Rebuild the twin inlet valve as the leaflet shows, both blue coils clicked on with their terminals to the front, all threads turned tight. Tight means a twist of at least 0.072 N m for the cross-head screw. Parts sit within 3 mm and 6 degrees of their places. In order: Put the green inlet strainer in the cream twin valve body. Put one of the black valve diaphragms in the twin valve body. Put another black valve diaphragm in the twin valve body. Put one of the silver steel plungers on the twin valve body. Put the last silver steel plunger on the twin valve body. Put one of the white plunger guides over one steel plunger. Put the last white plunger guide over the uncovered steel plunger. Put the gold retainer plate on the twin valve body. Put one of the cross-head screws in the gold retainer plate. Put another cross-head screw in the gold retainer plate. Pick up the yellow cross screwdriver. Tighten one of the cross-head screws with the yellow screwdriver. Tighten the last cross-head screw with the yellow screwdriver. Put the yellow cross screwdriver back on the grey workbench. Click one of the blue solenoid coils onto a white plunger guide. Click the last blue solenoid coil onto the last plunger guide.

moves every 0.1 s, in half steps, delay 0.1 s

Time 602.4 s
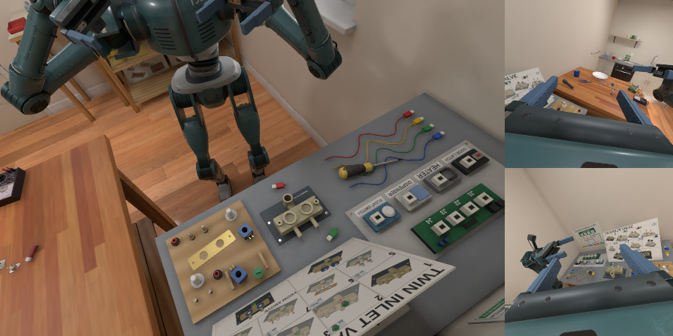C556 R425553380585507448448524418110e323598393 L474559374437507423423504564110e538623428

hold
B504502503
B515506512
B530512523
B543517533
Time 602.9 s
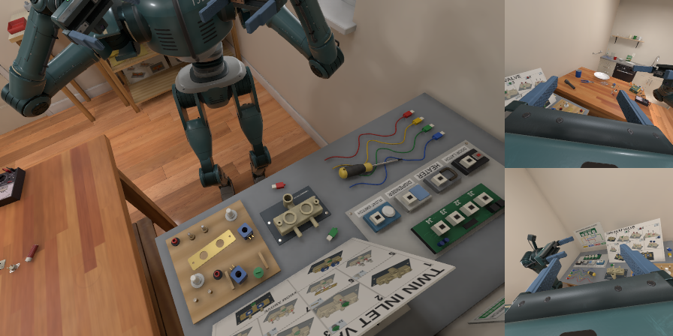C556 R429552377586506450450524417110e326598390 L478558373438507421422504562110e540623427

B551521539
B553523541
B550522539
B542518533
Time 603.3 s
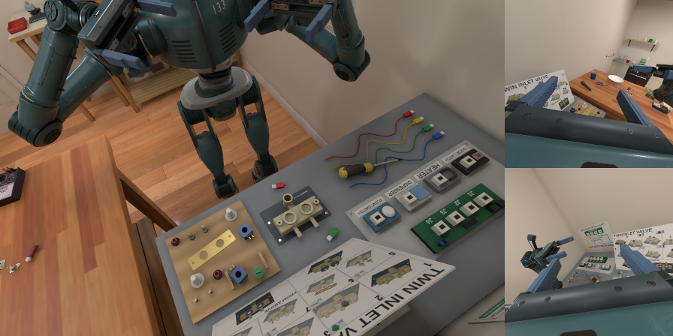C556 R454553358591507460460524412110e348598361 L504559359448507415415504553110e557623422

B530512524
B516506513
hold
hold
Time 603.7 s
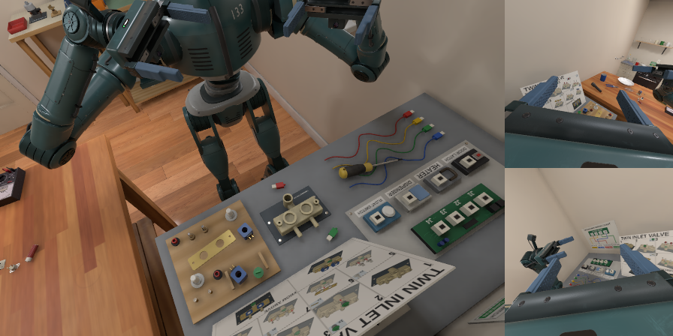C556 R468553350594507466465524409110e365598343 L518559354453507412412504547110e569623419

hold
hold
hold
hold
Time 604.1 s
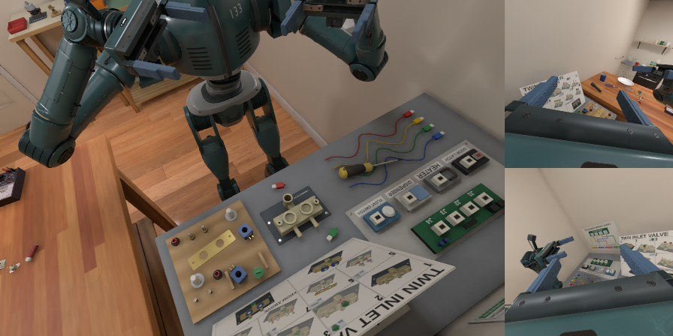C556 R467553350594507466465524409110e365598344 L517559355453507412412504547110e569623420

hold
R500502500 L500502500
R500510500e500510500 L500510500e500510500
R500522500e500522500 L500522500e500522500
R500528500e501528498 L500528500e501528498
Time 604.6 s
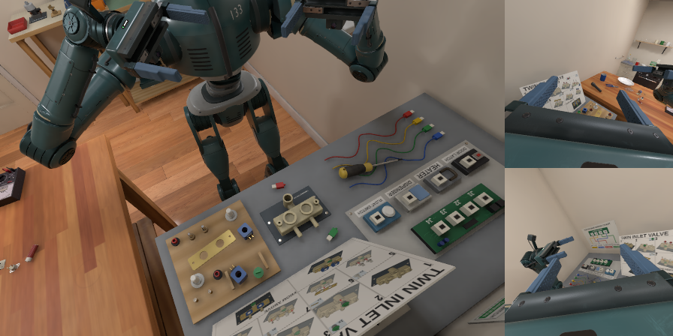C556 R467554350594507466465524409110e365599344 L517561355453507412412504547110e569624420

R500520500e501520498 L500520500e501520498
hold
hold
L500500500
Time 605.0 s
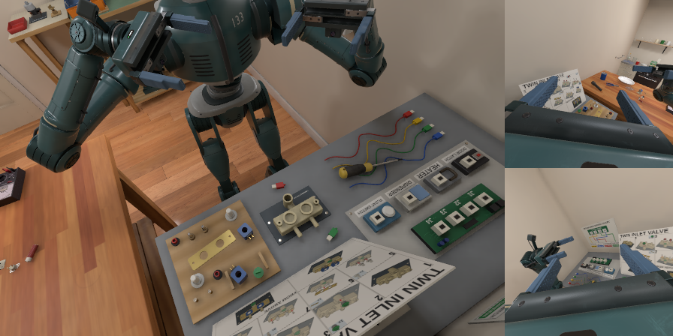C556 R467558350594507466465524409110e365603343 L517564355453507412412504547110e569628419

hold
hold
R503516486503504503460
R507536473505508509460
R510560454507512514460
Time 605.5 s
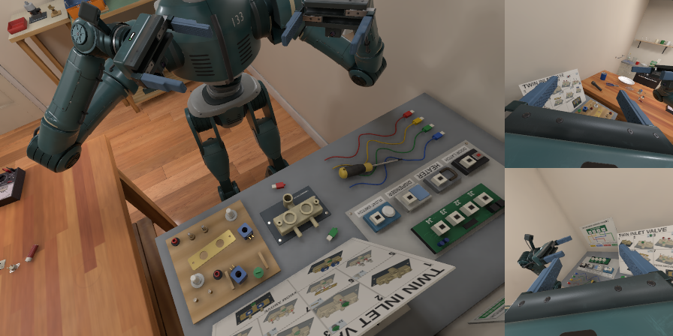C556 R468560349593509464463524410102e365604344 L517564355453507412412504547110e569628420

R512580442510516517460
R513592434512520520460
R514594432512522520460
R514596432513522522460
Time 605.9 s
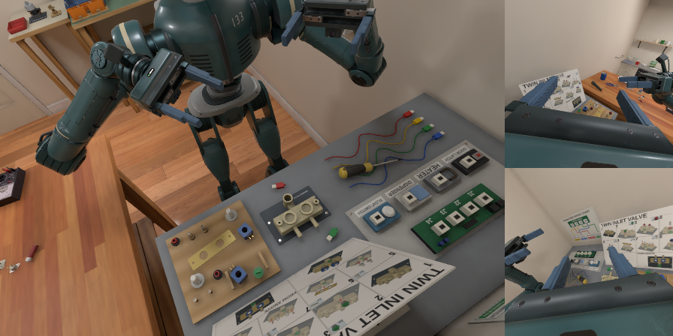C556 R471577336586523454449525418066e365608344 L517564355453507412412504547110e569628420

R514596432513522522462
R514594432513520520500
R513596434513520520500e524522494
R511596434513522522500e529520492
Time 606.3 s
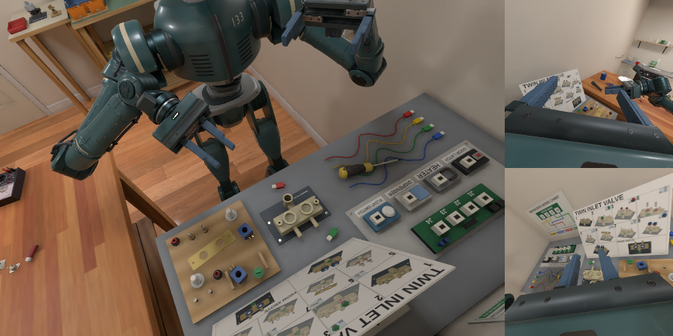C556 R474597321573540445434524429030e370614343 L517564355453507412412504547110e569628420

R511594434511522522500e533520492
R513594434512520520500
R511594435513520520500
R511594435513522522500
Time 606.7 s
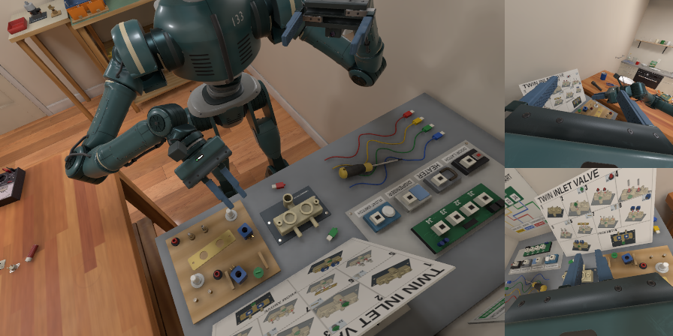C556 R477617307557555439421518442023e377619342 L517564355453507412412504547110e569628420

R511592435511522522500
R513592436512520520500
R511592435512520520500
R509586439512520520500
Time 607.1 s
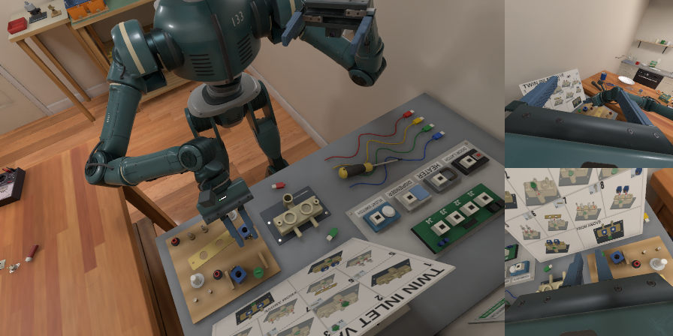C556 R480637293538568438411509456023e387623340 L517564355453507412412504547110e569628420

R509578445510520517500
R508558458507514514500
R507538473505510509500
R503518486
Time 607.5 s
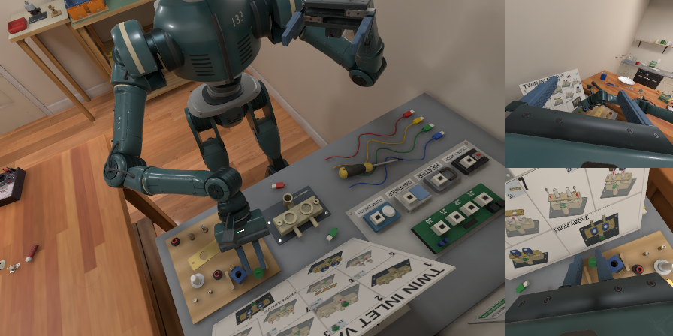C556 R482652282521576439405501468023e399625340 L517564355453507412412504547110e569628420

R502506494502502501500
hold
hold
hold
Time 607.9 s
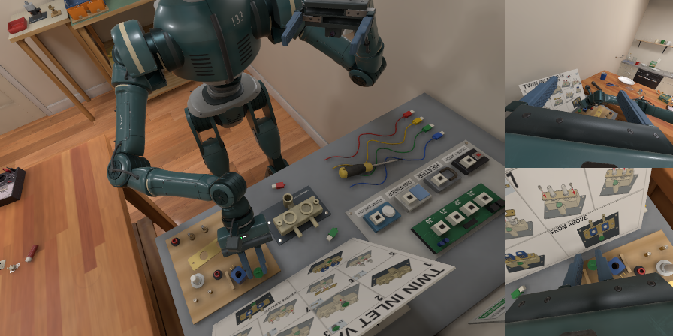C556 R482654281519577439405500470023e402625339 L517564355453507412412504547110e569628420

hold
R497516501498502499500
R496534505497504501500
R497546507499506502500
R500546506
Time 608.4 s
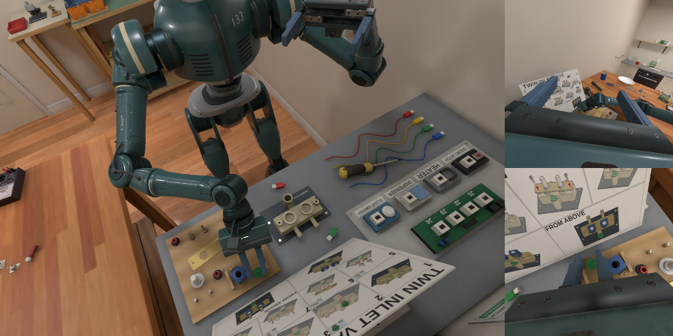C556 R481658282518577438404500472023e401627340 L517564355453507412412504547110e569628420

R499536504500502500500
R499522502
R500510500
hold
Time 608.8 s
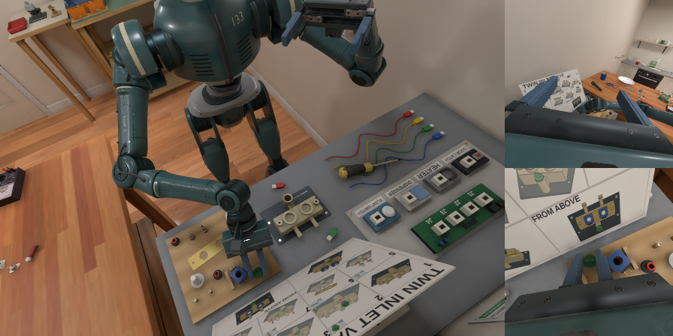C556 R481665282517577438404500473023e401630342 L517564355453507412412504547110e569628420

hold
R500500500500500500476
hold
hold
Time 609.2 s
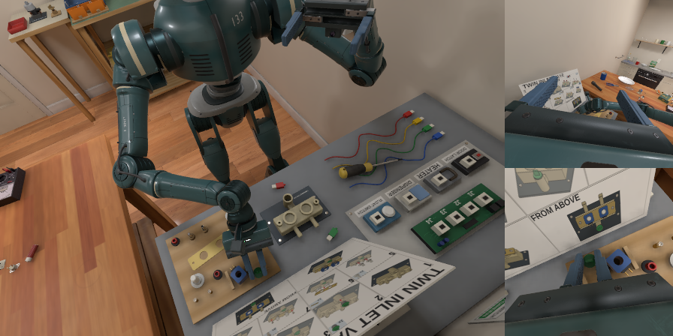C556 R481665282517577438404500473016e401630342 L517564355453507412412504547110e569628420

hold
hold
hold
R501482503
R504462506
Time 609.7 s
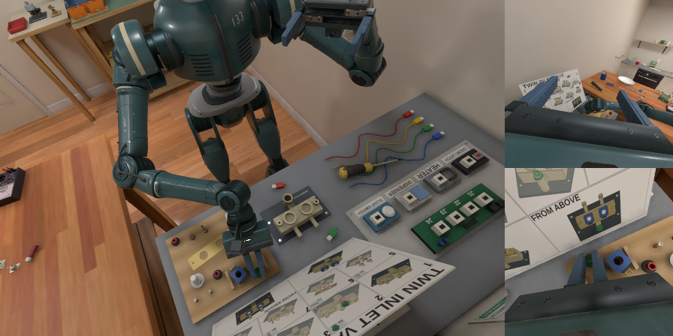C556 R481665282517577438404500473013e401630342 L517564355453507412412504547110e569628420

R512446524500498500500
R523444546500496500500
R533456569500492500500
R541472585500486500500
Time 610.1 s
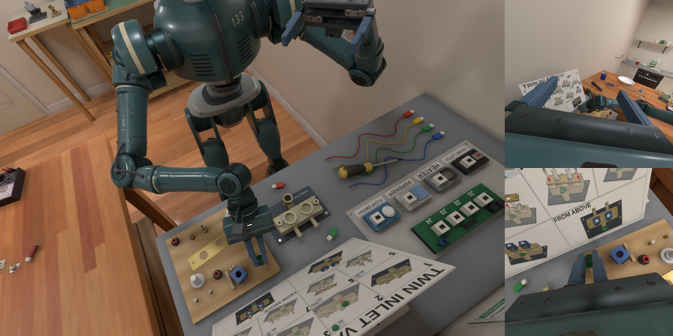C556 R484654289518576438404500471013e402628341 L517564355453507412412504547110e569628420

R546488596498484499500e517494496
R547494598498486499500e520486493
R547496598500488500500e529482492
R547496598500486500500e536476491
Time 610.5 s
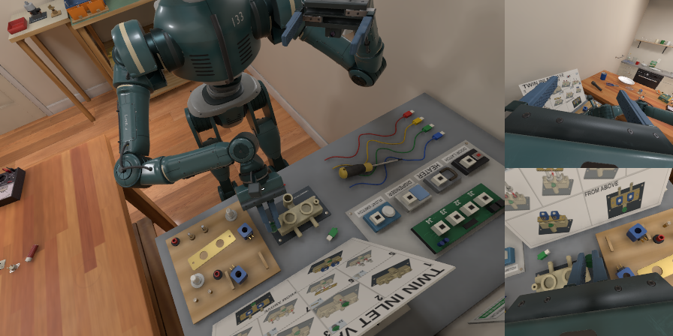C556 R494651310525576440408499461013e406626340 L517564355453507412412504547110e569628420

R543500592500486500500e534474490
R540504583500486500500e538482496
R530510559500490500500e531486497
R516514535e520486497
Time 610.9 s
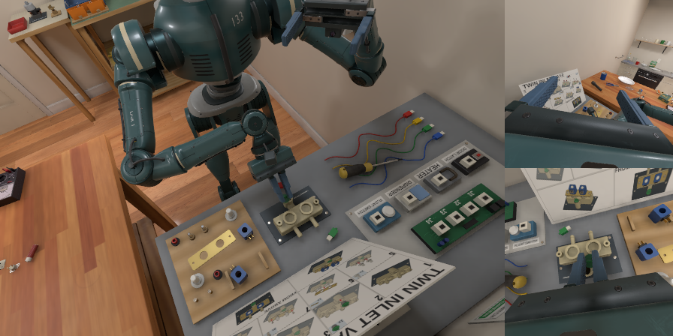C556 R502652329531575442412499452013e413622338 L517564355453507412412504547110e569628420

R507510516e510490497
R502506505e504496500
R501502503
hold
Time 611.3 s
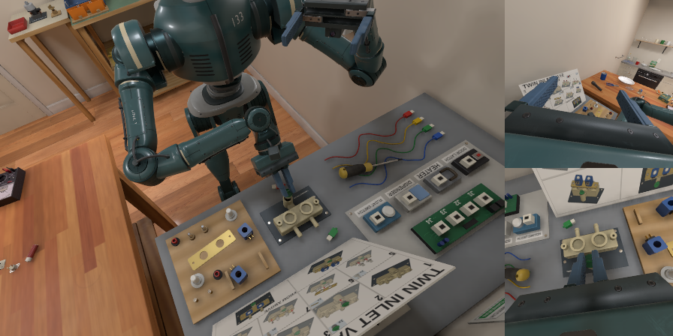C556 R504654332531575442412499452013e416620338 L517564355453507412412504547110e569628420

R500500500
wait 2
R498508499503500499500
R498514499
R498516499
R498516499
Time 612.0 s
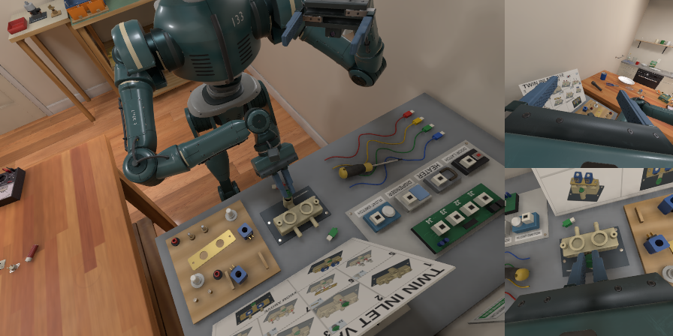C556 R504655332532576443413500451013e415621338 L517564355453507412412504547110e569628420

R500520500
R500520500
R500518500
R500514500
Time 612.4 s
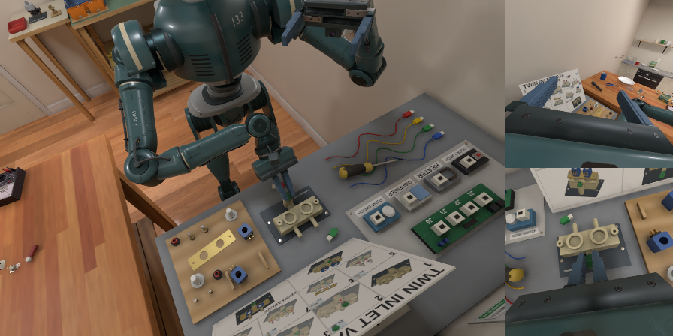C556 R503659332532576443413500452013e415623339 L517564355453507412412504547110e569628420

R500508500
hold
hold
R500502500500500500510
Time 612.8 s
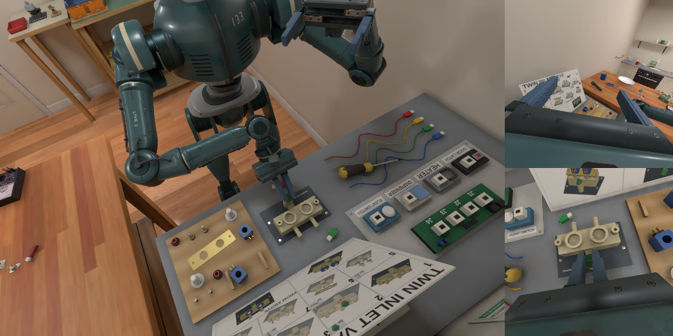C556 R503661332532576443413500452013e415623339 L517564355453507412412504547110e569628420

hold
hold
hold
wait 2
R500486500
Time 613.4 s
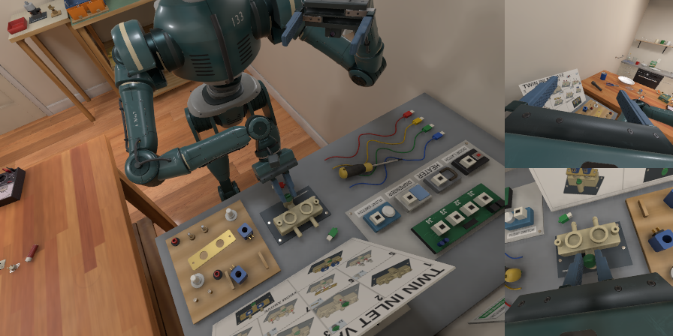C556 R503661332532576443412500452023e415623339 L517564355453507412412504547110e569628420

R494470498500500500507
R470462490
R441468481500502500500
R418482474500504500500
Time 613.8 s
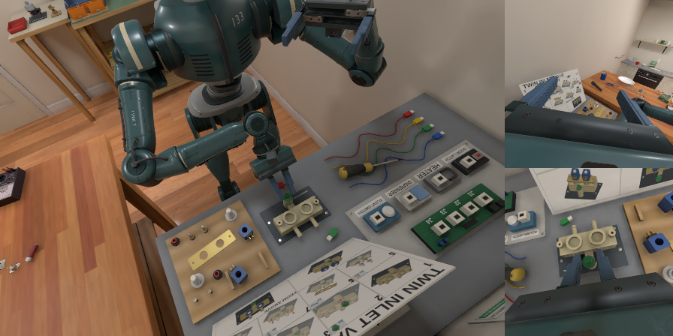C556 R501656331532576443413500452030e413621338 L517564355453507412412504547110e569628420

R407496469498506499500
R403504468498506499500
R402506470498504499500e396484512
R402508470498504499500e396476519
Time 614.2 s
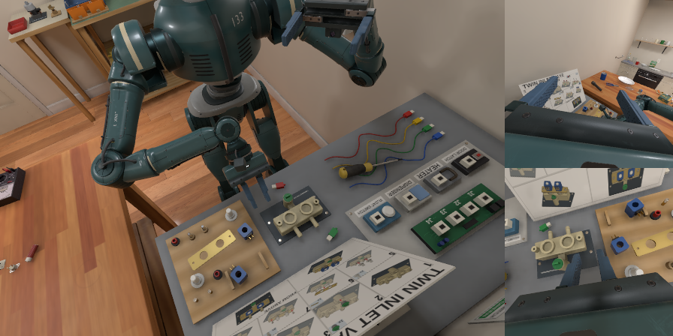C556 R482654325530575441411500455030e393619338 L517564355453507412412504548110e569628420

R400508469500504500500e396478529
R402506470500504500500e399478537
R402506470497504501500e403476543
R403506468497506501500e406468547
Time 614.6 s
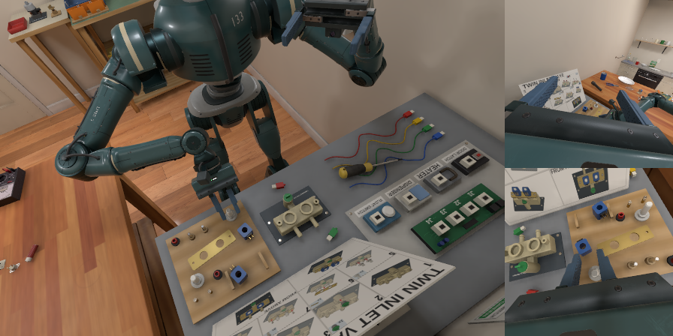C556 R461655318529575440410501457030e371615343 L517564355453507412412504548110e569628420

R402508470498506499500
R402506470
R402506470498504499500
R406506471
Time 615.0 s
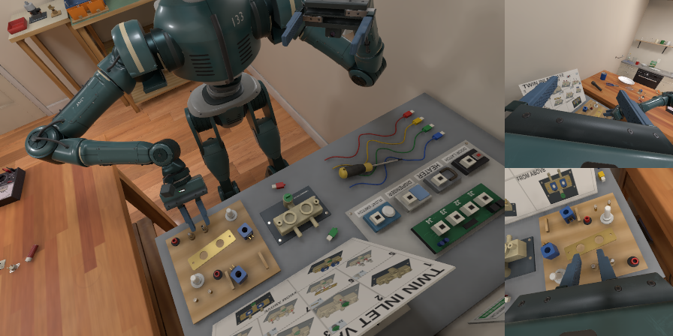C556 R441657311527574438408500460030e352608355 L517564355453507412412504548110e569628420

R418506474499504502500
R439504480499504502500
R460502488
R479502494
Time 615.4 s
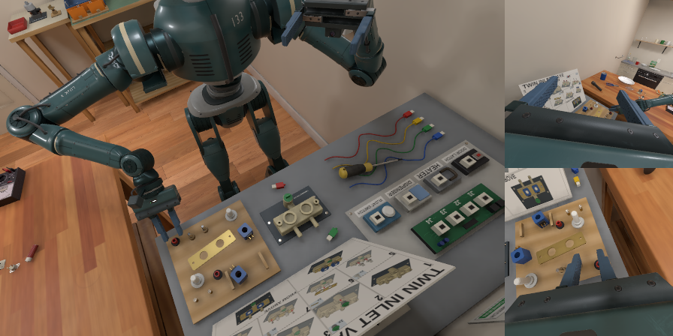C556 R424658306525573437407500463030e341601365 L517564355453507412412504547110e569628420

R491502496
hold
hold
hold
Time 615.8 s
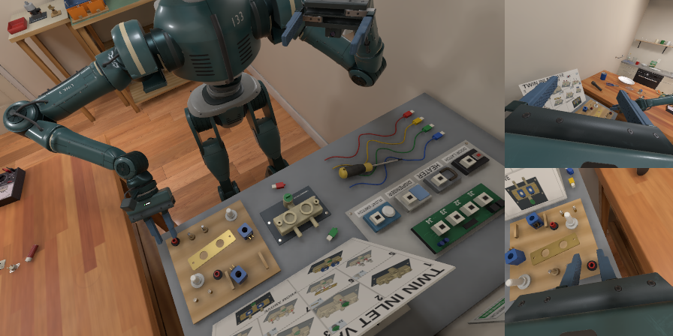C556 R421658305525573436407500463030e340599367 L517564355453507412412504547110e569628420

R501516503
R502532505
R502542505501502498500
R502540505
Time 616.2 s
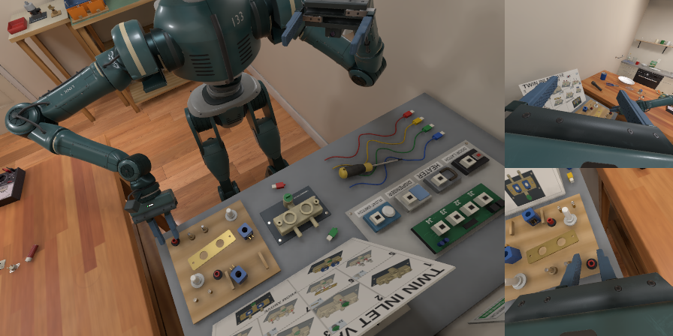C556 R421662305525573436407500463030e340601367 L517564355453507412412504547110e569628420

R501532503
R499520502
R500508500
hold
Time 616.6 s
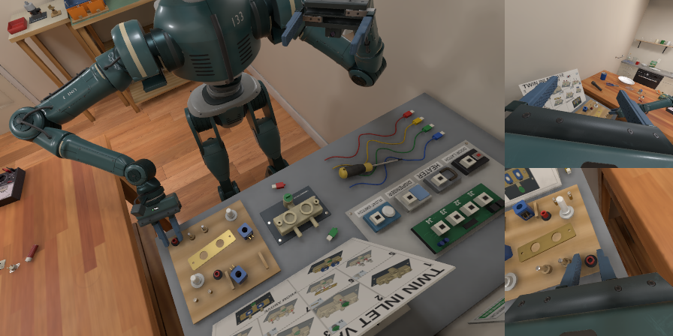C556 R421668306525573436407501464030e341603366 L517564355453507412412504547110e569628420

hold
R500500500500500500470
hold
hold
hold
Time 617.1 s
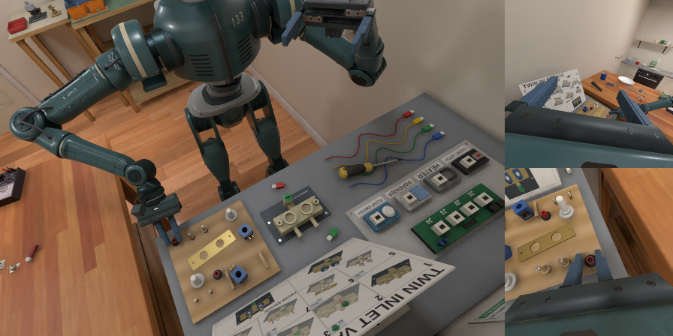C556 R421668306525573436407501464018e341603366 L517564355453507412412504547110e569628420

hold
hold
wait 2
R502482501
R508462501
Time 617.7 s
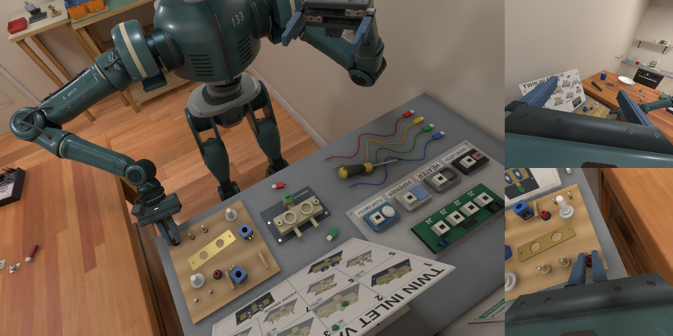C556 R421668306525573436407501464012e341603366 L517564355453507412412504547110e569628420

R533446504500494500500
R561444509500488500500
R589460514500480500500e537514455
R607478517500474500500e551520443
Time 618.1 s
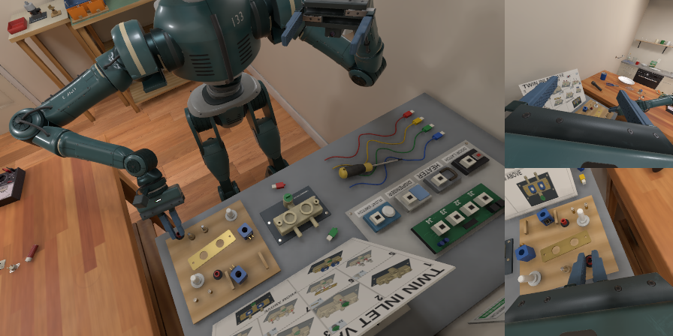C556 R430657308529573438409500458012e343603364 L517564355453507412412504547110e569628420

R615490520498472499500
R614496522500472500500
R615496520500474500500
R615496520500474500500
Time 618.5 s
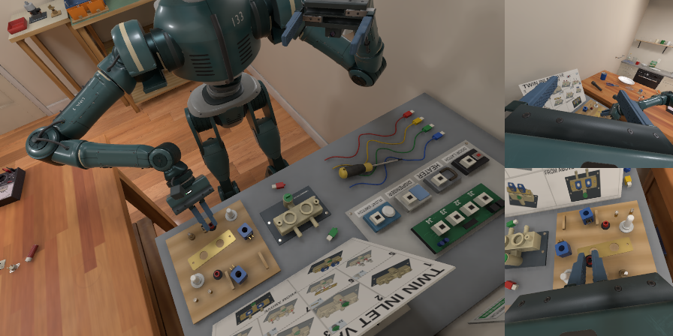C556 R454655312540573445419500441012e355608352 L517564355453507412412504547110e569628420

R616498523501474498500e583520453
R614498522501472498500e585512459
R614498522500474500500e588508462
R614496522498474499500
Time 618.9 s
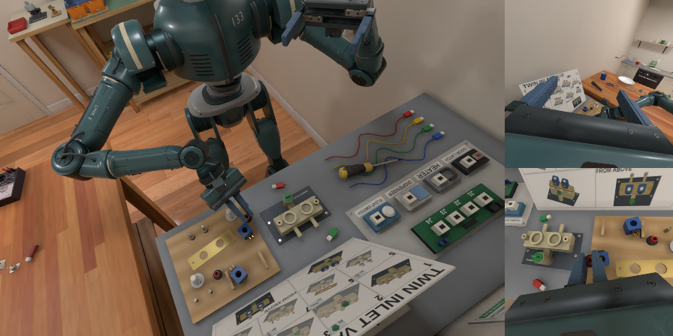C556 R479655317551573454433500426012e373613342 L517564355453507412412504547110e569628420

R613496524499474497500
R611498523501472498500
R608500521500472500500
R600504520500472500500e579494491
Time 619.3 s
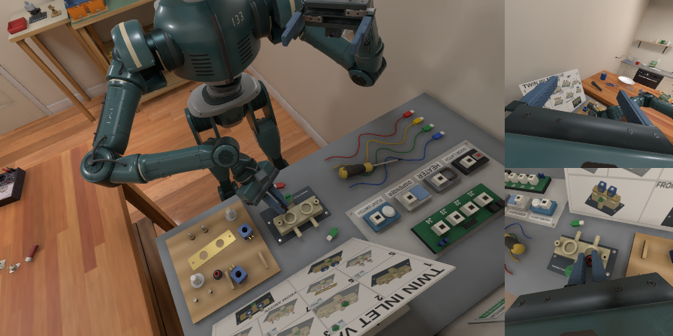C556 R503654322559573465448500414012e393615336 L517564355453507412412504547110e569628420

R571510516500482500500
R540514507
R516512502
R506506500
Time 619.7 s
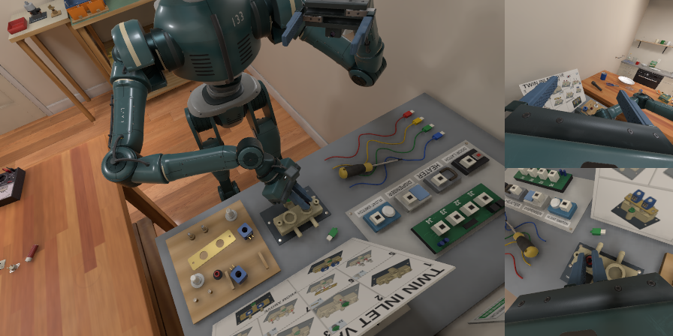C556 R516656325562573471458500409012e406615335 L517564355453507412412504547110e569628420

hold
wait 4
R497500501
hold
hold
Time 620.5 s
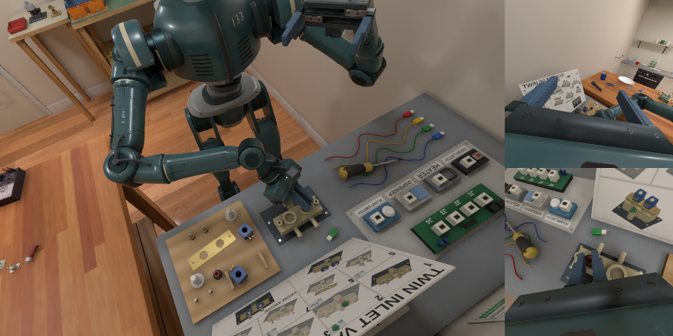C556 R516657325562573471458500409012e407616336 L517564355453507412412504547110e569628420

hold
R501508498
R501514498
R500516500
R500514500
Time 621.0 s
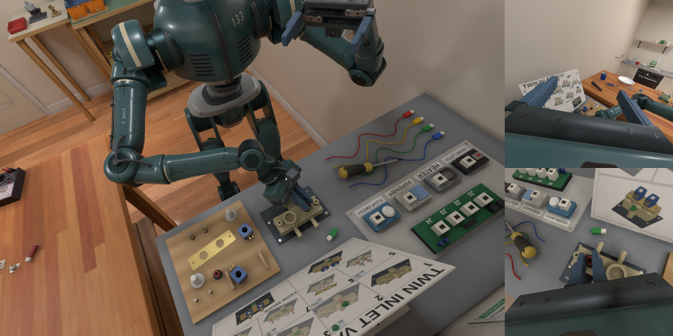C556 R516658324562573471458500409012e407616336 L517564355453507412412504547110e569628420

R500514500
R500512500
hold
hold
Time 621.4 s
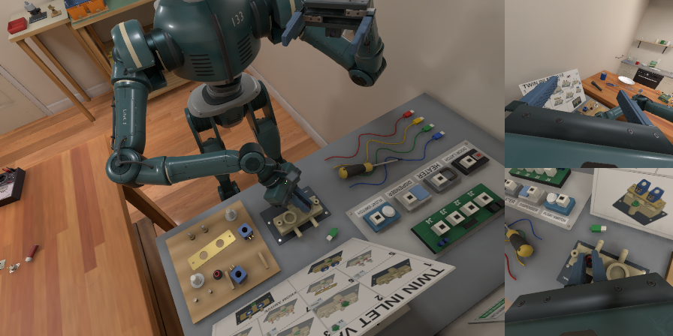C556 R516661324562573471458500409012e407618336 L517564355453507412412504547110e569628420

hold
R500502500502500501511
hold
hold
hold
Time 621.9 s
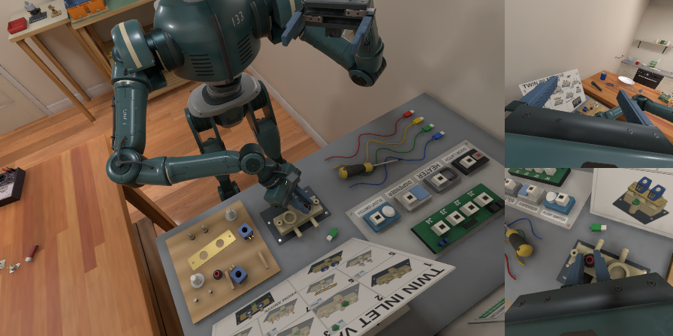C556 R516662325562573471458500409020e407618336 L517564355453507412412504547110e569628420

hold
hold
hold
R497482497
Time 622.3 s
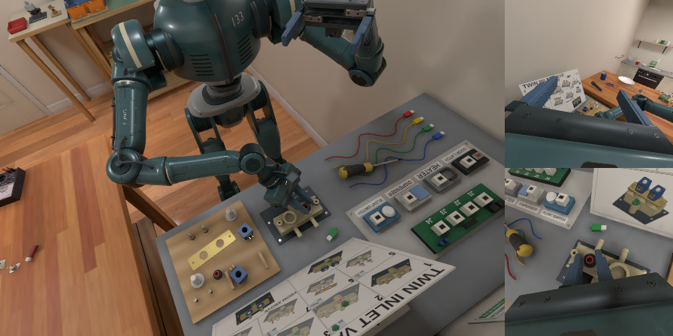C556 R516662324562573471458500409023e407618336 L517564355453507412412504547110e569628420

R488466491
R461466474498502499500
R432480456498506499500
R415490443499508497500e419484502
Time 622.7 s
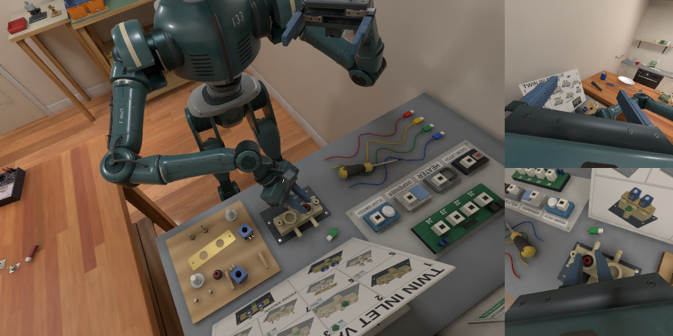C556 R513656322562573471457500410023e403615335 L517564355453507412412504547110e569628420

R410500438501508498500e415482507
R409504438500508500500e418484512
R408506440498508499500e422486516
R408506440498508499500
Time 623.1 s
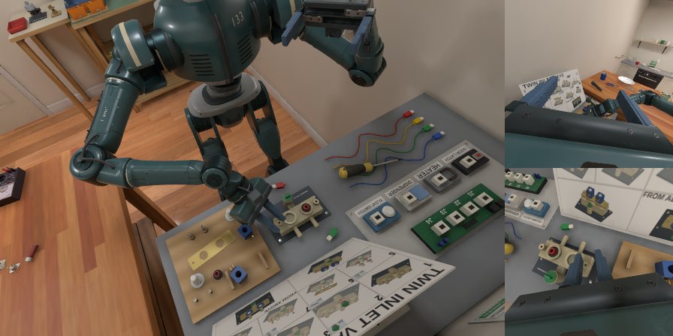C556 R494656309561572467452500412023e386612337 L517564355453507412412504548110e569628420

R406506439501508498500
R405506436501508498500
R407506437498508499500
R412506441498508499500
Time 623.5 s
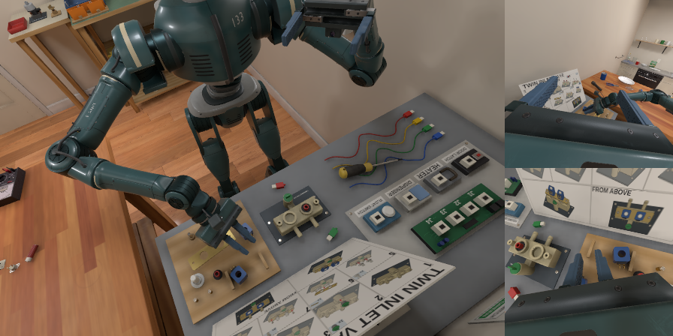C556 R474657296560571463447501415023e371609341 L517564355453507412412504547110e569628419

R418506446500508500500e460482520
R437504458500506500500
R461502474
R481502488
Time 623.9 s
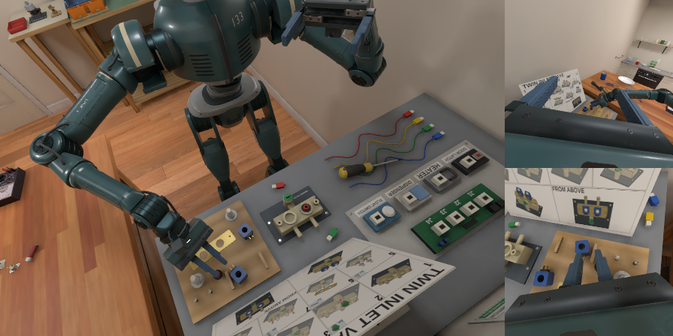C556 R458658284558570459442500418023e363606346 L517564355453507412412504547110e569628420

R491502494
hold
hold
hold
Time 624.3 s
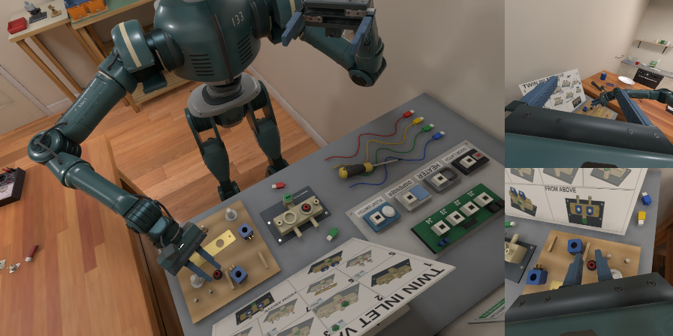C556 R455658283558570459442500419023e361606346 L517564355453507412412504547110e569628420

hold
hold
R502500501
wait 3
R499514502
R500530504498502499500
R500540504
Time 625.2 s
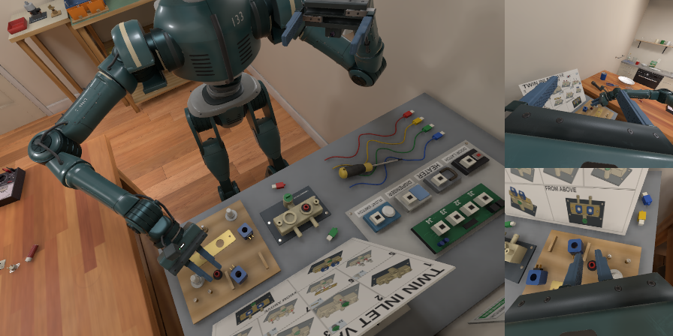C556 R455659283558570459442500419023e362607346 L517564355453507412412504547110e569628420

R499540504
R497532501
R498520499
R500508500
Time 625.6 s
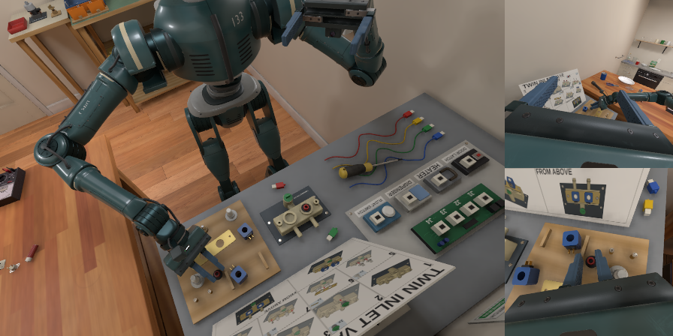C556 R455667284558570458441500419023e362610347 L517564355453507412412504547110e569628420

hold
hold
R500500500500500500477
hold
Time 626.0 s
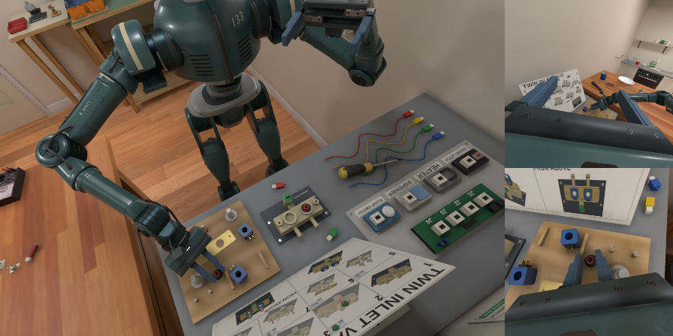C556 R455668284558570458441500419023e363610347 L517564355453507412412504547110e569628420

hold
hold
hold
hold
R502484501
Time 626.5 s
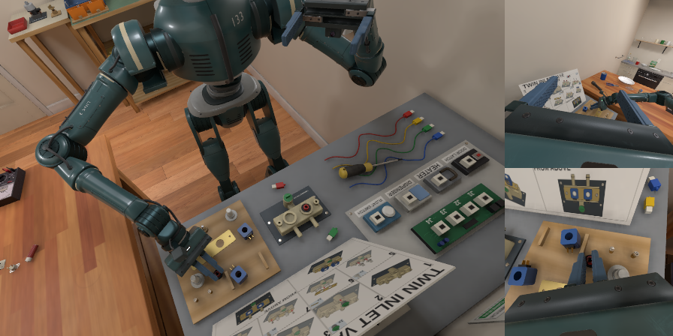C556 R455668284558570458441500419012e363610347 L517564355453507412412504547110e569628420

R506466502
R519450512
R536446523
R558454538500498500500
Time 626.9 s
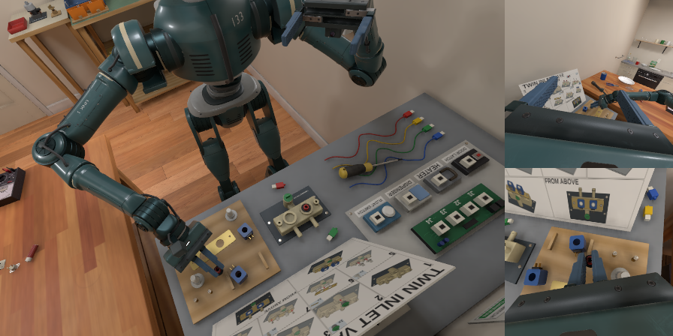C556 R458660286558570458441500419012e362609346 L517564355453507412412504547110e569628420

R573472549500494500500e532498480
R582486554500494500500e542502476
R585492556500494500500
R585498557500494500500
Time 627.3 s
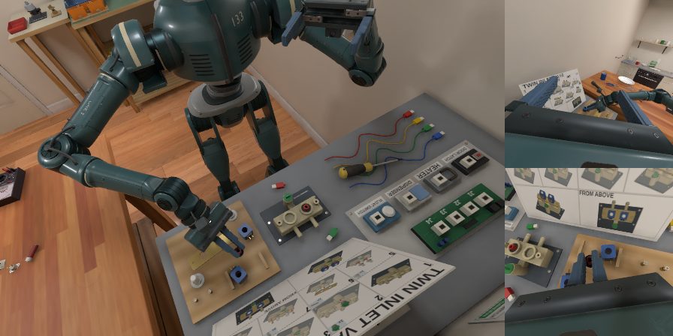C556 R473655296559570460444500417012e368608343 L517564355453507412412504547110e569628420

R585496557
R582498559501496498500
R583498557501494498500
R580500553498494499500e566512485
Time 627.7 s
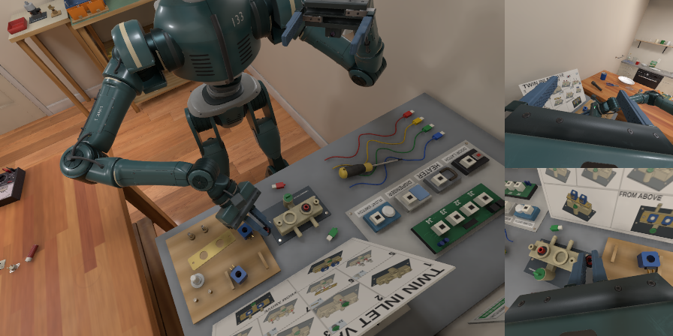C556 R491654308561570462447500415012e381613338 L517564355453507412412504547110e569628420

R570504547500494500500
R549510534500496500500
R529514520
R512512509
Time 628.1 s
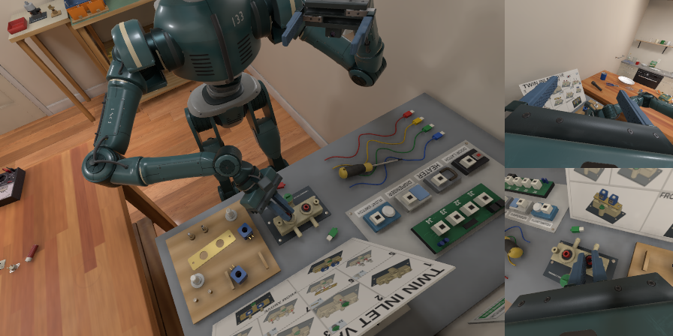C556 R504656317562570464450500413012e393615336 L517564355453507412412504547110e569628420

R503506503
hold
hold
R500508500502500501500
R500514500
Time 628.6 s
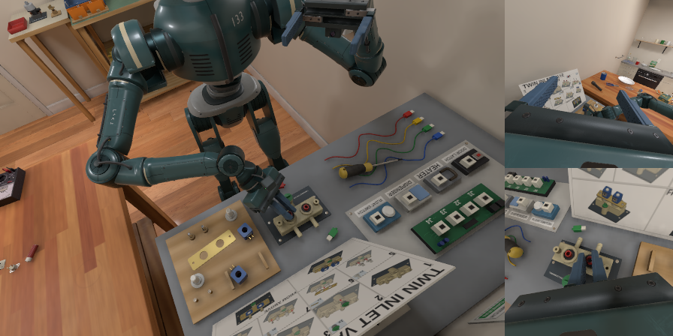C556 R504657318562570464450500413012e395617336 L517564355453507412412504547110e569628420

R500516500502500501500
R500514500
R500512500
R500512500
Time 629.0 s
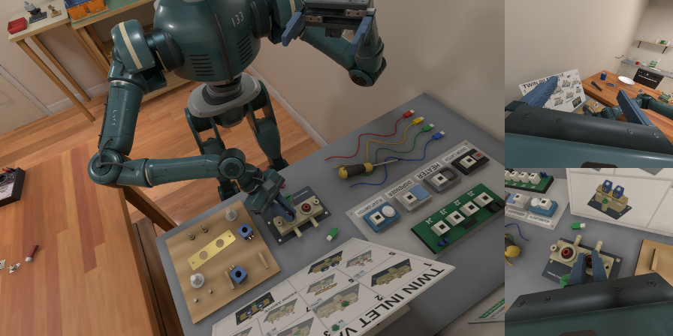C556 R504660318562571465450501413012e395618337 L517564355453507412412504547110e569628420

hold
hold
hold
R500500500500500500511
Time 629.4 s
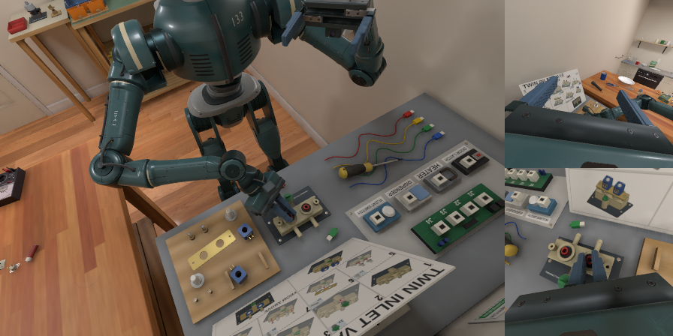C556 R504661318562570465450501413012e395619337 L517564355453507412412504547110e569628420

hold
hold
hold
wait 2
R494486500
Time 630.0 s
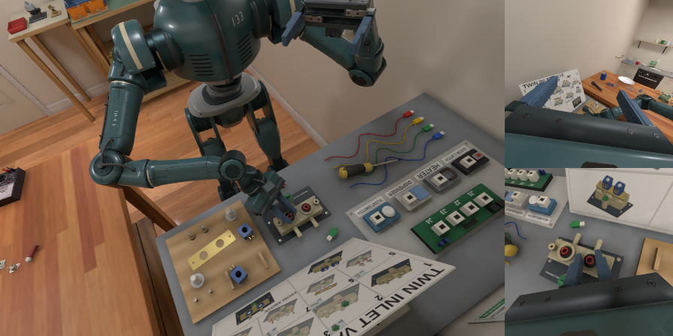C556 R504661318562570465450501413023e395619337 L517564355453507412412504547110e569628420

R481474499500502500500
R449476497500506500500
R418488495501512503500e427484510
R397496493501514503500e413480517
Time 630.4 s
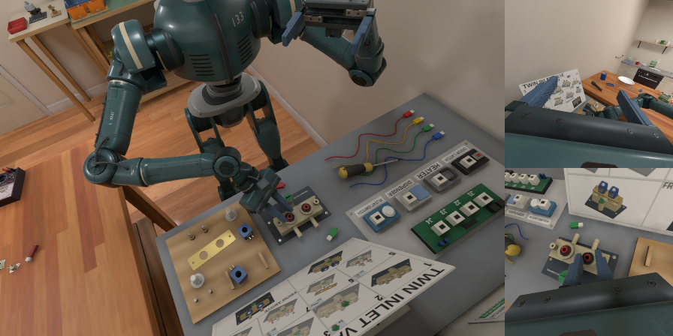C556 R500657318561570464448501414023e391617337 L517564355453507412412504547110e569628420

R393500494501514503500
R391504493501514503500
R391504493501514503500
R391502493502514501500
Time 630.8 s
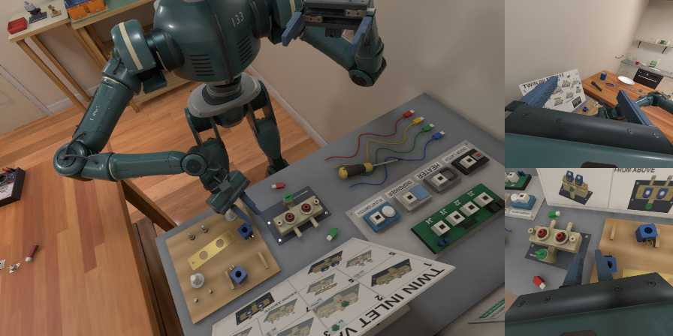C556 R477657316556572458440500420023e371613343 L517564355453507412412504548110e569628420

R393502494502514501500
R397504493501514503500
R405504495501512503500
R427502495501510503500
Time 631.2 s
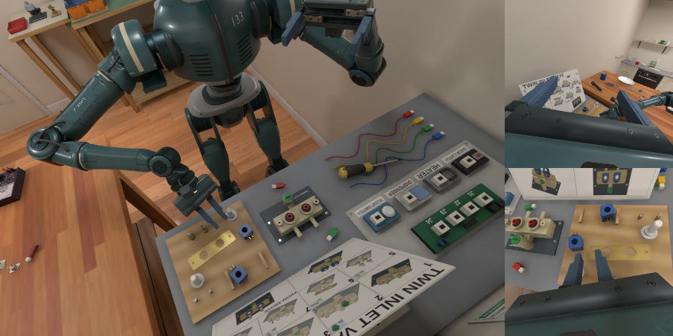C556 R454658315550573453432500427023e353608353 L517564355453507412412504548110e569628420

R452500496
R478500500500502500500
R492502499
R498502499
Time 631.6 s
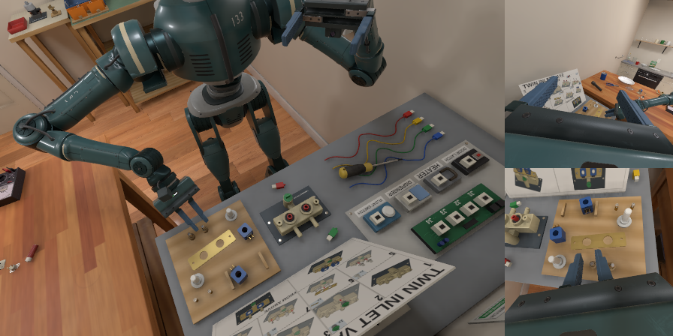C556 R443658314548573451428500430023e346604360 L517564355453507412412504547110e569628420

hold
hold
R499514502
R499528502e506504496
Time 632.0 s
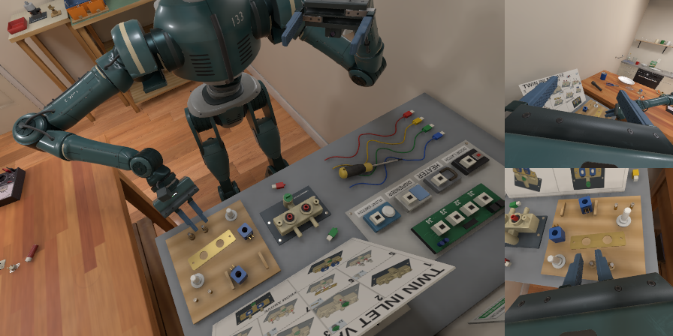C556 R443658314548573451428500430023e345604360 L517564355453507412412504547110e569628420

R499536502e507504494
R499532502e505510498
R501528503e505512498
R500518500
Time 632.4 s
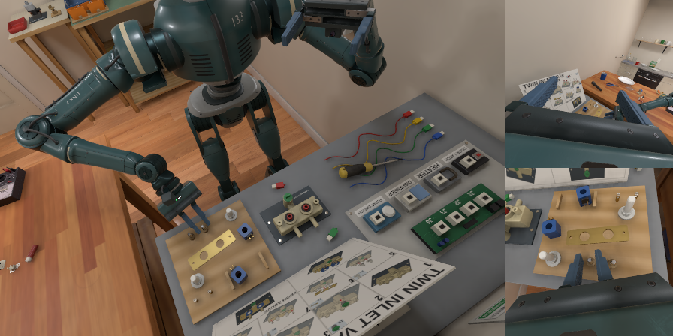C556 R443665314548573451428500430023e346606360 L517564355453507412412504547110e569628420

R500508500
hold
hold
R500500500499500502477
hold
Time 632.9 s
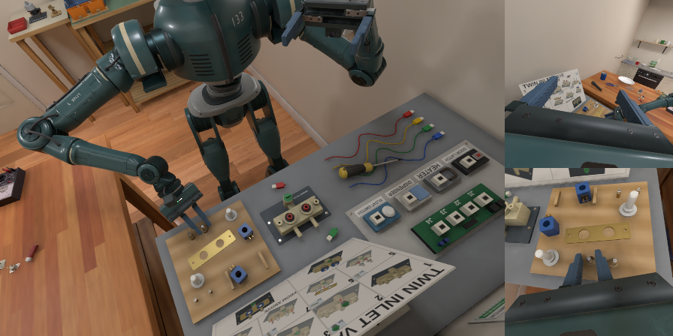C556 R443667314548573451428500430023e347606360 L517564355453507412412504547110e569628420

R500500500500500500500
R500500500
hold
hold
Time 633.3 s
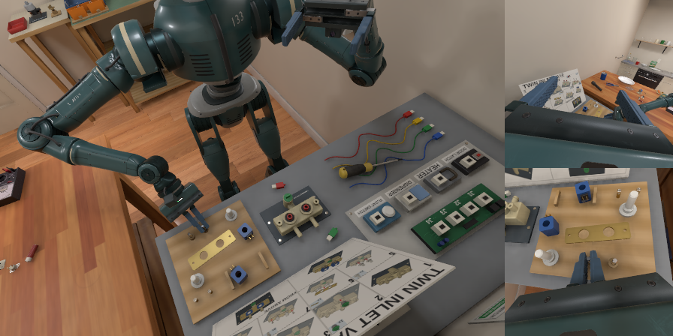C556 R443667314547573451428500430007e347607360 L517564355453507412412504547110e569628420

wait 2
R500484500
R506468500
R532458502500498500500
R560460507500494500500
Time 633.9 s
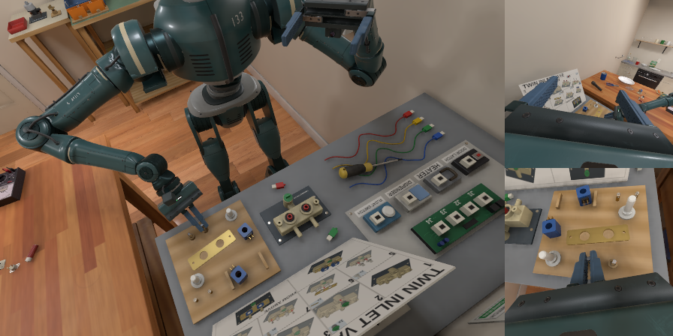C556 R443664314547573451428500430006e346606360 L517564355453507412412504547110e569628420

R582470509500488500500
R596478513500484500500
R603486513500484500500e576520444
R603488513500486500500e582514446
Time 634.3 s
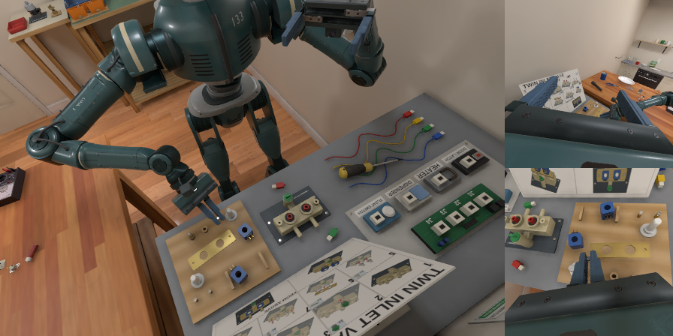C556 R459657317551573455434500425006e357610351 L517564355453507412412504547110e569628420

R601490512500486500500
R602488515500484500500
R602488515500484500500
R603488513498486499500
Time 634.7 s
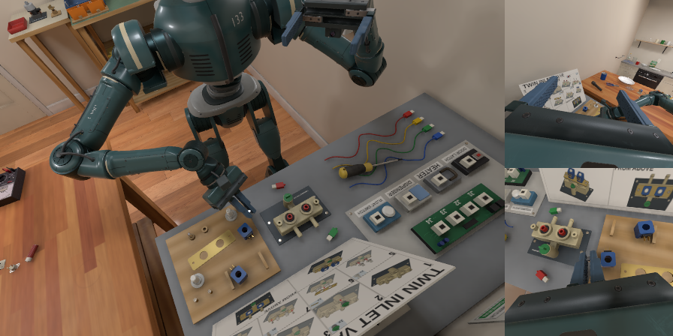C556 R481655320555574461443499418006e375613341 L517564355453507412412504547110e569628420

R600488514498486499500e591500476
R600488514501486498500e587494481
R594492514501484498500
R585498513500484500500
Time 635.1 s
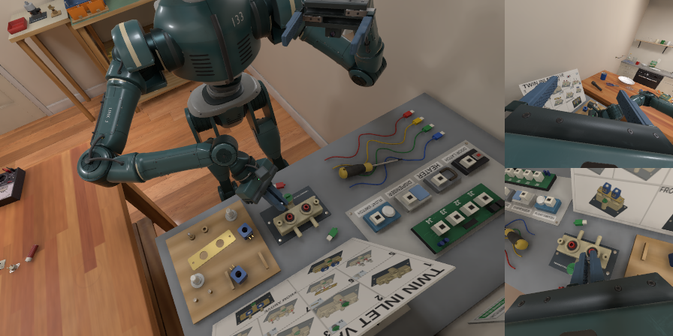C556 R502652323559573467452499412006e395613335 L517564355453507412412504547110e569628420

R559504508
R535510505
R514512501
R504506500
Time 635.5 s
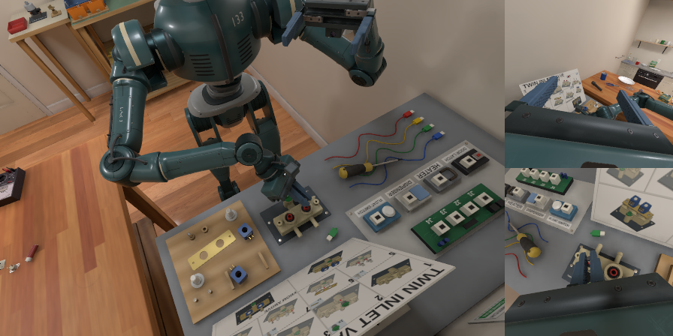C556 R516653325561573471458499409006e407614335 L517564355453507412412504547110e569628420

hold
hold
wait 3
R498500499
hold
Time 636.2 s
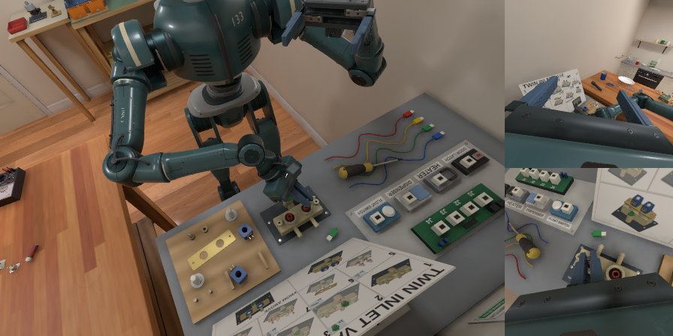C556 R516654325561573471458499409006e408615335 L517564355453507412412504547110e569628420

hold
hold
R500508500503500499500
R502516501
R500518500
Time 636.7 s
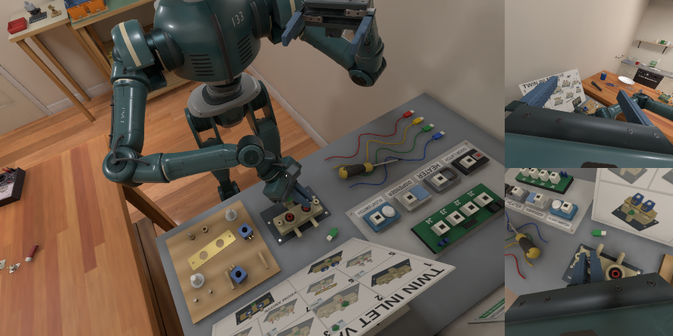C556 R516655325562573472458500409006e407615335 L517564355453507412412504547110e569628420

R500516500
R500516500
R500514500
R500508500
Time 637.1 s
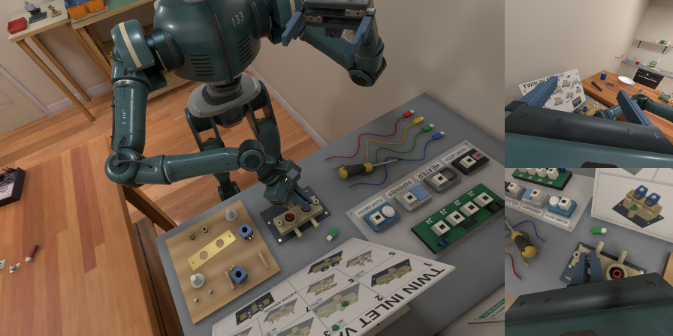C556 R516658325562573472458500409006e407617336 L517564355453507412412504547110e569628420

hold
hold
R500500500500500500511
hold
hold
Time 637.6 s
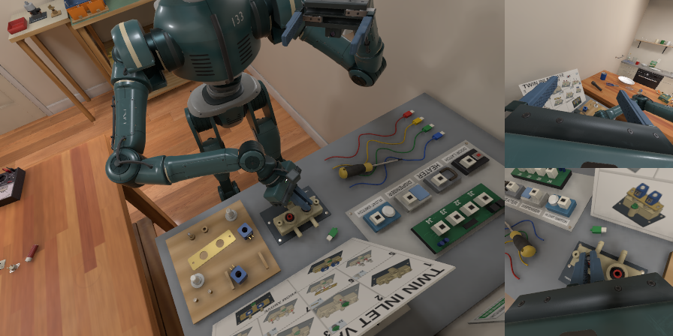C556 R516659325562573472458500409008e407618336 L517564355453507412412504547110e569628420

hold
hold
hold
R500484500
R498466499500500500506
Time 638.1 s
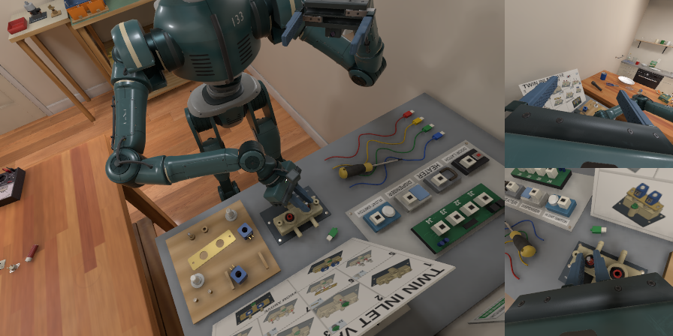C556 R516659325562573472458500409017e407618336 L517564355453507412412504547110e569628420

R483450495
R460450493500502500500e461468491
R432466486500510500500
R410488482502518501500
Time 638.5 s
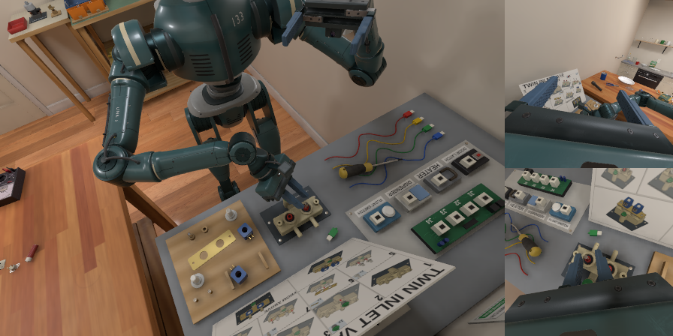C556 R510649323562573471457500410023e403613335 L517564355453507412412504547110e569628420

R400504480500520500500
R398512481500518500500
R398516481500516500500e409494524
R398516481500516500500
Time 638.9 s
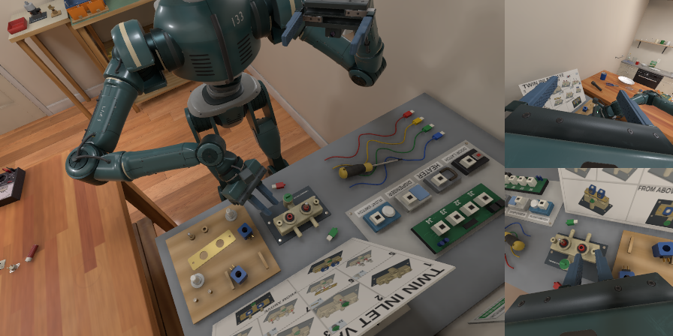C556 R489650319557573463445501417023e385612337 L517564355453507412412504548110e569628420

R400516482500516500500
R400516482501516503500
R398514481501516503500
R398514481500516500500
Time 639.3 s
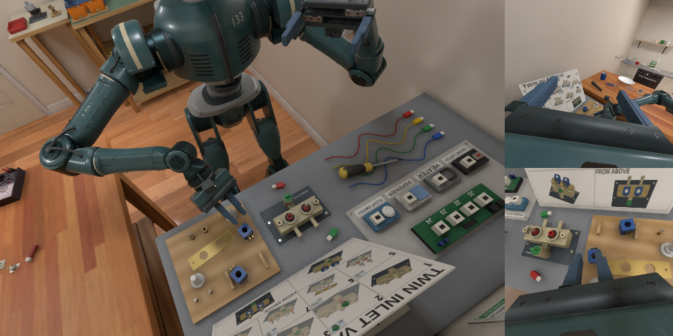C556 R468653315552573456435500424023e367610344 L517564355453507412412504548110e569628420

R397516483500516500500
R399516483499516502500e434470553
R403514483499516502500
R413512485500514500500
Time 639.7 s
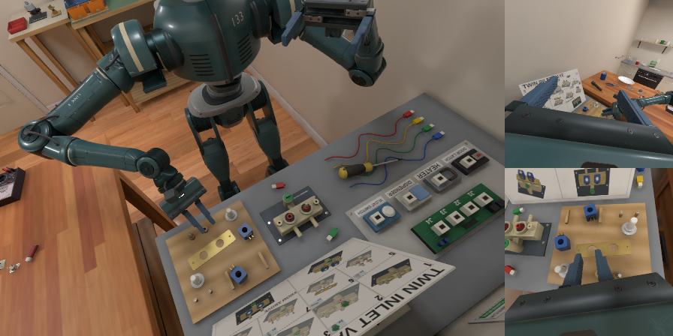C556 R446656311546573450427500432023e350606355 L517564355453507412412504548110e569628420

R434510489500512500500
R458506492500508500500
R479502494
hold
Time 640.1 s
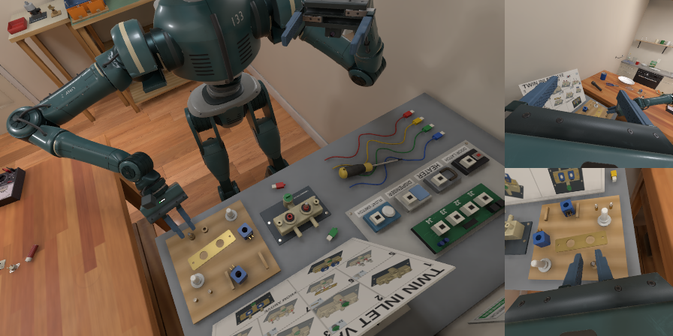C556 R434658309543573447422501438023e342601364 L517564355453507412412504547110e569628420

R498500499
hold
hold
R501516503
R502530505499500502500
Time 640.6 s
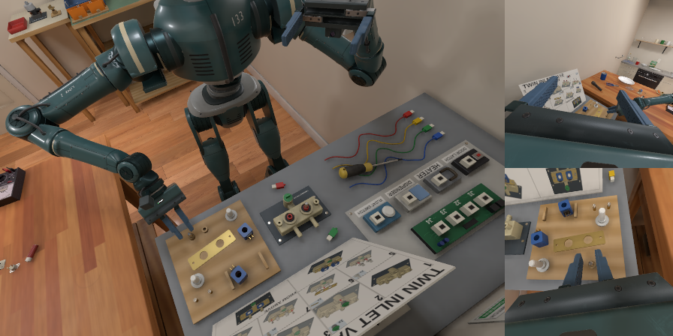C556 R433658309543573447422500438023e342601364 L517564355453507412412504547110e569628420

R500538504
R499536502
R499528502
R500518500
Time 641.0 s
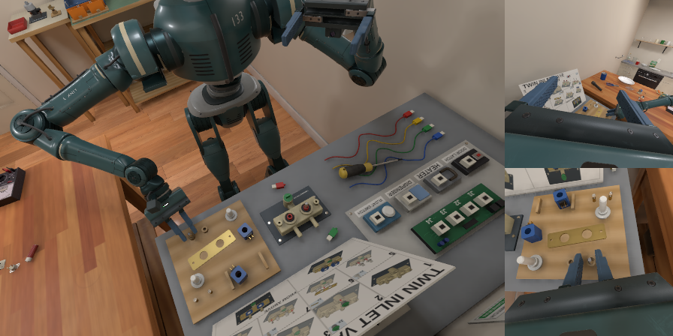C556 R434666309542573447422500438023e343603364 L517564355453507412412504547110e569628420

R500510500
hold
hold
R500498500500500500476
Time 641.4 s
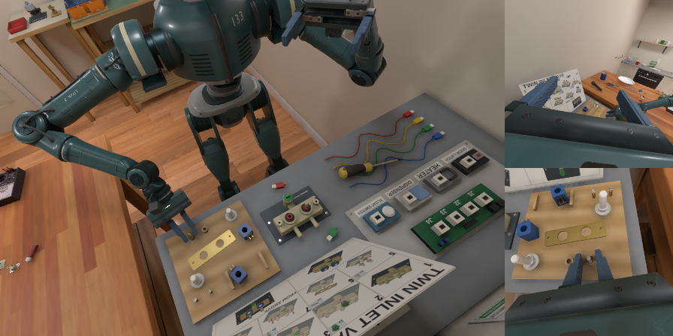C556 R433668309542573447422500438023e343604363 L517564355453507412412504547110e569628420

hold
hold
hold
hold
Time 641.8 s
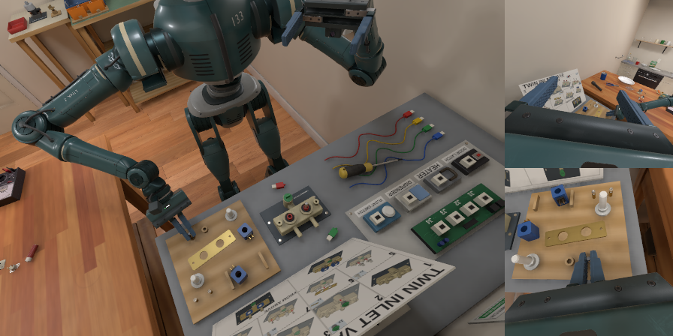C556 R433667309542573447422500438007e343604363 L517564355453507412412504547110e569628420

hold
R502482501
R511464500
R540456503500496500500
R572462507500490500500e536512458
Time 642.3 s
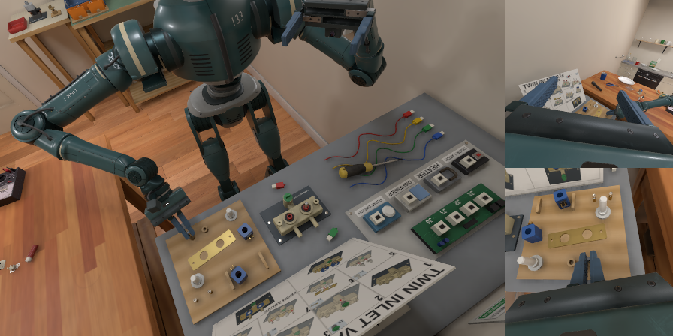C556 R434664309542573447422499438006e343603363 L517564355453507412412504547110e569628420

R595470510500486500500e555516442
R608480511500482500500e568526439
R611484512500482500500e578526439
R613486513500482500500
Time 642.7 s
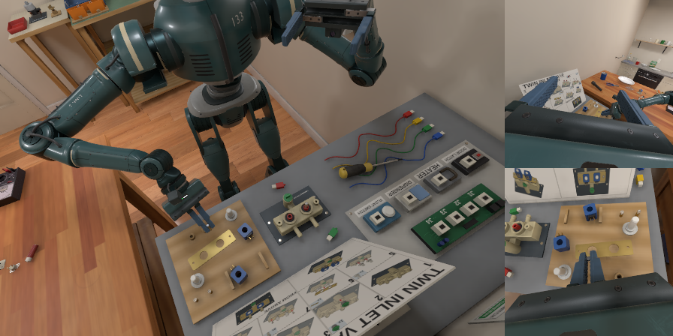C556 R453657311547574451428499430006e354607353 L517564355453507412412504547110e569628420

R611488512500484500500
R611488514501484498500
R611488514500482500500
R611488514500482500500e593506466
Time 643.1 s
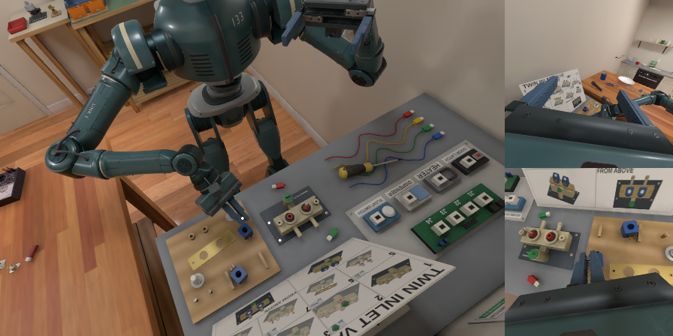C556 R476655314552574457437500422006e372612342 L517564355453507412412504547110e569628420

R607490513500482500500e591500472
R596494513498482499500e583500481
R570504508498488499500e560502490
R541510506e538510498
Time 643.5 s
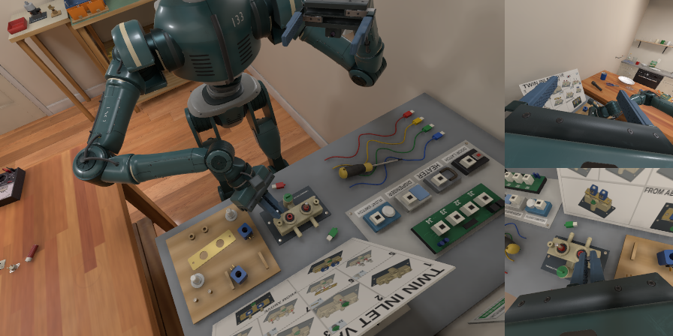C556 R499653317557574465448499414006e392613336 L517564355453507412412504547110e569628420

R519510501e517508500
R506504500
hold
hold
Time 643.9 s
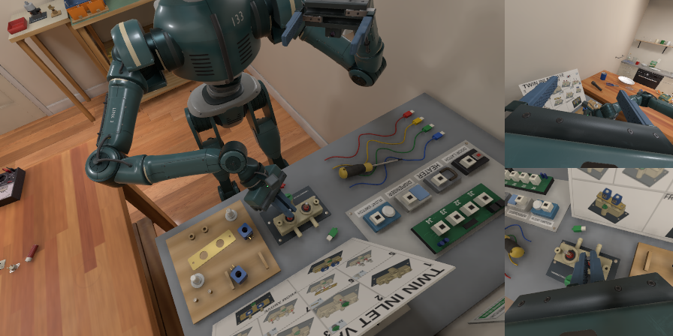C556 R505654318558574465450499413006e397614335 L517564355453507412412504547110e569628420

R497508501503500499500
R497516501505500498500
R500518500
R500516500
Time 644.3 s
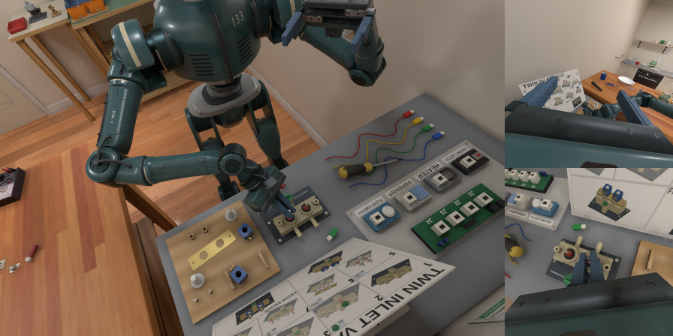C556 R504656318559574467450501413006e397615336 L517564355453507412412504547110e569628420

R500514500
R500514500
hold
hold
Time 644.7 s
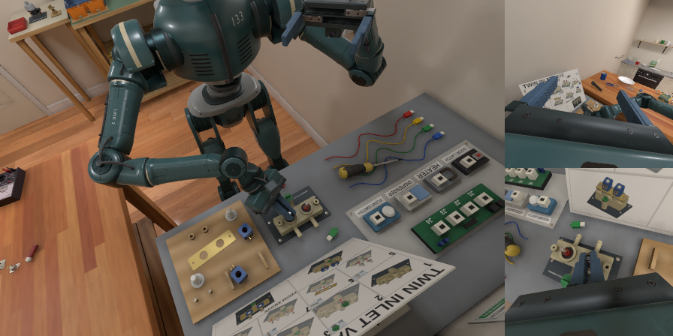C556 R504659318559574467450501413006e397616336 L517564355453507412412504547110e569628420

hold
R500500500500500500511
hold
hold
hold
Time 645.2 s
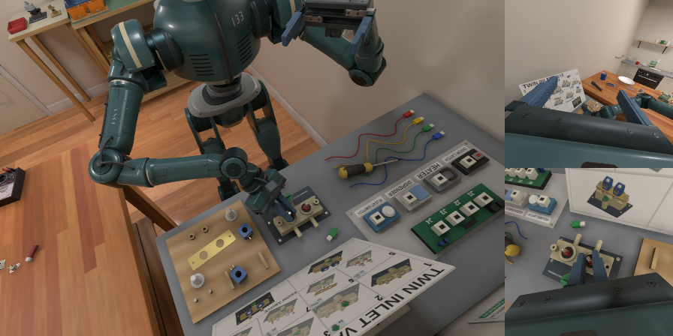C556 R504659318559574467450501413017e397617336 L517564355453507412412504547110e569628420

hold
hold
R500484500
R496468500500500500513
R471466503500504500500
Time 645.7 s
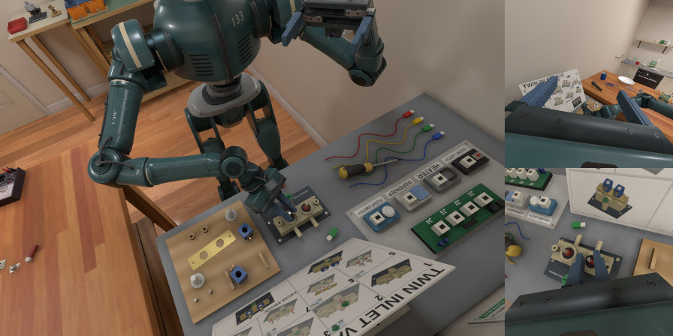C556 R504657318559574467450501413017e397616336 L517564355453507412412504547110e569628420

R441478509500508500500
R416494512500512500500
R403506515500516500500
R399514516500518500500e413496528
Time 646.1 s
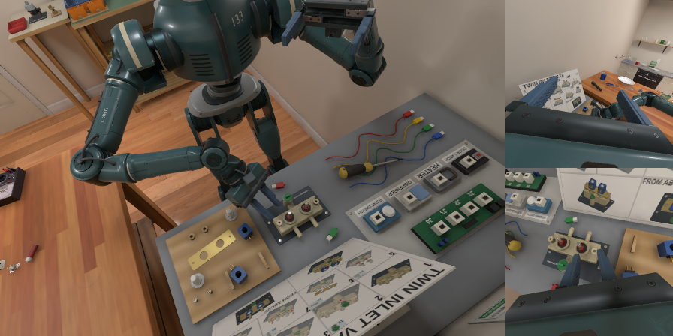C556 R491654320557574463444501417030e387614337 L517564355453507412412504548110e569628420

R399516516498518499500e414492532
R403516515499516502500
R413514513499514502500
R436510509500510500500
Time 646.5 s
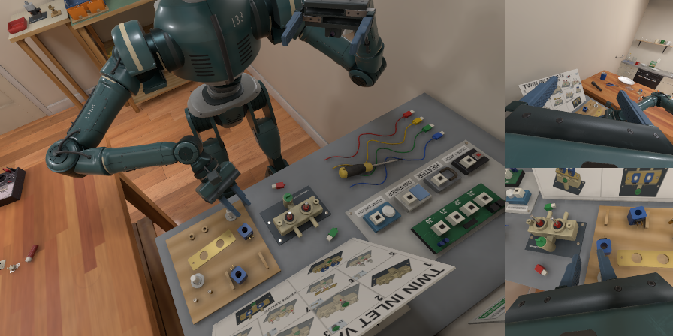C556 R470657323552573456434501425030e368613344 L517564355453507412412504548110e569628420

R458506507500506500500
R479502504
hold
hold
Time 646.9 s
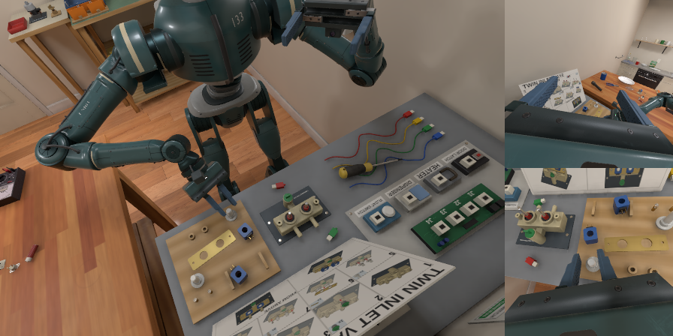C556 R462658324550573454431501427030e360612349 L517564355453507412412504547110e569628420

R500502500
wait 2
R500512500500502500500
R500524500
R500532500
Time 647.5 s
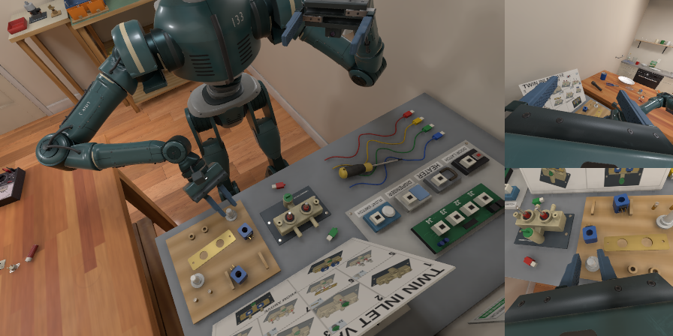C556 R462660324549573453431500428030e360612349 L517564355453507412412504547110e569628420

R498530499
R499524502
R500516500
R500508500
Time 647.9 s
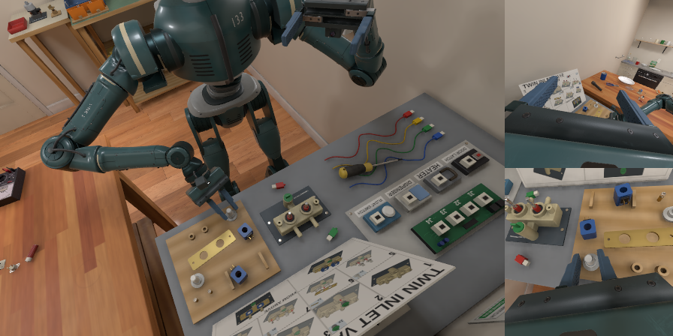C556 R462665324549573453431501428030e360615350 L517564355453507412412504547110e569628420

R500504500
hold
R500500500499500502469
hold
hold
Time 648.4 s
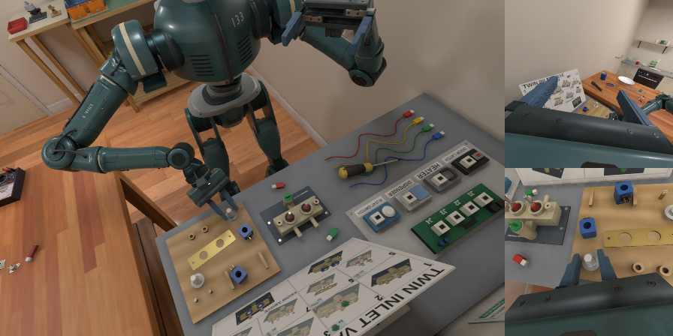C556 R462666324549573453431500428030e360616350 L517564355453507412412504547110e569628420

hold
hold
hold
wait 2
R504484500
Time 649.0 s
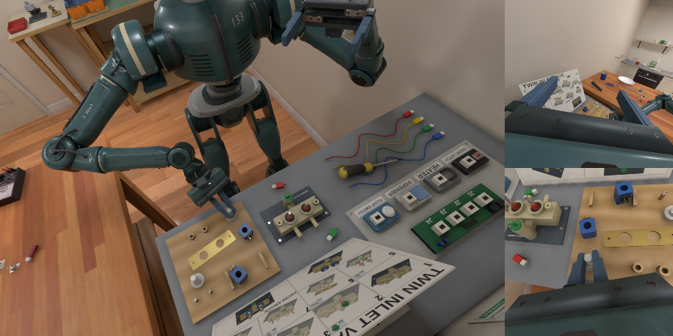C556 R462666324549573453431500428013e360616350 L517564355453507412412504547110e569628420

R515468500
R541458499500494500500e532488474
R567458499500488500500e553492463
R589462499500484500500e573498458
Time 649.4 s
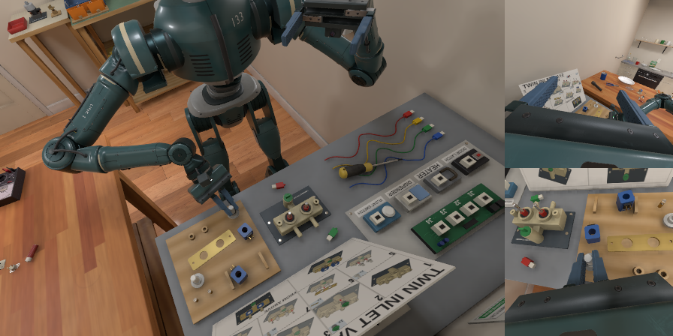C556 R466660324550573454432500427013e363614347 L517564355453507412412504547110e569628420

R600468499500482500500e584500458
R601468500500482500500e588496462
R601470500500482500500e588494468
R601470500499482497500e589492475
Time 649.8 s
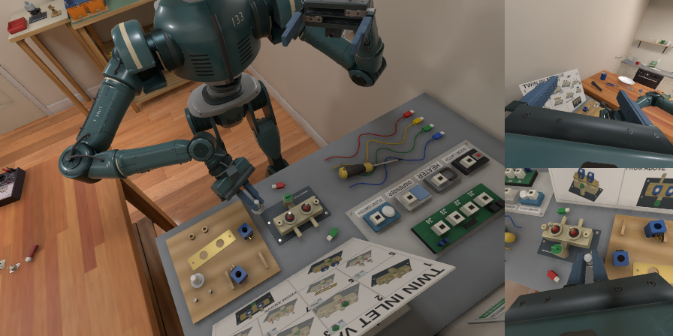C556 R485653324555574460442500419013e381614339 L517564355453507412412504547110e569628420

R600472499499482497500e587488481
R597476500500480500500
R588482501500482500500
R562494501500488500500
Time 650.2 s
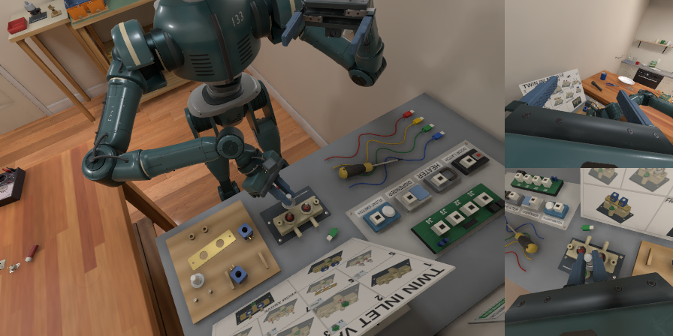C556 R507647324560574468453499412013e399611334 L517564355453507412412504547110e569628420

R537504500
R515506500
R504504500
hold
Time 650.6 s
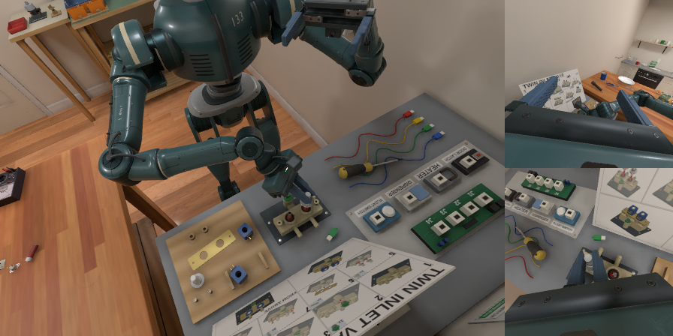C556 R516647324561574471458499409013e408611334 L517564355453507412412504547110e569628420

hold
R500508500
R499516502
R499518502
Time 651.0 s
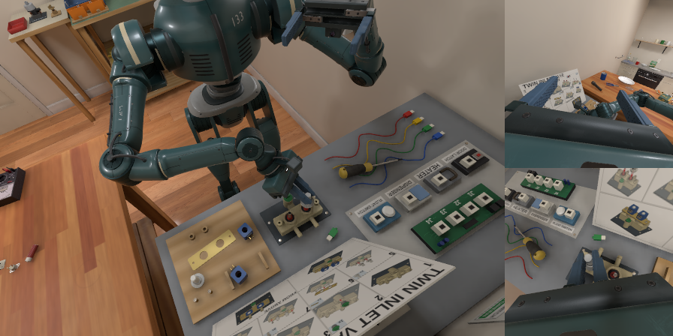C556 R516648324561574471458499409013e408612334 L517564355453507412412504547110e569628420

R500518500
R500522500
R500528500
R500530500
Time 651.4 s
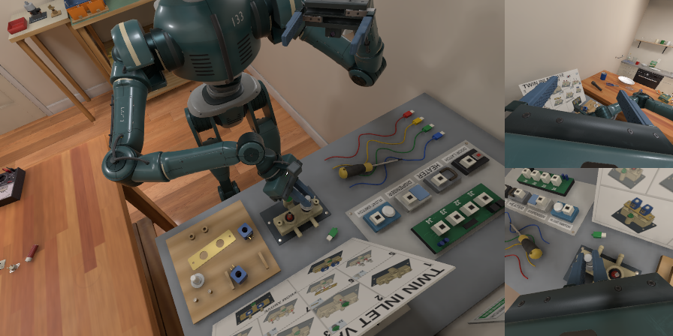C556 R516653325561574471458500409013e408614335 L517564355453507412412504547110e569628420

R500526500
R500518500
R500514500
hold
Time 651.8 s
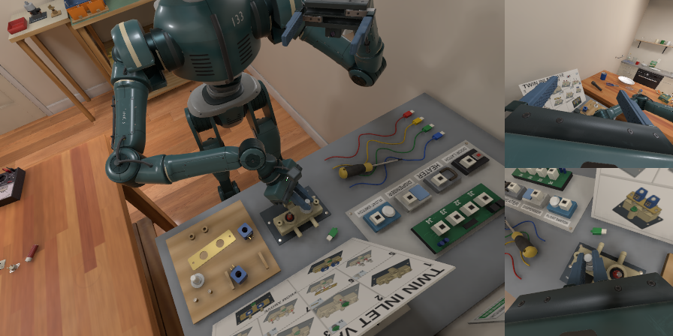C556 R516658325561574471458500409013e408617336 L517564355453507412412504547110e569628420

hold
R499504502500500500500
hold
hold
R498504499502500501510
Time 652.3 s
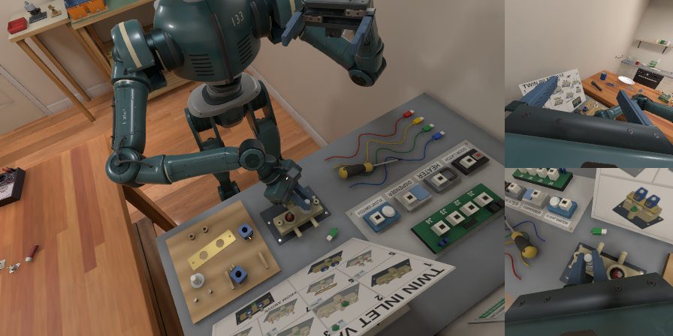C556 R517658325562573471458499409013e407617336 L517564355453507412412504547110e569628420

hold
R500502500
hold
hold
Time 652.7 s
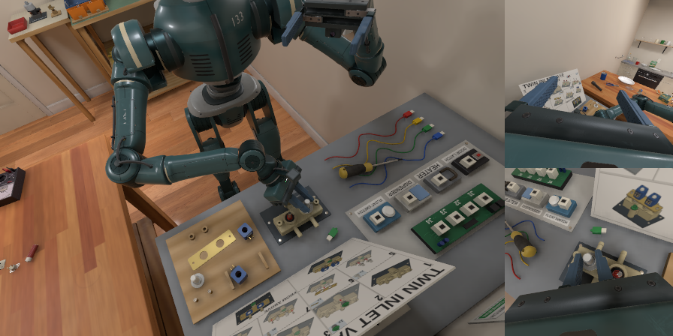C556 R516658325562573472458500409023e407617336 L517564355453507412412504547110e569628420

R500500500
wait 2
R500482500
R498460499
R490438492e492462488
R474432483500502500507
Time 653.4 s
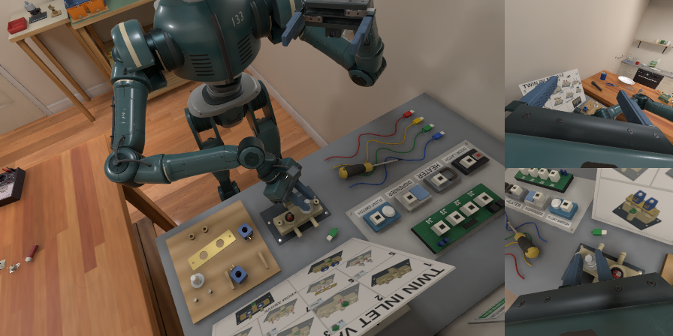C556 R516654325562573471458500409023e407616336 L517564355453507412412504547110e569628420

R446446468498508499500
R422472454498516499500
R408498444500520500500
R406512443501518498500
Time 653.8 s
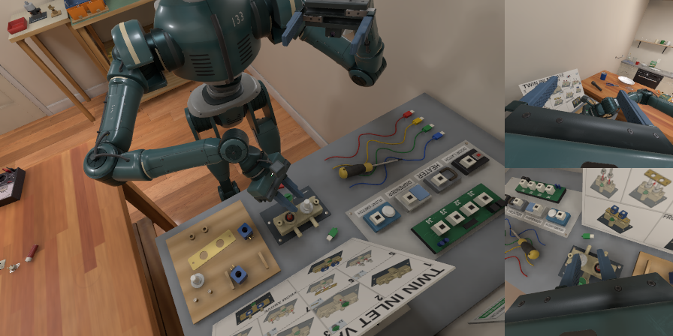C556 R506644318560573467453499412030e398609334 L517564355453507412412504547110e569628420

R404518443499516497500e417498519
R404518443498516499500e420496522
R404518443498518499500e426494524
R404520444498518499500
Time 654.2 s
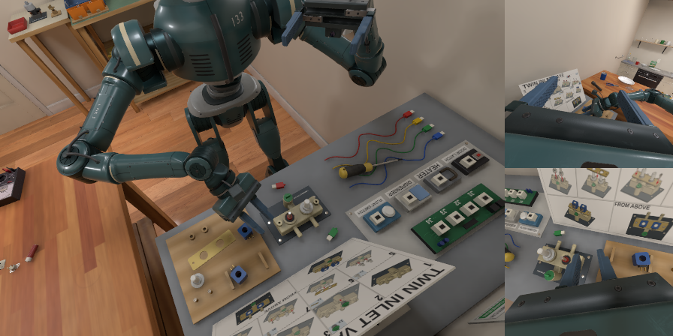C556 R486646306556572459442500419030e380609338 L517564355453507412412504548110e569628420

R403520442500518500500
R404518443500518500500
R403518442498518499500
R404518444498516499500
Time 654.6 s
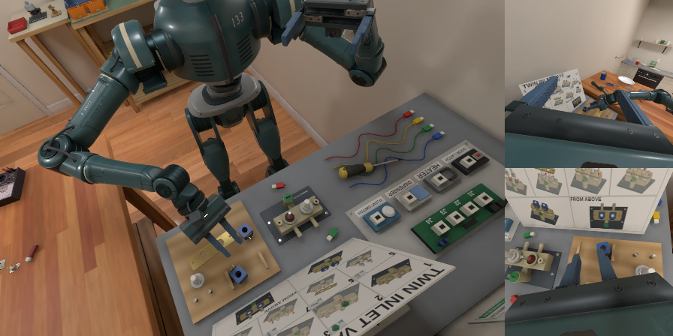C556 R466650294551571452431500427030e366608344 L517564355453507412412504547110e569628420

R407522446499518497500e457486528
R416522451499518497500e467490523
R439522465500512500500
R464524481
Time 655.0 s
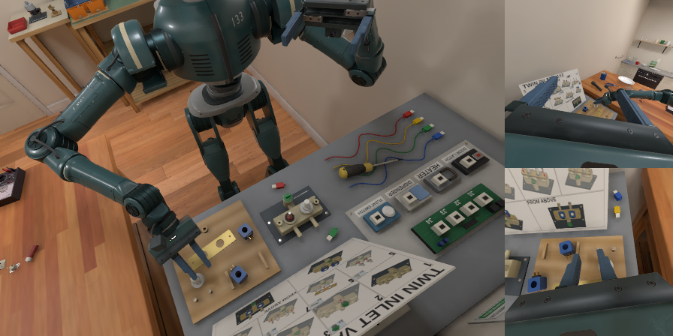C556 R446655282545570445423500437030e357607350 L517564355453507412412504547110e569628420

R487516490
R495506496
hold
hold
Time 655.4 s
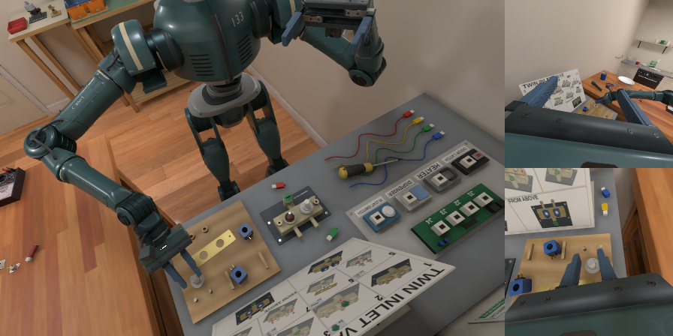C556 R442658279544570444422500438030e356607351 L517564355453507412412504547110e569628420

hold
hold
hold
R502500501
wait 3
R499512502
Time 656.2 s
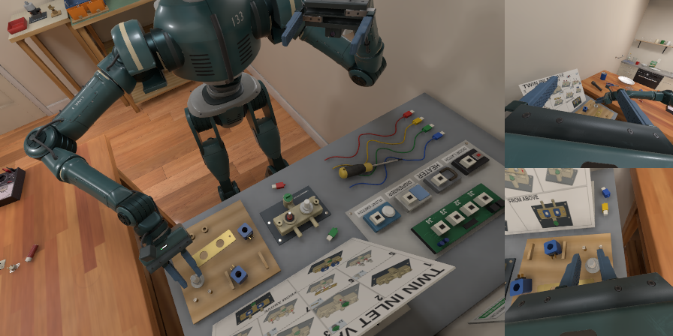C556 R442658279544570444422500438030e356607351 L517564355453507412412504547110e569628420

R499524504
R499532504
R499530502498500499500
R500524500
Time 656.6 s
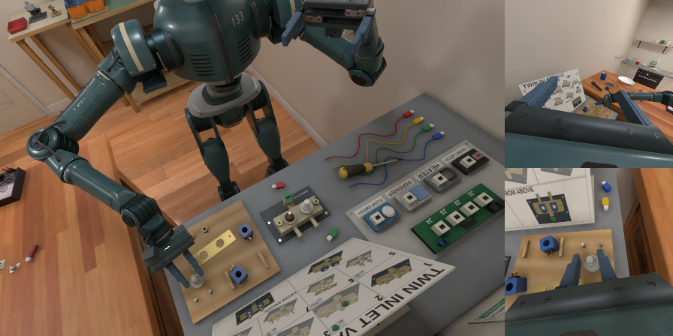C556 R442663280544570444422500438030e356609351 L517564355453507412412504547110e569628420

R500514500
R500508500
hold
hold
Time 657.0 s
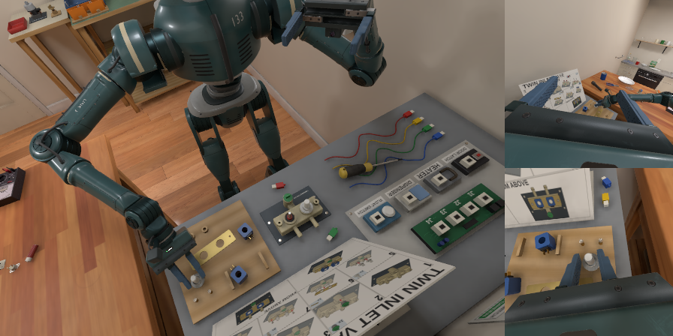C556 R442666280544570444422500438030e356610351 L517564355453507412412504547110e569628420

R500500500500500500469
hold
hold
hold
hold
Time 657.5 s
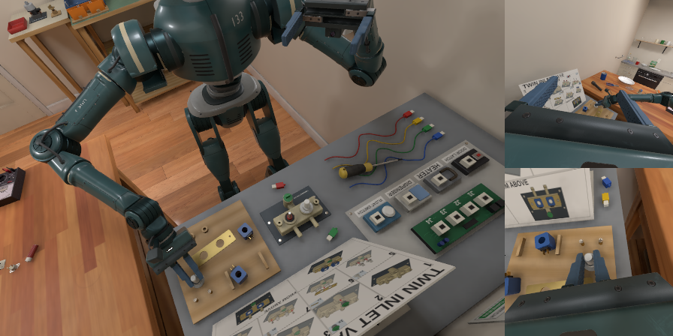C556 R442666280544570444422500438014e356610351 L517564355453507412412504547110e569628420

hold
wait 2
R506484502
R516466509
R542458523500494500500
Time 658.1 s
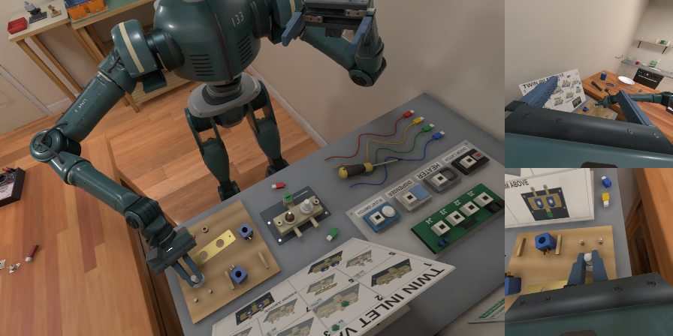C556 R442665280544570444422500438013e356610351 L517564355453507412412504547110e569628420

R570460541500486500500e520494482
R588466550500484500500e531500476
R593474554500484500500e542504471
R596478557500482500500
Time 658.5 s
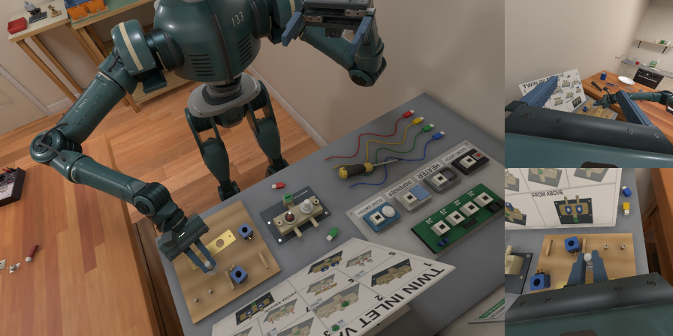C556 R455656288548570447426500432013e360609348 L517564355453507412412504547110e569628420

R596478556500482500500
R596478556500484500500
R596476557500484500500
R596476557500484500500e569502472
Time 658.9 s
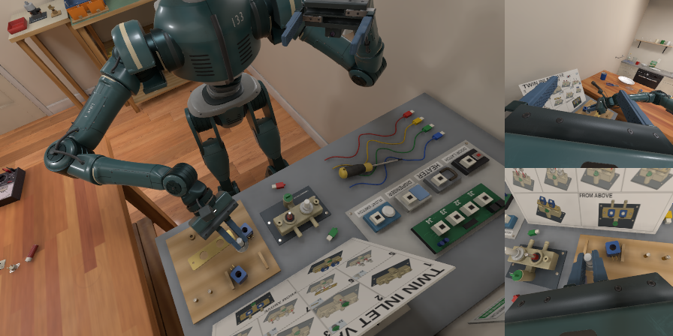C556 R475652300554570454436499424013e372611342 L517564355453507412412504547110e569628419

R596478557500482500500e575498474
R593482554501482498500e573500479
R585488551501482498500e569502484
R562498538500488500500
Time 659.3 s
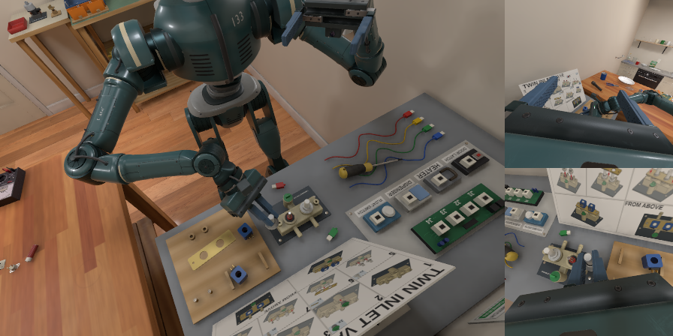C556 R495647312560570461446500416013e387612336 L517564355453507412412504547110e569628420

R536506523
R515508510
R505504504
hold
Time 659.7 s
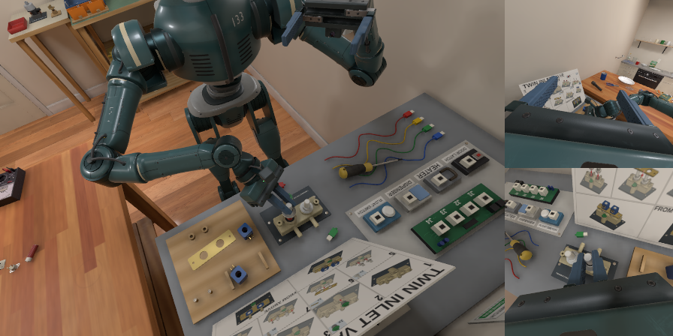C556 R504648318562570464450499413013e395613335 L517564355453507412412504547110e569628420

hold
R502508501
R502518501
R502524501
R500528500
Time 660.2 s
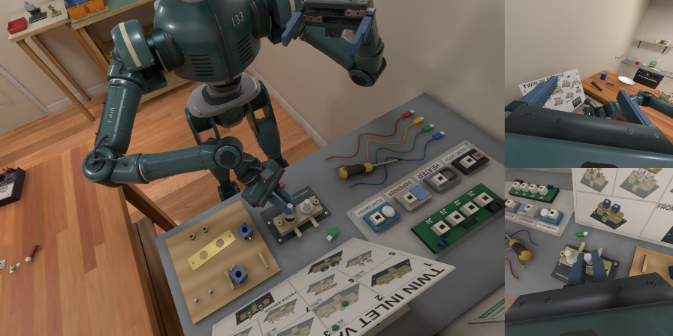C556 R505649318562570464450500413013e395614336 L517564355453507412412504547110e569628420

R500532500
R500532500
R500526500
R500518500
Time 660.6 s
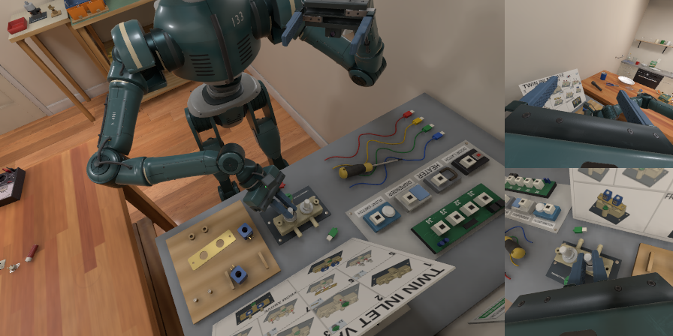C556 R505656318562570464450500413013e395617337 L517564355453507412412504547110e569628420

hold
hold
R500506500
hold
R500506500502500501511
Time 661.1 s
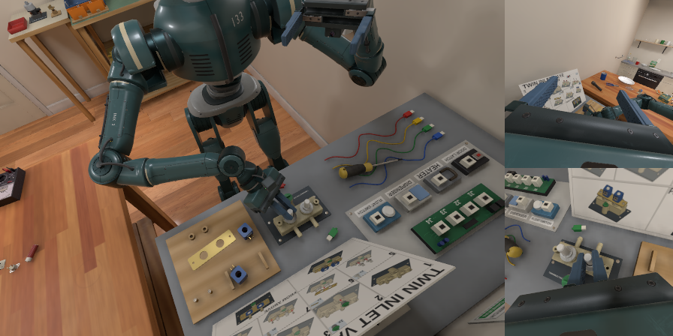C556 R505657318562570464450499413013e395618337 L517564355453507412412504547110e569628420

hold
hold
hold
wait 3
R500480500
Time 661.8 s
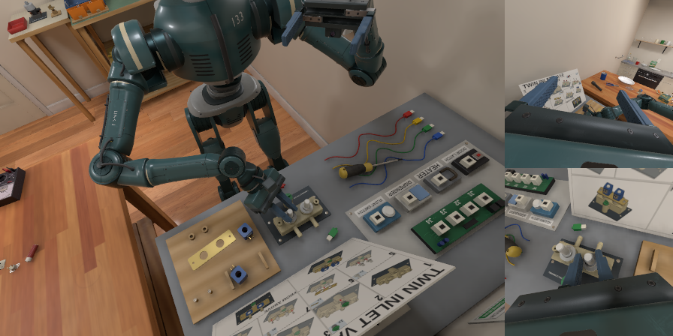C556 R505658318562570465450500413024e395619337 L517564355453507412412504547110e569628420

R496464499500500500528
R481462493500496500500
R464472488499490504500
R456486487499478508500e451462498
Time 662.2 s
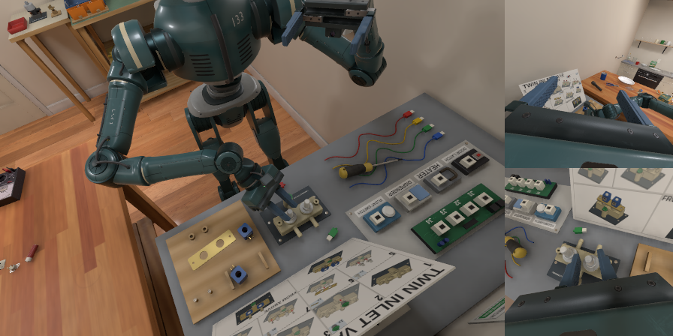C556 R503653318562570465451500413036e394616336 L517564355453507412412504547110e569628420

R455498489500466511500
R451508487501460513500
R447510487501460513500
R441510485500460515500
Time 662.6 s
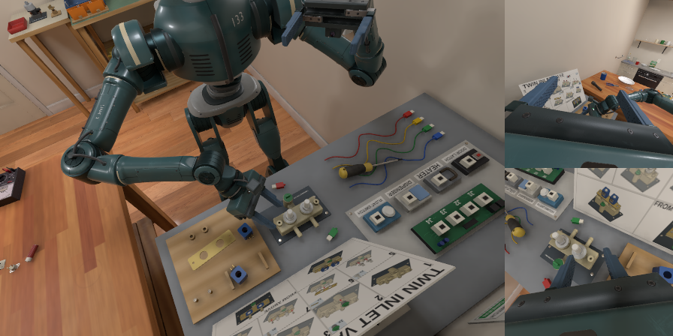C556 R493652315563575478471496404052e384609336 L517564355453507412412504547110e569628420

R436512483499460514500
R436512483499460513500
R435512485501460513500
R435512485500460515500
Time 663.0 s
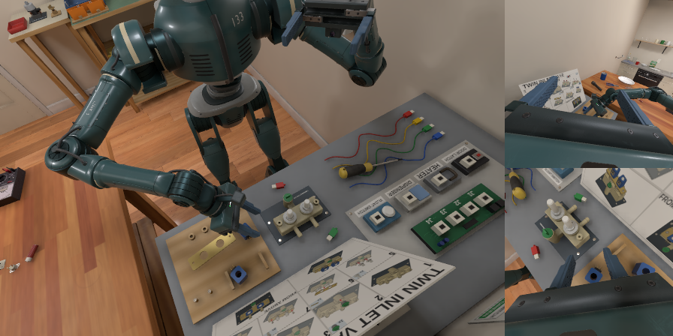C556 R480654311559581495500494400052e377606338 L517564355453507412412504547110e569628420

R434512482499460514500
R432512482499460513500
R432512482501460513500
R432512482500460515500
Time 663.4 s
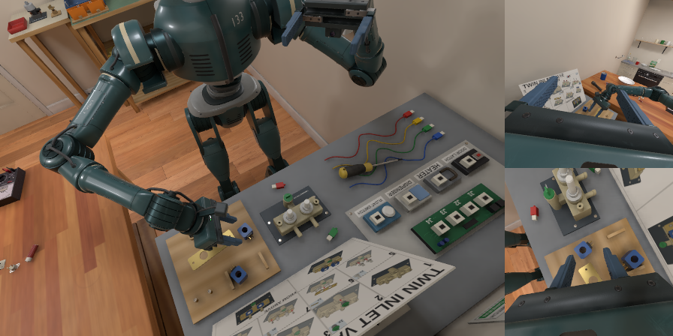C556 R466656307550586511529495404052e374605339 L517564355453507412412504547110e569628420

R436510483499462514500
R446510485500468511500
R460508488501476509500
R479504494500486506500
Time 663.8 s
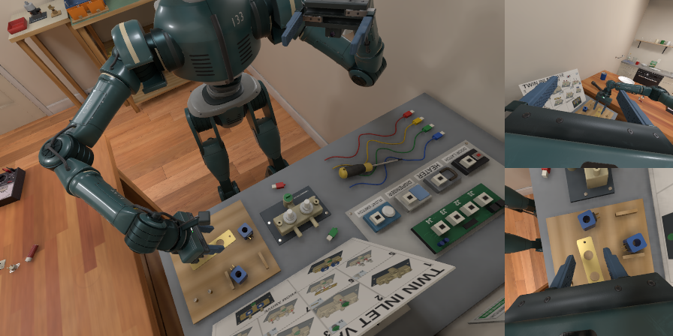C556 R453658303537590522554499416052e374604339 L517564355453507412412504547110e569628420

R493502497
R498500499
hold
hold
hold
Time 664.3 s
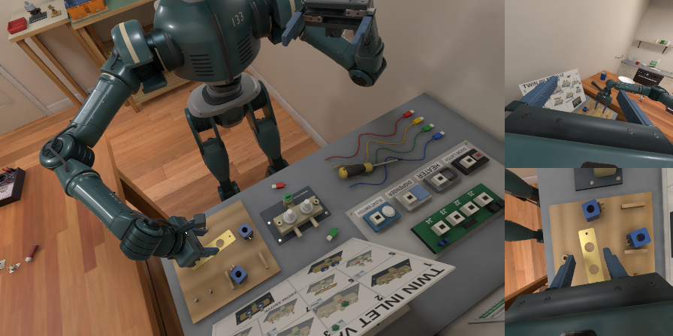C556 R450659303533591524559500419052e375604339 L517564355453507412412504547110e569628420

R500512500
R500526500
R500538500
R500542500498502499500
R500538500
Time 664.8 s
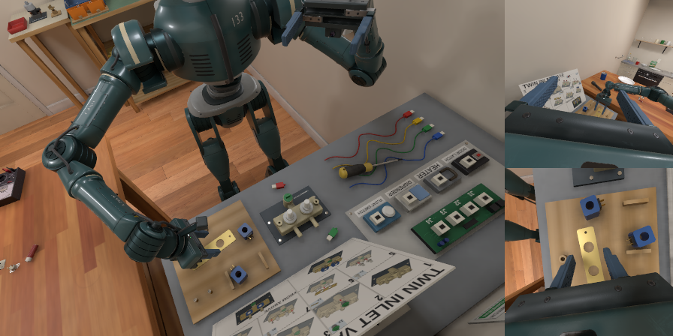C556 R450664302533591524559500419052e376606339 L517564355453507412412504547110e569628420

R498532499
R498522499
R500514500
hold
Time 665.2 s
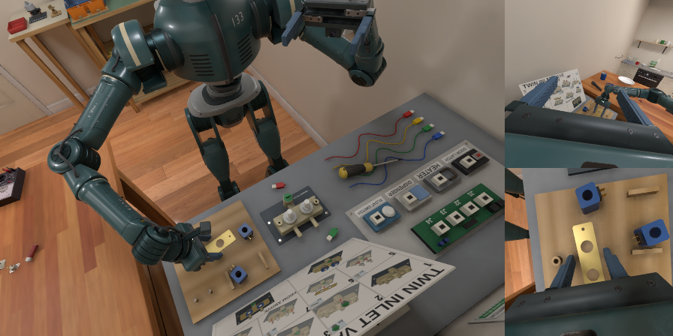C556 R450670302534591523558499418052e376609339 L517564355453507412412504547110e569628420

R500504500
R500504500502500501495
hold
R499504502500500500495
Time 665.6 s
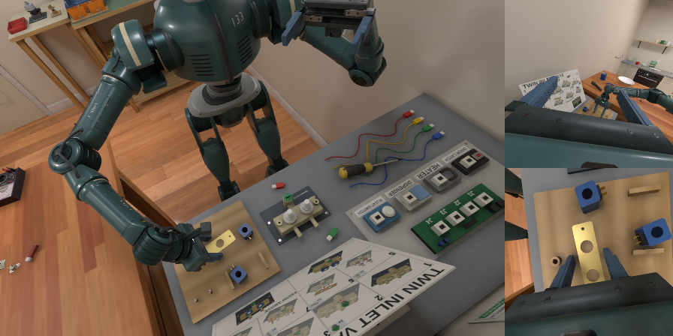C556 R450671302534591523558500418049e376609339 L517564355453507412412504547110e569628420

R499504502500500500495
R499504502500498500495
hold
R500504500500500500495
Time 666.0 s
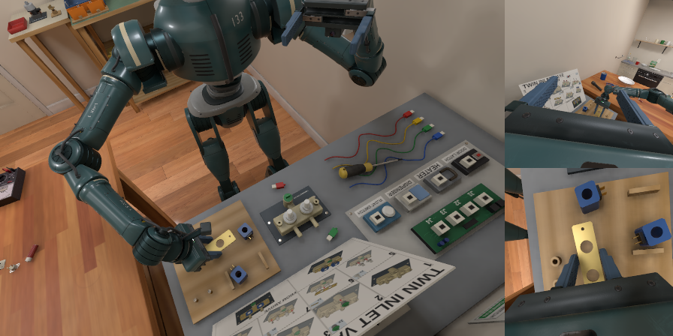C556 R450671302534591523558499419039e376609339 L517564355453507412412504547110e569628420

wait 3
R500504500500500500495
hold
hold
R500488500
R504470501
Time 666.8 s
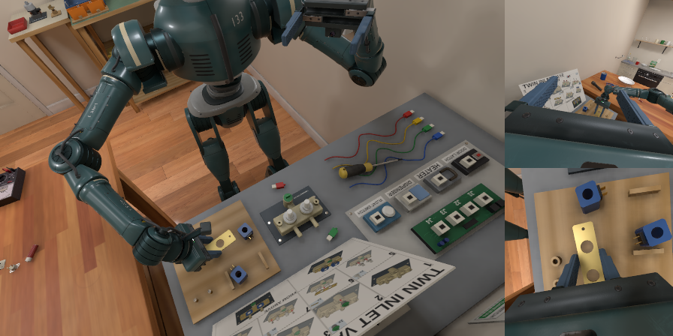C556 R450671302534591524558499419037e376609339 L517564355453507412412504547110e569628420

R514444503
R527430509e508470490
R546432514500502500500e518470488
R567442520500504500500e532476485
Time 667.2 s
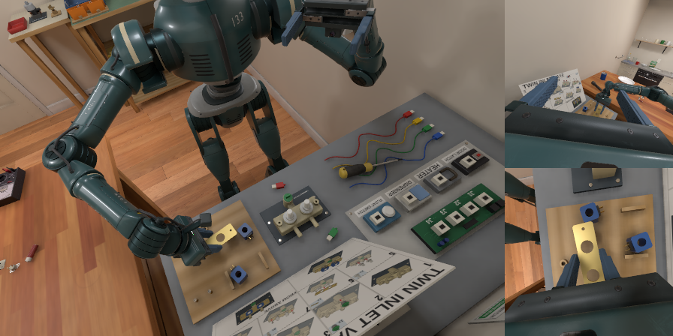C556 R454659304534591523558499419037e376605338 L517564355453507412412504547110e569628420

R584458527500506500500e543484483
R591470530500506500500
R595480531500506500500
R595480531499506497500
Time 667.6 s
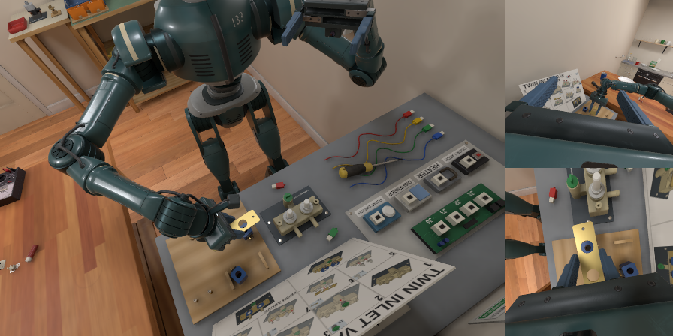C556 R471651310534591522555500416037e385601335 L517564355453507412412504547110e569628420

R595482531499506497500
R595480531499506497500
R596482530498506499500
R595484531498506499500
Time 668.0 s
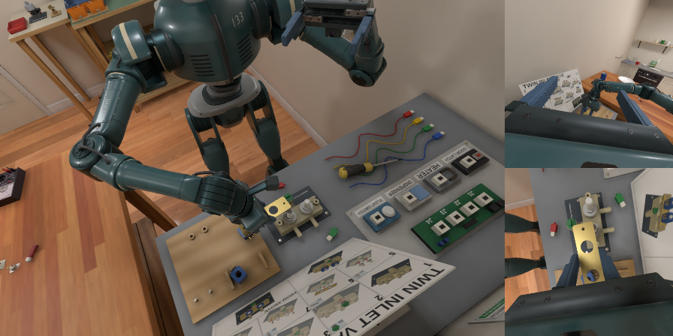C556 R492647317536591520551499414037e399600332 L517564355453507412412504547110e569628419

R587494530
R578504527499504497500
R552516516
R525522508500502500500
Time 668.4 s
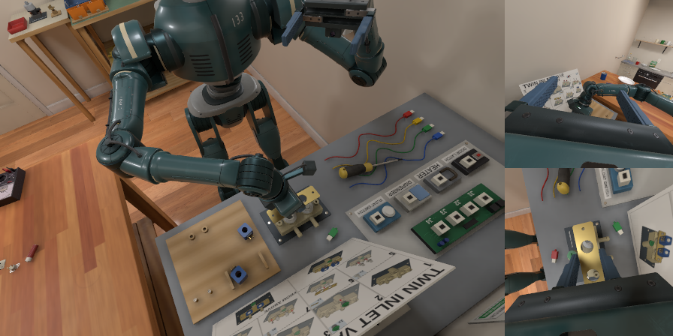C556 R509647323537591518548498412037e415600333 L517564355453507412412504547110e569628419

R506516502
R502506501
R500502500
hold
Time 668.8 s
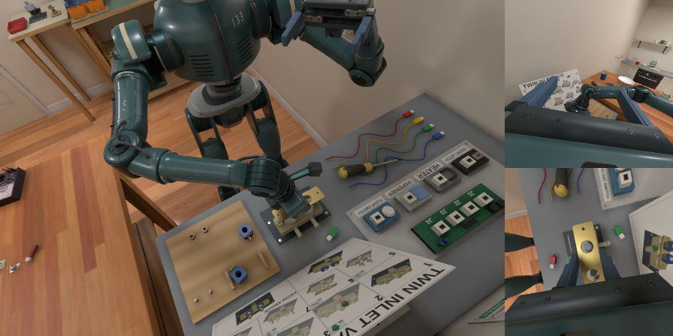C556 R511650323537591518548498412037e418601334 L517564355453507412412504547110e569628420

hold
hold
R500506500502500501500
R498514499504500501500
R500518500
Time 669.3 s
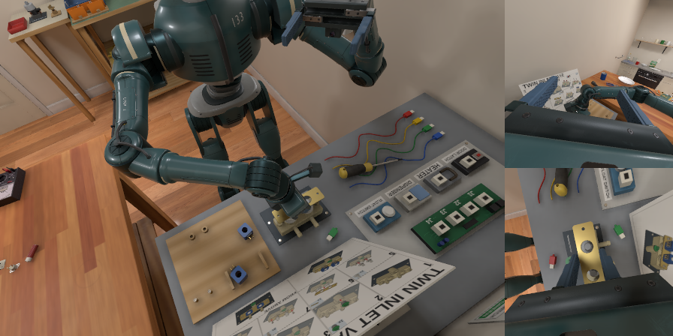C556 R511651323537591519548499412037e418601334 L517564355453507412412504547110e569628420

R500518500
R500524500
R500532500
R500532500
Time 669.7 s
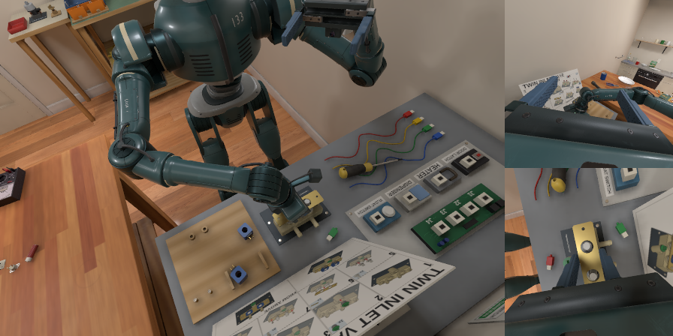C556 R511655323536591520548500412037e419604334 L517564355453507412412504547110e569628420

R500526500
R500518500
R500514500
R500508500
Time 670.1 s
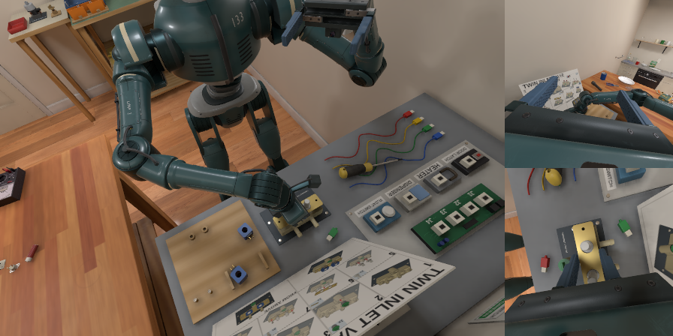C556 R511661323536591520548500412037e419606335 L517564355453507412412504547110e569628420

hold
hold
R500502500500500500510
R500502500500500500509
hold
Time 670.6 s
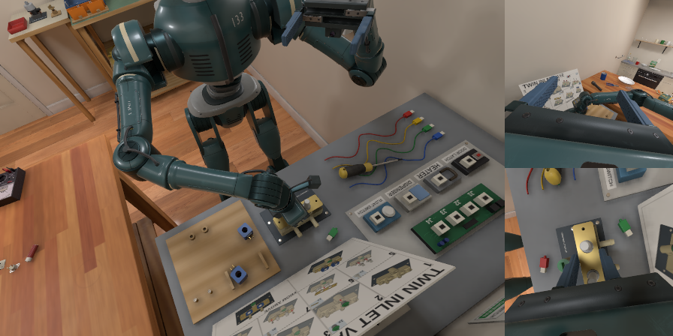C556 R511661323536591520548500412041e419607335 L517564355453507412412504547110e569628420

hold
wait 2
R500482500
R498464499
R491442494
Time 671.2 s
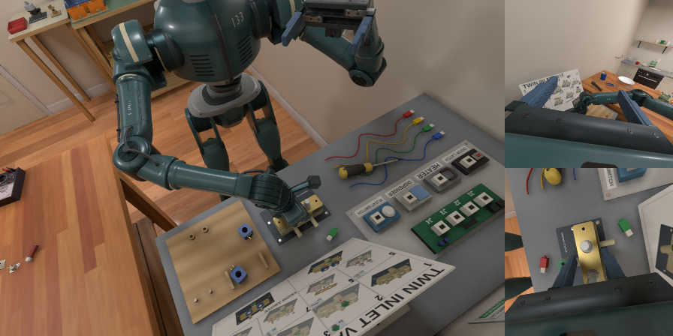C556 R511660323536591520548500412046e419606335 L517564355453507412412504547110e569628420

R484434487500502500495
R474446474499514497500
R462470466500528494500
R452488457499538491495
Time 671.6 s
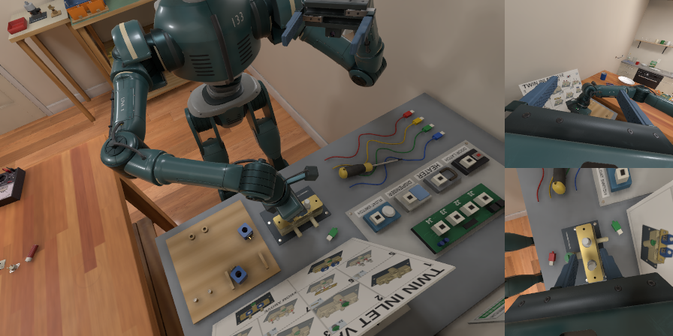C556 R508648320538591517544499410041e415601333 L517564355453507412412504547110e569628420

R446500453497542490500e423494497
R439510448497544490495
R434514444497544490500
R430518442499544491495
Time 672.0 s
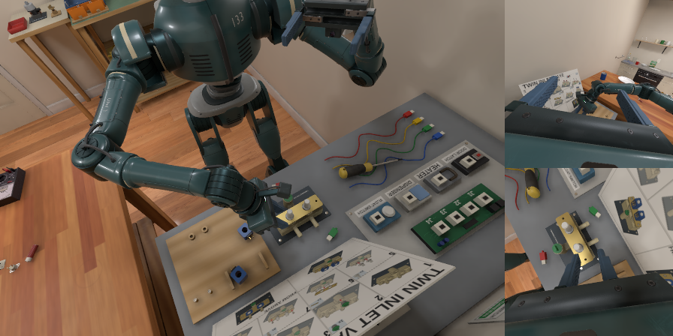C556 R497647310548588504516496401031e399600332 L517564355453507412412504548110e569628420

R430518442497544490500
R429516440497544490500
R429516441497544490500
R429516441497544490500
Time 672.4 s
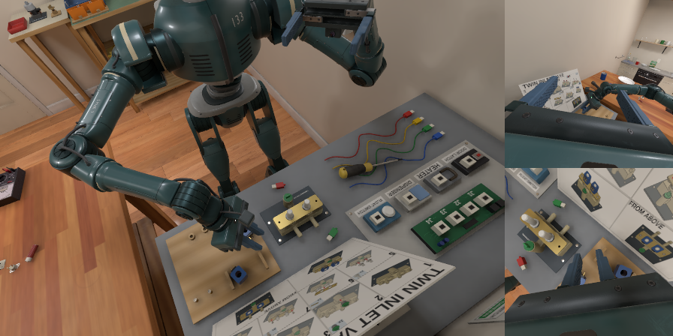C556 R482651298552584486482495402026e384602335 L517564355453507412412504548110e569628420

R430516442497544490500
R428518443497544490497
R426516443497544490500
R428516443497544490500
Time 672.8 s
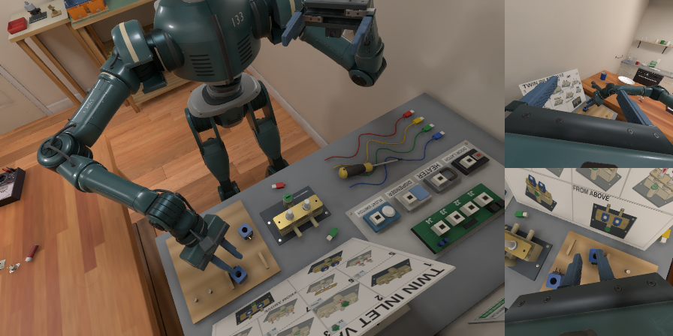C556 R467654285551580468451496413026e373604339 L517564355453507412412504547110e569628420

R433514445497542490500e473502515
R450512458499532493500e484498509
R465506473500522496500
R482504486499512497500
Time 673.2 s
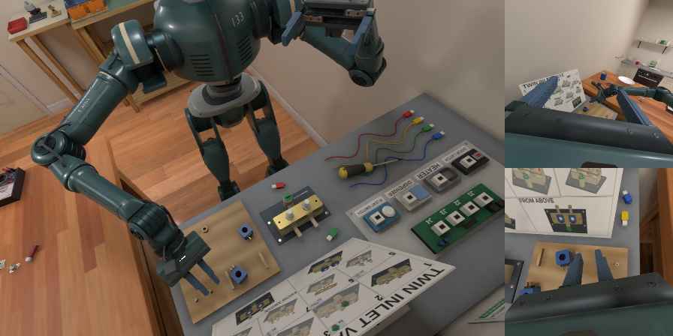C556 R453657274545576453428499430023e368604342 L517564355453507412412504547110e569628420

R491502494
hold
hold
R500500500
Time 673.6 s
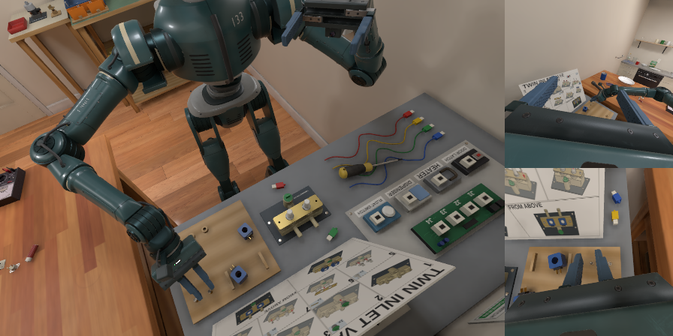C556 R451658272543575450425500434023e367604343 L517564355453507412412504547110e569628420

hold
R500502500
R502514501
R501530503
R501540503502500501500
R499540502
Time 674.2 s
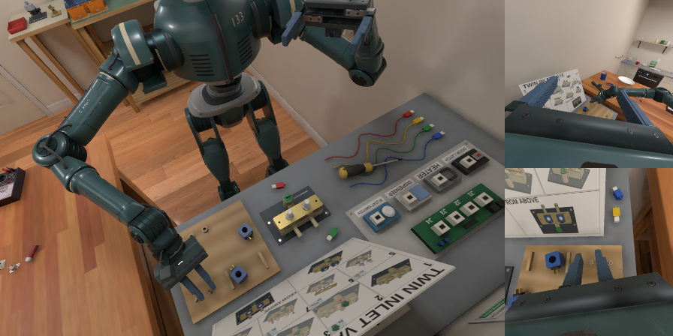C556 R451662273543576451425500434023e367606343 L517564355453507412412504547110e569628420

R502528501
R500518500
R500508500
hold
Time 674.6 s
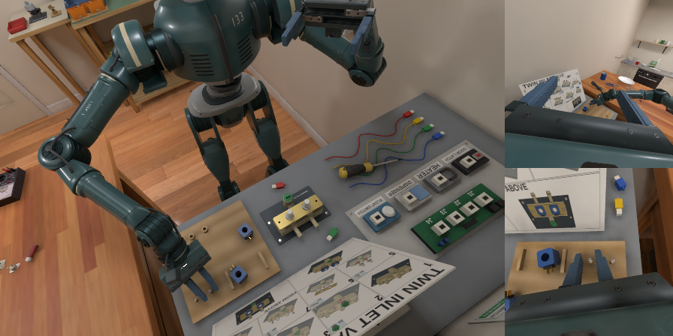C556 R451668273543576451425500434023e368608343 L517564355453507412412504547110e569628420

hold
R500500500500498500476
hold
hold
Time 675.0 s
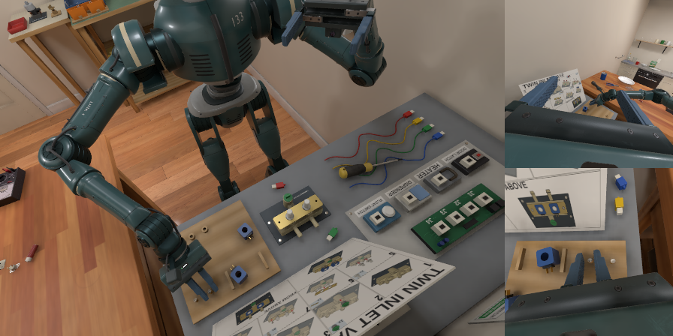C556 R451668273543576451425500434015e368608343 L517564355453507412412504547110e569628420

hold
hold
hold
R504482501
R509466506
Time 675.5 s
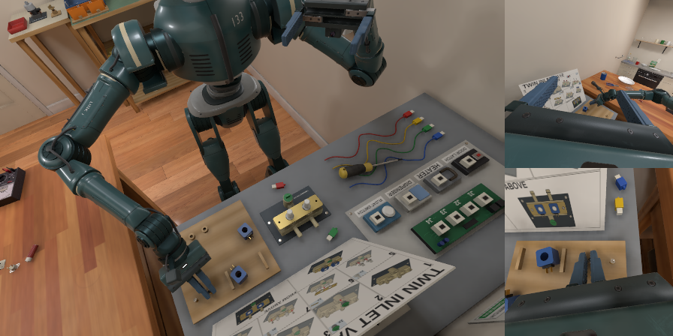C556 R451668273543576451425500434008e368608343 L517564355453507412412504547110e569628420

R532462523500502500500
R556468542
R575472554
R580474558500502500500e537500483
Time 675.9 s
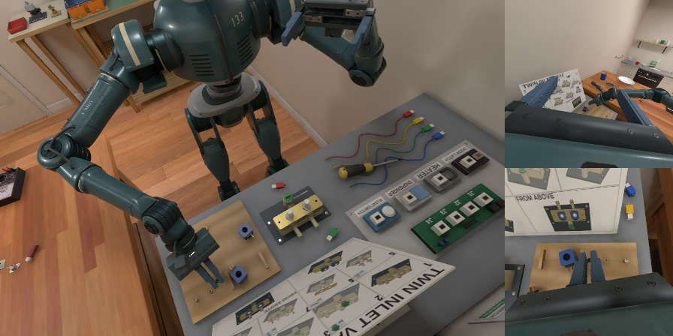C556 R459660279543576451425500434008e370607342 L517564355453507412412504547110e569628420

R583478561e545496479
R583478561
R583480561500502500500
R583478561
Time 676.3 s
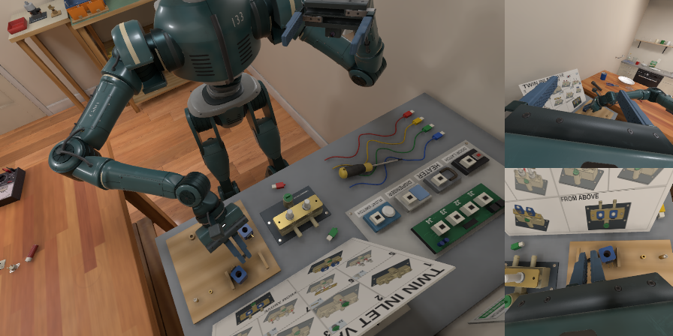C556 R477655292542576451424500435008e379607338 L517564355453507412412504547110e569628420

R583480561
R583478561501502498500
R583478561e580496489
R583478561
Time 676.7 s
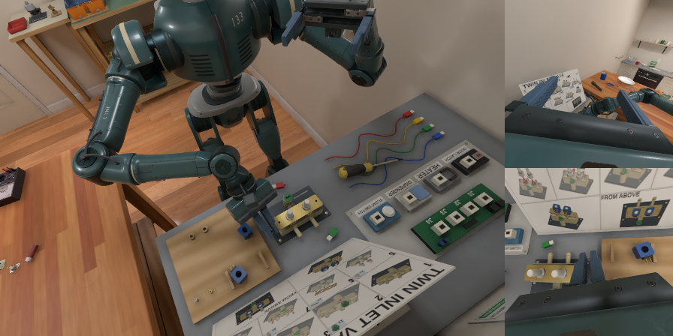C556 R494651305542576450423501436008e394609334 L517564355453507412412504547110e569628420

R583480561
R583480561500502500500
R581482560
R578492559500502500500
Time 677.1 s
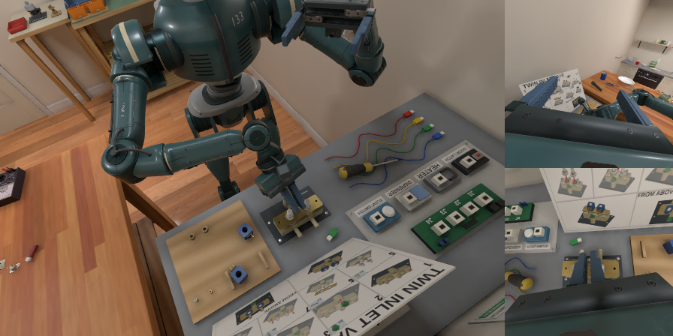C556 R512646318541576450422501437008e412608334 L517564355453507412412504547110e569628420

R561516548
R541538533
R520544514
R507536505
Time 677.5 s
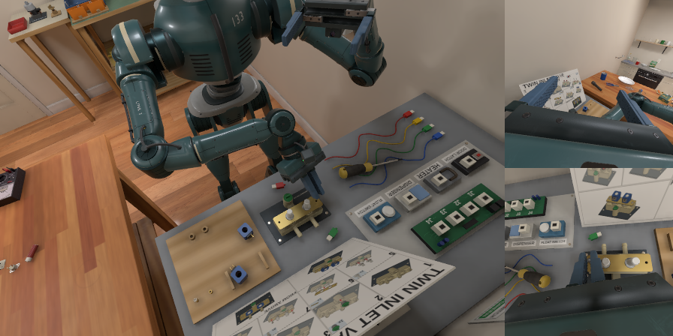C556 R523651327541576449422500438008e427610337 L517564355453507412412504547110e569628420

R500522500
R500508500
Re501494498
hold
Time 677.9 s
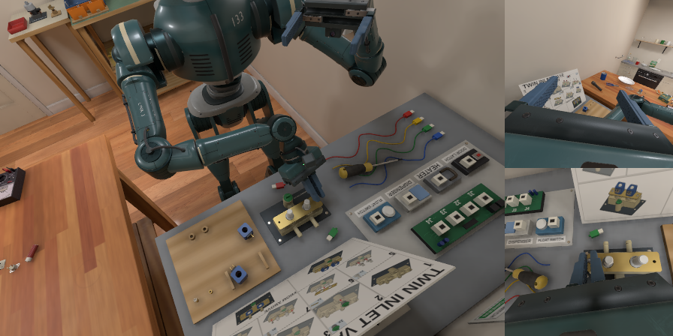C556 R523655328541576450422501437008e428613338 L517564355453507412412504547110e569628420

hold
hold
R498506499
R497514501
R497516501
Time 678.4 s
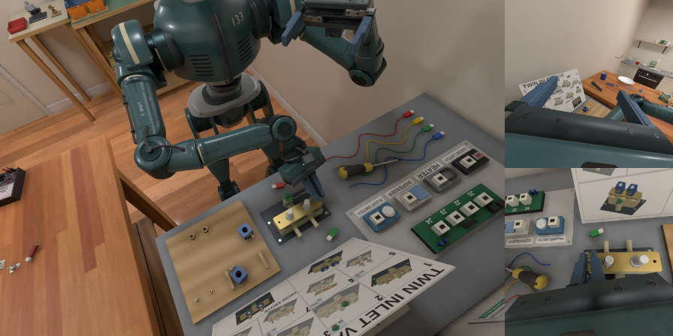C556 R523655328541576450422501437008e428612338 L517564355453507412412504547110e569628420

R500512500
R500510500
R500510500
R500512500
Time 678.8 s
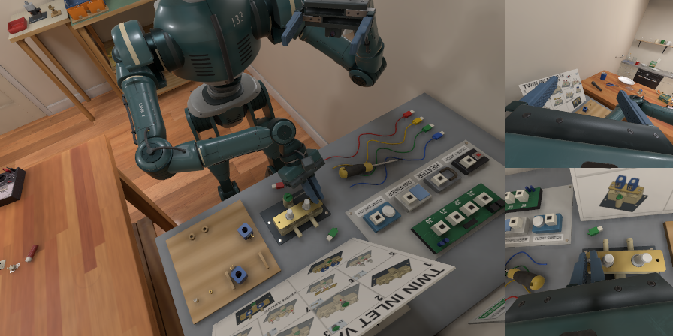C556 R523658328541576450422501437008e427613338 L517564355453507412412504547110e569628420

R500512500
R500508500498500499500
hold
hold
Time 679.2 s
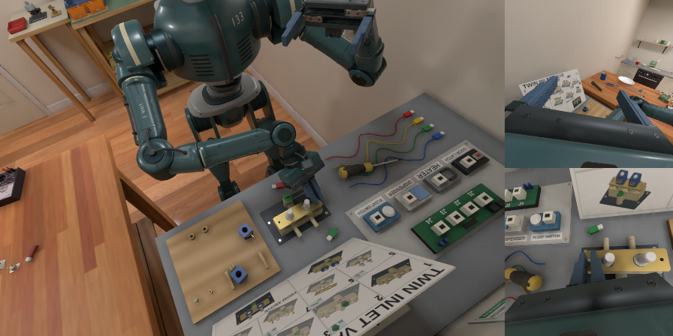C556 R523660328541576449422501437008e427615339 L517564355453507412412504547110e569628420

R500500500502500501510
R500500500502500501508
hold
hold
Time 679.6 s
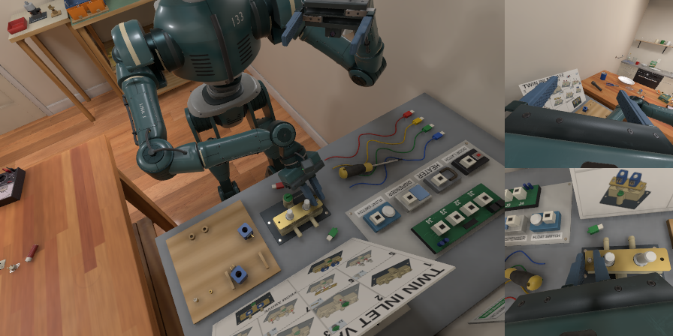C556 R523660328541576450422501437016e427615339 L517564355453507412412504547110e569628420

hold
hold
R500484500 L508518501505502493460
R498464499 L517542500510506485460
R493440495 L530568501517510474460
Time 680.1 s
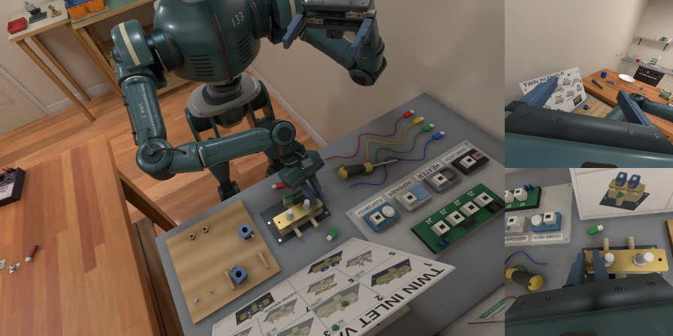C556 R523658328541576450422501437016e427614339 L518567355452511413413506549110e570628421

R486428488500502500508 L540590503522514468500
R467428474498502499500 L545602505524516462500
R449444460498504499500 L547606506526516461460e515502545
R430472448498506499500 L547608506527516459460e513498537
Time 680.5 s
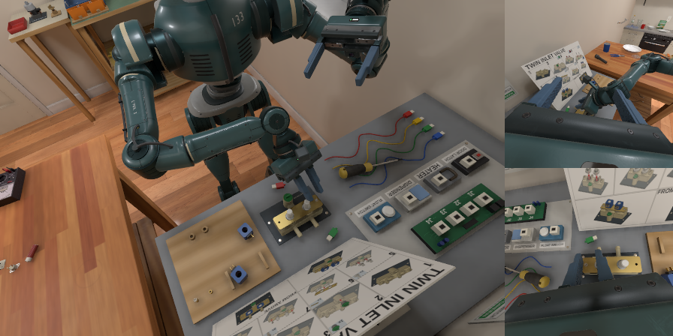C556 R518644324541575449421500438024e424608336 L527586356449536422421518559090e574630431

R420498440498506499500 L547608506527516459460e514494536
R417514439498506499500 L552606506526514461461e513490531
R417518439498506499500 L552604506526514461500e512490524
R415522438496506499500 L553606508527516459500e510490519
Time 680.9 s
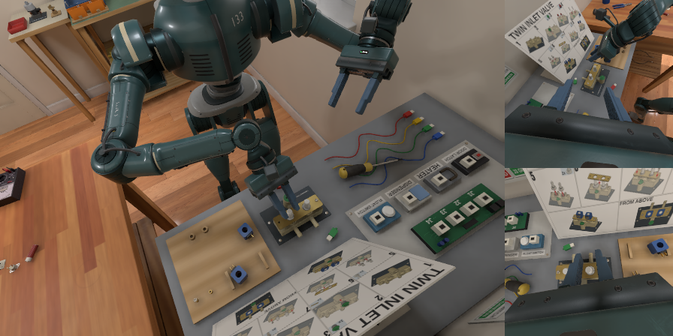C556 R501643311539574446419500442024e407606333 L537608357456564437435526572054e576629439

R415522438496506499500 L553604508527516459500
R415522438498506499500 L555604509527516459500
R417520439498506499500e428496514 L555604509527516459500
R415522438498506499500e433494516 L555602507527516459500
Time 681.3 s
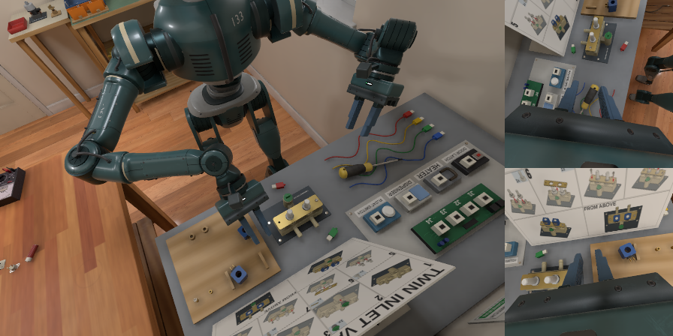C556 R484647298538573443416500445024e390607335 L548631359471585456453527584038e578627442

R415520438498506499500e436498520 L555600507524514460500
R414522440498506499500e442502522 L553596508524514462500
R414520440496506499500e444496523 L550588509523514464500
R416520441496506499500 L539564505518510471500
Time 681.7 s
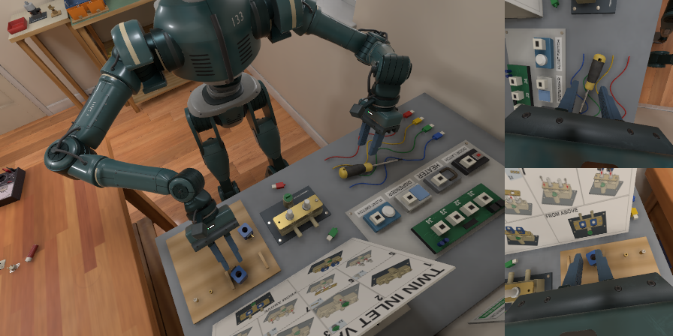C556 R466652285536571440414500449024e376607339 L560652360493597475471522593038e578627442

R417520439498506499500 L525542503512508481500
R420520442498506499500 L513522501506504490500
R426518447498506499500
R445512461498504499500 L502502501
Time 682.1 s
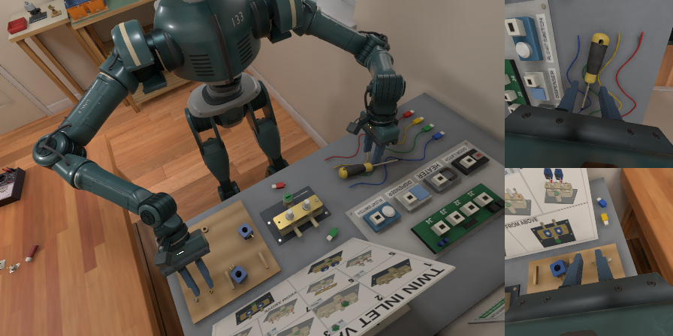C556 R449656272534570437412500453024e366606343 L565660361504598483478517596038e578628441

R465508475
R483504489 L500500500
R493502495
hold
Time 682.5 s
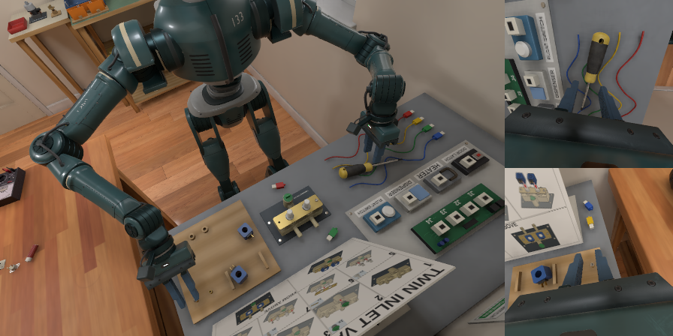C556 R442658267533570436411500454024e363606345 L565660361504598483477517596038e578628441

hold
hold
R501514503 L496514499
R503528503 L493528495499502502500
R503540503 L494540493
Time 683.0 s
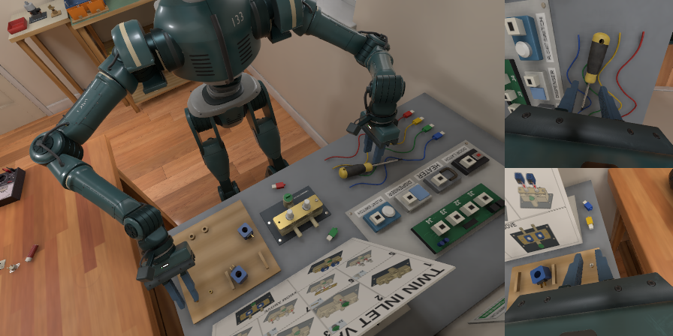C556 R442659267533569436411500454024e363607345 L564661361504598483477518596038e577628441

R503538503e507510499 L497540492500502500500
R501530503498500499500e504508500 L498540495
R499518502498500499476e499504502 L500534496
R499510502 L501526496
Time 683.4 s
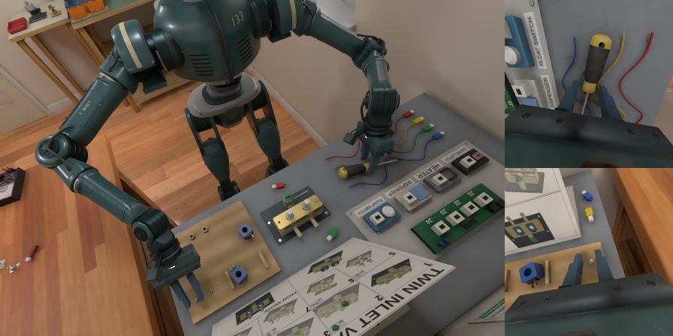C556 R442666268533569436411500454024e365609345 L563669359503599483479517596038e576631441

L501516496
R500500500 L501508498
hold
hold
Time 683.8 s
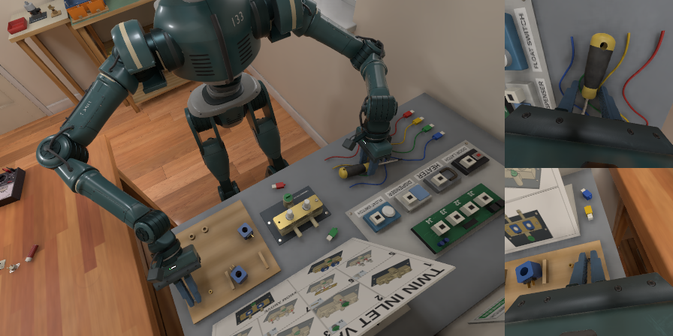C556 R442667268533569436411500454008e365610345 L564673359504599483479517596038e575632441

L500500500500500500462
hold
hold
hold
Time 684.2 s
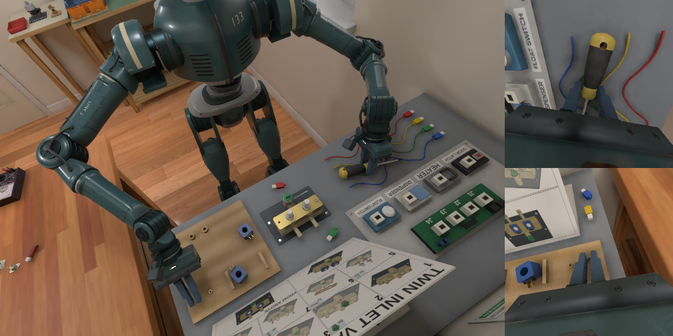C556 R442667268533569436411500454008e365610345 L564673359504599483479517596026e575632441

hold
hold
R504484501 L500482500
R510468506 L500462500
R530464523500492500500 L498446499
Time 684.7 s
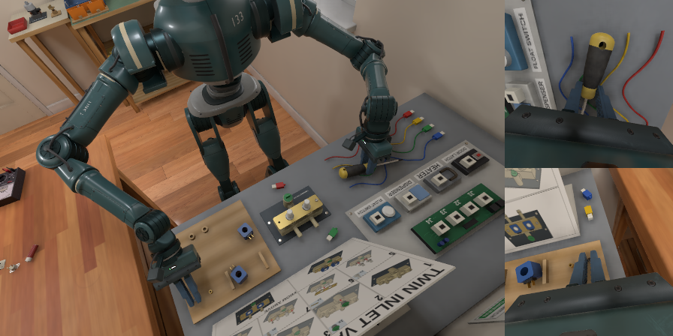C556 R442666268533569436411500454008e364609345 L564672359503599483479517596025e575632441

R550476542500484500500 L494438500
R570482556500476500500 L484438498499500504500
R582486565500470500500 L476442495495498507500e500494485
R587488569500466500500e520496487 L469450492488496514500
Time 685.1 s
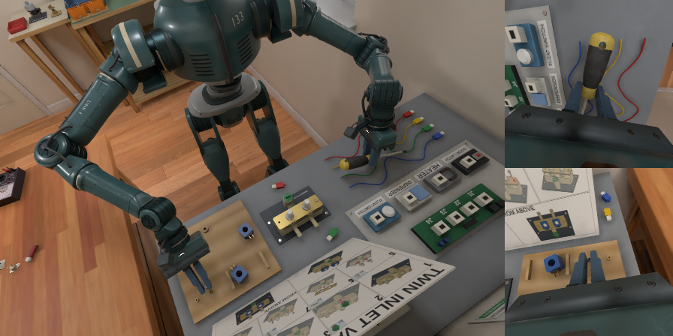C556 R452661276540569440417500445008e365608344 L562660358503598482478518596025e577628438

R588490570500468500500e526496484 L464458488480494522500
R588490570501468498500e530500484 L458464487476494527500
R590490572501468498500e535502484 L454466486474492528500
R587490573501468498500e539502483 L450466484474492526500
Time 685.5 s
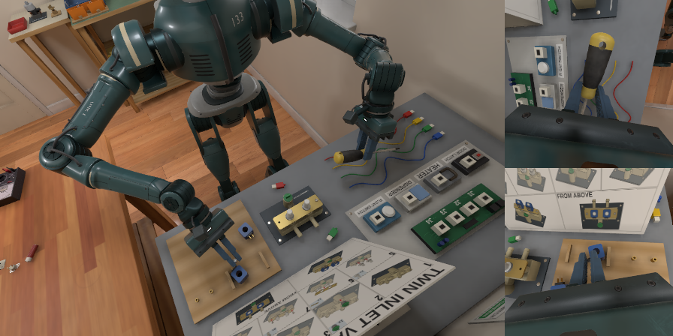C556 R471658291553569450432500427008e371608341 L555651356490595470472526592025e576629439

R586490571498470499500e546502482 L448464486476494527500
R581490567498472499500 L448464486476494529500
R574490562500474500500 L448464486476494529500
R558492549501478498500 L448462486474492528500
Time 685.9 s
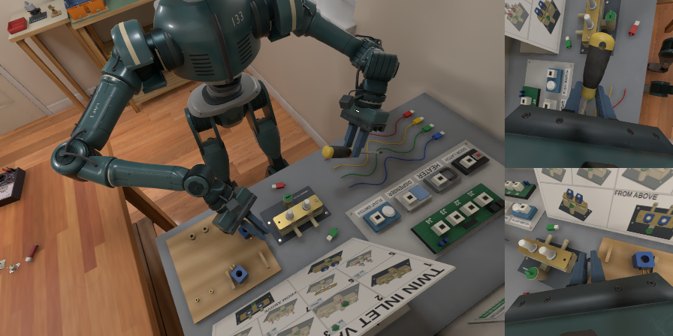C556 R488656306563568463450499414008e380609338 L544643353474584453460535585025e575633443

R537494532501486498500 L448462486474492526500
R517498516500492500500 L448462486476494527500
R507498505 L449462486476494527500
R502500501 L458468487480494524500e474534505
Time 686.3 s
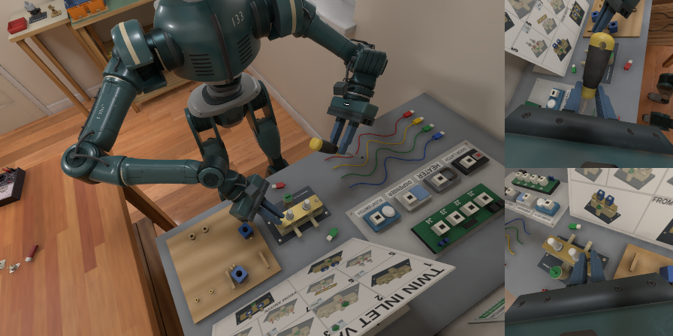C556 R497655314567568470460500408008e386609336 L533635350461567437448541575025e571638446

L469476492484496517500e475530503
L483486495490498509500e487516501
hold
hold
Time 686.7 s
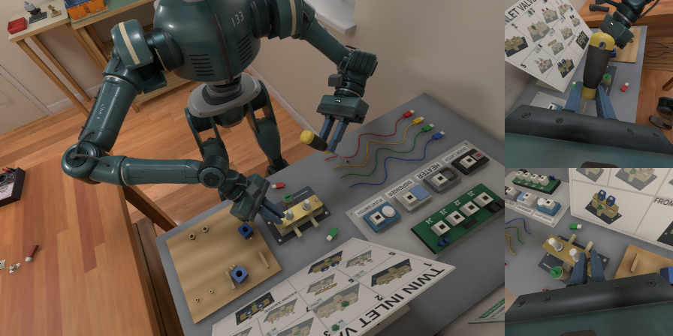C556 R497655314567568471460499408008e386609336 L526630348455554428441542569025e567644446

L500500500
hold
R497506501
R497510503503500499500
R497510501
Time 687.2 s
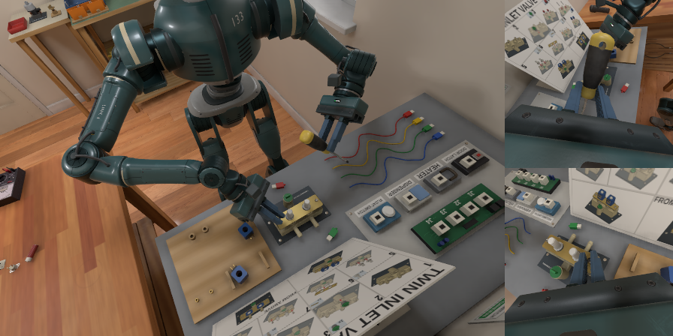C556 R497655314567568471460500408008e386609336 L526630348456554428440542568025e567644446

R500508500
R500506500
R500504500
R500504500
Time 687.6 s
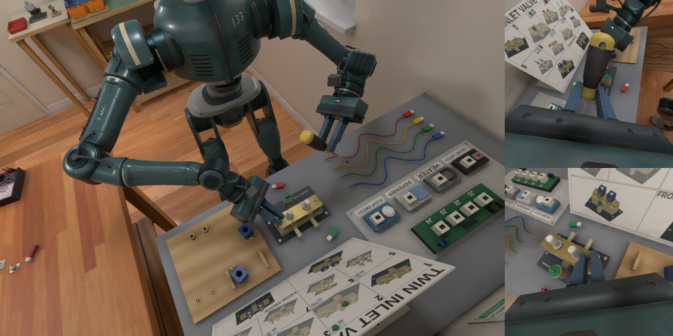C556 R497657314567568472460501408008e386610336 L526630348456554428441542568025e567644446

hold
R500504500
R500506500
R500510500e503498499
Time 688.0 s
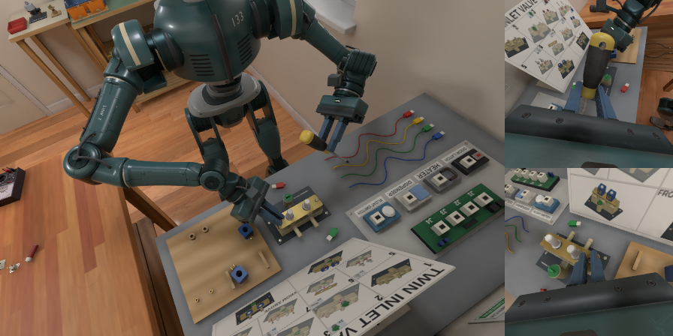C556 R497658314567568472460501408008e386611336 L526630348456554428441542568025e567644446

R500512500
R500508500
hold
hold
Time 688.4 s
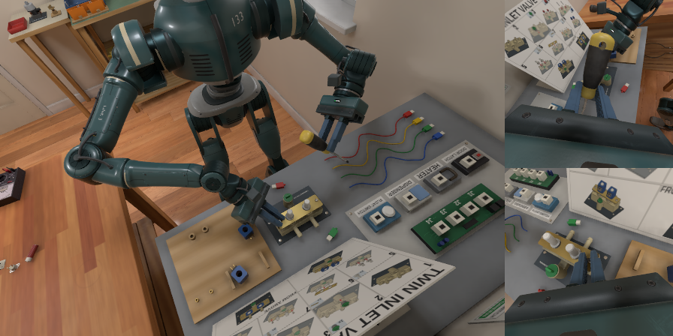C556 R497659314568568471460501408008e386611336 L526630348456554428441542568025e567644446

R500502500500500500510
R500502500500500500508
hold
hold
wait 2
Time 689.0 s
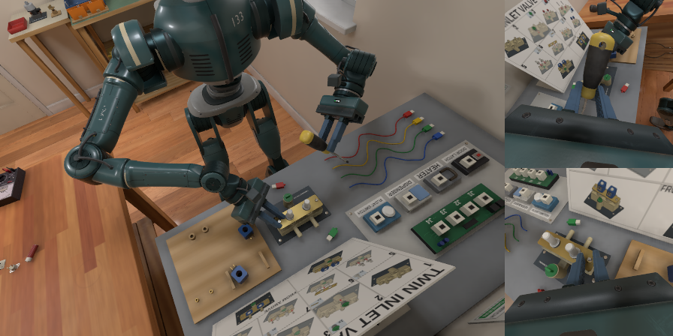C556 R497660314568568471460501408016e386611336 L526630348456554428441542568025e567644446

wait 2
R501482503
R504462506499500502540
R511452515497494501540
R520454525495486502540
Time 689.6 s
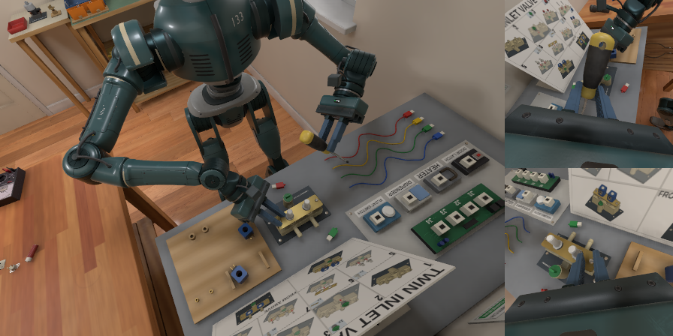C556 R497656315567568471460500408020e386609336 L526630348456554428441542568025e567644446

R523460529491476505500
R523468529489468506500
R522472530487464506500
R523470533487464506500e518466492
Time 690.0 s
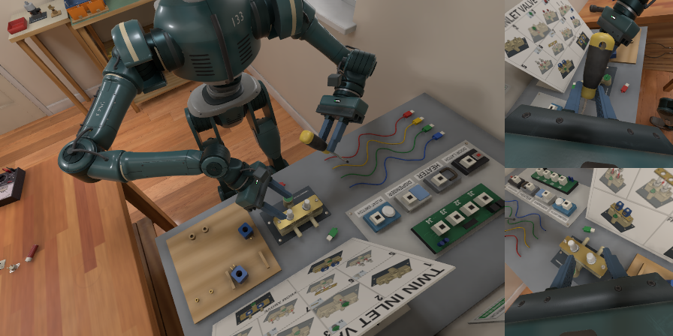C556 R502647321569569478476494403056e389604334 L526630348456554428441542568025e567644446

R526466536486464507500e523464492
R528466537486464507500e525466493
R528468539487464506500
R528468539487466506500
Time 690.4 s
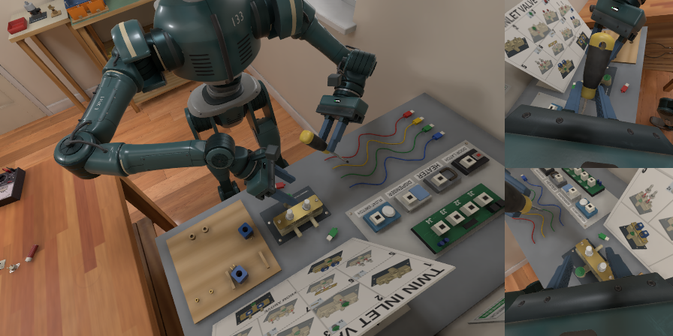C556 R507641328570570490503483401060e393597333 L526630348456554428441542568025e567644446

R528466539486466507500
R529466540486464507500
R528466539487464506500
R526468538487464506500
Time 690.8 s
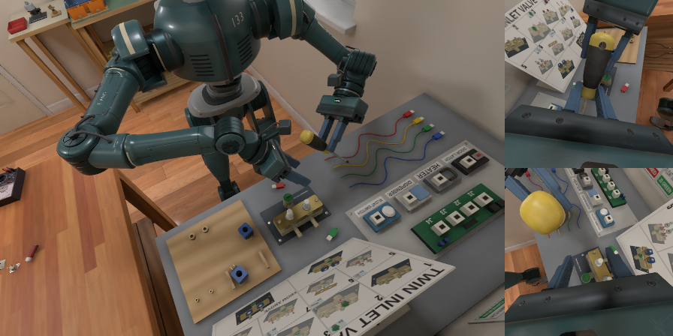C556 R513634337568573500528474408060e400592332 L526630348456554428441542568025e567644446

R522472532490470504500
R516480524491478505500
R509490514495488502500
hold
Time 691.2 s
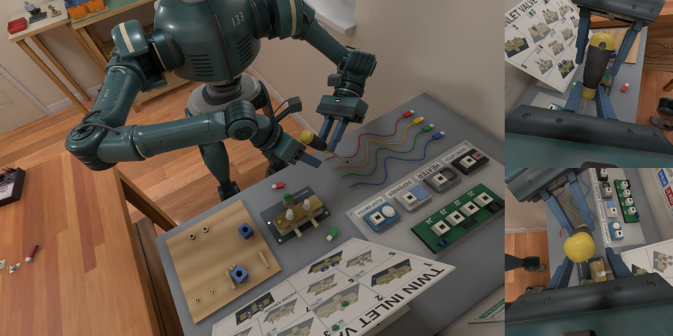C556 R517628343564576509549468419060e407589332 L526630348456554428441542568025e567644446

hold
hold
hold
R508492507
R516486513
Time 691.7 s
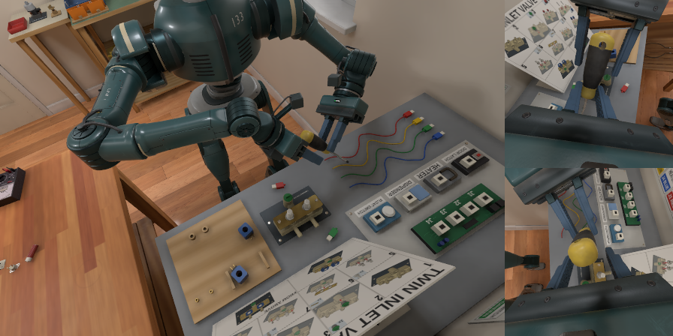C556 R518627344564576509550468420060e408589332 L526630348456554428441542568025e567644446

R521482517
R519484518
R516488515
R511490511
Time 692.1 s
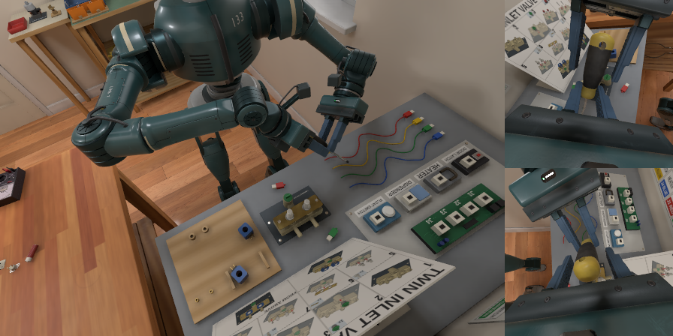C556 R522624348564576509550468420060e412586332 L526630348456554428441542568025e567644446

hold
R502498501
hold
R500500500500498500460
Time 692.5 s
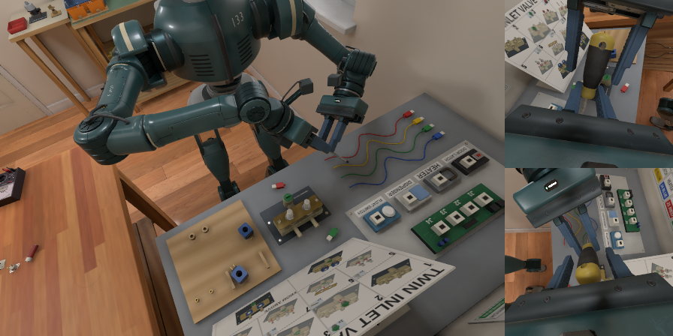C556 R523623349564576509550468420060e413586333 L526630348456554428441542568025e567644446

R500500500500500500460
R500500500500500500460
R500500500500500500460
R500500500500500500464
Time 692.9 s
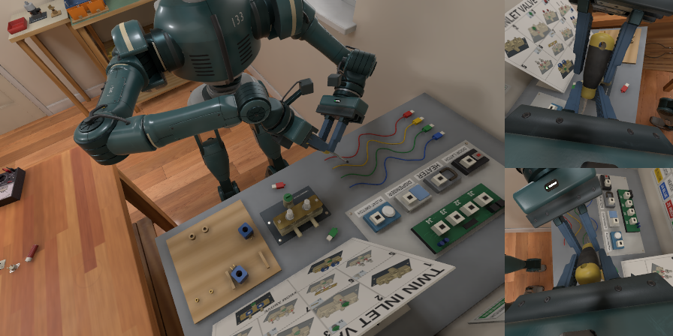C556 R523623349564576510551468420033e414586333 L526630348456554428440542568025e567644446

hold
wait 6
L499500502500500500521
hold
hold
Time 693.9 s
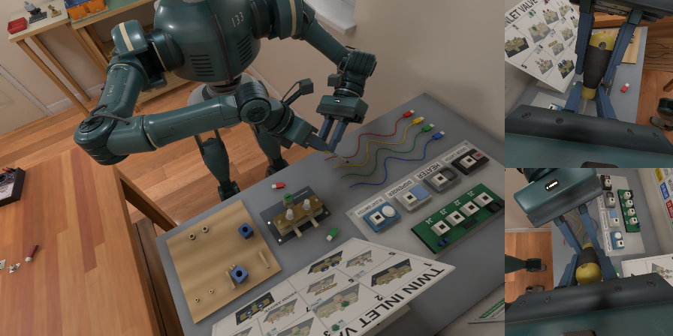C556 R523623349564576509551468420033e414586333 L525630348456554428440542568030e567644446

R500500500
hold
hold
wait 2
L506492511
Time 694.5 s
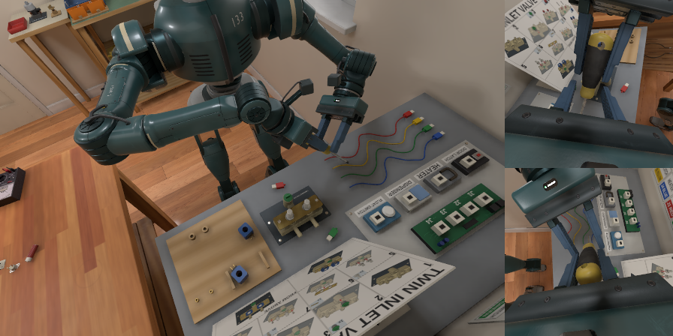C556 R523623349564576509551468420033e414586333 L526630348456554428440542568046e567644446

L516482524
L525470540
R500498500500498500500 L528462548
R500498496497492503500 L524468542
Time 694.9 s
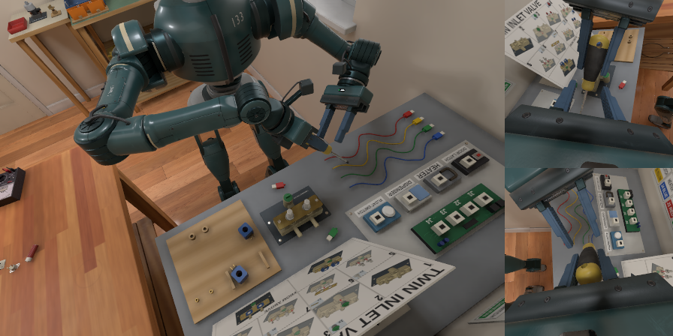C556 R523623349564576510551468420033e413586333 L529625354456554428440542568046e570642450

R499500491493484508500 L519478529
R499500487488474513500 L509488514
R498498482484466517500
R497498480484462519500
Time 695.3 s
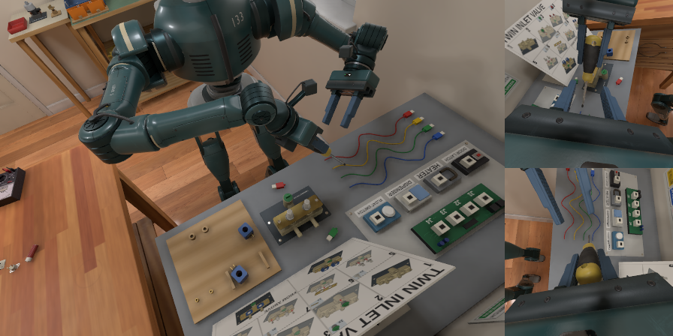C556 R523623346557581513564467431033e416585333 L533621360456554428440542568046e572638456

R497500480484462519500
R497498480484464519500
R498498478482464519500
R498498478482462519500
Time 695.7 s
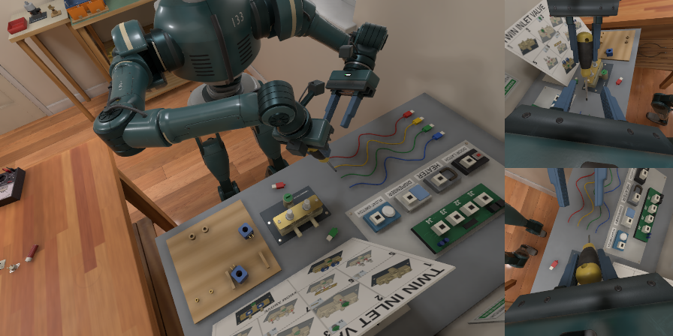C556 R522623342540590516584470455033e424583335 L533621360456554428440542568046e572638456

R498498478484462519500
R498498478484464519500
R498498478484464517500
R499498476483464517500
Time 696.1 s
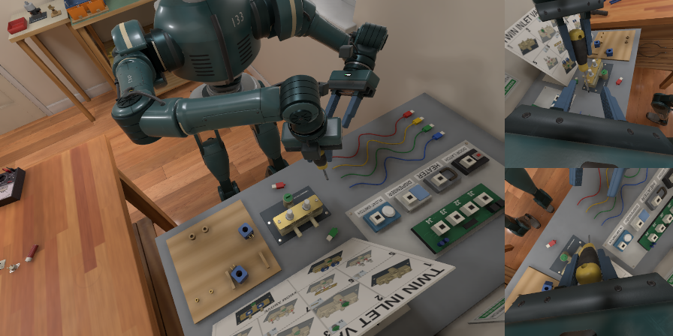C556 R522622337523596513596479484033e434580339 L533621360456554428440542568046e572638456

R497496475482462519500
R497496475482462519500
R498496478484464519500
R498496482488472514500
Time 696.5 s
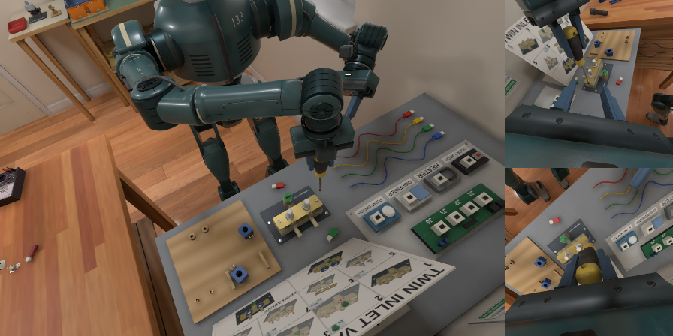C556 R521622332507600505599492513033e444577344 L533621360456554428440542568046e572638456

R499498487489480511500
R499498491
hold
R501500498500500500500
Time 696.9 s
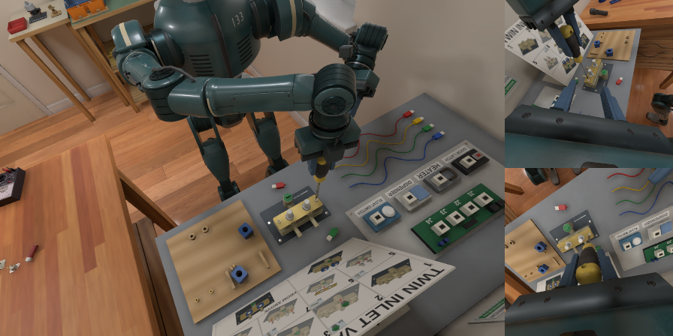C556 R521621329500600499597500525033e449576348 L533621360456554428440542568046e572638456

hold
hold
hold
R501506503
R501512503502498501500
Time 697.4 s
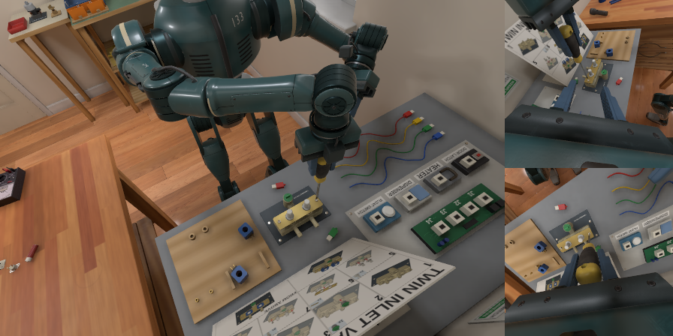C556 R522622329500600499597500525033e449576348 L533621360456554428440542568046e572638456

R502514501
R500510500
R500510500
R500510500500508500500
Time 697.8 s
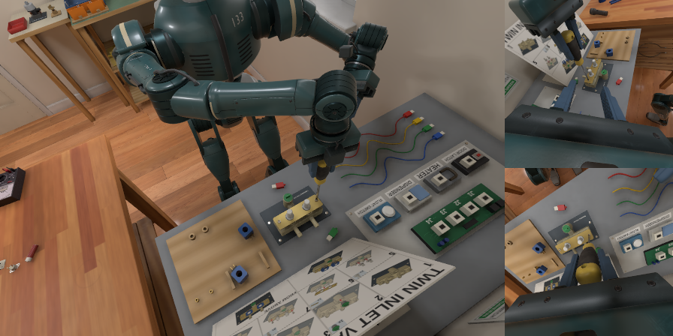C556 R522624329500600500597500526033e450577348 L533621360456554428440542568046e572638456

R499506502500548500500
R499506502500590500500
R500506500502612501500
R502506501502618501500
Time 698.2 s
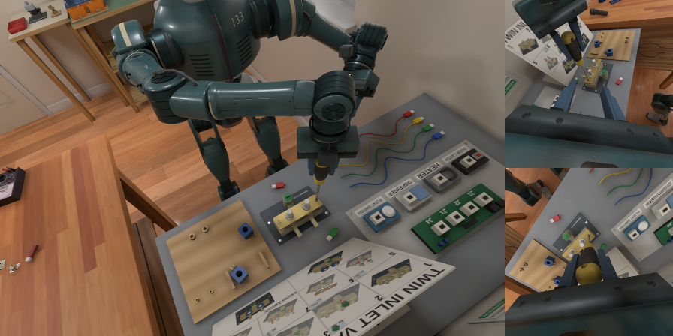C556 R522625329500600499599500483033e449577348 L533621360456554428440542568046e572638456

R502506501502618501500
R502506501500618500500
R500506500500618500500e497490501
R500506500502618501500
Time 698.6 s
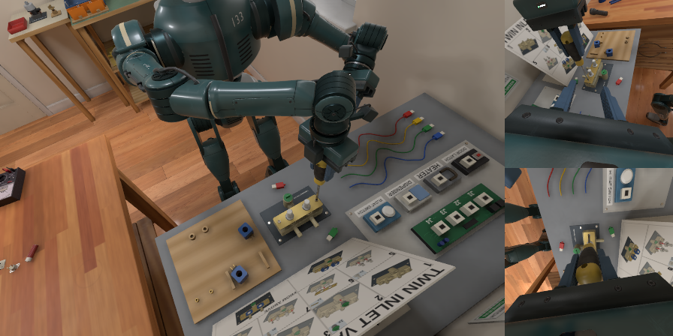C556 R522625329500600500551500414033e449577348 L533621360456554428440542568046e572638456

R501506498503618499500
R500506500502618501500
R502506501500618500500
R502506501500618500500
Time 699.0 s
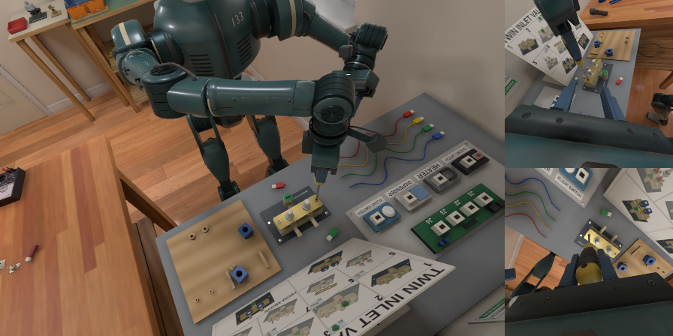C556 R522625329501600500468501405033e449575348 L533621360456554428440542568046e572638456

R500506500500616500500
R500506500502618501500
R500506500502618501500
R500506500500618500500
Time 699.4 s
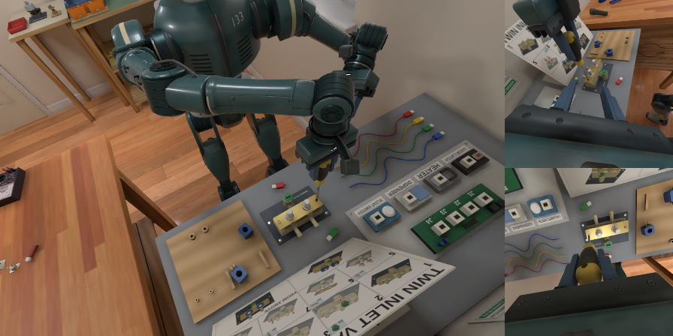C556 R522625329501600500408501462033e449573349 L533621360456554428440542568046e572638456

R500506500500618500500
R500506500502618501500
R500506500502618501500
R499506502500618500500e500484504
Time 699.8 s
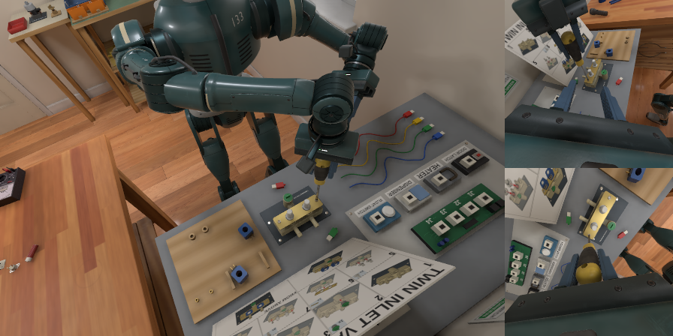C556 R522625329501600500411501545033e449572349 L533621360456554428440542568046e572638456

R501506503500616500500
R501506503500610500500
R502506501502570501500
R500506500502528501500
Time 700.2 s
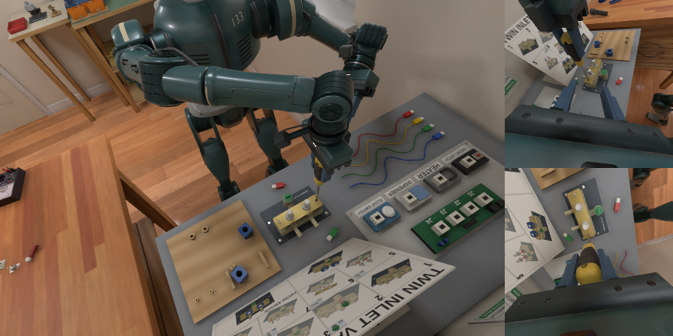C556 R521625329501600499469501595033e449569350 L533621360456554428440542568046e572638456

hold
hold
R500494500500488500500
R500486500500472500500
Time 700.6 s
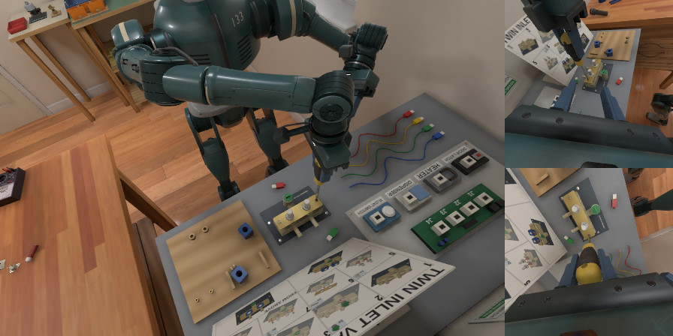C556 R521625329501600499474501597033e449569351 L533621360456554428440542568046e572638456

R500484500500436500500
R500492500500400500500
R501500498500382500500
R501500498500378500500
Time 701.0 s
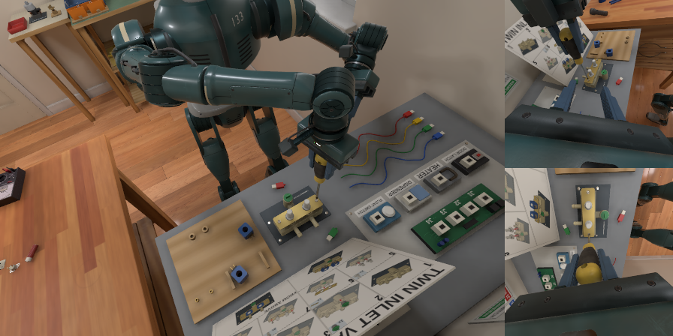C556 R521623329501600500427501569033e449569350 L533621360456554428440542568046e572638456

R500500500500378500500
R500500500500378500500
R502500501498378499500
R502500501498378499500
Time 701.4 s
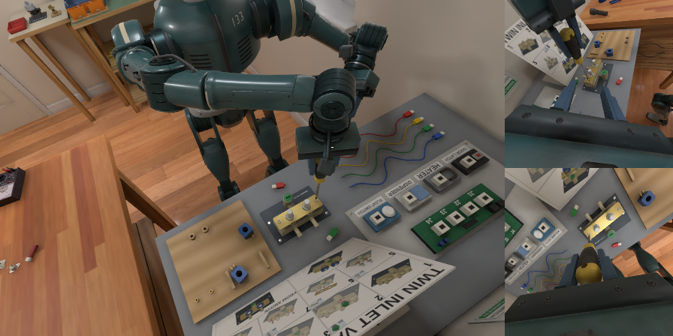C556 R522623329501600500401501486033e449571349 L533621360456554428440542568046e572638456

R502500501500378500500
R500500500500378500500
R502500501500378500500
R500500500500378500500
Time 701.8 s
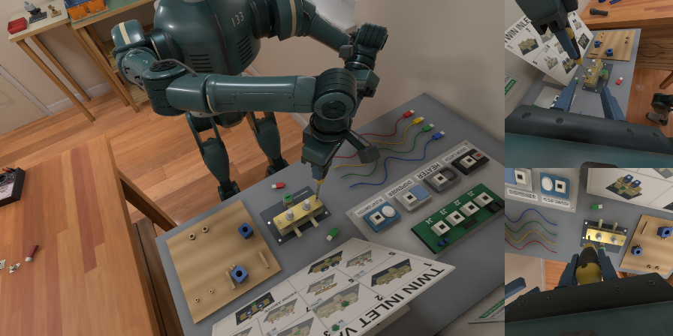C556 R522623329501600500449500414033e449573349 L533621360456554428440542568046e572638456

R499500502500378500500
R499500502500378500500
R499500502500378500500
R500500500500378500500
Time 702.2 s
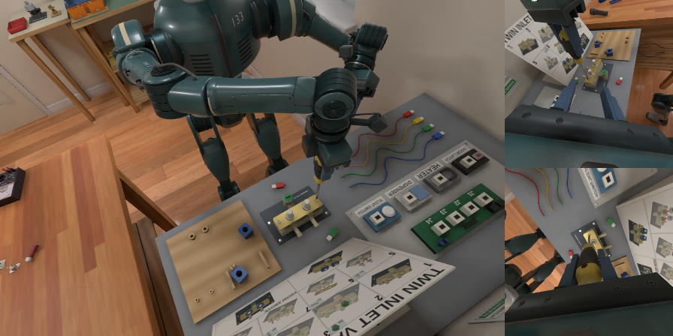C556 R522623329500600500535500406033e449575349 L533621360456554428440542568046e572638456

R500500500500378500500
R500500500500378500500
R499500502500378500500
R499500502500384500500
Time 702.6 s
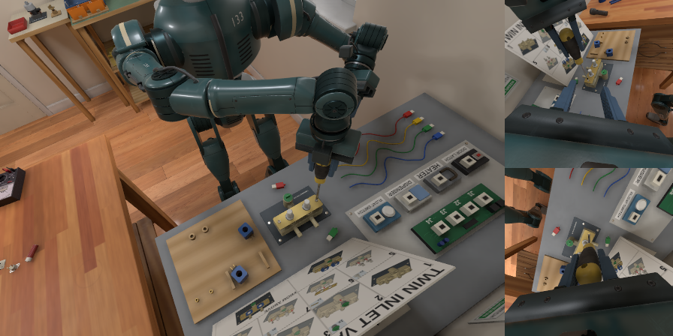C556 R522623329500600500595500469033e450576348 L533621360456554428440542568046e572638456

R498502499500412500500
R498506499500446500500
R500512500500474500500
R502514501500498500500
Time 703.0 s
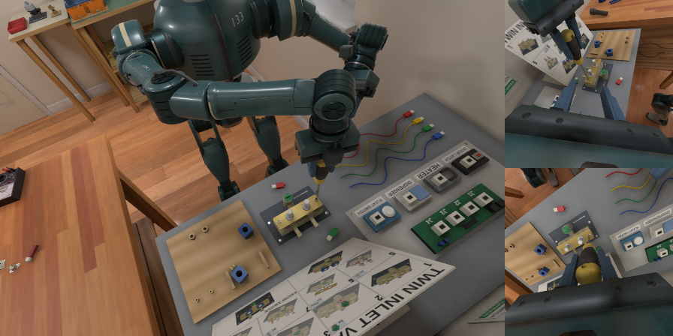C556 R522624329500600500597500524033e449577348 L533621360456554428440542568046e572638456

R502510501500546500500
R500506500500592500500
R500506500502614501500
R500506500502618501500
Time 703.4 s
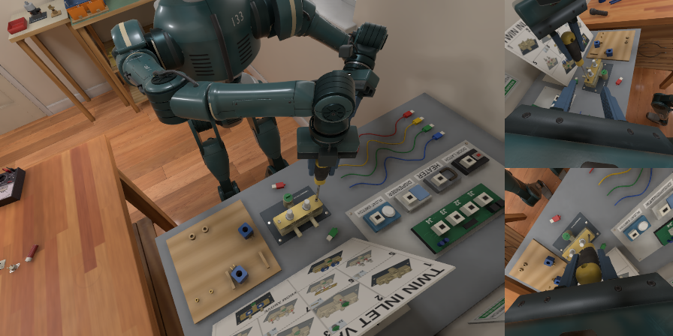C556 R522625329500600500598500482033e449578348 L533621360456554428440542568046e572638456

R502506501500618500500
R502506501500618500500e499492502
R500506500502620501500
R501506498502620501500
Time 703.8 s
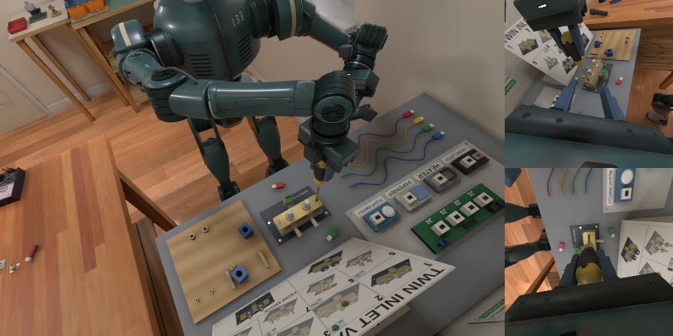C556 R522625329501600500551500414033e449576348 L532621360456554428440542568046e572638456

R500506500502618501500
R500506500500618500500
R500506500500618500500
R500506500502620501500
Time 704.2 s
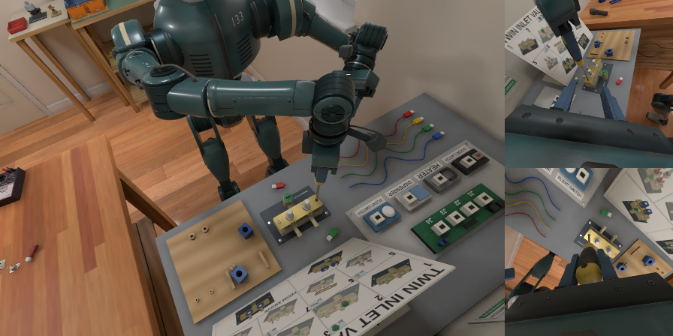C556 R522625329501600500469500405033e449575348 L533621360456554428440542568046e572638456

R500506500502620501500
R500506500502618501500
R500506500500618500500
R500506500500620500500e501488503
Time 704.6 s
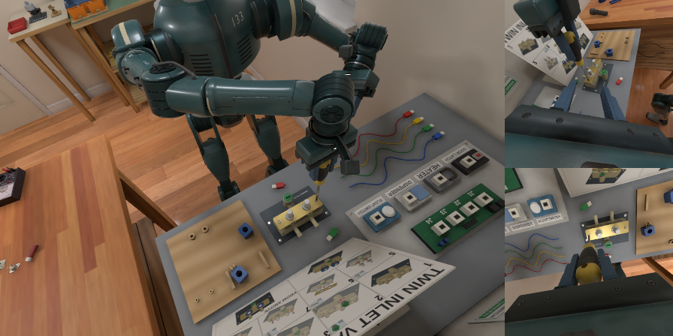C556 R522625329501600500408501461033e449574348 L533621360456554428440542568046e572638456

R500506500502620501500
R500506500502618501500
R500506500500618500500
R501506503500618500500
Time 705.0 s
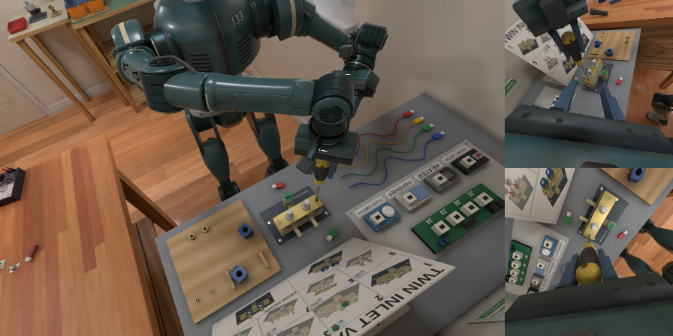C556 R521625329501600500410501544033e449572349 L533621360456554428440542568046e572638456

R502506501502618501500
R502506501502610501500
R500506500500572500500
hold
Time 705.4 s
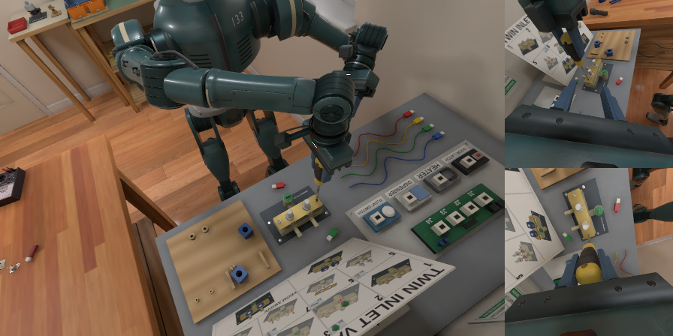C556 R521625329501600499469501595033e449570350 L533621360456554428440542568046e572638456

R500506500
hold
R500504500
R500496500500492500500
R500486500500474500500
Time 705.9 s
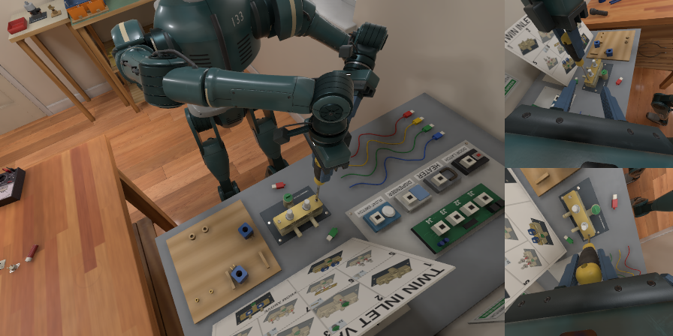C556 R521625329501600499473501596033e449570350 L533621360456554428440542568046e572638456

R501486498500436500500
R501492498500400500500
R500500500500382500500
R500500500500380500500
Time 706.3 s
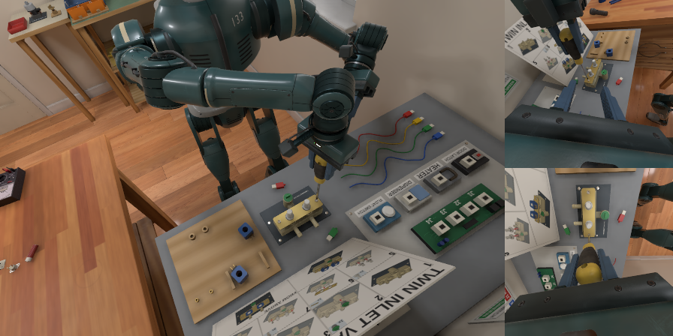C556 R522623329501600500427501568033e449570350 L533621360456554428440542568046e572638456

R500500500500378500500
R502500501500378500500
R502500501498378499500
R502500501498378499500
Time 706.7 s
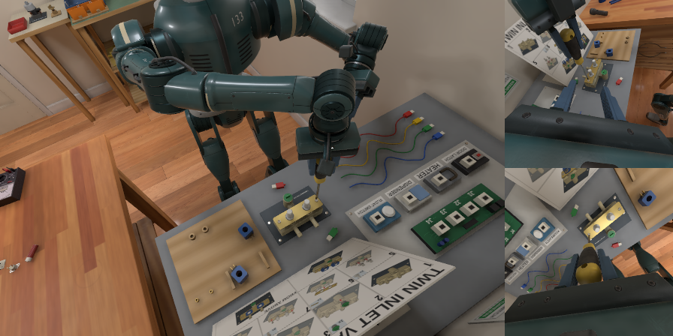C556 R522623329501600500401501486033e449572349 L533621360456554428440542568046e572638456

R500500500500378500500
R500500500500378500500
R500500500500378500500
R500500500500378500500
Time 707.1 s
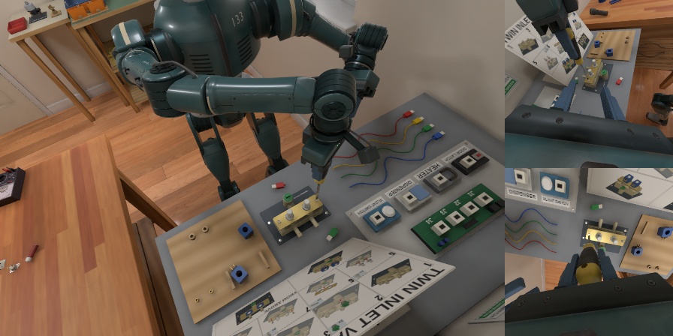C556 R522623329501600500449501414033e449574349 L533621360456554428440542568046e572638456

R502500501500378500500
R502500501500378500500
R499500502500380500500
R499500502501378498500
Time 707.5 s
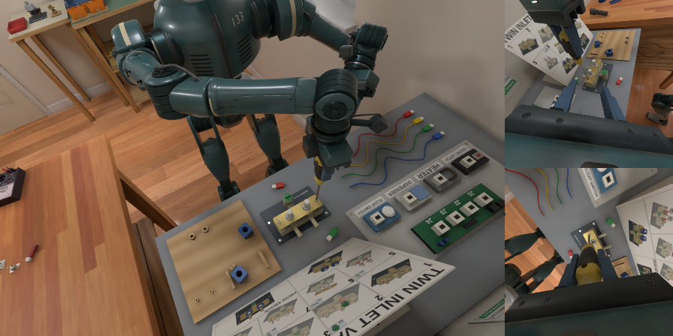C556 R522623329500600500535500406033e450576349 L533621360456554428440542568046e572638456

R498500499501376498500
R498500499500378500500
R499498502498378499500
R499500502498384499500
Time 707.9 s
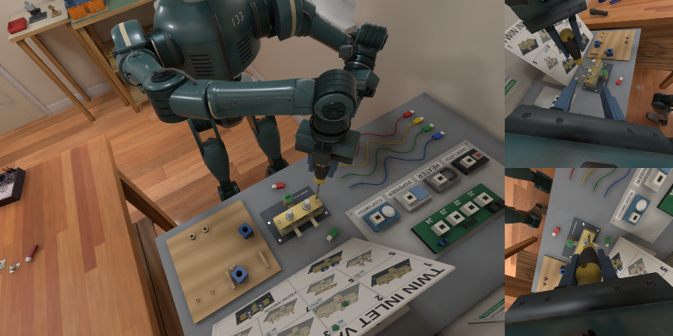C556 R522623329500600500595500469033e449577348 L533621360456554428440542568046e572638456

R500502500500412500500
R500506500500446500500
R500512500500474500500
R500516500500500500500
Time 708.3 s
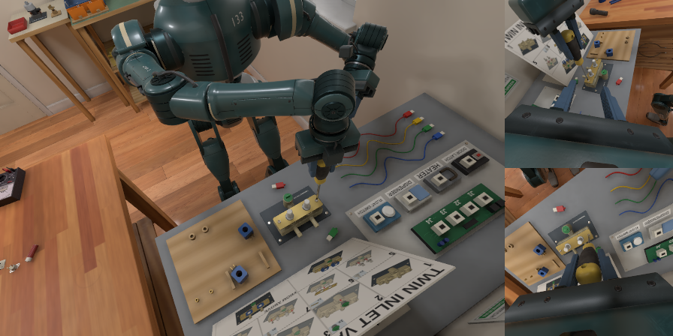C556 R522624329501600500597499524033e449578348 L533621360456554428440542568046e572638456

R500510500500546500500
R502508501500590500500
R503508499502614501500e500492504
R501508498502618501500
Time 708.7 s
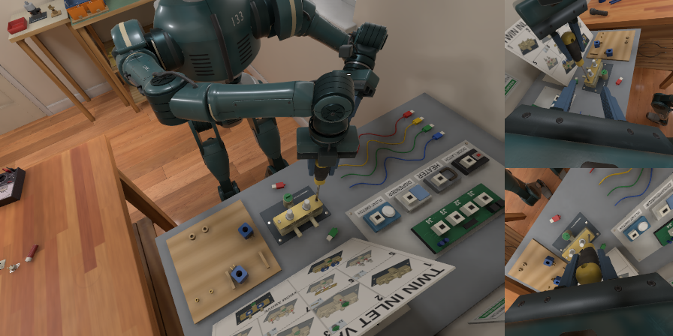C556 R522625329501600499599499483033e449578347 L533621360456554428440542568046e572638456

R500508500502618501500
R500508500500618500500
R500508500502618501500
R501508498502620501500
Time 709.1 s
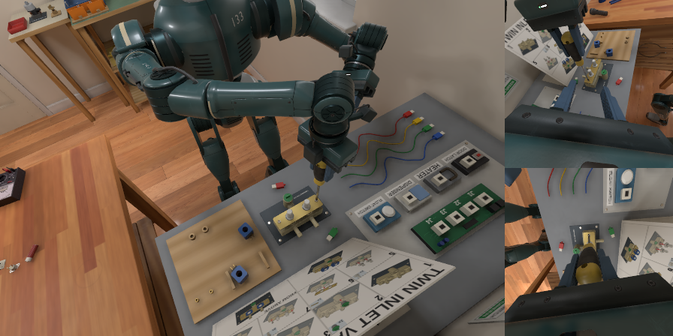C556 R522625329501600500552499414033e449576348 L533621360456554428440542568046e572638456

R502508501502620501500
R502508501501618503500
R500508500502618501500
R500508500500618500500
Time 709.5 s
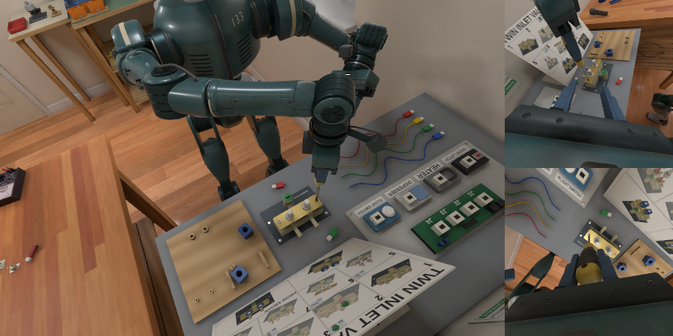C556 R522625329501600500469500405033e449575348 L533621360456554428440542568046e572638456

R500508500500618500500
R500508500502620501500
R500508500502618501500
R500508500502618501500
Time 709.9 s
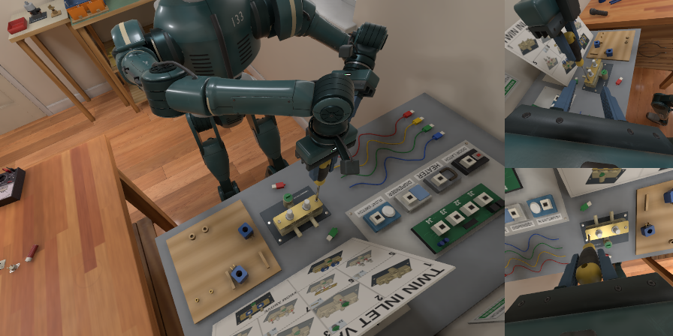C556 R522625329501600500408501461033e449574348 L533621360456554428440542568046e572638456

R500508500500620500500
R499508502500620500500
R500508500502618501500
R500508500502618501500e504488506
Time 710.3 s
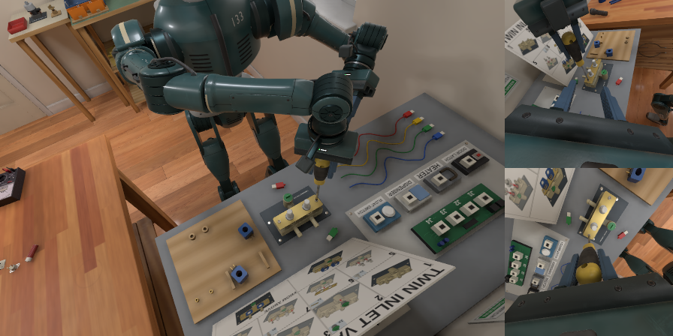C556 R521625329501600499410501544033e448572349 L533621360456554428440542568046e572638456

R502508501502618501500
R501508503500610500500
R502508501500572500500
hold
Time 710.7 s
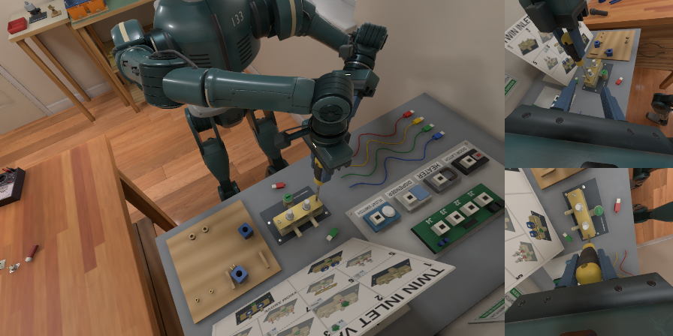C556 R521625329501600499469501595033e449570350 L533621360456554428440542568046e572638456

hold
hold
R500496500500492500500
R500488500500474500500
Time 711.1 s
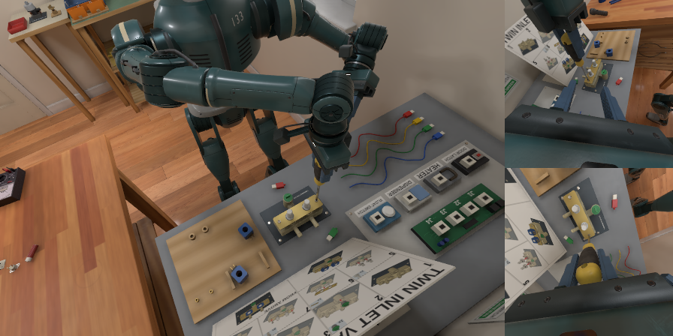C556 R521625329501600499473501596033e449570350 L533621360456554428440542568046e572638456

R501486498500436500500
R501492498500400500500 L499500502
R500498500500382500500
R500500500500380500500
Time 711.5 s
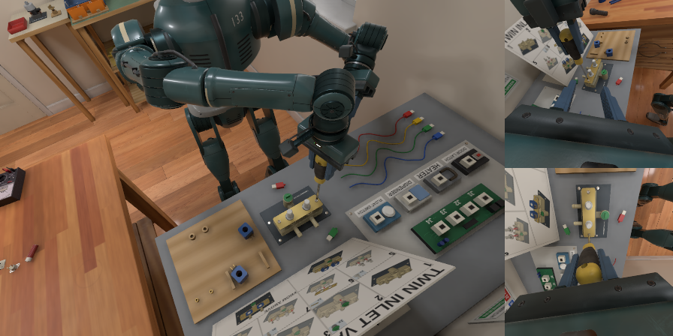C556 R522623329501600500427501568033e449570350 L533621360456554428440542568046e572638456

R500500500500380500500
R502500501500378500500
R501500498500378500500
R502500501500378500500
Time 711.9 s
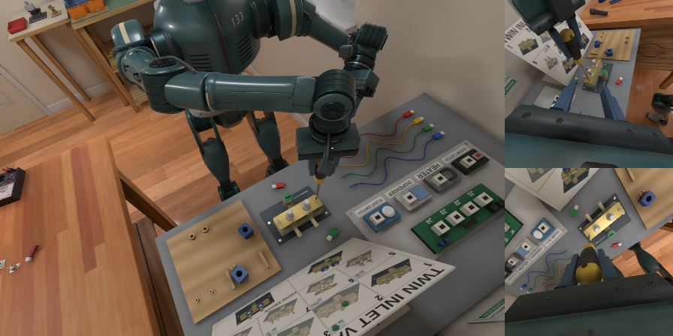C556 R522623329501600500401501486033e449572349 L533621360456554428440542568046e572638456

R500500500498378499500
R501500503499376497500
R500500500500378500500
R500500500500378500500
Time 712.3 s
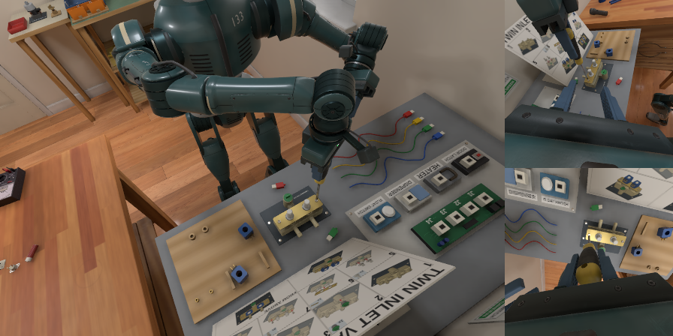C556 R522623329501600500449501414033e449574349 L533621360456554428440542568046e572638456

R502500501500378500500
R499500502500378500500
R499500502500378500500
R500500500500378500500
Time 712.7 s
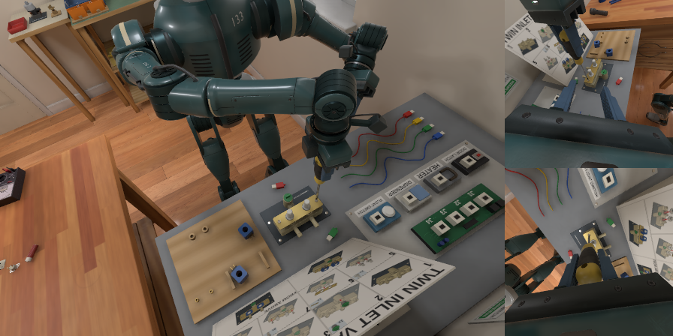C556 R522623329500600500535500406033e449575348 L533621360456554428440542568046e572638456

R500500500500378500500
R499500502500378500500
R499500502500378500500
R498500499500384500500
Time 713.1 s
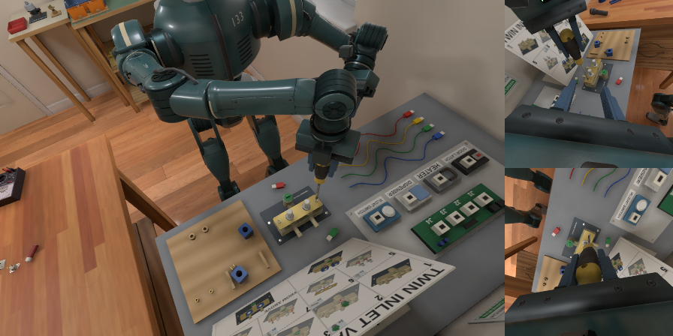C556 R522623330500600500595500469033e449577348 L533621360456554428440542568046e572638456

R498502499500412500500
R500506500500446500500
R500512500500474500500
R500516500500498500500
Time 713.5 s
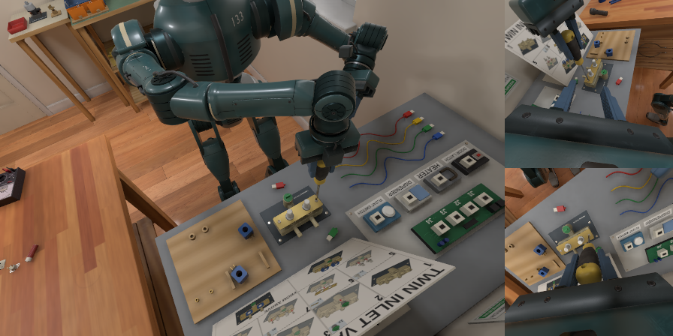C556 R522624329500600500597500524033e449578348 L533621360456554428440542568046e572638456

R500510500500546500500
R500508500500592500500
R502508501502614501500
R501508498502618501500
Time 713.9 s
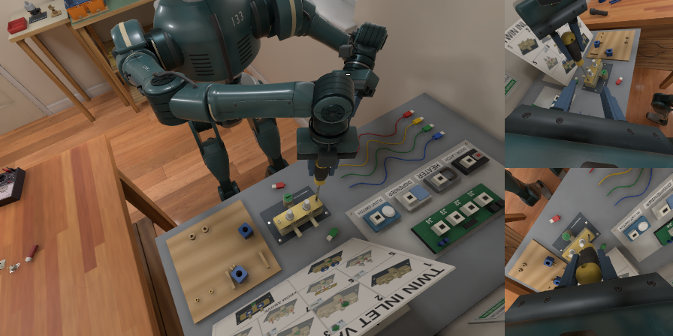C556 R522625329501600500599499483033e449578347 L533621360456554428440542568046e572638456

R500508500502618501500
R500508500500618500500
R500508500499620502500e501492503
R501508498502620501500e503492503
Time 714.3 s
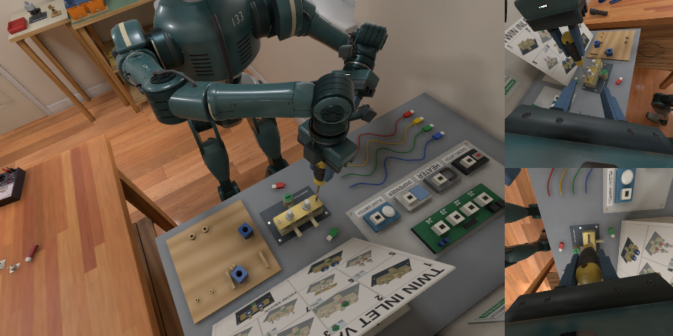C556 R522625329501600500552499414033e449577348 L532621360456554428440542568046e572638456

R501508498502618501500
R500508500502618501500
R500508500501620503500
R500508500501620503500
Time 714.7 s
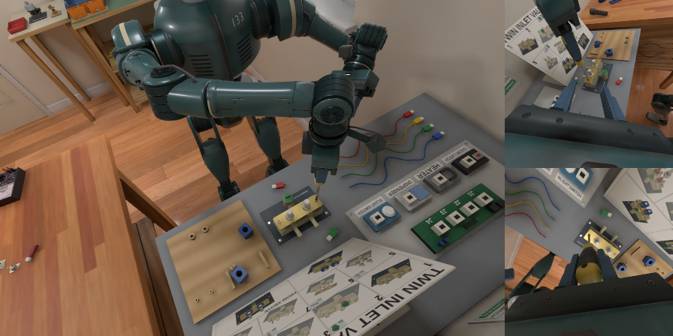C556 R522625329501600500469501405033e449576348 L532621360456554428440542568046e572638456

R500508500502620501500
R500508500500618500500
R500508500500618500500
R500508500502618501500
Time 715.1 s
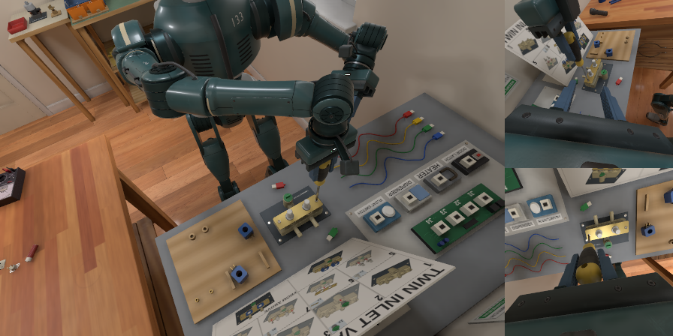C556 R522625329501600500408501461033e449574348 L532621360456554428440542568046e572638456

R500508500502620501500
R500508500502620501500
R501508503500618500500
R501508503500618500500
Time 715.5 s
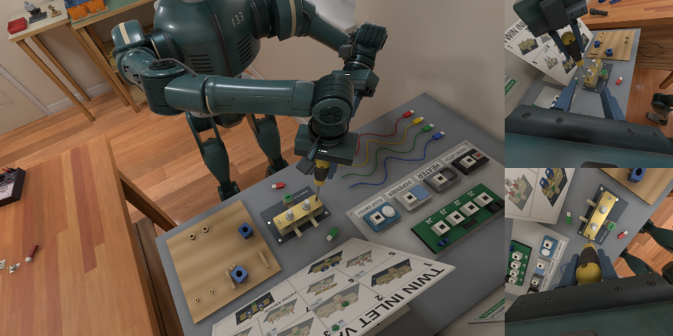C556 R521625329501600500410501544033e449573349 L532621360456554428440542568046e572638456

R502508501502620501500e500488506
R500508500502612501500
R502508501500572500500
R502508501500528500500
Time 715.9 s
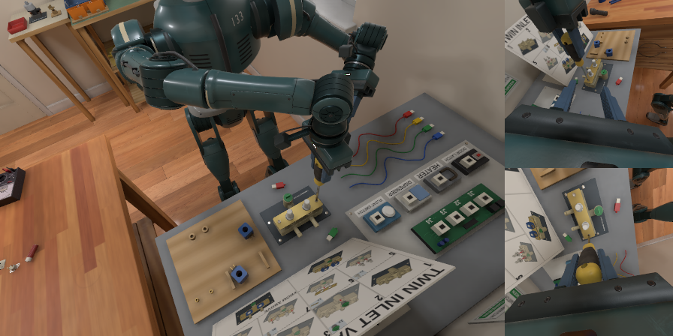C556 R521625329501600499469501595033e449570350 L532621360456554428440542568046e572638456

hold
hold
R500498500500490500500
R500488500500474500500
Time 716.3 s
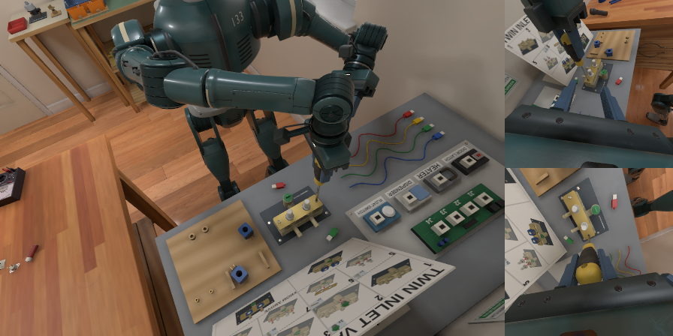C556 R521625329500600499473501596033e449570350 L532621360456554428440542568046e572638456

R501486498500436500500
R501492498500400500500
R500500500500382500500
R500500500500380500500
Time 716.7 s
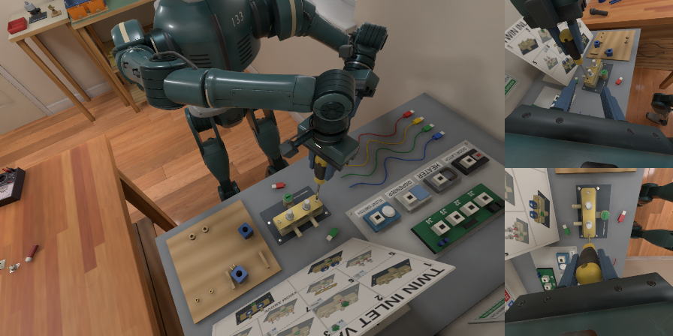C556 R522624329501600500427501568033e449570350 L533621360456554428440542568046e572638456

R500500500500378500500
R500500500500378500500
R502500501500378500500
R501500498498378499500
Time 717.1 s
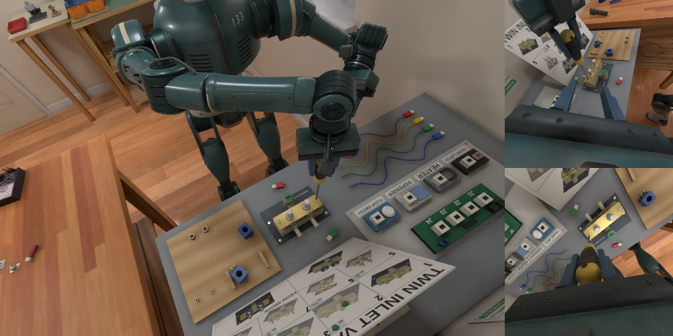C556 R522624329500600500401501486033e449573349 L533621360456554428440542568046e572638456

R502500501501378498500
R500500500500378500500
R501500503500378500500
R502500501500378500500
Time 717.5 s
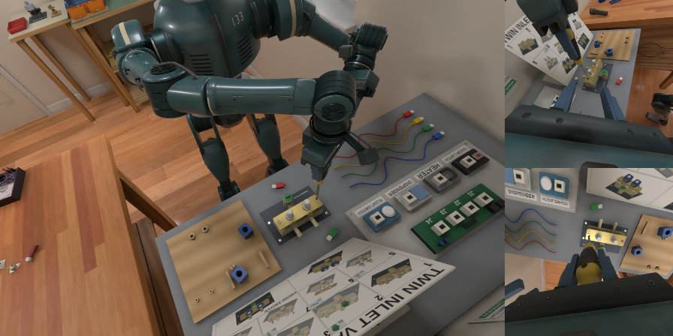C556 R522624329500600500449500414033e449574349 L533621360456554428440542568046e572638456

R500500500500378500500
R499500502500378500500
R499500502500376500500
R499500502501378498500
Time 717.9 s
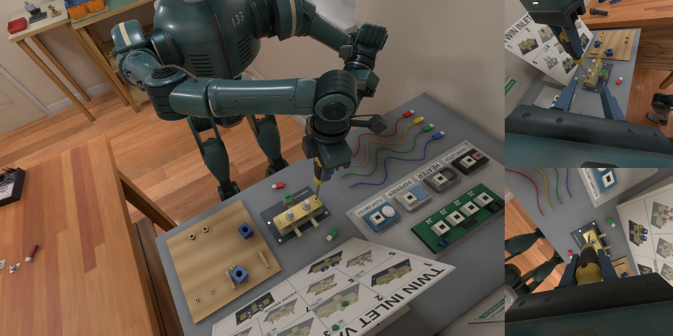C556 R522624329500600500535500406033e450576349 L533621360456554428440542568046e572638456

R500500500501380498500
R498500499500378500500
R500500500500378500500
R500500500498382499500
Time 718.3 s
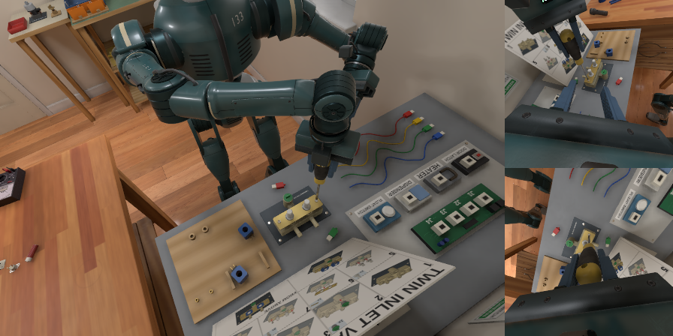C556 R522624329500600500595500469033e449577348 L533621360456554428440542568046e572638456

R500502500500412500500
R497506501500446500500
R499512502500474500500
R500514500500498500500
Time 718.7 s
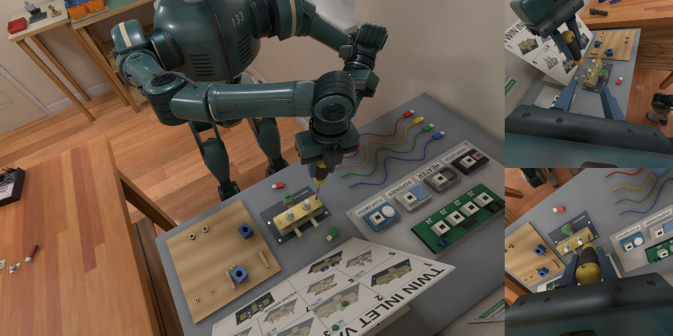C556 R522625329501600500597500524033e449578348 L533621360456554428440542568046e572638456

R500510500500546500500
R500510500500592500500
R501510498502614501500
R501510498502618501500
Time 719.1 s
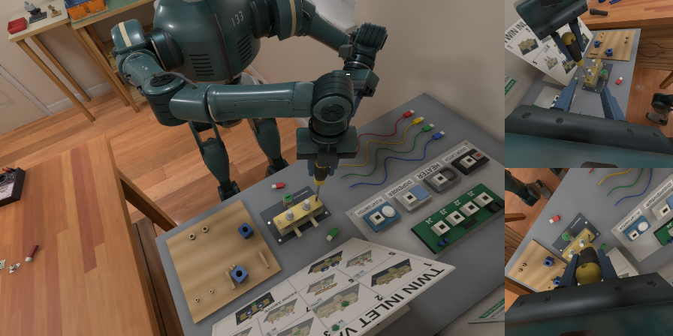C556 R522625330501600499599499483033e449578347 L532621360456554428440542568046e572638456

R501510498502620501500
R501510498501618503500
R501510498501618503500e502492505
R500510500499618502500
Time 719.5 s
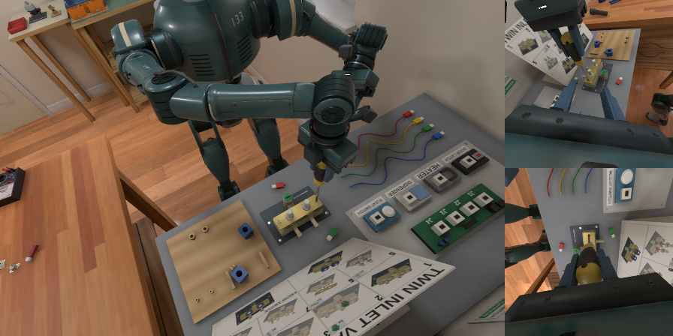C556 R522625329501600500552500414033e449578348 L532621360456554428440542568046e572638456

R500510500500620500500
R500510500502618501500
R501510498502620501500
R500510500501618503500
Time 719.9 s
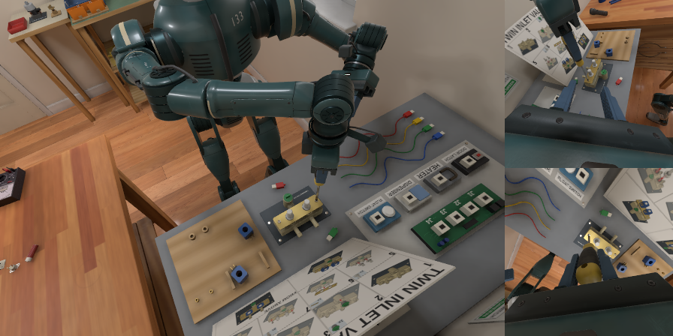C556 R522625329501600500469500405033e449576348 L532621360456554428440542568046e572638456

R500510500502618501500
R500510500502620501500
R500510500502620501500
R500510500502620501500
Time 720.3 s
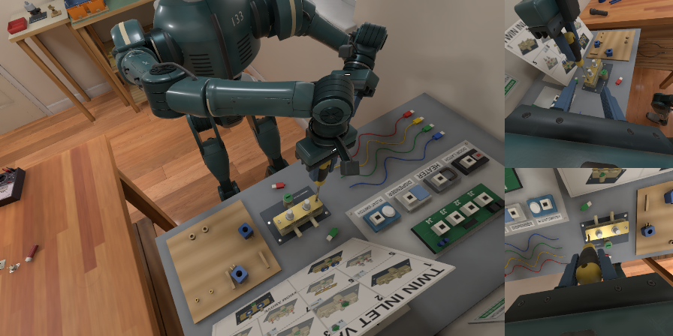C556 R522625329501600500408501461033e449574348 L532621360456554428440542568046e572638456

R499510502500618500500
R499510502500618500500
R500510500502620501500
R500510500502620501500
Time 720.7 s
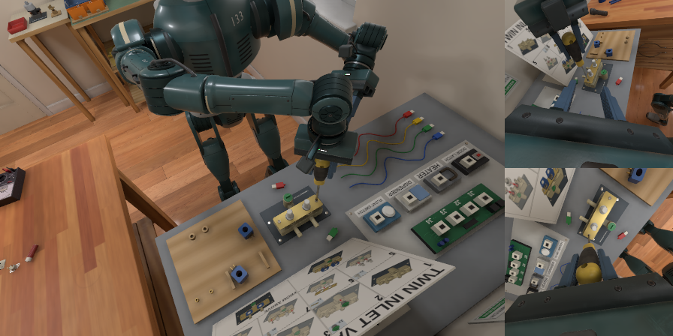C556 R521625329501600499410501544033e448573348 L532621360456554428440542568046e572638456

R502510501502618501500
R502510501502610501500
R502510501500572500500
R502510501500528500500
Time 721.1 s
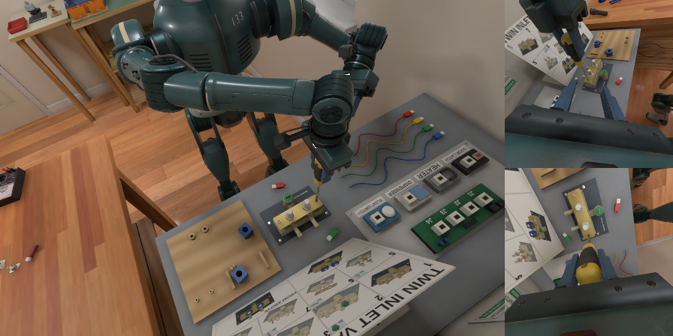C556 R521626329501600500469500595033e449571349 L532621360456554428440542568046e572638456

hold
hold
R500500500500492500500
R500490500500474500500
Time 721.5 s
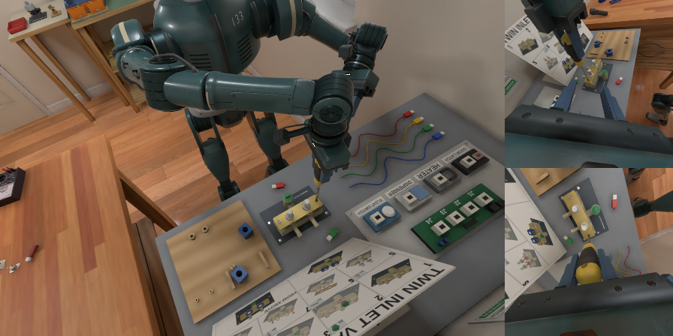C556 R521626329501600499473501596033e449571349 L532621360456554428440542568046e572638456

R501484498500438500500
R501486498500404500500
R500494500500386500500
R500500500500382500500
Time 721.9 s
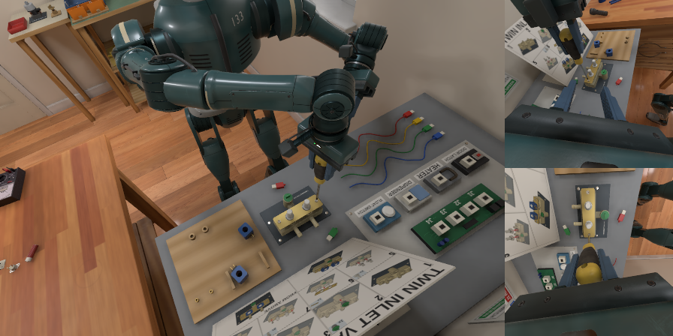C556 R522623329501600500428501569033e449571349 L533621360456554428440542568046e572638456

R500500500500382500500
R500500500500380500500
R502500501500380500500
R503500499500382500500
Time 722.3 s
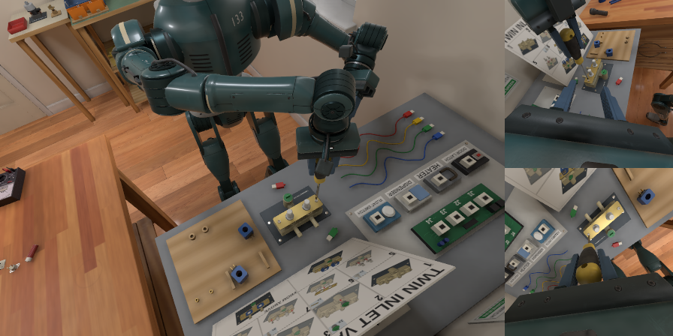C556 R522623329501600500401501489033e449573349 L533621360456554428440542568046e572638456

R502500501501382498500
R500500500501382498500
R498500499498382499500
R500500500498382499500
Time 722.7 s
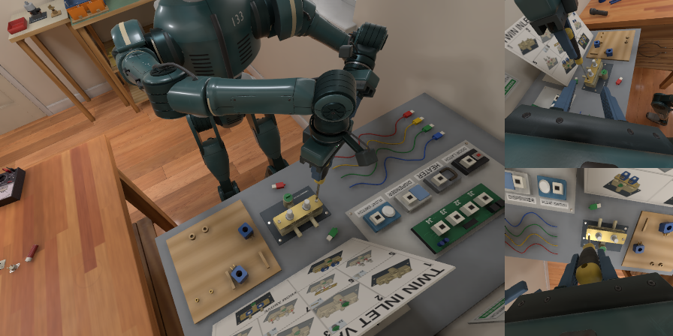C556 R522623329501600501444501417033e449575349 L533621360456554428440542568046e572638456

R502500501500382500500
R501500503500388500500
R499500502500430500500
R498500499500474500500
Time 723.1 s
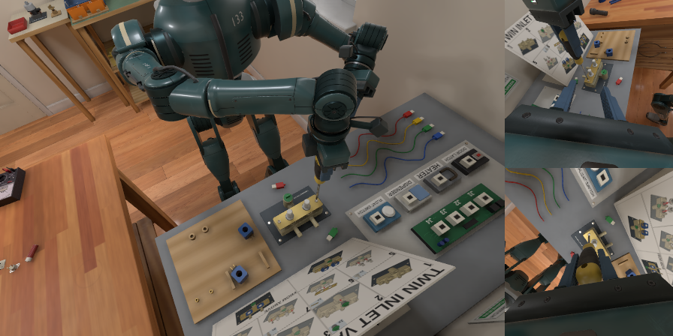C556 R522623329501600500521500402033e449576348 L533621360456554428440542568046e572638456

hold
hold
R502504501500500500500
R504508500
R504514500
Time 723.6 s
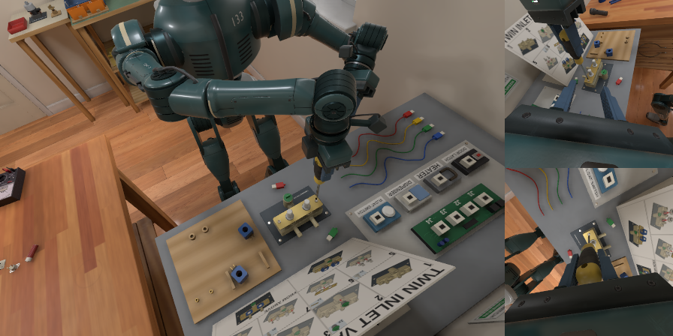C556 R522624329500600500526500403033e449576348 L533621360456554428440542568046e572638456

R502516501500506500500
R500512500500538500500
R498508499502572501500
R498510499502588501500
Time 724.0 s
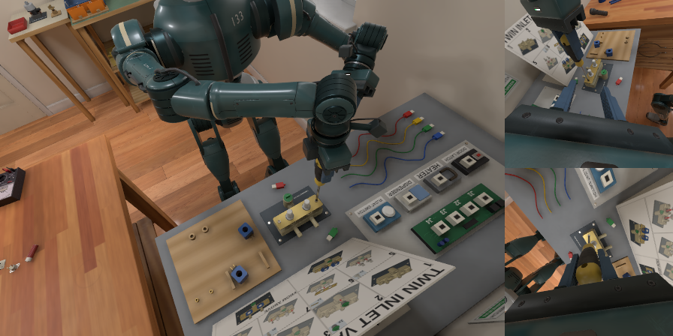C556 R522625329501600500515500401033e450577348 L532621360456554428440542568046e572638456

R500510500502592501500e497494501
R500510500502594501500
R500512500502594501500
R499512502502594501500
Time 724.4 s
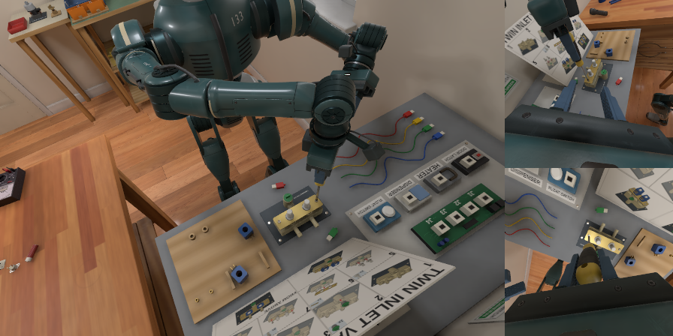C556 R522625329501600500451501413033e450576349 L532621360456554428440542568046e572638456

R499512502502592501500
R499512502503580499500
R501512503503568499500
R502512501503562499500
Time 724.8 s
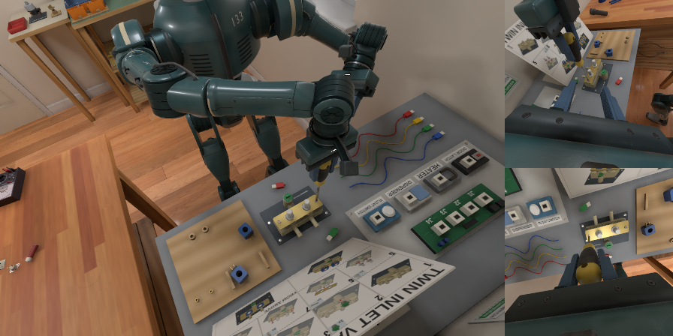C556 R522626329501600500409501459033e449574348 L532621360456554428440542568046e572638456

R502512501502560501500
R503512503503560499500
R501512503503560499500
R501512503503560499500
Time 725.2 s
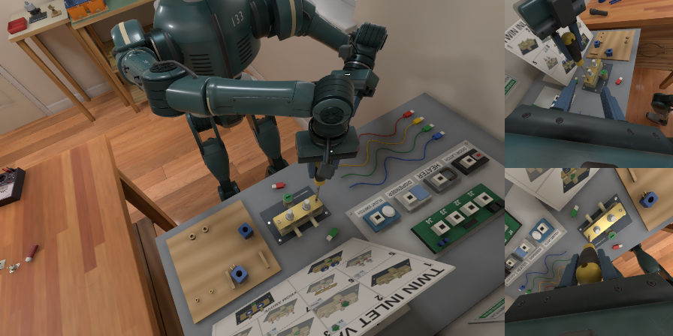C556 R522626329501600500400501502033e449574349 L532621360456554428440542568046e572638456

R504512501503560499500
R504512501501560498500
R503512503501558498500
R504512501501538498500
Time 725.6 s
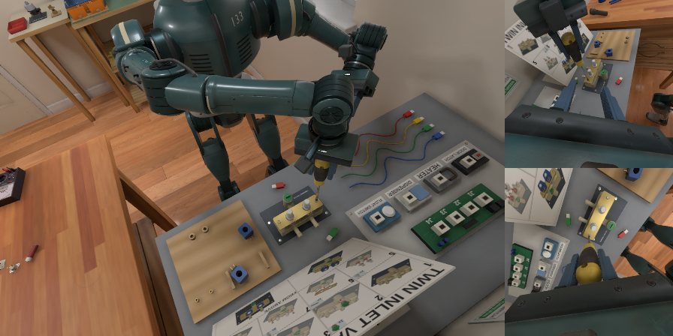C556 R521626329501600499410501543033e449573349 L532621360456554428440542568046e572638456

R504512500503516499500
hold
hold
R502504501501492498500
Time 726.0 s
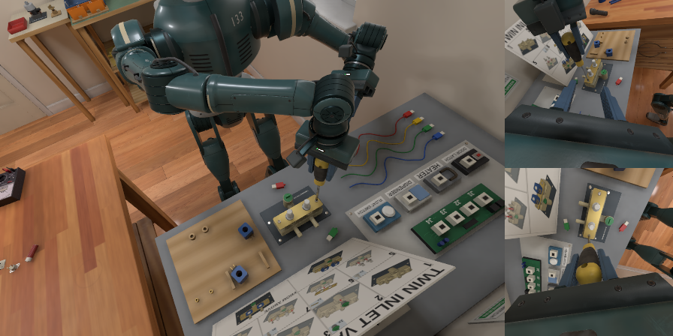C556 R521626329500600499418501557033e449573349 L532621360456554428440542568046e572638456

R502496501501482498500
R502488501501486498500
R502478501501486498500
R504472501500450500500
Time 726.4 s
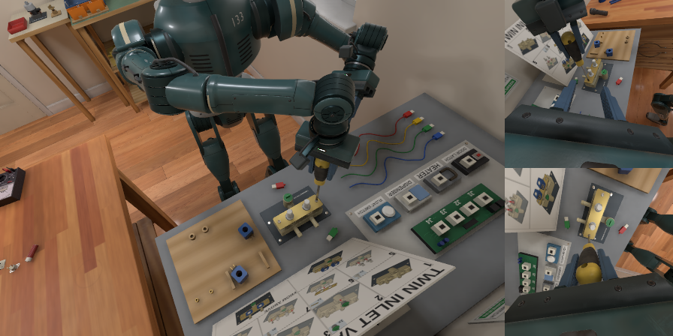C556 R522625329501600500414501550033e449572349 L533621360456554428440542568046e572638456

R503470499501406503500
R491466494501384503500
R475466486499380502500
R456472476498380499500
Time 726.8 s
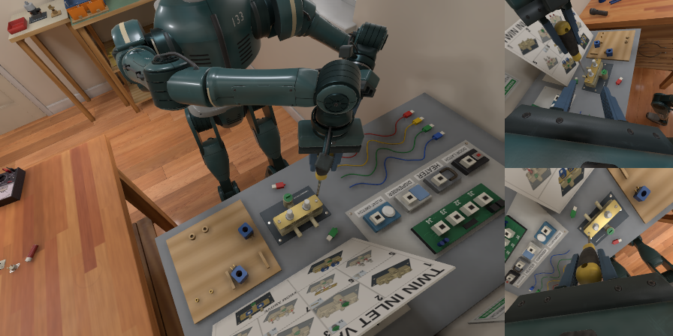C556 R522618329500600500400500495033e450571350 L533621360456554428440542568046e572638456

R441482470500380500500
R432492464502380501500
R431500464502380501500
R432506464500378500500
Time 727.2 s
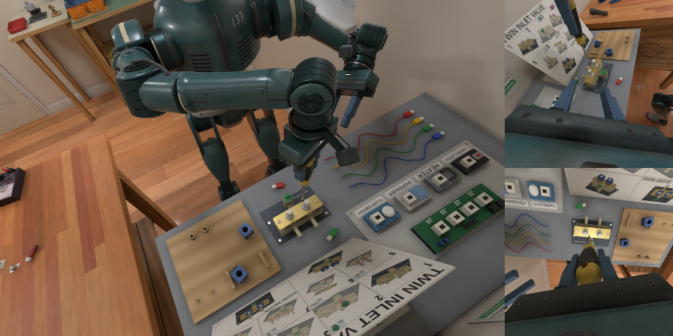C556 R510614323500600499440499420033e439569344 L533621360456554428440542568046e572638456

R439512469501378498500
R455522478502380501500
R471528486502380501500e473516487
R486530492500378500500
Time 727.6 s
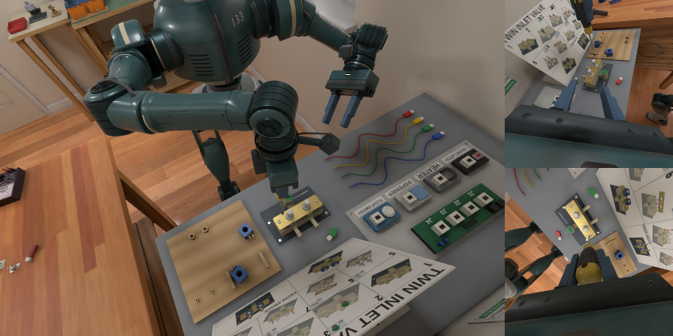C556 R498617316501600499524499403033e426572338 L532621360456554428440542568046e572638456

R494526498500386500500
R498516499500428500500
R500506500500472500500
hold
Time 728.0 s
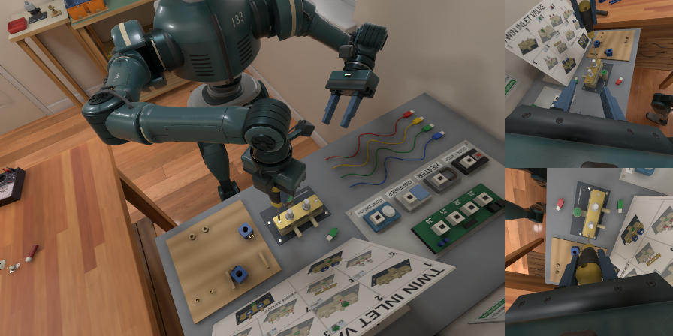C556 R496622315501600500584499445033e424576336 L533621360456554428440542568046e572638456

hold
hold
R497504501
R497508501
R497510501
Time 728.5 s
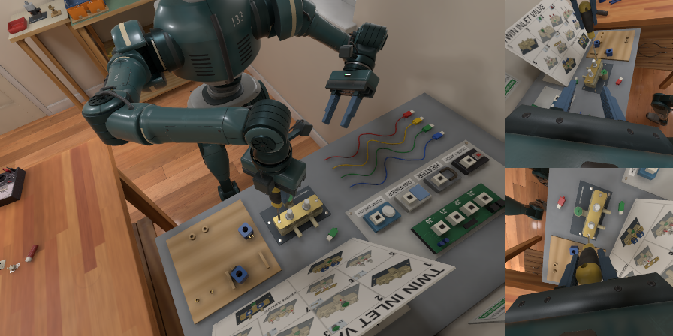C556 R496622315501600500585499447033e424576336 L533621360456554428440542568046e572638456

R500510500
R500510500
R502510501500510500500
R500506500500550500500
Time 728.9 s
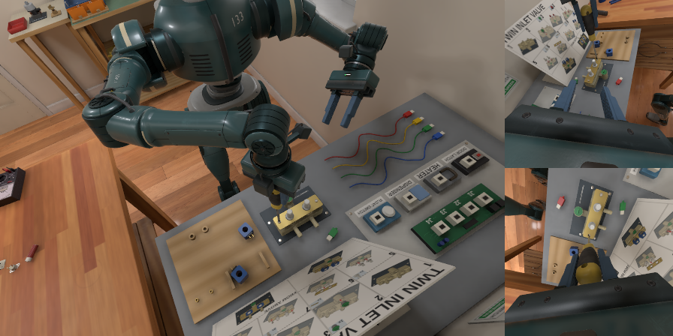C556 R495625315501600500585499447033e423577336 L533621360456554428440542568046e572638456

R500506500500594500500
R501506498502618501500
R501506498502622501500
R500506500500622500500
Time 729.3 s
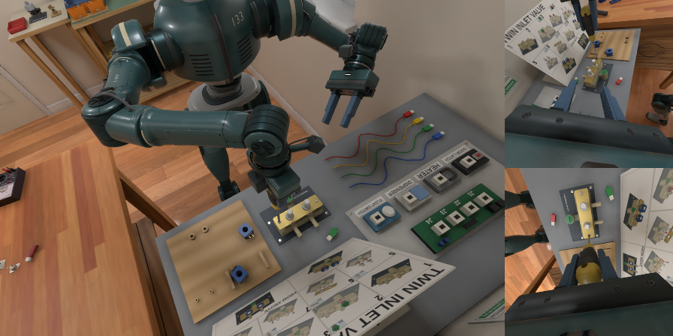C556 R496625315501600500543499410033e423576336 L533621360456554428440542568046e572638456

R500506500500622500500e504488501
R501506498502624501500
R501506498502624501500
R500506500502622501500
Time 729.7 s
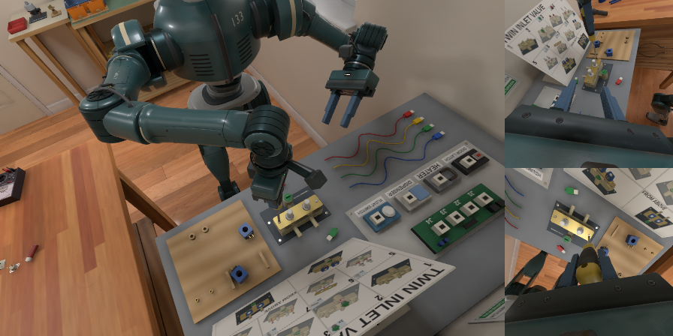C556 R496625315501600500456500410033e423574336 L532621360456554428440542568046e572638456

R500506500500622500500
R500506500500624500500
R500506500502624501500
R498506499503624499500e499486504
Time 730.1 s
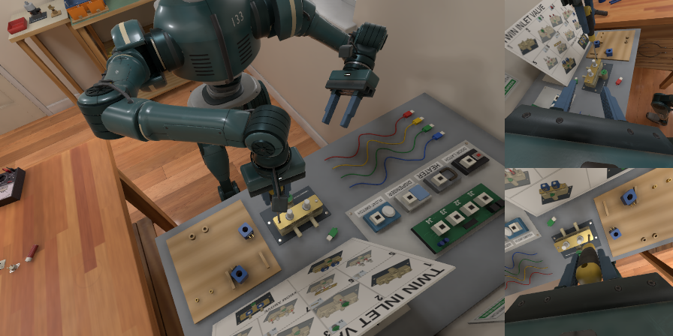C556 R495625315501600499403500477033e423572337 L532621360456554428440542568046e572638456

R498506499501622498500
R499506502500622500500
R500506500502622501500
R500506500502624501500
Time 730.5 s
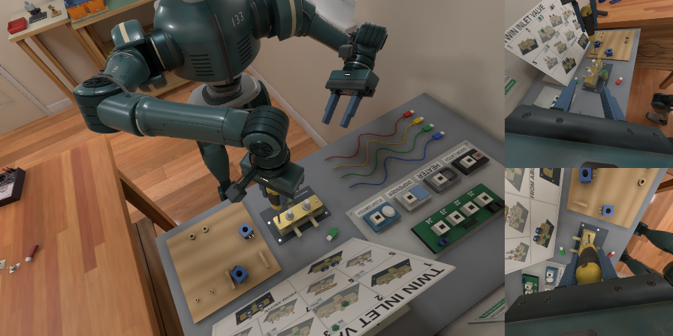C556 R495625315501600499421501562033e423569338 L532621360456554428440542568046e572638456

R499506502500616500500
R501506503500574500500
hold
hold
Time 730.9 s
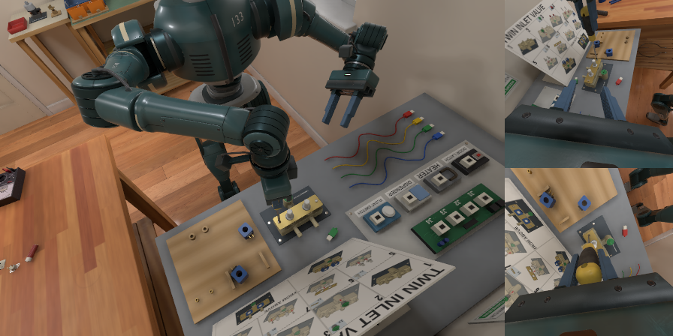C556 R495625315501600500485501599033e423567339 L533621360456554428440542568046e572638456

hold
R500494500500490500500
R500486500500474500500
R501482498500438500500
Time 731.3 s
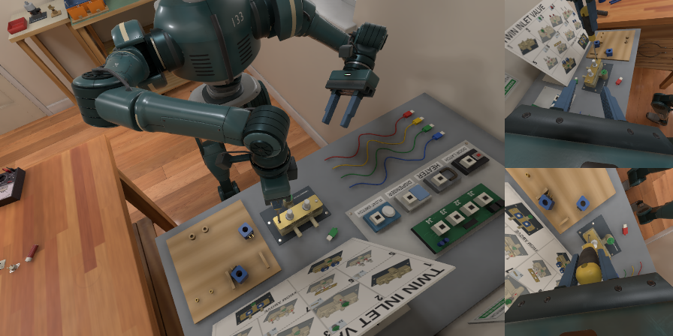C556 R495625315500600500484500599033e424567339 L533621360456554428440542568046e572638456

R501488498500406500500
R501496498500390500500
R500498500500388500500
R502498501500386500500
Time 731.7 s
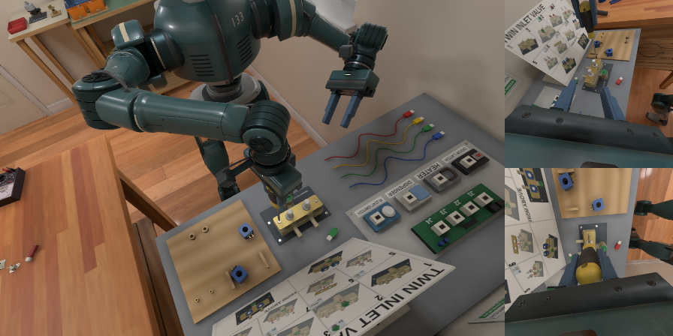C556 R495622315500600500431500573033e424568338 L533621360456554428440542568046e572638456

R502500501498386499500
R502502501498386499500
R500500500500386500500
R500498500500386500500
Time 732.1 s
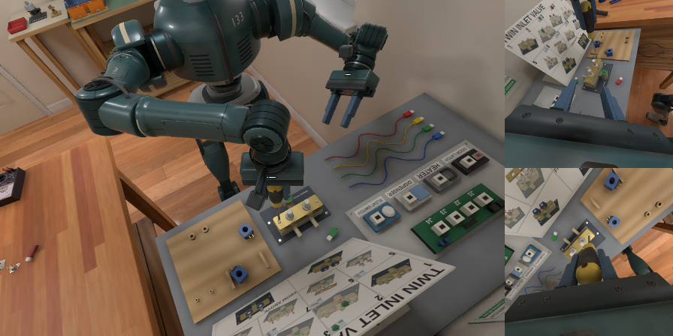C556 R495622315501600499400501497033e423571337 L533621360456554428440542568046e572638456

R502500501500384500500
R502500501500384500500e503504499
R502500501500386500500
R501500503500388500500
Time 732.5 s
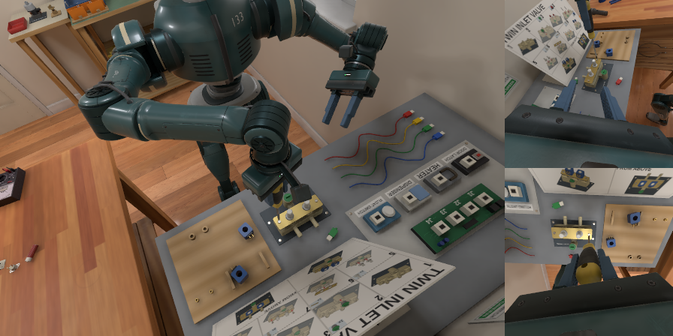C556 R496622315501600500436500424033e424573337 L533621360456554428440542568046e572638456

R499500502500386500500
R499500502500386500500
R499500502500386500500
R499500502500386500500
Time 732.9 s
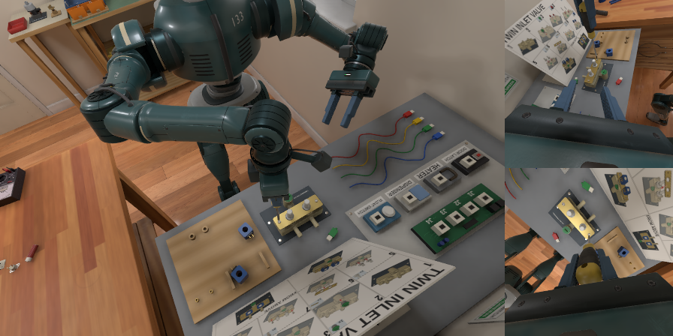C556 R496622315501600500513500401033e424575336 L533621360456554428440542568046e572638456

R498500499500386500500
R498500499500386500500
R497500501500386500500
R499498502500386500500
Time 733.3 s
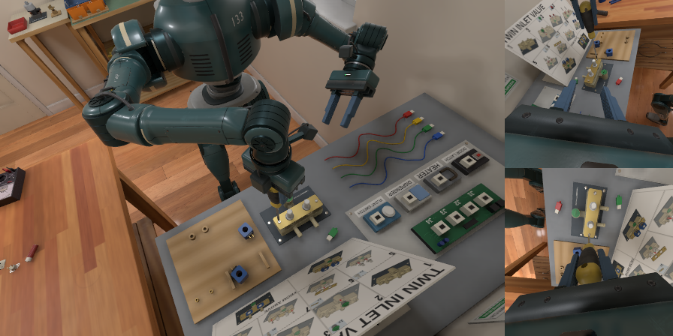C556 R495622315500600500582500443033e423577336 L533621360456554428440542568046e572638456

R500500500500394500500
R500500500500432500500
R500500500500474500500
hold
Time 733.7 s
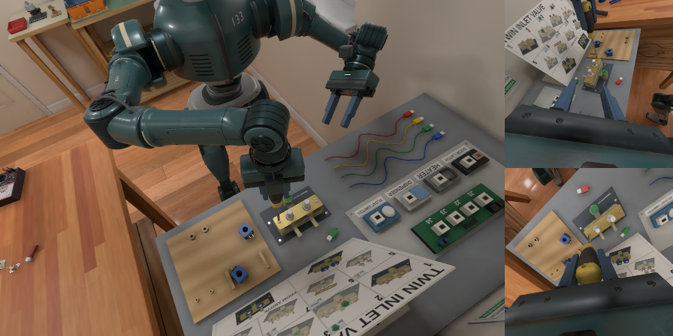C556 R495622315501600500599499510033e423578336 L533621360456554428440542568046e572638456

R500500500500500500500
hold
R500504500
R500510500501500498500
R500514500
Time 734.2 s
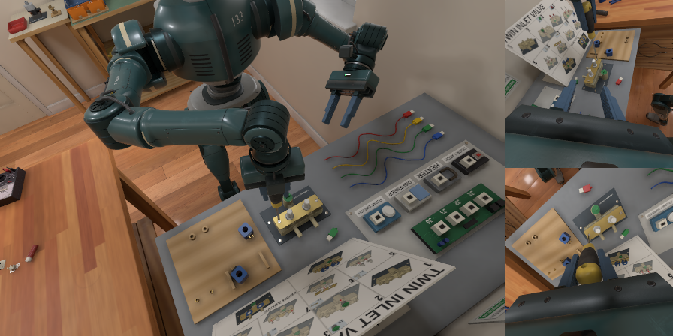C556 R495623315501600500599499512033e423578335 L533621360456554428440542568046e572638456

R500514500500508500500
R502510501500546500500
R502504501500590500500e499492502
R502504501500612500500
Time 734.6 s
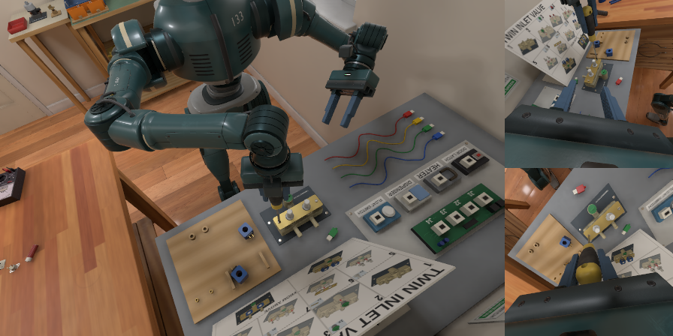C556 R495625315501600500599499490033e423579335 L533621360456554428440542568046e572638456

R502504501500618500500
R503504499500618500500
R501504498500616500500
R501504498500618500500
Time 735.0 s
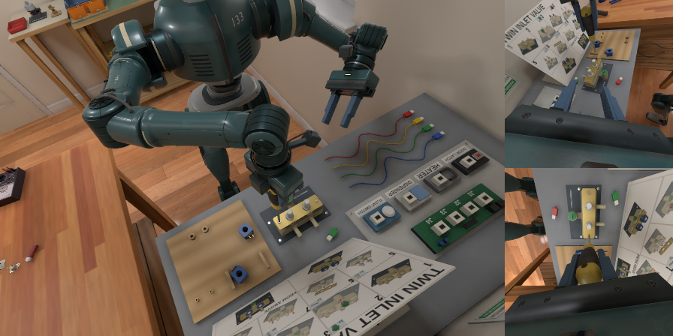C556 R496625315501600499558499419033e423577336 L533621360456554428440542568046e572638456

R501504498500618500500
R501504498500618500500
R501504498500618500500e501488503
R499504497500618500500
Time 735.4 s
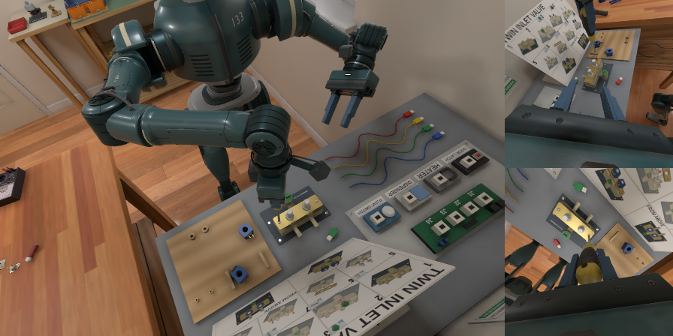C556 R496625315501600499476499403033e423576336 L533621360456554428440542568046e572638456

R499504497500618500500
R499504497500616500500
R499504497500618500500
R498504499500618500500
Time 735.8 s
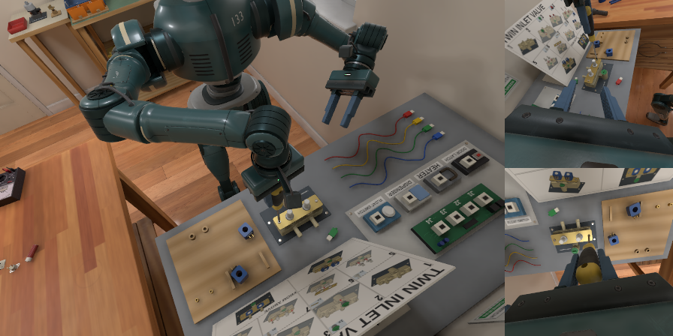C556 R496625315501600499411500454033e423574336 L533621360456554428440542568046e572638456

R498504499500618500500e500486504
R498504499502618501500
R498504499502616501500
R497504501500616500500
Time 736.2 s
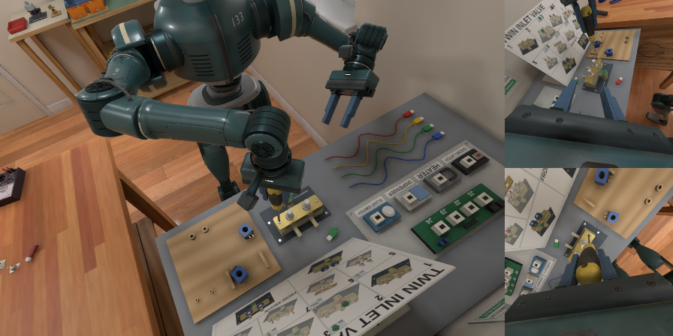C556 R495625314500600500407500537033e424571337 L533621360456554428440542568046e572638456

R499504502500618500500
R500504500502618501500
R500504500502610501500
R499504502500570500500
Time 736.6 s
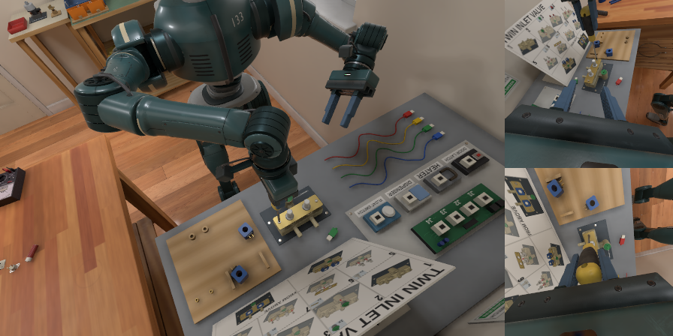C556 R495625315500600500467500594033e424569338 L533621360456554428440542568046e572638456

hold
hold
hold
R500494500500490500500
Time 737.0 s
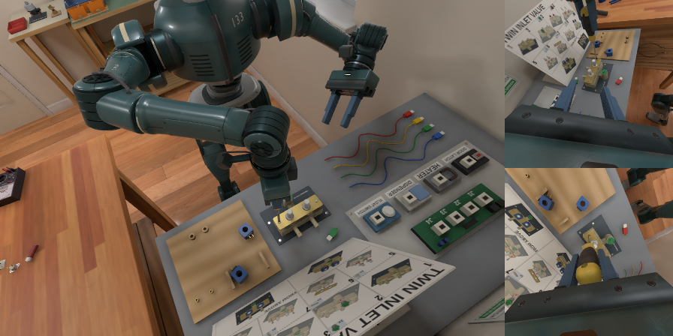C556 R495625315500600500487500599033e423568338 L533621360456554428440542568046e572638456

R500484500500472500500
R501484498500434500500
R501492498500400500500
R501500498500382500500
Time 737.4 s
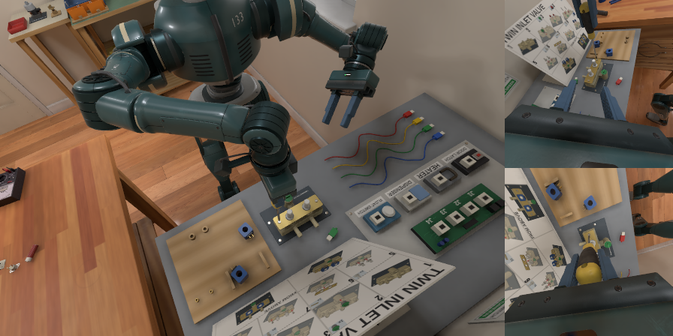C556 R495623315500600500455500589033e423568338 L533621360456554428440542568046e572638456

R501500498500378500500
R500500500500378500500
R502500501498378499500
R502500501498380499500
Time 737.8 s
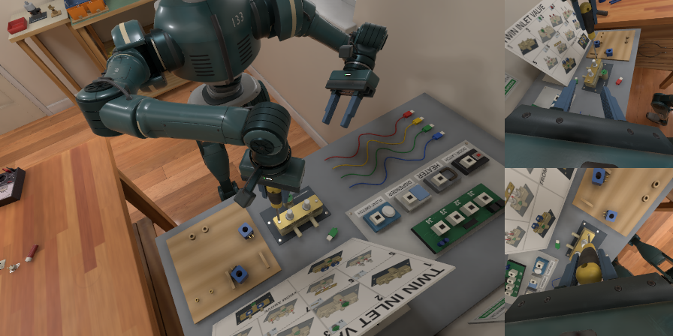C556 R495623315500600500402500521033e424571337 L533621360456554428440542568046e572638456

R502500501500380500500e503504499
R502498501500378500500
R502500501498378499500
R501500503498376499500
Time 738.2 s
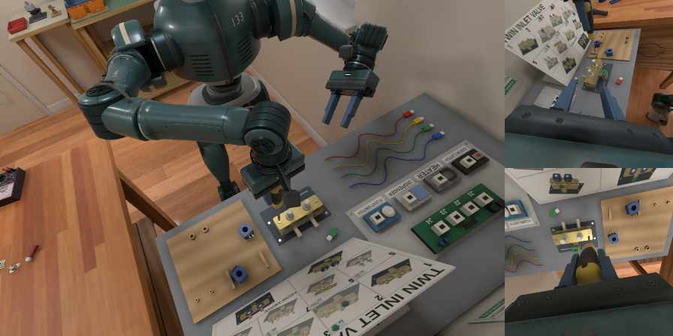C556 R496623315501600499422500438033e424573337 L533621360456554428440542568046e572638456

R499500502500378500500
R499500502500378500500
R500500500500378500500
R499500502500378500500
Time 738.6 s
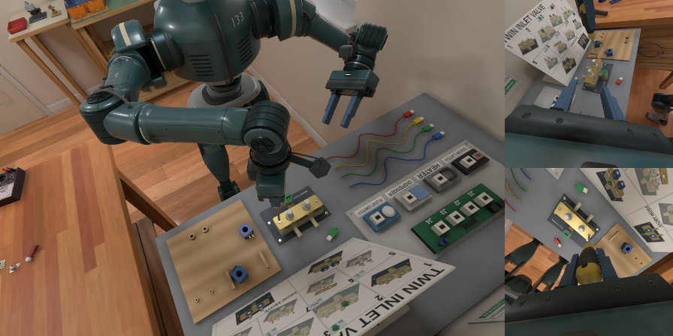C556 R496623315501600500500500400033e423575336 L533621360456554428440542568046e572638456

R499500502500378500500
R499500502498378499500
R499500502498378499500
R499500502500376500500
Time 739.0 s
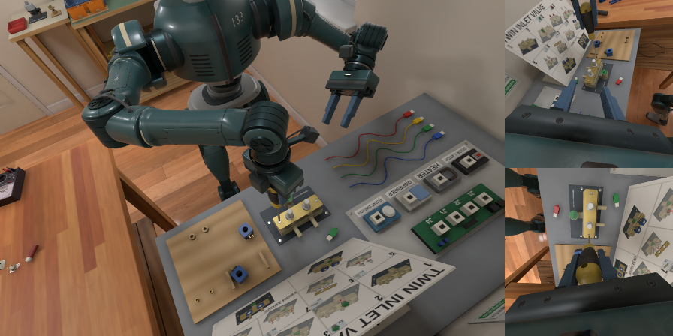C556 R495623315502600500578498437033e423577336 L533621360456554428440542568046e572638456

R497500501499384502500
R500502500500412500500
R500506500500446500500
R500512500500474500500
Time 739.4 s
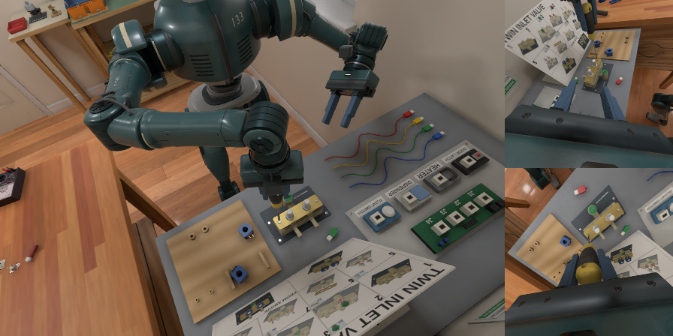C556 R495623315501600500600499505033e423579335 L533621360456554428440542568046e572638456

R500514500500498500500
R500510500500546500500
R502506501500592500500e499488502
R502506501500612500500
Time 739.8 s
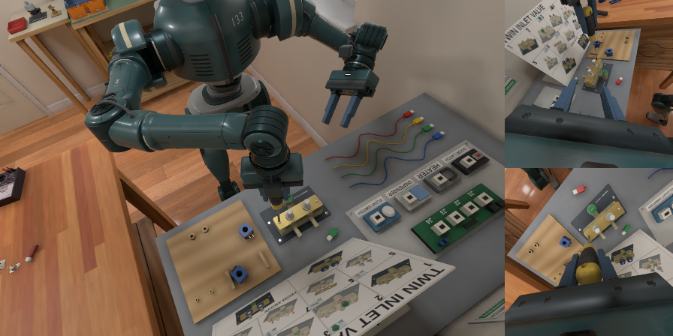C556 R495625315501600500600499490033e423580335 L532621360456554428440542568046e572638456

R503506499502618501500
R501506498502620501500
R501506498500618500500
R500506500500618500500
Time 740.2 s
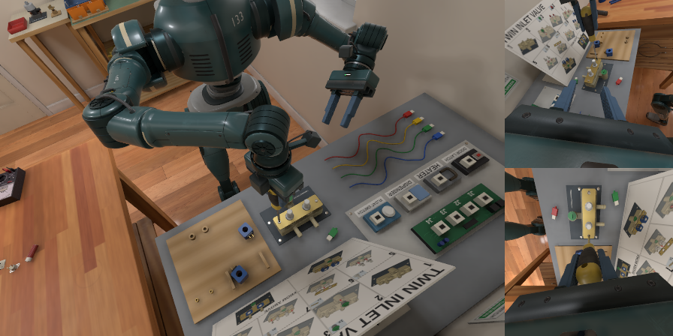C556 R496625315501600500558499419033e423577336 L533621360456554428440542568046e572638456

R501506498502618501500
R501506498502620501500
R500506500502618501500
R498506499500618500500
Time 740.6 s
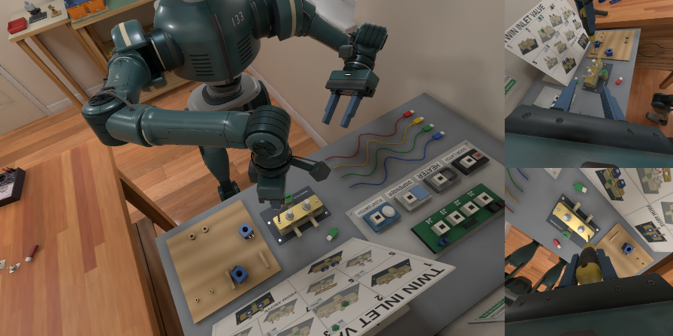C556 R496625315501600499477499403033e423576336 L533621360456554428440542568046e572638456

R498506499502618501500
R499506497502620501500
R500506500502620501500
R498506499502620501500e501488503
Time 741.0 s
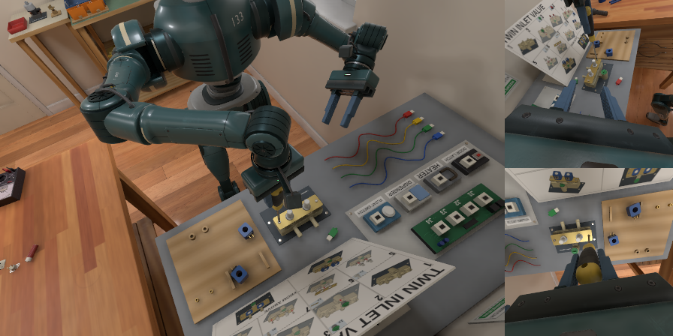C556 R496625315501600499411500454033e423575336 L533621360456554428440542568046e572638456

R498506499502618501500
R497506501502618501500
R499506502500618500500
R499506502502618501500
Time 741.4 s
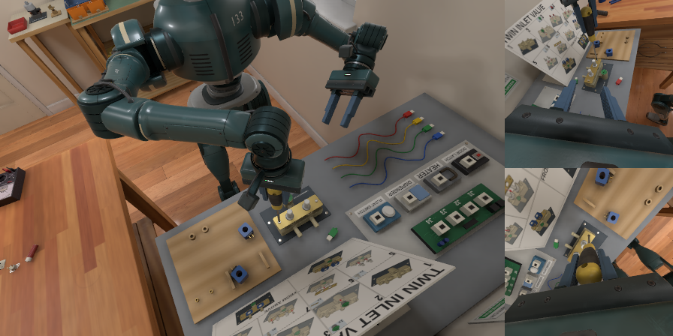C556 R495625315500600499407500537033e424572337 L533621360456554428440542568046e572638456

R499506502503618499500
R499506502503618499500
R499506502501612498500
R500504500502572501500
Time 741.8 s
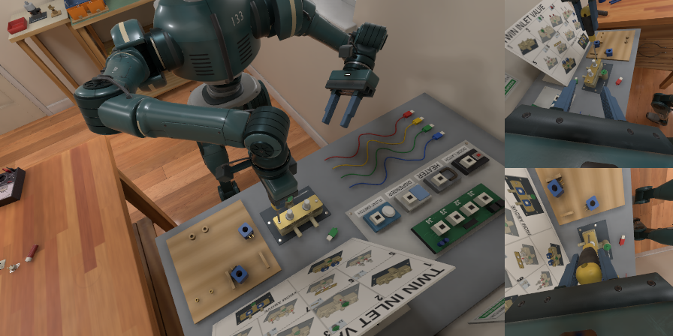C556 R495625315500600500466500594033e423570337 L532621360456554428440542568046e572638456

hold
R500504500500506500500
hold
hold
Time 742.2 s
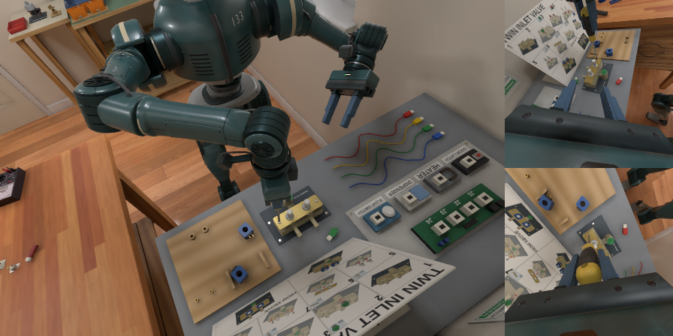C556 R495625315500600500487500599033e423569338 L533621360456554428440542568046e572638456

R500494500503490499500
R500486500501472498500
R500484500500436500500
R501492498500400500500
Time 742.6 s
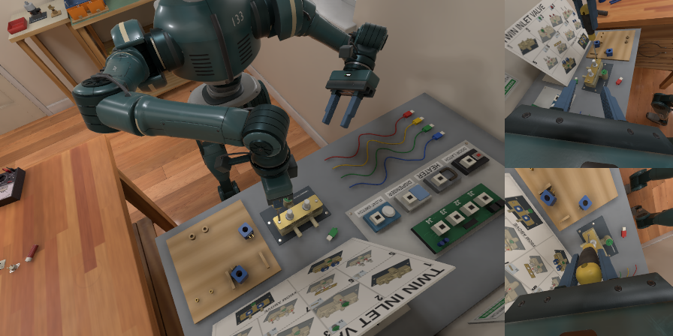C556 R495624315501600500472500596033e423569338 L533621360456554428440542568046e572638456

R503500499500382500500
R501500498498378499500
R501500498498380499500
R503500499500378500500
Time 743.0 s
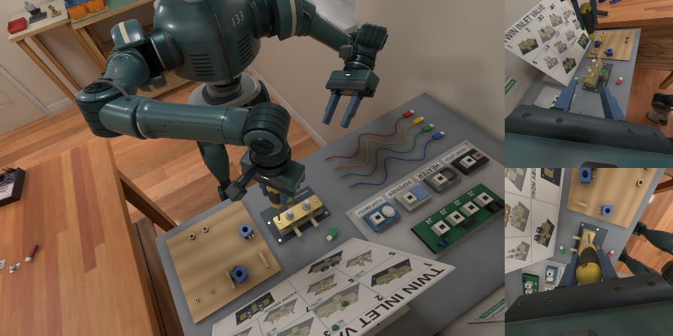C556 R495623315501600500409501542033e423571337 L533621360456554428440542568046e572638456

R502500501500378500500
R502500501498378499500e500500500
R502500501498378499500 L500500500
R501498503500378500500
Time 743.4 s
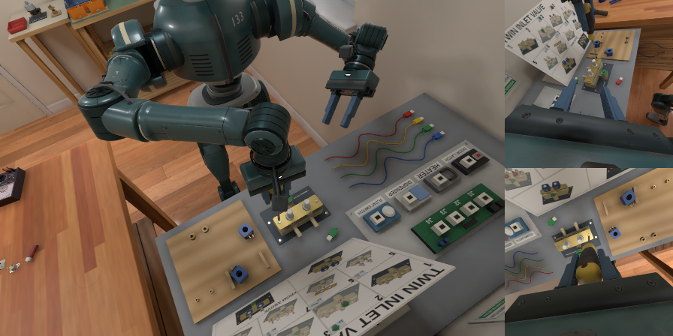C556 R496623315501600499410500456033e423573337 L533621360456554428440542568046e572638456

R501500503500378500500
R500500500500378500500
R500500500498378499500
R499500502500378500500
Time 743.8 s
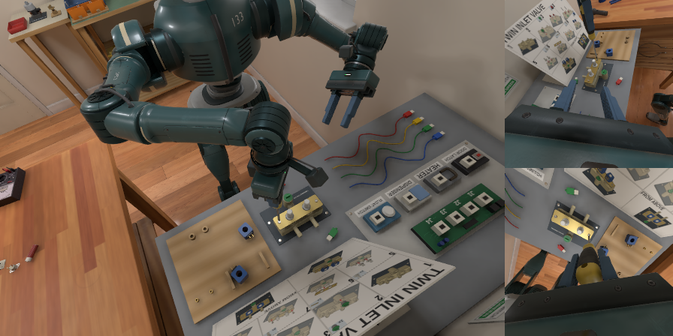C556 R496623315501600499478500402033e424575336 L533621360456554428440542568046e572638456

R499500502500380500500
R499500502500378500500
R499500502498378499500
R499500502500378500500
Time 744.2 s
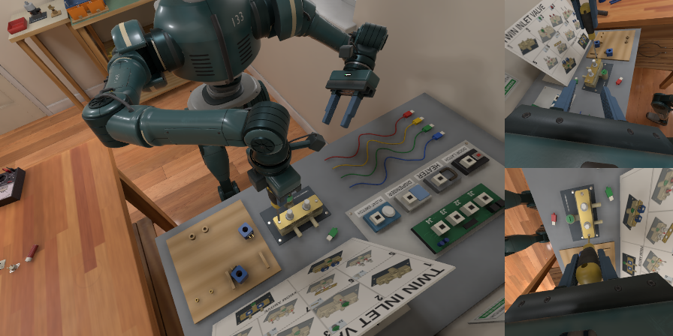C556 R496623315501600500562499422033e423577336 L533621360456554428440542568046e572638456

R499498502500378500500
R499500502500382500500
R497502501500412500500
R498506499500446500500
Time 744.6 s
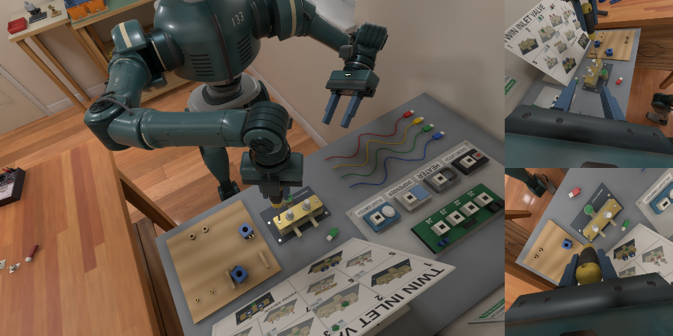C556 R495623316501600500600499496033e423579335 L533621360456554428440542568046e572638456

R500512500500474500500
R500516500500500500500
R500510500500546500500
R502506501500590500500
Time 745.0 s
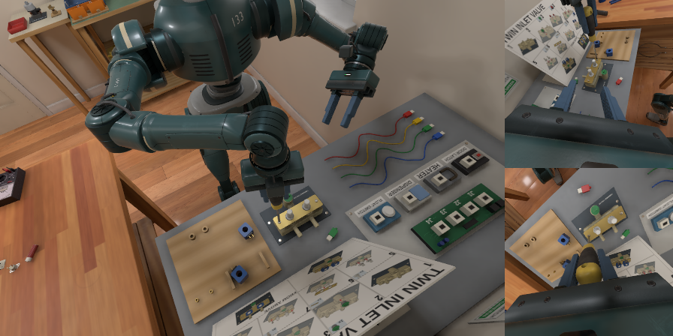C556 R495625315501600500600499507033e423580335 L533621360456554428440542568046e572638456

R503506499500614500500
R503506499502618501500e501490503
R501506498502618501500
R501506498500620500500
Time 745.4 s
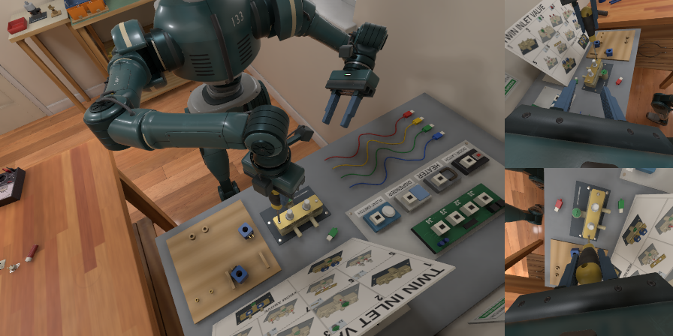C556 R496625315502600500575499433033e423579335 L533621360456554428440542568046e572638456

R500506500499620502500
R501506498502618501500
R499506497502618501500
R498506499502620501500
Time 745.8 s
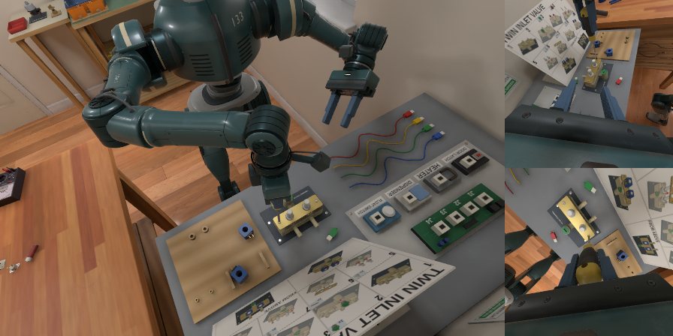C556 R496625315501600499498499400033e423577336 L533621360456554428440542568046e572638456

R500506500502618501500
R500506500502618501500
R500506500502618501500
R498506499502620501500e499488504
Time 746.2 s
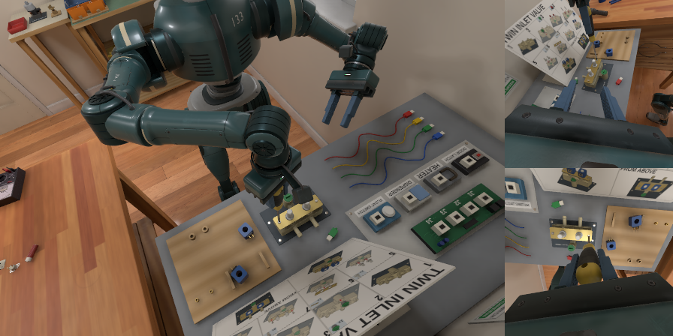C556 R496625315501600499423500436033e423576336 L533621360456554428440542568046e572638456

R497506501502620501500
R499506502503620499500
R499506502503618499500
R499506502503618499500
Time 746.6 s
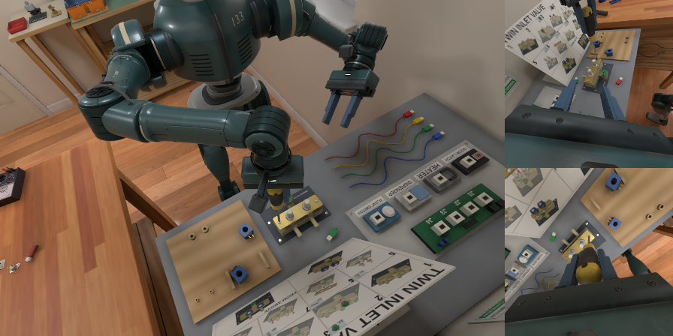C556 R495625315500600499401500516033e423573337 L533621360456554428440542568046e572638456

R499506502503618499500
R499506502503618499500
R501506503503620499500
R501506503503612499500
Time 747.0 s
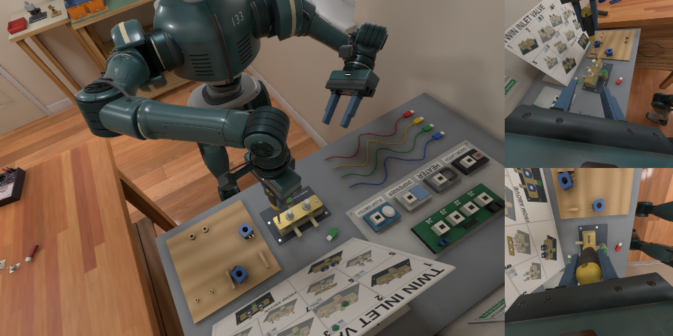C556 R495625315500600500447500585033e423571337 L533621360456554428440542568046e572638456

R502506501501570498500
R502506501501528498500
hold
hold
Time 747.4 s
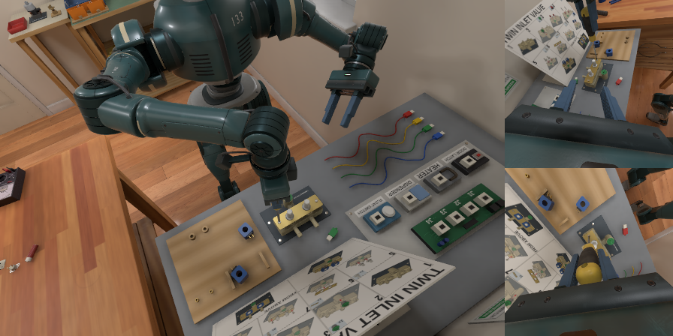C556 R495625315500600500487500599033e423570337 L533621360456554428440542568046e572638456

R502494501501490498500
R503486499500472500500
R503484499500436500500
R501494498500400500500
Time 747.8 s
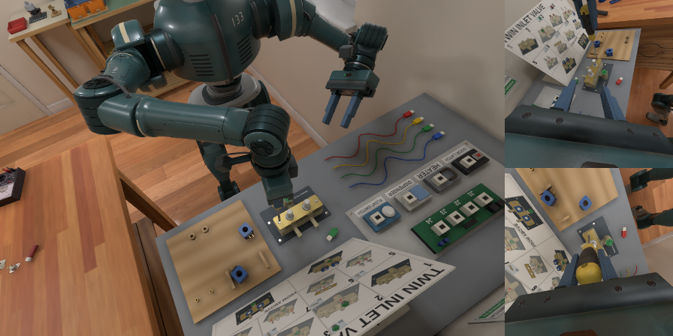C556 R495624315500600500472500596033e423570338 L533621360456554428440542568046e572638456

R501500498500382500500
R501500498500380500500
R502500501500380500500
R500500500500378500500
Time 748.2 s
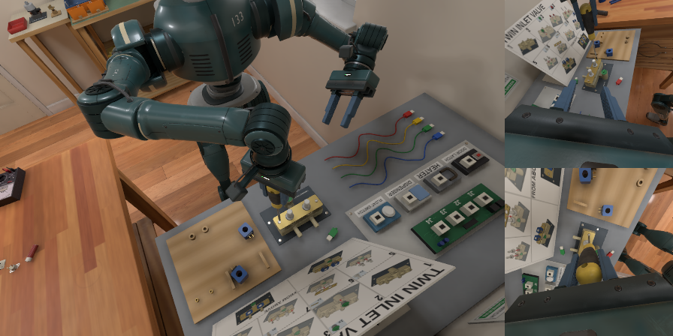C556 R495623315500600500410500543033e424572337 L533621360456554428440542568046e572638456

R500500500498378499500
R502500501498378499500
R502500501500378500500
R502500501500378500500e503504499
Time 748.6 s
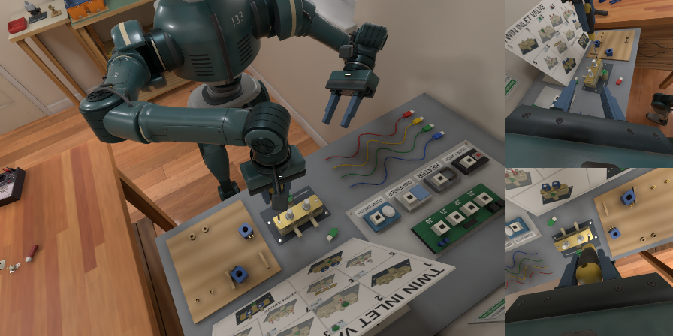C556 R496623315501600499410500456033e423574336 L533621360456554428440542568046e572638456

R501500503500378500500
R501498503500378500500
R499498502500378500500
R500500500500378500500
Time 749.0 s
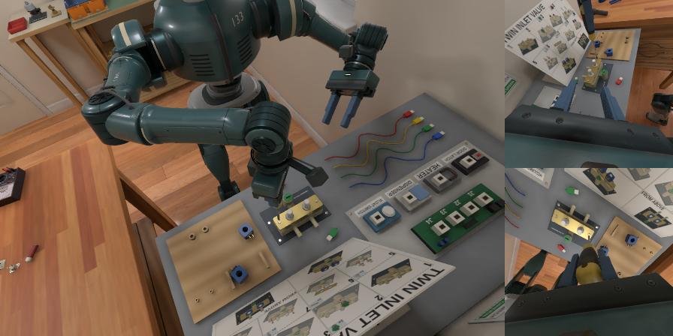C556 R496623315501600499478500402033e424576336 L533621360456554428440542568046e572638456

R499500502500378500500
R499500502500378500500
R499500502498378499500
R499500502500378500500
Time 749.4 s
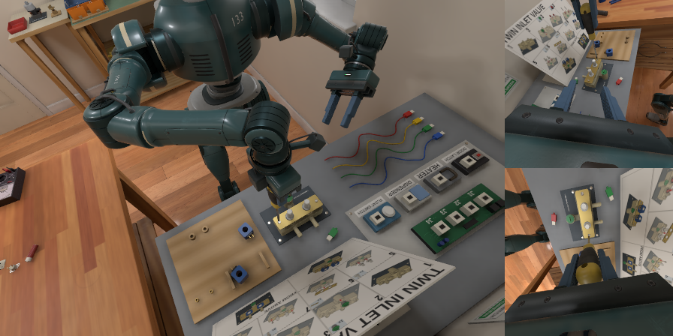C556 R496623315501600500562499422033e423578336 L533621360456554428440542568046e572638456

R497500501500378500500
R500500500500382500500
R498504499500412500500
R499508502500446500500
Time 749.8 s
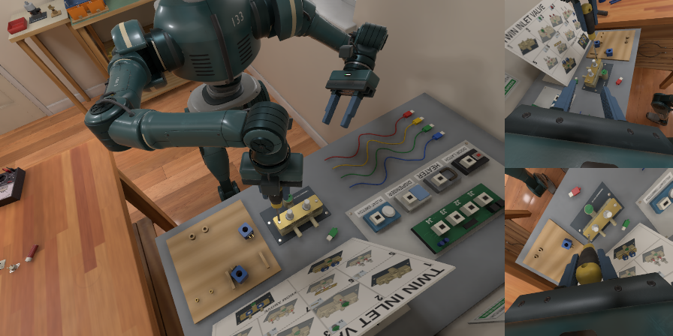C556 R495623315501600500600499496033e423579335 L533621360456554428440542568046e572638456

R499512502500474500500
R500514500500498500500
R501510498500546500500
R503506499500592500500
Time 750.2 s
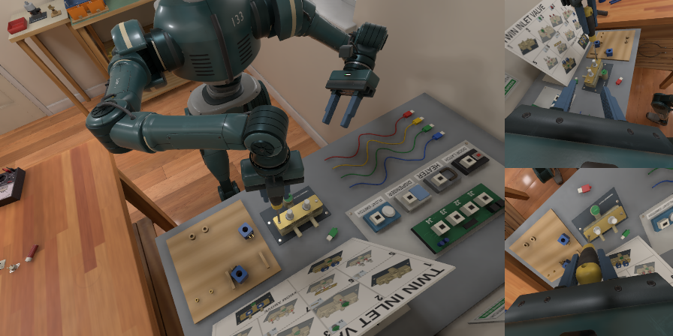C556 R495625316501600500600499507033e423580335 L533621360456554428440542568046e572638456

R503506499502614501500e501490503
R501506498502618501500
R500506500500618500500
R500506500500620500500
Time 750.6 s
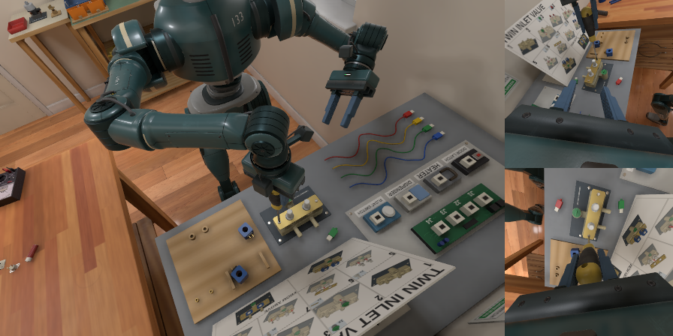C556 R496625315502600500575499434033e423579335 L533621360456554428440542568046e572638456

R501506498502620501500
R501506498502620501500
R500506500501618503500
R500506500502618501500
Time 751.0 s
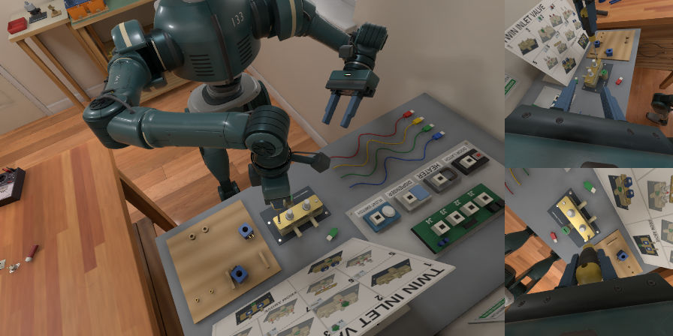C556 R496625315501600499498499400033e423578336 L533621360456554428440542568046e572638456

R498506499502618501500
R498506499502620501500
R498506499502618501500
R497506501502618501500
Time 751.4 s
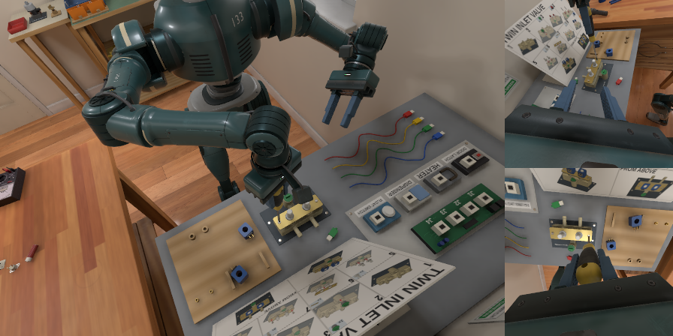C556 R496625315501600498423500436033e423576336 L533621360456554428440542568046e572638456

R499506502502620501500e503488503
R499506502503620499500
R499506502503618499500
R499506502503618499500
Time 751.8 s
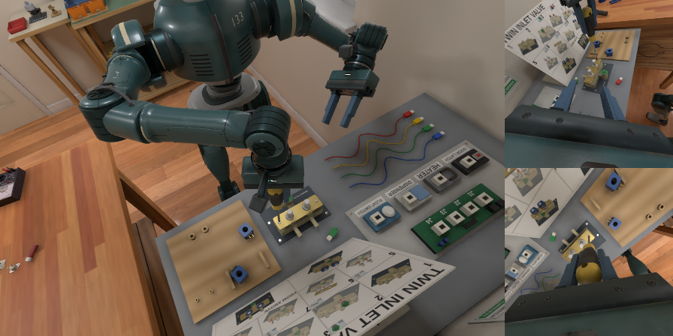C556 R495625315500600499401500516033e423574336 L533621360456554428440542568046e572638456

R499506502503620499500
R499506502503620499500
R499506502503618499500
R501506503503610499500
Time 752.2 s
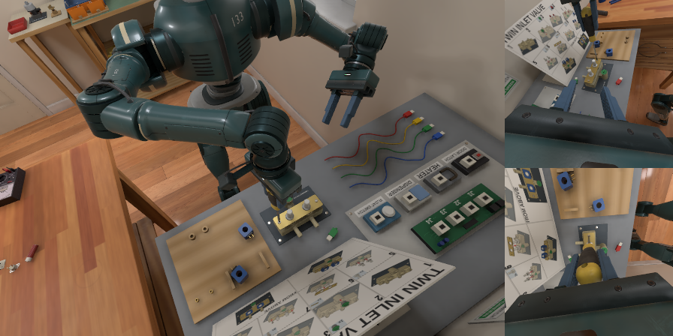C556 R495625315500600499448501585033e423572337 L533621360456554428440542568046e572638456

R502506501503570499500
R502506501501528498500
hold
hold
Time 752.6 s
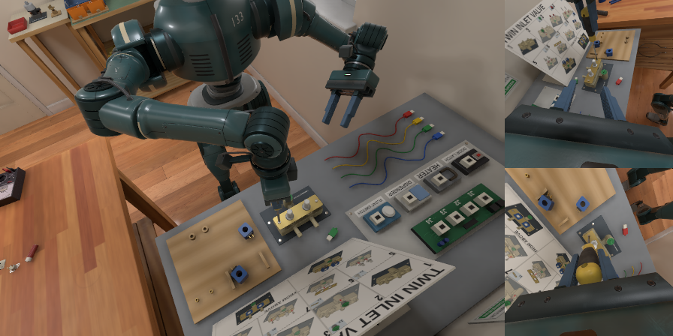C556 R495625315500600500487500599033e423571337 L533621360456554428440542568046e572638456

R502496501503490499500
R502486501503474499500
R502482501500438500500
R501486498498402499500
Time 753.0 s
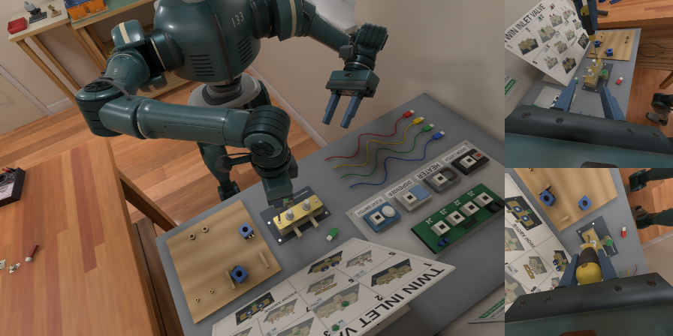C556 R495624315500600501473499596033e423571337 L533621360456554428440542568046e572638456

R501496498500386500500
R501500498500382500500
R501500498500382500500
R502498501498382499500
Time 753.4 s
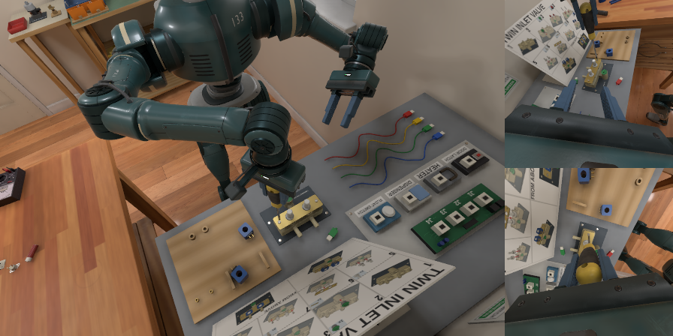C556 R495623315500600500411500545033e424573337 L533621360456554428440542568046e572638456

R502500501498382499500
R502500501500380500500
R500500500500382500500
R502500501500382500500
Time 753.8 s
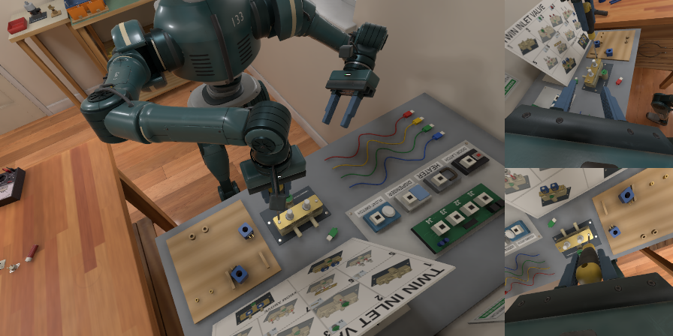C556 R496623315500600500408500461033e424575336 L533621360456554428440542568046e572638456

R502500501498380499500
R502500501500380500500e500500500
R499500502500382500500
R499498502500390500500
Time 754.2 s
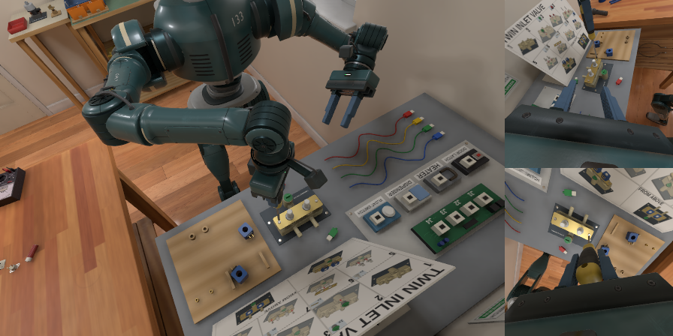C556 R496623315501600499471500404033e424576336 L533621360456554428440542568046e572638456

R499500502500430500500
R500500500500474500500
hold
hold
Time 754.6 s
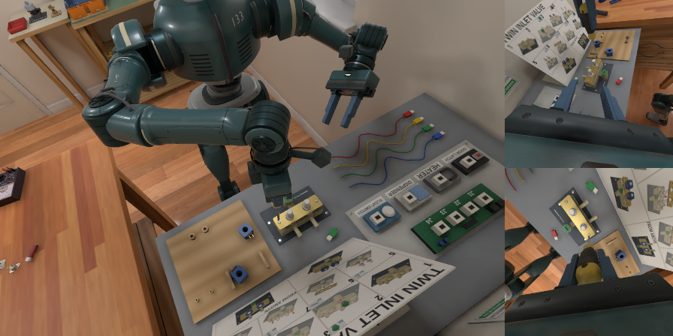C556 R496623315501600499513499401033e423577336 L533621360456554428440542568046e572638456

R501504498500500500500
R503510499
R503516499
R500516500500508500500
R500510500500544500500
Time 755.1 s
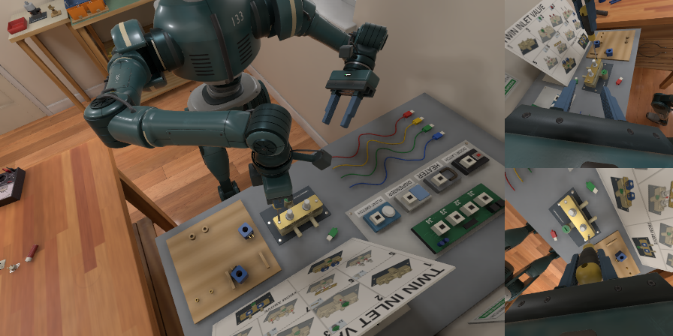C556 R496625315501600499513499401033e424577336 L533621360456554428440542568046e572638456

R501506498500586500500
R501506498502608501500
R499508497502612501500
R498508499500612500500
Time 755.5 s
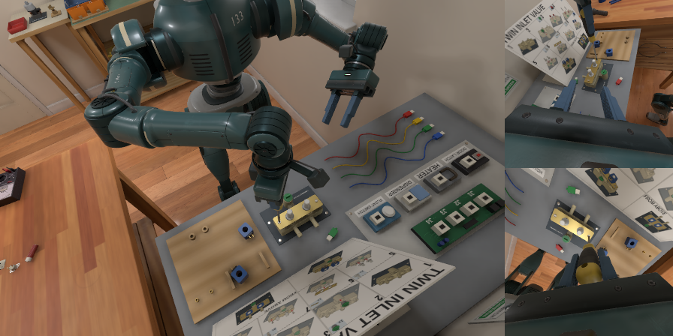C556 R496625315501600499462499407033e424577336 L533621360456554428440542568046e572638456

R500510500500614500500
R500510500500614500500
R500510500503612499500
R498512499503612499500
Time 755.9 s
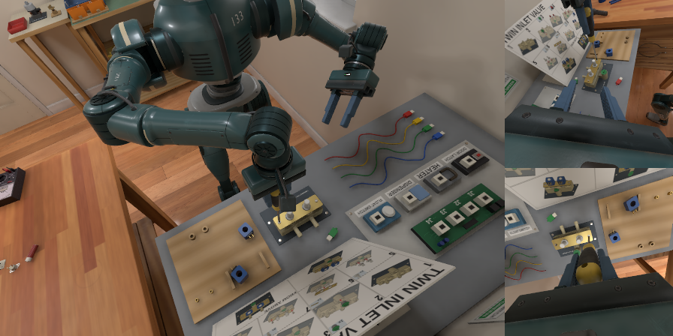C556 R496625314500600499406500465033e424576336 L532621360456554428440542568046e572638456

R500512500501610498500e497492501
R499512502501592498500e496492500
R502512501501572498500e496496500
R502512501503562499500
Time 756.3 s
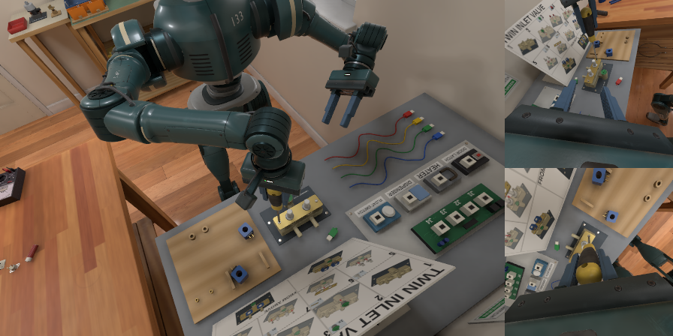C556 R495625314500600499408500538033e424574337 L532621360456554428440542568046e572638456

R502512501503562499500
R502512501501560498500
R502512501501560498500
R502510501501560498500
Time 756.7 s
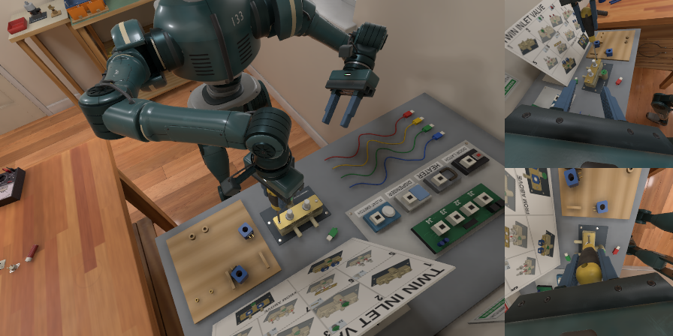C556 R495626315500600500433500574033e424573337 L533621360456554428440542568046e572638456

R502510501501562498500
R502510501501562498500
R502510501501558498500
R503510499501538498500
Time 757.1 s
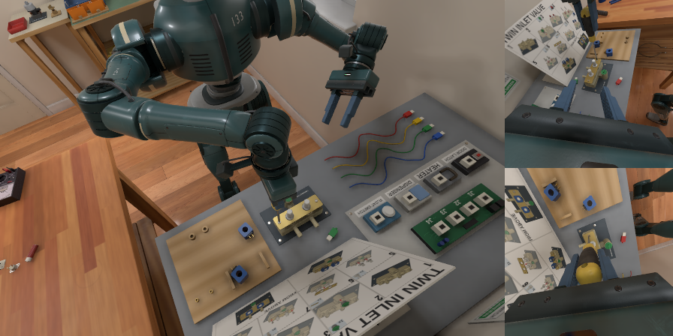C556 R495626315500600500470500596033e424572337 L533621360456554428440542568046e572638456

hold
hold
hold
R502504501501492498500
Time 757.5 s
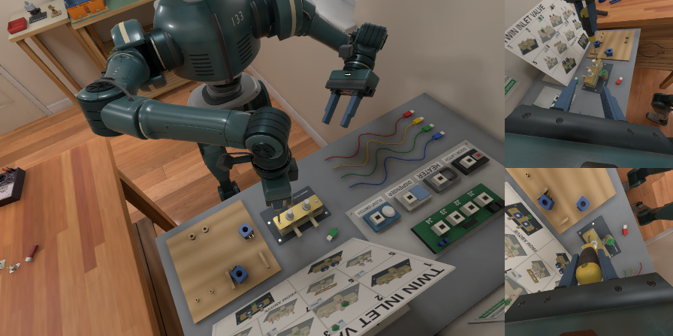C556 R495626315500600500486500599033e424571337 L533621360456554428440542568046e572638456

R503496499501484498500
R502488501501486498500
R502478501
R501468503
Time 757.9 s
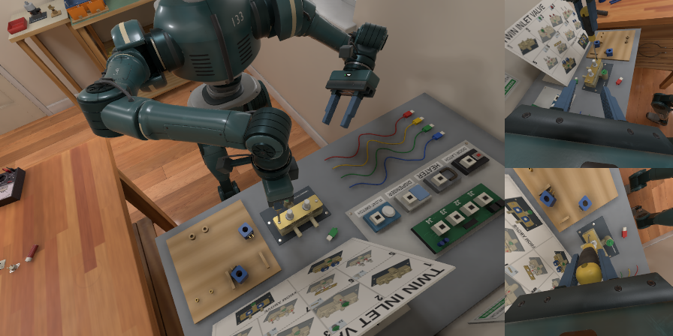C556 R495625315500600501478499598033e424571337 L533621360456554428440542568046e572638456

R504462506500496500500
R510466513497478503500
R512474518494458509500
R512484518491438512500
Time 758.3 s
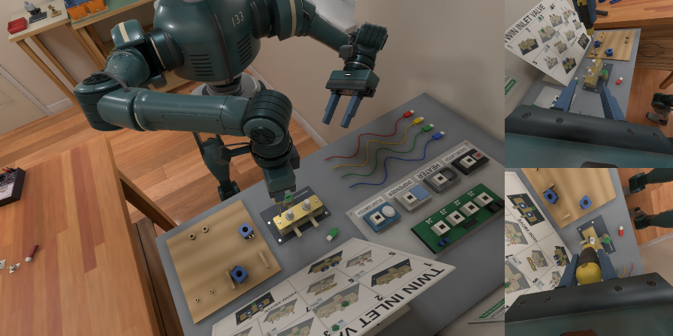C556 R496618316500600500471500596033e425568339 L533621360456554428440542568046e572638456

R511490515490422515500
R512496518488416514500
R514498519488414514500
R518500520489414517500
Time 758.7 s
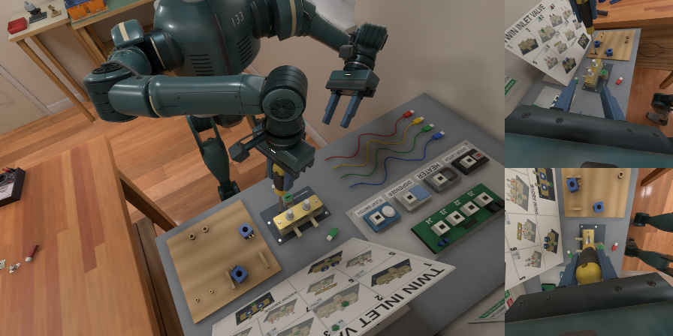C556 R499615320492599490427501568033e430566341 L533621360456554428440542568046e572638456

R519502523489414517500
R521502523488414514500
R521500523488414514500
R523500524489414517500
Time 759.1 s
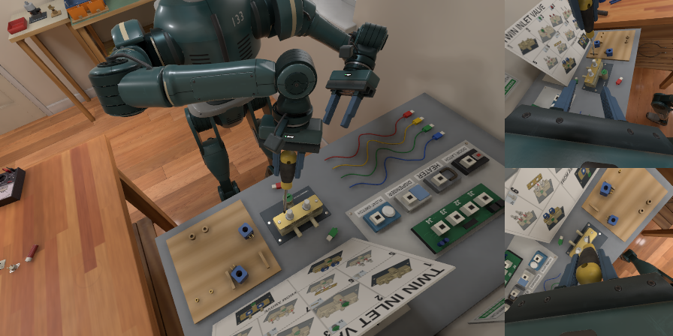C556 R503616324492597475401495511033e432565342 L533621360456554428440542568046e572638456

R525502525488414514500
R527502524486414503500
R529500524487414490500
R530500527488414487500
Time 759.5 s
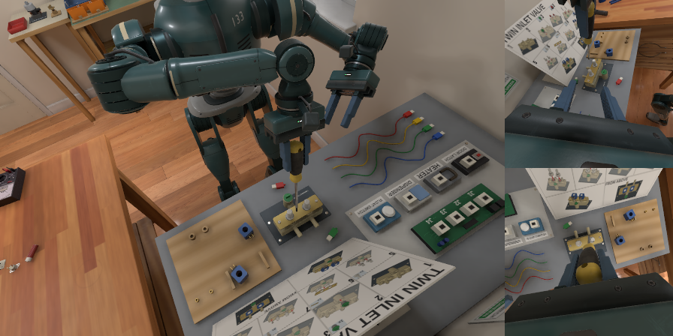C556 R508616330504593463414484451033e431564342 L533621360456554428440542568046e572638456

R532502528486414486500e454512481
R531502530486414486500
R529500531486416486500
R526500532486414486500
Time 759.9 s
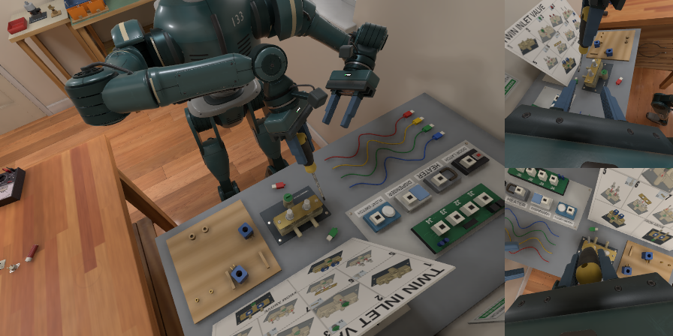C556 R514616336536587467458484411033e421566338 L533621360456554428440542568046e572638456

R526502532486414486500
R522506532486414486500
R519506529488418487500
R516508526490430487500
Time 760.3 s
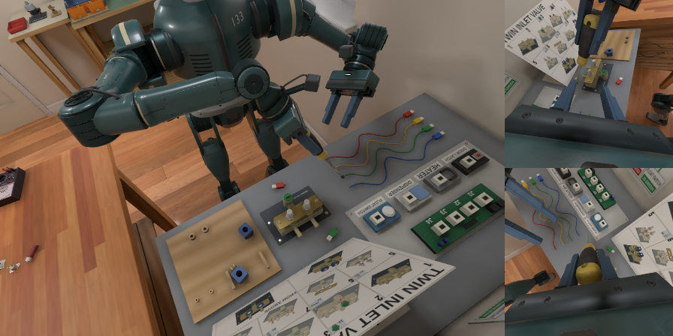C556 R520617343559580490517475405033e414575334 L533621360456554428440542568046e572638456

R515514523491446490500 L501502498
R512524520494470493500 L495508491
R507530514 L487514480
R503522508500498500500 L479524466
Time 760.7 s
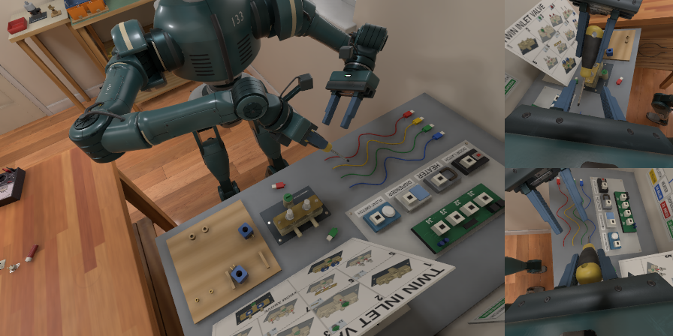C556 R523620348565576510550468420033e413584333 L532622359456554428440542568046e572638456

L476532458
L476530463
L480522470
R500500500 L487516480
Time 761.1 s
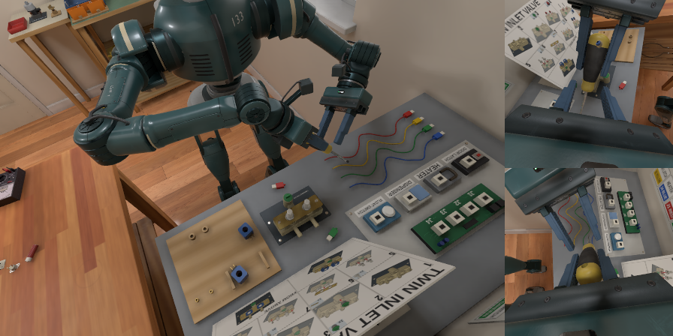C556 R523623349565576510551468420033e413586333 L527627351455554428441542569046e569642449

L492510488500500500460
L496506494500500500460
L501502498500500500460
hold
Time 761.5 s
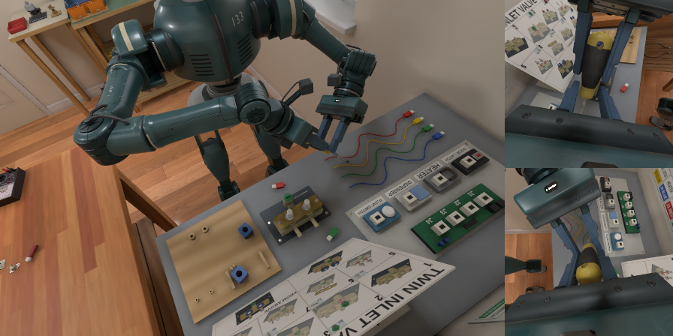C556 R523623349565576510551468420033e413586333 L525630348455554428441542568031e568643447

L499500502
hold
R501498498498500499500
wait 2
R501498498500500500515
hold
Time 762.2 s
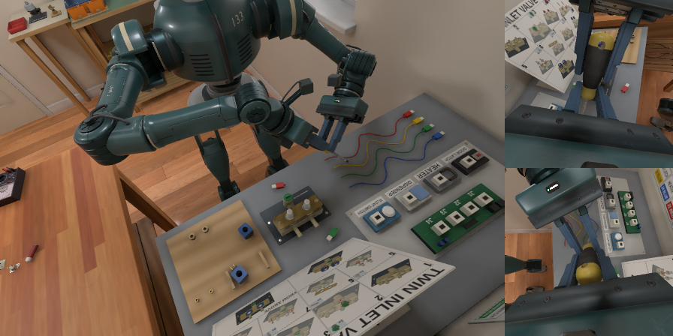C556 R523623349564576511551468420033e413586333 L526630348456553428440542568025e568643447

hold
hold
hold
hold
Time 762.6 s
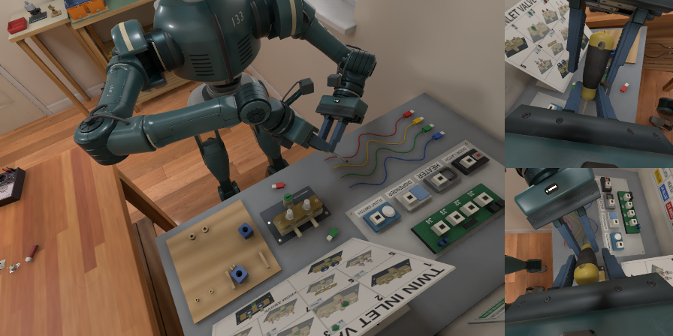C556 R523623349564576511551468420048e414586333 L525630348455554428441542569025e568643447

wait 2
R487512489
R475524475
R462534459500504500500
R454538449503508499500e451514498 L502502501
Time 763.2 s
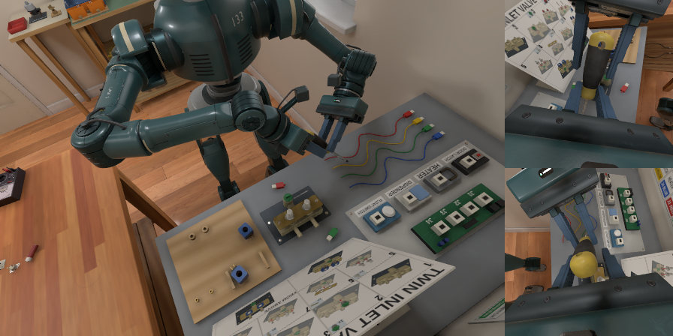C556 R520626345565576510551468420048e411587332 L525630348455554428441542568025e568643447

R452536442505524498500e444512499 L514510503507502494500
R455530441510538497500e450510502 L529520507515504484500
R452532436512546496500 L541530510520506478500
R446534429512546496500 L549538513523506475500
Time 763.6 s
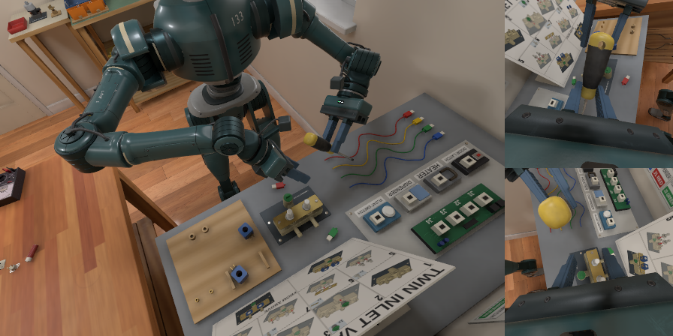C556 R510633333567574501533472410048e400590332 L530633349458562433445542572025e569641446

R442536425512548496500 L552538514524506471500
R439536426512548496500 L552536514524508471500
R439538426512548498500 L554536515526508472500e513476484
R440538424512546498500 L554538515526506472500e509480482
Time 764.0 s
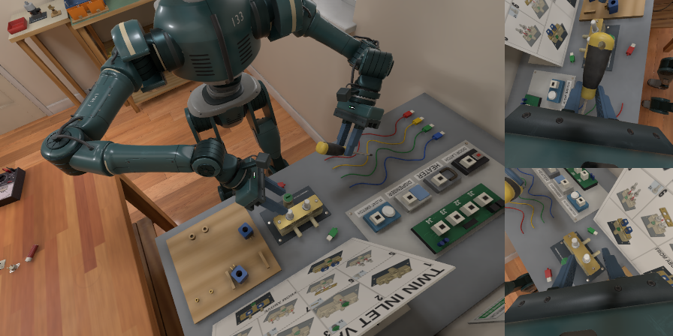C556 R498640317566573484499480402048e388594334 L541641352470580448457538582025e574634445

R440538424512546496500 L554538515526506472500
R436538423512548496500 L554536515526508472500
R436536423510548496500 L550534516524508471500
R437536425510546497500e482514508 L546534514524506473500
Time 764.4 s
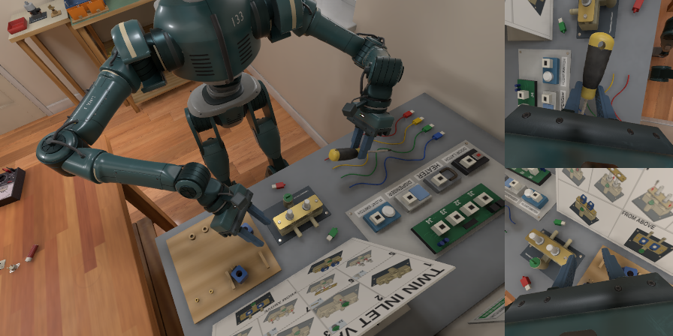C556 R485648301560574469465490407048e381598336 L552649355485593466469528591025e576630441

R438536428512546498500e487508506 L542532514524506473500
R441536431512544498500e492508503 L538532513523506475500
R452528447510536497500 L531540508516504483500
R469518464505524498500 L526546506
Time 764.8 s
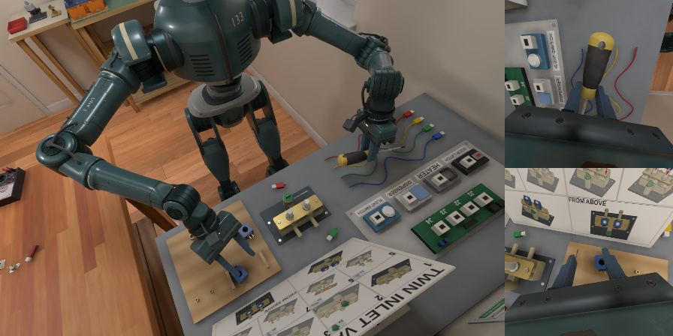C556 R473656285549576457436498423048e377601337 L561656358502598482478518596025e577627437

R485508483503512499500 L517548505
R494504493500504500500 L507552503
L503550499
L500546500
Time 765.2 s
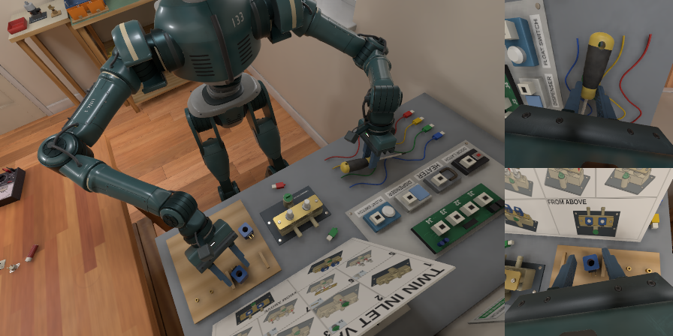C556 R470658282547576455430500428048e377602337 L564667359503599484478517596025e576629440

L500532500
L500520500
L500508500
hold
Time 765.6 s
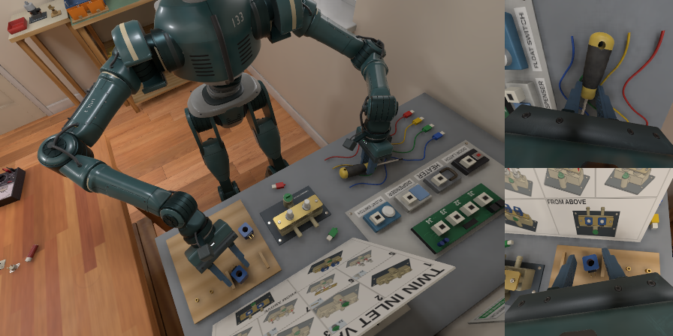C556 R470658282546576455430500428048e377602337 L564674359503599483478517596025e576632441

hold
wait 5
R501514503 L500498500500500500510
R503530503500498500500 L500498500500500500509
R501538503
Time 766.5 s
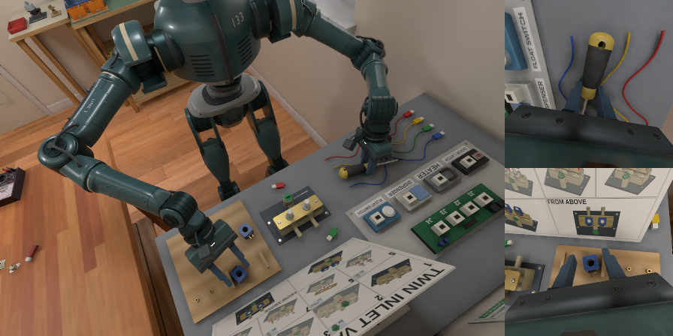C556 R470659282547576455431500428048e377602337 L564673359503599483478517596027e576632441

R502536501
R500528500
R500518500
hold
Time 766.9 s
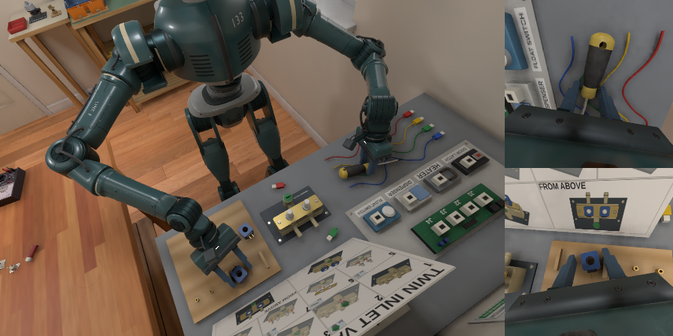C556 R470666282547576455431500427048e378606338 L564673359503599483478517596034e576632441

R500502500
hold
R500500500502500501460
R500500500502500501460
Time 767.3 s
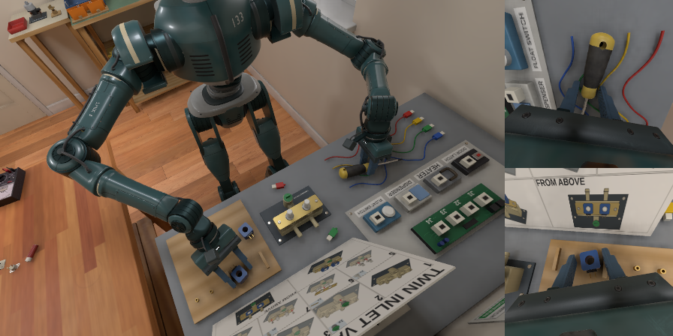C556 R470667282547576455431500427048e378606338 L564673359503599483478517596034e576632441

R500500500500500500460
R500500500498500499461
hold
hold
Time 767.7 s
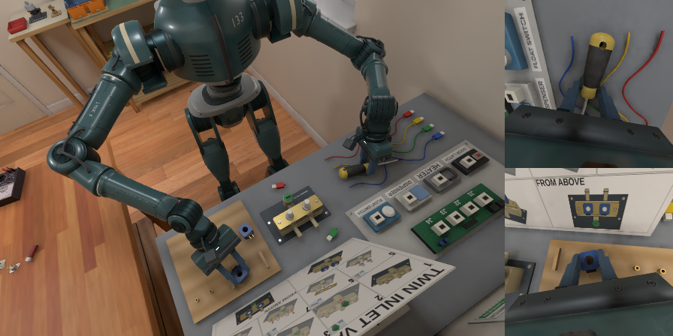C556 R470667282547576455431500427031e379606338 L564673359503599483478517596034e576632441

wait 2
R506486507 L499488504
R516470515 L498470506
R536456529500506500500 L496450511
R555456546500512500500e533486487 L493436519
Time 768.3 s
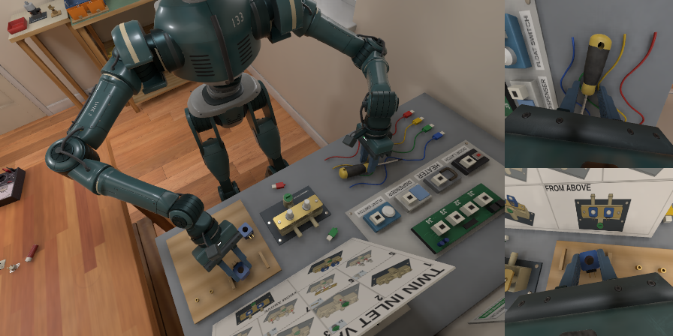C556 R472663285547576455431500428031e379605337 L563669360503599483478517596034e576631441

R570454558500514500500 L484426528e510482508
R572454561500516500500 L479426537e516472513
R574456564500516500500 L476434540e521464517
R574456562500514500500 L476442538e523456518
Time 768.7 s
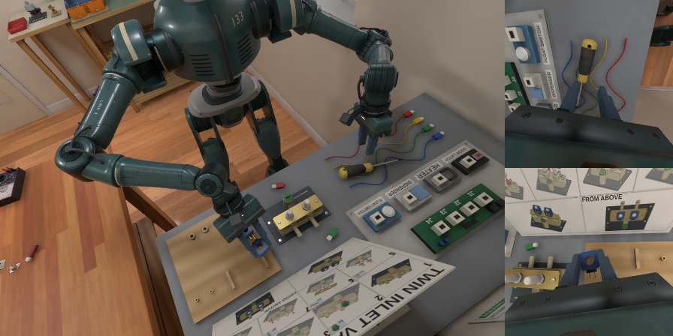C556 R486654297541576450423500436031e388603334 L560654366504598483478517596034e579626443

R574456564500514500500 L481458531e517464516
R574458564500514500500 L487474521e513472511
R574458564500514500500 L494488510e505488504
R574462564500514500500
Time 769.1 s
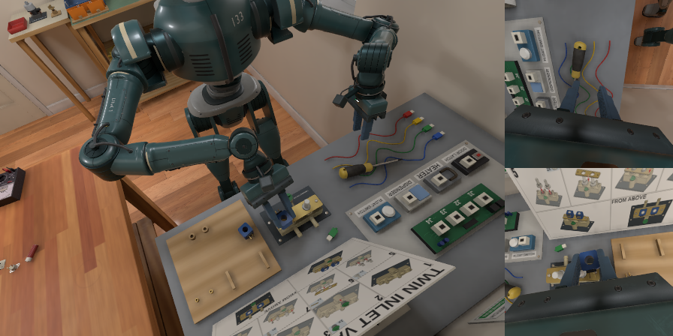C556 R502645311536576446417500444031e405600332 L556646372504599483478517596034e583618446

R569480560500514500500
R557506551500512500500
R535524531
R514530512500502500500
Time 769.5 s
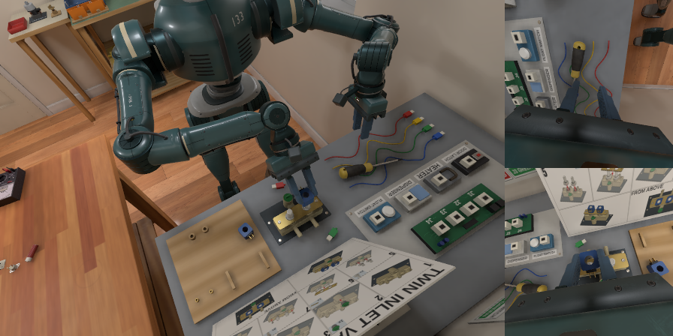C556 R515642323531576443412500452031e424599335 L556646372503599483478517596034e583618446

R503522503
hold
R500502500
hold
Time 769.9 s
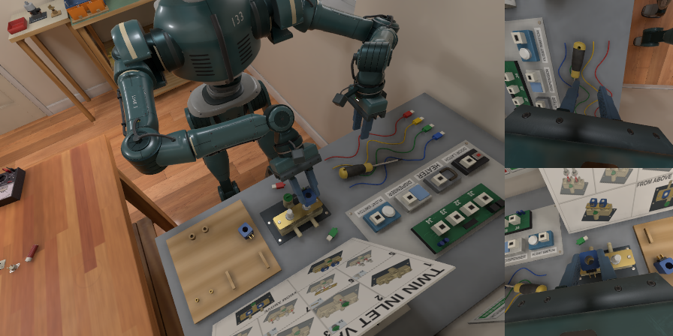C556 R516646323531576443412500452031e427602336 L556646372503599483478517596034e583618446

hold
hold
R499508502
R497514501
R497516501501498498500
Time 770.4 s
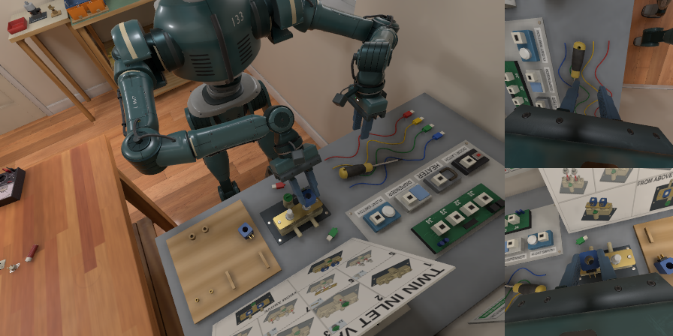C556 R516647323530577443412500452031e426602336 L556646372503599483478517596034e583618446

R500512500
R500512500
R501512503
R499508502
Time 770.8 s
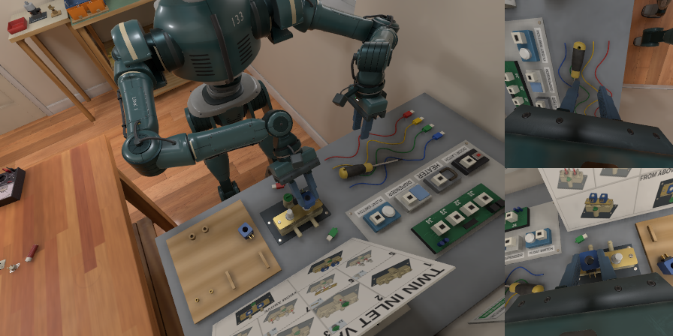C556 R516650323532576444412501452031e426604336 L556646372503599483478517596034e583618446

hold
hold
hold
R500512500
R500522500
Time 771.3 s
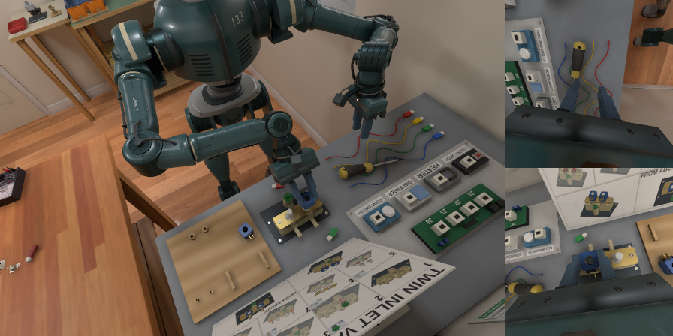C556 R516651324532576444412501452031e426605336 L556646372503599483478517596034e583618446

R500526500
R502524501
R502522501
R500520500
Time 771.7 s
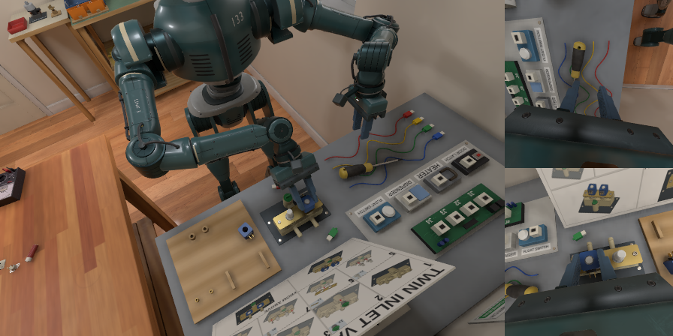C556 R516655323532576443412501452031e426607336 L556646372503599483478517596034e583618446

R500526500 L501502498
R500530500503500503500
R502530501
R500528500
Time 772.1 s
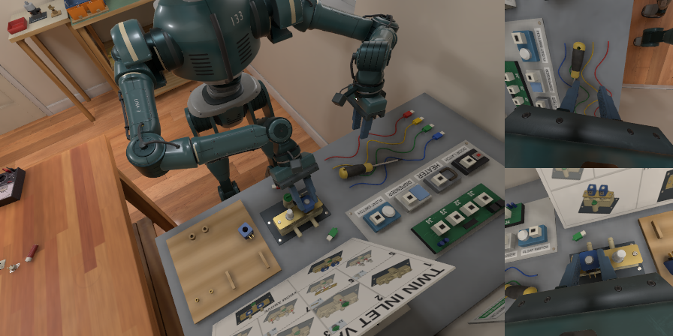C556 R516656323532575442412500452031e426608337 L556646372504599483478517596034e583618446

R500520500
R500510500
R502500501e503490499
R502492501
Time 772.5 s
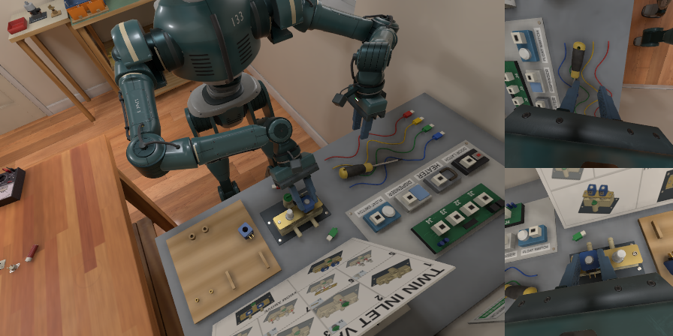C556 R516656323532575443412500452031e426608336 L556646372503599483478517596034e583618446

hold
R502490501
hold
hold
R502490501500500500510
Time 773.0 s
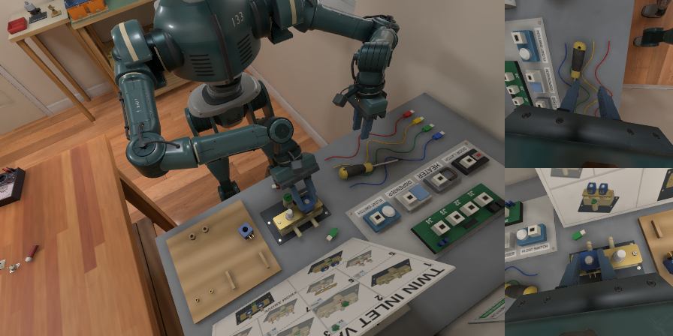C556 R516656323531577444412500452031e426606336 L556646372503599484478517596034e583618446

R502490501500500500508
hold
hold
hold
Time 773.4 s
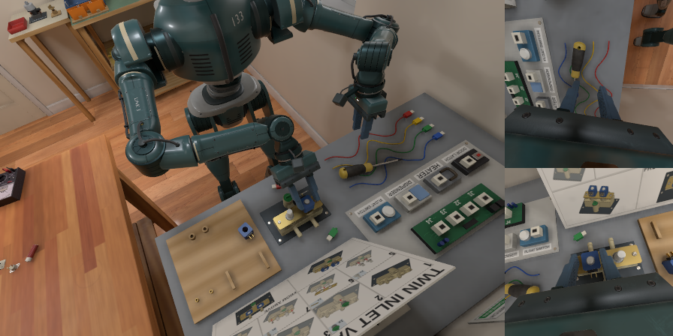C556 R516654324531577444412500452039e426606336 L556646372503599483478517596034e583618446

hold
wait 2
R498484499
R496466499500500500509
R477464493504498501500
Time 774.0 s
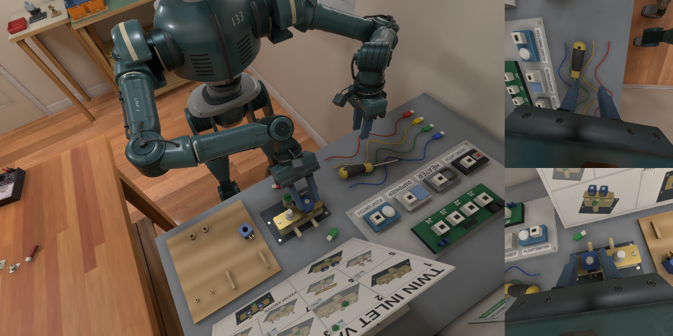C556 R516653323531577444412500452039e426605336 L556646372503599483478517596034e583618446

R458476487510496506500
R446494485518492514500
R443506486527488519500
R437514486530488521500
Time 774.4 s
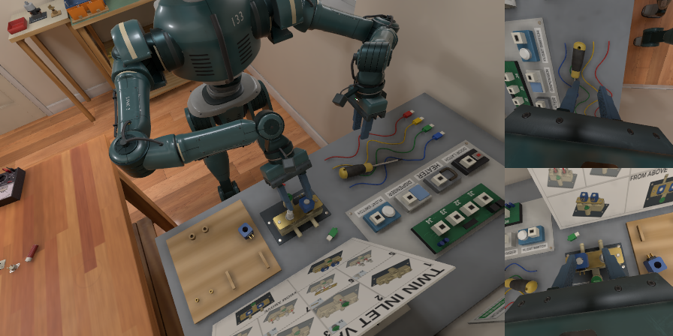C556 R508648321528582450414499449048e419602334 L556646372503599483478517596034e583618446

R430516481530488521500
R422520480530488521500
R421522482529488520500
R423522482528488522500
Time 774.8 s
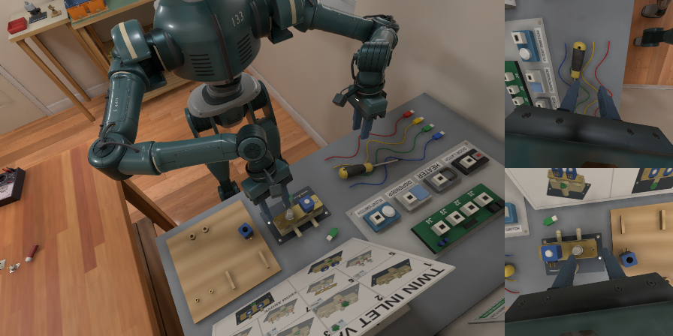C556 R494651317518594472419498441048e408601332 L556646372503599483478517596034e583618446

R428520482530488523500
R435518485528490522500
R444518489525490519500
R459520490515494510500
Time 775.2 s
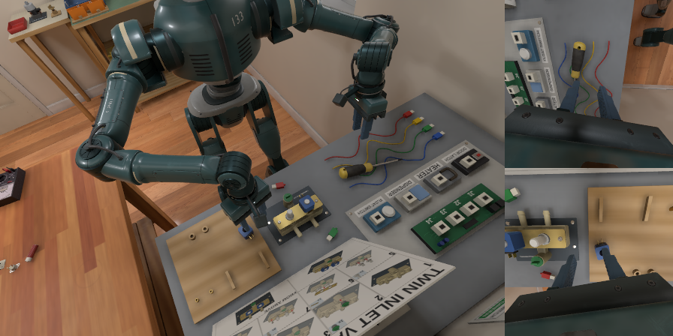C556 R478656314504600493425499434048e402601332 L556646372503599483478517596034e583618446

R473522491
R487516495
R494506498
hold
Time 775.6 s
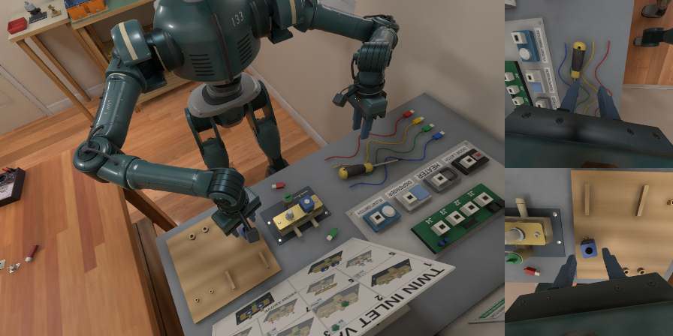C556 R472660312500600500427500432048e400603333 L556646372503599483478517596034e583618446

hold
hold
R501516503
R501530503
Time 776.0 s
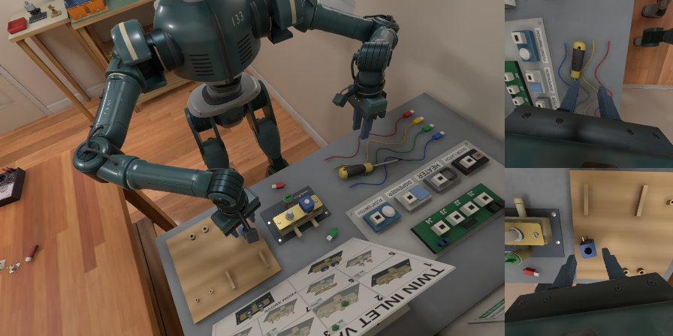C556 R472660312500600500427500432048e400603333 L556646372503599483478517596034e583618446

R499538502499498502500
R500536500
R502528501
R500518500
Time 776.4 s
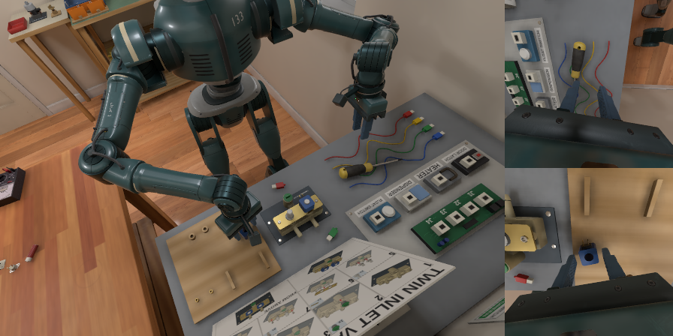C556 R472668312499600500427499431048e400606333 L556646372503599483478517596034e583618446

hold
hold
R500500500
R500500500500500500460
R500500500500500500460
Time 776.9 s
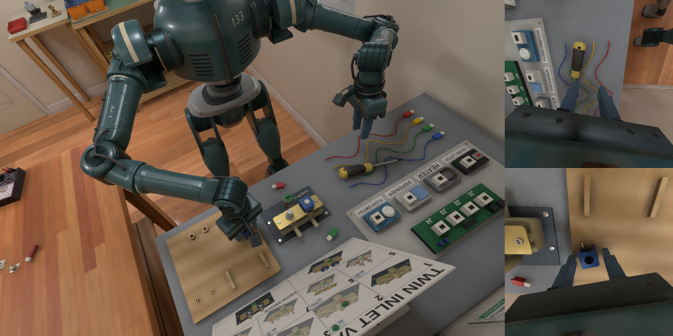C556 R472669312499600500427499431048e400607333 L556646372503599483478517596034e583618446

R500500500500500500460
R500500500500500500463
hold
hold
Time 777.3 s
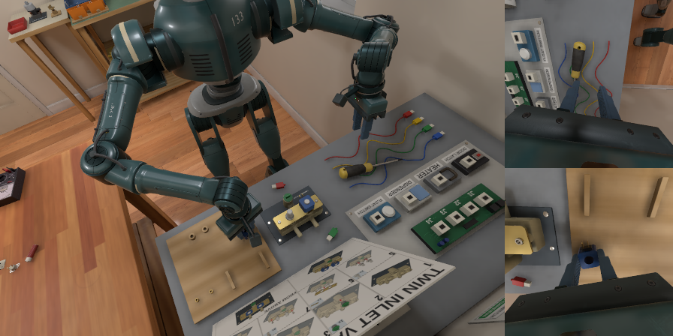C556 R472669312499600500427499431031e400607333 L556646372503599483478517596034e583618446

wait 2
R506484502
R512470503500496500500
R516470502500478500500
R516478502502456501500
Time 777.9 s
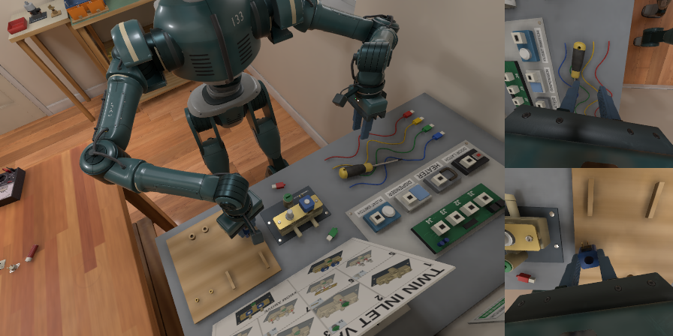C556 R473665313499600499429499429031e401606333 L556646372503599483478517596034e583618446

R520480504502436501500
R522480504500424500500
R526478504500418500500
R528478505500416500500
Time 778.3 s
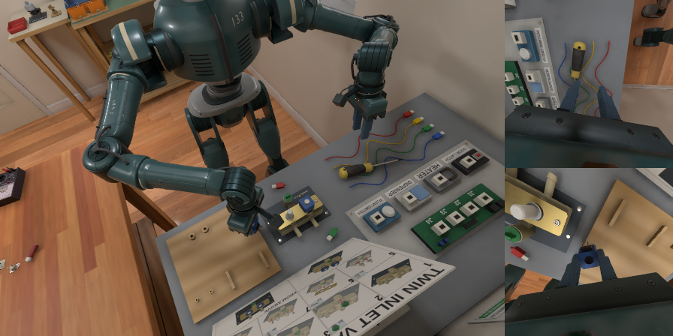C556 R478661313499600499470499404031e405603333 L556646372503599483478517596034e583618446

R532476506500414500500
R532476506500414500500
R532476506500414500500
R532476506500416500500
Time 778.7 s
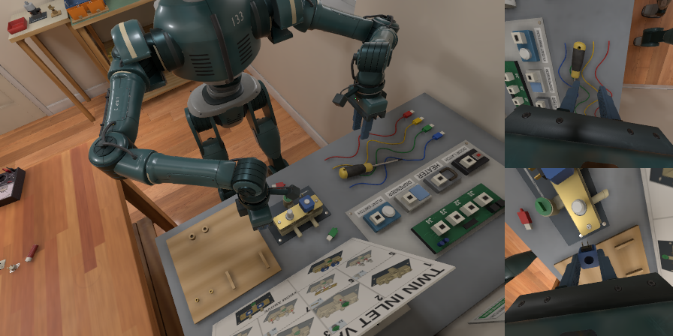C556 R484656315499600499532499405031e411600333 L556646372503599483478517596034e583618446

R532476506500416500500
R531476508501416498500
R532476506501416498500
R532476506500414500500
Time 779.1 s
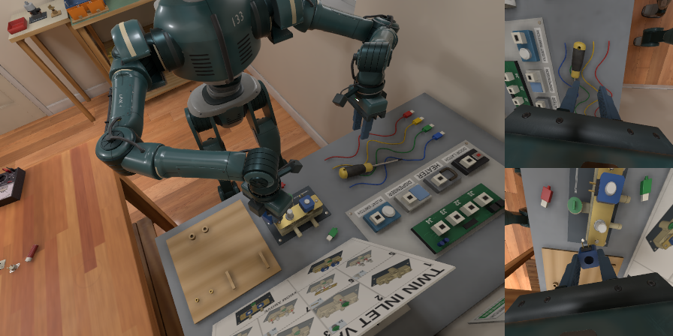C556 R491651316501600499581498442031e416597333 L556646372503599483478517596034e583618446

R532476506500414500500
R529478507500416500500
R526482504500416500500
R524488505500418500500
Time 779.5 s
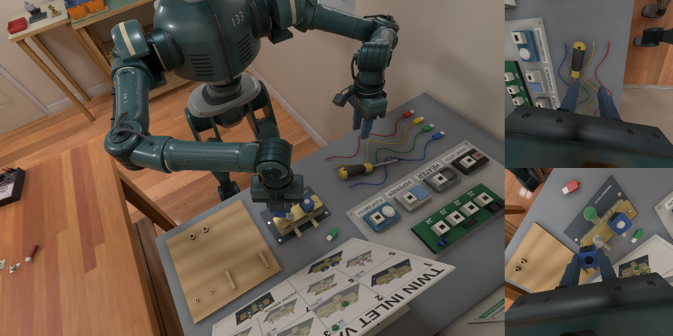C556 R497646318501600499600499501031e423594334 L556646372503599483478517596034e583618446

R520494504501430498500
R516498504499444497500
R514510503498466499500
R514520503
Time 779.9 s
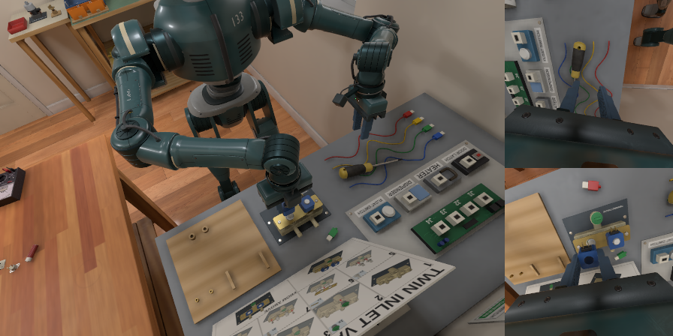C556 R501645319503600499589498546031e426593335 L556646372503599483478517596034e583618446

R508518501
R504508501
R500502500
hold
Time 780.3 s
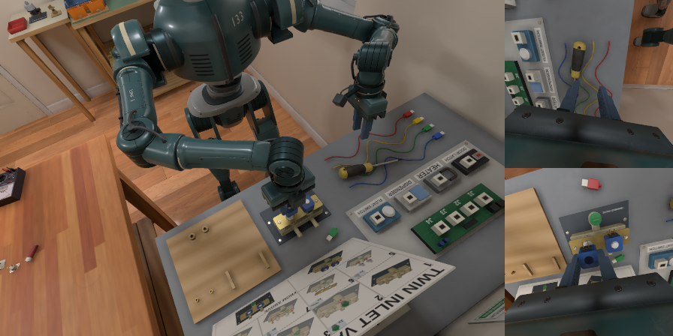C556 R503648319502600499588498548031e428595336 L556646372503599483478517596034e583618446

hold
R498506499502500501500
R498510499
R500512500502500501500
R500512500
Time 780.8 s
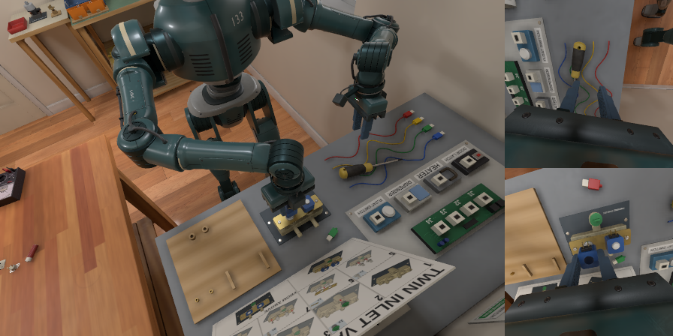C556 R503649319502600500588498548031e428596336 L556646372503599483478517596034e583618446

R500512500
R500510500
R500506500
hold
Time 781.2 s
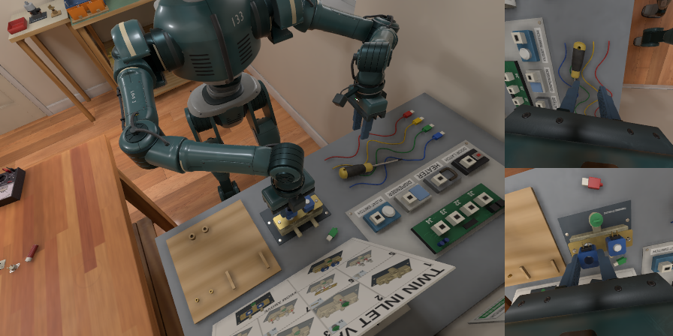C556 R503652319502600500588498548031e429597336 L556646372503599483478517596034e583618446

hold
R500512500
R500522500
R499526502
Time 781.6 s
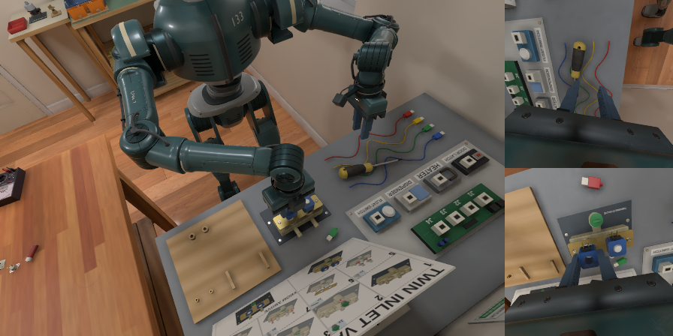C556 R503653319502600500588498548031e429597336 L556646372503599483478517596034e583618446

R500524500
R500520500
R500518500
R500524500
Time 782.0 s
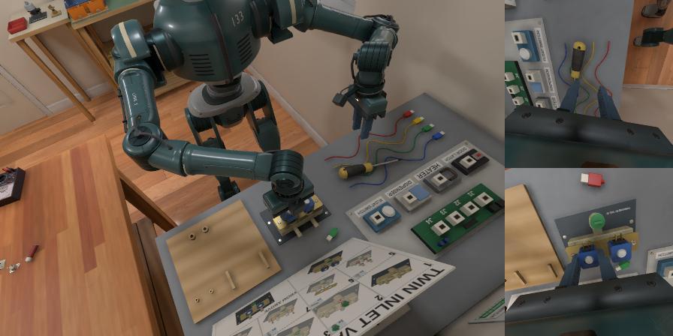C556 R503657319502600500588498548031e429599336 L556646372503599483478517596034e583618446

R500528500
R500528500
R500526500
R500518500
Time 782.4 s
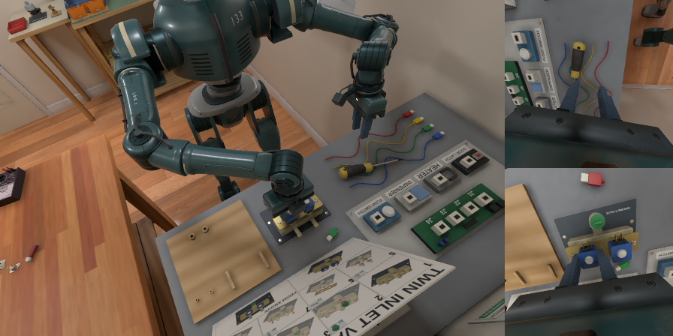C556 R503657319502600500588498548031e429600336 L556646372503599483478517596034e583618446

R500508500
R500500500
R500492500
R500490500
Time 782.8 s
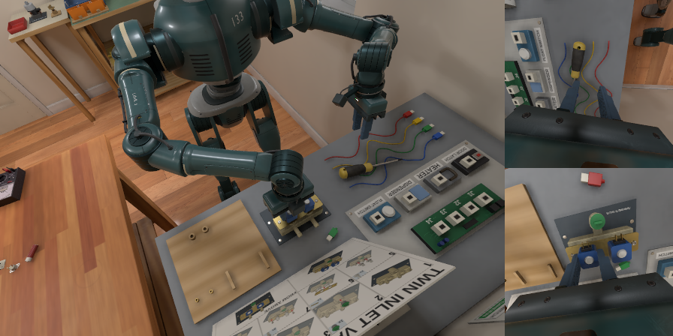C556 R503657319502600500588498548031e429599336 L556646372503599483478517596034e583618446

hold
hold
R500490500500500500510
R500490500500500500508
hold
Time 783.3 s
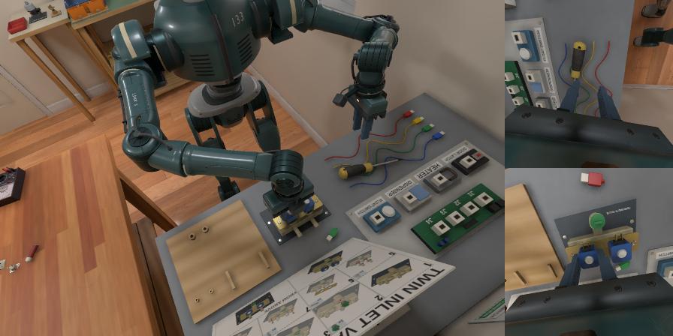C556 R503657319502600500588498548034e428599336 L556646372503599484478517596034e583618446

hold
hold
hold
hold
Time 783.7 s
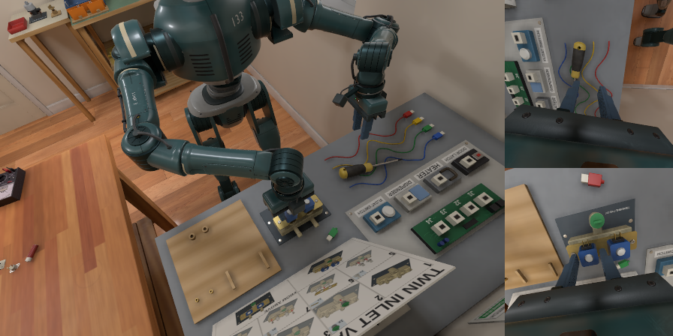C556 R503656319502600500588498548039e429599336 L556646372503599483478517596034e583618446

hold
R500484500
R499466502502500501521
R490448504
R475438507500500500500
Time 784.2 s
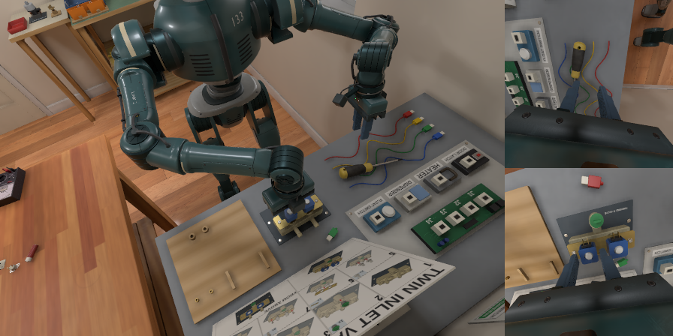C556 R503653319502600500588498548039e429597336 L556646372503599483478517596034e583618446

R454438514
R435444522
R426454524
R430462524
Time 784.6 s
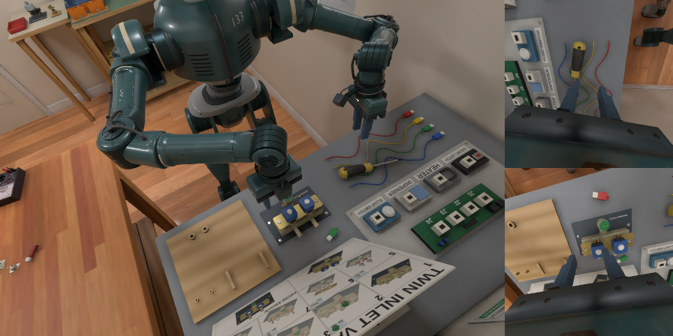C556 R494640322502600500588498548051e418591333 L556646372503599483478517596034e583618446

R448474518
R463482511
R483492506
R495498502
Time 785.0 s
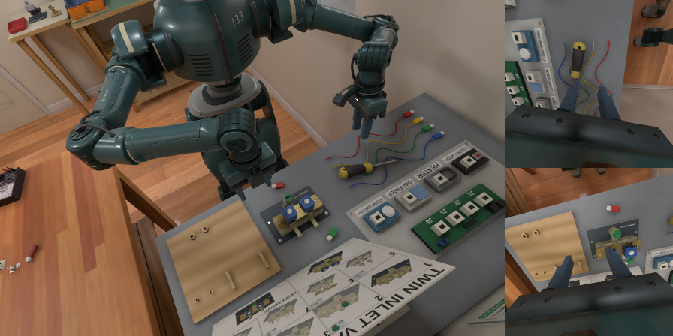C556 R482634326502600500588498548060e406589332 L556646372503599483478517596034e583618446

hold
hold
hold
hold
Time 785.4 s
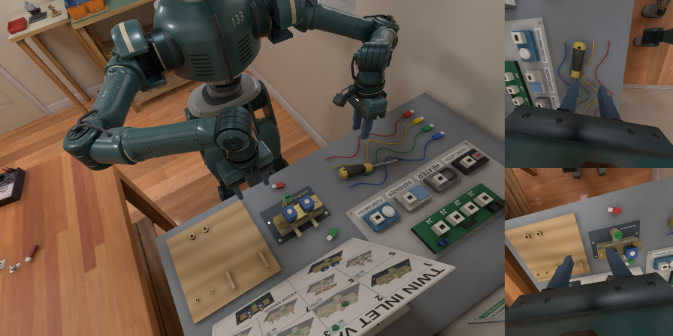C556 R481634326502600500588498548060e406589332 L556646372503599483478517596034e583618446

hold
hold
hold
hold
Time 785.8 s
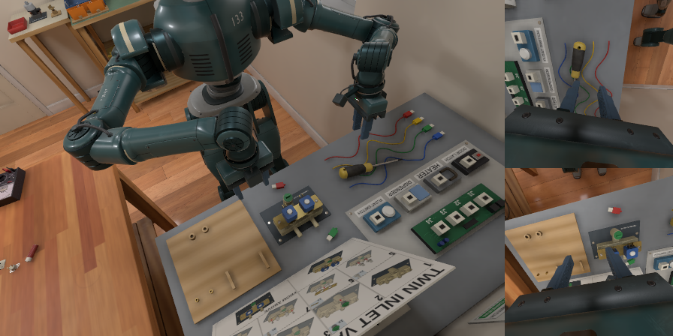C556 R481634326502600500588498548060e406589332 L556646372503599483478517596034e583618446

done
